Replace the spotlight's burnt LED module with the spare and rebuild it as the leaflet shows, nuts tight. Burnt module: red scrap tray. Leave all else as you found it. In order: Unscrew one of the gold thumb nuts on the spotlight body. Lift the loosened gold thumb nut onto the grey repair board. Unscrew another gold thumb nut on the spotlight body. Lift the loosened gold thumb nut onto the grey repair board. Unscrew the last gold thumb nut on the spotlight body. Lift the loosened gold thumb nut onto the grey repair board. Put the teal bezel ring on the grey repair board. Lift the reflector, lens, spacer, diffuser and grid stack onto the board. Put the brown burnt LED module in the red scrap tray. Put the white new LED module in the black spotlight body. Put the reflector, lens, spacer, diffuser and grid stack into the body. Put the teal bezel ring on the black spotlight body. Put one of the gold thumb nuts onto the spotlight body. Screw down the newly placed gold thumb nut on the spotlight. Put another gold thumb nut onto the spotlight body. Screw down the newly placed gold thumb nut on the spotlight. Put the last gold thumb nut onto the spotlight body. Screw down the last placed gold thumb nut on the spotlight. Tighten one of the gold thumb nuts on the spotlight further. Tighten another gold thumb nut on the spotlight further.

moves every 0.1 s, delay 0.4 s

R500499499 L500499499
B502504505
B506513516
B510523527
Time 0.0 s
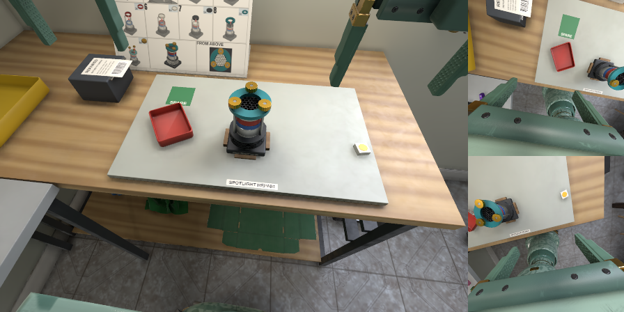C556 R546545308500600500599500485110e607500269 L441547335499600499599501485110e387513292

B511528533
B510525530
B507516519
L504498498
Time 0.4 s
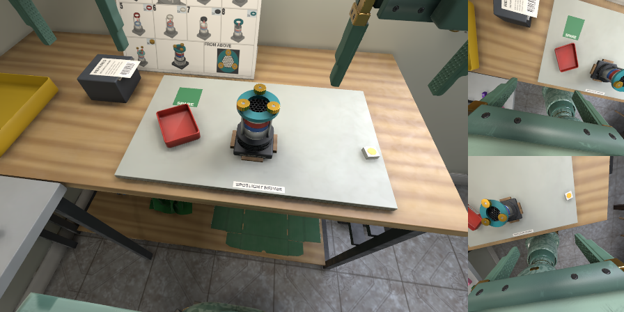C556 R546545308499600501599501485110e608500267 L441547335499600499599501485110e389513293

hold
hold
hold
R499500500
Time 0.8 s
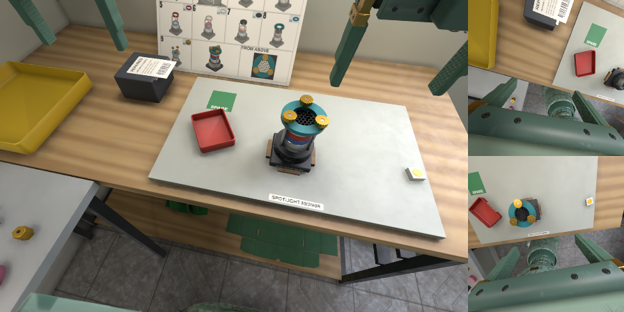C556 R546545307500600500599500485110e608500268 L441548335500600499599500485110e389513292

hold
hold
hold
hold
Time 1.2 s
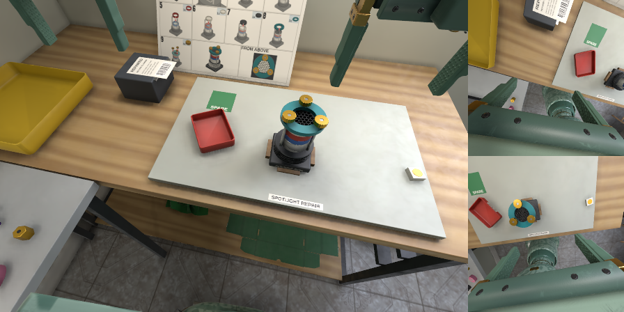C556 R546545307500600500599500485110e607500269 L441548335499600499599500485110e388513292

R498500502500522500460
R496500505500545500460 L498499500
R494501507500554499460 L496500500
R494501507500554500472 L495500500
R494502506500554500500 L494499500
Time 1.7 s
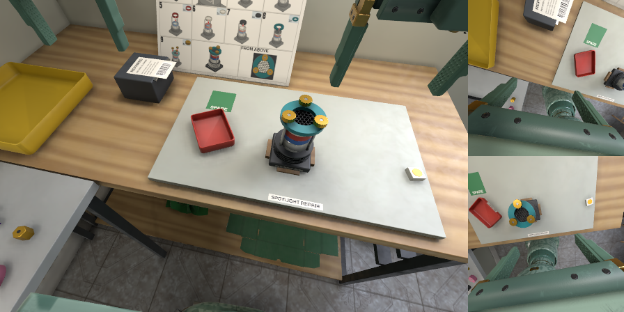C556 R546545308500600500599500485110e607500269 L441547335499600499599500485110e388513292

R495503505500554500500 L493499500
R495504505501554500500 L492499501
R495505505501554500500 L491500501
R496506505500554500500 L490500501
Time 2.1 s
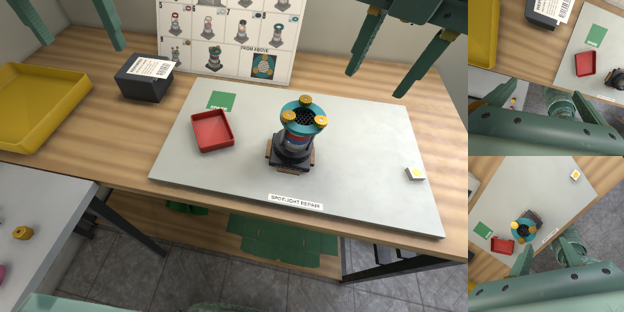C556 R544546310500600500564500423041e605501272 L440548335499600499599500486110e387513292

R497506505500554500500 L489499501
R497507504500554499500 L489499501
R497508503500554499500 L489499500
R497507502501554500500 L489500501
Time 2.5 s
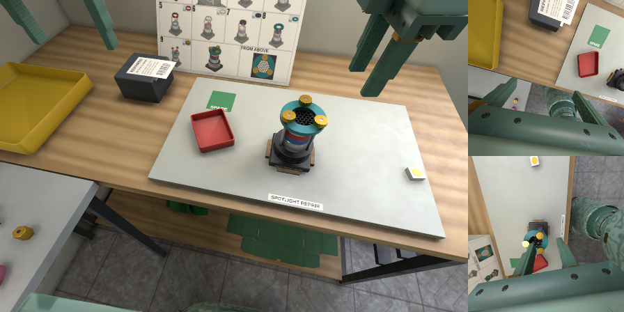C556 R542548313500600500489500401042e603504275 L436547336499600499599500485110e385514290

R498507502501554500500 L489499501
R499508502500554500500 L489499501
R498509501500554500500 L489499501
R498509501500554499500e500517506 L490500501
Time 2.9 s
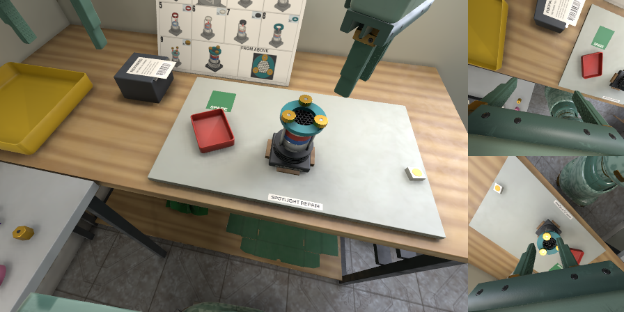C556 R540551315500600500420500440042e602508278 L432547336500600499599500485110e383515288

R499508501500554499500e498518507 L491499501
R499508501500554500500 L492499501
R499509500500554500500 L493499500
R499509500500554499500 L493500500
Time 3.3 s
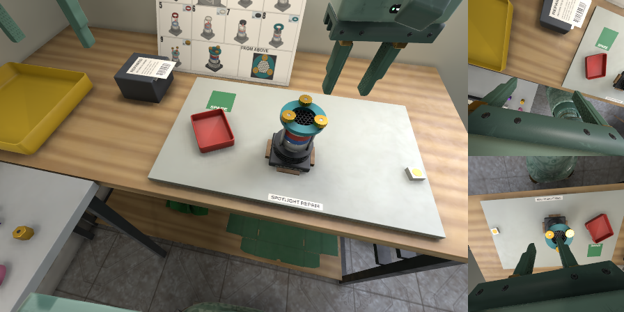C556 R539554316500600500401500516042e602514280 L427547337500600499599500486110e381516287

R500509500500554499500 L494500500
R500508500500554500500 L496500500
R500508499500550500500 L498499500
R500505499500531499500
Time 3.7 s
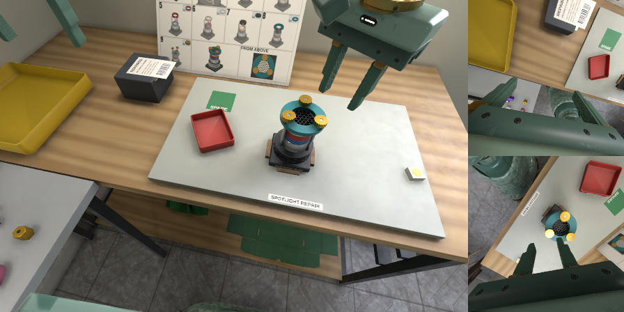C556 R539558317500600500444500583042e601521283 L423547338500600499599500485110e380516286

R500502499500511499500
hold
R500499499500500500500
hold
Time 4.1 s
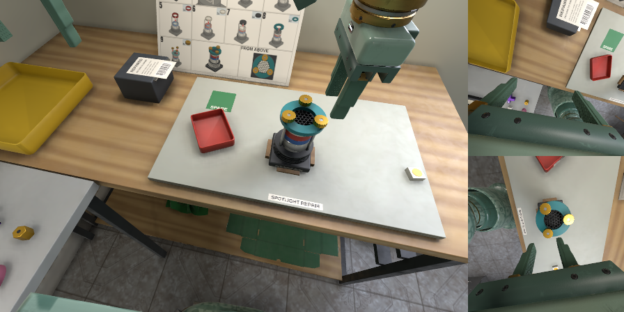C556 R539562317500600500519500598042e601528284 L421548338499600499599500486110e379517285

hold
hold
L500499499
R500499499 L500499498
hold
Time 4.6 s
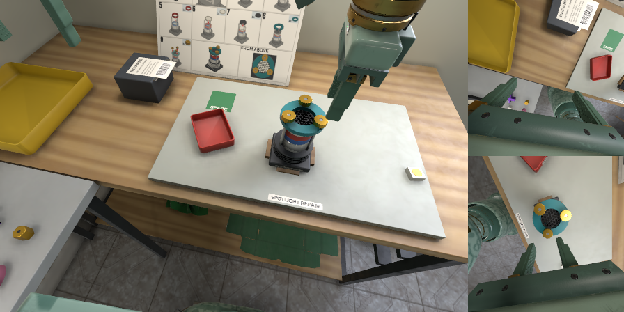C556 R539563317500600500529500596042e600529285 L421548338499600499599500485110e380517285

L500499499
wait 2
R498507502501520501500
R496515505501538501500
R497521504500534501500
R498521502500522500500
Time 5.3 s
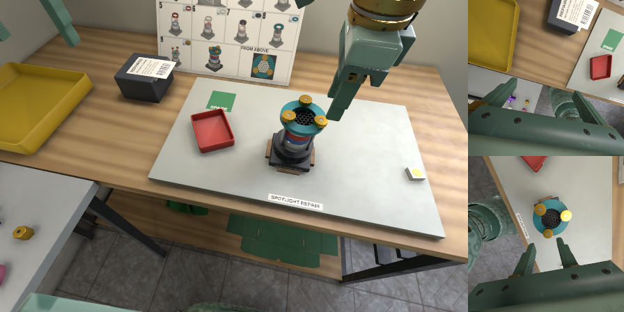C556 R539563317500600500529500596042e600529285 L421547338499600499599500485110e379517285

R499517501500510500500
R499513500500503500500
R500507499
R500502499
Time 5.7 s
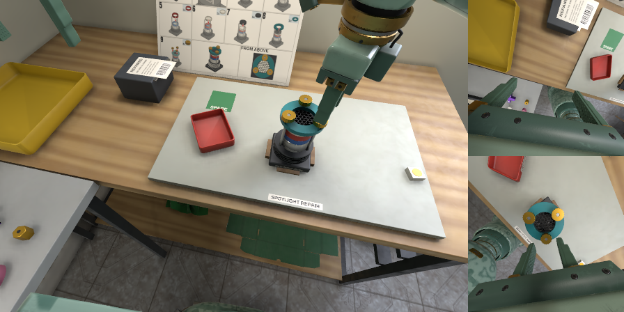C556 R538568318499600500563500578042e600535285 L421547338499600499599500485110e379516285

hold
hold
R500499500500500500460
R500499500500500500460
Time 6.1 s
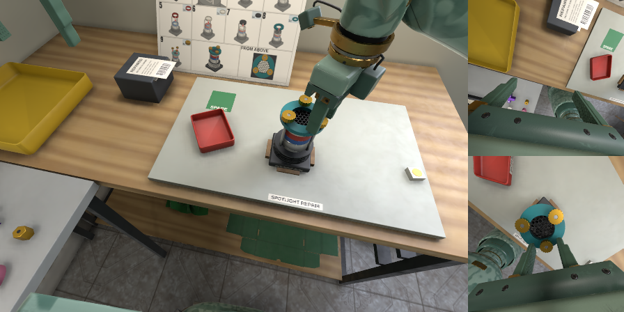C556 R538574318499600500570500572042e599540285 L421547338499600499599500485110e379516285

R500499499500500500476
hold
R500499499500486500500
R500499499501463500500
R500499499501447500500
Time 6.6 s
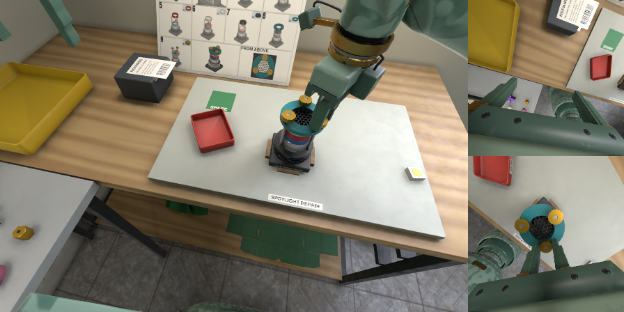C556 R537574319499600500570500572024e599540286 L421547338499600499599500485110e379517285

R500499499501442500500e502488499
R500499499501441500500
R501499500501441500500
R500499500501441500500
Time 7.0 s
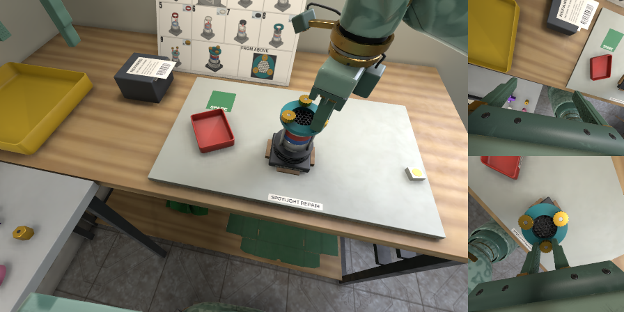C556 R537574318499600500550500587024e600538285 L421547338499600499599500485110e379516285

R500499500501441500500
R500499500501441500500
R500499500501440500500
R500499500501441501500
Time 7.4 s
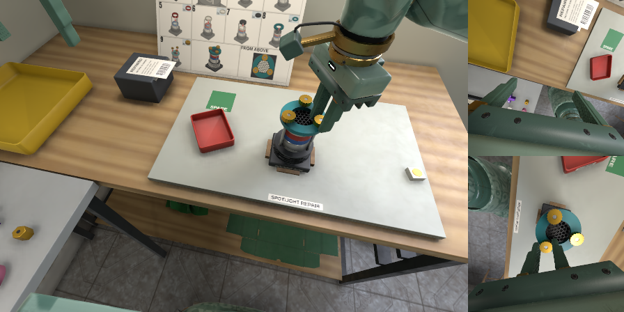C556 R537574318499600500465500594024e601532285 L421547338499600499599500485110e379516285

R500499500501441501500
R500499500501441501500
R500499500501441501500
R500499500501441501500
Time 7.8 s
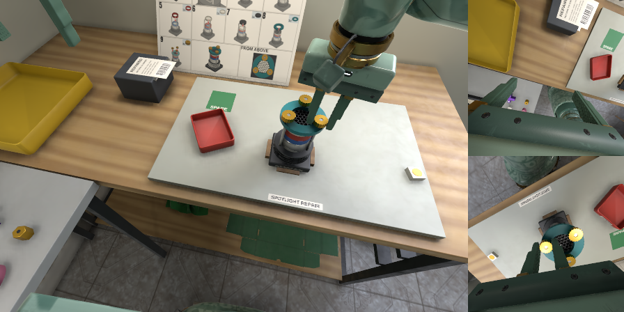C556 R538574318500600500405500532024e601526284 L421547338499600499599500485110e379516285

R500499500500441501500
R499499500500441500500
R499499500500440500500
R499499500500441501500
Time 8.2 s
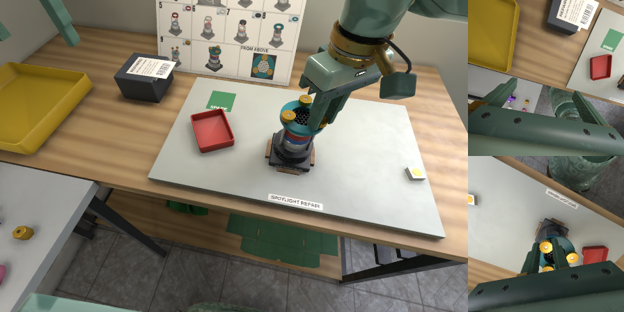C556 R538574318500600500415500447024e601521283 L421547338499600499599500485110e379516285

R500499499500441501500
R500499499500441500500
R500499499500441500500
R500499499500440500500
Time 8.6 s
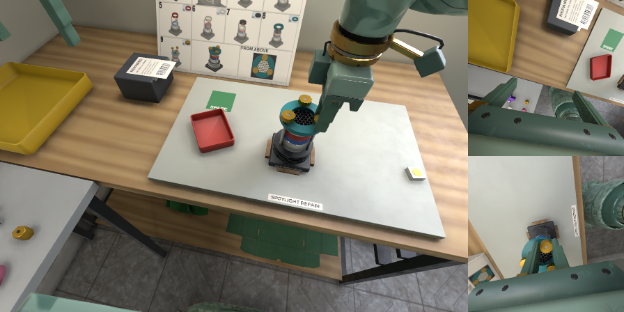C556 R538574318500600500488500401024e601517282 L421547338499600499599500485110e379516285

R500499499500440500500
R500499499500454501500
R500499499500478501500
hold
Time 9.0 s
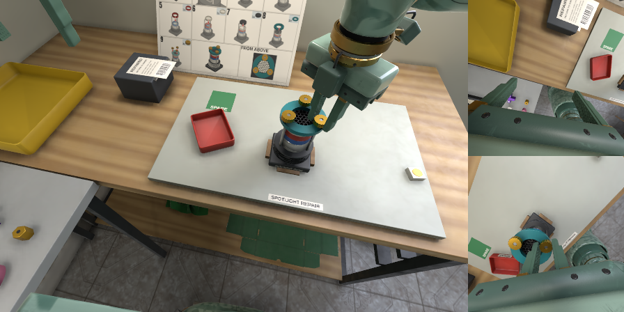C556 R538574318500600500568500427024e600514281 L421547338499600499599500485110e379516285

hold
R500499499500500500515
R500499499500500500509
hold
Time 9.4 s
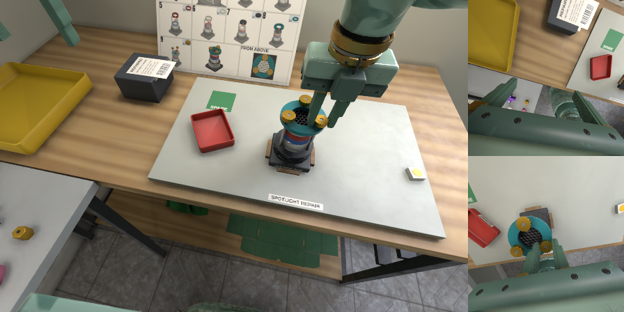C556 R538574318500600500598500483024e600512281 L421547338499600499599500485110e379516285

hold
R500500500500504501500
R500500499500525500500
R500500499500548500500e502509502
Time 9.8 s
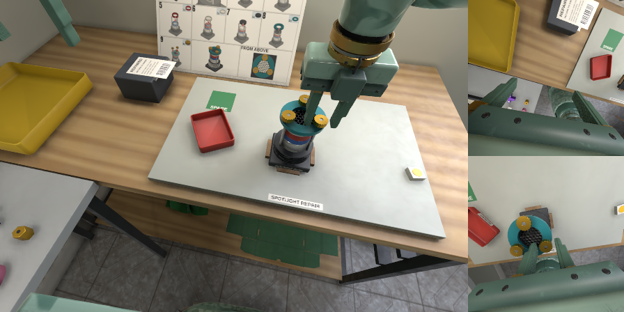C556 R538574318500600500599500483033e600511281 L421547338499600499599500485110e379516285

R500499499500558500500
R500499500500560500500
R500499499500560500500
R500500499500560500500
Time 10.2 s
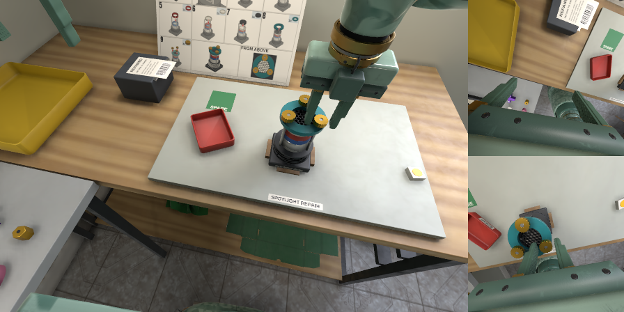C556 R538574318499600500595501468033e600512281 L421547338499600499599500485110e379516285

R500500499500560500500
R500500500500560499500
R500500499500559500500
R500499500500559500500
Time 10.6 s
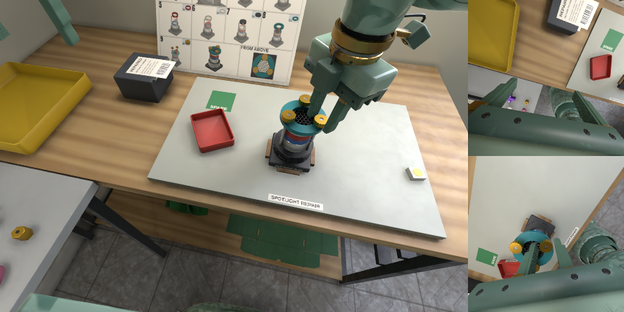C556 R538573318499600500536501407033e601515281 L421547337499600499599500485110e379516285

R500499499500560500500
R500500499500560500500
R500500500500560500500
R500499500500560500500e499514503
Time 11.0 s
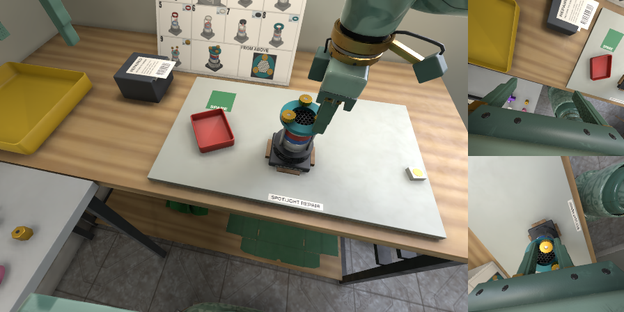C556 R538574318499600500450500414033e601519282 L421547338499600499599500485110e379516285

R500500499499560500500
R500500499499560500500
R500500499500560499500
R500499499500560499500
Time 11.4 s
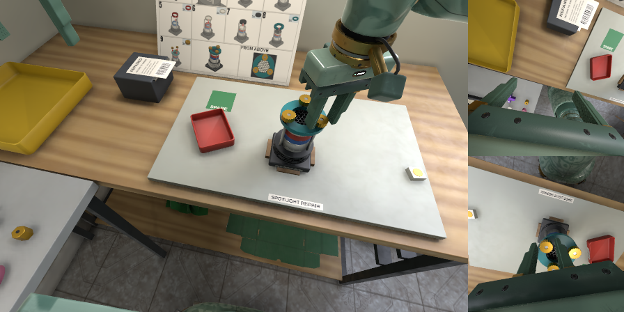C556 R538573318499600501401499485033e602523283 L421547338499600499599500485110e379516285

R499500499500560500500
R499500499500560500500
R500500499499559500500
R500499500499556500467
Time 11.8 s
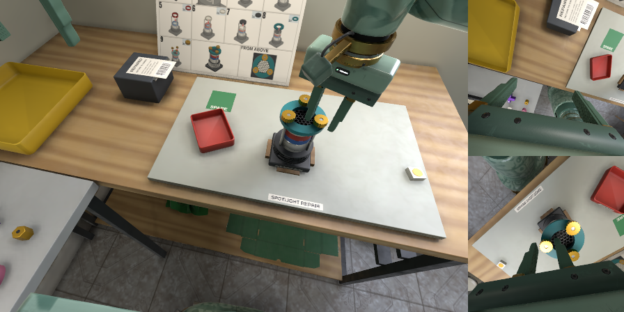C556 R538574318499600501427499568033e601529284 L421547338499600499599500485110e379516285

R500499500500535500500
R500500499500512500500
R500500499500502500500
R500500499500496500500
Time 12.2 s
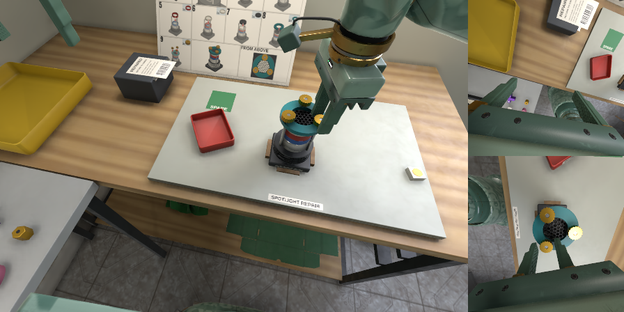C556 R537574318499600500508500600033e601534285 L421547338499600499599500485110e379516285

R500499499500475500500
R500499499500452500500
R500499499500441500500
R500500499501440500500
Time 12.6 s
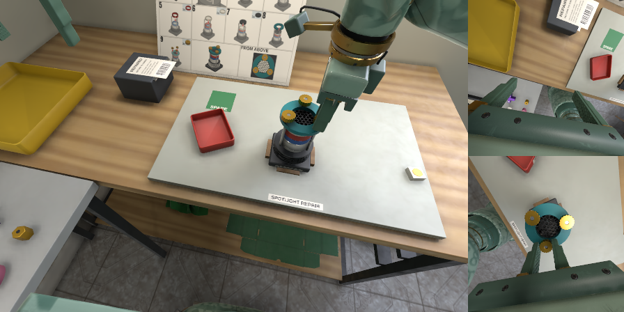C556 R538574318499600500539500592024e600536285 L421547338499600499599500485110e379516285

R500500499501441500500e501490498
R500499500501440500500
R500499499501440500500
R500499499501440500500
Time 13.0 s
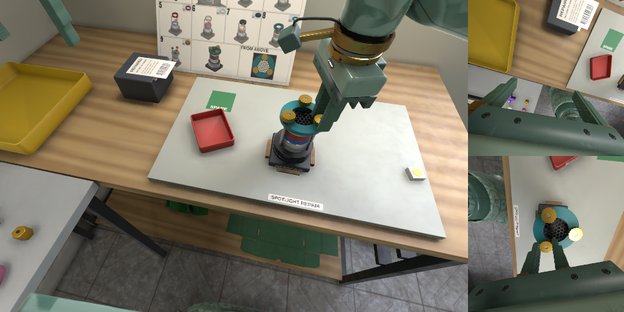C556 R537574318499600500480500598024e601532285 L421547338499600499599500485110e379516285

R500499499500440500500
R500499499500440500500
R500499499500440500500
R500499499500440500500
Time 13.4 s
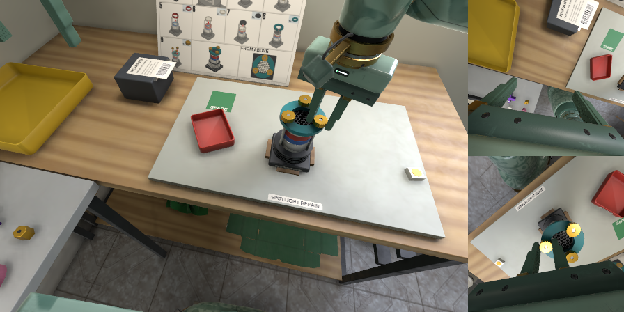C556 R538574319500600500411499546024e601527284 L421548338499600499599500485110e379517285

R500499499500440501500
R500499499500440501500
R500499499500440500500
R500499499500440500500
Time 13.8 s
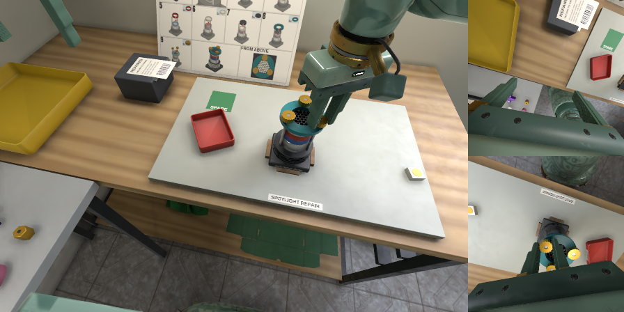C556 R538574319500600500409500459024e601522283 L421548338499600499599500485110e379517285

R500499499500440500500
R500500499500440500500
R500500499500440500500
R500500499500440500500
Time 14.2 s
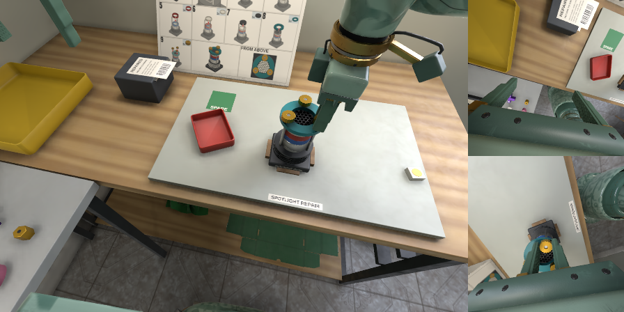C556 R538574319500600500474500403024e601518282 L421548338499600499599500485110e379517285

R500499499500440500500
R500499499500444501500
R500500499500465501500
hold
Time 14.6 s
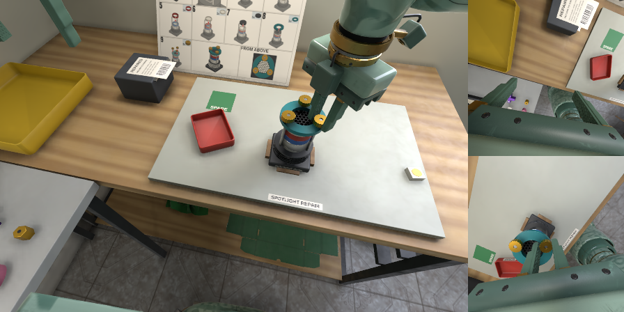C556 R538574319500600500560500420024e600514281 L421548338499600499599500485110e379517285

R500500499500498500500
hold
hold
R500500499500500500515
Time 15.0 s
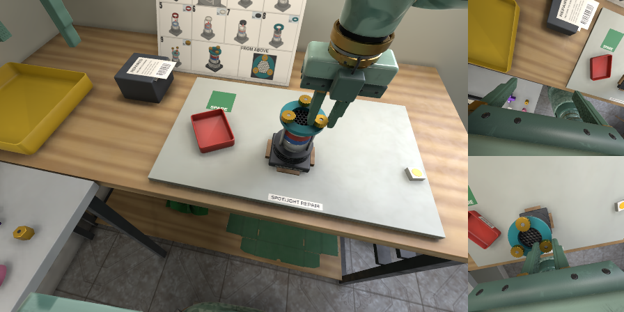C556 R538574319500600500598500481024e600512281 L421548338499600499599500485110e379517285

R500500499500500500509
hold
R500499500
R500499500500505500500
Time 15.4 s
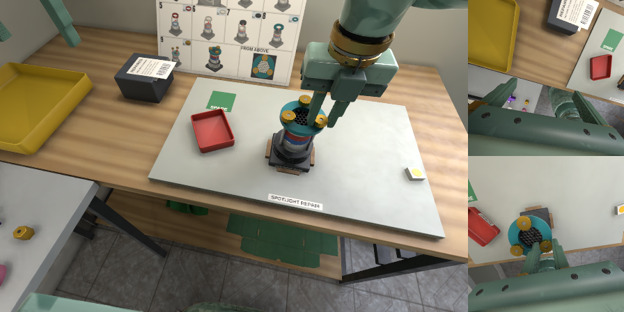C556 R538574319500600500599500483024e600511281 L421548338499600499599500485110e379517285

R500499500500525500500
R500499500500547500500
R500499499500558500500e503511502
R500500499500560500500
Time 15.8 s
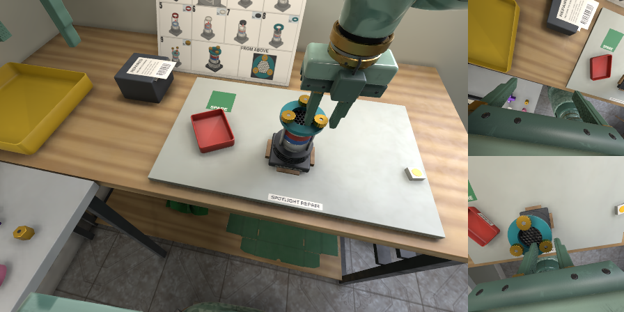C556 R538574318500600500599500483033e600512281 L421547338499600499599500485110e379517285

R500500499500560500500
R500499500500560500500
R500499499500560500500
R500500499500560500500
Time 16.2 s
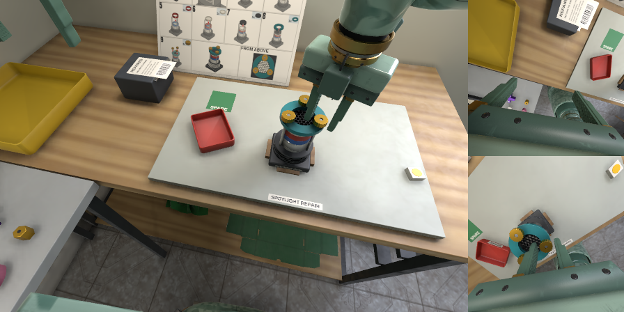C556 R538574318500600500573500432033e600514281 L421547338499600499599500485110e379517285

R500500499500560500500
R500500500500560499500
R500500500500560500500
R500499499500560500500
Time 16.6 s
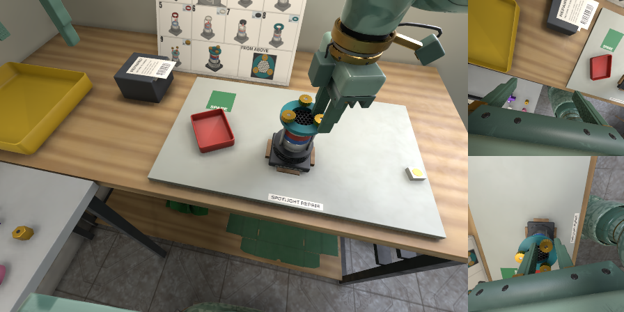C556 R538573318499600500492500400033e601517282 L421547338499600499599500485110e379516285

R500500499500560500500
R500500499500560500500
R500500499499560500500
R500499500500560500500
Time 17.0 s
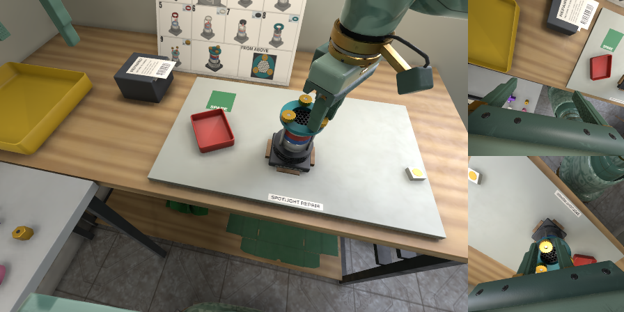C556 R538573318499600500417500444033e601521283 L421547338499600499599500485110e379516285

R500499500500560499500
R500500499499560499500
R500500499500560500500e497516503
R500500499500560500500
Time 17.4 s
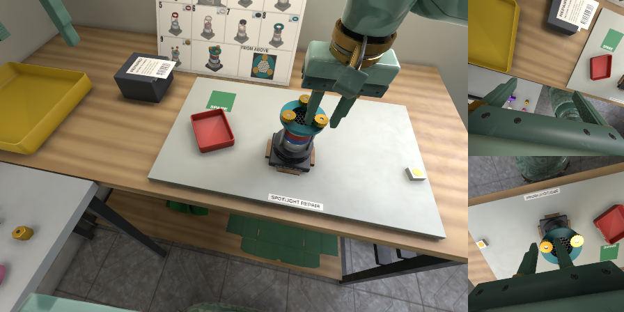C556 R538574318499600500405499530033e602526283 L421547338499600499599500485110e379516285

R500500499500560500500
R500500500500555500467
R500500500500535500500
R500499499
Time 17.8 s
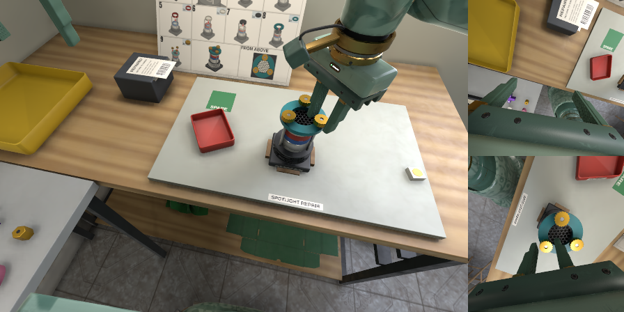C556 R538574318499600500464499593033e601531284 L421547338499600499599500485110e379516285

R500499499500502500500
R500499499500496500500
R500499499500475500500
R500499499500452500500
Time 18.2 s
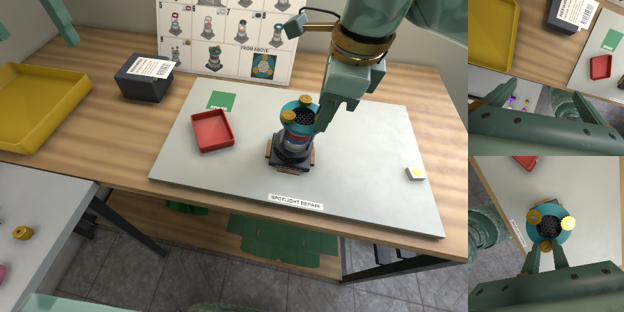C556 R538574318499600501537500593023e600536285 L421547338499600499599500485110e379516285

R500499499500442500500
R500499499500440500500
R500499499500440500500
R500499499501440500500
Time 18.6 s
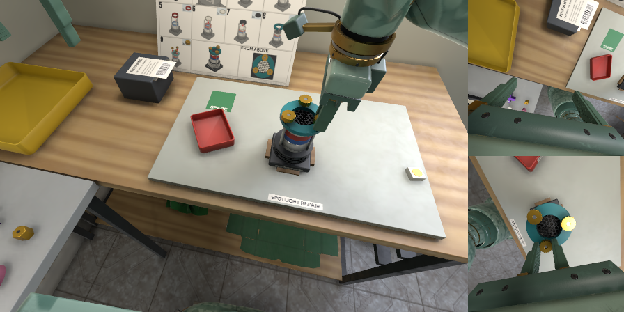C556 R538574318499600501524499597023e601535285 L421547338499600499599500485110e379516285

R500499499501440500500
R500499499501440500500
R500499499501440500500
R500499499501440500500
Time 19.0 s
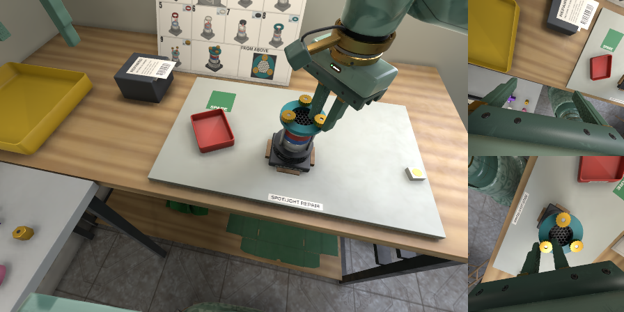C556 R538574318499600500440499580023e601529284 L421547338499600499599500485110e379516285

R500499499500440500500
R500499499500440500500
R500499499500440500500
R500499499500440500500
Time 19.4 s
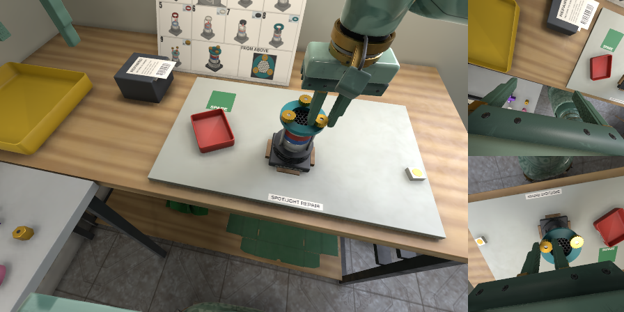C556 R538574318499600500400499503023e601523283 L421547338499600499599500485110e379516285

R500499499500440500500e500496499
R500499499500440501500
R500499499500439501500
R500499499500440500500
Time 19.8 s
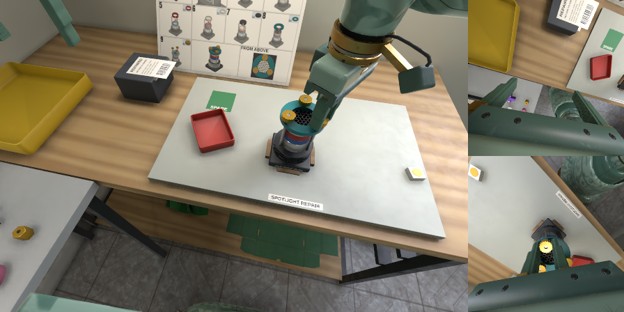C556 R538574318500600500435500424023e601519282 L421547338499600499599500485110e379516285

R500499499500440500500
R500499499500440500500
R500499499500440500500
R500499499500444501500
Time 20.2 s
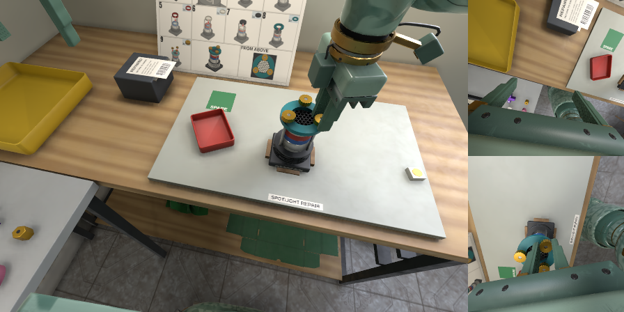C556 R538573318499600500519500402023e601516282 L421547338499600499599500485110e379516285

R500499499500465501500
R500499499500487500500
hold
hold
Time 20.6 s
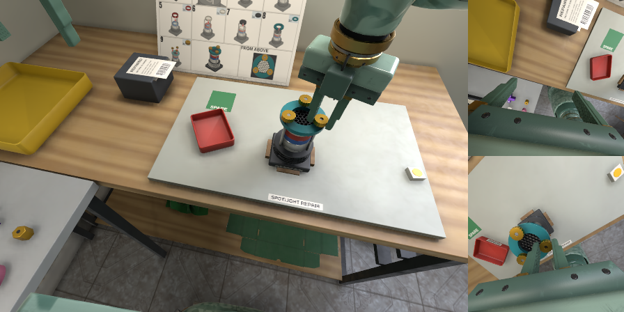C556 R538573318500600500589500454023e600513281 L421547338499600499599500485110e379516285

R500499499500500500515
R500499499500500500510
hold
R500500500
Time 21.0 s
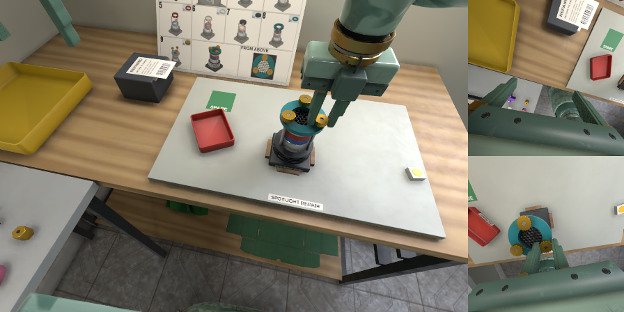C556 R538573318500600500599500483023e600512281 L421547338499600499599500485110e379516285

R500500500500505500500
R500500500500525500500
R500499499500547500500
R500499499500558500500
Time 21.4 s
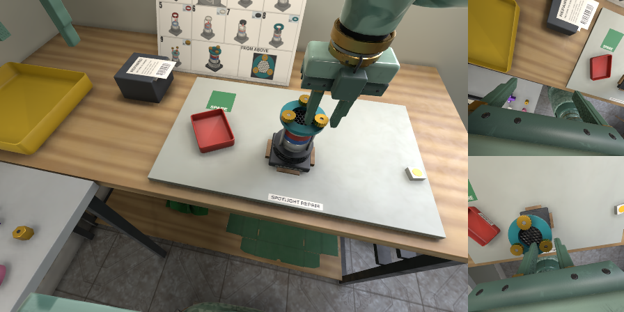C556 R538573318500600500599500483033e600512281 L421547338499600499599500485110e379516285

R500500500501560500500
R500500500500560500500
R500499499500560500500
R500499499500560500500
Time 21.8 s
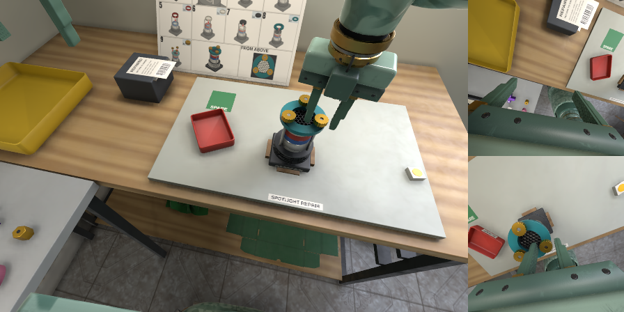C556 R538573318500600500586500450033e600513281 L421547338499600499599500485110e379516285

R500499500500560500500
R500500499500560500500
R500500499500560500500
R500500499500560500500
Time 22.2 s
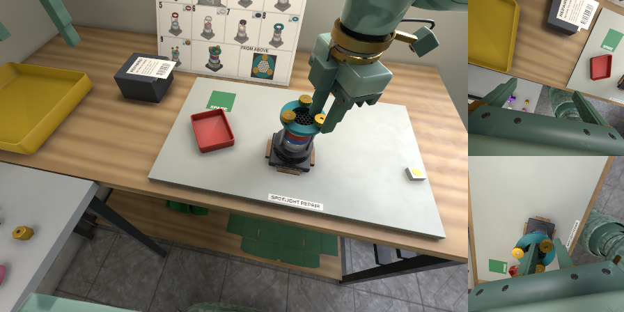C556 R538573318499600500514500401033e601516282 L421547338499600499599500485110e379516285

R500500500500560500500
R500499500500560500500
R500499499500560499500
R500500499500560499500
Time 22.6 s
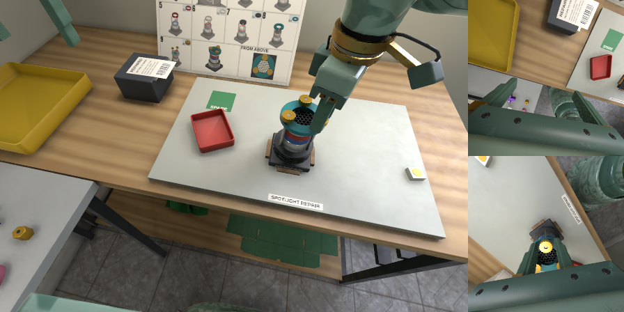C556 R538573318499600500432500427033e601519282 L421547338499600499599500485110e379516285

R500500499500560500500e499515503
R500500499500560500500
R500500500500560500500
R500499500500560500500
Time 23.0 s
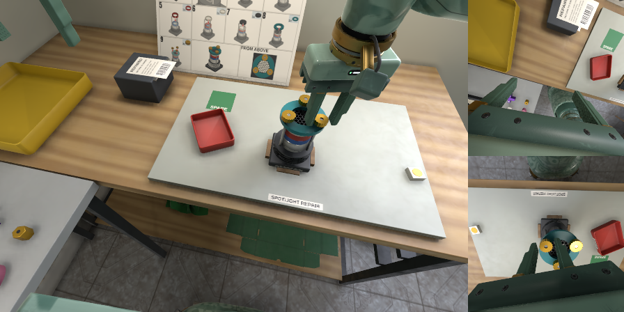C556 R538573318499600501400499508033e601523283 L421547338499600499599500485110e379516285

R500499499499560500500
R500500499499560500500
R500500500500555500467
R500500500500535500500
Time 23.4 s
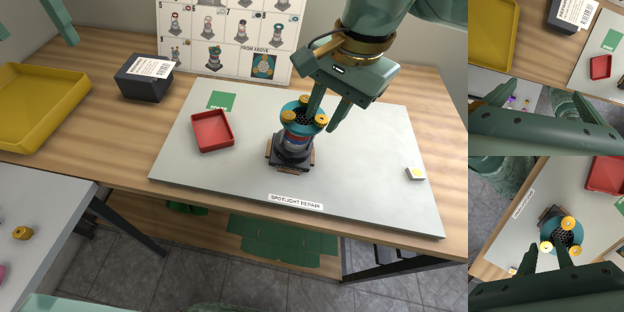C556 R538573318499600501444499583033e601529284 L421547338499600499599500485110e379516285

R500500499500513500500
hold
R500500499500495500500
R500500500500474500500
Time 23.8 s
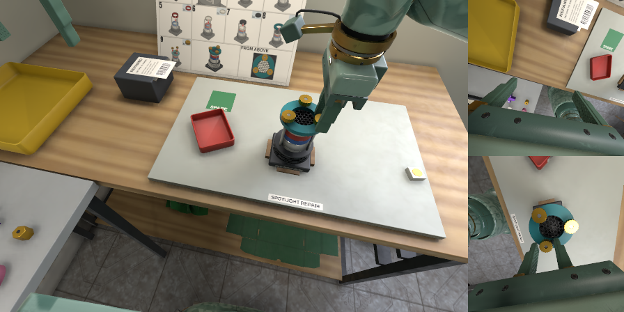C556 R538573318499600500527500596024e601535285 L421547338499600499599500485110e379516285

R500500500500453500500
R500500499501443500500
R500500499501440500500
R500500499500440500500
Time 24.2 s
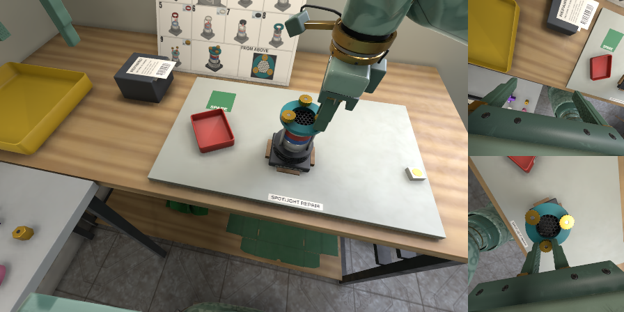C556 R538573318499600500536500593023e600535285 L421547338499600499599500485110e379516285

R500500499501440500500
R500500499501440500500
R500500499500440500500
R500499499500440500500
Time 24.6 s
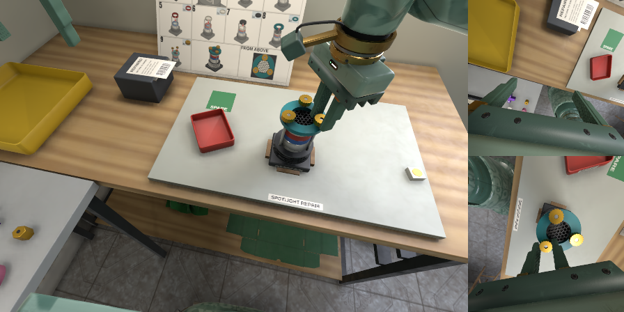C556 R538573318499600500459499591023e601530284 L421547338499600499599500485110e379516285

R500499499500440500500e501493498
R500500499500440500500
R500500499500440500500
R500500499500440501500
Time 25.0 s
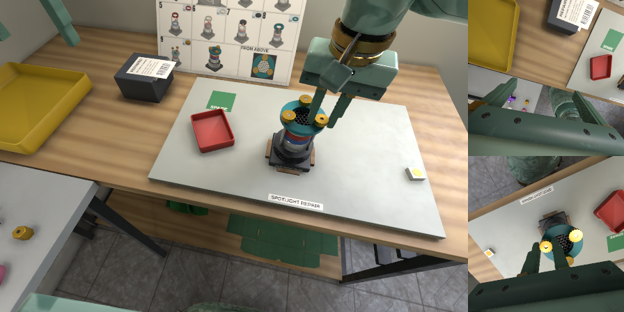C556 R538573318499600500403499525023e601524283 L421547338499600499599500485110e379516285

R500500499500440501500
R500500499500440500500
R500500499500440500500
R500500499500440501500
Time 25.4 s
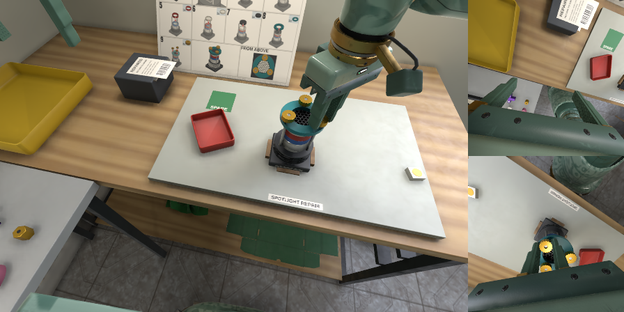C556 R538573319500600500420500440023e601520283 L421547338499600499599500485110e379517285

R500500499500440500500
R500500499500440500500
R500499499500440500500
R500497500500440500500
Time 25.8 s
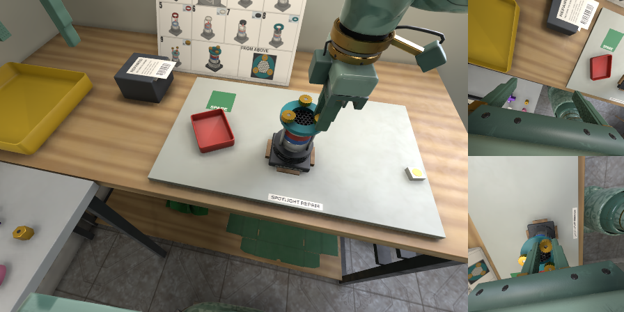C556 R538573318500600500497500400023e601516282 L421547338499600499599500485110e379517285

R500496500500444500500
R500496500500465501500
R500498499500487500500
hold
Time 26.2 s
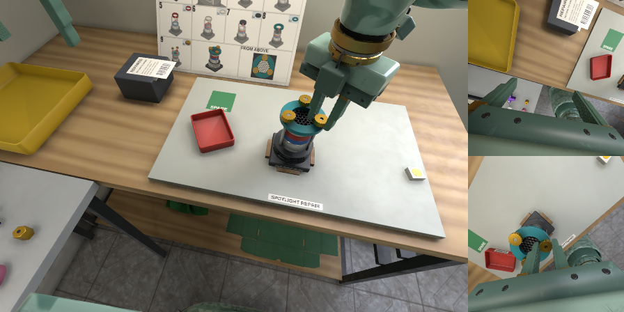C556 R538573318500600500576500435023e600513281 L421547338499600499599500485110e379517285

hold
R503487498500510500500
R509476496500521500500
R522479490500537500500
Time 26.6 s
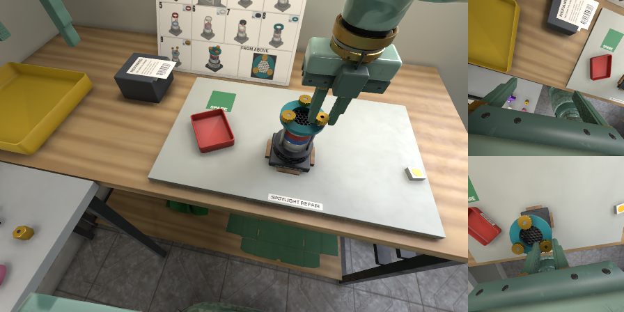C556 R537572318499600500599501483023e600511281 L421547338499600499599500485110e379516285

R535490484500550500500
R541501481500557500500
R541510481500558500500
R536521483499559500500
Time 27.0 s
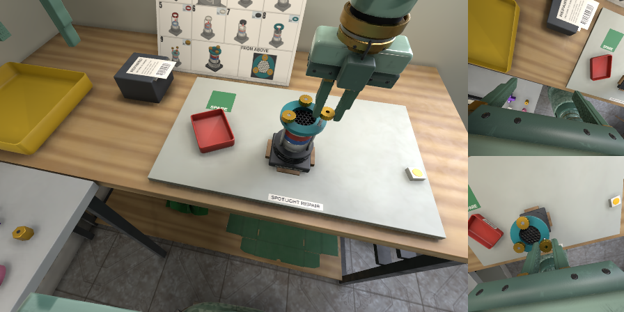C556 R539567318500600500595500469023e601508279 L421547338499600499599500485110e379516285

R531530486499559500500
R524537489499558499500
R517541492500559499500
R511544494500559499500
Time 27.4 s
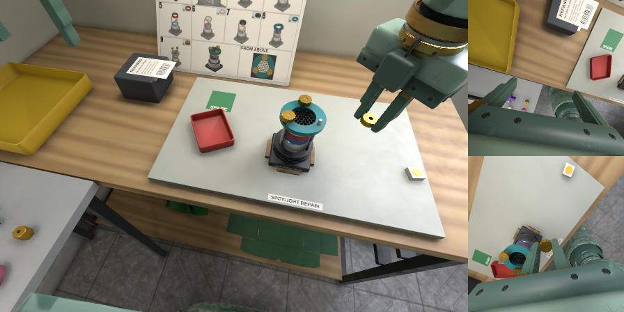C556 R555567311499600501543501410023e615512267 L421547338499600499599500485110e379517285

R507545496500557500500
R504543498500551500500
R502539499501541500500
R500528500501524500500
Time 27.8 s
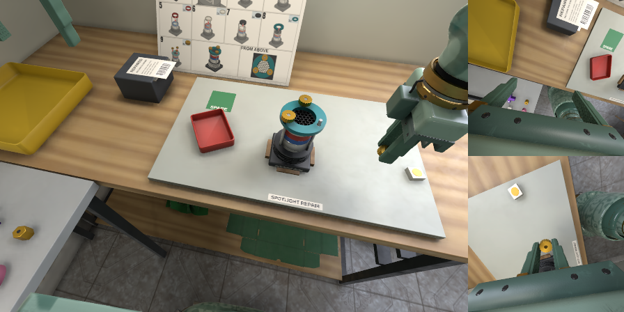C556 R566582306499600500458500409023e623523260 L421547338499600499599500485110e379517285

R499517499
R499507499
R500502499
hold
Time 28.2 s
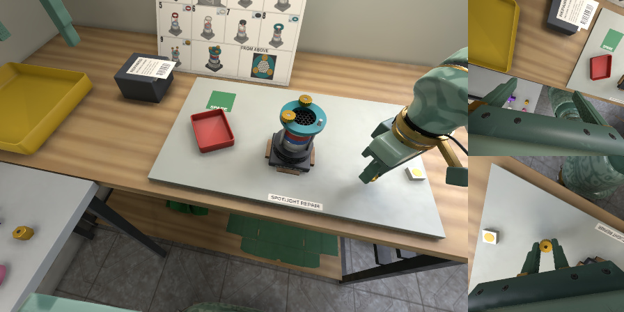C556 R568601305499600500407499462023e625535260 L421547338499600499599500485110e379516285

hold
R500501499
R500501499500500500519
hold
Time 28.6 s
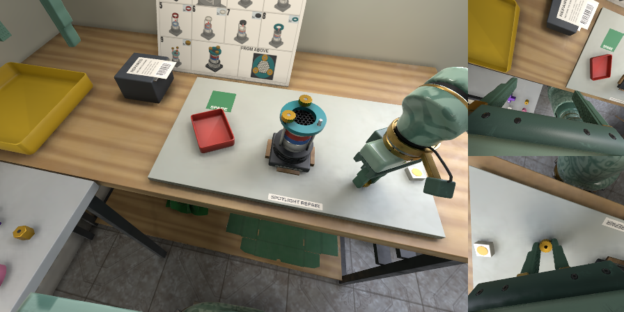C556 R568605305499600501405500469023e625538260 L421547338499600499599500485110e379517285

R500500500
hold
hold
hold
R500484499500507500500
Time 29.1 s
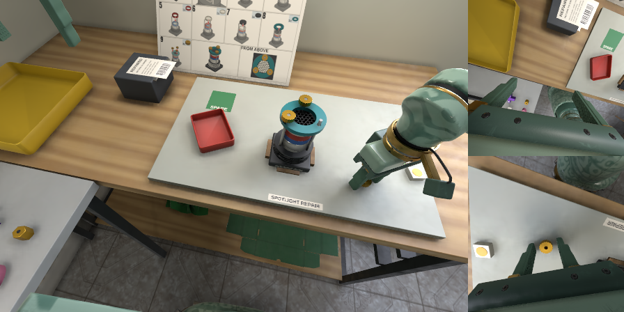C556 R568606305499600501405500469042e625538260 L421547338499600499599500485110e379517285

R499468499500517500500
R497454501499533500500
R494446502499547500500
R487443505499554500500
R479445507499556500500
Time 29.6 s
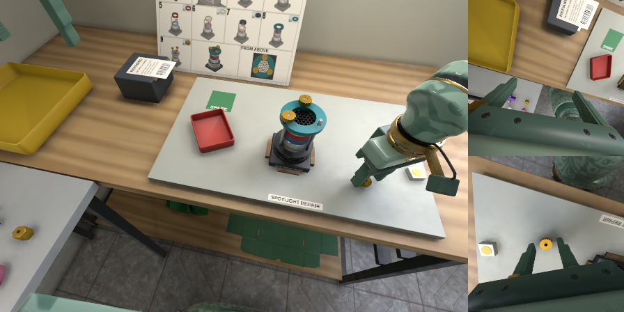C556 R568601305499600501403499476042e625537259 L421547338499600499599500485110e379516285

R467454511499556500500e475481530
R457466515499555500500
R449480519500555499500
R445492521500555499500
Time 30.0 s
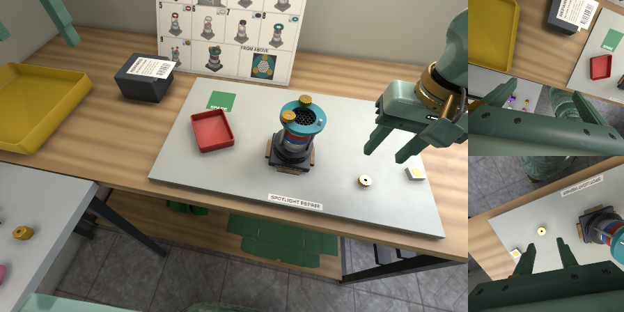C556 R564578306499600501410499544042e623530262 L421547338499600499599501485110e379516285

R444498521500555500500
R448502519500552501500
R460510514500542501500
R474518509501531501500
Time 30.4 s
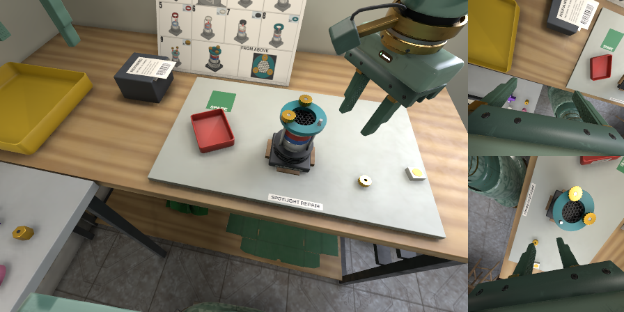C556 R545566313500600501472499596042e610524276 L421547338499600499599501485110e379516285

R488519505501517500500
R497516501
R500509499
hold
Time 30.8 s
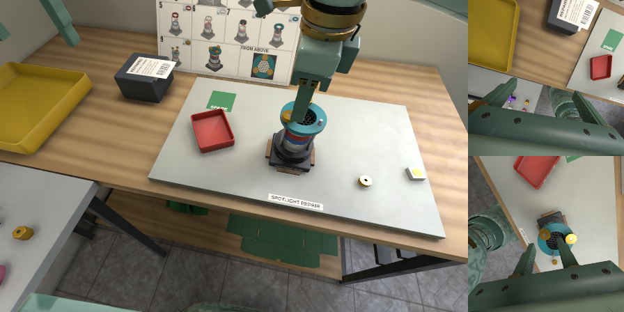C556 R526568321500600500539500592042e591528290 L421547338499600499599500485110e380516285

hold
hold
hold
R500499499500500501460
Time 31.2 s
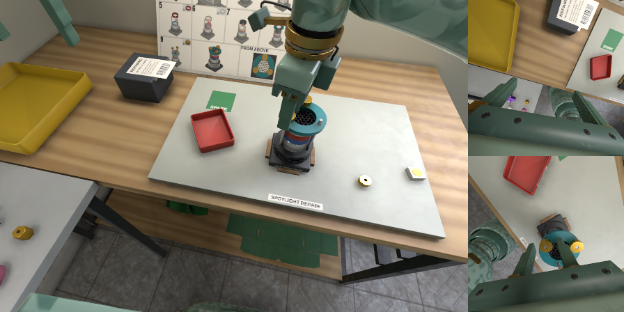C556 R524574321500600500548500588042e588533291 L421547338499600499599500485110e379516285

R500499499500500501460
R500500499500500500469
hold
R500500499500496500500
R500500499500476500500
R500500499501453500500
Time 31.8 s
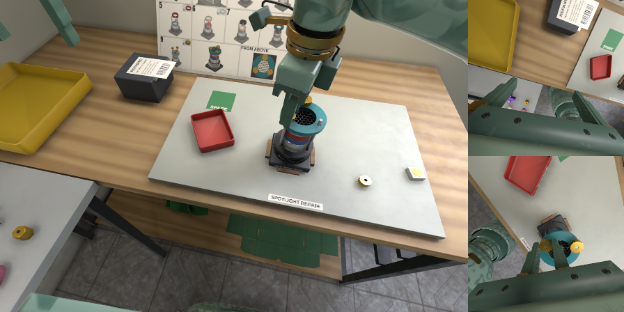C556 R524574321499600500548500588023e589534291 L421547338499600499599500485110e379516285

R500500499501443500500
R500500499501441500500
R500500500501441500500
R500500499501441500500
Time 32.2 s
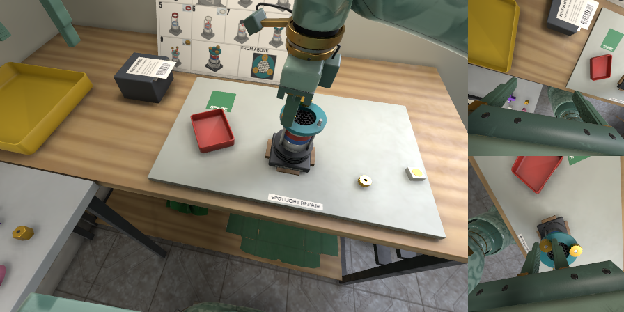C556 R524574321499600500525500597023e589533291 L421547338499600499599500485110e379516285

R500500499501441500500
R500500499501440500500
R500500499501440500500
R500500499501441500500
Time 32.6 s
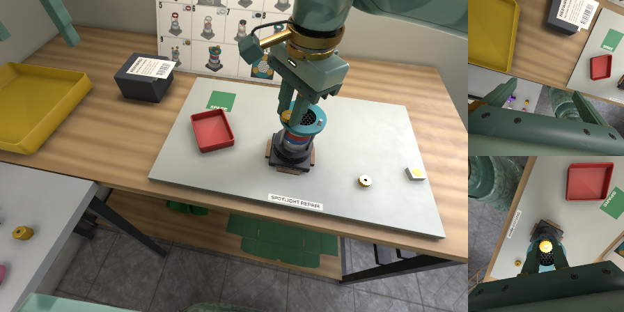C556 R524574322499600500442499581023e590527290 L421547338499600499599500485110e379516285

R500500499501441500500
R500500499500441501500
R500500499500441500500
R500500499500441500500e500496499
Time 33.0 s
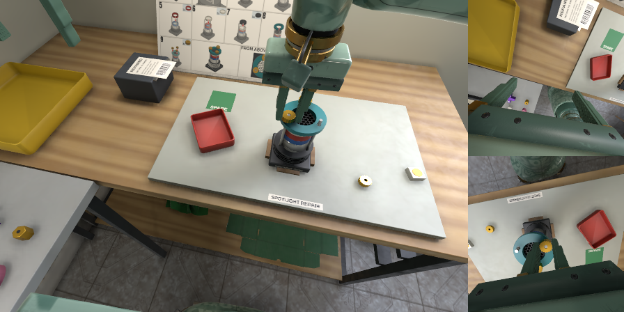C556 R524574321499600500400499506023e589521289 L421547338499600499599500485110e379516285

R500500499500440501500
R501500499500441501500
R501500499501441500500
R501500499501441500500
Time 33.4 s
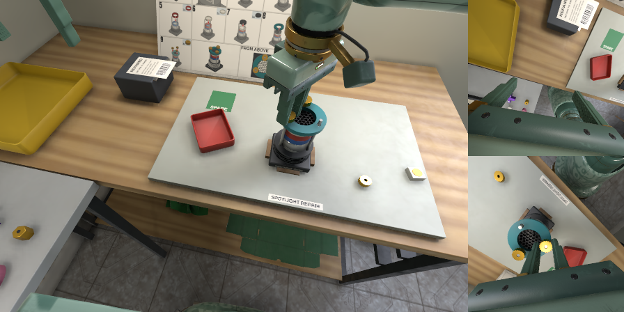C556 R524574321500600500432500427023e589517289 L421547338499600499599500485110e379516285

R500500500500441500500
R500500500500441500500
R500500500501441500500
R501500500501440500500
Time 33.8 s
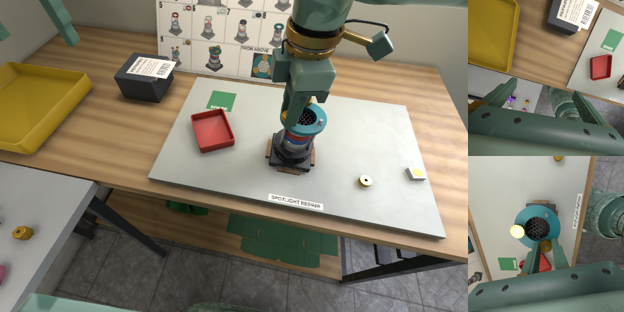C556 R524574321499600501514501401023e589514288 L421547338499600499599500485110e380516285

R500500500501441500500
R500500500501445500500
R500500500500465500500
R500500500500487500500
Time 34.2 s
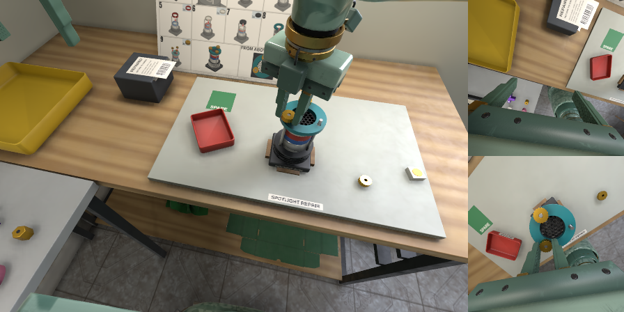C556 R524574321499600500585501448023e588511287 L421547338499600499599500485110e379516285

hold
hold
R500500500500500500514
R500500500500500500510
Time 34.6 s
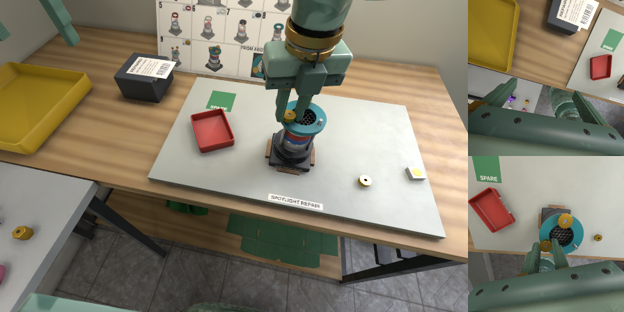C556 R524574321500600500600500509023e587509287 L421547338499600499599500485110e379516285

R500500499500505500500
R500499499500525500500
R500499499500547500500
R500500500500558500500
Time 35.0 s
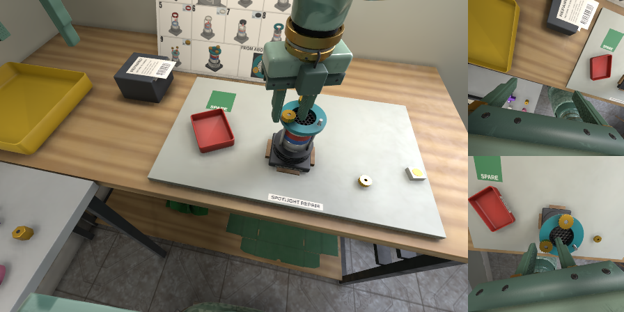C556 R524574321500600500599500510037e587509287 L421547338499600499599500485110e379516285

R500500500500560500500
R500499499500560500500
R500499499500560500500
R500500499500561500500
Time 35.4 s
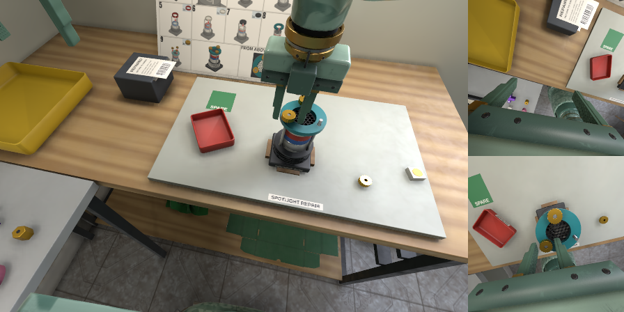C556 R524574321500600500593500464033e588510287 L421547338499600499599500485110e379516285

R501500500500560500500
R500499499500560500500e503511502
R500499499500560500500
R500500500500560500500
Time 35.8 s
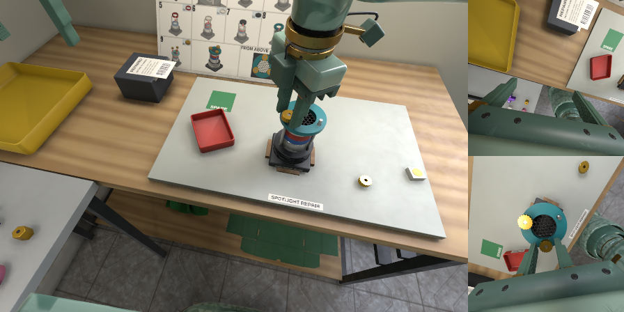C556 R524574321499600500530500404033e588512288 L421547338499600499599500485110e379516285

R500500500500560500500
R500500499500560500500
R500499499500559500500
R500499499500559500500
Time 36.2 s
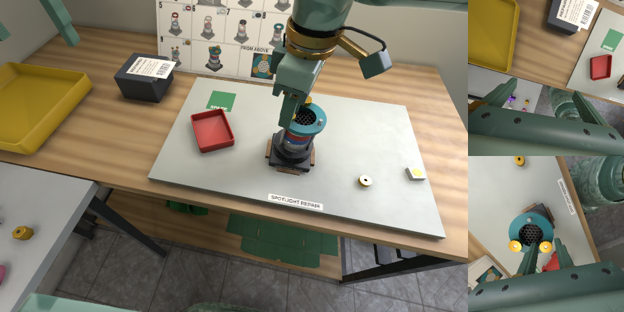C556 R524574321499600500444500417033e589516288 L421547338499600499599500485110e379516285

R500500500499560500500
R500500500499560499500
R500500499499560499500
R500499499500560500500
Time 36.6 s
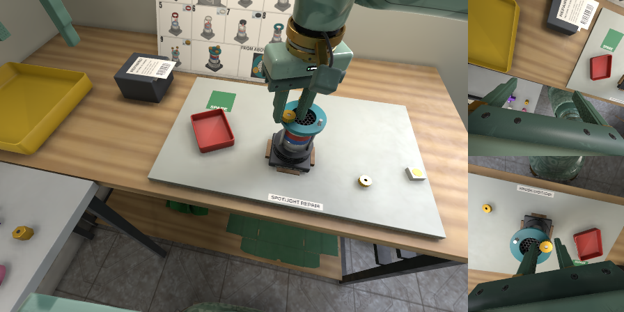C556 R524574321499600501400499492033e590520289 L421547338499600499599500485110e379516285

R500500499500560500500
R500500499500560500500
R500500499500556500467e498515502
R500499500500535500500
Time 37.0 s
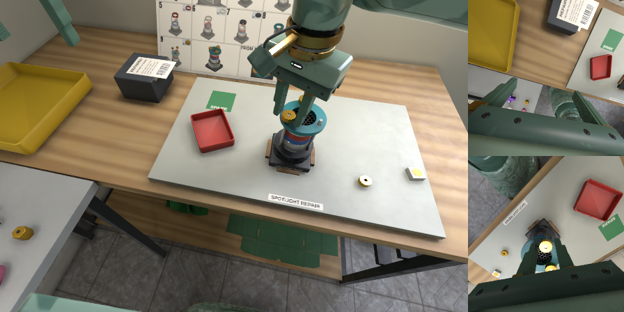C556 R524574321499600500432499573033e589524290 L421547338499600499599500485110e379516285

R500499500500513500500
hold
R500499499500495500500
R500499499500474500500
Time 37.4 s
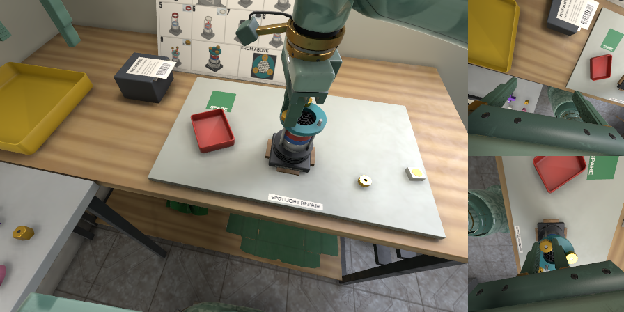C556 R524574321499600501508499600024e590530291 L421547338499600499599500485110e379517285

R500499499500453500500
R500499499500442500500
R500499499500440499500
R500499499501440499500
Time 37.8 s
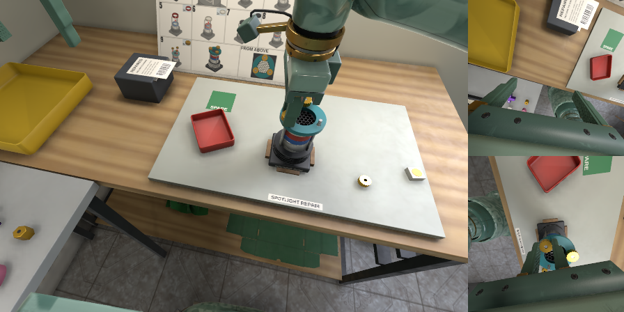C556 R524574321499600501505499600023e589531291 L421548338499600499599500485110e379517285

R500499499501440500500
R500499499500440500500
R500499499500440500500
R500499499500440500500
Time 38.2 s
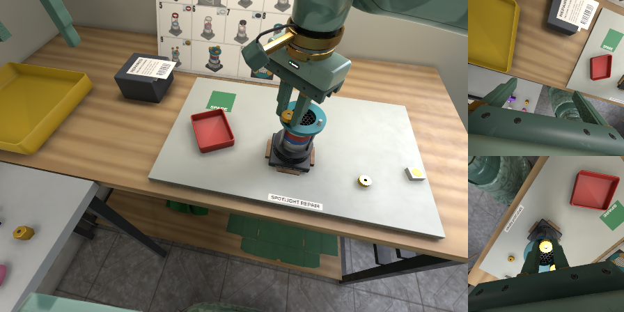C556 R524574322499600500429499570023e589525290 L421547338499600499599500485110e379517285

R500499499501440501500
R500499499501440501500
R500499499500440500500
R500499499500440500500
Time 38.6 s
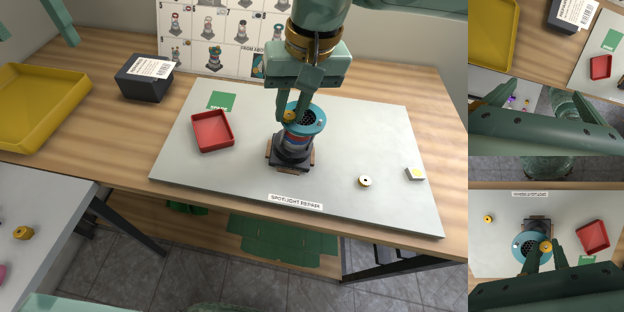C556 R524574322500600500401500488023e589520289 L421548338499600499599500485110e379517285

R500499499500440500500
R501499499500440500500
R501499499500440500500e501498499
R500499500501440500500
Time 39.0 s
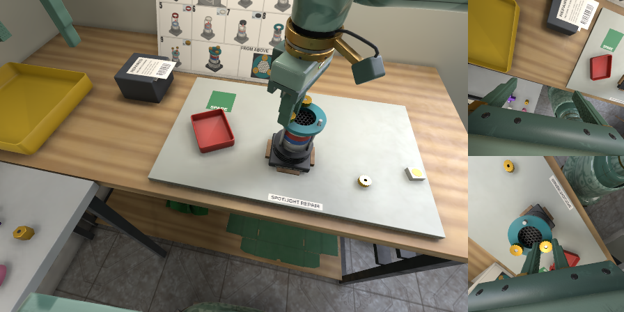C556 R524574322499600500448500415023e589516288 L421547338499600499599500485110e379517285

R500500500501440500500
R500499500501440500500
R500499500501440500500
R500499500500440500500
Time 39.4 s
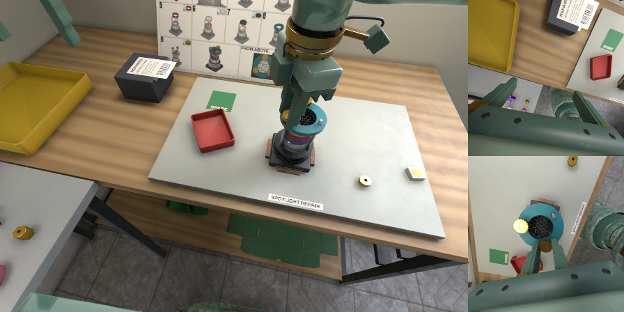C556 R524574321499600500534500406023e589513288 L421547338499600499599500485110e380516285

R500499500500444500500
R500499500501465501500
R500499500501487501500
R500499500500498500500
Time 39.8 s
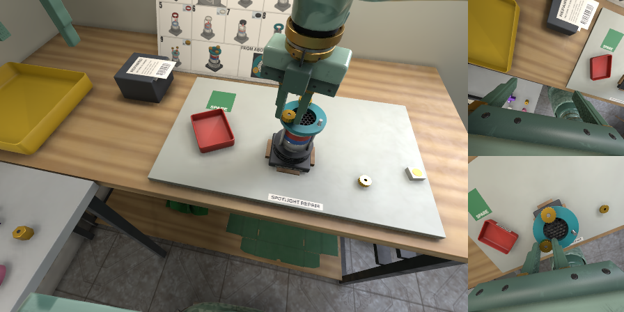C556 R524574321499600500595501468023e588511287 L421547338499600499599500485110e379516285

hold
hold
R500500499500500500514
R500500499500500500510
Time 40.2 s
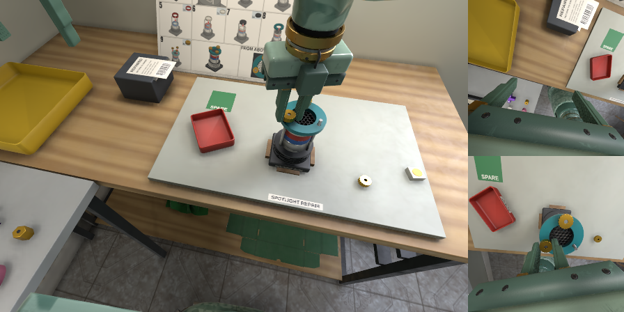C556 R524574321499600501599501510023e588510287 L421547338499600499599500485110e379516285

hold
hold
R500499499500504500500
R500499500500525500500
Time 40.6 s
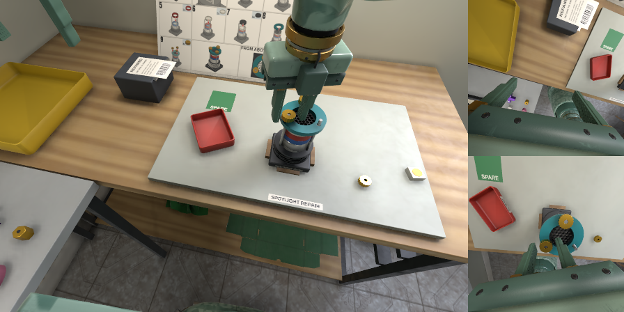C556 R524574321499600500599501510037e588510287 L421547338499600499599500485110e379516285

R500499500500547500500
R500500499500558500500
R501500499500560500500
R501499499500560500500
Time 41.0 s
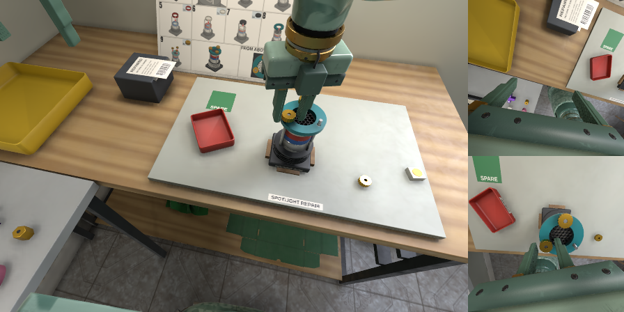C556 R524574321499600500600501503033e588510287 L421547338499600499599500485110e379516285

R500499499500560500500
R500500500500560500500
R500500500500560500500
R500499500500560500500
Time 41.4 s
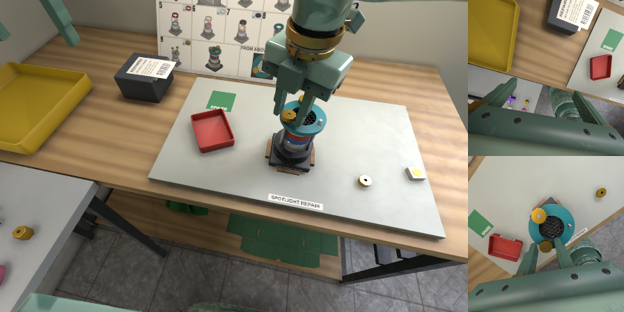C556 R524574321499600500568501427033e588511287 L421547338499600499599500485110e379516285

R500499499500560500500
R500499499500560500500
R500500499500560500500
R500500500500560500500
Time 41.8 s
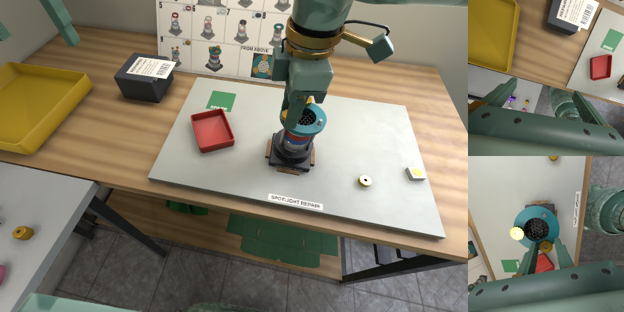C556 R524574322499600501485500401033e589514288 L421547338499600499599500485110e379516285

R500500499500560500500e502512502
R500500499500560500500
R500500499500560500500
R500499500499560500500
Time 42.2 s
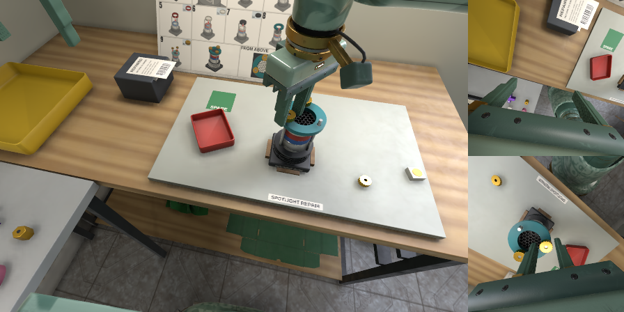C556 R524574321499600501414500450033e589517289 L421547338499600499599500485110e379516285

R500499500499560500500
R500500499500560500500
R500500499500560500500
R500499499500560500500
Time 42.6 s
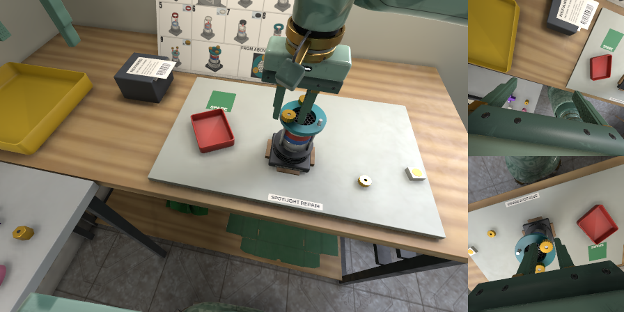C556 R524574321499600501407499536033e590522289 L421547338499600499599500485110e379517285

R500500500499556500467
R500500500499535500500
R500500499500513499500
hold
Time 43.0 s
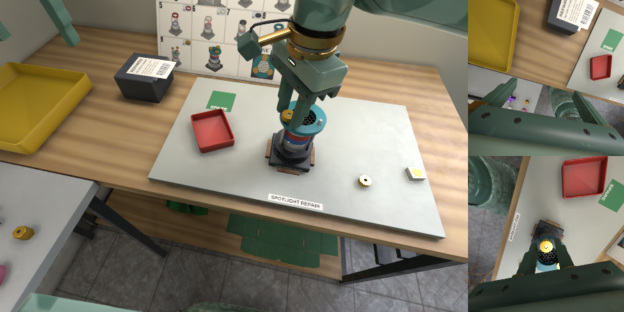C556 R524574321499600501470499595033e590526290 L421547338499600499599500485110e379517285

R500500499500495500500
R500500499500474500500
R500500499500453500500
R500500499500442500500
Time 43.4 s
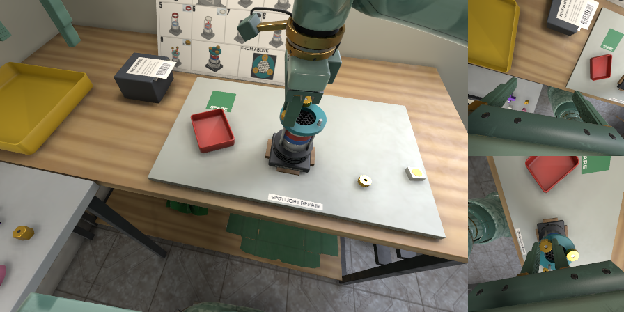C556 R524574321499600501513499599024e589529291 L421547338499600499599500485110e379517285

R500500499500440500500e500492499
R500500499501440500500
R500500499501440500500
R500500499501440500500
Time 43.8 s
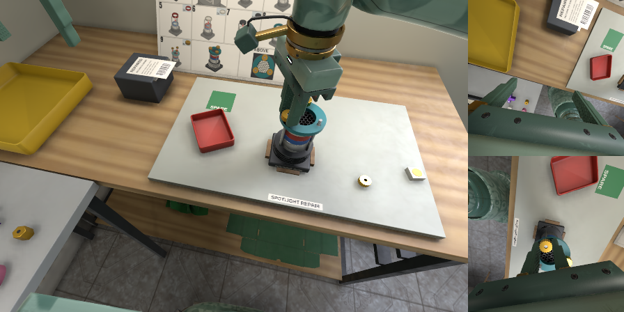C556 R524574322499600500466499594024e589527290 L421547338499600499599500485110e379517285

R500500499500440500500
R500500499500440500500
R500500499500440500500
R500500499500440500500
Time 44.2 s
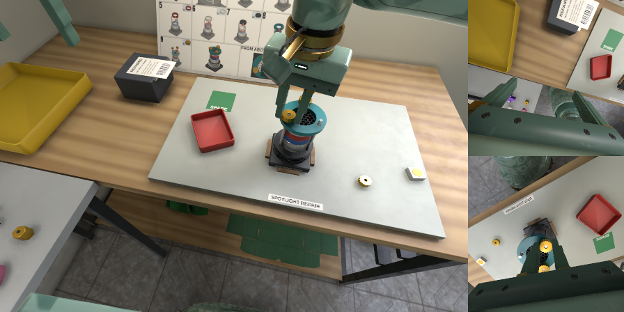C556 R524573322499600500405499532024e589522290 L421547338499600499599500485110e379516285

R501500499500440500500
R501500499500440501500
R501500499500440501500
R501500499500440500500
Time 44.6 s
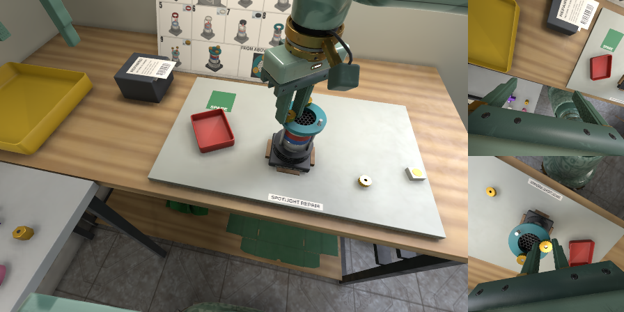C556 R524573322500600500416500446024e589518289 L421547338499600499599500485110e379516285

R501500499501440500500
R501500499501440500500
R501500500500440500500
R500500500500440500500
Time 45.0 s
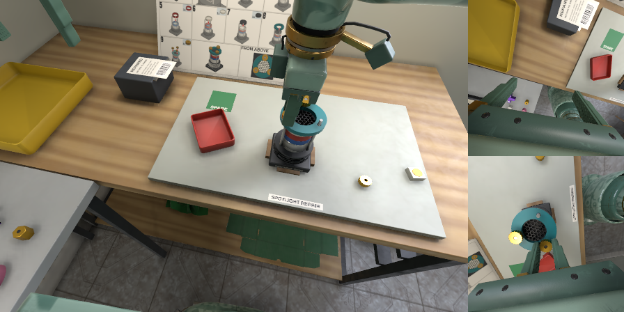C556 R524573321499600500490500401024e589514288 L421547338499600499599500485110e380516285

R500500500501440500500
R500500500501440500500
R500500500501444500500
R500500500501465500500
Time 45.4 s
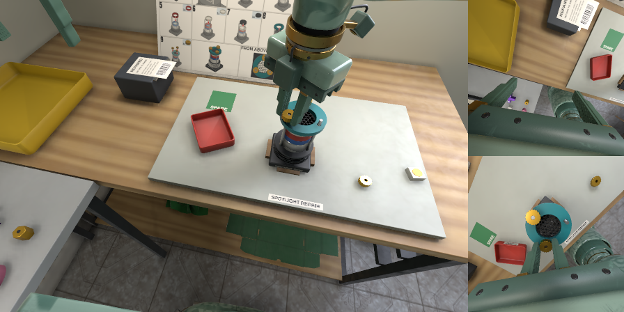C556 R524573321499600500571501430024e588511287 L421547338499600499599500485110e380516285

R500500500500487500500
hold
hold
R500500500500501501514
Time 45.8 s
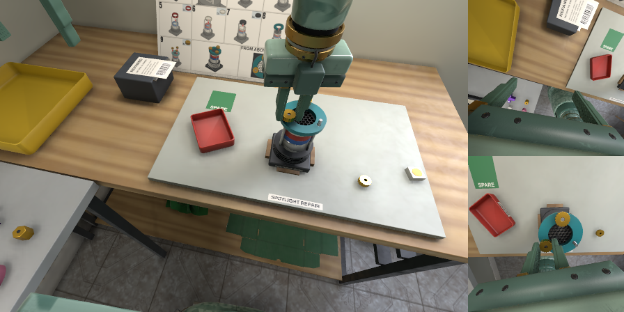C556 R524573321500600500600500505024e587509287 L421547338499600499599500485110e379516285

R500500500500501501509
R500499499500504500500
R500499499500524500500
R500499499500547500500
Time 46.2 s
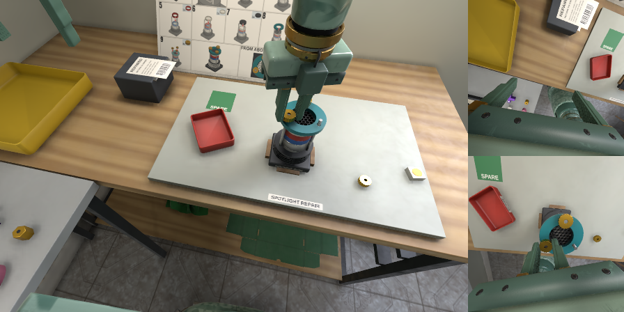C556 R524573321500600500599500510029e587509287 L421547338499600499599500485110e379516285

R500500499500558500500
R500500500500560500500
R500500500500560500500
R500499499500560500500e502508502
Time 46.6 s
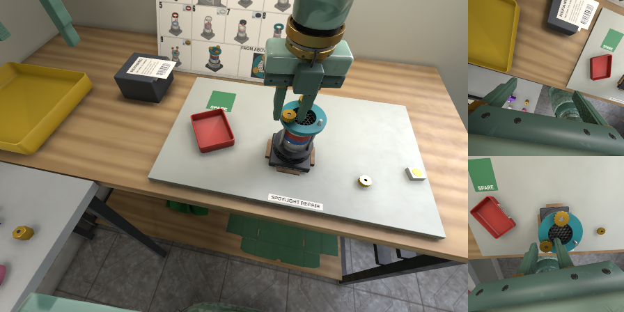C556 R524573321499600500599501485033e588509287 L421547338499600499599500485110e379516285

R500499499499560500500
R501500500499560500500
R500499500500560500500
R500500499500560499500
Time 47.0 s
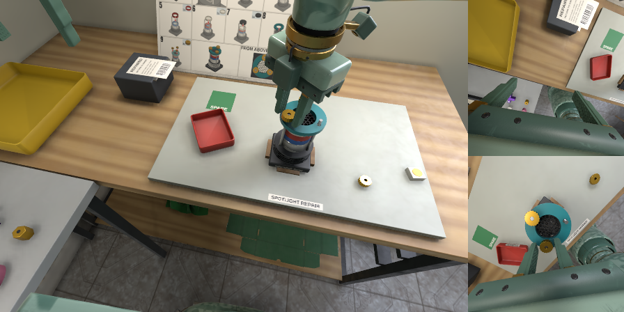C556 R524573322499600501550501413033e588511287 L421547338499600499599500485110e379516285

R500500499500560500500
R500500500500560500500
R500499499500560500500
R500499499500560500500
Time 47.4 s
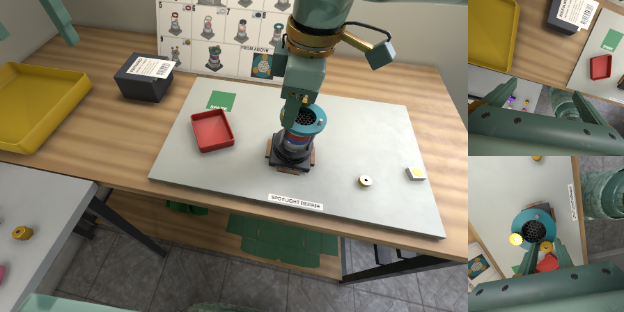C556 R524573321499600500464500407033e589514288 L421547338499600499599500485110e379516285

R500500499500560500500e501511502
R500500499499560500500
R500499500499560500500
R500500500500559499500
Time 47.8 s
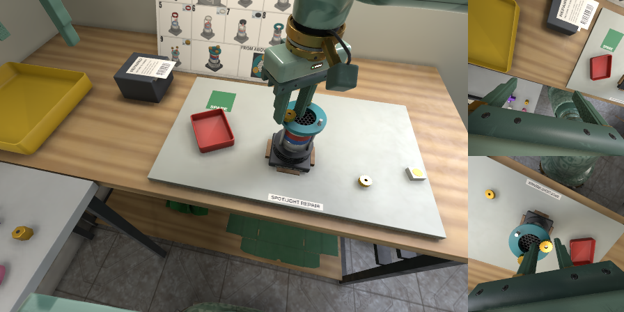C556 R524573321499600501404499471033e589517289 L421547338499600499599500485110e379516285

R500500499500559499500
R500499499500560500500
R500500499500560500500
R500500499500556500467e499515502
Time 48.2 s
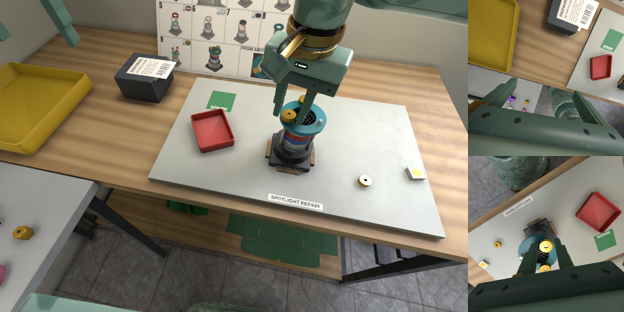C556 R524573322499600500417499556033e590522289 L421547338499600499599500485110e379517285

R500500499499535500500
R500500500499513500500
R500500500500502500500
R500500500500495500500
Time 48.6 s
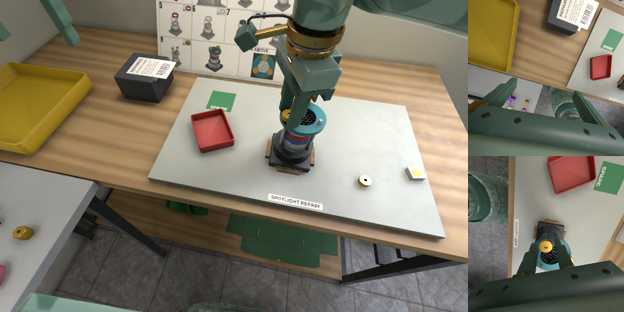C556 R524574321499600501492499600033e589527290 L421547338499600499599500485110e379517285

R500500500500474500500
R500500500500453500500
R500500499500442500500
R500500499501440500500
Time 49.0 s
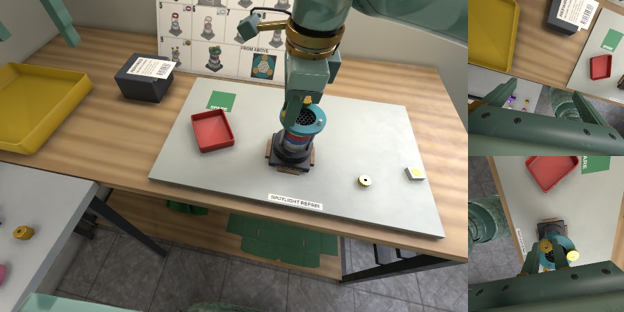C556 R524574322499600501512499599024e589530291 L421547338499600499599500485110e379517285

R500500499501440500500
R500500499501440500500
R500500499500440500500
R500500499500440500500
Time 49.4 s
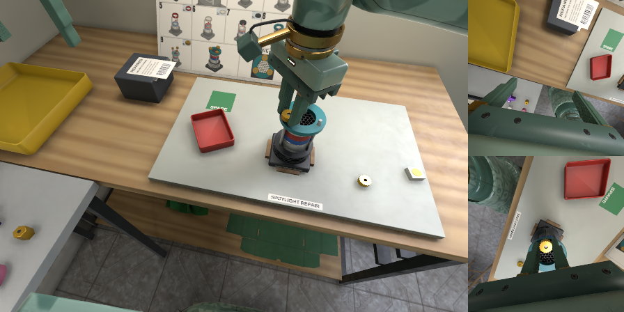C556 R524574322499600500446499584024e589526290 L421547338499600499599500485110e379517285

R500500499501440501500
R500500499500440501500
R500500499500440500500
R500500499500440500500
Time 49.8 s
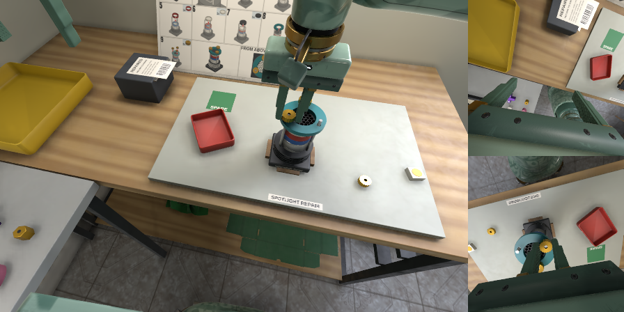C556 R524574322500600500401500510024e589520289 L421547338499600499599500485110e379517285

R500500499500440500500
R500500499500440500500
R500500499500440500500
R500500499500440500500
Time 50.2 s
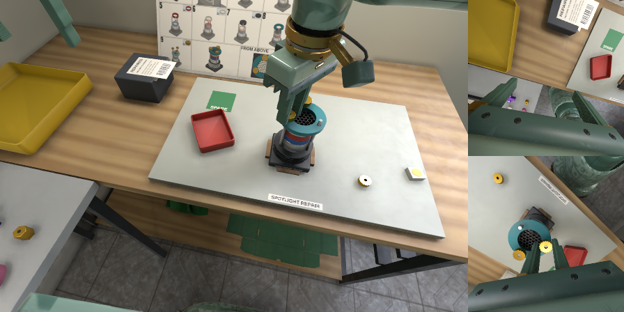C556 R524573322499600501430500429024e589516288 L421547338499600499599500485110e379517285

R500500499500440500500
R500500500500440501500
R500500500500440501500
R500499500501440500500
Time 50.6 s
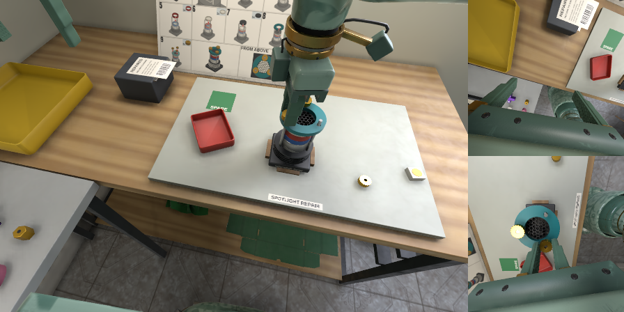C556 R524573322500600500512500401024e588513288 L421547338499600499599500485110e379517285

R500497500501440500500
R500496499500444500500
R500496499500465500500
R500498499500487500500
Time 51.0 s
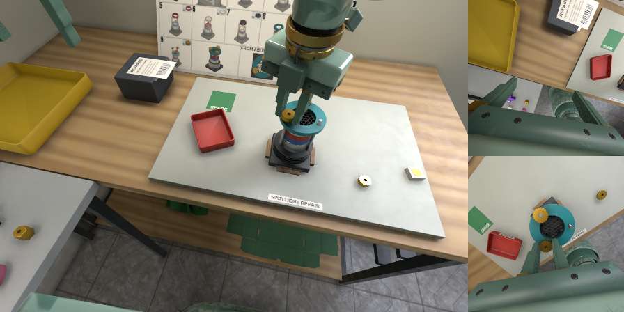C556 R524573322499600500585501448024e588510287 L421547338499600499599500485110e379517285

hold
hold
R502487502500509500500
R506477505500519500500
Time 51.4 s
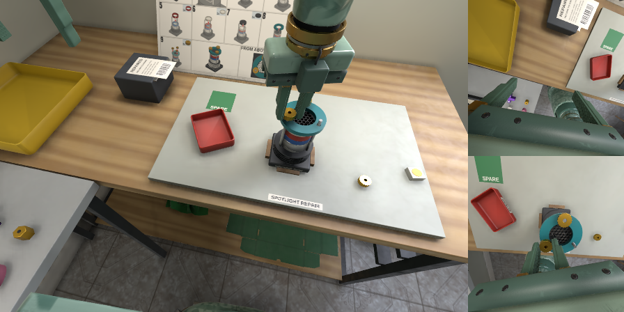C556 R524572321499600500600501509024e587508286 L421547338499600499599500485110e379517285

R515480515500535500500
R524489526500548500500
R529496532500554500500
R530501533500555500500
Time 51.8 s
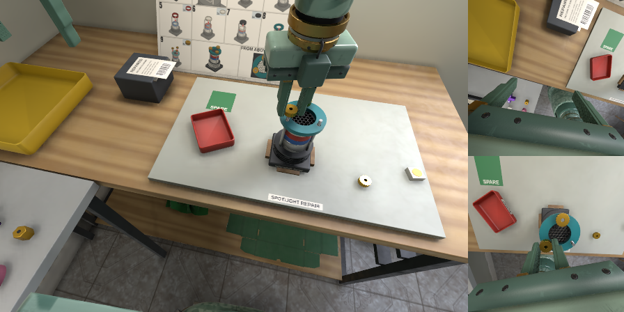C556 R524569322499600500600501501024e587507286 L421547338499600499599500485110e379517285

R529507531500556500500
R527514530500556499500
R523524526500556499500
R519532522500556499500
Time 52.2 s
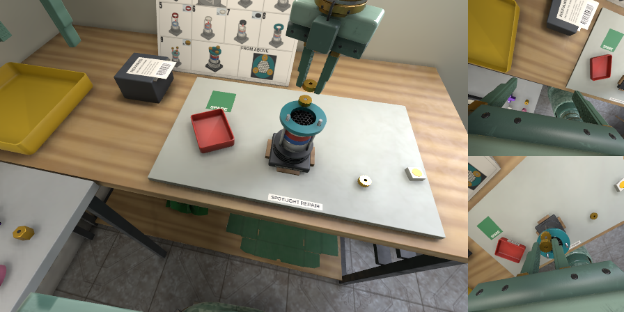C556 R535565333499600500577501436024e589506285 L421547338499600499599500485110e379517285

R515538517501556500500e503530508
R510541512501556499500e503532506
R507543507500556499500
R503543504500554500500
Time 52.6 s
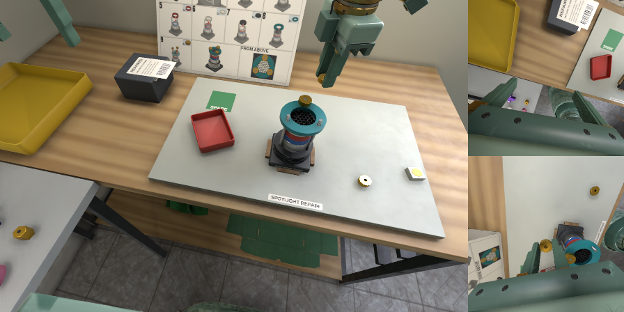C556 R546573346499600500502500400024e589512287 L421547338499600499599500485110e379517285

R501542502501547500500
R501537501501536500500
R500526500500520500500
R500516499
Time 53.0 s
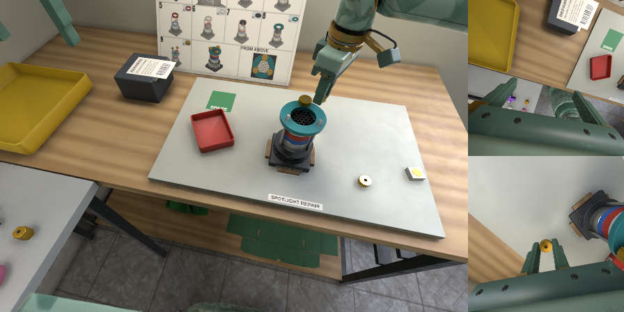C556 R550591350499600500427499431024e590525290 L421547338499600499599500485110e379517285

R499507499
hold
R500502499500500500500
hold
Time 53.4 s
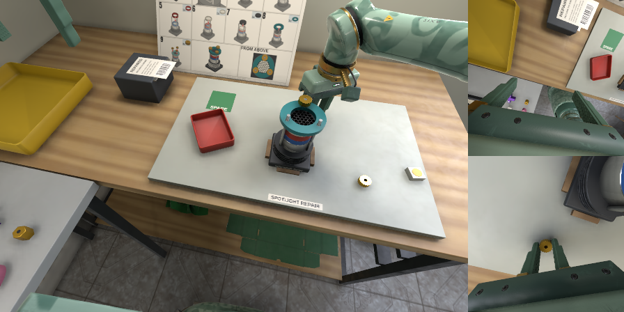C556 R550605351499600500405499469024e590535291 L421547338499600499599500485110e379517285

hold
R500501499
R500500499500499500518
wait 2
R499499499500500500500
hold
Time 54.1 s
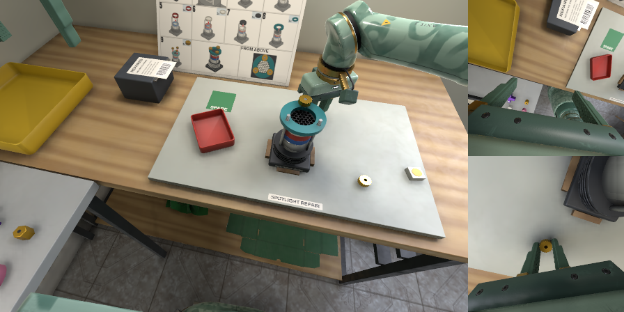C556 R550605351499600501405499469024e590536291 L421547338499600499599500485110e379517285

R500499500
hold
hold
hold
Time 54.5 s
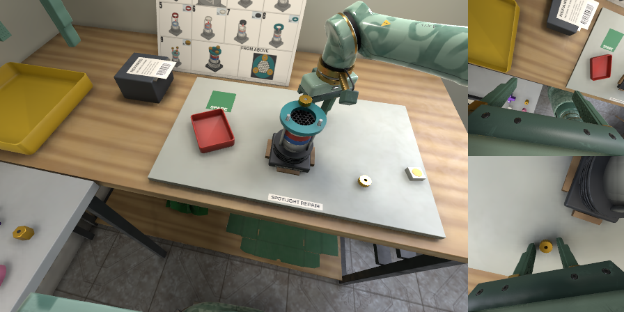C556 R550605351499600501405499469042e590536291 L421547338499600499599500485110e379517285

R500487499500508500500
R500473499500518500500
R499463498500532500500
R498460497499545500500
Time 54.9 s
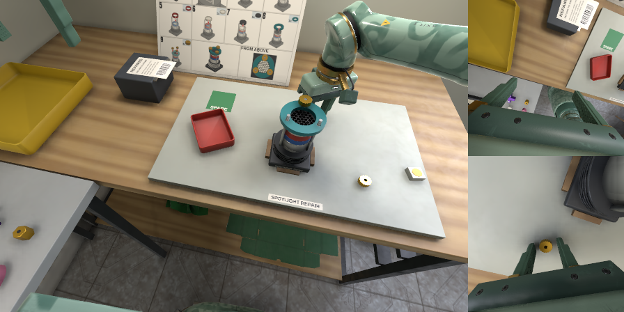C556 R550605351499600501405499469042e590536291 L421547338499600499599500485110e379517285

R497458496499551500500
R495459493499552500500
R492460490499552500500
R489462487499552500500
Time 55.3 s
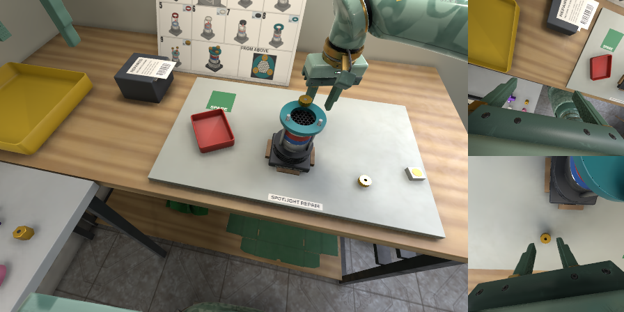C556 R550594351499600501400499504042e591531290 L421547338499600499599500485110e379517285

R485466482499552499500
R481473477499552499500
R476484472499552500500
R475494471499551500500
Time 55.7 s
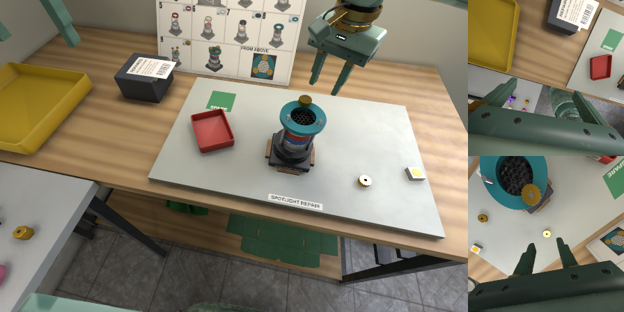C556 R547576347499600501432499573042e591523289 L421547338499600499599500485110e379517285

R480508477499543500500
R487518485499533500500
R494519493500518500500
R498514498500506501500
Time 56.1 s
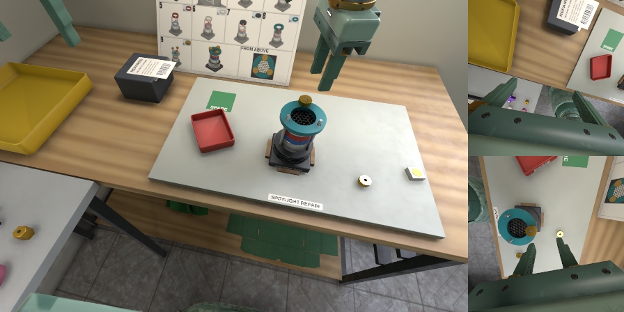C556 R538567337499600501503499600042e592519288 L421547338499600499599500485110e379517285

R500507499
R500502499
hold
hold
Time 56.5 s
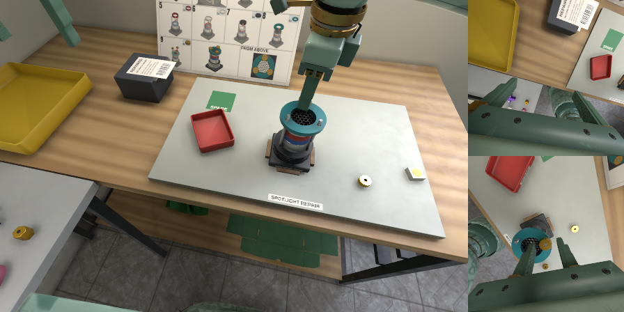C556 R534573332500600501542499591042e592525289 L421547338499600499599500485110e379517285

R499500499
R499500499500500500460
R499500499500500499460
R500500499500500499476
R500500499500500500500
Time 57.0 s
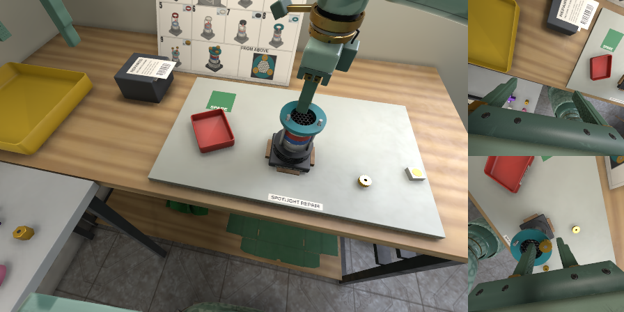C556 R533574332499600501542500591042e592526289 L421547338499600499599500485110e379517285

R500500499500496500500
R500500499500475500500
R500499499500453500500
R500499499500443500500
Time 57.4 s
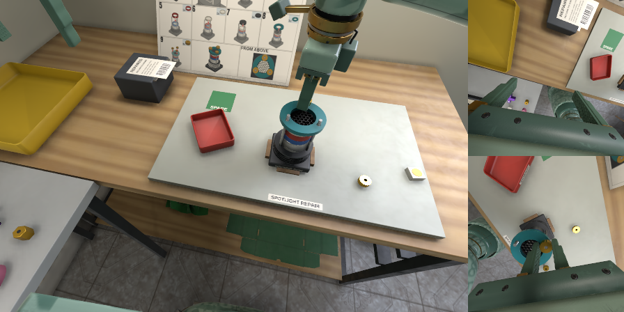C556 R533574332500600500542500591023e592526289 L421547338499600499599500485110e379517285

R500499499500441500500
R500500499500441500500
R500500499500441501500
R500500499500441501500
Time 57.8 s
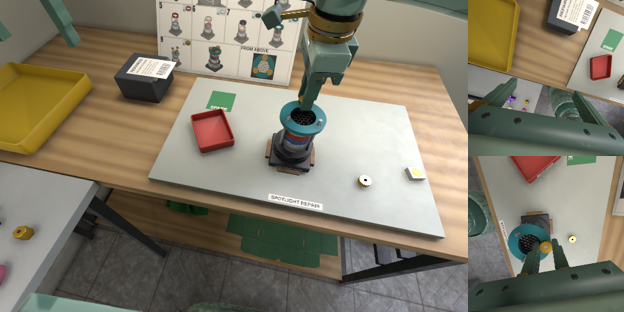C556 R533574332499600500497500600023e592524289 L421547338499600499599500485110e379517285

R500500499501441501500
R500500499501441501500
R500500499501441501500
R500499499500441501500
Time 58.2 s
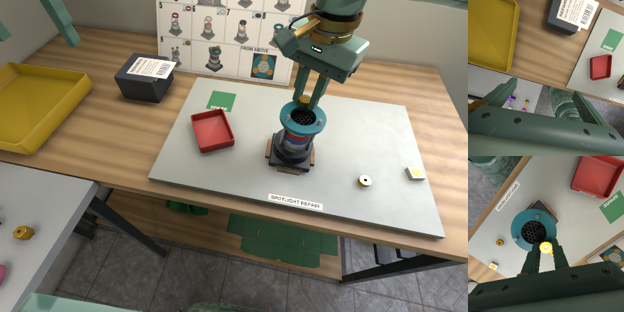C556 R533574332499600500421500561023e592520288 L421547338499600499599500485110e379517285

R499499499500440500500
R499499499500440501500
R499500499500441501500
R499500499500441501500
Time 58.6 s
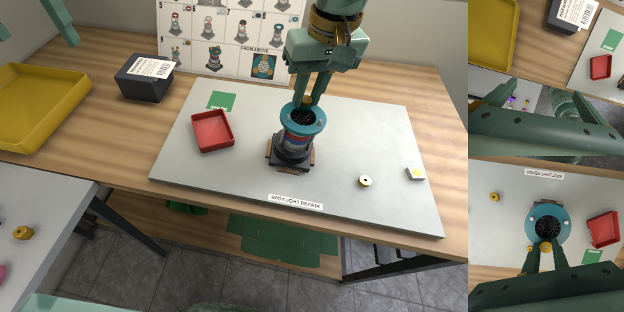C556 R533574332500600500403500477023e591517287 L421547338499600499599500485110e379517285

R499500499500441501500
R499500499500441501500
R499500499500441501500
R499500499500441501500
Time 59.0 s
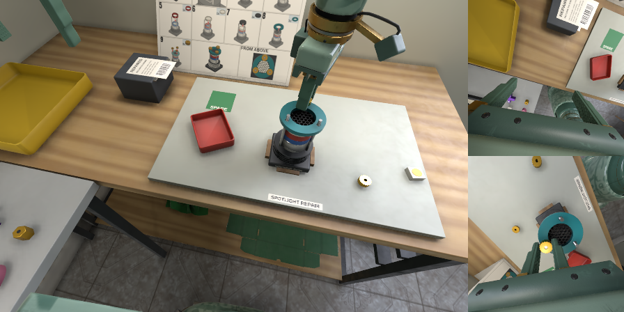C556 R533574332500600500456500410023e591514287 L421547338499600499599500485110e379517285

R499500499500440501500
R499500499500440501500
R499500499500441501500
R499500499500441501500
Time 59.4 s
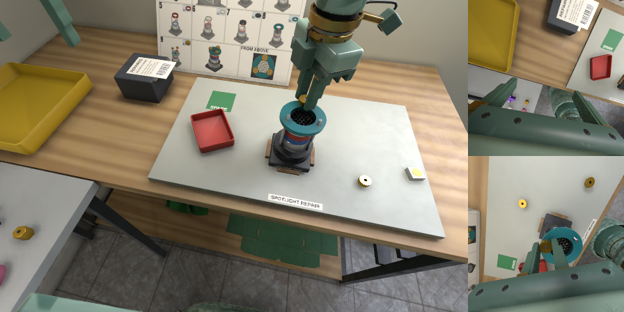C556 R533574332500600500541500409023e590512287 L421547338499600499599500485110e379517285

R499500499500445501500
R499500498500465501500
hold
hold
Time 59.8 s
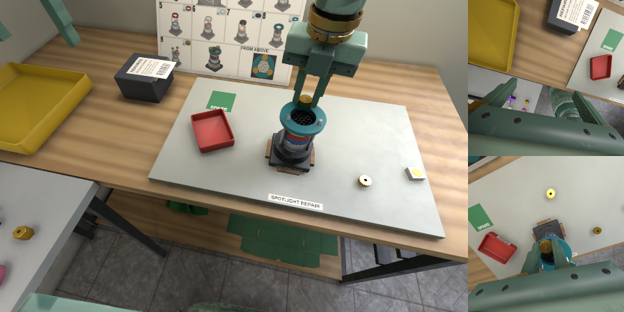C556 R533574332500600500597500475023e589510286 L421547338499600499599500485110e379517285

hold
R499500499500500501515
R499500499500500501510
R500499499
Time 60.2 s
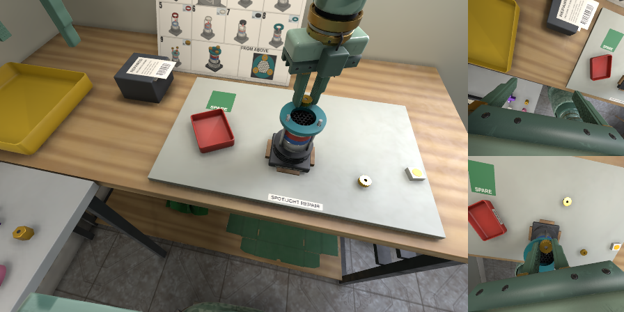C556 R533574332500600500599500517023e589509286 L421547338499600499599500485110e379517285

hold
R500499500500514500500
R500500500500538500500
R500500499500554500500
R500499499500559500500
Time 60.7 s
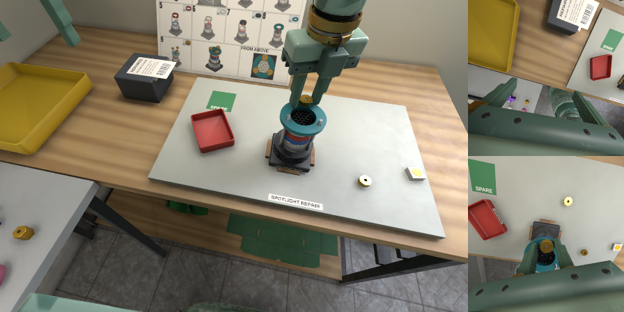C556 R533574332499600500598500517033e589509286 L421547338499600499599500485110e379517285

R500499499500560500500
R500500499500560500500
R500500500500560500500
R500499500499560500500
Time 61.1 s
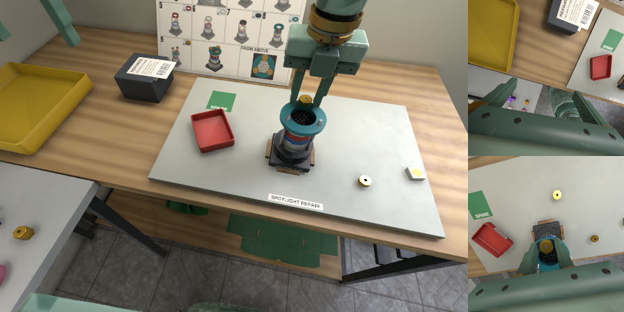C556 R533574332499600500595501470033e590510286 L421547338499600499599500485110e379517285

R500499499499560500500
R500500499500560500500
R500500499500560500500
R500499499500560499500
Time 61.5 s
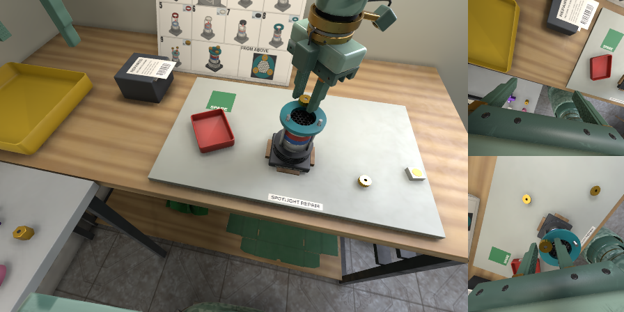C556 R533574332499600501536501407033e590512286 L421547338499600499599500485110e379517285

R500499500500560499500e502510502
R500500500500560500500
R501500500500560500500
R500499499500560500500
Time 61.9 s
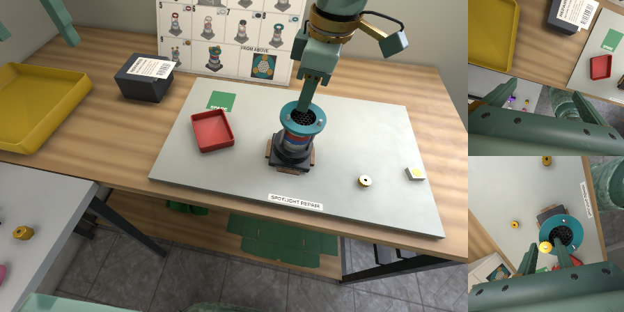C556 R533574332499600500450500413033e591514287 L421547338499600499599500485110e379517285

R500499499500560500500
R500500499499560500500
R500500499499560500500
R500500500500560499500
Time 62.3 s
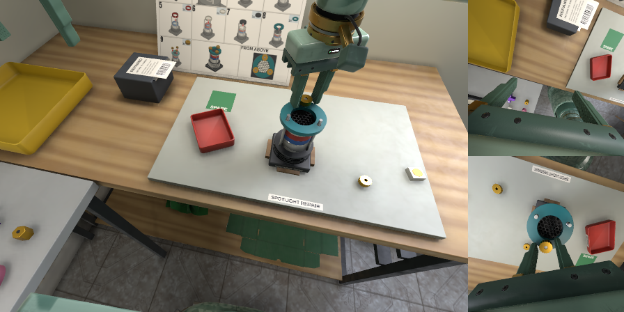C556 R533574332499600500401499485033e591517287 L421547338499600499599500485110e379516285

R500500499500560499500
R499499499500559500500
R500500499499546500467
R500499500499523500500
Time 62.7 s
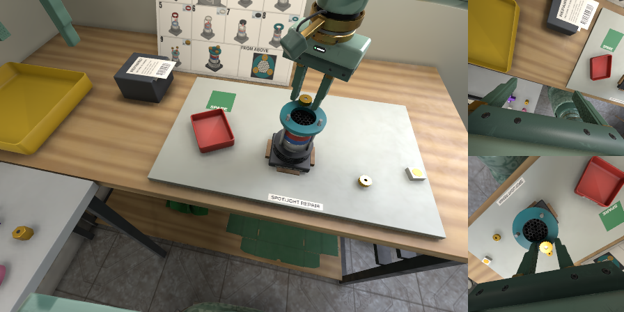C556 R533574332499600500427499568033e592521288 L421547338499600499599500485110e379516285

R500500499500506500500
hold
R500499499500486500500
R500499499500463500500
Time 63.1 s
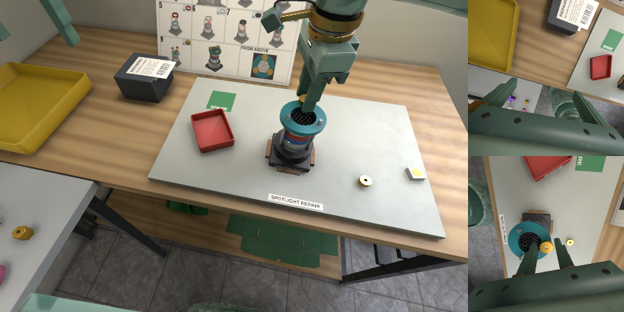C556 R533574332499600500500500600024e592524289 L421547338499600499599500485110e379516285

R500499499500446500500
R500499499500441500500
R500499499501440500500
R500499499501440500500
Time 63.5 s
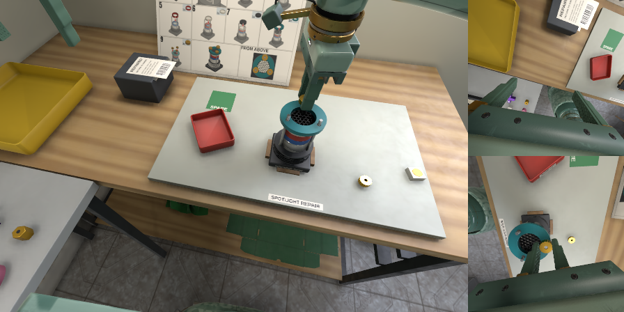C556 R533574332499600500498500600024e592524289 L421547338499600499599500485110e379516285

R500499499500440500500
R500499499500440501500
R499499499500440501500
R499499499501440501500
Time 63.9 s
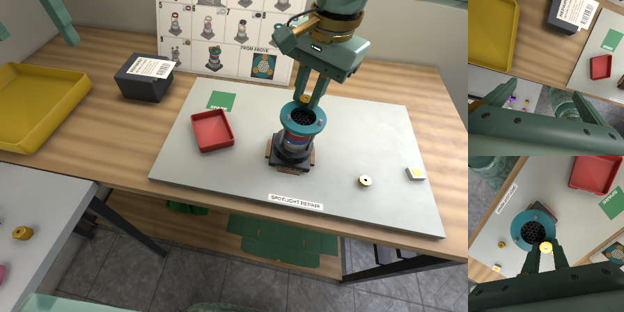C556 R533574332499600500424500565024e592520288 L421547338499600499599500485110e379516285

R500499499501440501500
R500499499500440501500
R499499499500440501500
R499499499500439501500
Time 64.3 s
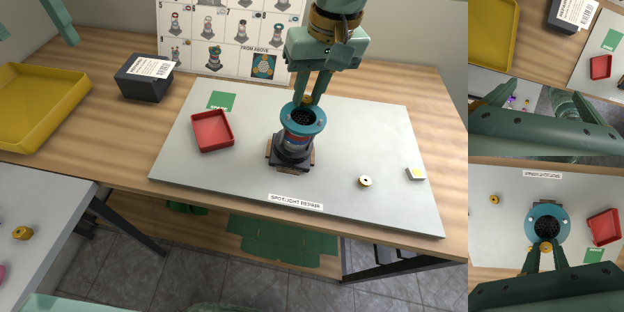C556 R533574332500600500402500481023e591516287 L421547338499600499599500485110e379516285

R499499499500440500500
R499499499500440500500
R499499499500440500500
R499499499500440501500
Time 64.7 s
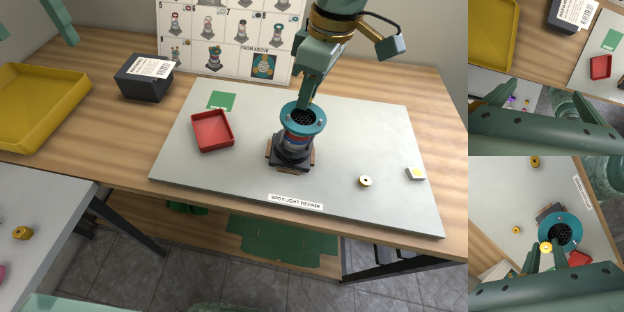C556 R533574332500600501454500411023e591514287 L421547338499600499599500485110e379516285

R499499499500440501500
R499499499500440500500
R499499499501440500500
R499499499501440501500
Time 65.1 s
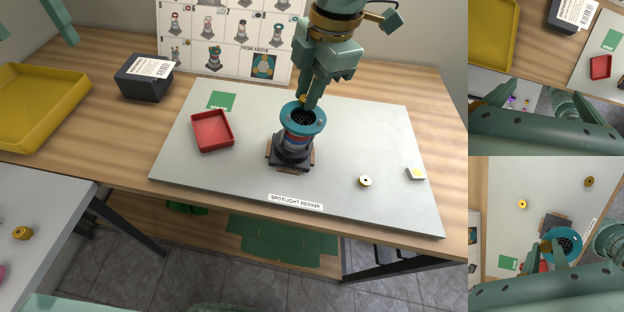C556 R533574332500600500540501408023e590511286 L421547338499600499599500485110e379516285

R499499499500453501500
R499499499500477500500
hold
hold
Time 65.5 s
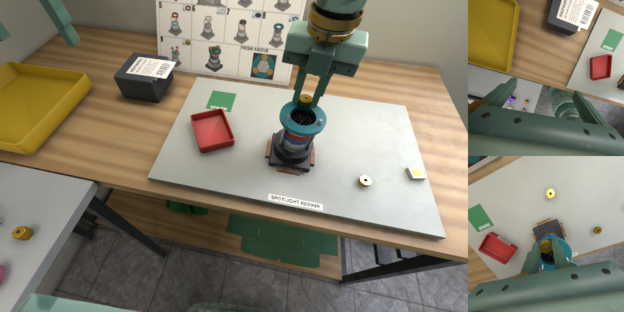C556 R533574332500600500597500474023e589510286 L421547338499600499599500485110e379516285

R500500499500500500514
R500500499500500500510
R500500499500501500500
R500499499
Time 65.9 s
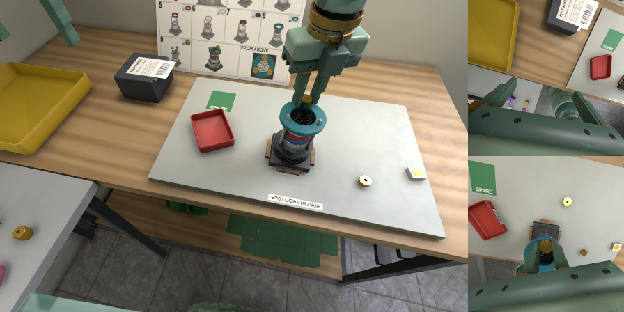C556 R533574332500600500599500517023e589509286 L421547338499600499599500485110e379516285

R500499499500505500500
R500499500500525500500
R500499500500547500500
R500499499500558500500
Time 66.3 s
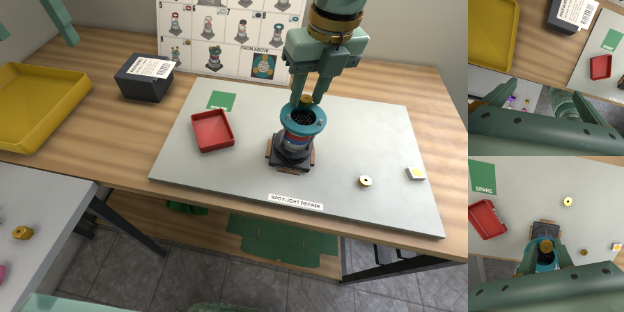C556 R533574332500600500599500517033e589509286 L421547338499600499599500485110e379516285

R500500499500560500500
R500500499500560500500
R500500500500560500500
R500499500500560500500
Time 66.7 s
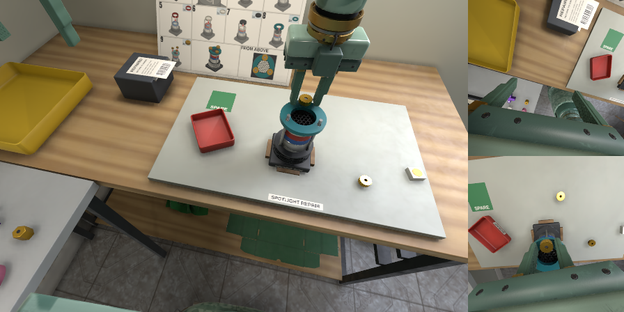C556 R533574332499600500598501481033e589510286 L421547338499600499599500485110e379516285

R500499499500560500500
R500499499500560500500
R500500499500560500500
R500500500500560500500
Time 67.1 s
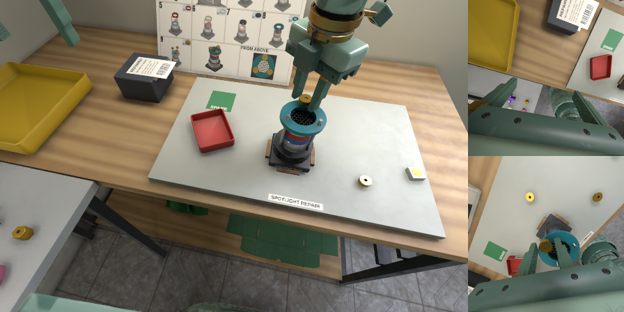C556 R533574332499600500547501412033e590511286 L421547338499600499599500485110e379516285

R500499500500560500500
R500499499499560500500
R500500499499560500500
R500500499500560500500
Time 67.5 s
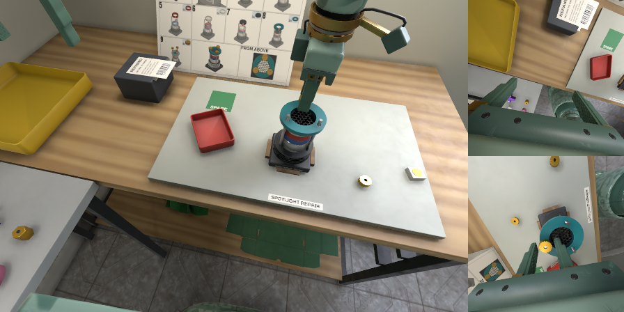C556 R533574332499600500460500408033e591513287 L421547338499600499599500485110e379516285

R501499499500560499500
R501499499500560499500
R500499500500559500500
R500500500500560500500
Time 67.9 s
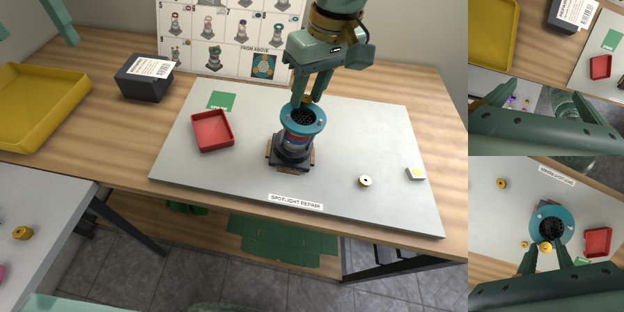C556 R533574332499600500403499475033e591516287 L421547338499600499599500485110e379516285

R500500499499560500500e500513503
R500500499499560500500
R500500500500556500467
R500500500500535499500
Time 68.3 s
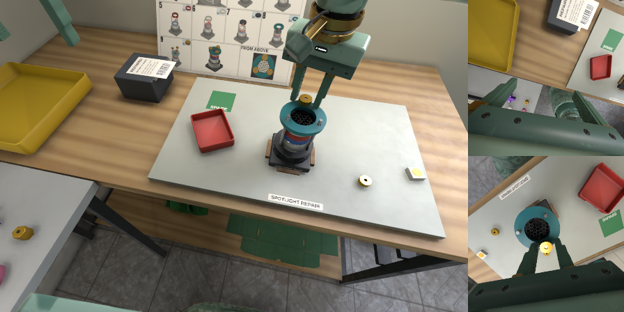C556 R533574332499600501420499559033e592519288 L421547338499600499599500485110e379516285

R500499499
R500499499500502500500
R500499499500496500500
R499499499500475500500
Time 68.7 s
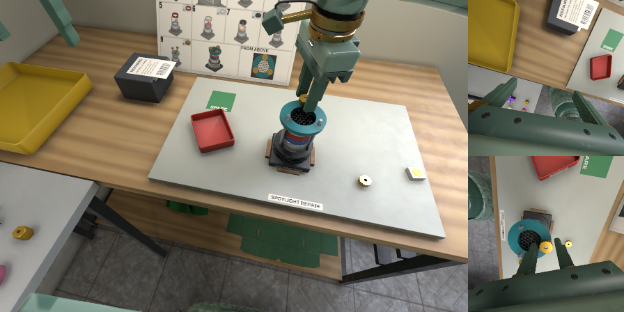C556 R533574332499600500494500600028e592524288 L421547338499600499599500485110e379516285

R499499499500452500500
R500499499500442500500
R500499499500440500500
R500499499500440500500
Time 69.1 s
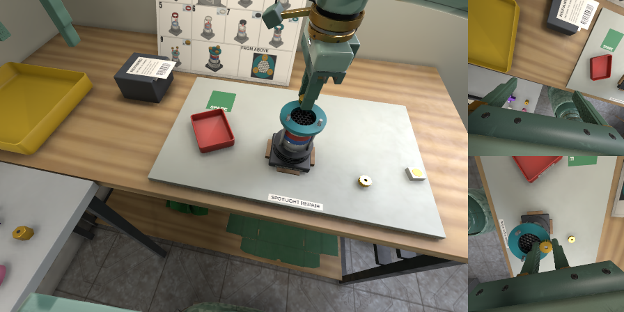C556 R533574332499600501504500600024e592524289 L421547338499600499599500485110e379516285

R500499499500440501500
R500499499500440501500
R499499499501440501500
R499499499501440501500
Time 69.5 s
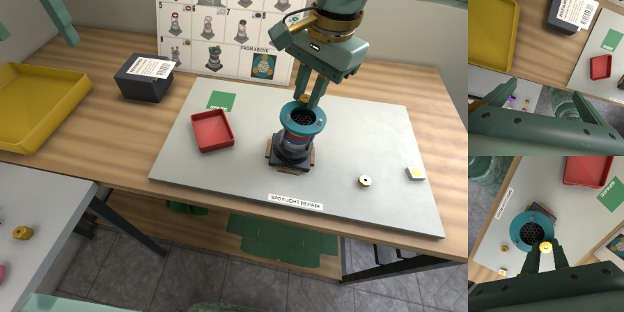C556 R533574332500600500431500573024e592520288 L421547338499600499599500485110e379516285

R499499499500440501500
R500499499500440501500
R500499499500440501500
R500499499500440501500
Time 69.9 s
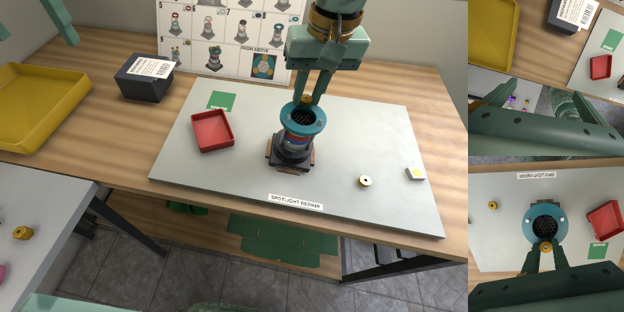C556 R533574332500600500400500492024e591516287 L421547338499600499599500485110e379516285

R499499499500440501500
R499499499500440501500
R499499499500440501500
R500499499500440501500
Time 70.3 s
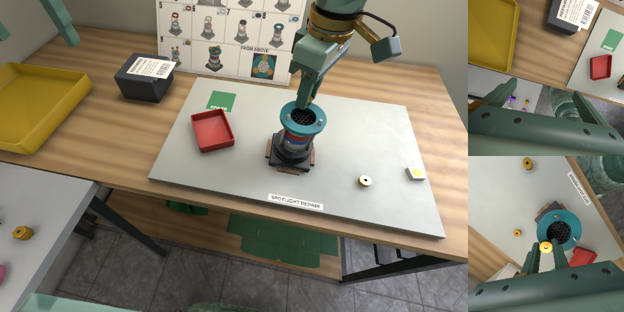C556 R533574332500600500444500417024e591514287 L421547338499600499599500485110e379516285

R500499499500440500500
R500499499500440500500
R499499499500440501500
R499499499501440501500
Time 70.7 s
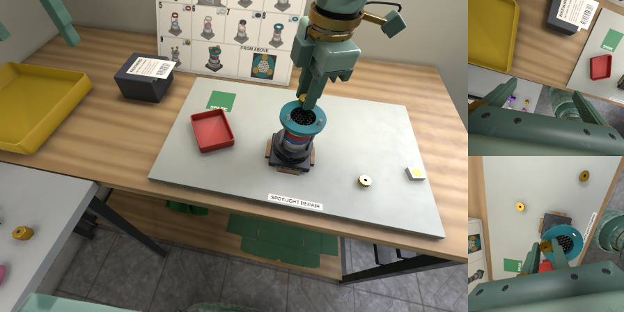C556 R533574332499600500530500405024e590511286 L421547338499600499599500485110e379516285

R499499499501444501500
R500499499500465501500
R500499499500487500500
hold
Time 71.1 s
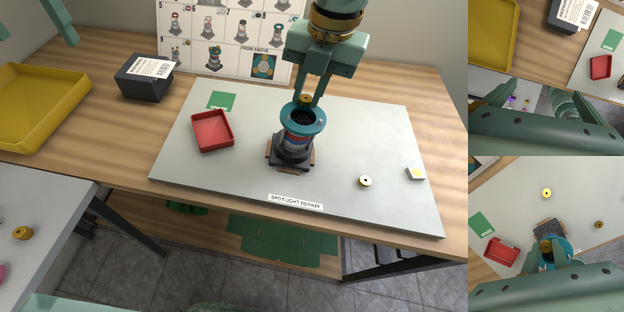C556 R533574332500600500593500464024e589510286 L421547338499600499599500485110e379516285

hold
R499499499500500501514
R499499499500500500509
R500500499500505500500
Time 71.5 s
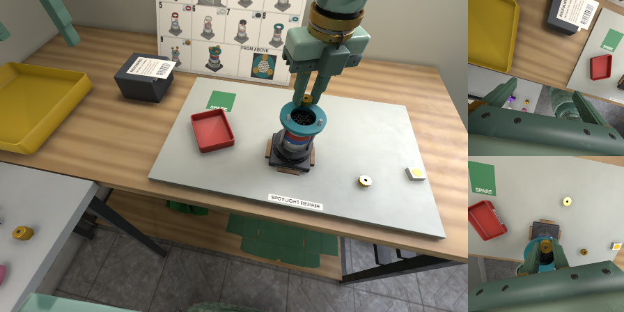C556 R533574332500600500599500517024e589509286 L421547338499600499599500485110e379516285

R501500499500525500500
R501499500500547500500
R500499500500558500500
R500500499500560500500
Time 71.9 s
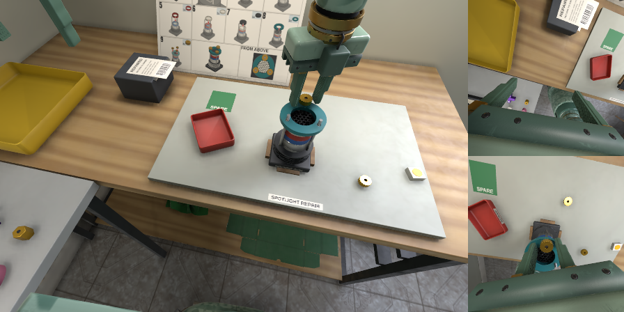C556 R533574332499600500599501517033e589509286 L421547338499600499599500485110e379516285

R500500499500560500500
R500499499500560500500
R500499500500560500500
R500499499499560500500
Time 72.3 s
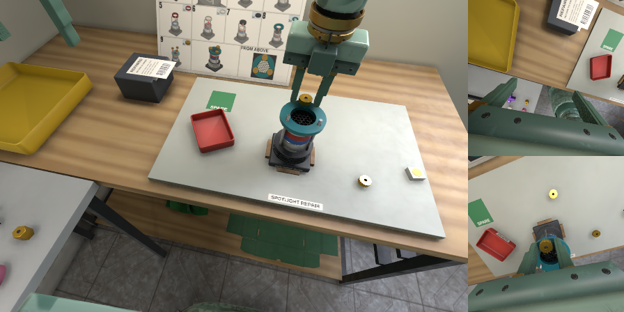C556 R533574332499600500592501460033e590510286 L421547338499600499599500485110e379516285

R500500499500560500500
R500500500500560500500
R500499499500560500500
R500499499500560500500
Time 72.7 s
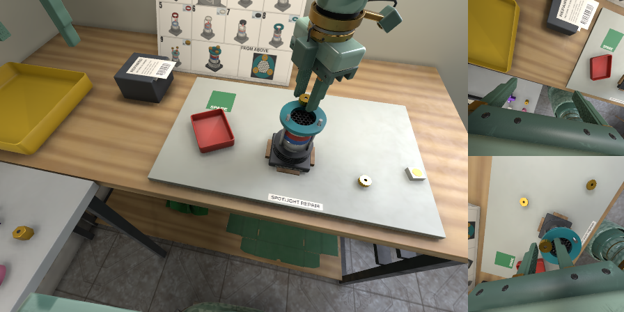C556 R533574332499600501526501403033e590512286 L421547338499600499599500485110e379516285

R500500499500560500500
R500500500499560500500
R500500500499560500500
R500499500500560499500
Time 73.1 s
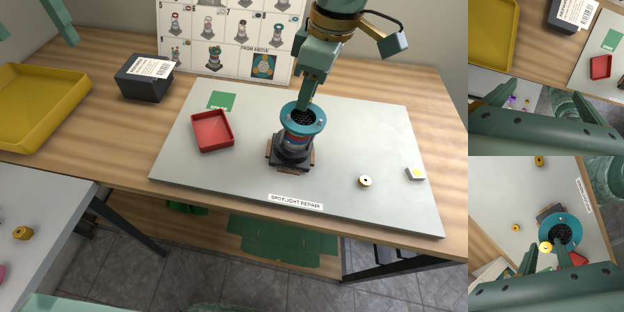C556 R533574332499600500440500420033e591514287 L421547338499600499599500485110e379516285

R500499499500560499500
R500499499500560500500
R500500499500560500500
R500500499499560500500
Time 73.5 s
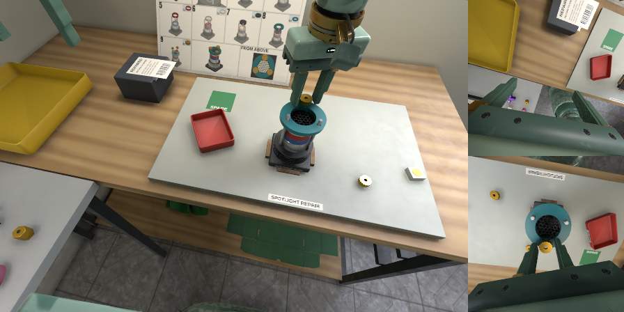C556 R533574332499600500400499496033e591516287 L421547338499600499599500485110e379516285

R500499499499560500500
R500499500500556500467e501513502
R500500500500535499500
hold
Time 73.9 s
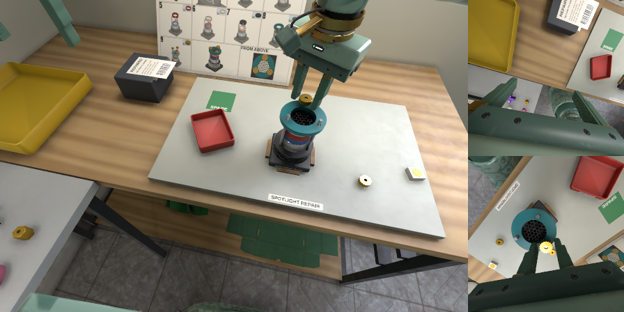C556 R533574332499600501435499576033e592519288 L421547338499600499599500485110e379516285

R500500499500502500500
R500500499500496500500
R500500499500475500500
R500500499500452500500
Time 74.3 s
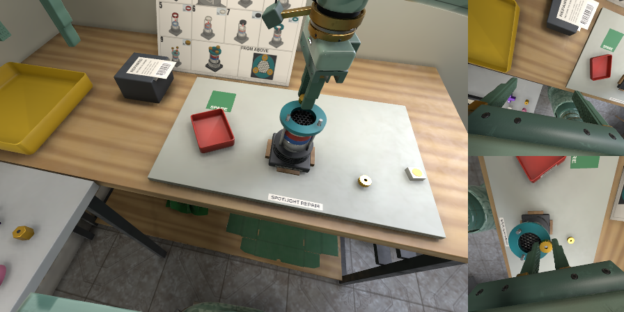C556 R533573332499600501504499600024e592523289 L421547338499600499599500485110e379516285

R500500499500442500500
R500500499500440500500
R500500499500440500500
R500500499500440500500
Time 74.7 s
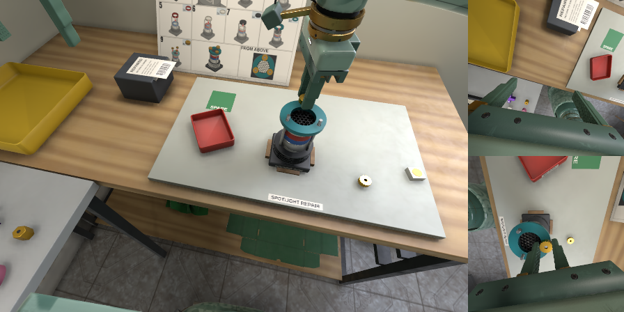C556 R533573332499600501491499600024e592523288 L421547338499600499599500485110e379517285

R500500499500440500500
R500500499500440501500
R500500499500440501500
R499500499500440501500
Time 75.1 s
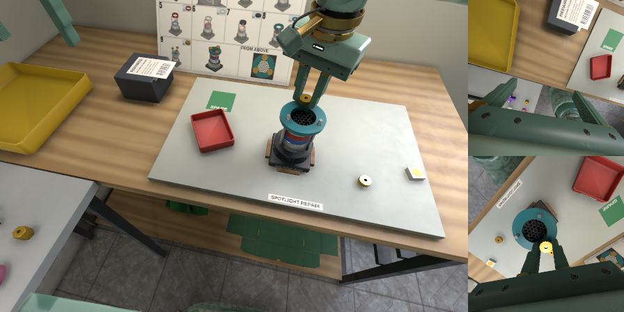C556 R533573332499600500417499556024e592519288 L421547338499600499599500485110e379517285

R499500499500440501500
R499500499500440501500
R499500499500440501500
R499500499500440501500
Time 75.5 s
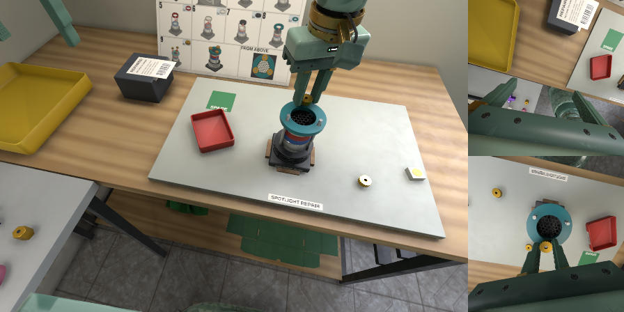C556 R533573332500600500405500470024e591515287 L421547338499600499599500485110e379517285

R499500499500440501500
R499500499500440501500
R499500499500440501500
R499500499500440501500
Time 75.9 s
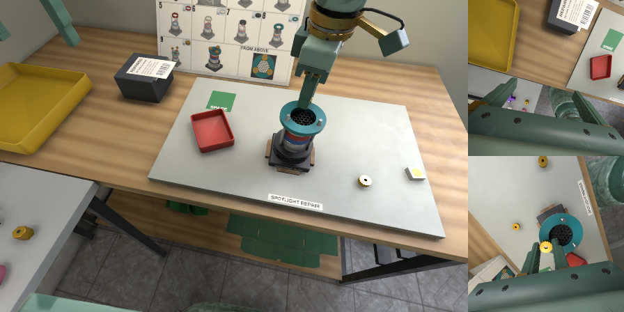C556 R533573332500600500464500407024e590513287 L421547338499600499599500485110e379517285

R499500499500440501500
R499500499500440500500
R500498499500440500500
R500496499500444501500
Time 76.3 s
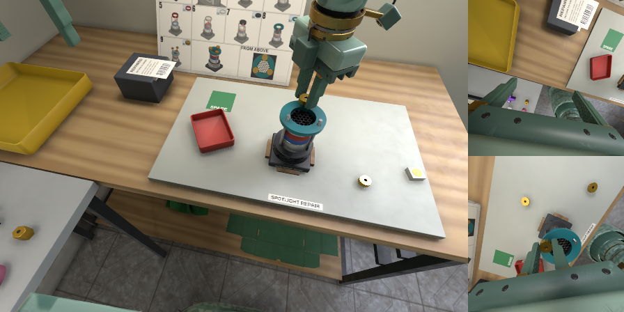C556 R533573332500600500550501413024e590511286 L421547338499600499599500485110e379517285

R500496499500465501500
R500498499500487500500
hold
hold
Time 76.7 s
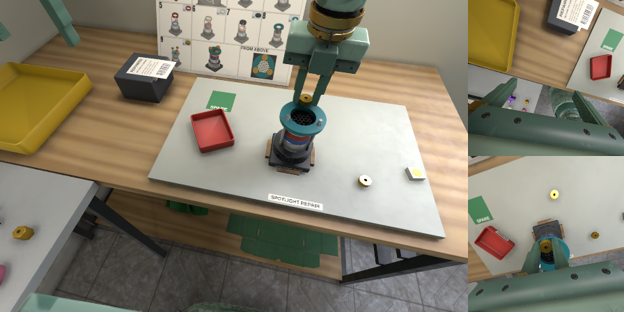C556 R533573332500600500599500485024e589509286 L421547338499600499599500485110e379517285

R502487500500508500500
R508476502500518500500
R523479508500534500500
R538489514500548500500
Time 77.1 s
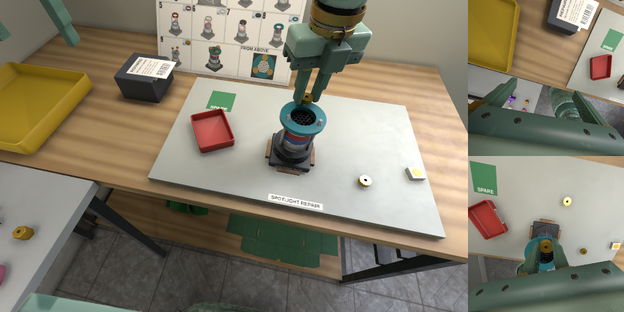C556 R533572332499600500599501517024e589508286 L421547338499600499599500485110e379516285

R546496517500555500500
R548499518500557499500
R548502518499558499500
R546506518500557499500
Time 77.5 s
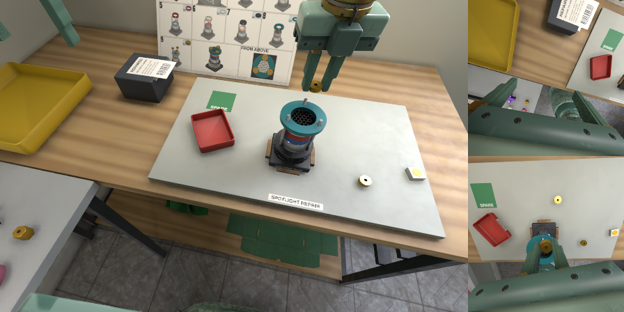C556 R538566334499600500599501489024e591506284 L421547338500600499599500485110e380517285

R543516516500558499500
R538527514500558499500
R530537511500557500500
R522544509500558500500
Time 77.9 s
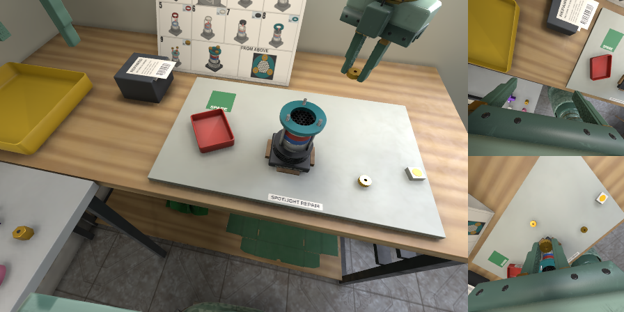C556 R558565341499600500558500418024e598508280 L421547338499600499599500485110e379517285

R514549506500558499500
R508550503500556499500
R504546501501548499500
R501540500501537499500
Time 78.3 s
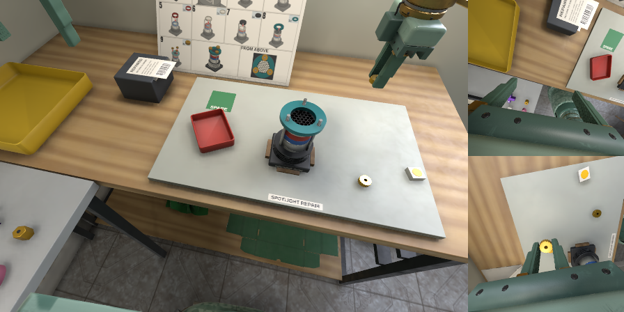C556 R575576347499600500475499403024e603516280 L421547338499600499599500485110e379516285

R499529500500521500500
R498518500
R499508499
hold
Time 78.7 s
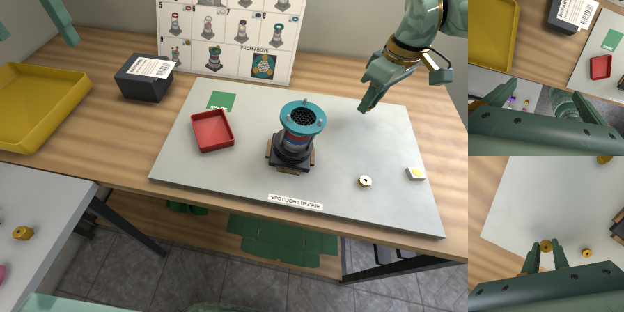C556 R580597349499600500412499452024e604529282 L421547338499600499599500485110e379516285

hold
R500502499
R500501499500499500518
hold
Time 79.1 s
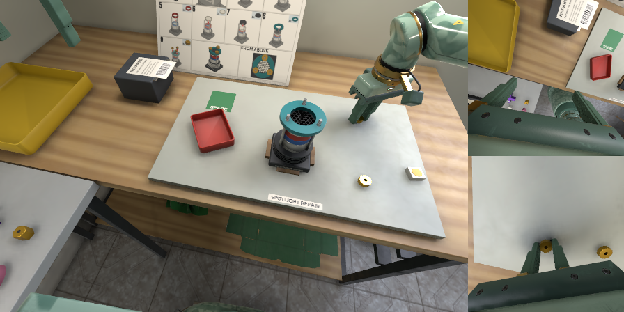C556 R580605350499600500405499469024e604534283 L421547338499600499599500485110e379517285

R499499500500500500500
R499498499
hold
hold
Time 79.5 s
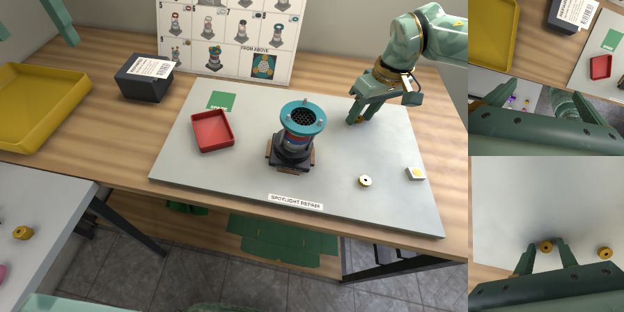C556 R580606349499600500405499469042e604534283 L421547338499600499599500485110e379517285

hold
R500486500500493500500
R500470499500483500500
R497455498501467500500
R494446496501454500540
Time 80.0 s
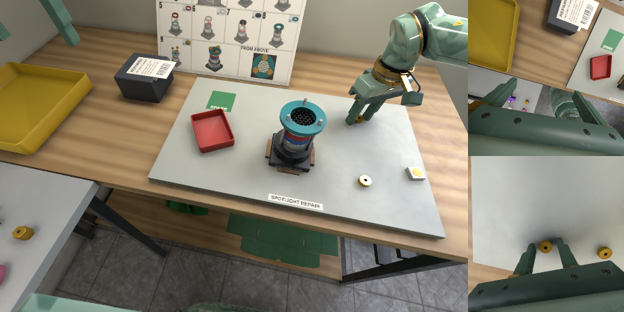C556 R579605349499600500405499469042e604534283 L421547338499600499599500485110e379516285

R489443493500448500540
R482446489500446500540
R471454483500445500533
R462464479500446500500
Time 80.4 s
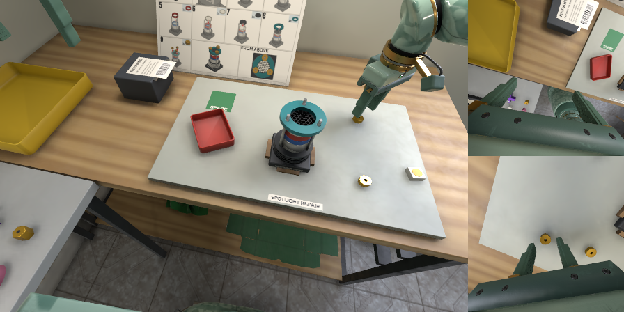C556 R579594349499600501416500445042e604527282 L421547338499600499599500485110e379516285

R454478475499446500500
R450490473499446500500
R449497472500446500500
R448499471500447500500
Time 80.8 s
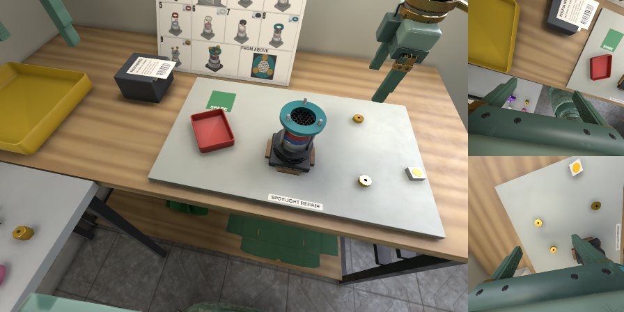C556 R571572345500600501481501402108e603513279 L421547338499600499599500485110e379516285

R451501473499450500500
R457505476499455501500
R471515484500466501500
R486524492500479501500
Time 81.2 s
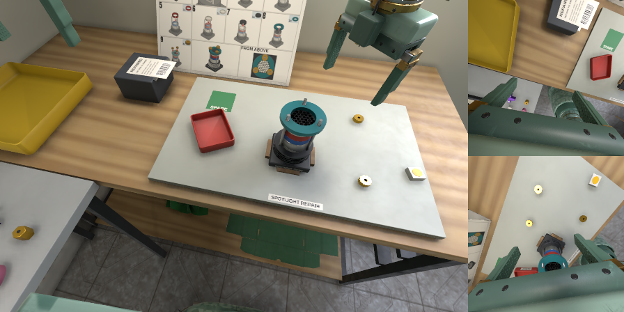C556 R551566334500600501558501418108e599507279 L421547338499600499599500485110e379516285

R495523497499491501500
R499516499
R500508499500500500500
R500502499
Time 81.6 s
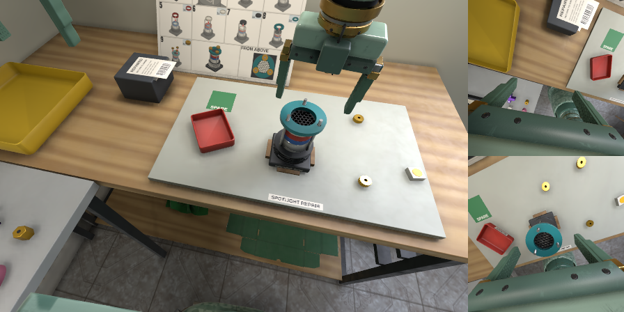C556 R533569325500600501595500470108e593506283 L421547338499600499599500485110e380516285

hold
hold
R500499499500500500460
R500498499501500500460
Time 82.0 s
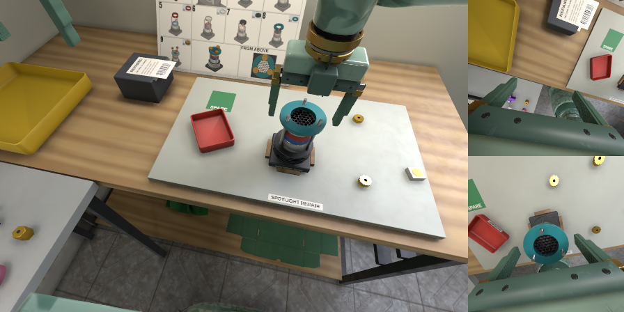C556 R532576324499600500598501478108e592510285 L421547338499600499599500485110e379516285

R500493500501500500460
R500487500500500500490
R500482499500500500490
R500480498500500500490
R501486499
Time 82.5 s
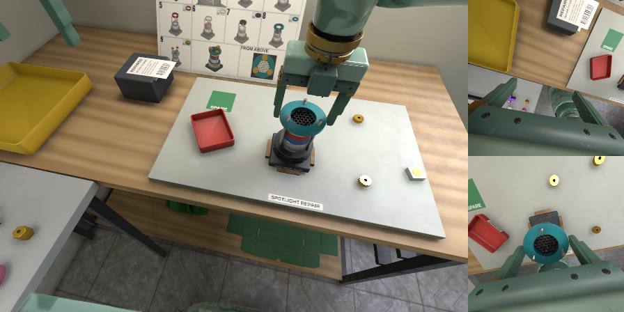C556 R532576324499600500598501478085e592510285 L421547338499600499599500485110e379516285

hold
hold
hold
hold
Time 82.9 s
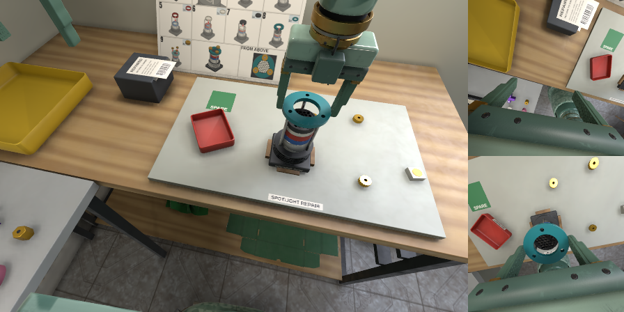C556 R532570324499600500598501478084e592507283 L421547338499600499599500485110e379517285

hold
R509492502500501500500
R521487505500502500500
R536491509500503500500
R547500513500503500500
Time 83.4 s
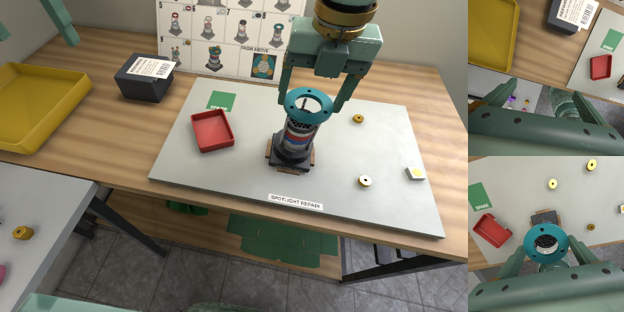C556 R532568324499600500598501478084e592506283 L421547338499600499599500485110e379517285

R550514515500503500500
R546527513500503500500
R536540510500504499500
R525549507500504499500
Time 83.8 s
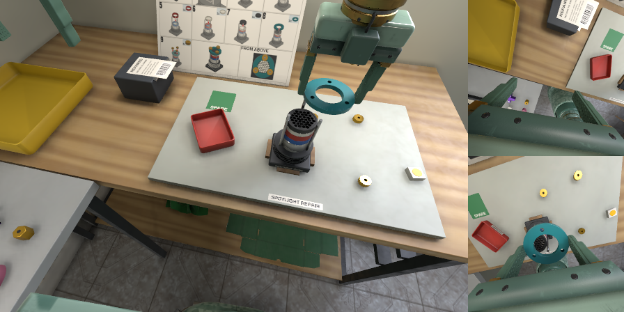C556 R543565327499600500597501475084e597505280 L421547338500600499599500485110e379517285

R515553505500503500500
R509553503501503500500
R504546501501503500500
R501537499
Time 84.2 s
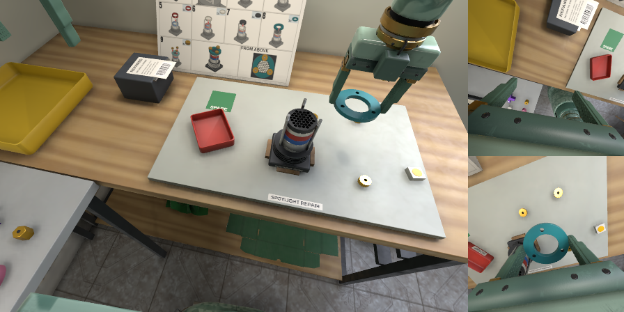C556 R561579332499600500596501470084e606512276 L421547338499600499599500485110e379517285

R499525499
R499515499
R499506499
hold
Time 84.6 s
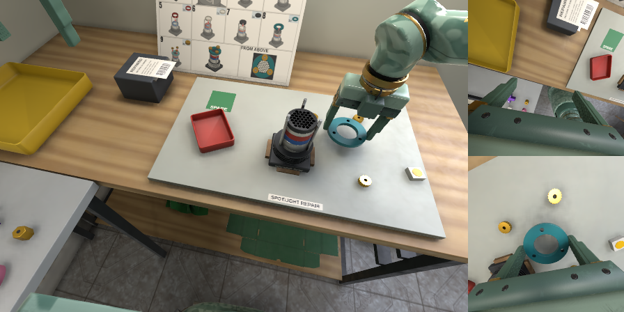C556 R565600333499600500594501466084e608524278 L421547338499600499599500485110e379516285

hold
R500501500
R500500500500500500524
hold
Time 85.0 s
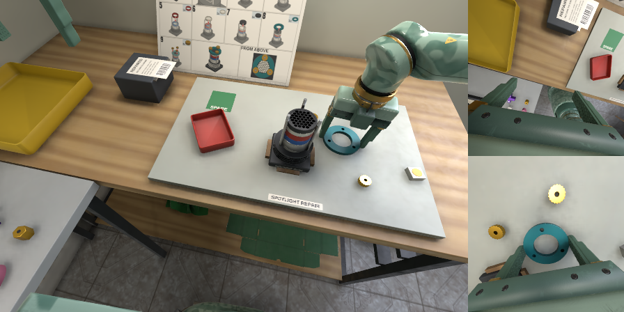C556 R564606333499600500594501467084e608528279 L421547338499600499599500485110e379516285

hold
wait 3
R500485499
R499469499500499500500
R497455498500498500500
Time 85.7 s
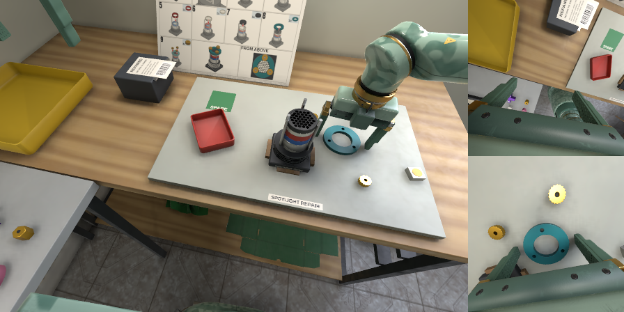C556 R564606334499600500594501467108e608528279 L421547338499600499599500485110e379516285

R494447497500497500470
R488443496500497500500
R480445493500497500500
R469454490499496500500
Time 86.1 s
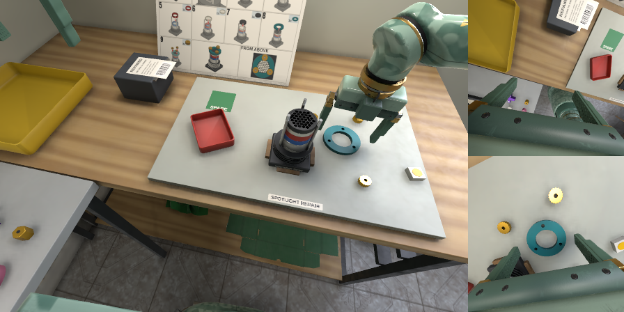C556 R564597333499600500595501467108e608524278 L421547338499600499599500485110e379516285

R459464487499496500500
R451478485500497500500
R450492484500497500500
R459506487500497500500
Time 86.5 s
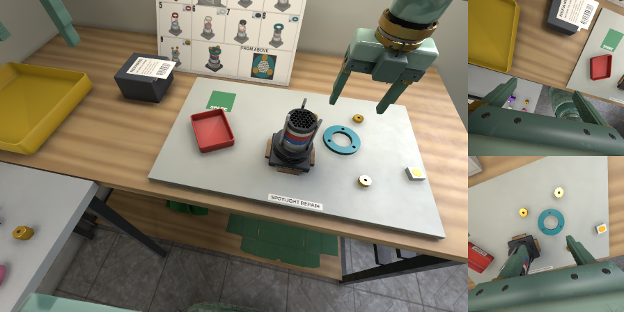C556 R557574331499600501596501472078e606512276 L421547338499600499599500485110e379516285

R472518492500498500500
R486530496
R495538498
R499541499
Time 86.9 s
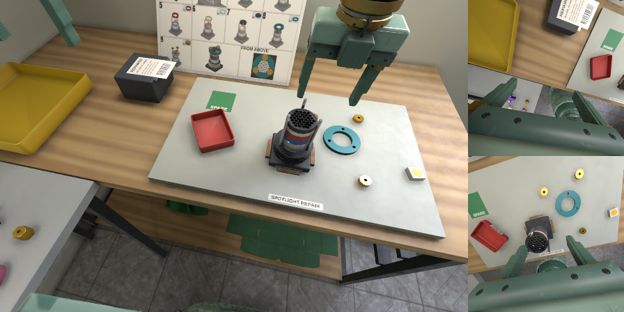C556 R537567325500600501597500477078e597506281 L421547338499600499599500485110e380516285

R500538499
R500527500
R500517500
R501508499
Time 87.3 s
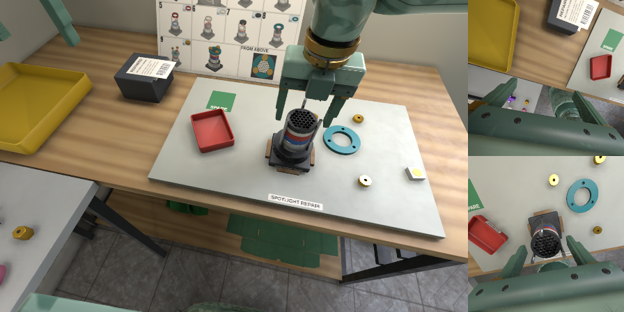C556 R531580324500600500598500478078e592512285 L421547338499600499599500485110e379516285

R501502499
hold
hold
R500499500
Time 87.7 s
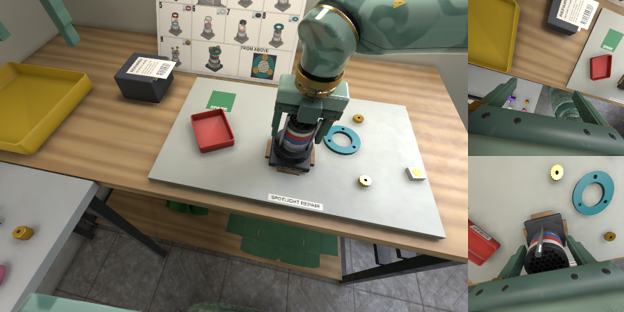C556 R531591324500600500598501478078e592519287 L421547338499600499599500485110e379516285

R500499501500500500460
R500499501500500500460
R500499500500500500460
R500499499500500500490
R500498499500500500490
R500493499500500500490
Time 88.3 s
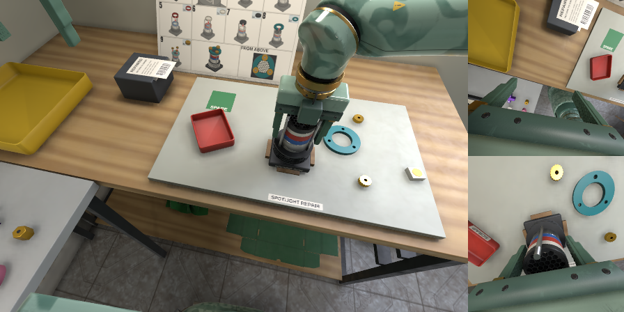C556 R532591324499600500598501478060e593519287 L421547338499600499599500485110e379516285

R500485499
R500473499
R500464499
R500459499
R500460499
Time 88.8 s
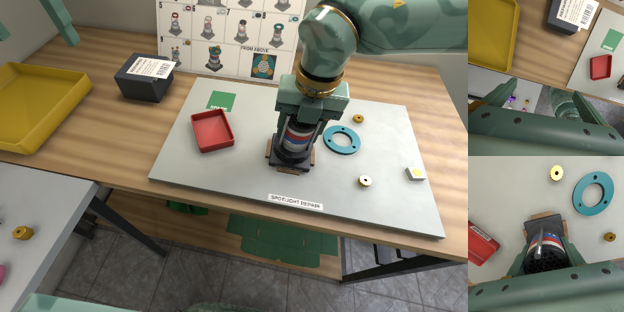C556 R532590324499600500598501478058e592519287 L421547338499600499599500485110e379516285

R500467499
R500475499
R500486499
R500495500
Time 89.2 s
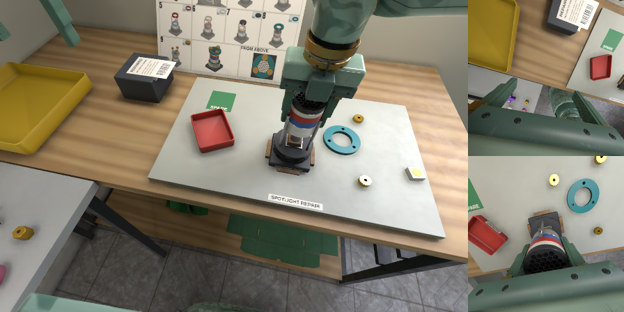C556 R532576324499600501598501478058e593511285 L421547338499600499599500485110e379516285

hold
hold
R493492495500501500500
R483486490
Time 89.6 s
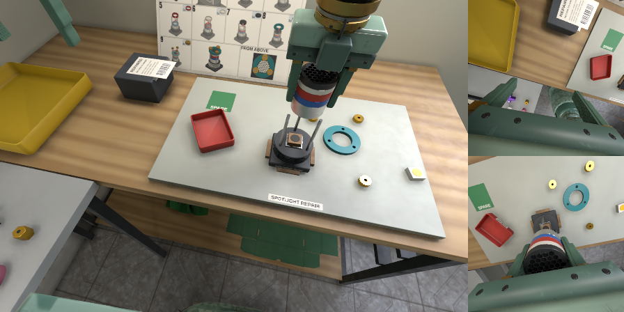C556 R532566324499600500598501478058e592505283 L421547338499600499599500485110e379517285

R468491484500502500500
R458503480500503500500
R458519480500503500500
R463531482500504501500
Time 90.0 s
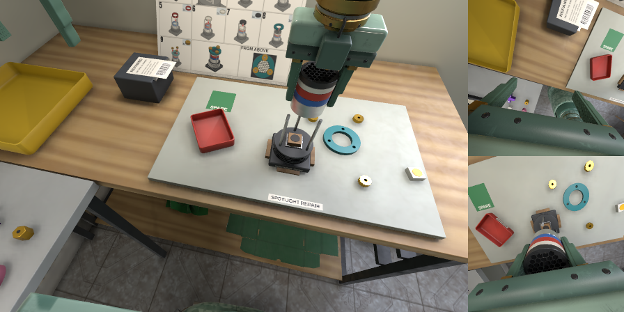C556 R531565323499600500597501477058e591504283 L421547338499600499599500485110e379516285

R471542486500504501500
R480548491501503501500
R488552494501503501500
R493551496500503501500
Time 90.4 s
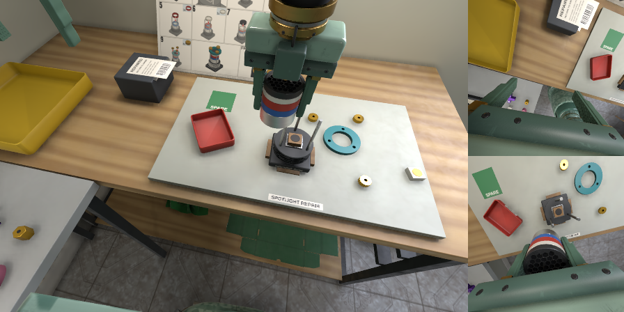C556 R515566316500600500597500474058e581504287 L421547338499600499599500485110e380516285

R497544498500503500500
R499534499
R500523499
R500514499
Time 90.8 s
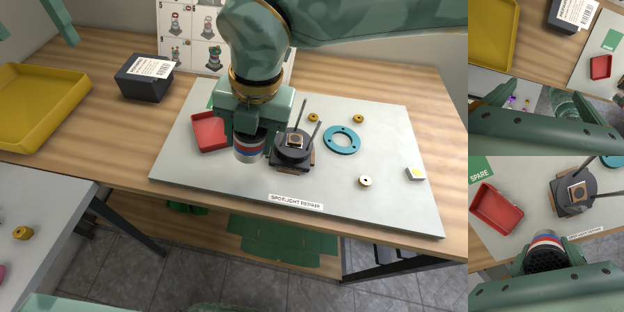C556 R505586312499600500595501469058e574515293 L421547338499600499599500485110e380516285

hold
R500501500
hold
hold
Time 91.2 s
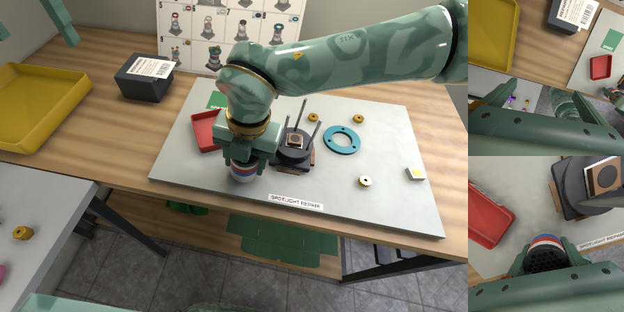C556 R504601311500600500594500466058e572525295 L421547338499600499599500485110e379516285

R500500500500500500520
hold
hold
hold
hold
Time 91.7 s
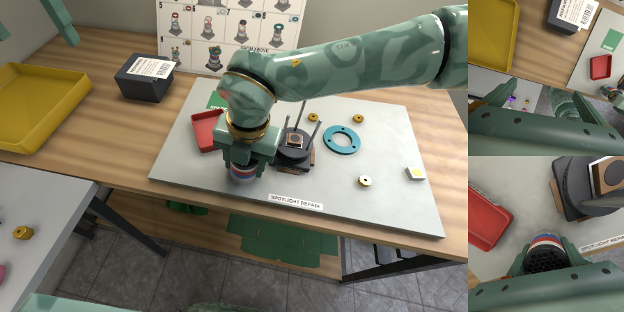C556 R504603311499600500594501466058e572526296 L421547338499600499599500485110e379517285

hold
R501485499
R501470499
R500460499
R501455500
R507449503500498500500
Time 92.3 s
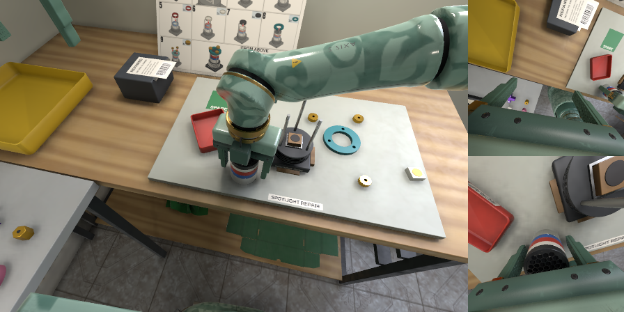C556 R504603311499600500594501466078e572526296 L421547338499600499599500485110e379516285

R515446506500496500463
R528453512500495500500
R540465518499495500500
R547481522499495500500
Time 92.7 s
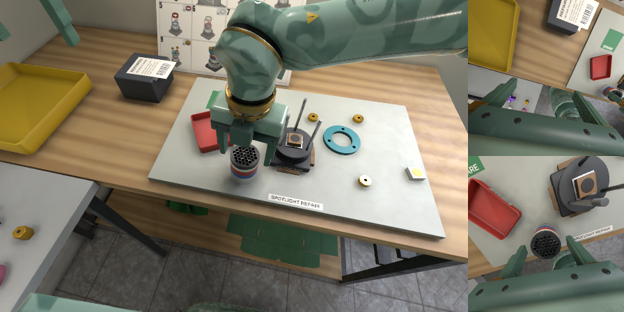C556 R505587311499600501594501466078e574516293 L421547338499600499599500485110e379517285

R547494522500496500500
R535505516500497499500
R522511510500498499500
R510509504
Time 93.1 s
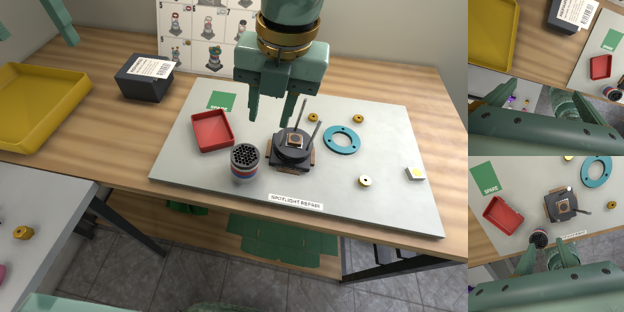C556 R516568317499600501596501473041e583505287 L421547338500600499599500485110e380517285

hold
hold
hold
R499511500
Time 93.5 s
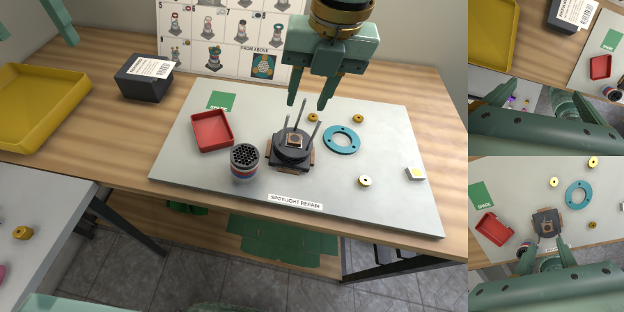C556 R531568324499600500597501478041e592506283 L421547338499600499599500485110e379517285

R500523500500499500500
R500533499
R500537499
R500535499
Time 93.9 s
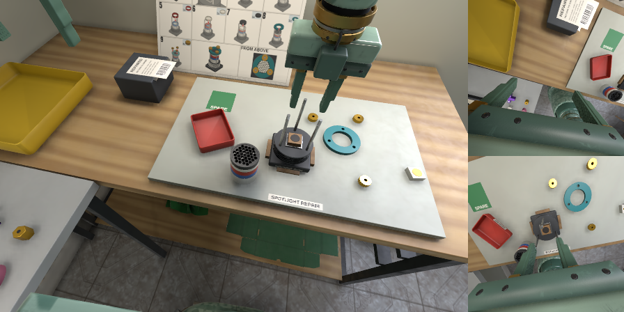C556 R532569324499600500597501478041e592507283 L421547338499600499599500485110e379517285

R500530499
R500521499
R500513500501500500460
R500505500
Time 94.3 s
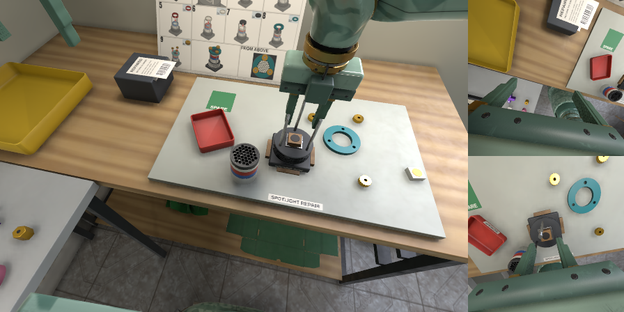C556 R532582324499600500598501479041e592513286 L421547338499600499599500485110e379516285

R500501499
hold
hold
hold
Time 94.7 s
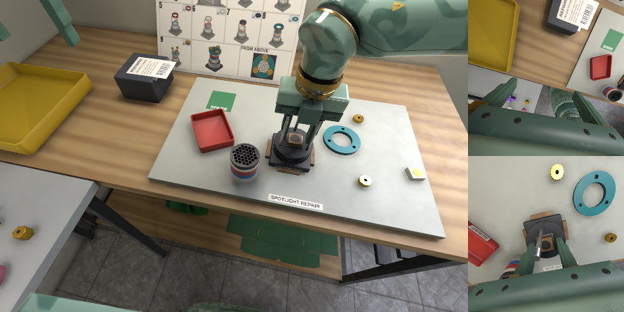C556 R532592324499600500598501479029e592519287 L421547338499600499599500485110e379516285

R500494499
R500485499
R500473499
R500464499
R500460500
R500461500
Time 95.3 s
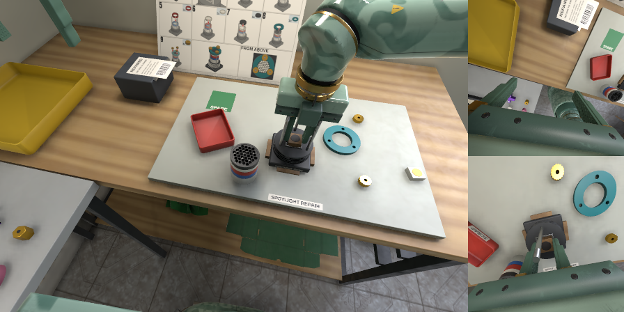C556 R532592324499600501598501479027e593519287 L421547338499600499599500485110e379517285

R500467499
R500475499
R500486500
R500495500
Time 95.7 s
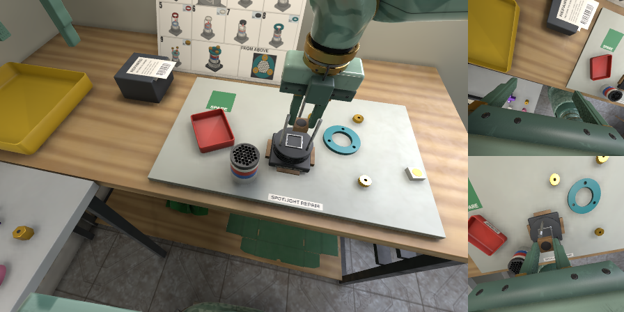C556 R532578324499600501598501479027e593511285 L421547338499600499599500485110e379516285

hold
hold
R489492503500505500500
R476486507499510500500
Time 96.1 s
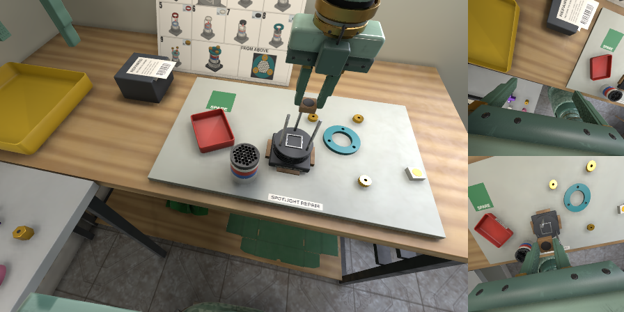C556 R532567324499600501598501479027e592505283 L421547338499600499599500485110e379517285

R459489512500514500500
R447496516500517500500
R441503518500518500500
R441509518501519500500
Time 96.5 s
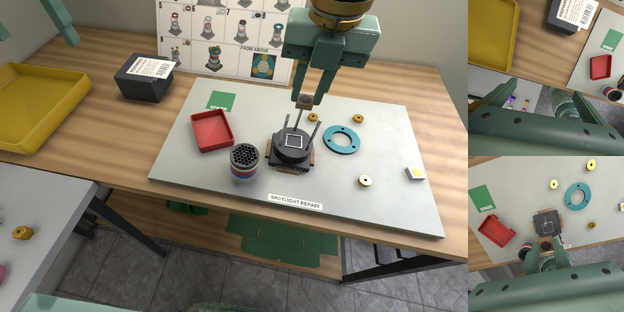C556 R528565325499600500596501474027e590505284 L421547338499600499599501485110e379516285

R447523516502519500500
R456537514501519501500
R470548510501518501500
R482551506501516500500
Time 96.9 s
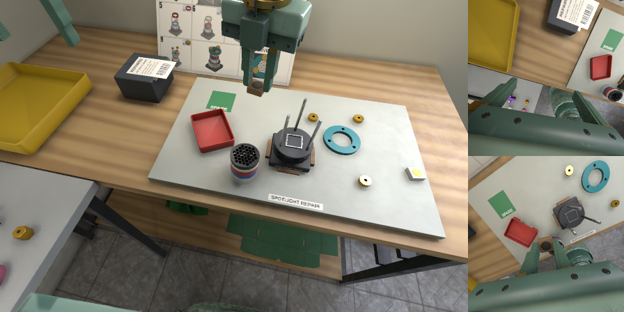C556 R506564332500600499587499451027e569505290 L421547338499600499599501485110e379516285

R492542502501513500500
R497530501501509501500
R500516500501505501500
hold
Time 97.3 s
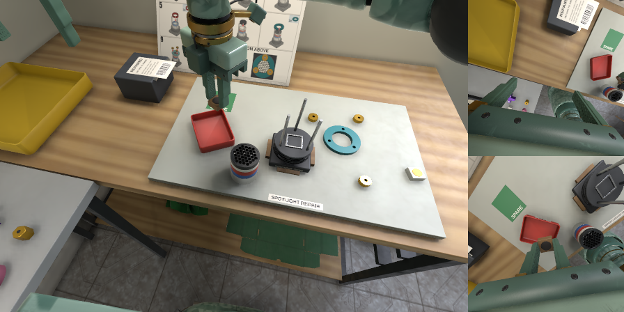C556 R490581337500600499570499429027e549516294 L421547338499600499599500485110e380516285

hold
R500500499
R500502500
R499510501
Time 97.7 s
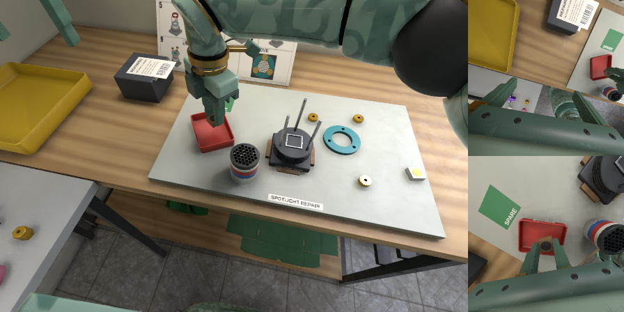C556 R488591338499600500562501421027e547525296 L421547338499600499599500485110e379516285

R498518502
R499522501
R500521500
R500515499
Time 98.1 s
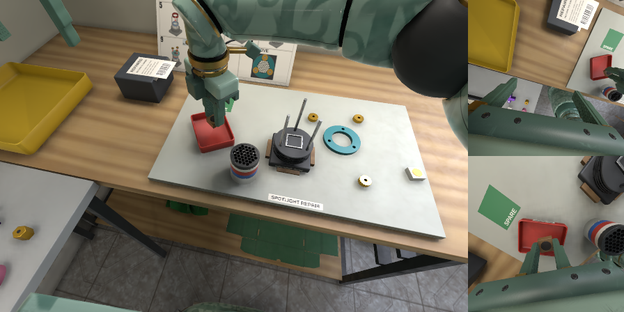C556 R488592338499600500562501421027e547525296 L421547338499600499599500485110e379517285

R500509499
R500504499
hold
R500501500
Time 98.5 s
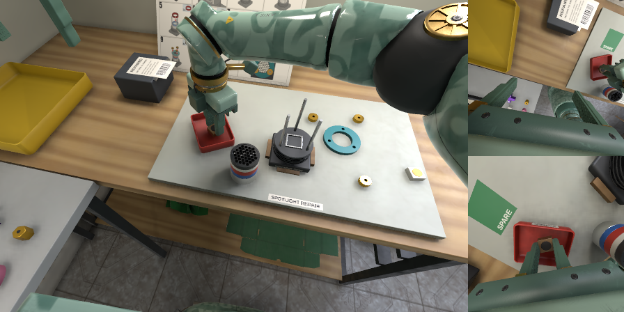C556 R488602339499600500562501421027e545530296 L421547338499600499599500485110e379516285

hold
hold
R500501499500500500514
hold
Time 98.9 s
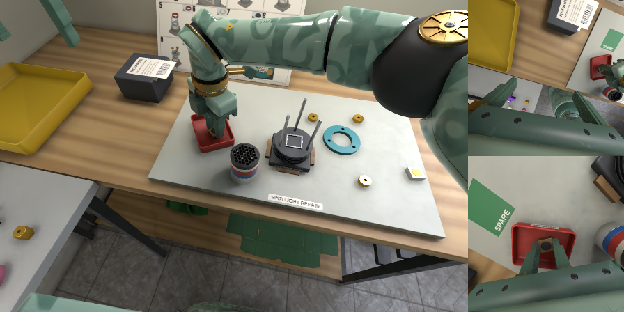C556 R488603339499600501562501421027e545532297 L421547338499600499599500485110e379517285

hold
hold
hold
hold
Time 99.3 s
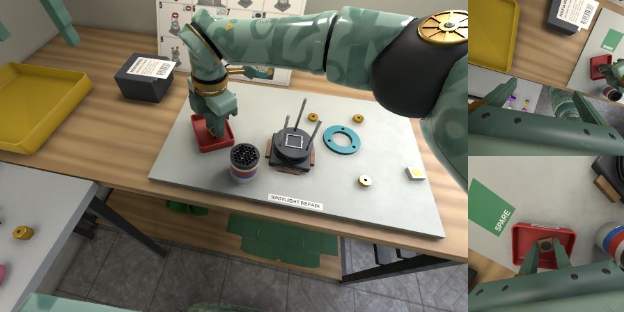C556 R488603339499600501562501421041e545532296 L421547338499600499599500485110e379517285

R500484500500501500500
R501467499500502500500
R505452498500504500500
R511444497500507500505
R521443494499508500500
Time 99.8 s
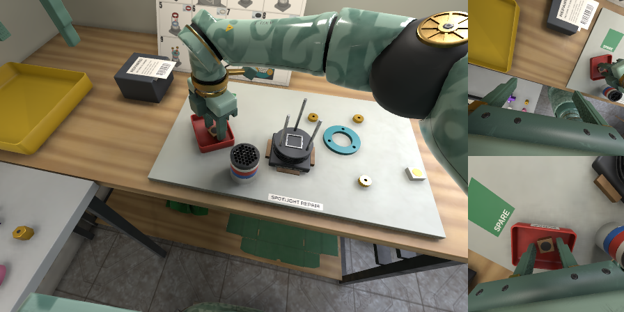C556 R488603339499600500562501421041e545532296 L421547338499600499599500485110e379516285

R532450491499508500500
R544464488500508500500
R554478485499508499500
R560490484499508499500
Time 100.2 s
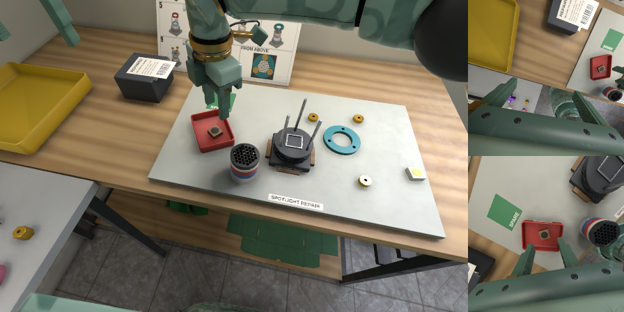C556 R491582338499600501555501417046e549520295 L421547338499600499599500485110e380517285

R561497483499508500500
R561500483499508500500
R562501483499508499500
R562501483499508499500
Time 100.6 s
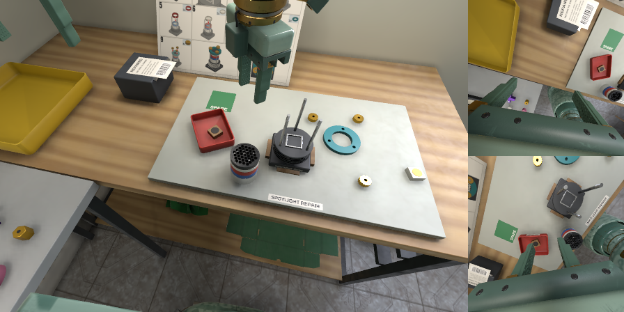C556 R510568333499600501545501411046e568508292 L421547338500600499599500485110e379517285

R561500483499508500500
R561501483499508500500
R561501484499508499500
R562501484499509499500
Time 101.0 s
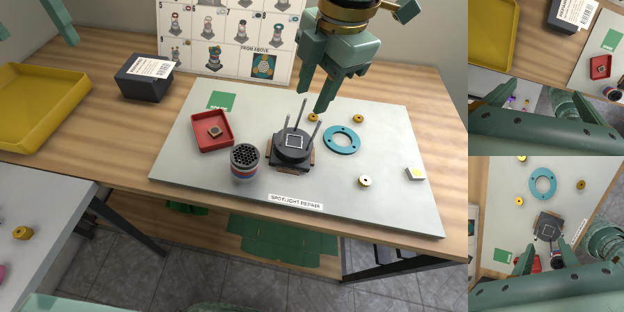C556 R537568326499600501535501406046e592507283 L421547338500600499599500485110e379517285

R561501483499509499500
R560506483500508499500
R557514484500508499500
R550529487499508500500
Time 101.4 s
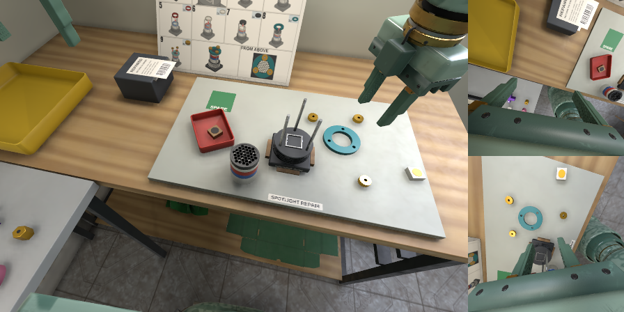C556 R562568319499600501523501403046e612508269 L421547338500600499599500485110e379517285

R540543489499508500500
R527551493500508499500
R515551495500507499500
R507542497500505499500
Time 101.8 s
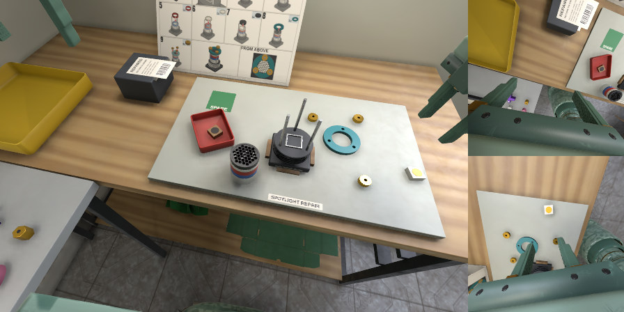C556 R587572312499600501511501401046e625513252 L421547338500600499599500485110e379517285

R503530498500504499500
R501515499
hold
hold
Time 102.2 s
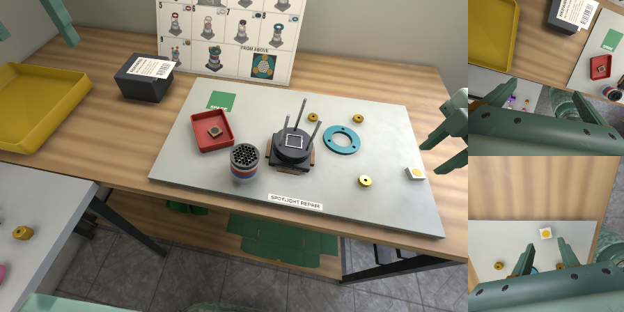C556 R597594309499600500501500400046e630523246 L421547338499600499599500485110e379517285

R501506500
R503512499
R502512499
R501508500500501500460
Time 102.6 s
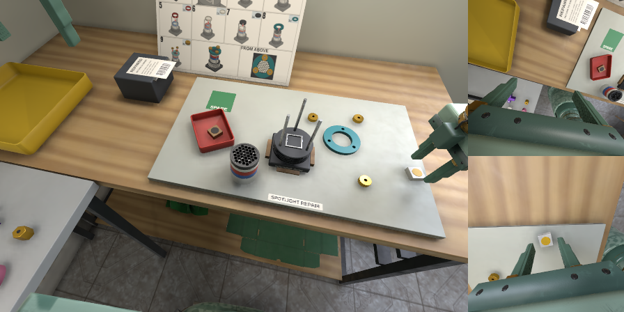C556 R598599309500600500498500400046e631527247 L421547338499600499599500485110e379517285

R500504500500501500460
R500501499500500500466
hold
hold
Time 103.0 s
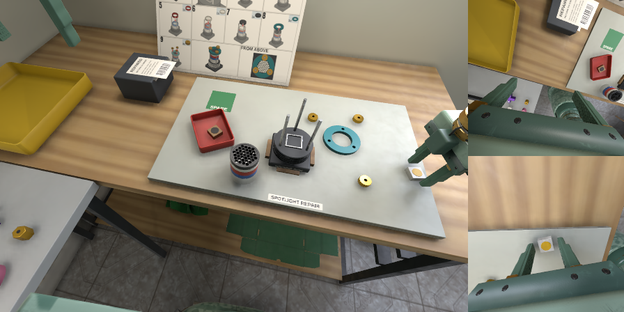C556 R598604309500600500498500400046e631528247 L421547338499600499599500485110e379517285

hold
R500486499500496501500e500490497
R499469500500492501500e500484495
R497453500501485500500
R494445501500479500500
R488442502500476500500
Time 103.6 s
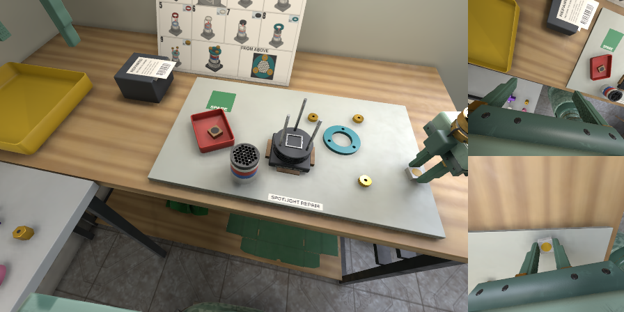C556 R598604309500600500497500400027e631528247 L421547338499600499599500485110e379517285

R480444504499476500500
R469452506499476499500
R459461509500475499500
R450475511500475500500
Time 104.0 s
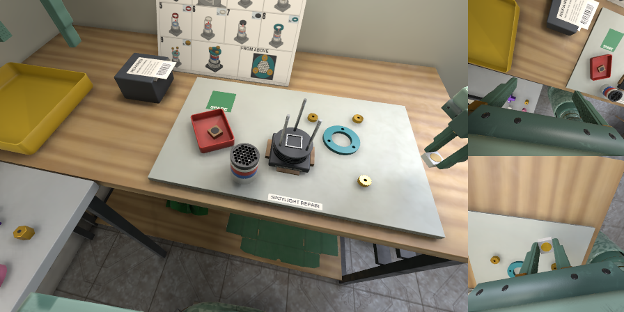C556 R597587310499600501518501402027e630521245 L421548338499600499599500485110e379517285

R444488512500476501500
R442497512500476501500
R441499512500476501500e466488535
R441499513501476501500e463490534
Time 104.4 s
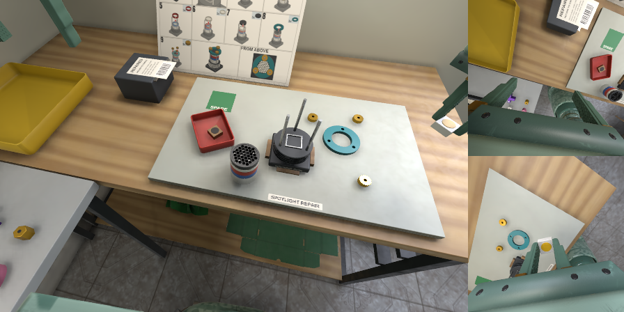C556 R585566312500600500552500415027e625510251 L421548338499600499599501485110e379517285

R441499513501476501500
R444501512501477501500
R450504511501479501500
R466511507500484501500
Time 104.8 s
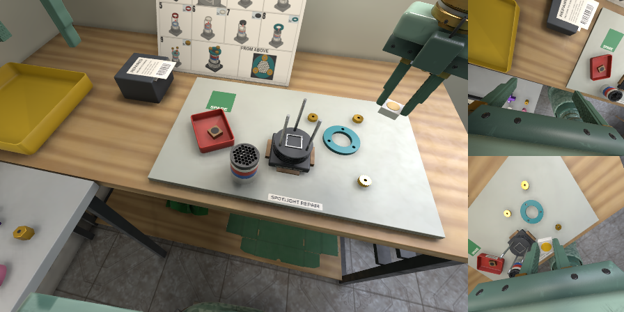C556 R560563318500600499579500439027e612504267 L421547338499600499599501485110e379517285

R482515503500490501500
R494511501501495501500
hold
hold
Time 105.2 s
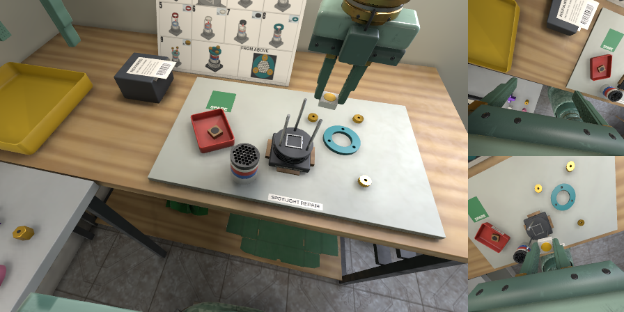C556 R537563323500600500595500469027e595502280 L421547338499600499599501485110e379516285

hold
R500514501
R500529502
R500538501
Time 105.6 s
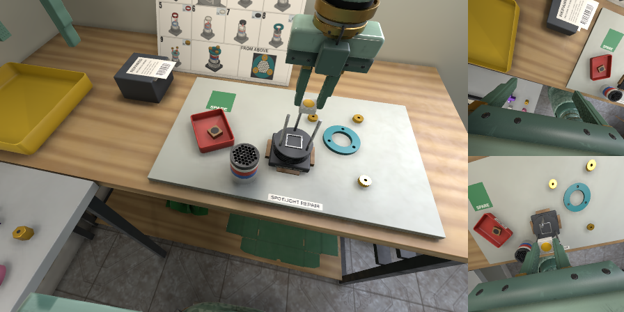C556 R532568324499600500598501479027e592505283 L421547338499600499599500485110e379517285

R500539500
R500535499
R500527499
R500514499
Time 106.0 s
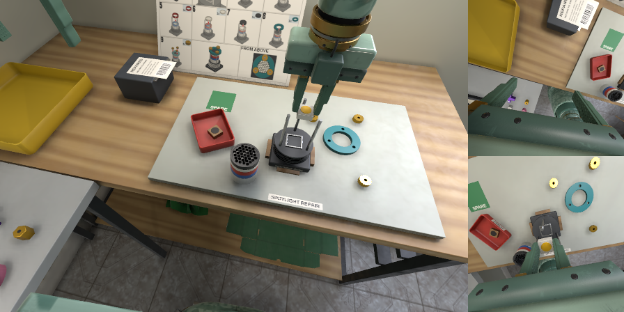C556 R532574325499600500598501478027e592508284 L421547338499600499599500485110e379517285

hold
hold
R501503500
R501506500
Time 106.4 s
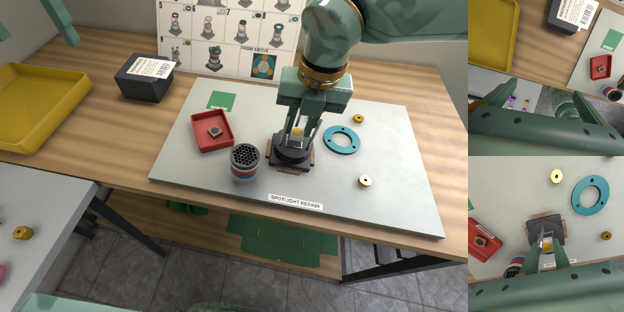C556 R532589325499600500598501478027e592516287 L421547338499600499599500485110e379517285

R500507500
R500506499
R500503499
hold
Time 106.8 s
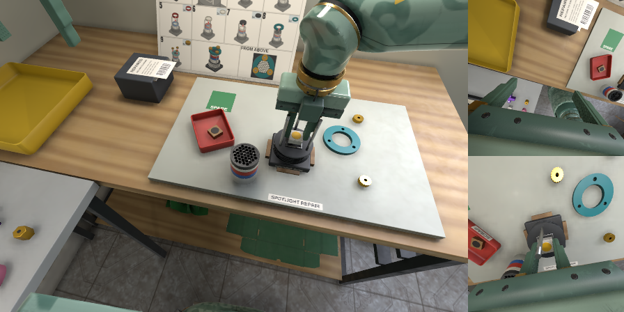C556 R532591325499600500598501478027e592517287 L421547338499600499599500485110e379517285

hold
R500501500500501500514
hold
R500501499500500500500
R500499499
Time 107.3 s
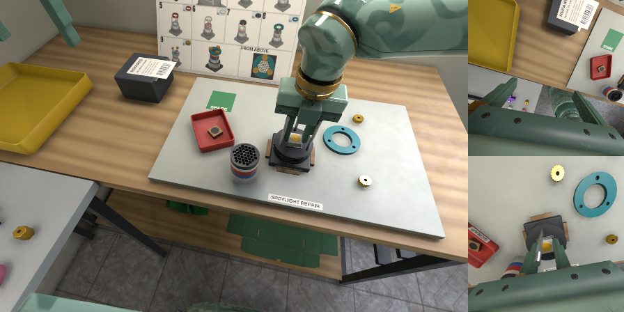C556 R532593325499600500598501478027e592518288 L421547338499600499599500485110e379517285

hold
hold
hold
R500485500
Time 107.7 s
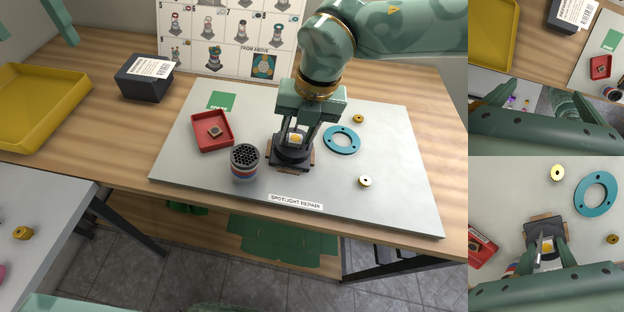C556 R532593325499600500598501478041e592519288 L421547338499600499599500485110e379517285

R500470500
R500460499
R500457499
R498457498
R494461496499501500500
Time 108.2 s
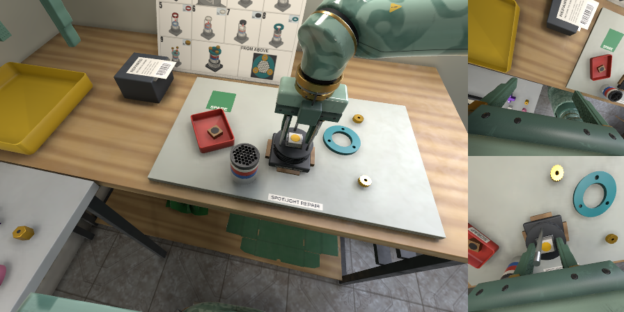C556 R532591325499600500598501478041e592517287 L421547338499600499599500485110e379517285

R479473489500503499500
R463487481500504499537
R453502476500504500500
R452515475500504500500
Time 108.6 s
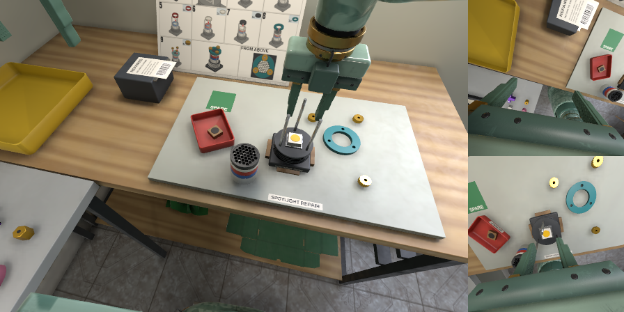C556 R532573325499600501598501478041e592508284 L421547338499600499599500485110e379517285

R461529480500505500500
R472539486500505501500
R484536492500503501500
R494527496500502501500
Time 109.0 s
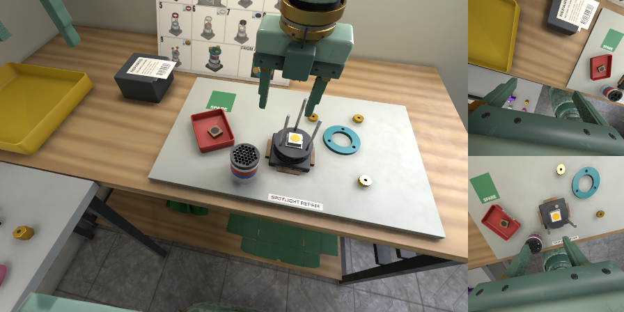C556 R518567318500600500596500473078e583503286 L421547338499600499599500485110e380517285

R499515498
hold
hold
hold
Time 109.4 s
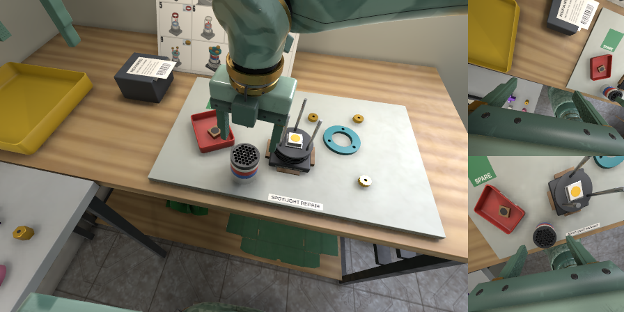C556 R505580311500600500594500467078e573511292 L421547338499600499599500485110e379517285

R500514500
R499529501
R499537501
R500535500
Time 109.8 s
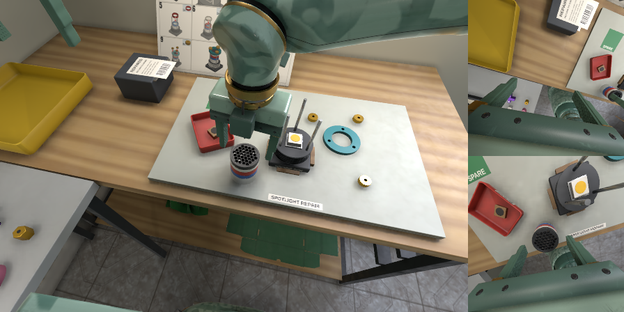C556 R505584311499600500594501466078e573513293 L421547338499600499599500485110e379517285

R500526499
R500516499500500500460
R500507499500500500460
R500502499501500500460
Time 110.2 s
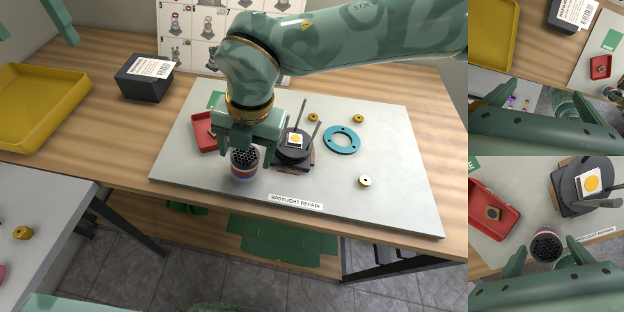C556 R504595312499600500594501466078e572519294 L421547338499600499599500485110e379517285

R500500499501500500490
R500500500500500500490
R500500500500500500490
hold
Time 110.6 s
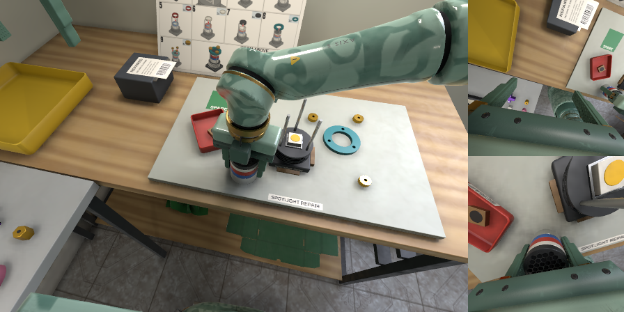C556 R504603311499600500594500466057e571524295 L421547338499600499599500485110e379517285

hold
hold
hold
R501484500
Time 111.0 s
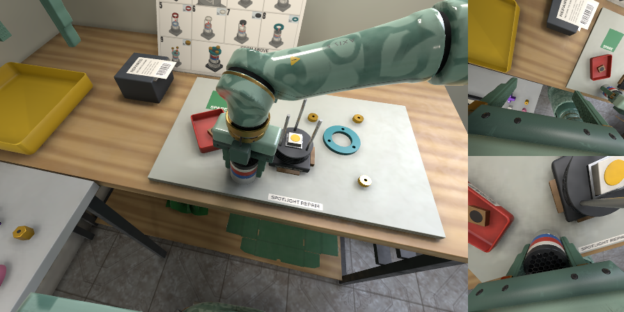C556 R504603311500600500594500466058e571524296 L421547338499600499599500485110e379517285

R501467500500499500500
R502451500500497500500
R505442501500497500500
R510438503500497500500
R515440506499496500500
R527450512499496500500
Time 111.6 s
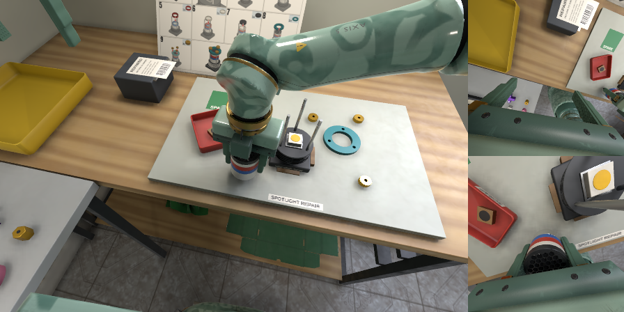C556 R505596312499600500594501467058e572520294 L421547338499600499599500485110e379517285

R538463517500497499500
R546481521500497499500
R547497522500497500500
R534509516500498500500
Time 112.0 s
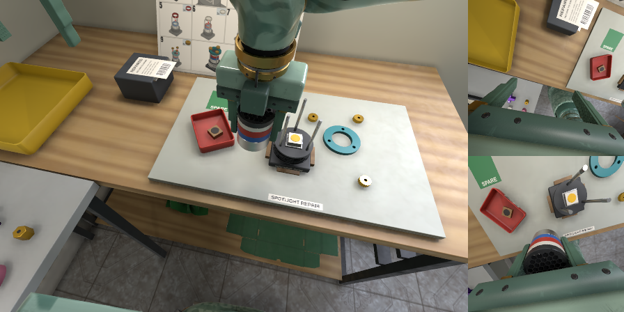C556 R509571313499600501596501472058e577505289 L421547338499600499599500485110e379517285

R519515508500498499500
R507511503500499499500
hold
hold
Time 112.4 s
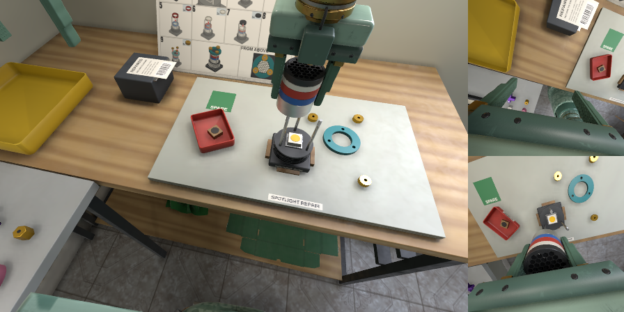C556 R527562322499600500597501476058e588501283 L421547338499600499599500485110e379517285

hold
R500503500
R500507500
R500508500
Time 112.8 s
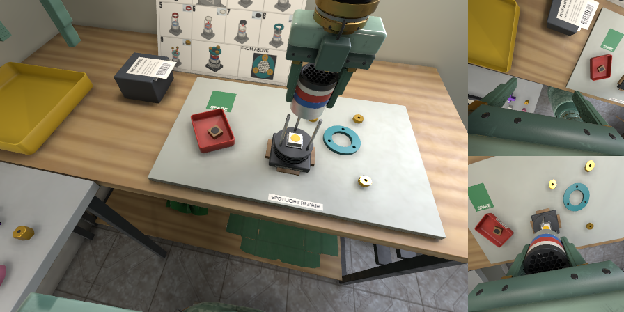C556 R532566324500600500597500478058e591504282 L421547338499600499599500485110e379517285

R500506500
R500503499
R500501499
hold
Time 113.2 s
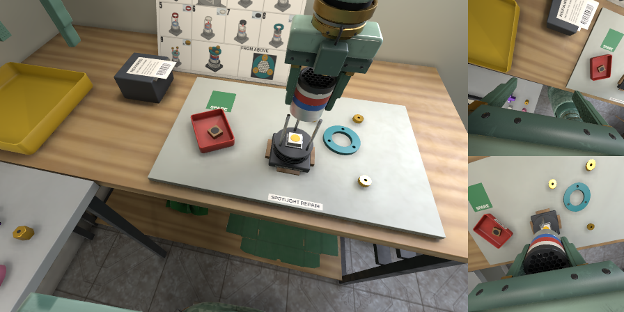C556 R532568324500600500597500478058e591504283 L421547338499600499599500485110e379517285

hold
R500511499
R500522499
R500529500
R501530500
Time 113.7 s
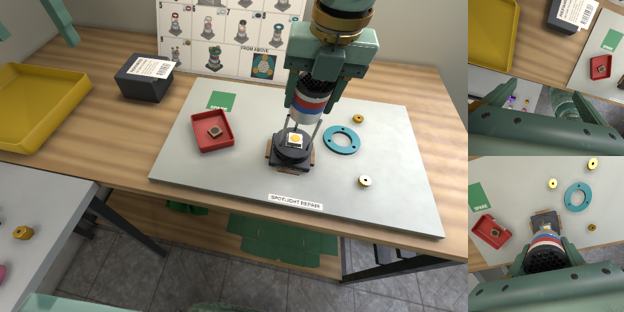C556 R532570324500600500597500478058e591506283 L421547338499600499599500485110e379517285

R500530499
R500527499
R500520499
R500512499
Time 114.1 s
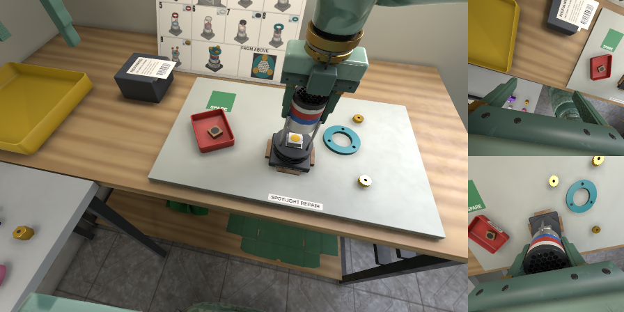C556 R532578324500600500597500478058e592510285 L421547338499600499599500485110e379517285

R500505499
hold
hold
R500500499500500500520
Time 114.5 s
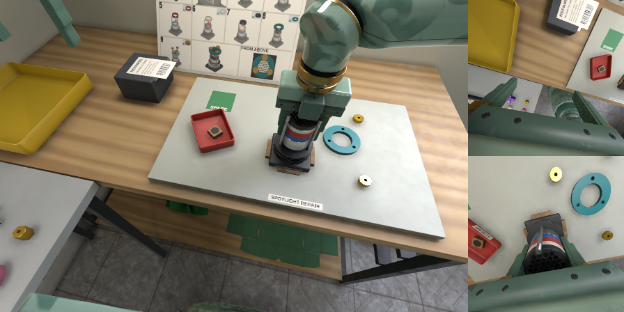C556 R532590324500600500597500478058e592516287 L421547338499600499599500485110e379517285

hold
hold
hold
hold
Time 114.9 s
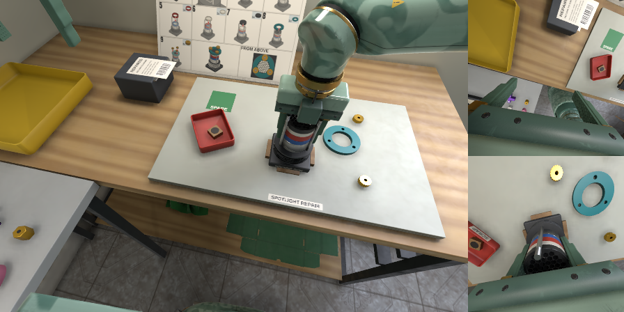C556 R532591324500600500598500478058e592517287 L421547338499600499599500485110e379517285

hold
R500484500
R500469500
R500458499
R501456499
R506458501
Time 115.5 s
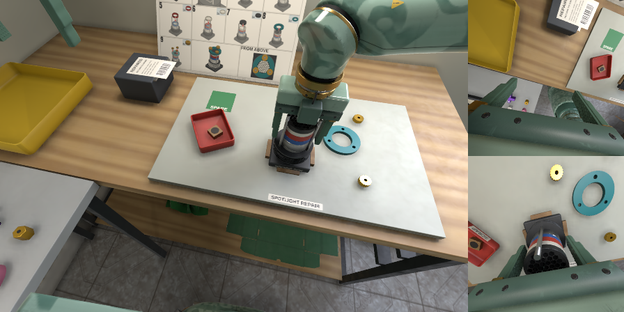C556 R532591324500600500598500478078e592517287 L421547338499600499599500485110e379517285

R514465503500501500500
R532478508500502500500
R548492513500503500531
R555506515500503500500
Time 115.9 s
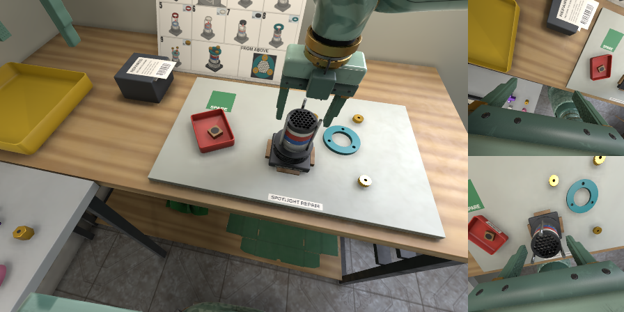C556 R532576324499600500597501478078e592509284 L421547338499600499599500485110e379517285

R552517515500504500500
R540535511500504500500
R528550507500503499500
R516557504500503499500
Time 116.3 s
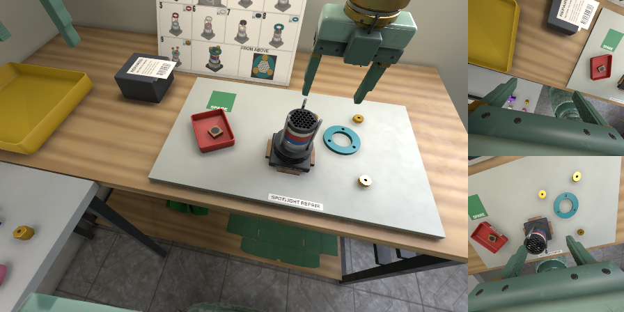C556 R545566328499600501597501475089e599504278 L421547338500600499599500485110e380517285

R508555502500503499500
R503544501500503500500
R501530500
R500515499501501500500
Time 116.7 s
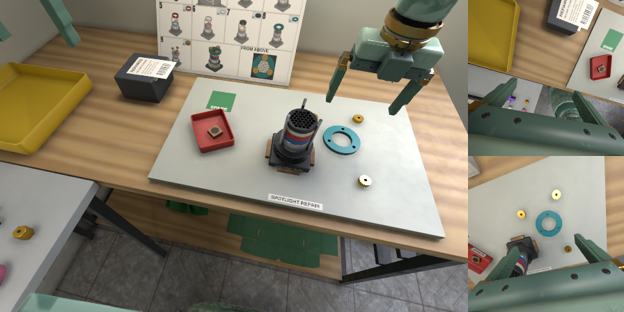C556 R563580333499600500596501470109e607513276 L421547338499600499599500485110e379517285

hold
R499500499
hold
hold
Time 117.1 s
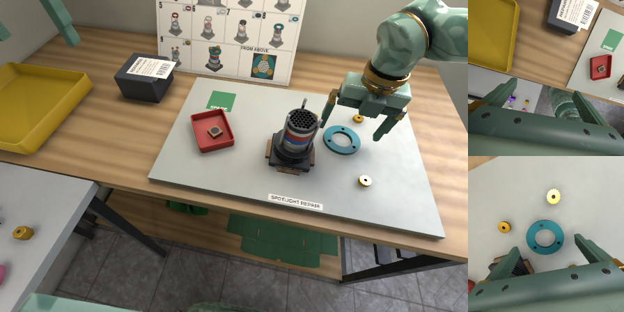C556 R565599333499600499594501467109e608523278 L421547338499600499599500485110e379517285

hold
R500506500
R500513501
R499513500
R499509500500500500460
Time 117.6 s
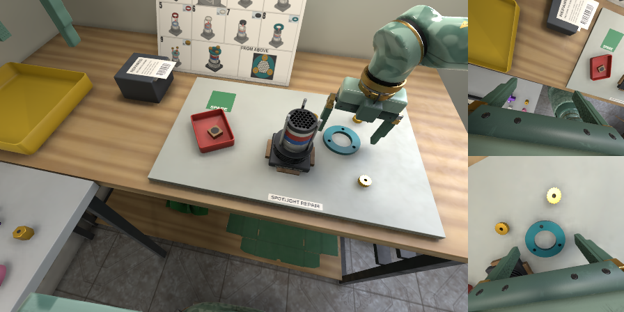C556 R565600333499600500594501466109e608524278 L421547338499600499599500485110e379517285

R500504499500499500460
R500501499500500500460
R500499500500500500490
R500499500500500500490
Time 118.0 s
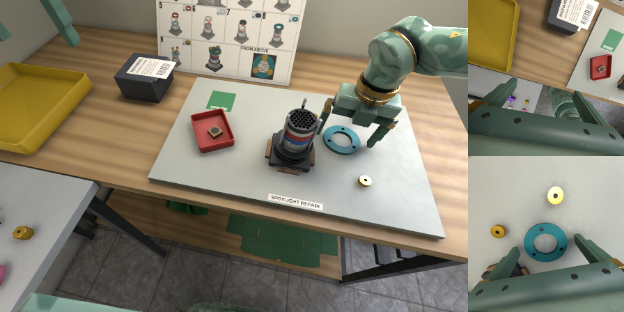C556 R565604334499600500594501466109e607526279 L421547338499600499599500485110e379517285

R500499500501500500490
hold
R500499499500500500500
hold
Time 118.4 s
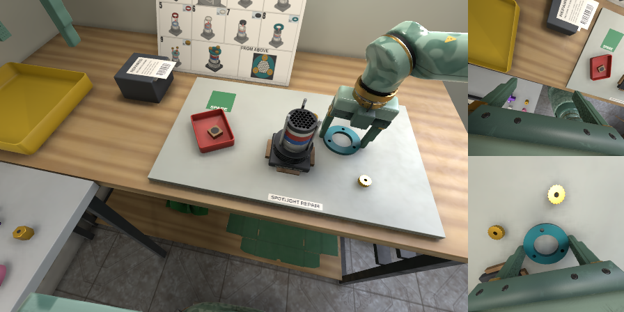C556 R565606334499600500594501467084e607527279 L421547338499600499599500485110e379517285

hold
hold
R500487500
R500473500500499500500
R498459498500498500500
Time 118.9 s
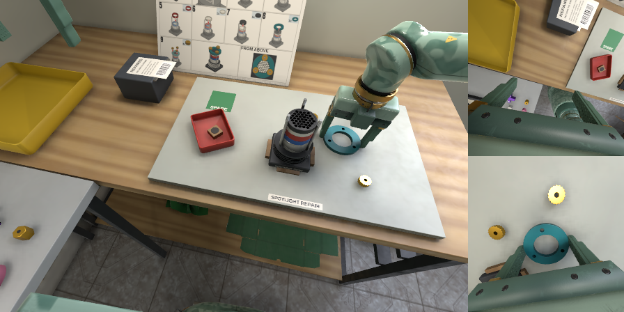C556 R565606334499600500594501467084e607527279 L421547338499600499599500485110e379517285

R495450497500497500500
R491446497500497500500
R486447495499497500500
R478451493499497500500
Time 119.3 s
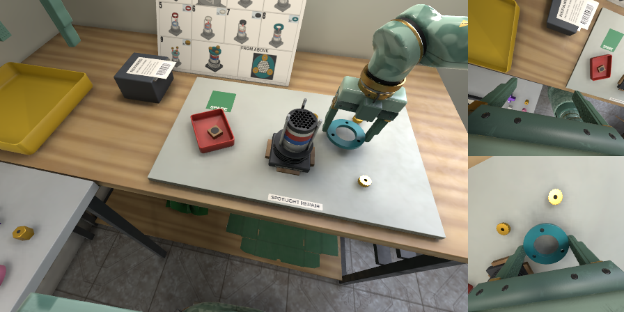C556 R565598334499600500595501468084e608524278 L421547338499600499599500485110e379517285

R469457490500497500500
R460469488500497500500
R454482486500497500500
R454494486500498500500
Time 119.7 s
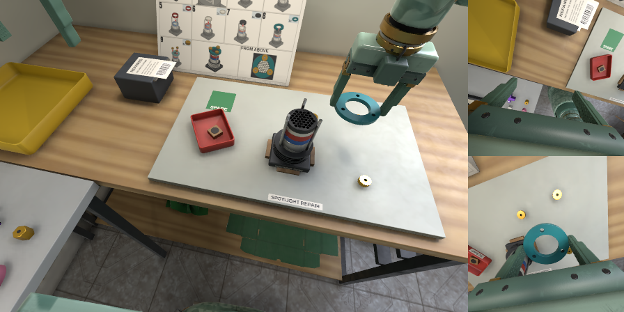C556 R560576332499600500596501472084e606512276 L421547338499600499599500485110e379517285

R458501487500498500500
R472509491
R486514496500499501500
R496511498500499501500
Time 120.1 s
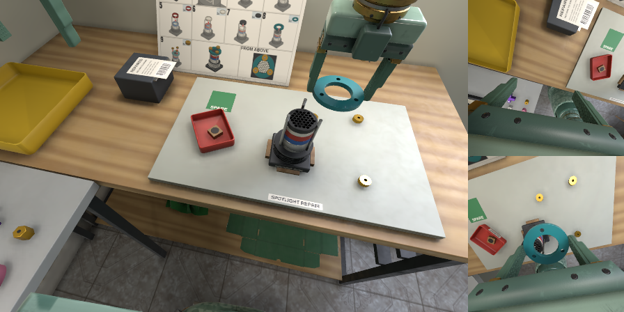C556 R542564327500600501597500476084e598504279 L421547338499600499599500485110e379517285

hold
hold
hold
R500503500
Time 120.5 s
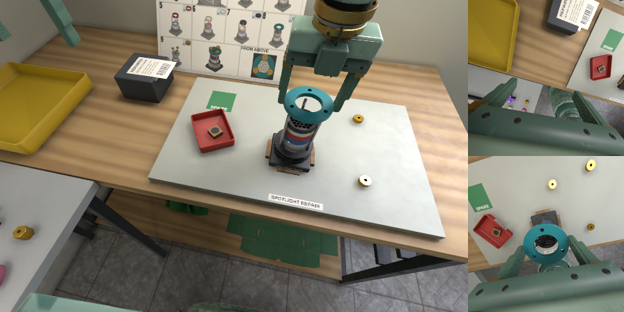C556 R532569324499600500598501478084e592505283 L421547338499600499599500485110e379517285

R500507500
R500508500500499500500
R500507499
R500504499
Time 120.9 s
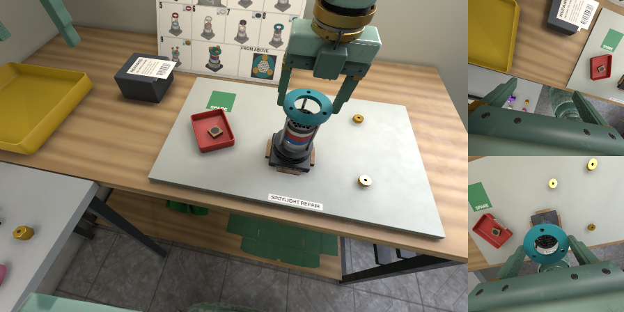C556 R532569324499600500598501478084e592506283 L421547338499600499599500485110e379517285

hold
hold
R500504500
R500509500
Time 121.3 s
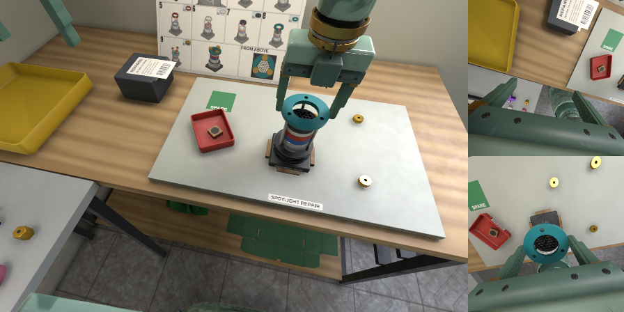C556 R532573324499600500598501479084e592508284 L421547338499600499599500485110e379517285

R500509499
R500506499
hold
hold
hold
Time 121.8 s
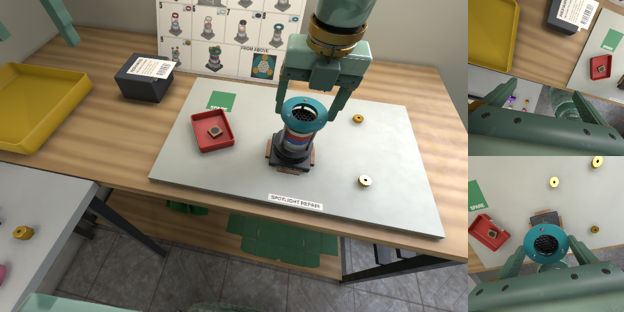C556 R532575324499600500598501479084e592509285 L421547338499600499599500485110e379517285

R500500499500500500524
hold
hold
hold
hold
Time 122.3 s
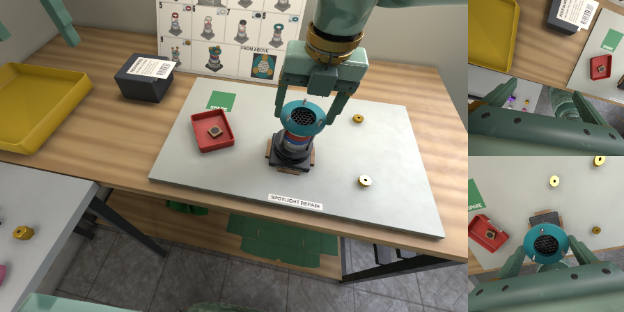C556 R532576324499600500598501479084e592510285 L421547338499600499599500485110e379517285

hold
R500486500500501500500
R502473501500504500500
R512471506500518500500e504483490
R526479513500533500460
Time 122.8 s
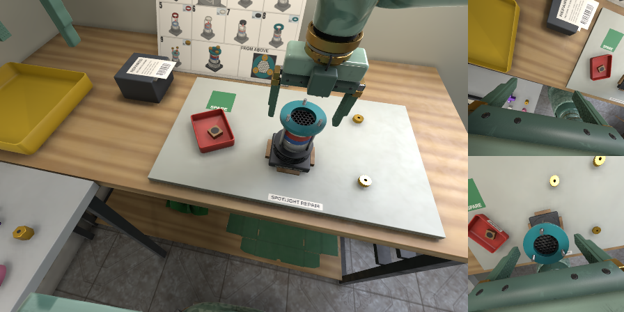C556 R532577324499600500598501479108e592510285 L421547338499600499599500485110e379517285

R540489520499545500460
R550496525499551500460
R554500528500554499470
R553502528500555499500
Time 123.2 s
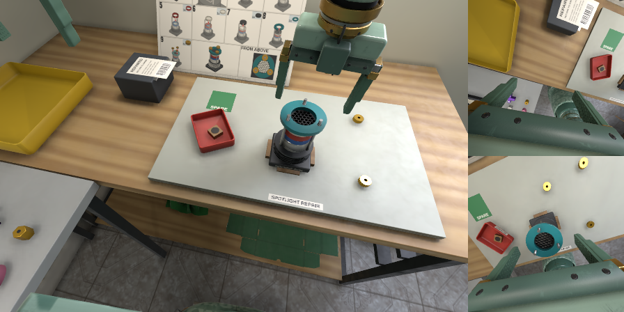C556 R535567326499600500592501461108e593505283 L421547338500600499599500485110e380516285

R551510527500555499500
R549521525500555499500
R540535520500554499500
R530547515500554499500
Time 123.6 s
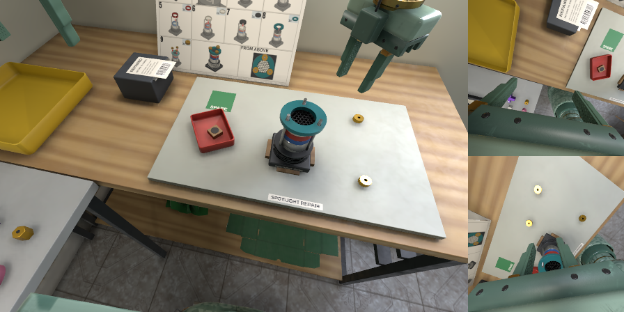C556 R556565337499600500540500408042e599506279 L421547338499600499599500485110e379516285

R519552510500552499500
R510551506500548499500
R504541503501538499500
R500529501501526499500
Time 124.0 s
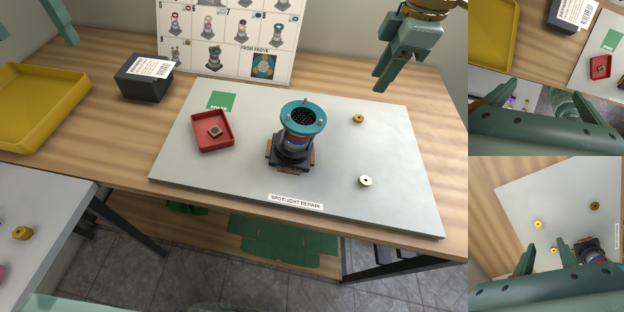C556 R575576347499600499460499409042e603513279 L421547338499600499599500485110e379516285

R499515499501513500500
R499505499
hold
hold
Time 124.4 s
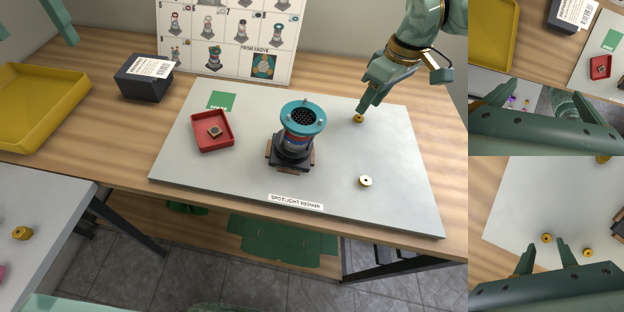C556 R580596349499600500413499451042e604526282 L421547338499600499599500485110e379516285

R500508500
R500516500
R500516500
R499511499500500500460
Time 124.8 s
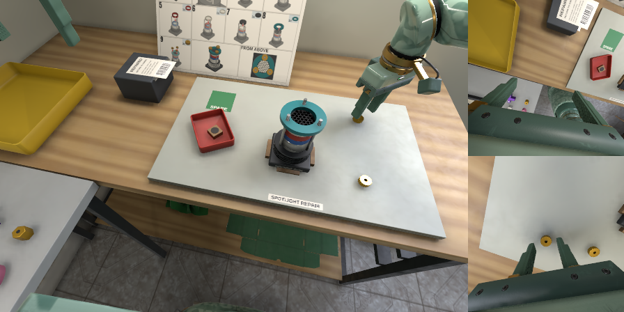C556 R580598349499600500409499458042e604528282 L421547338499600499599500485110e379516285

R499505499500500500460
R500501499500500500460
R500499500500500500490
R500499500500500500490
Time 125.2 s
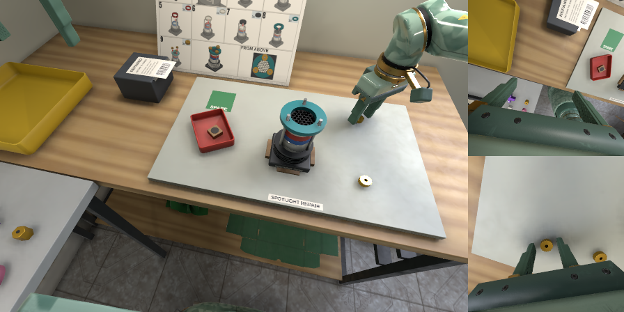C556 R580604349499600500410499457042e604531282 L421547338499600499599500485110e379516285

R500499499500500500490
R500499499
hold
hold
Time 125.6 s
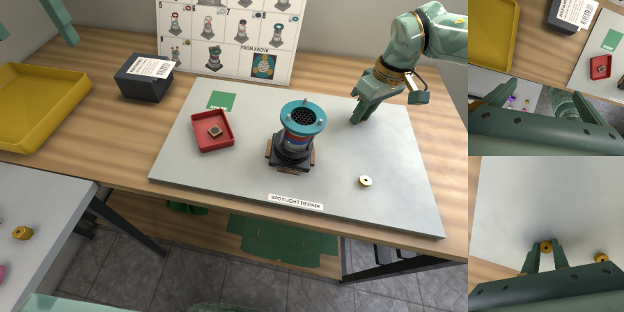C556 R580605349499600500410499457024e603532283 L421547338499600499599500485110e379516285

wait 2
R500485499501491500500
R499469499501479500500
R497455498500464500500
R495449498500451500500
R491446496500445500500
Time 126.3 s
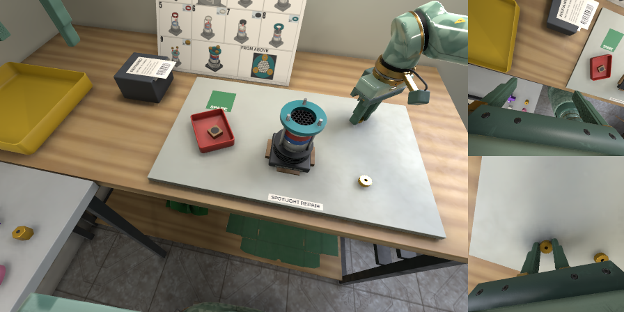C556 R580605349499600500410499456024e603532283 L421547338499600499599500485110e379516285

R485448493500444500500
R477453490500444500500
R468459487500443500500
R460471484500443500500
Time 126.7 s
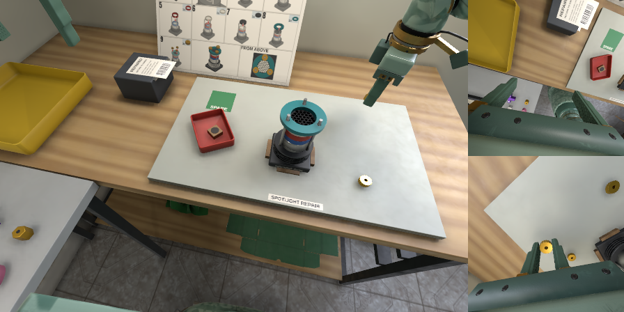C556 R578585349499600501450500413024e604522281 L421547338499600499599500485110e379516285

R453484482499444500500
R450493481499444500500
R449497481500444501500
R450501481500445501500
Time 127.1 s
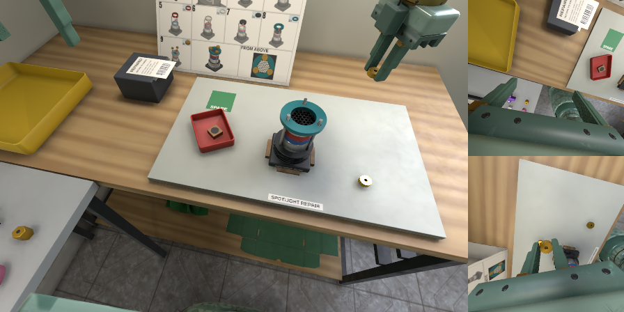C556 R567566344500600501532501405024e601510279 L421547338499600499599500485110e379516285

R455503482500449501500
R469510487500461500500
R483514493500475500500
R494511497500488501500
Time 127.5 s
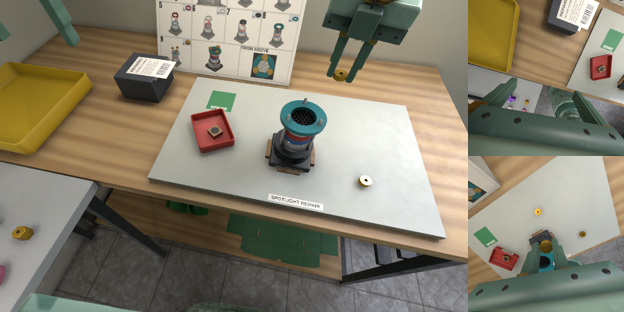C556 R545564336500600500592500460024e594505281 L421547338499600499599500485110e379516285

hold
hold
hold
R500503501
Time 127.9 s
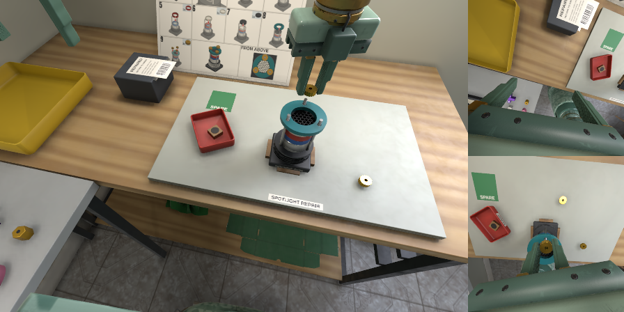C556 R533568332500600500599500510024e588505285 L421547338499600499599500485110e379516285

R500506501
R500507500
R501506500
hold
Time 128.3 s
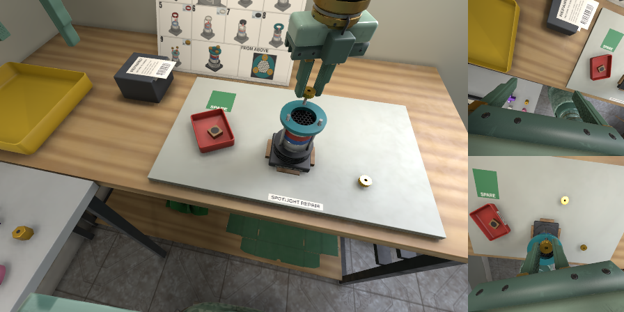C556 R533569332499600500599501511024e589506285 L421547338499600499599500485110e379516285

R500501499
hold
hold
R500502500
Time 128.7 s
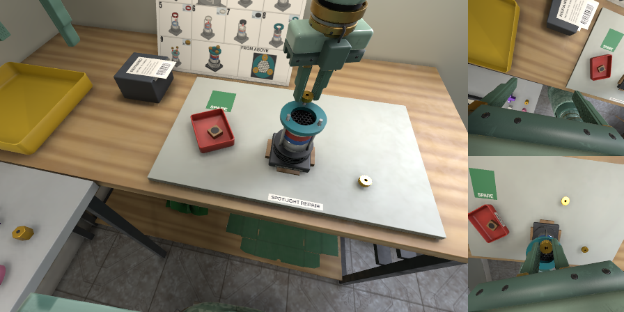C556 R533572332499600500599501511024e589508286 L421547338499600499599500485110e379516285

R500504500500504500500
R500503500500524500500
R500501499500546500500
R501501499500557500500
R501501499500559500500
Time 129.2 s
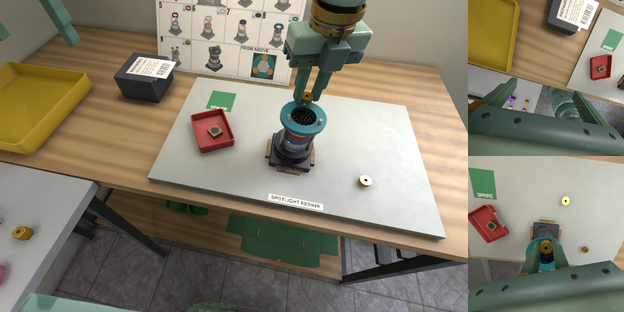C556 R533572332499600500599501511024e589508286 L421547338499600499599500485110e379516285

R501501499500559500500
R500501499499559500500
R500501499499560500500
R500501499500560500500e501501500
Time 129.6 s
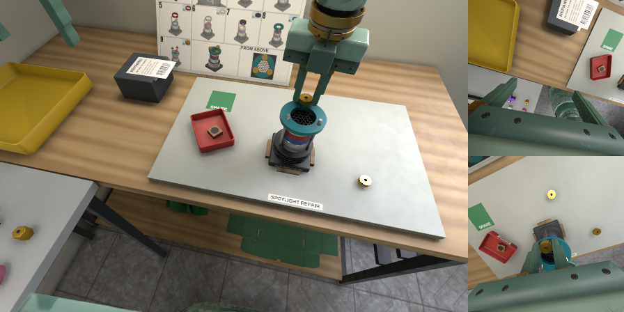C556 R534573332500600500590501456024e589509286 L421547338499600499599500485110e379516285

R500501499500559499500
R500501499499559499500
R500501499499559500500
R500501499500559500500
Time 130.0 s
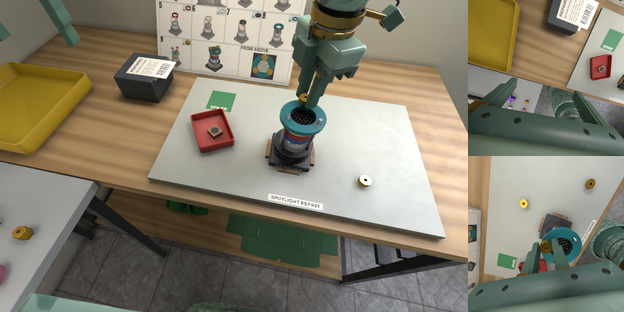C556 R534573332499600500522501402024e590511286 L421547338499600499599500485110e379516285

R500501499500559500500
R500501500500560500500
R500501500499559500500
R500501500500559500500
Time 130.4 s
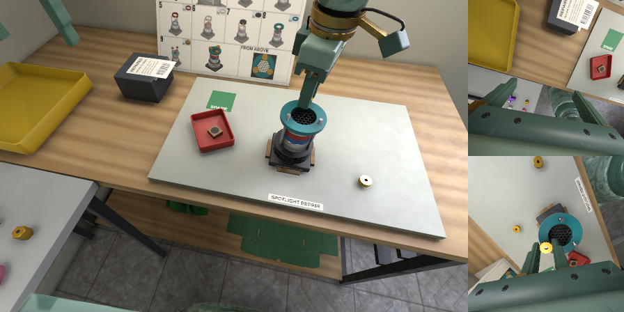C556 R534573332500600500438500421024e590511286 L421547338499600499599500485110e379516285

R500501500500559500500
R500500500500559500500
R500500500500559500500
R500500500500560500500
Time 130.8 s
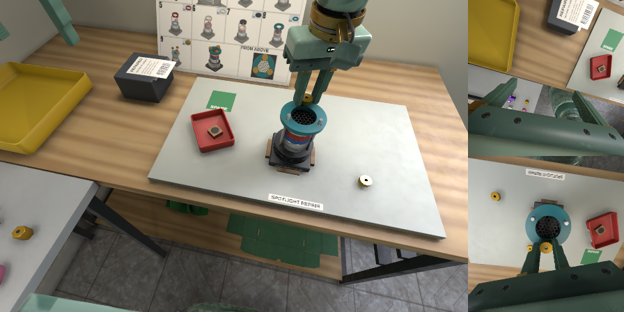C556 R534573332500600500400500498024e591514287 L421547338499600499599500485110e379516285

R500500500499560500500
R500500500499559500500
R500500500500559500500
R500500500500556500500
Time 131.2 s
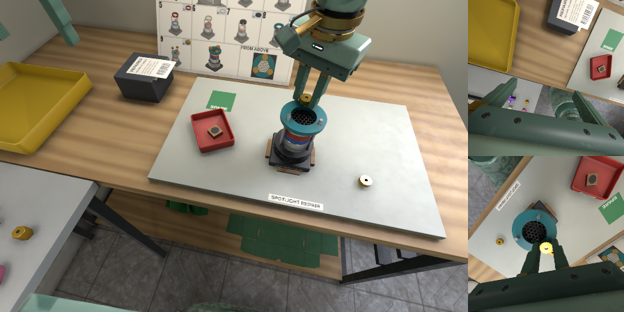C556 R533573332500600501435499576024e591516287 L421547338499600499599500485110e379516285

R500500500499535500500
hold
hold
R500500499500500500500
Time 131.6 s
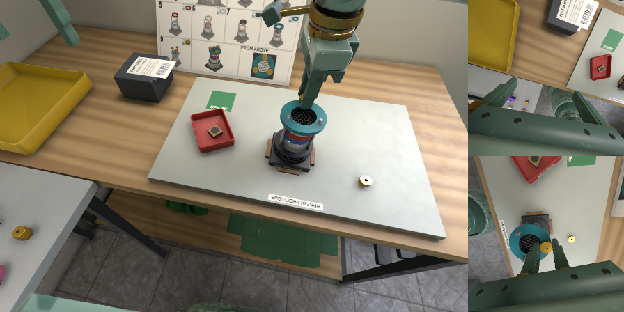C556 R533573332500600501518499598024e592519288 L421547338499600499599500485110e379516285

hold
hold
R500500499499500500514
R500500499499500500509
R500500500500500500500
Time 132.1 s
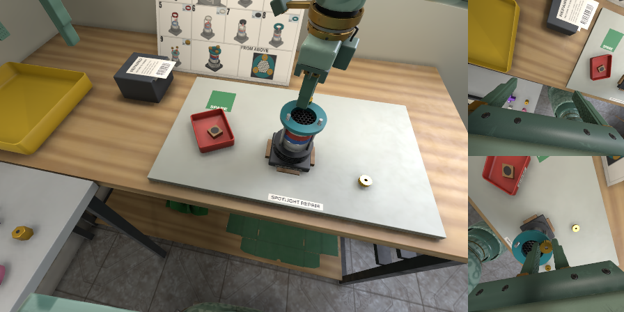C556 R533573332500600501547500588024e592521288 L421547338499600499599500485110e379516285

hold
R500499499500496500500
R501499499500475500500
R501499499500453500500
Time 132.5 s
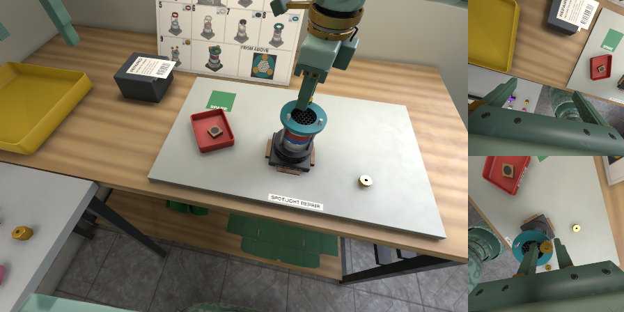C556 R533573332500600500547500588033e591521288 L421547338499600499599500485110e379516285

R501499499500442501500
R500499499500440501500
R500500500501440500500
R500500500501440500500
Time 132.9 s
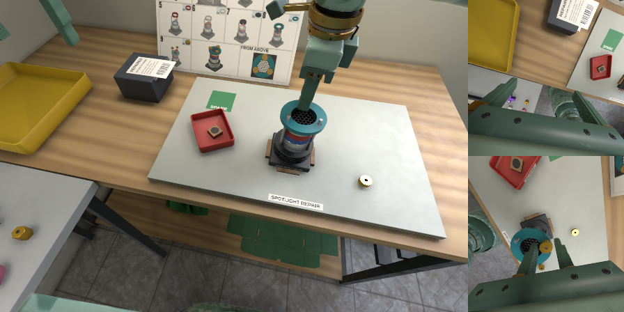C556 R533573332500600500523500597033e591520288 L421547338499600499599500485110e379516285

R500499499500440500500
R500499499500440500500
R500499499500440501500
R500499499500440501500
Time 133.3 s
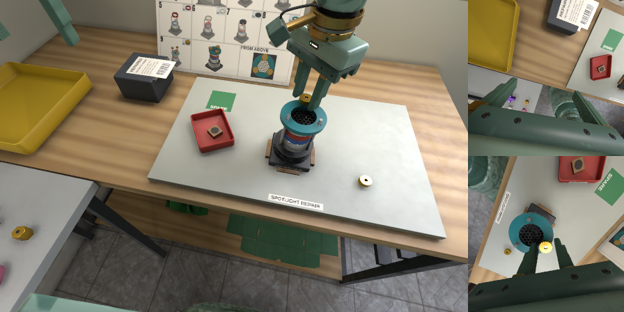C556 R533573332500600500439500579033e591517288 L421547338499600499599500485110e379516285

R500499500500440501500
R500499499500440500500
R500500500501440500500
R500500499501440501500
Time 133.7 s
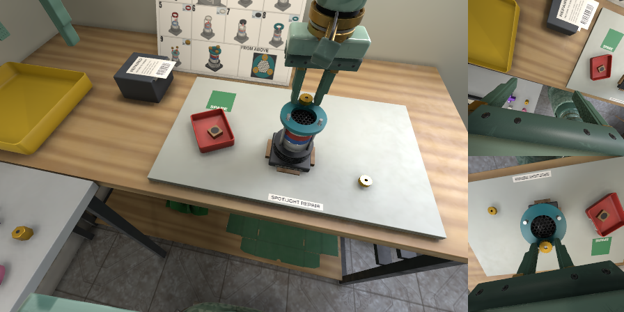C556 R533573332500600500400500502033e591514287 L421547338499600499599500485110e379516285

R500499499500440501500
R500499500500440500500
R500499500500440500500
R500500499500441500500
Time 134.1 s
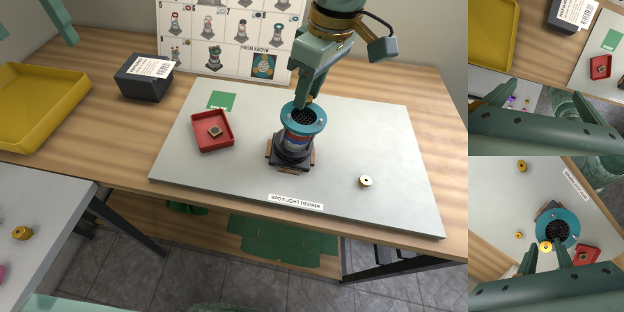C556 R533573332500600500436500423033e590512287 L421547338499600499599500485110e379516285

R500500499500440501500
R500499499500440501500
R501499500500440500500
R500499500500444500467
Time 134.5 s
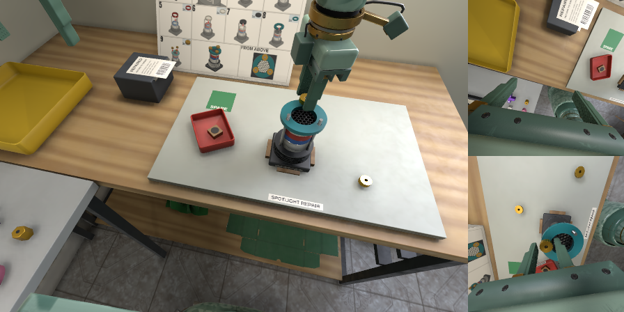C556 R534573332500600500520500402033e589510286 L421547338499600499599500485110e380516285

R500499499500465500500
R500499499500487500500
hold
R500499499500504500500
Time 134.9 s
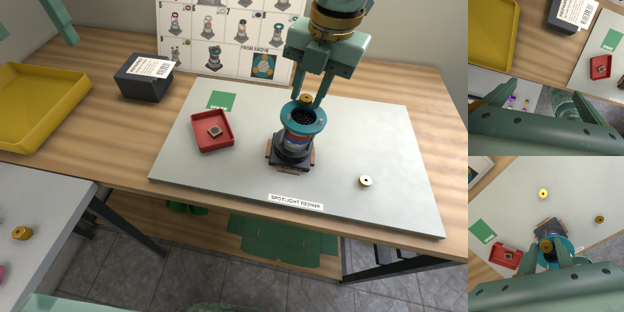C556 R534573332500600500589500454033e589509286 L421547338499600499599500485110e379516285

R500499499500525500500
R500499499500548500500
R500499499500558500500
R500499499500560499500
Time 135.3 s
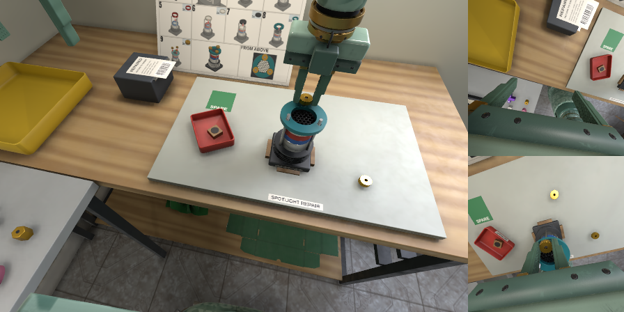C556 R533573332500600500596500474023e589508286 L421547338499600499599500485110e379516285

R500499499500560499500
R500499499500560500500
R500499499500560500500
R500499499500560500500
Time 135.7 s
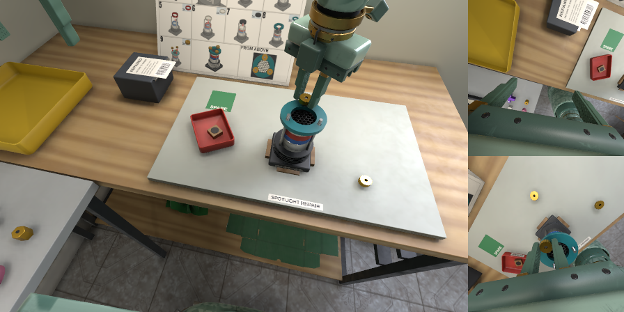C556 R533573332499600500557501418023e589509286 L421547338499600499599500485110e379516285

R500499500500560500500
R500499500499560500500
R500499500499560500500
R500499499500560500500
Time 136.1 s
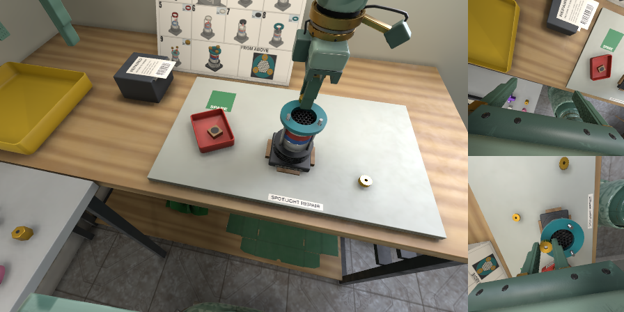C556 R534573332500600501472500404023e590511286 L421547338499600499599500485110e379516285

R500499499500560500500
R500499500500560500500
R500499500500561500500
R500499500500560500500
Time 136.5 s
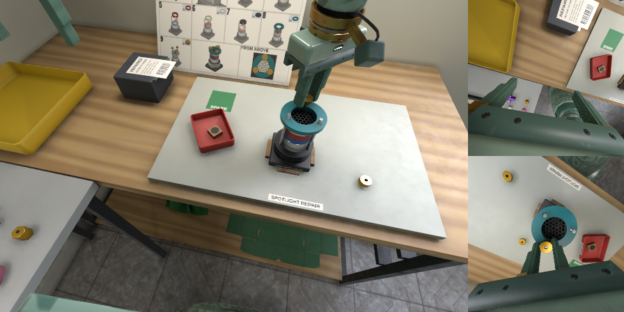C556 R534573332499600500407500462023e590513287 L421547338499600499599500485110e379516285

R500499500500560499500
R500499500499560500500
R500499499499560500500
R500499499500560500500
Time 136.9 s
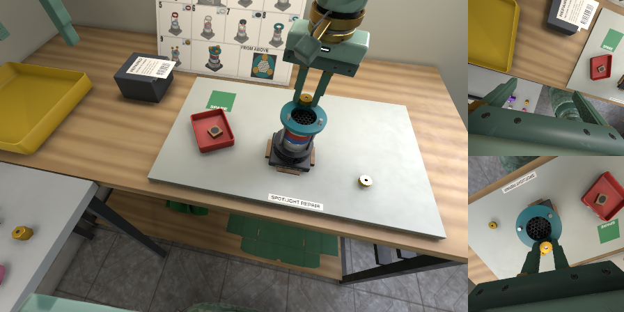C556 R533573332499600501413499549023e591515287 L421547338499600499599500485110e379516285

R500499499499560499500
R500499500499556500500
R500499499500535500500
R500499499500513500500
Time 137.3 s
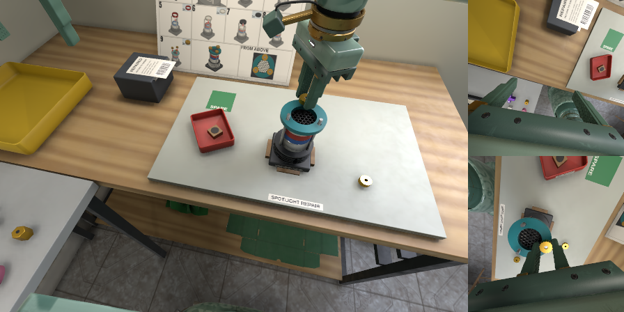C556 R533573332499600501484499599023e592518288 L421547338499600499599500485110e379516285

hold
hold
R500499500500499500514
R500499500500499500510
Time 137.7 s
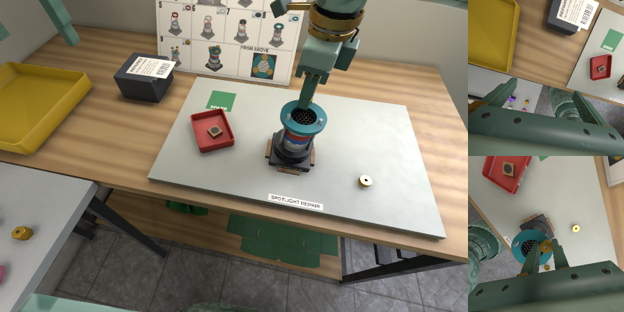C556 R533574332500600501546499589023e592521288 L421547338499600499599500485110e379516285

hold
R500500499
R500500499499496500500
R500500499500475500500
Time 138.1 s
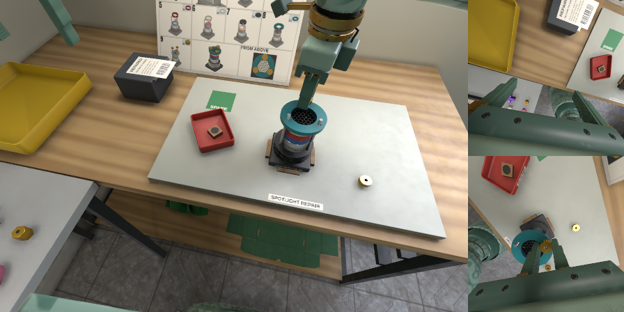C556 R533573332500600501547499588036e592521288 L421547338499600499599500485110e379516285

R500499499500453501500
R500499499500442501500
R500499499500440500500
R500500499501440500500
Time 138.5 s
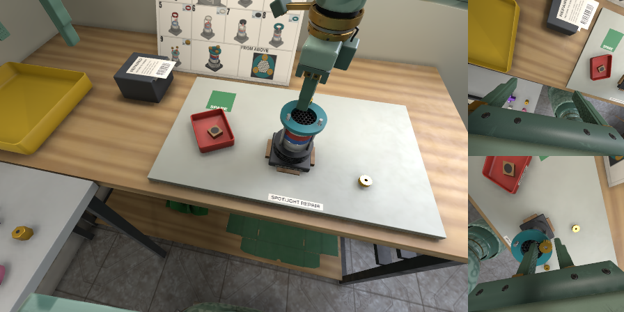C556 R533574332500600500541500591033e592521288 L421547338499600499599500485110e379516285

R500499500501440500500
R501499500500440500500
R500499499500440500500
R500499499500440501500
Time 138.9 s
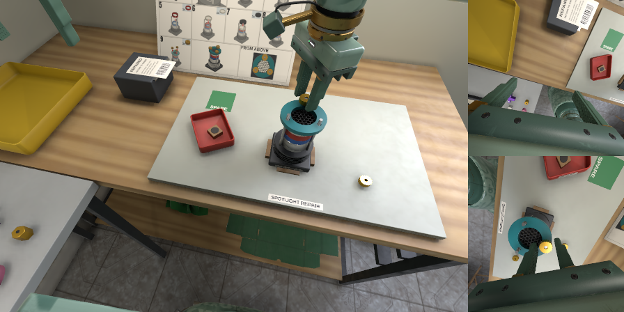C556 R533574332500600500458500591033e591518288 L421547338499600499599500485110e379516285

R500499499500440501500
R500500500500440500500
R500500499500440500500
R500499500501441501500
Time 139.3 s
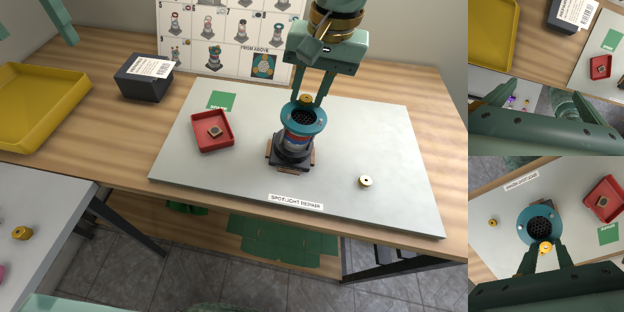C556 R533573332500600500403500524033e591515287 L421547338499600499599500485110e379516285

R500499499500440501500
R500499499500440500500
R500499500500440500500
R500499499500440501500
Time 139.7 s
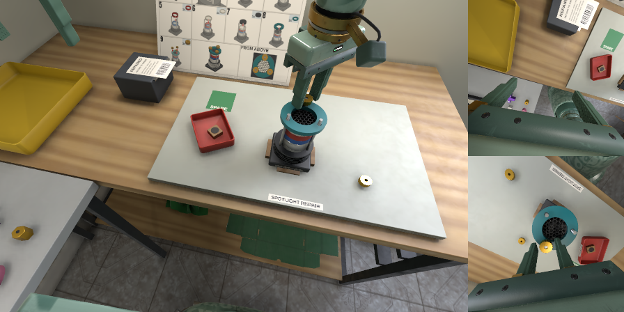C556 R534574332500600500421500439033e590512287 L421547338499600499599500485110e379516285

R500500499500440501500
R500500500500440500500
R500499500500440500500
R500499499500440501500
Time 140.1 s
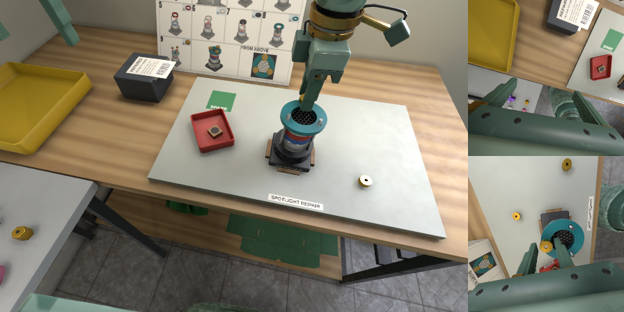C556 R533573332500600500498500400033e590510286 L421547338499600499599500485110e379516285

R500499499500445501467
R500499499500465500500
R500499500500487500500
hold
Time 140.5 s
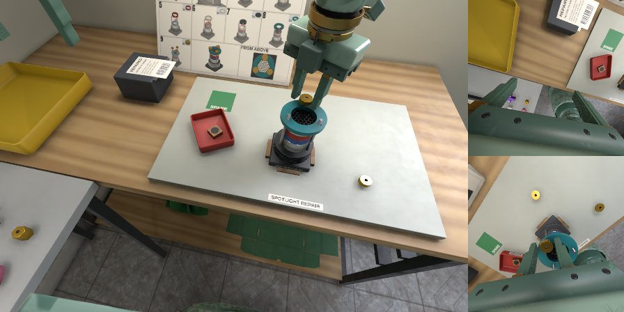C556 R533574332500600500577500436033e589509286 L421547338499600499599500485110e380516285

R500499500501504500500
R500499500500525500500
R500500500500548499500
R500500499500558499500
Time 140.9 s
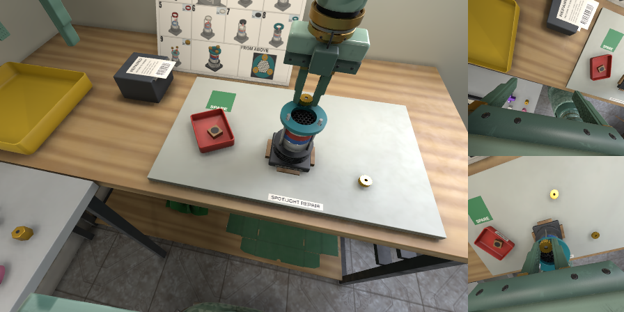C556 R533574332499600500597501474023e589508286 L421547338499600499599500485110e379516285

R500500499500560499500
R500500500500560500500
R500499500499560500500
R500499500499560500500
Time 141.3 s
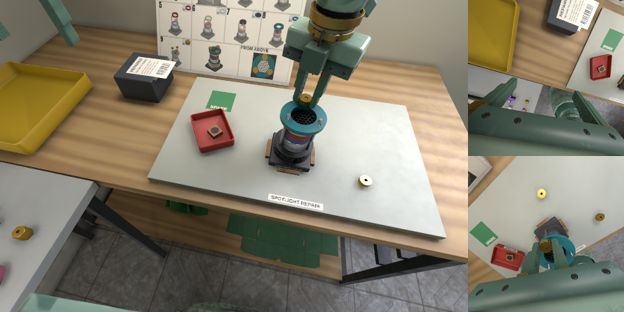C556 R533574332499600500574501433023e589509286 L421547338499600499599500485110e379516285

R500500499500560499500
R500500499500560499500
R500500499499560500500
R500499500499560500500
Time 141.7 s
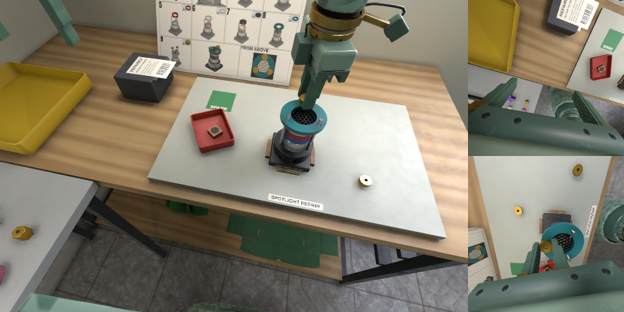C556 R533574332499600500494500400023e590511286 L421547338499600499599500485110e379516285

R500499499500560500500
R500499499500560500500
R500499500500560500500
R500499500500560500500
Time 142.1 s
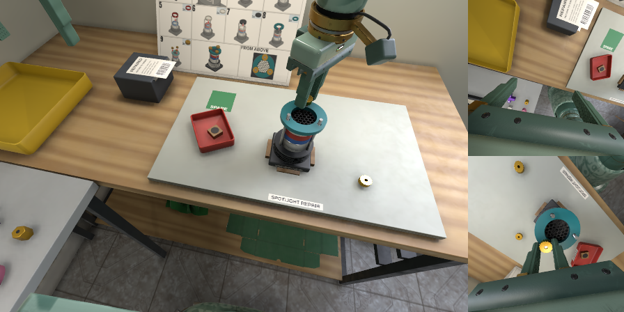C556 R534574332500600500418500443023e590512287 L421547338499600499599500485110e379516285

R500499500500560500500
R500499500499560500500
R500499500499560500500
R500499499500560500500
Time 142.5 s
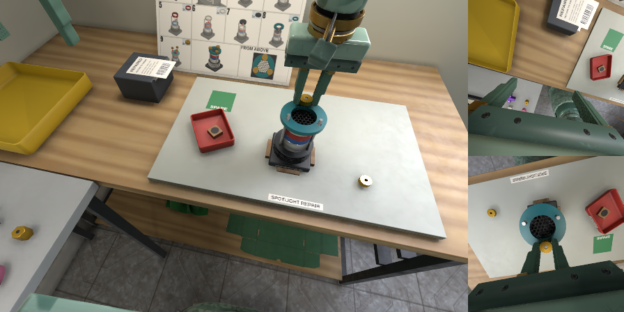C556 R533574332500600501404500528023e591515287 L421547338499600499599500485110e379516285

R500499499500560500500
R500499500499560500500
R500499500499556500500
R500499499500535500500
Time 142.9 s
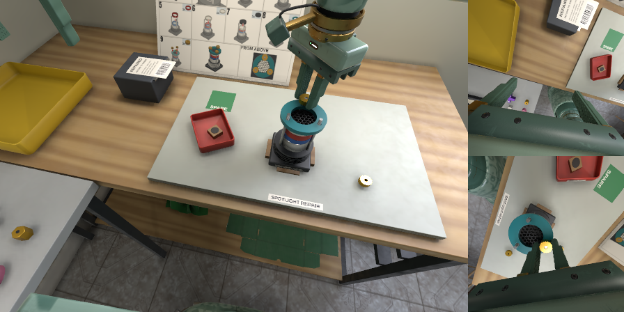C556 R533574332499600500462500592023e591517288 L421547338499600499599500485110e379516285

R500499499500513500500
hold
hold
R500499499500500500514
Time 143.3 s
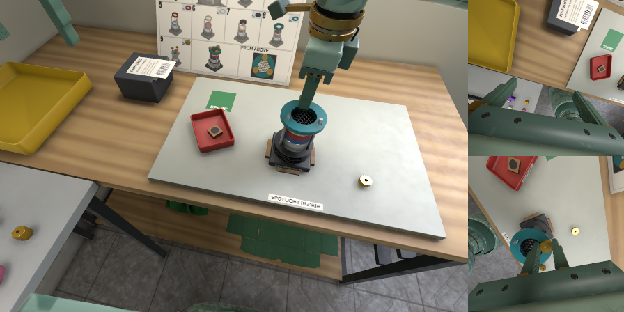C556 R533574332500600500542500591023e592521288 L421547338499600499599500485110e379516285

R500499499500500500510
hold
hold
R500500499500496500500
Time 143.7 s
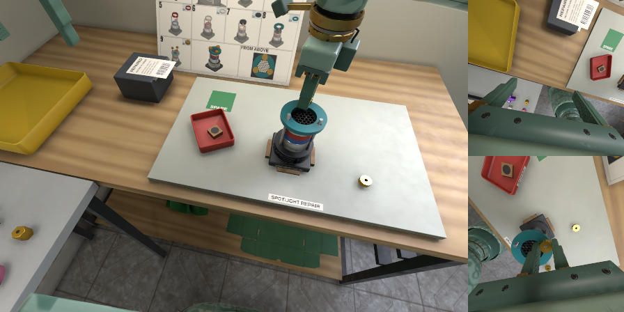C556 R534574332500600500547500588023e592521288 L421547338499600499599500485110e379516285

R500500499500477500500
R500500500500456500500
R500499500500446500500
R500499499500444500500
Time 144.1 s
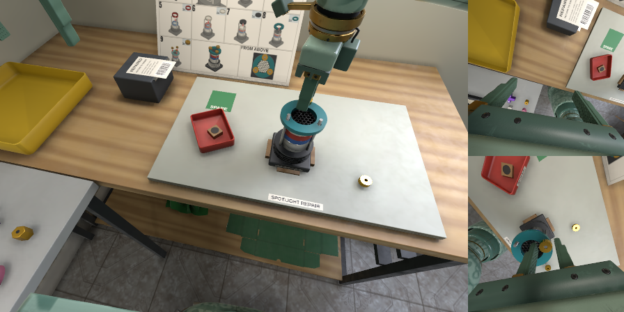C556 R534574332500600500547500589033e592521288 L421547338499600499599500485110e379516285

R500499499500444500500
R500500499500444500500
R500499500500444501500
R500499499500444501500
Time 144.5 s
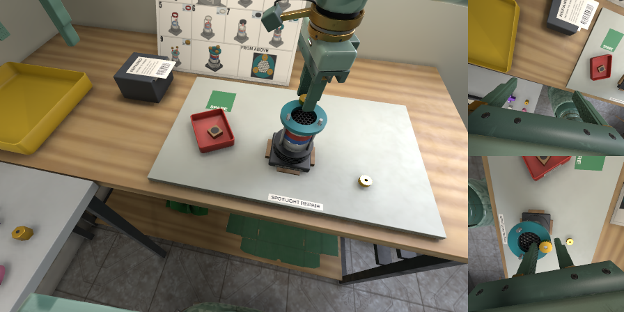C556 R534574332500600500484500599033e592519288 L421547338499600499599500485110e379516285

R500500499500444500500
R500499499501444500500
R500499500501444501500
R500499500500444501500
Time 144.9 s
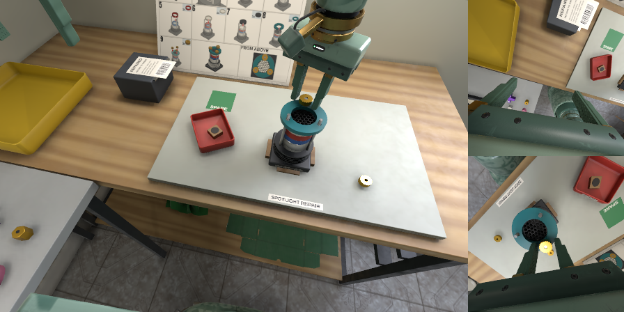C556 R533574332499600500416500554033e591516287 L421547338499600499599500485110e379516285

R500499499500445500500
R500499499500448500467
R500500499500467500500
R500500500500488500500
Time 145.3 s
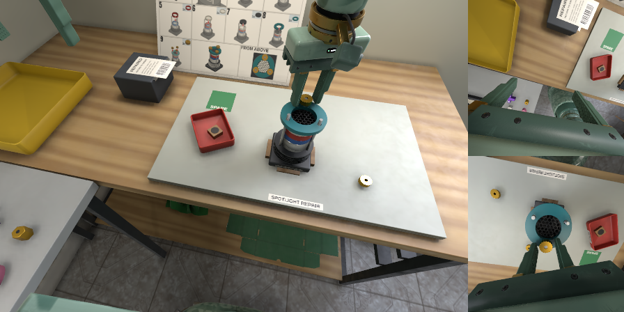C556 R534574332499600500403499474033e591514287 L421547338499600499599500485110e379516285

hold
R500500500500504500500
R500500500500524500500
R500500500500545500500
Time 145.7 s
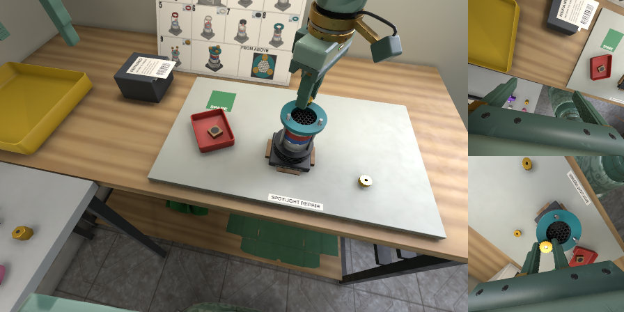C556 R534574332500600500435500424024e590512287 L421547338499600499599500485110e379516285

R500500500500554500500
R500500499500555500500
R500500500500556500500
R500500500500556500500
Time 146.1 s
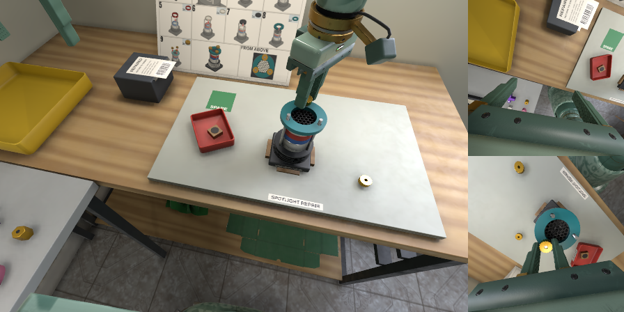C556 R533574332500600500419500441024e590512287 L421547338499600499599500485110e379516285

R500500500500556499500
R500500500500556499500
R500500500499556500500
R500500500499556500500
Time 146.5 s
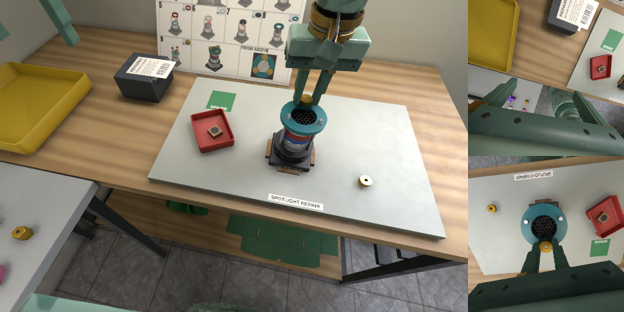C556 R533574332499600500402499520024e591514287 L421547338499600499599500485110e379516285

R500500499500556499500
R500500499500556499500
R500500500499556500500
R500500500499552500500
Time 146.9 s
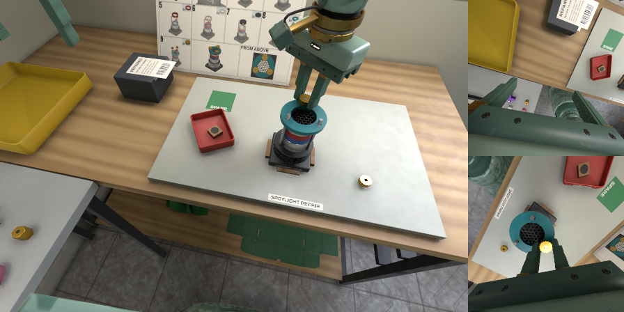C556 R533574332499600500449499586024e591517287 L421547338499600499599500485110e379516285

R500500500499533500500
R500500499500512500500
hold
hold
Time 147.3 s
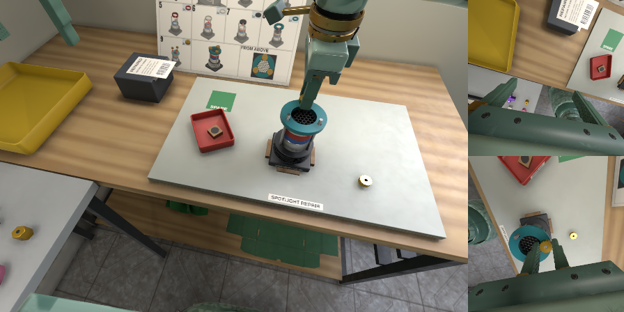C556 R534574332500600500529500596024e592520288 L421547338499600499599500485110e379516285

hold
hold
R500500500499500500518
hold
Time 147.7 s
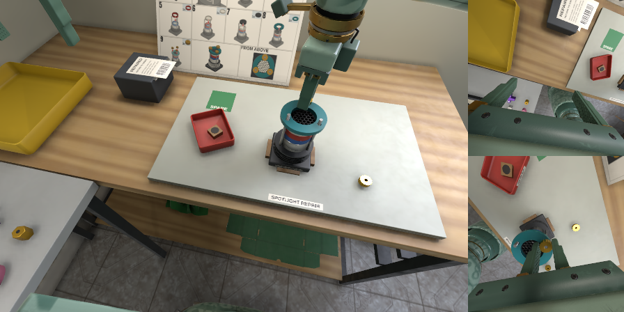C556 R534574332500600501547499588024e592521288 L421547338499600499599500485110e379516285

hold
hold
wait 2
R501486500500493501500
R503475502500484501500
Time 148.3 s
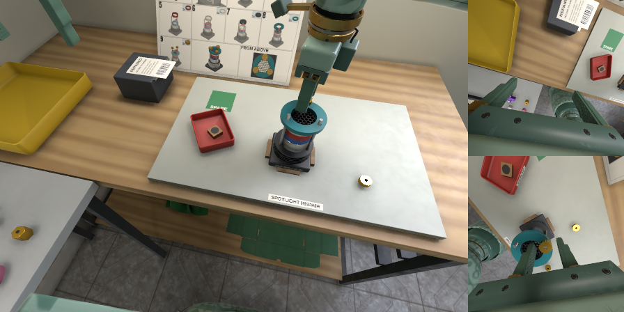C556 R533574332500600500547500588042e592521288 L421547338499600499599500485110e379516285

R511477511501468500500
R520488521501453500500
R525500527500446500500
R525511527500443500500
R521522522501442500500
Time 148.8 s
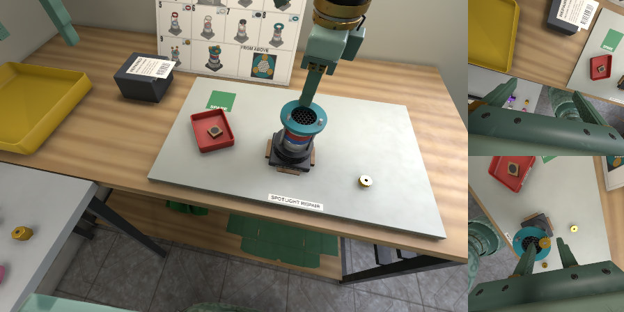C556 R534569333499600500537500593042e592518288 L421547338499600499599500485110e379516285

R517530518501442500500
R512536513501443500500
R508539509501443501500
R505540506501443501500
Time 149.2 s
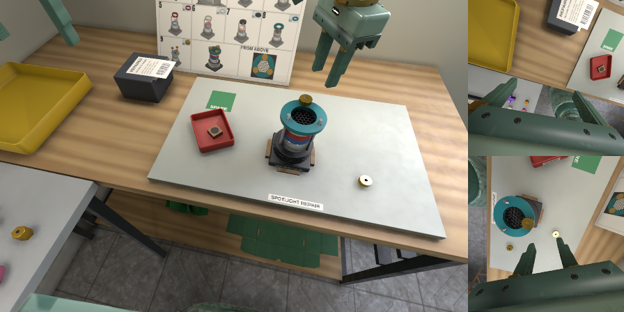C556 R544568343499600499463500593042e590515287 L421547338499600499599500485110e379516285

R504539504501445500500
R502533501501452500500
R501526500501463500500
R500514500501479500500
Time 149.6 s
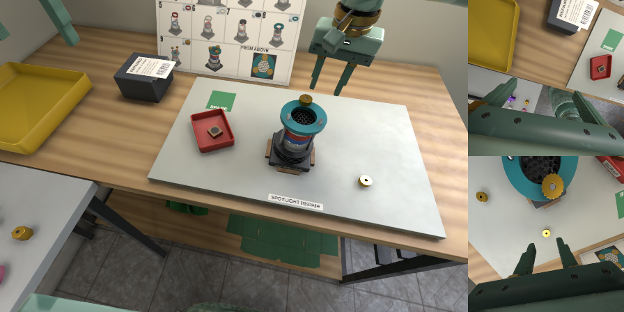C556 R550583349499600500405499532042e590521289 L421547338499600499599500485110e379516285

hold
hold
hold
R500508499
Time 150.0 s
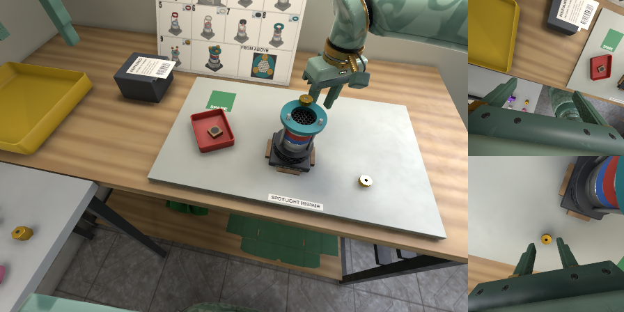C556 R551597350500600500407500463042e590528290 L421547338499600499599500485110e379516285

R500516499
R500516499
R500511499500500501460
R500505499500500501460
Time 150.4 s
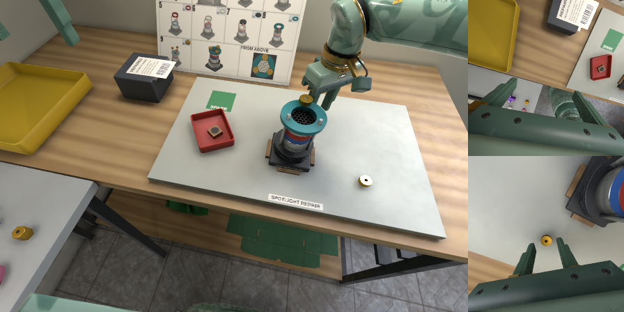C556 R551598350500600500409500458042e590529290 L421547338499600499599500485110e379516285

R500501500500500500460
R500499500
R500499499
hold
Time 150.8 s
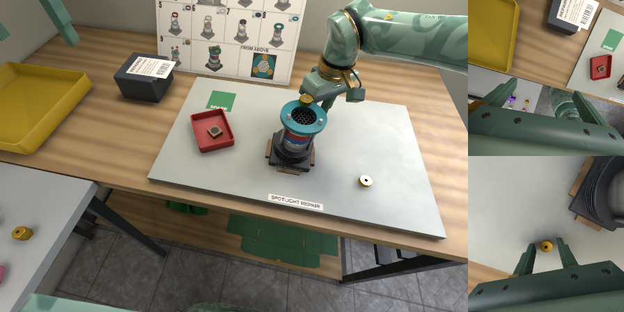C556 R551605350499600500409500457040e589532291 L421547338499600499599500485110e379516285

hold
hold
hold
hold
R500486499500492500500
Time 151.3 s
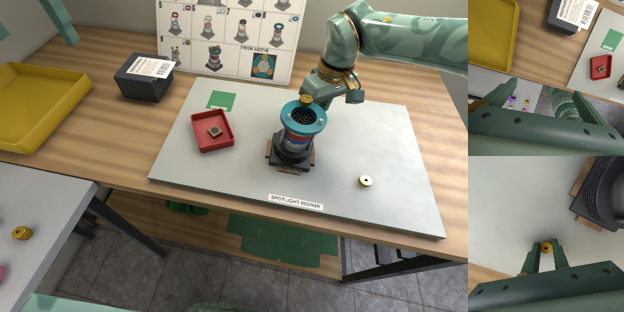C556 R551605350499600500410499457024e589533291 L421547338499600499599500485110e379516285

R500472499500482500500
R499460498500467500500
R497455496500454500500
R495452494500449501500
R493453491500448501500
R489455487500447500500
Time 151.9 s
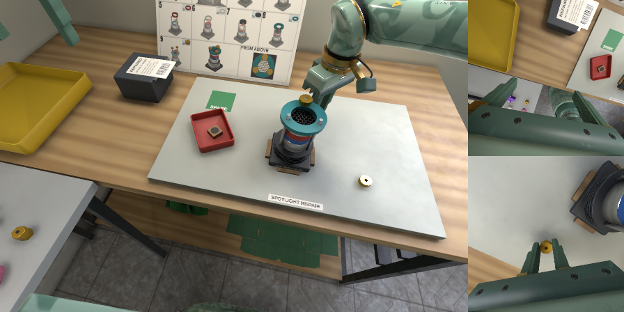C556 R551597350500600500419500441024e590529290 L421547338499600499599500485110e379516285

R484458482500447500500
R478466476500447500500
R474475471500447500500
R470485468500447500500
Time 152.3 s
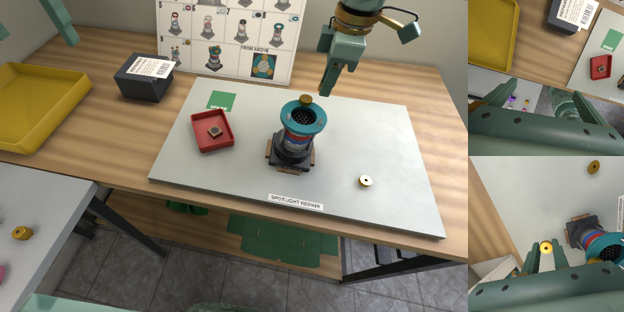C556 R548577347499600501482500402024e590517288 L421547338499600499599500485110e379516285

R468493465499448500500
R468500465499449500500
R471504468500453501500
R480510478500464501500
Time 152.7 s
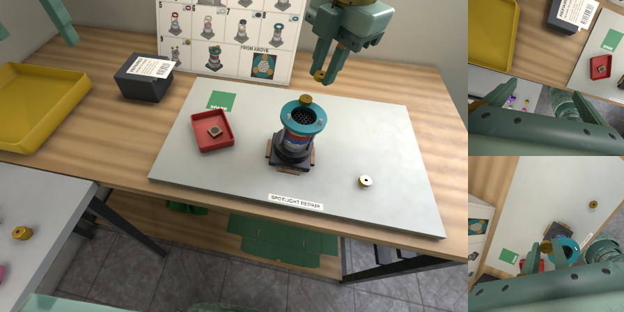C556 R538564337500600501557501418024e589506285 L421547338499600499599500485110e379516285

R490514488499476500500
R496511495499488500500
hold
hold
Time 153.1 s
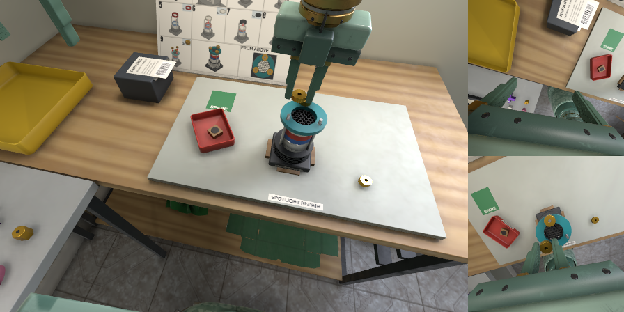C556 R525565323499600501597501476024e587503284 L421547338499600499599500485110e379516285

hold
R500503501
R500507501
R500508500
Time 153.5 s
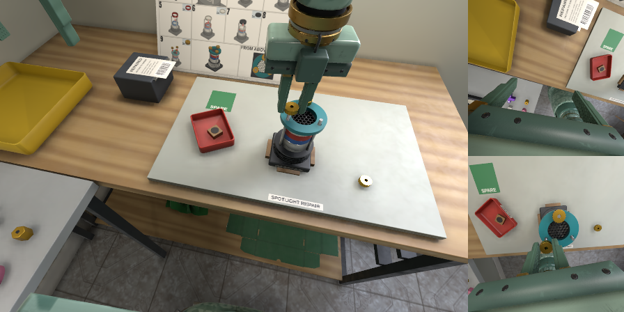C556 R524568321499600500600501492024e587505285 L421547338499600499599500485110e379516285

R500506500
R500503500
hold
hold
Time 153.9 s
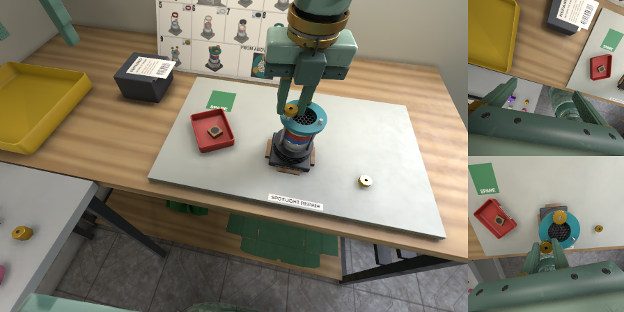C556 R524570322499600500600501492024e586506286 L421547338499600499599500485110e379516285

R501501500
R501500500
R501501500
R500502499
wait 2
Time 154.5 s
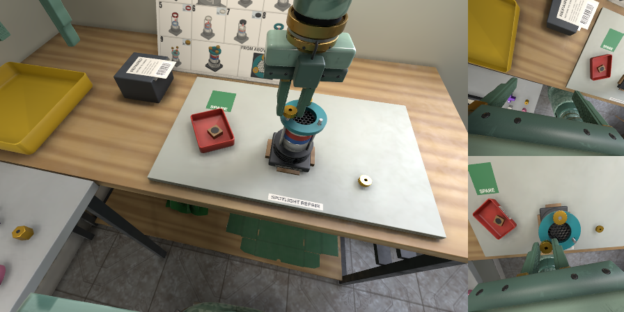C556 R524571322499600500600501492024e587506286 L421547338499600499599500485110e379516285

hold
R500503499
R500505499500504500500
R500504499500524500500
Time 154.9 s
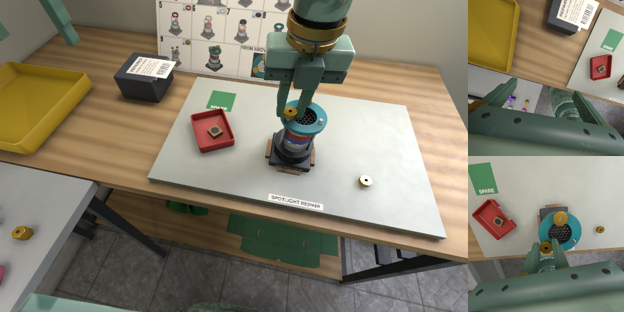C556 R524572322499600500600501491024e587507286 L421547338499600499599500485110e379516285

R501501499500547500500
R501501499500557500500
R501501499500559500500
R500501499499559500500
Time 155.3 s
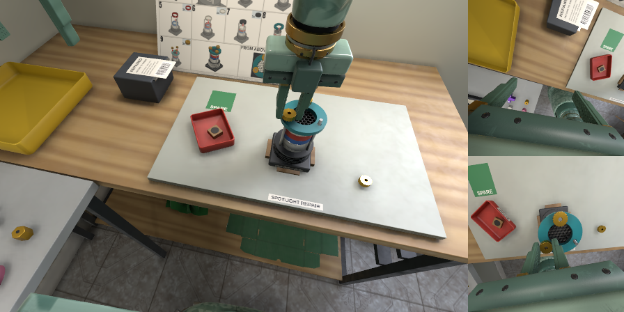C556 R524573322499600500599501485024e587507286 L421547338499600499599500485110e379516285

R500501499499560500500
R500501499499559500500
R500501500499559500500
R500501500499559500500
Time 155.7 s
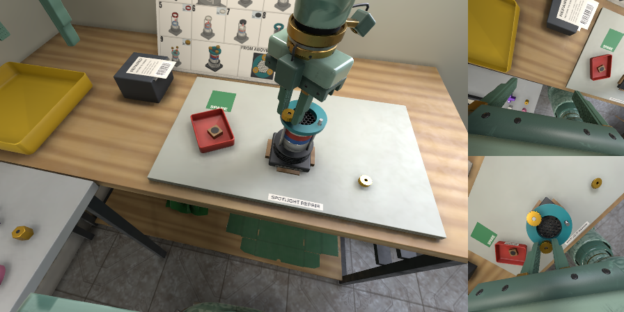C556 R524573322499600501555501416024e588509287 L421547338499600499599500485110e379516285

R500501500499559500500
R500501500500559499500
R500501500500560499500
R500501500500560500500
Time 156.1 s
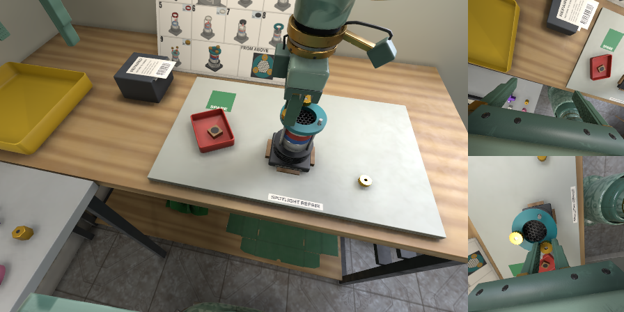C556 R524573322499600500470500405024e588511287 L421547338499600499599500485110e379516285

R500501500500559500500
R500501500500559500500
R500501500500559500500
R500501501500560500500
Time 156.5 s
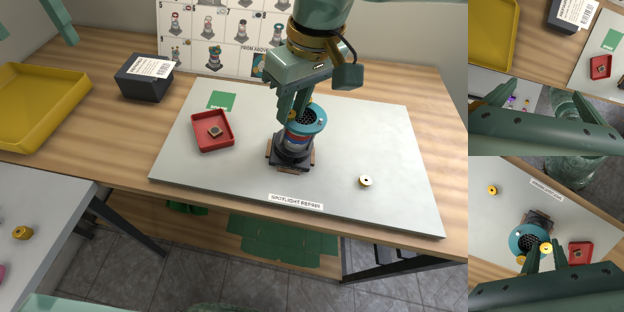C556 R524573321499600500407500463024e589513288 L421547338499600499599500485110e379516285

R501500501500560500500
R501500501500560500500
R501501501499559500500
R501501501500559500500
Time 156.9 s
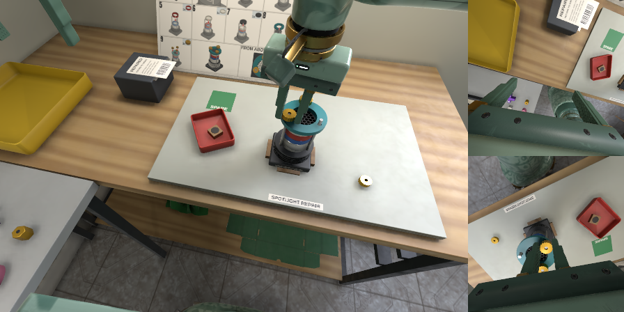C556 R524573321500600501412499548024e589516288 L421547338499600499599500485110e380516285

R501501500500560500500
R501500500499560500500
R501500500499555500500
R501500500499535500500
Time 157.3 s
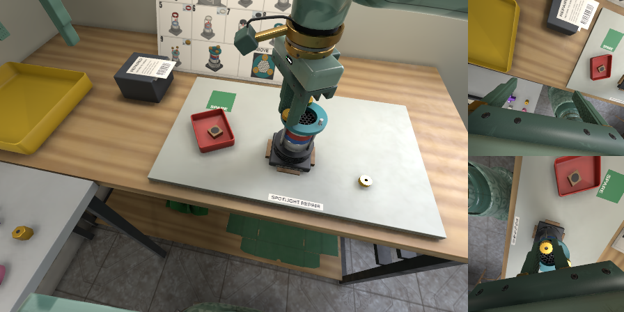C556 R523573322499600500482500598024e589520289 L421547338499600499599500485110e380516285

hold
hold
R500500499500500500500
hold
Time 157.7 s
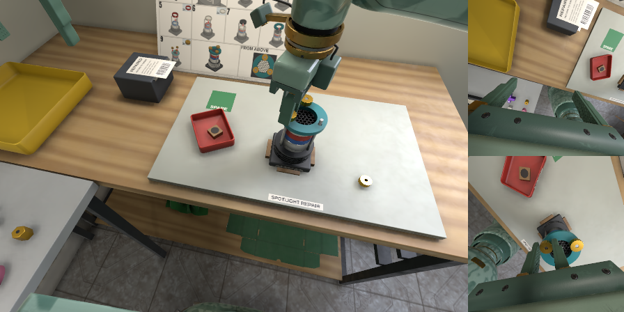C556 R524573322500600501560500580024e589524290 L421547338499600499599500485110e379516285

hold
R500500499500500500515
R500500499500500500509
hold
R500500500
R501500500500496500500
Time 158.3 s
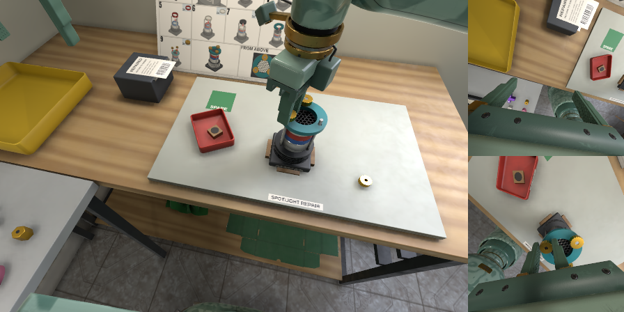C556 R523573322500600501563500577024e589525290 L421547338499600499599500485110e379516285

R501499499500475500500
R501499499500452500500
R501499499500442500500
R500499499500440501500
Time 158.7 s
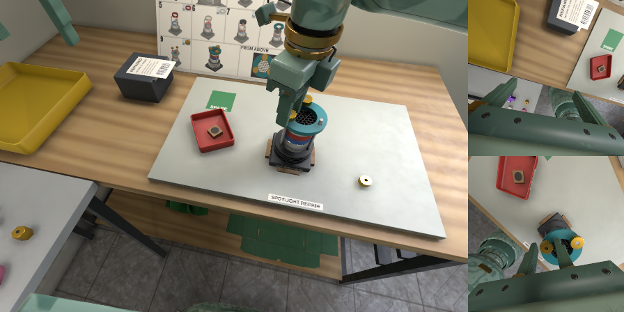C556 R524574322500600500563500578033e589525290 L421547338499600499599500485110e379516285

R500499499500440501500
R500499500501440500500
R500500499501440500500
R500499499500440500500
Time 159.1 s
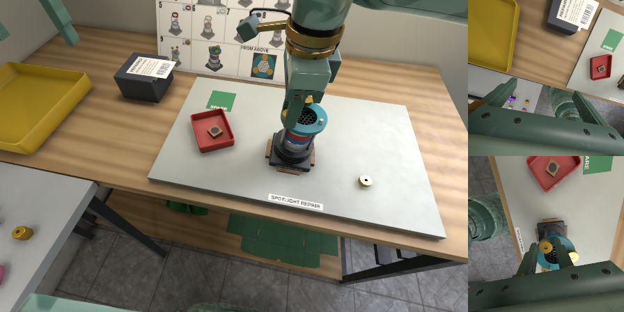C556 R524574322500600500499500600033e589522290 L421547338499600499599500485110e379516285

R500499500500440500500
R500499500500441500500
R500499499500440501500
R500499499501440501500
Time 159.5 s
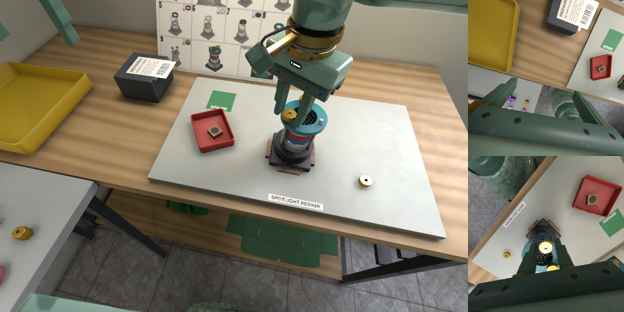C556 R524574321499600500421499561033e589518289 L421547338499600499599500485110e379516285

R500500499501440500500
R500500500500440500500
R500499500500440500500
R500499499500440500500
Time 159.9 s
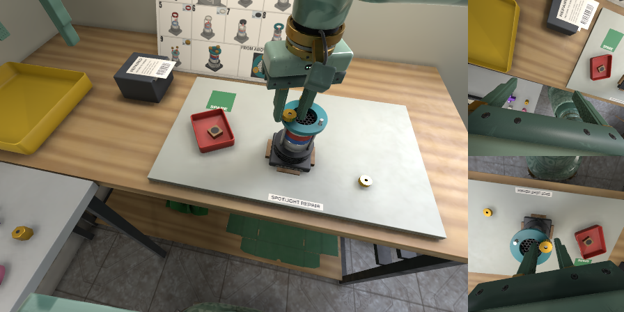C556 R524573322499600500403499477033e589514288 L421547338499600499599500485110e379516285

R500500499500440501500
R500499500500440501500
R500499500500440500500
R500499499501440500500
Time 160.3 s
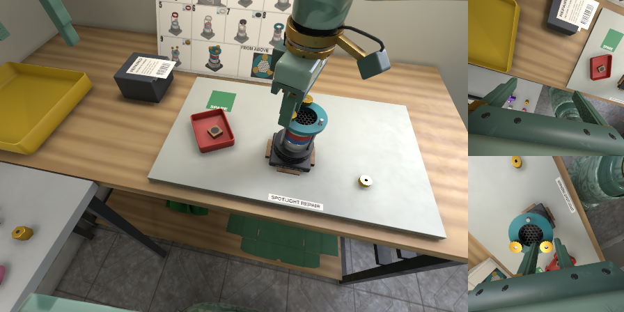C556 R524574322500600500458500409033e588511287 L421547338499600499599500485110e379516285

R500500499500441500500
R501500499500444500467
R500499499500465500500
R500499500500487500500
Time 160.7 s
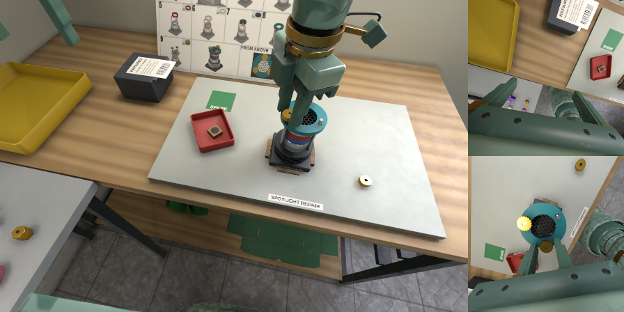C556 R524573322500600500544500410033e587509287 L421547338499600499599500485110e379516285

hold
R500499500500505500500
R500499499500526500500
R500499499500547500500
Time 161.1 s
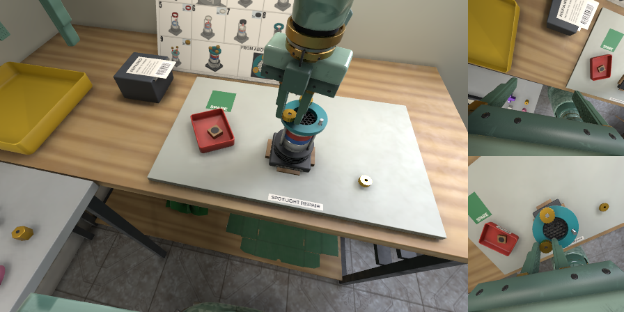C556 R524574321500600500589500455023e587508286 L421547338499600499599500485110e379516285

R500499499500558500500
R500499499500560500500
R500499500500560500500
R500499500500560500500
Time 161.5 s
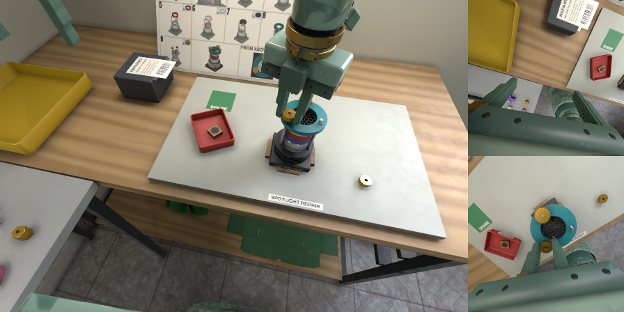C556 R524574321499600500575501434023e587508286 L421547338499600499599500485110e379516285

R500499499500560500500
R500499499500560500500
R500499500499560500500
R500499500499560500500
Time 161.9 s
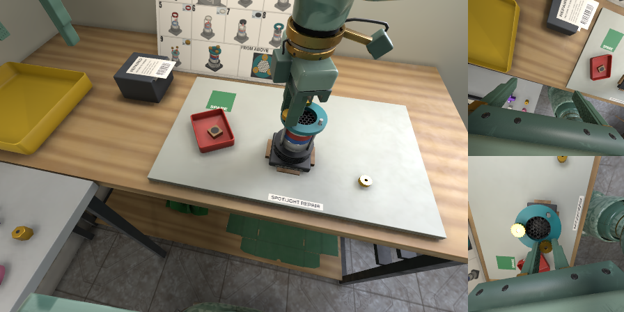C556 R524574322499600500496500400023e588510287 L421547338499600499599500485110e379516285

R500499499500560500500
R500499499500560500500
R500499500500560500500
R500499500499560500500
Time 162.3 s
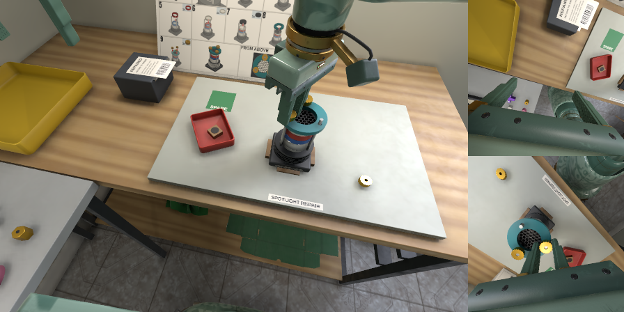C556 R524574322499600500420500440023e588512287 L421547338499600499599500485110e379516285

R500499500500560500500
R500499499500560500500
R500499499500560500500
R500499500500560500500
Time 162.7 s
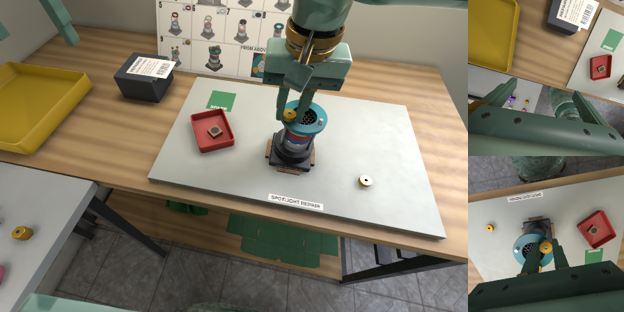C556 R524574322500600500403499526023e589515288 L421547338499600499599500485110e379516285

R500499500499560500500
R500499500499560500500
R500499499500560500500
R500499499500556500500
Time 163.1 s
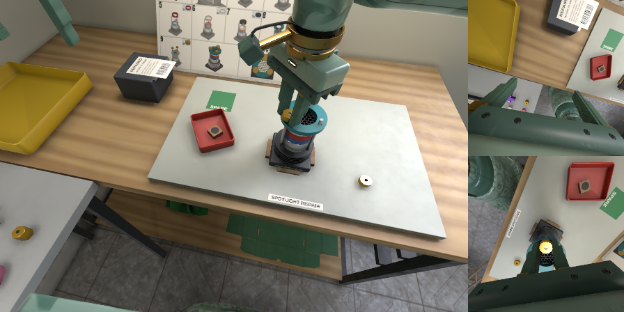C556 R524574321499600501460499592023e589518289 L421547338499600499599500485110e379516285

R500499499500535500500
R500499499500512500500
hold
hold
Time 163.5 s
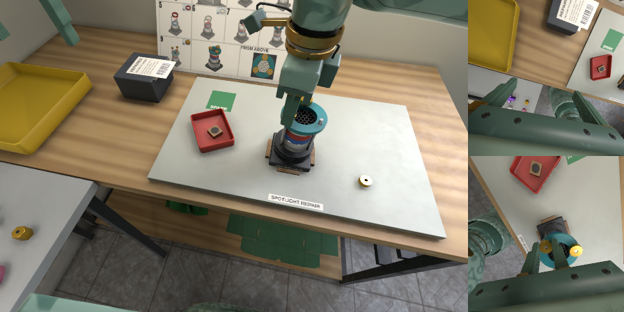C556 R524574322500600501546500589023e589523290 L421547338499600499599500485110e379516285

R500499500499500501515
R500499500499500501510
R500499499500500500500
hold
R500500499500496500500
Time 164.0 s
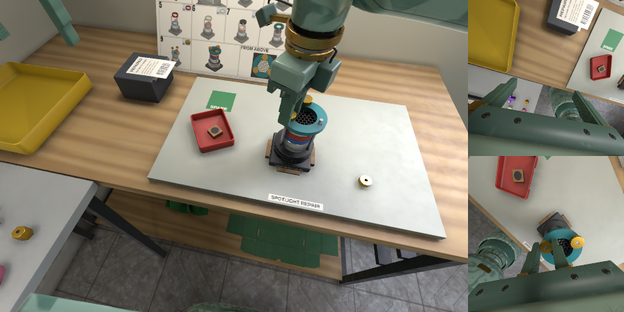C556 R524574321500600501563500578023e589524290 L421547338499600499599500485110e379516285

R500500499500475500500
R500499499500453500500
R500499499500442500500
R500499500500440500500
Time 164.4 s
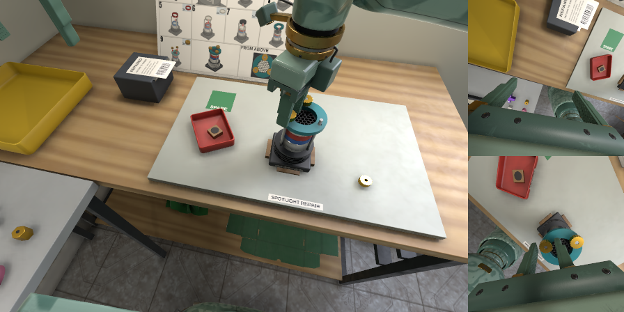C556 R524574322499600500563500577033e589524290 L421547338499600499599500485110e379516285

R500499500500440501500
R500499500500440501500
R501499499501440500500
R500500499501440500500
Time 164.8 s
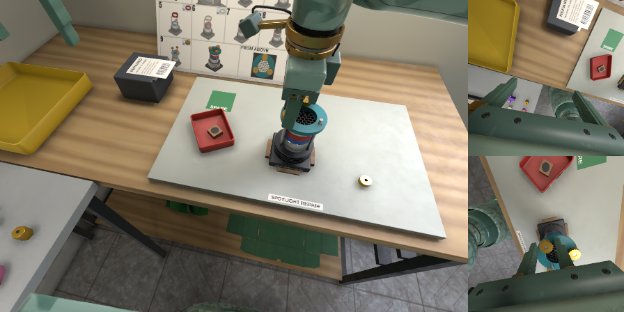C556 R524574321500600500510500599033e589521289 L421547338499600499599500485110e379516285

R500500499500440500500
R500499500500440501500
R500499499500440501500
R500499500501440500500
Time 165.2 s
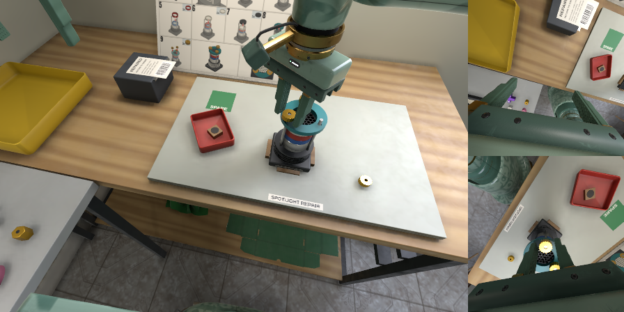C556 R524574322499600500428500570033e589517289 L421547338499600499599500485110e379516285

R500499499501440500500
R500499499500440501500
R500499499500440500500
R500500500500440500500
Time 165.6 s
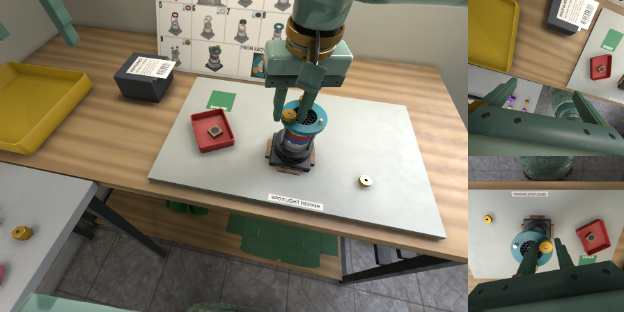C556 R524574322499600500401499488033e589514288 L421547338499600499599500485110e379516285

R500500499500440500500
R500499500500440501500
R500499499500441501500
R500499499500440500500
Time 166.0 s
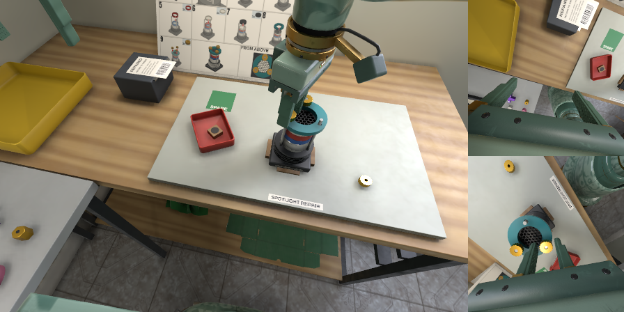C556 R524574322500600500448500415033e588511287 L421547338499600499599500485110e379516285

R500499499501440500500
R500499500500444500467
R500500500500465500500
R500500500500487500500
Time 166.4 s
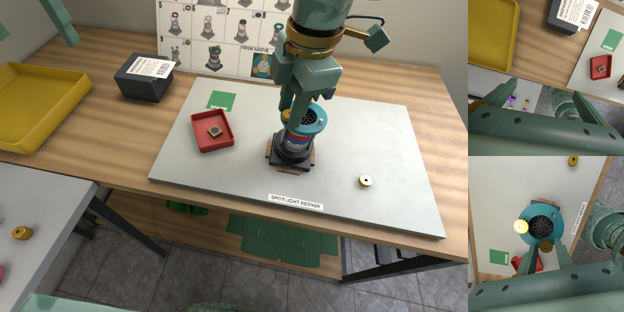C556 R524574322499600500534500406033e587509287 L421547338499600499599500485110e379516285

hold
R500500500500505500500
R500500500500526500500
R500500500500547500500
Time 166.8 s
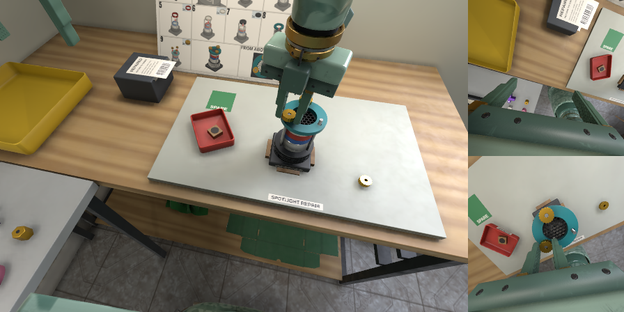C556 R524574322500600500589501454023e587508286 L421547338499600499599500485110e379516285

R500500500500558500500
R500500500500560500500
R500500500500560500500
R500500500500560500500
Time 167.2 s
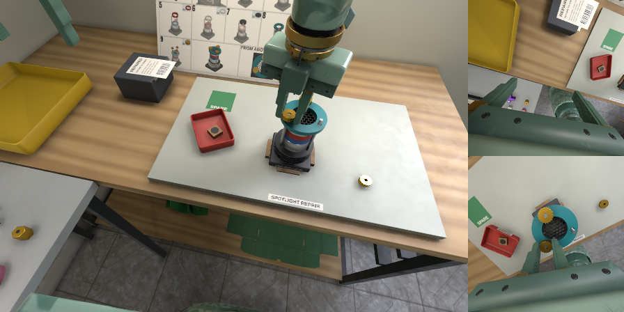C556 R524574322500600500581500442023e587508287 L421547338499600499599500485110e379516285

R500500500500560500500
R500500499500560500500
R500500500499560500500
R500500500499560500500
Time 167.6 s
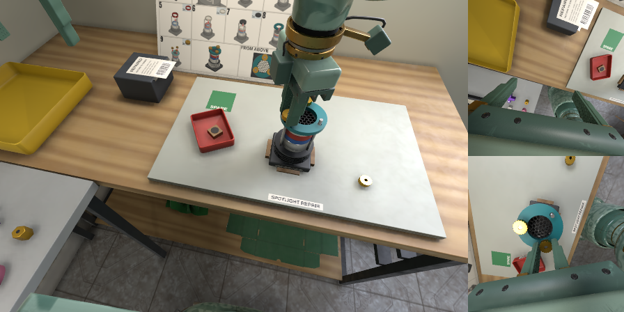C556 R524574322499600500508500400023e588510287 L421547338499600499599500485110e379516285

R500500499500560500500
R500500499500560500500
R500500500499560500500
R500500500499560500500
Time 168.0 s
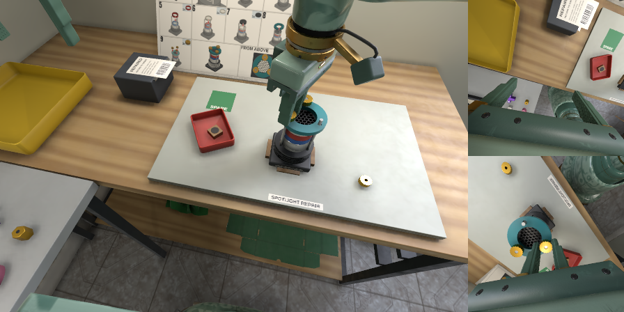C556 R524574322499600500427500432023e588512287 L421547338499600499599500485110e379516285

R500500500500560500500
R500500500500560500500
R500500500500560500500
R500500500500560500500
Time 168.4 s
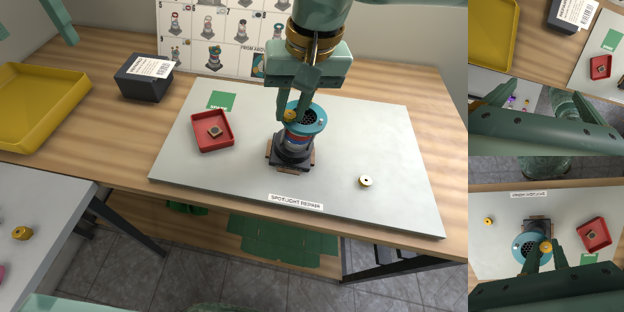C556 R524574322500600500401499515023e589515288 L421547338499600499599500485110e379516285

R500500500500560500500
R500500500500560500500
R500500500499560500500
R500500500499556500500
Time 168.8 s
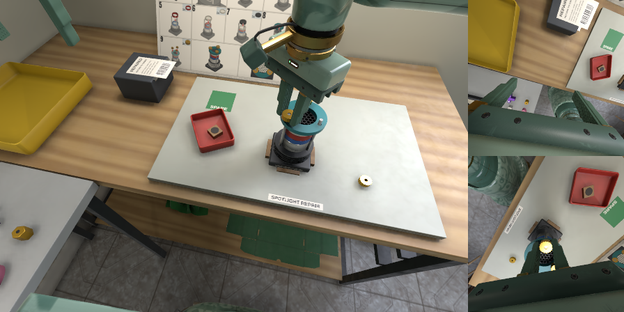C556 R524574322499600501450499587023e589518289 L421547338499600499599500485110e379516285

R500500499500535500500
hold
hold
hold
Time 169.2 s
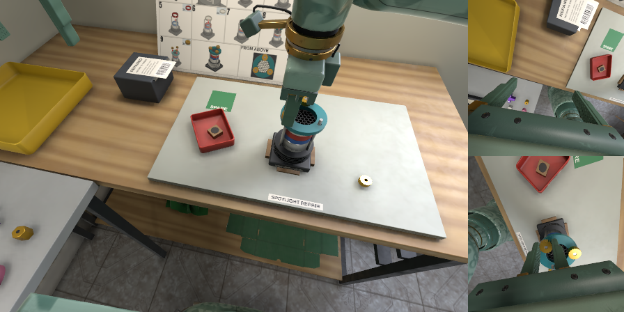C556 R524574322500600500536500593023e589522290 L421547338499600499599500485110e379516285

R500500500499500500514
R500500500499500500510
hold
hold
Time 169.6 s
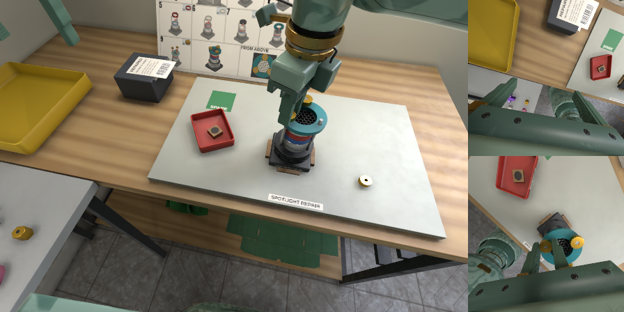C556 R524574322500600501563500578023e589524290 L421547338499600499599500485110e379516285

R500499499500488500500
R500499499501466501500
R500499499501450501500
R501499499500444500500
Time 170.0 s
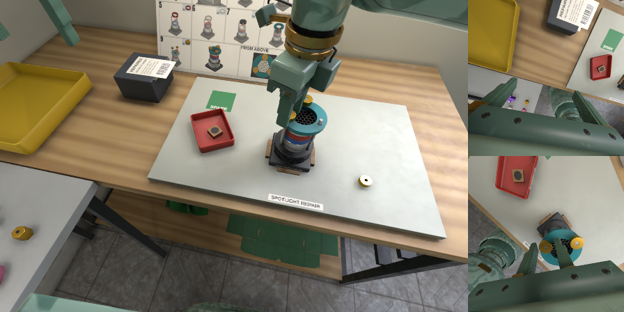C556 R524574322500600500563500578033e589524290 L421547338499600499599500485110e379516285

R500500499500443500500
R500499500500444500500
R500499500501444500500
R500499499501444500500
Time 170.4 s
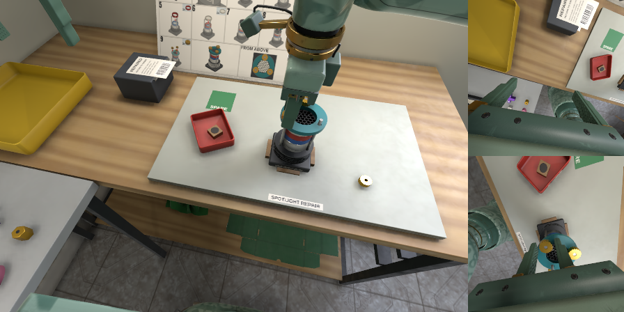C556 R524574322499600500514500599033e590522289 L421547338499600499599500485110e379516285

R500499499500445500500
R500499499500445500500
R500500500500444501500
R500500499500444501500
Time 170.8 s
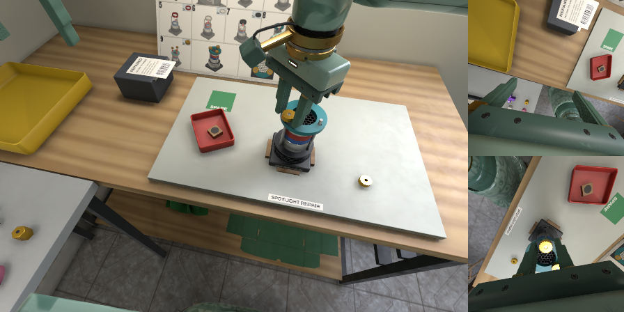C556 R524574322499600501436499576033e589518289 L421547338499600499599500485110e379516285

R500499500501444500500
R500499500501444500500
R500499499500457500467
R500499499500479500500
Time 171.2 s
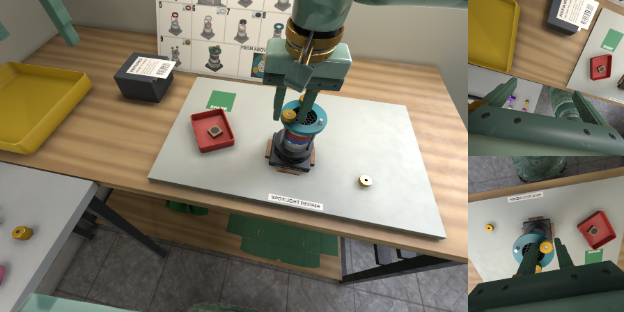C556 R524574322499600500400499504033e589515288 L421547338499600499599500485110e379516285

hold
hold
R500500500500513500500
R500500500500535500500
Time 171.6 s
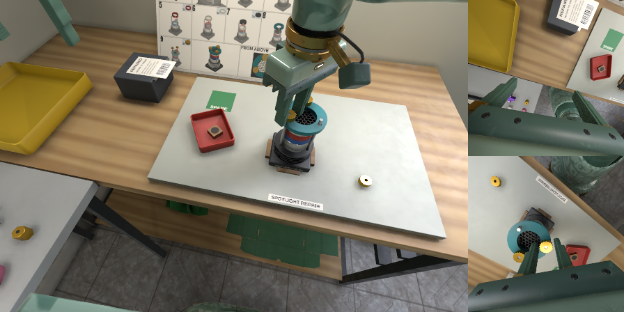C556 R524574321500600500421500439024e588512287 L421547338499600499599500485110e379516285

R500500500500551500500
R500500500500555500500
R500500500500556500500
R500500500500556500500
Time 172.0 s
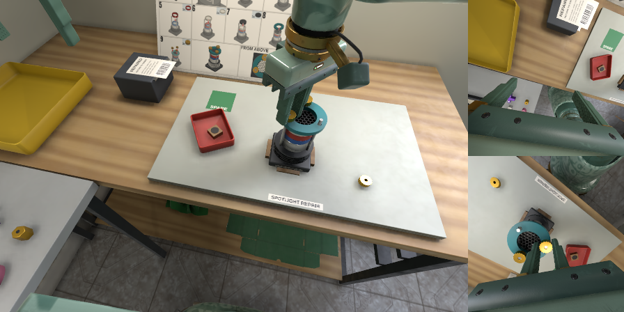C556 R524574322500600500414500449024e588512288 L421547338499600499599500485110e379516285

R500500500500556500500
R500500500500556500500
R501500500499556500500
R501500500499556500500
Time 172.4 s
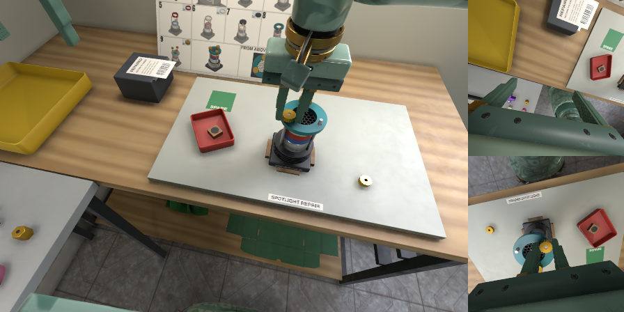C556 R524574322499600500404499528024e589515288 L421547338499600499599500485110e379516285

R500500499500556500500
R500500499500556500500
R500500500499556500500
R500500500499556500500
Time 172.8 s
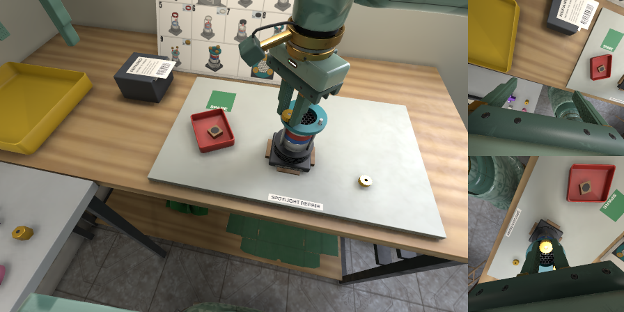C556 R524574322499600500457499590024e589518289 L421547338499600499599500485110e379516285

R500500499499543500500
R500500499499521500500
R501500499499506500500
hold
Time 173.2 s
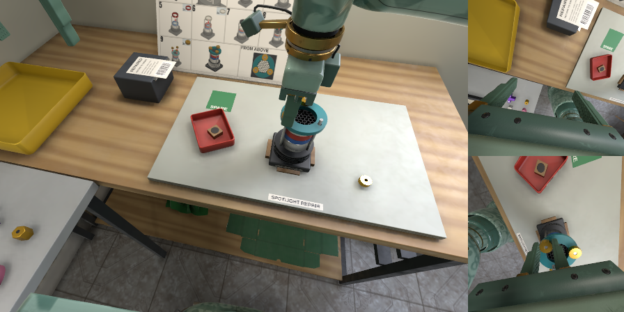C556 R524574322499600501538499592024e590522289 L421547338499600499599500485110e379516285

hold
R500500500500500501518
hold
hold
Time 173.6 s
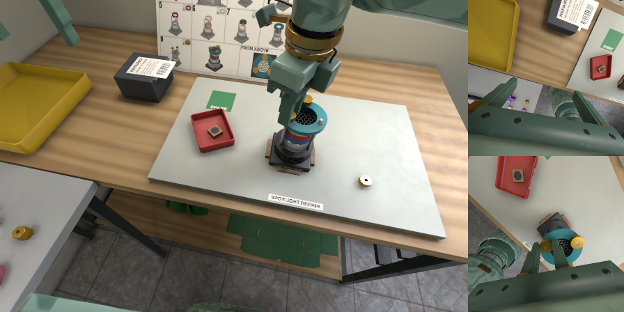C556 R524574322500600501563500577024e589524290 L421547338499600499599500485110e380516285

hold
hold
hold
R501487498500495500500
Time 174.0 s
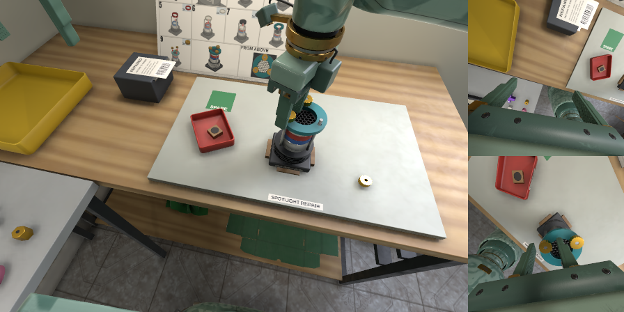C556 R524574322499600501564500577042e590524290 L421547338499600499599500485110e379516285

R505475497500488500500
R518476493500474500500
R533485487500459500500
R544494482500450500500
R548498480500446500500
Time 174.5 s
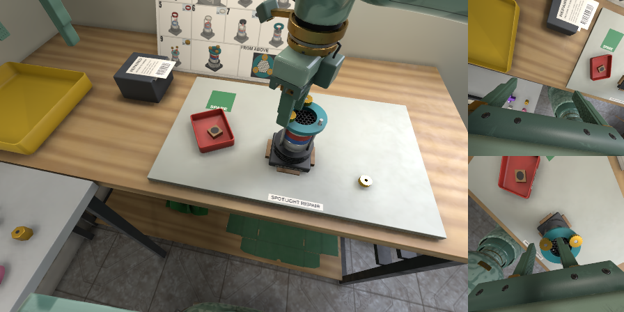C556 R524570321499600501559500581042e590523289 L421547337499600499599500485110e379516285

R549501480500444499500
R548505481500444499500
R545515482500444500500
R540526483500444500500
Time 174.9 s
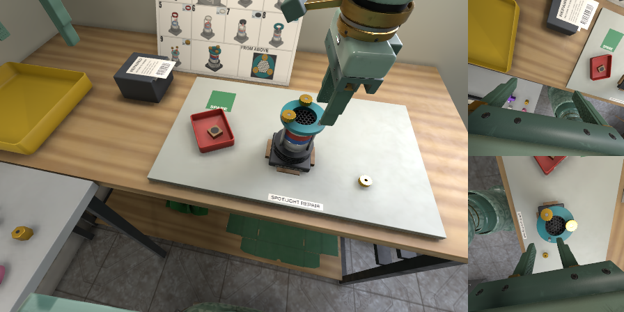C556 R539565316499600501501499600042e601516282 L421547338499600499599500485110e379516285

R532536487500444500500
R523543491500445499500
R514547494501446499500e508514492
R508546496501448500500
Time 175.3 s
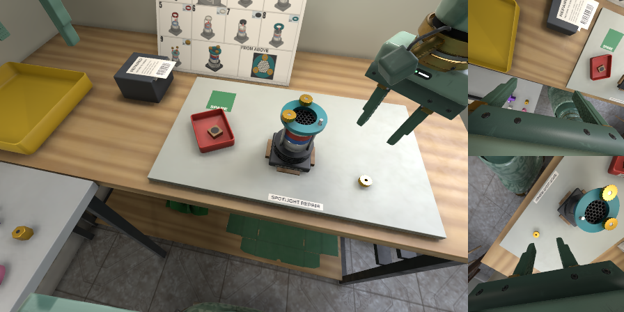C556 R559570308499600501427499568042e617516267 L421547338500600499599500485110e379516285

R504537498500459500500
R502526499500471500500
R500513499500485500500
R500503499501495500500
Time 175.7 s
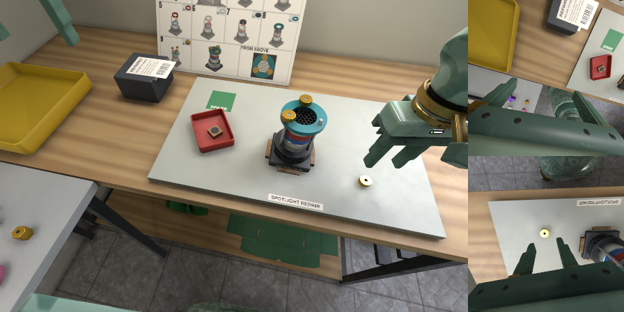C556 R568589304499600500400499493042e624523259 L421547338499600499599500485110e379516285

R500500499
hold
R500501500
R500508500
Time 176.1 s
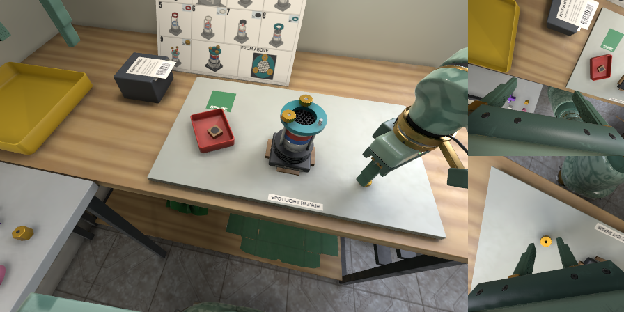C556 R568599304500600500409499457042e624527260 L421547338499600499599500485110e379516285

R501515500
R501515500
R500510500500501500460
R499505499500501500460
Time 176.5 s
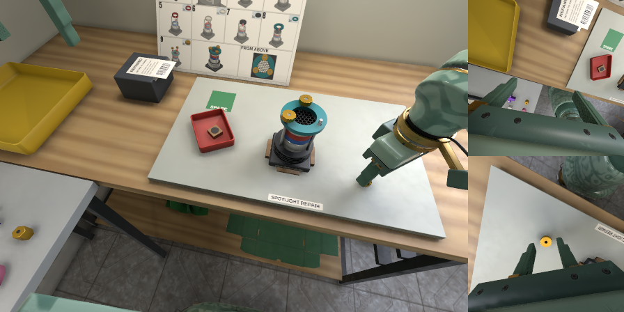C556 R568599304499600501410500457042e624527260 L421547338499600499599500485110e379516285

R500501499500500500473
hold
hold
hold
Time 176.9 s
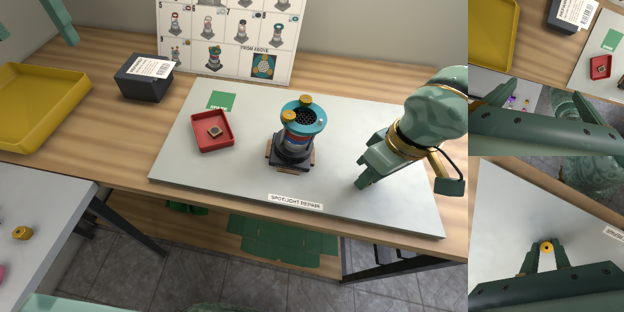C556 R569605304499600500409500458023e624530261 L421547338499600499599500485110e379516285

R500487500500490500500
R500473500500479500500
R498462500500464500500
R497459500500452500500
R495457502500446500500e495470498
R492458503500446500500
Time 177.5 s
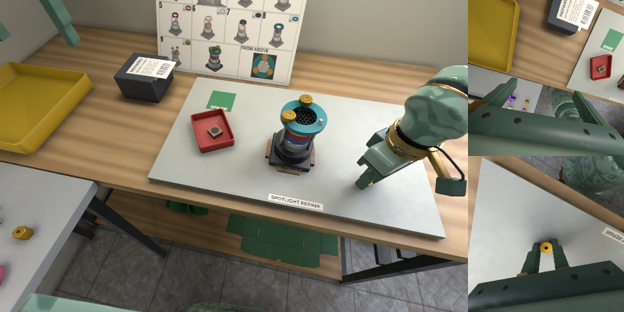C556 R569603304499600500412499453023e624529260 L421547338499600499599500485110e379516285

R488459505500445500500
R484461507500445500500
R478465510500445500500
R472471512500445500500
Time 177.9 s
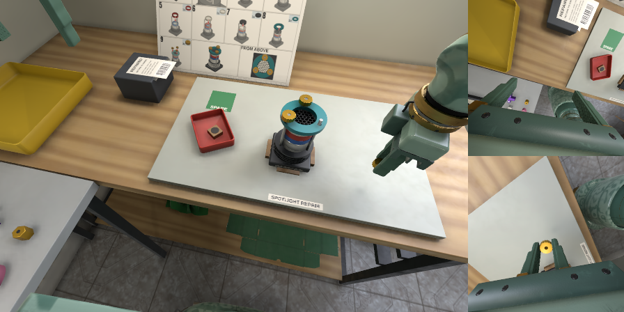C556 R567586305499600501459500409023e623519259 L421547338499600499599500485110e379516285

R467480515500445500500
R464488517500445500500
R462496517500446501500
R464502516500448501500
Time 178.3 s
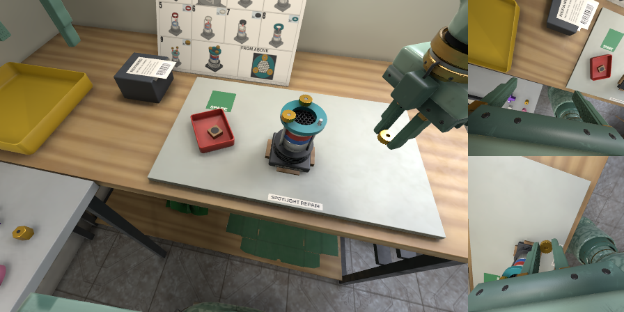C556 R561570308499600501538501408023e617508262 L421547338499600499599501485110e379516285

R475510511501459501500
R486515506501472501500
R495511502501485500500
hold
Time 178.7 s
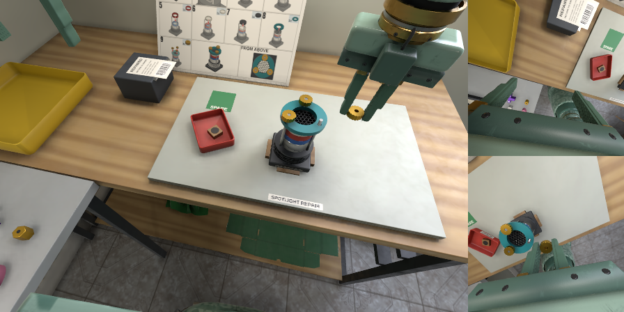C556 R545564315500600500594500465023e604503273 L421547338499600499599501485110e379516285

hold
hold
R500503500
R500506501
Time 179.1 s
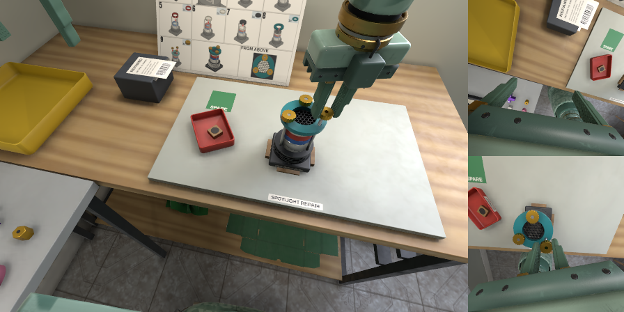C556 R538569319499600500600501509023e598504279 L421547338499600499599501485110e379516285

R500507500
R500506499
R500503499
hold
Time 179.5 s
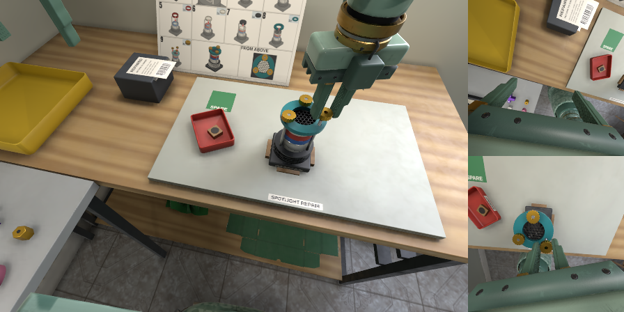C556 R538569319500600500600500509023e598505279 L421547338499600499599500485110e379516285

hold
R500503499
R500505499500504500500
R500503500500524500500e500502501
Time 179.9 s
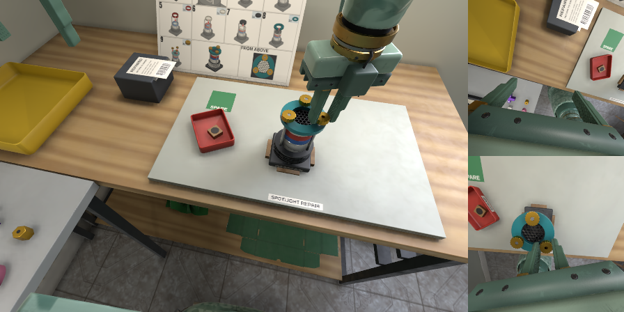C556 R538572319500600500600500509023e598506279 L421547338499600499599500485110e379516285

R501501499499547500500
R501501499500557501500
R501501499500559500500
R501501499500560500500
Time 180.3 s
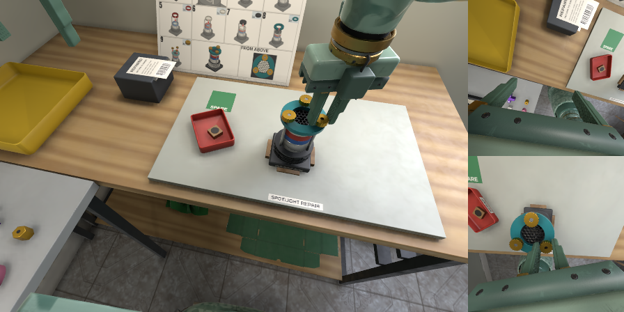C556 R538573319500600500600500503023e598507280 L421547338499600499599500485110e379516285

R501501499500560500500e502502500
R500501499499560500500
R500501499500559500500
R500501499500559500500
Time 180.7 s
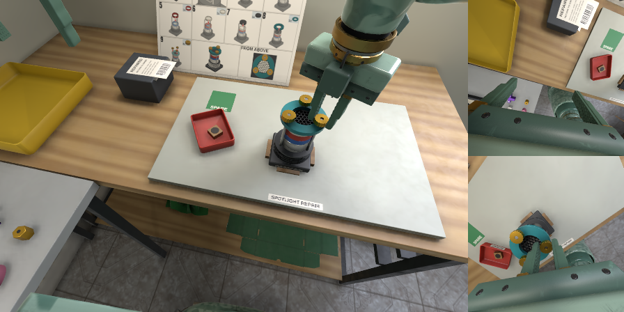C556 R538573319500600500569501428023e599508280 L421547338499600499599500485110e379517285

R500501499499560500500
R500501500500560500500
R500501500500559500500
R500501500499559500500
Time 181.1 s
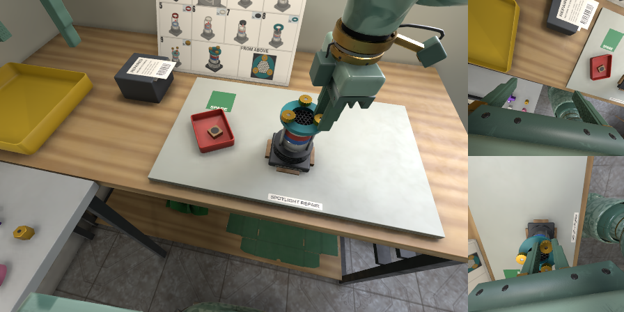C556 R538573319499600500488500401023e600509280 L421547338499600499599500485110e379517285

R500501500499560500500
R500501500500560500500
R500501500500560500500
R500501500499560500500
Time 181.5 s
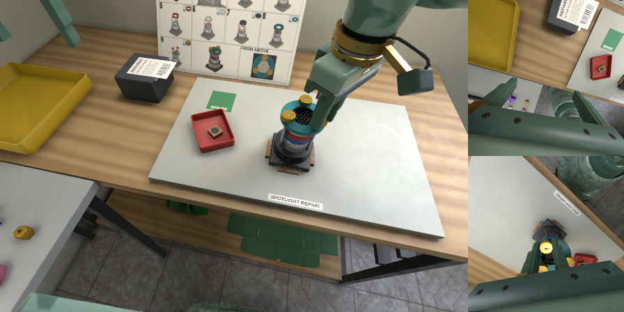C556 R538574318499600500415500447023e601512281 L421547338499600499599500485110e379517285

R500501501499559500500e499504502
R500501501500559500500
R500501501500560499500
R501501501499560499500
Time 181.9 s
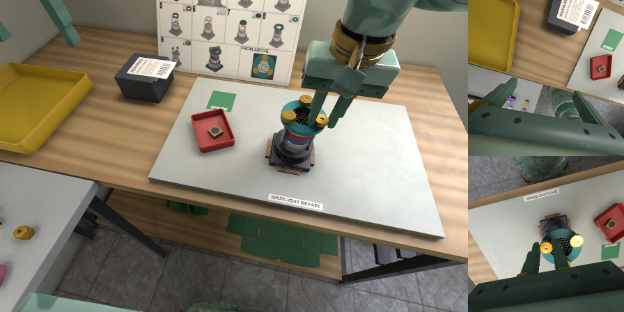C556 R538574318499600500405499532023e601515281 L421547338499600499599500485110e379517285

R501501501500560500500
R501501501500560500500
R501501500499555500500
R501501500499535500500
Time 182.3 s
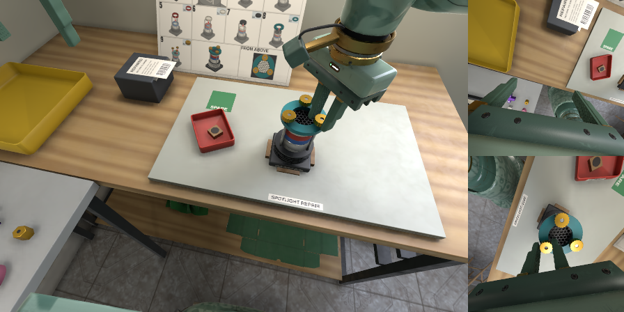C556 R537573318499600500465499594023e601517282 L421547338499600499599500485110e379517285

R501501500499513500500
hold
hold
R501501499500500500514
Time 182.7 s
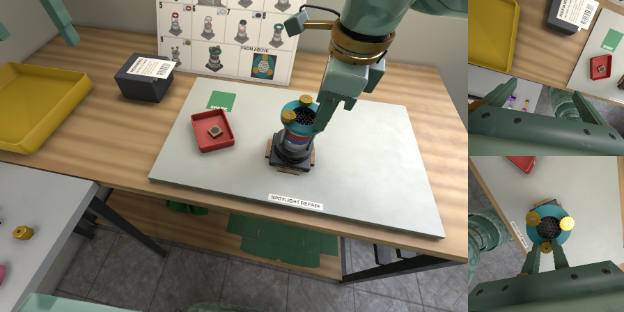C556 R537573319499600501544500590023e601521283 L421547338499600499599500485110e379516285

R501501499500500500510
hold
hold
R500499500500496500500
R500499499500475500500
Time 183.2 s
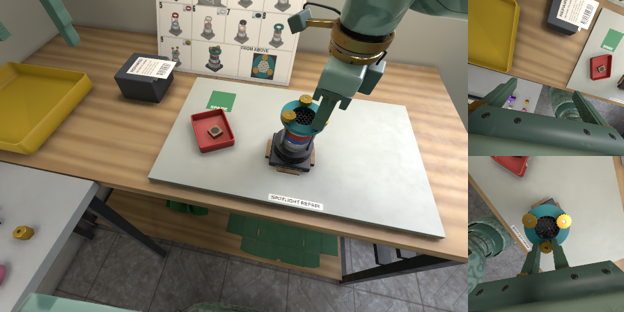C556 R537574319499600501549500587032e601522283 L421547338499600499599500485110e380517285

R501498499500453500500
R501498499500442500500
R500499499500440500500
R500500500501440500500
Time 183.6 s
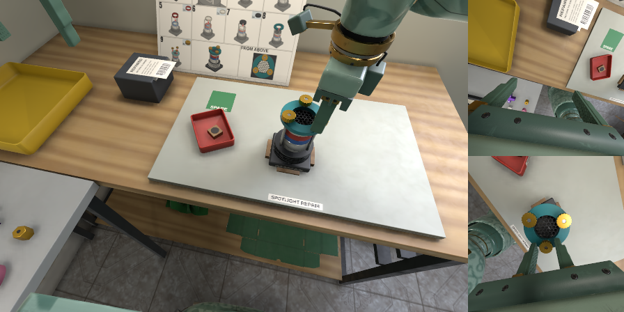C556 R538574319499600501547500588033e602522283 L421547338499600499599500485110e379516285

R500500500501440500500
R500499499500440500500
R500499499500440500500
R500499499500440501500
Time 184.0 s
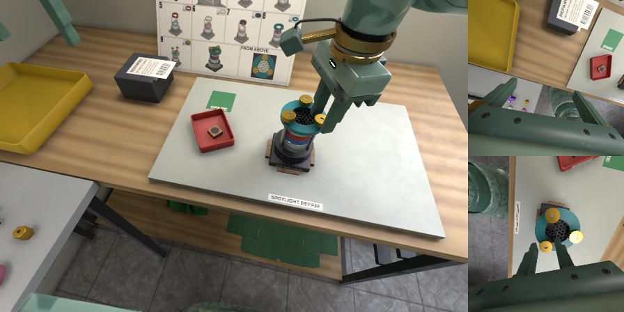C556 R538574318499600500470500596033e601518282 L421547338499600499599500485110e379517285

R500500500501440501500
R500499500501440501500
R500499499500440500500
R500499499500440500500
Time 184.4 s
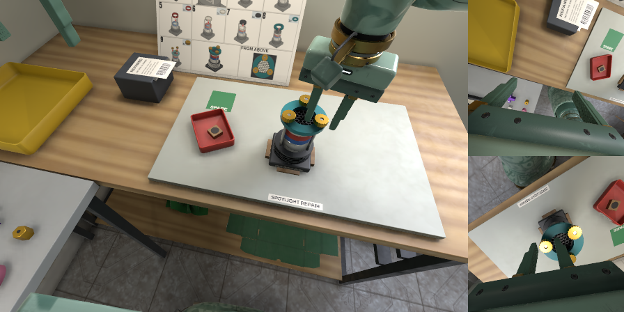C556 R538573318500600500407500536033e600515281 L421547338499600499599500485110e379516285

R500500500501441500500
R500500500501440501500
R500499499500440500500
R501499499500440500500
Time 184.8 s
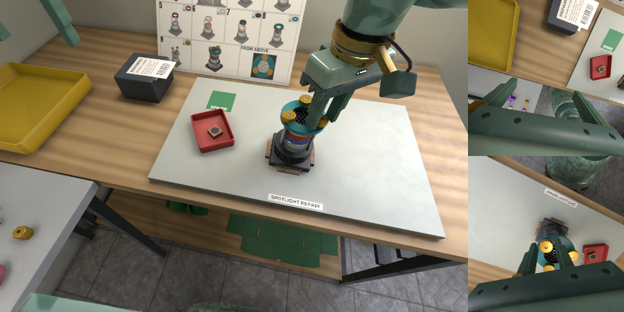C556 R538574318499600500414499450033e600512281 L421547338499600499599500485110e379516285

R500499499500440500500
R500500499500440501500
R500500500500440501500
R500499500501440500500
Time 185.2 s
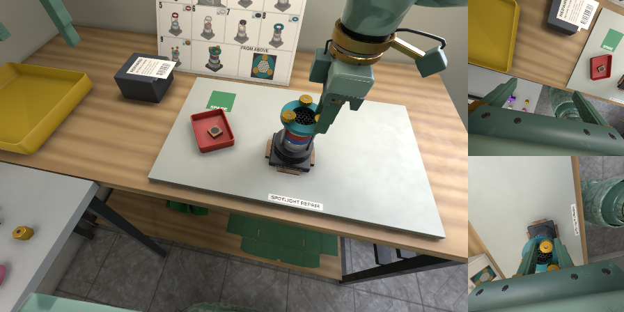C556 R538574318499600500485500401033e599510280 L421547338499600499599500485110e379516285

R500499499501444500467
R500499499500465500500
hold
R500500500500498500500
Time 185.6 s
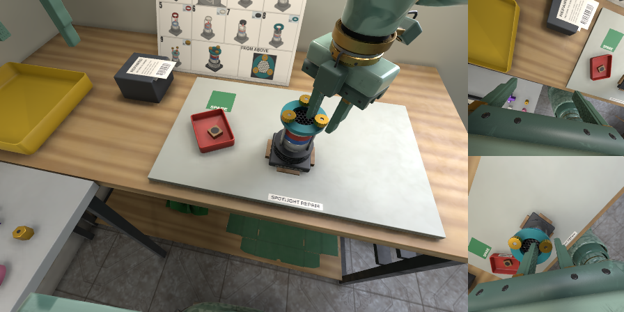C556 R538574319499600500568501427033e599508280 L421547338499600499599500485110e379517285

R500500500500504500500
R500500500500525500500
R500500500500548500500
R500500500499558500500e500501500
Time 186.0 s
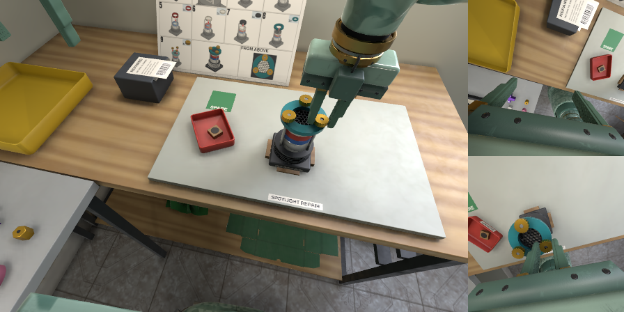C556 R538573318499600500596501472024e599507280 L421547338499600499599500485110e379517285

R500500500499560500500
R500500500499560499500
R500500499499560499500
R500500499500560499500
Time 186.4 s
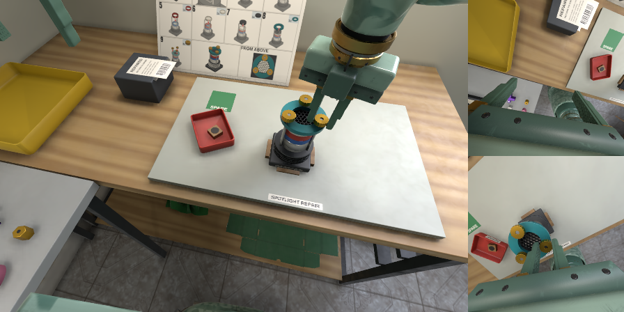C556 R538574319499600501580501440024e599508280 L421547338499600499599500485110e379517285

R500500499500560500500
R500500500499560500500
R500500500499560500500
R500500499499560500500
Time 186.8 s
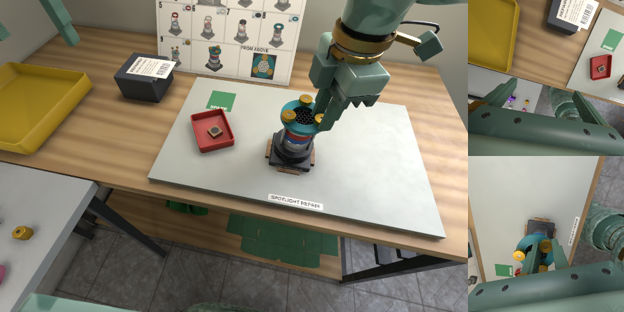C556 R538573318499600500503500400024e599509280 L421547338499600499599500485110e379516285

R500500499500560500500
R500500500500560500500
R500500500499560500500
R500500500499560500500
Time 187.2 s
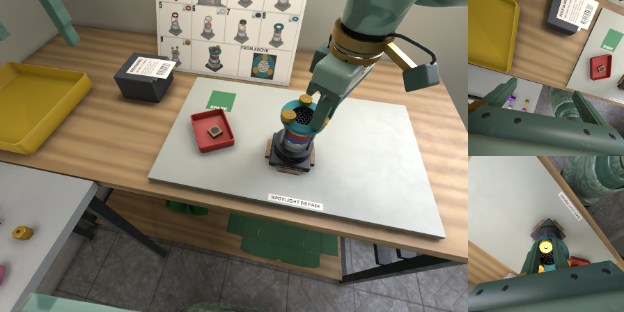C556 R538573319499600500424500435024e600511281 L421547338499600499599500485110e379516285

R500500500500560500500
R500500500500560500500
R500500500500560500500
R500500500500560500500
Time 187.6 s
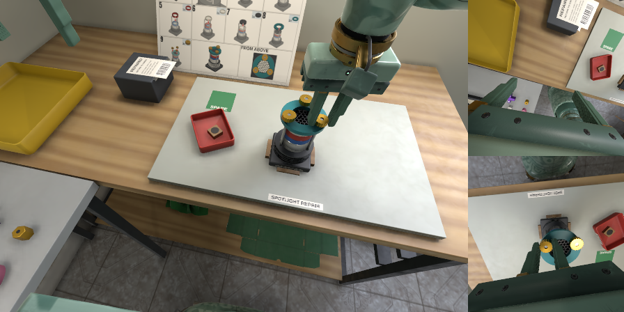C556 R538573318499600500402499519024e601514281 L421547338499600499599500485110e379516285

R500500500499560500500e500504501
R500500500499560500500
R500500499499556500500
R500500499499536500500
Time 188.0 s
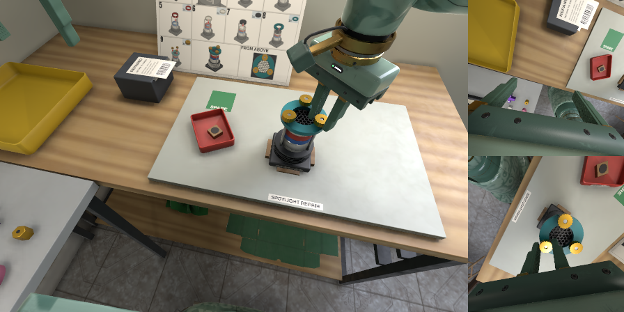C556 R538573318499600500454499589024e601518282 L421547338499600499599500485110e379516285

R500500499499513500500
hold
hold
R500499500499500500515
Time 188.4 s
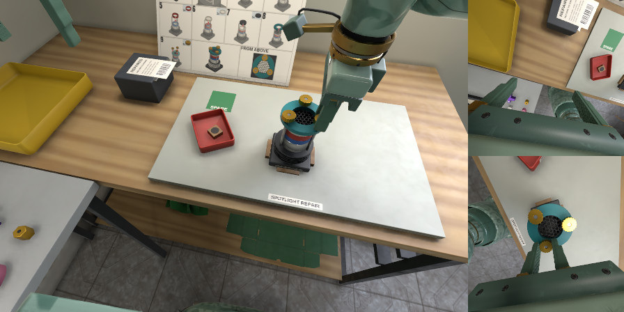C556 R538574319499600501538500592024e602520283 L421547338499600499599500485110e379517285

R500499500499500500509
R500500499
hold
R500499499500495500500
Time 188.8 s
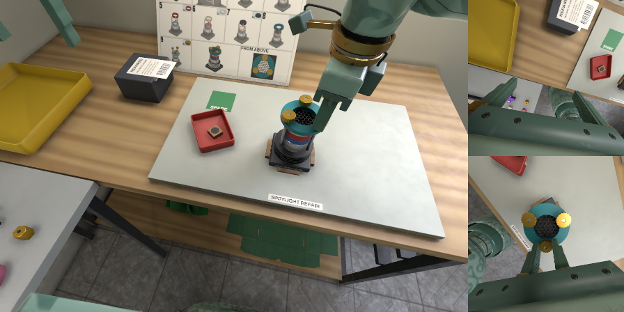C556 R538574319499600501549500587024e602521283 L421547338499600499599500485110e379517285

R500499500501475500500
R500499500501453500500
R500499499500442500500
R500499499500440500500
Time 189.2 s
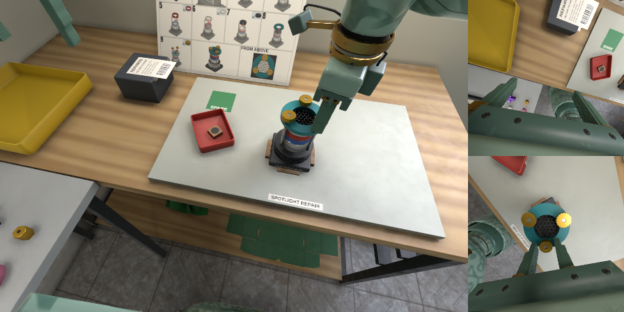C556 R538574319499600500549500587033e601521283 L421547338499600499599500485110e379517285

R500500499500440500500
R500500500500440501500
R500499499500440501500
R500499499501440500500
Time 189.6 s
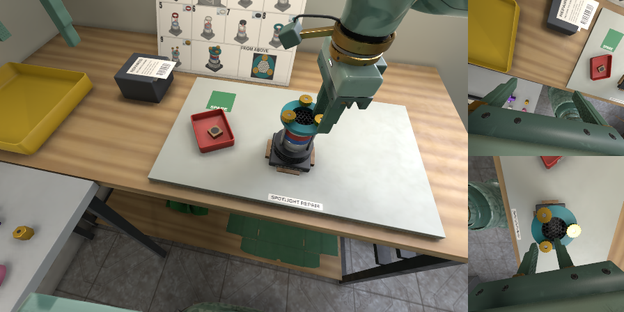C556 R538574319499600500493500600033e601518282 L421547338499600499599500485110e379517285

R500499499501440500500
R500499500500440500500
R500499500500440500500
R500500500501440501500
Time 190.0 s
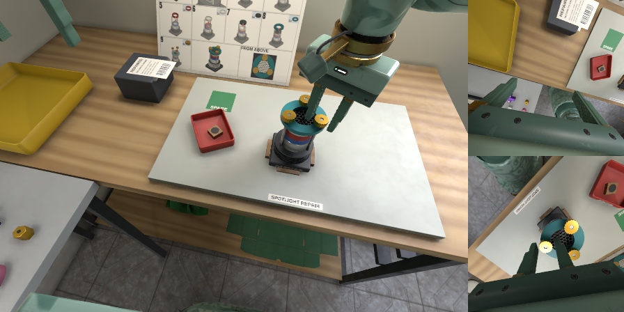C556 R538574319499600500417499556033e601515281 L421547338499600499599500485110e379517285

R500500499500440501500
R501499499500440500500
R500499499500440500500
R500499499500440501500
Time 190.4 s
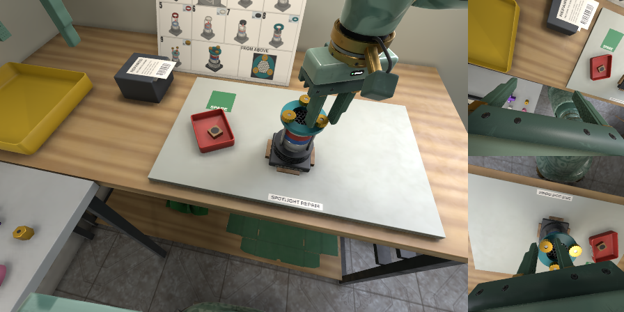C556 R538574319500600500404500471033e600512281 L421547338499600499599500485110e379517285

R500499500501440501500
R500500500501440501500
R500500499500440500500
R500499499500440500500
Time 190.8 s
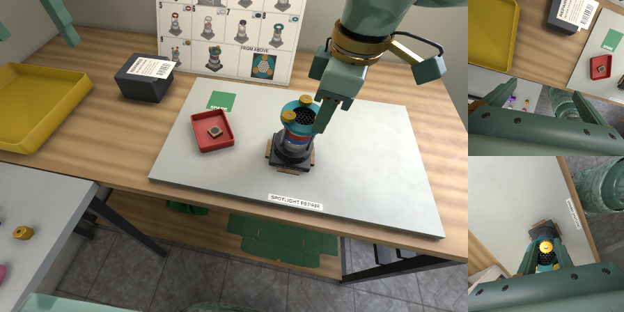C556 R538574318500600500464500407033e599510280 L421547338499600499599500485110e379517285

R500499500500441500500
R500499500500444500467
R500500499500465500500
R500500499500488500500
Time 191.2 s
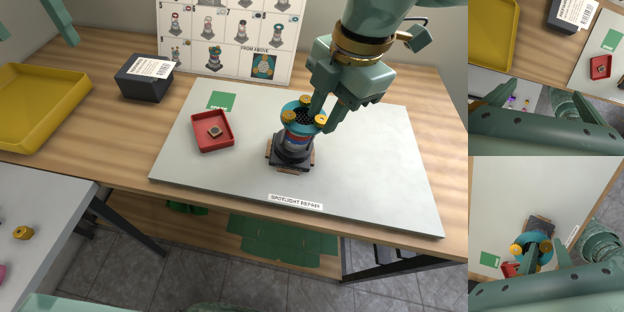C556 R538574319499600500550501414033e599509280 L421547338499600499599500485110e379517285

R500500499500498500500
R500500499500504500500
R500500499500525500500
R500500499500548500500
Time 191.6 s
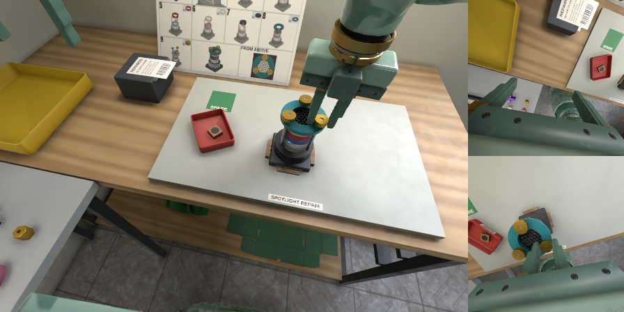C556 R538574319499600500595501470024e599507280 L421547338499600499599500485110e379517285

R500500499500558500500
R500500499500560500500e500501500
R500500499500560500500
R500500499499560500500
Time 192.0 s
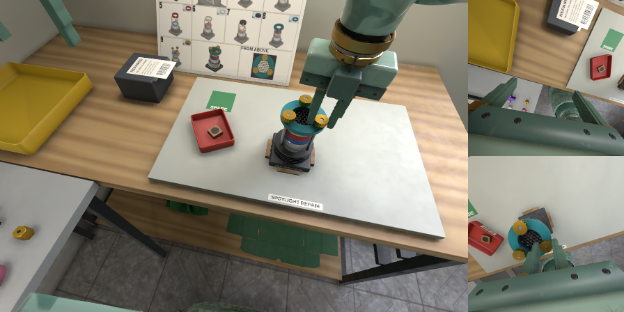C556 R538574319499600500591501458024e599507280 L421547338499600499599500485110e379517285

R500500499499560500500
R500500499499560500500
R500500500499560500500
R500500500499560500500
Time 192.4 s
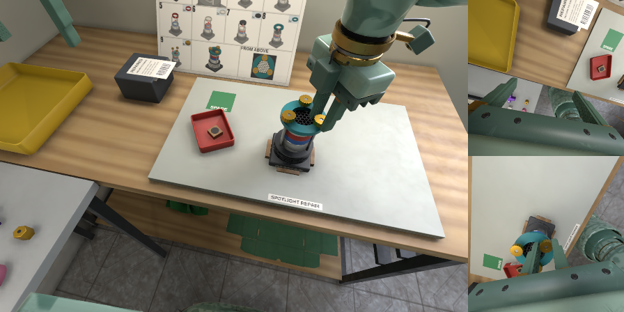C556 R538574319499600501525501403024e599509280 L421548338499600499599500485110e379517285

R500500500499560500500
R500500499499560500500
R500500500499560500500
R500500500499560500500
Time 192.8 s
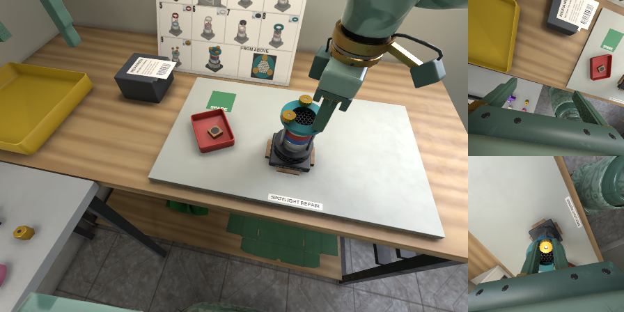C556 R538574319499600501440500420024e600511280 L421548338499600499599500485110e379517285

R500500500500560500500
R500500500500560500500
R500500500500560500500
R500500500500560500500
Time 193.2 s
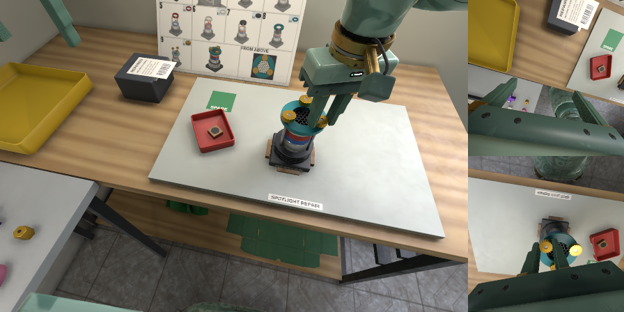C556 R538574319499600500400499497024e600513281 L421548338499600499599500485110e379517285

R501500500499560500500e501505501
R501500500499560500500
R501500500499560500500
R501500499499556500500
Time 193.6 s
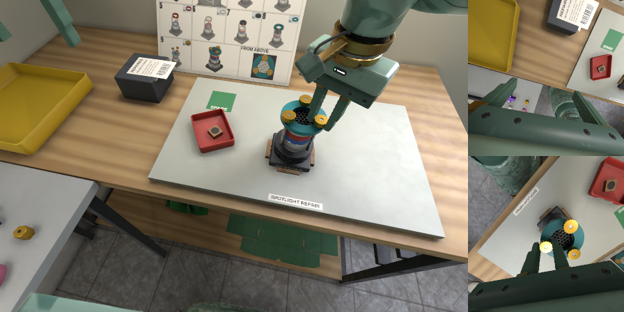C556 R538574319499600501435499576024e601517282 L421548338499600499599500485110e379517285

R500500499499535500500
R500500499499513500500
hold
hold
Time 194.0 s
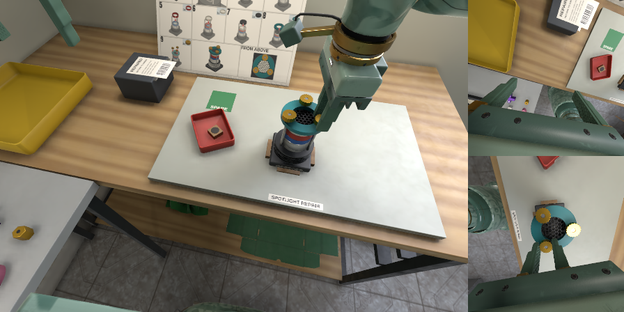C556 R538574319499600501519500598024e602519282 L421547338499600499599500485110e380516285

R501500499500500500515
R501500499500500500509
hold
hold
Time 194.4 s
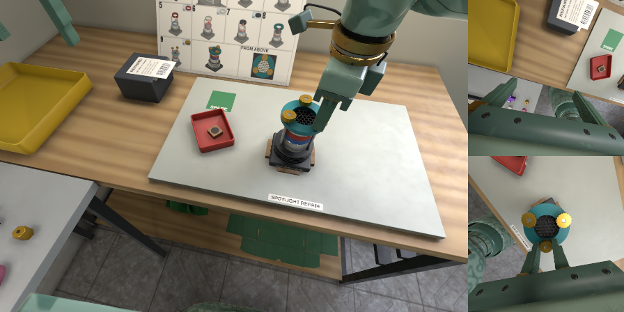C556 R538574319499600501549500587024e602521283 L421547338499600499599500485110e379516285

R499499499499496500500
R499499499500475500500
R500499500500453500500
R500499500500442500500
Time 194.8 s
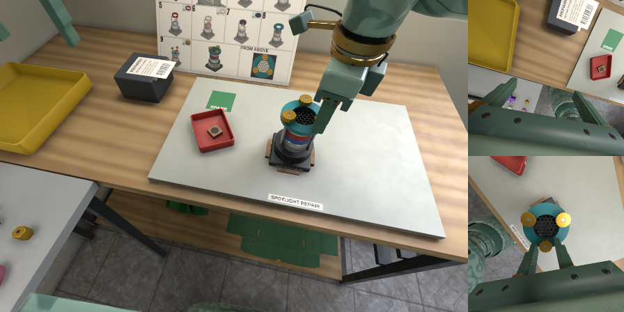C556 R538574318499600501549500587033e602521282 L421547338499600499599500485110e379516285

R500500500500440501500
R500500499500440501500
R500499499501440500500
R500499499501440500500
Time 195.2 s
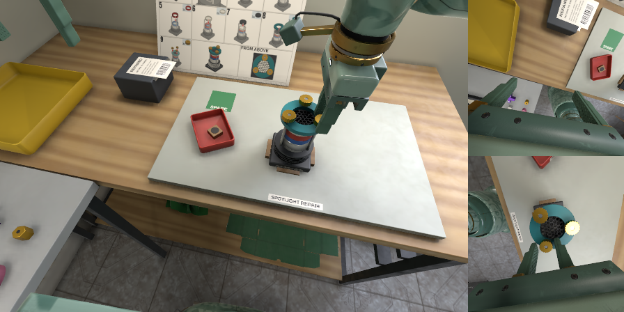C556 R538574319499600500504500600033e601519282 L421547338499600499599500485110e379516285

R500499499501440500500
R500499500500440500500
R500499500500440500500
R500499499500440501500
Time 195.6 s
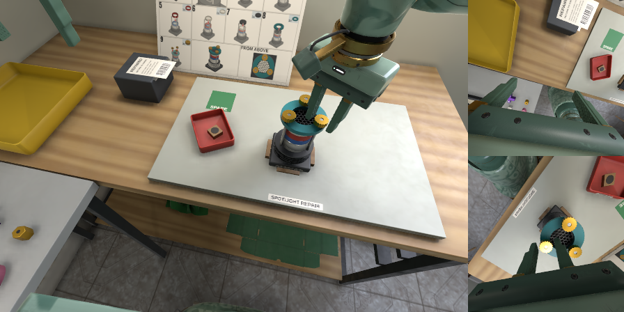C556 R538574318499600500424499565033e601516282 L421547338499600499599500485110e379516285

R500500499501440501500
R500500499501440501500
R500499500500440500500
R500499500500440500500
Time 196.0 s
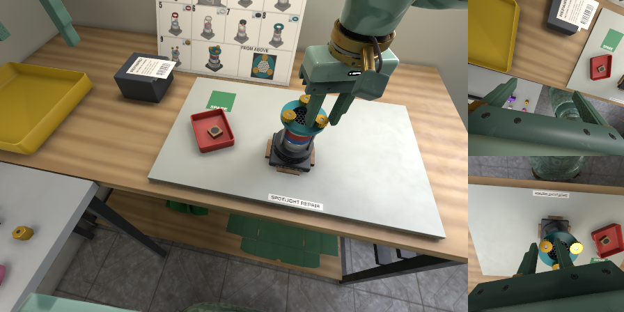C556 R538574318500600500402500482033e600513281 L421547338499600499599500485110e379516285

R500499499500440500500
R501500499501440500500
R500500499500440501500
R500499499500440501500
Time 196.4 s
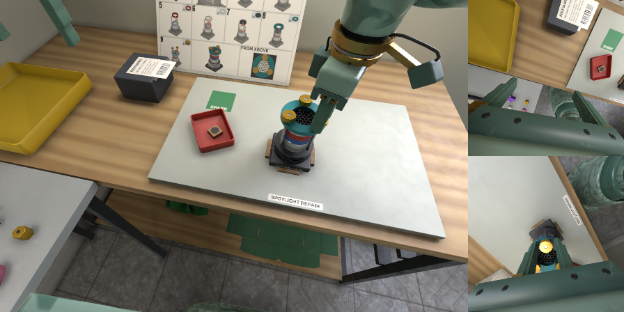C556 R538574319499600500453500412033e600511281 L421547338499600499599500485110e379516285

R500499500500440500500
R500499500501440500500
R500499500500444500467
R500500499500465500500
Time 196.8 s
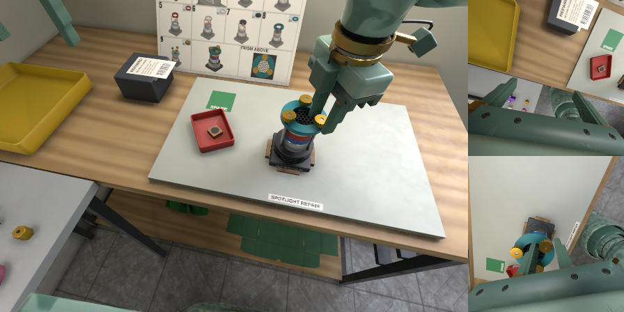C556 R538574318499600500540500408033e599509280 L421547338499600499599500485110e379516285

R500500499500487500500
hold
R500500499500504500500
R500500499500525500500
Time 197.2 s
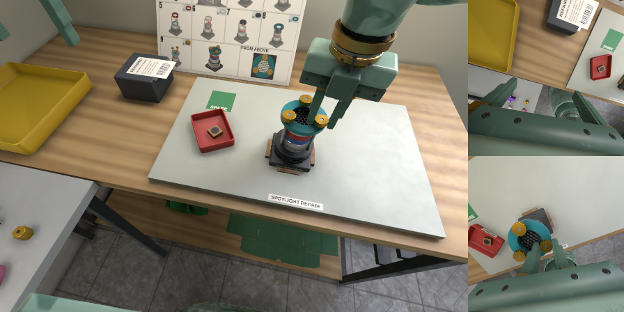C556 R538574319499600500595501467024e599507280 L421547338499600499599500485110e379516285

R500500499500548500500e500500500
R500500499500558500500
R500500499500559500500
R500500499499560500500
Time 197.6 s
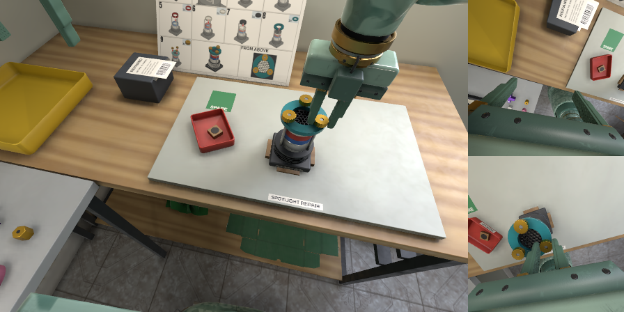C556 R538574318499600500594501466024e599507280 L421547338499600499599500485110e379516285

R500500499499560500500
R500500499499560500500
R500500499499560500500
R500500499499560500500
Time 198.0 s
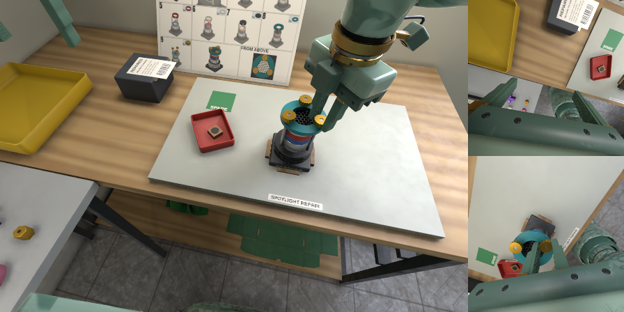C556 R538574319499600501536501407024e599508280 L421548338499600499599500485110e379517285

R500500500499561500500
R500500500499560500500
R500500500499560500500
R500500500500560500500
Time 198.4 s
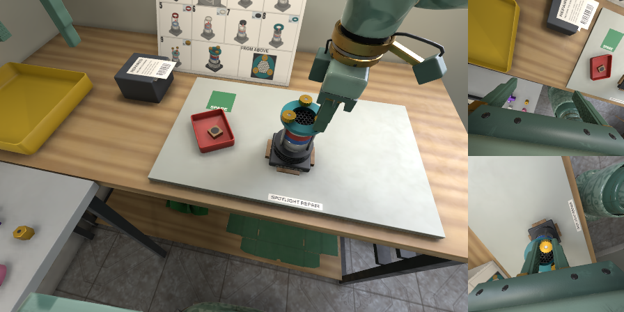C556 R538574319499600501450500414024e600510280 L421547338499600499599500485110e379517285

R500500500500560500500e501504501
R500500500500560500500
R500500500500560500500
R500500500500560500500
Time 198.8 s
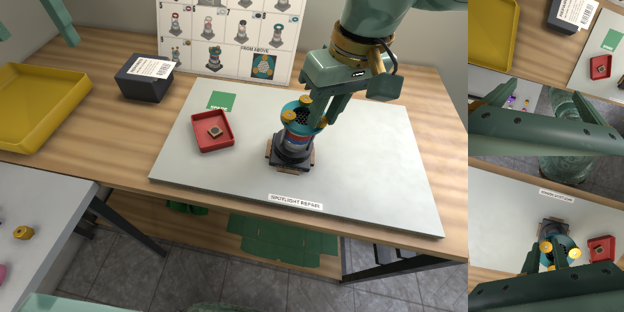C556 R538574319499600500401499486024e600513281 L421547338499600499599500485110e379517285

R500500500499560500500
R500500500499560500500
R500500499499560500500
R500500499499560500500
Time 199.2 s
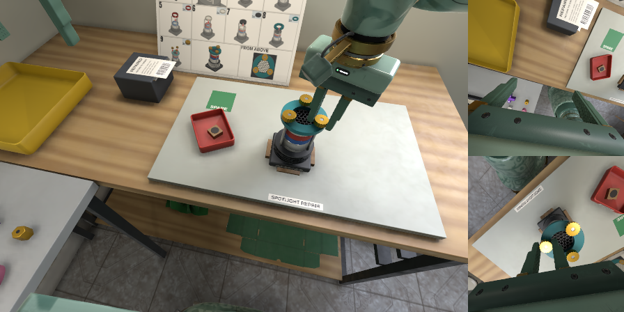C556 R538574318499600501427499568024e601515281 L421547338499600499599500485110e379516285

R500500499499556500500
R501500500499536500500
R501500500499514500500
R500500500500504500500
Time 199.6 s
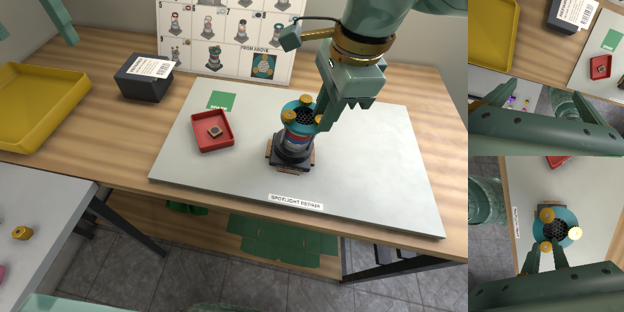C556 R538574318499600501507499600024e601519282 L421547338499600499599500485110e379516285

R500500500
hold
R500500501500500500518
hold
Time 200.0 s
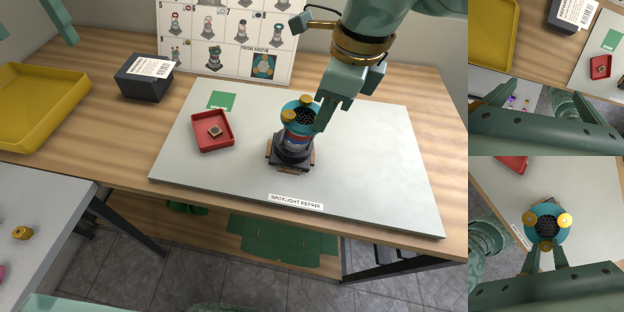C556 R538574318499600500548501588024e602521283 L421547338499600499599500485110e379516285

R500500500
hold
hold
hold
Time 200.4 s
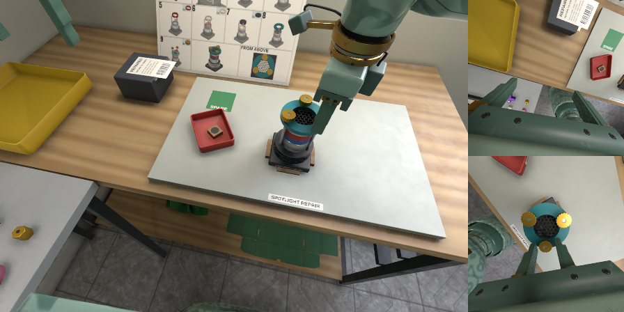C556 R538574318499600500549500587042e601521283 L421547338499600499599500485110e379516285

R500491499500499500500
R500483499500494500500
R500482501500475500500
R499486503500455500500
R498490507501446500500
R497492509501444501500
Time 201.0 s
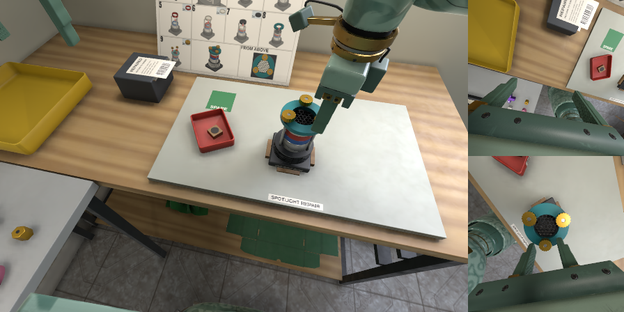C556 R538571318499600500547500588042e601520282 L421547338499600499599500485110e379516285

R496495510500443500500
R496497511501443500500
R496498512501443500500
R496499512501443501500
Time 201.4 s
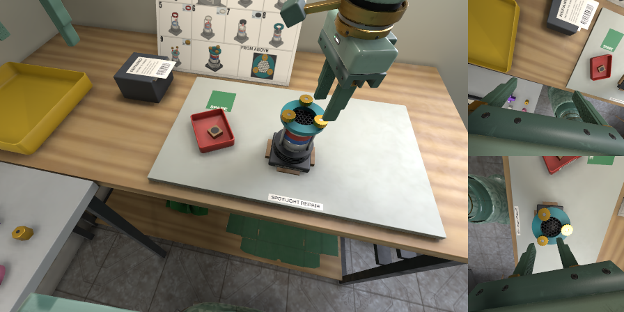C556 R537566321499600500484500599042e600514282 L421547338499600499599500485110e379516285

R496501512500444501500
R497503511501444500500
R496505510501443500500
R497507509501444500500
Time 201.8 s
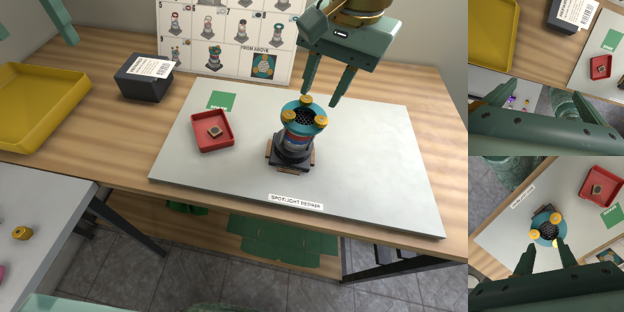C556 R536565326499600500415499553042e596511283 L421547338499600499599500485110e379516285

R498510506501451501500
R499512502500460501500
R500513500500476500500
R500512500
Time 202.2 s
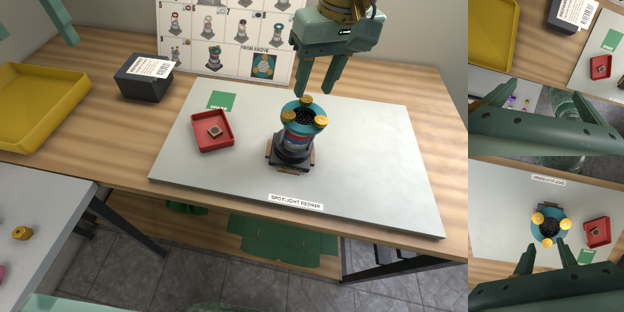C556 R534567331499600500404499472042e591510285 L421547338499600499599500485110e379516285

R500508500501499500500
hold
hold
hold
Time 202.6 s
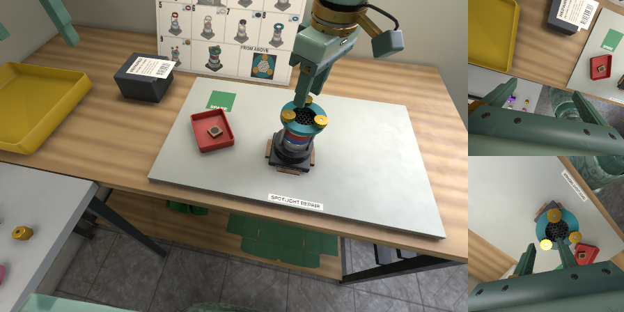C556 R534572332499600500429499430042e590511286 L421547338499600499599500485110e379516285

R500500498
R501500497500500500460
R501500498500500500460
R500499499500500500476
R500499499
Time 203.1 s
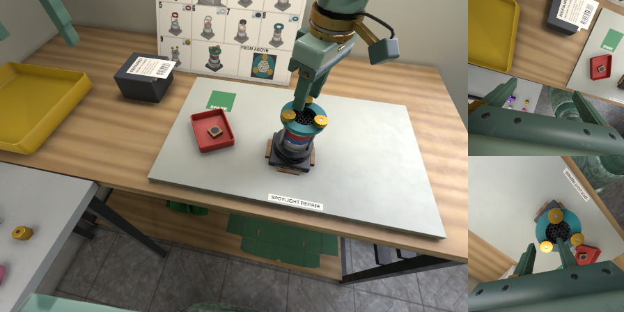C556 R534574332499600500429500430042e591512286 L421547338499600499599500485110e379516285

R500499499500504500500
R500499499500525500500
R500499499499547500500
R500499499499558500500
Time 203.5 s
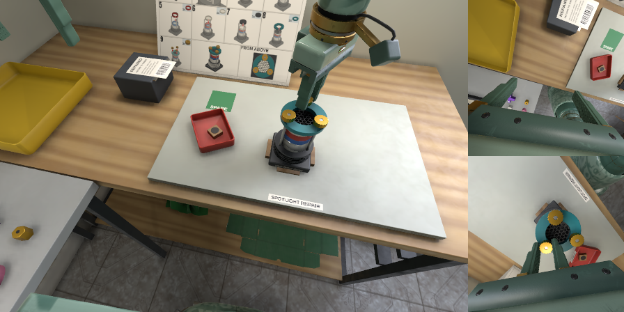C556 R534574332499600500429500430023e591512286 L421547338499600499599500485110e379516285

R500499499500560500500
R501499499500560500500
R501499499499561500500
R501499499499561499500
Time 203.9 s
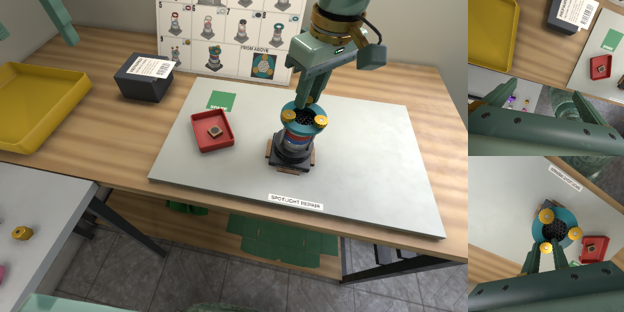C556 R534574331499600500409499460023e591513286 L421547338499600499599500485110e379516285

R501499499499561499500
R501499499499561499500
R502499499499557499500
R501499499499536500500
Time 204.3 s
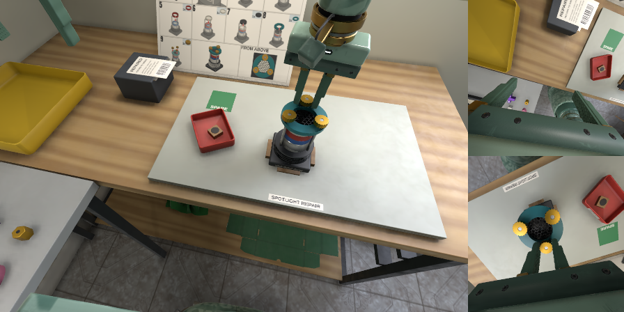C556 R534574331499600501411498546023e592516287 L421547338499600499599500485110e380516285

R501499498499514500500
hold
hold
R500500498500500500519
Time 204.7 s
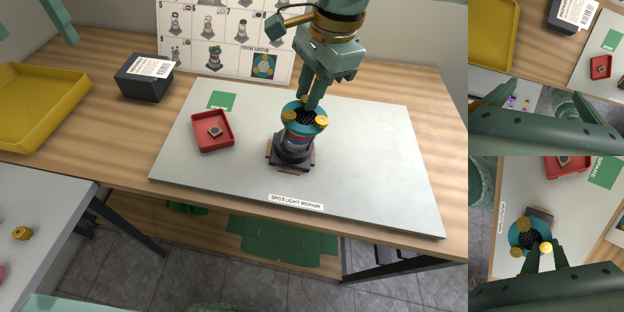C556 R534574332499600501478499597024e592519287 L421547338499600499599500485110e379516285

hold
R500499499
hold
hold
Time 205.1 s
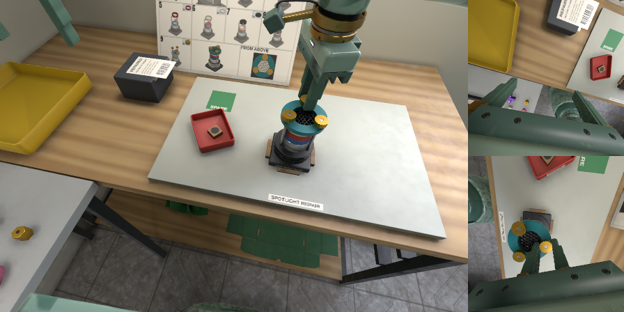C556 R534574332499600500490500599023e592519287 L421547338499600499599500485110e379516285

hold
R500490499500496500500
R500481499500489500500
R497480496500471500500
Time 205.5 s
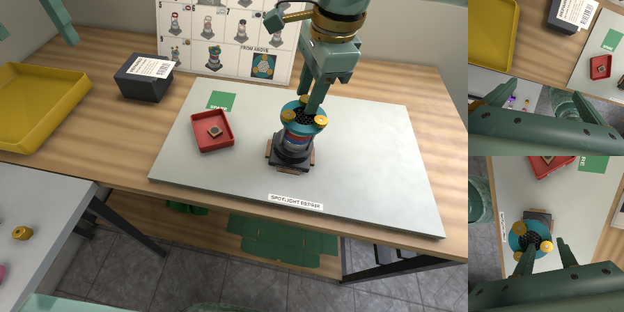C556 R534574332499600500490500599042e593519287 L421547338499600499599500485110e379516285

R494484493500453500500
R491490490501444500500
R490494488501442500500
R489497487500442500500
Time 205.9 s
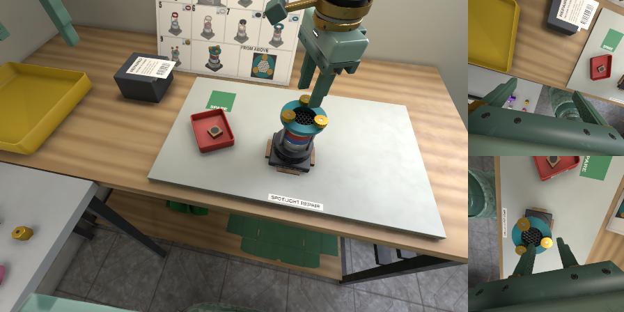C556 R534569331499600500477500597042e592517287 L421547338499600499599500485110e379516285

R488499486500443500500
R488502487500443501500
R489506488500443501500
R493511491500448500500
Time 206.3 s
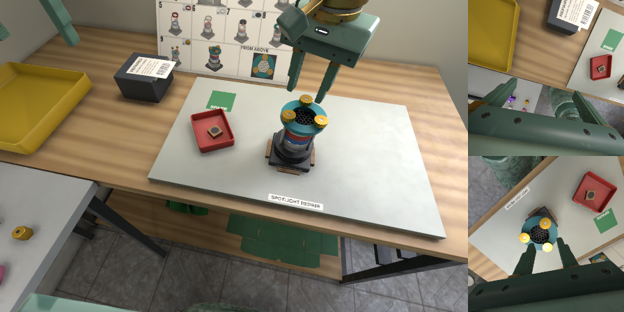C556 R530565327500600500413499549042e591511286 L421547338499600499599500485110e379516285

R496515494500456500500
R498516497500473501500
R499513499
R500508500
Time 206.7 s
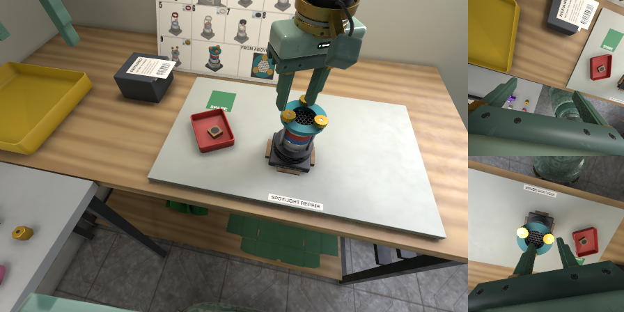C556 R525567322499600500406499467042e589509286 L421547338499600499599500485110e379516285

hold
hold
hold
R500499499501500500460
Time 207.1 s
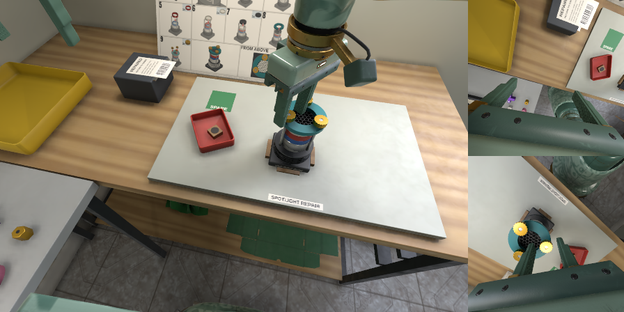C556 R524573321499600500421499438042e589512287 L421547338499600499599500485110e379516285

R500499499501504500460
R500499500500525500460
R500499500499547500500
R501499500499558500500
R501499500500560500500
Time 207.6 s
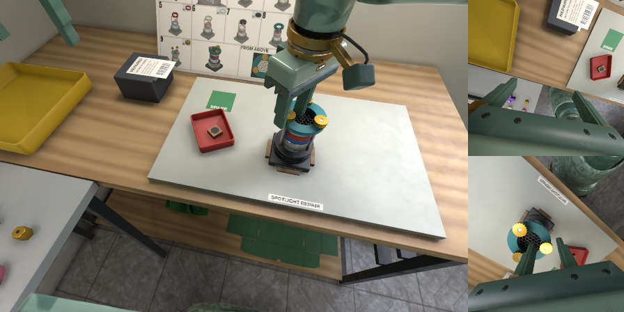C556 R524574321499600501421500439026e589512287 L421547338499600499599500485110e379516285

R501500499500560499500
R501500500500560499500
R502500500499560499500
R502500500499561500500
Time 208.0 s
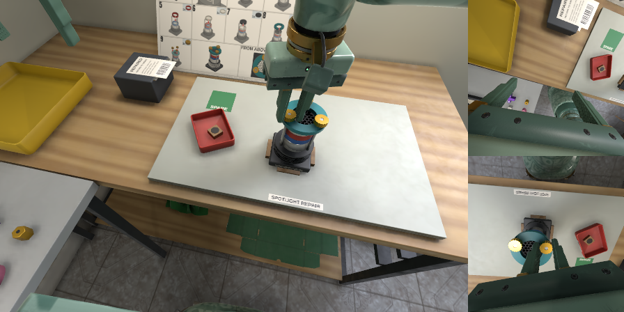C556 R524574321499600500400499503023e589514288 L421547338499600499599500485110e380516285

R502500499500561500500
R502500499500557499500
R501500498499537499500
R500500498499515500500
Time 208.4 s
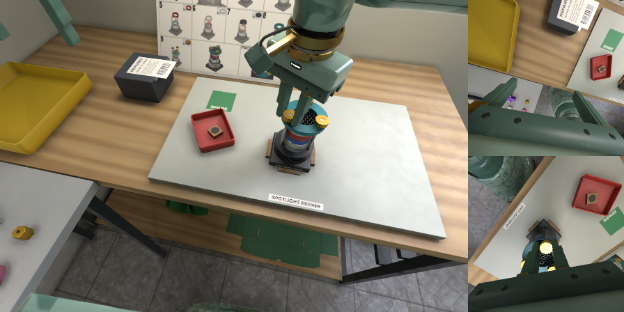C556 R524574321499600500439499579023e590517288 L421547338500600499599500485110e380516285

hold
hold
R501499498500500500518
hold
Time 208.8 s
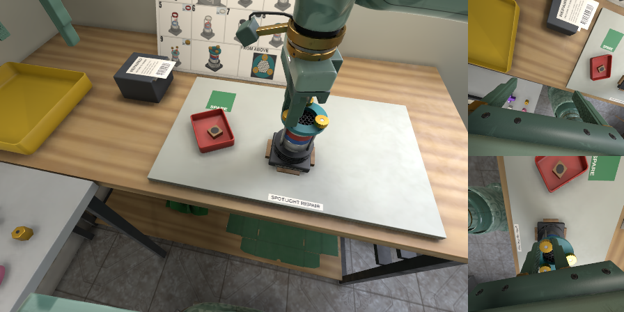C556 R524574321499600501500499600024e590520289 L421547338499600499599500485110e379516285

hold
hold
hold
hold
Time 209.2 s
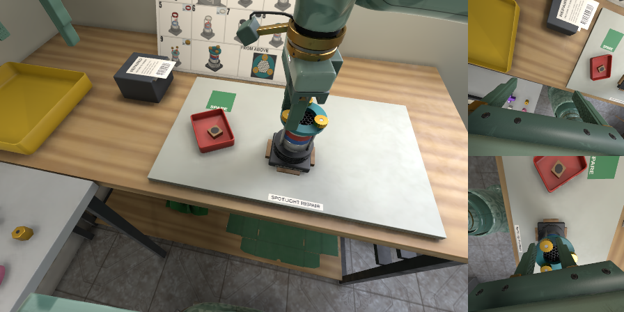C556 R524574321499600501501499600042e590521289 L421547338499600499599500485110e379516285

R500488499
R501476498
R505464495
R510458491500500500538
R517463484
R522475479
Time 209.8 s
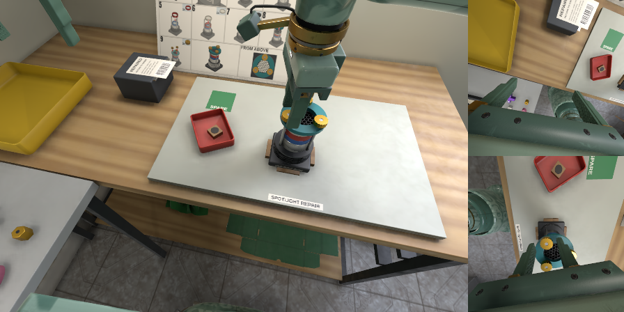C556 R524570321499600501501499600042e590520289 L421547338499600499599500485110e379516285

R521487481
R516495486
R508499492
hold
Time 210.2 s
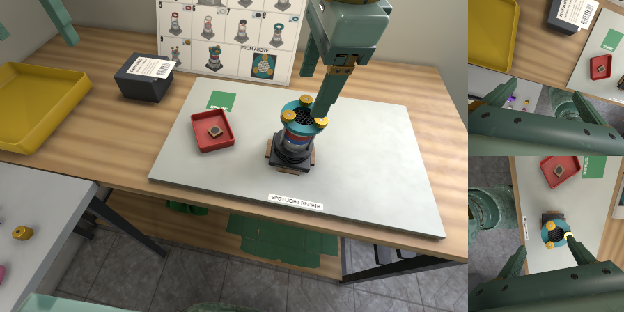C556 R530555316499600501501499600080e594510284 L421547338500600499599500485110e380516285

hold
hold
hold
hold
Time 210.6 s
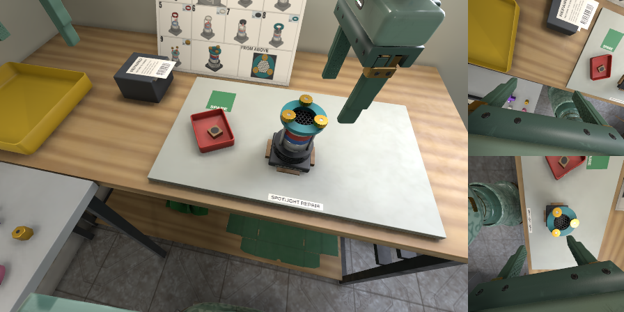C556 R535553311499600501501499600080e600509279 L421547338499600499599500485110e379516285

hold
hold
hold
hold
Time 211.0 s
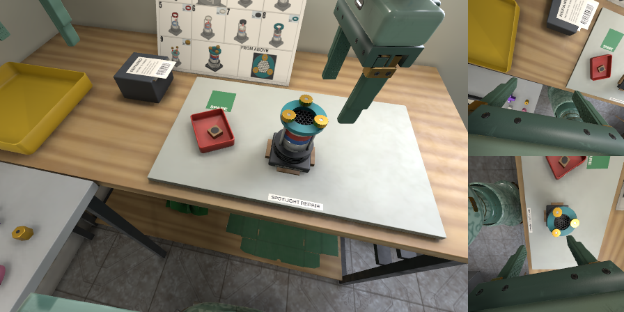C556 R535553311499600501501499600080e600509279 L421547338499600499599500485110e379516285

hold
hold
hold
hold
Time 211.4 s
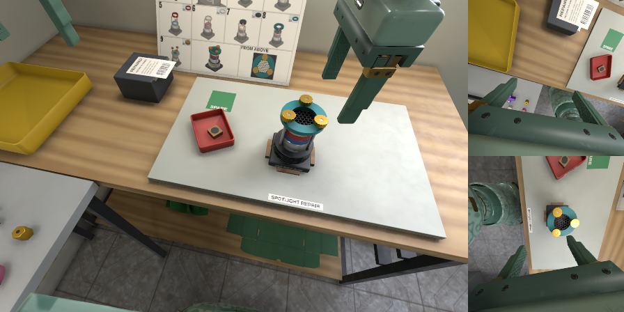C556 R535553311499600501501499600080e600509279 L421547338499600499599500485110e379516285

done
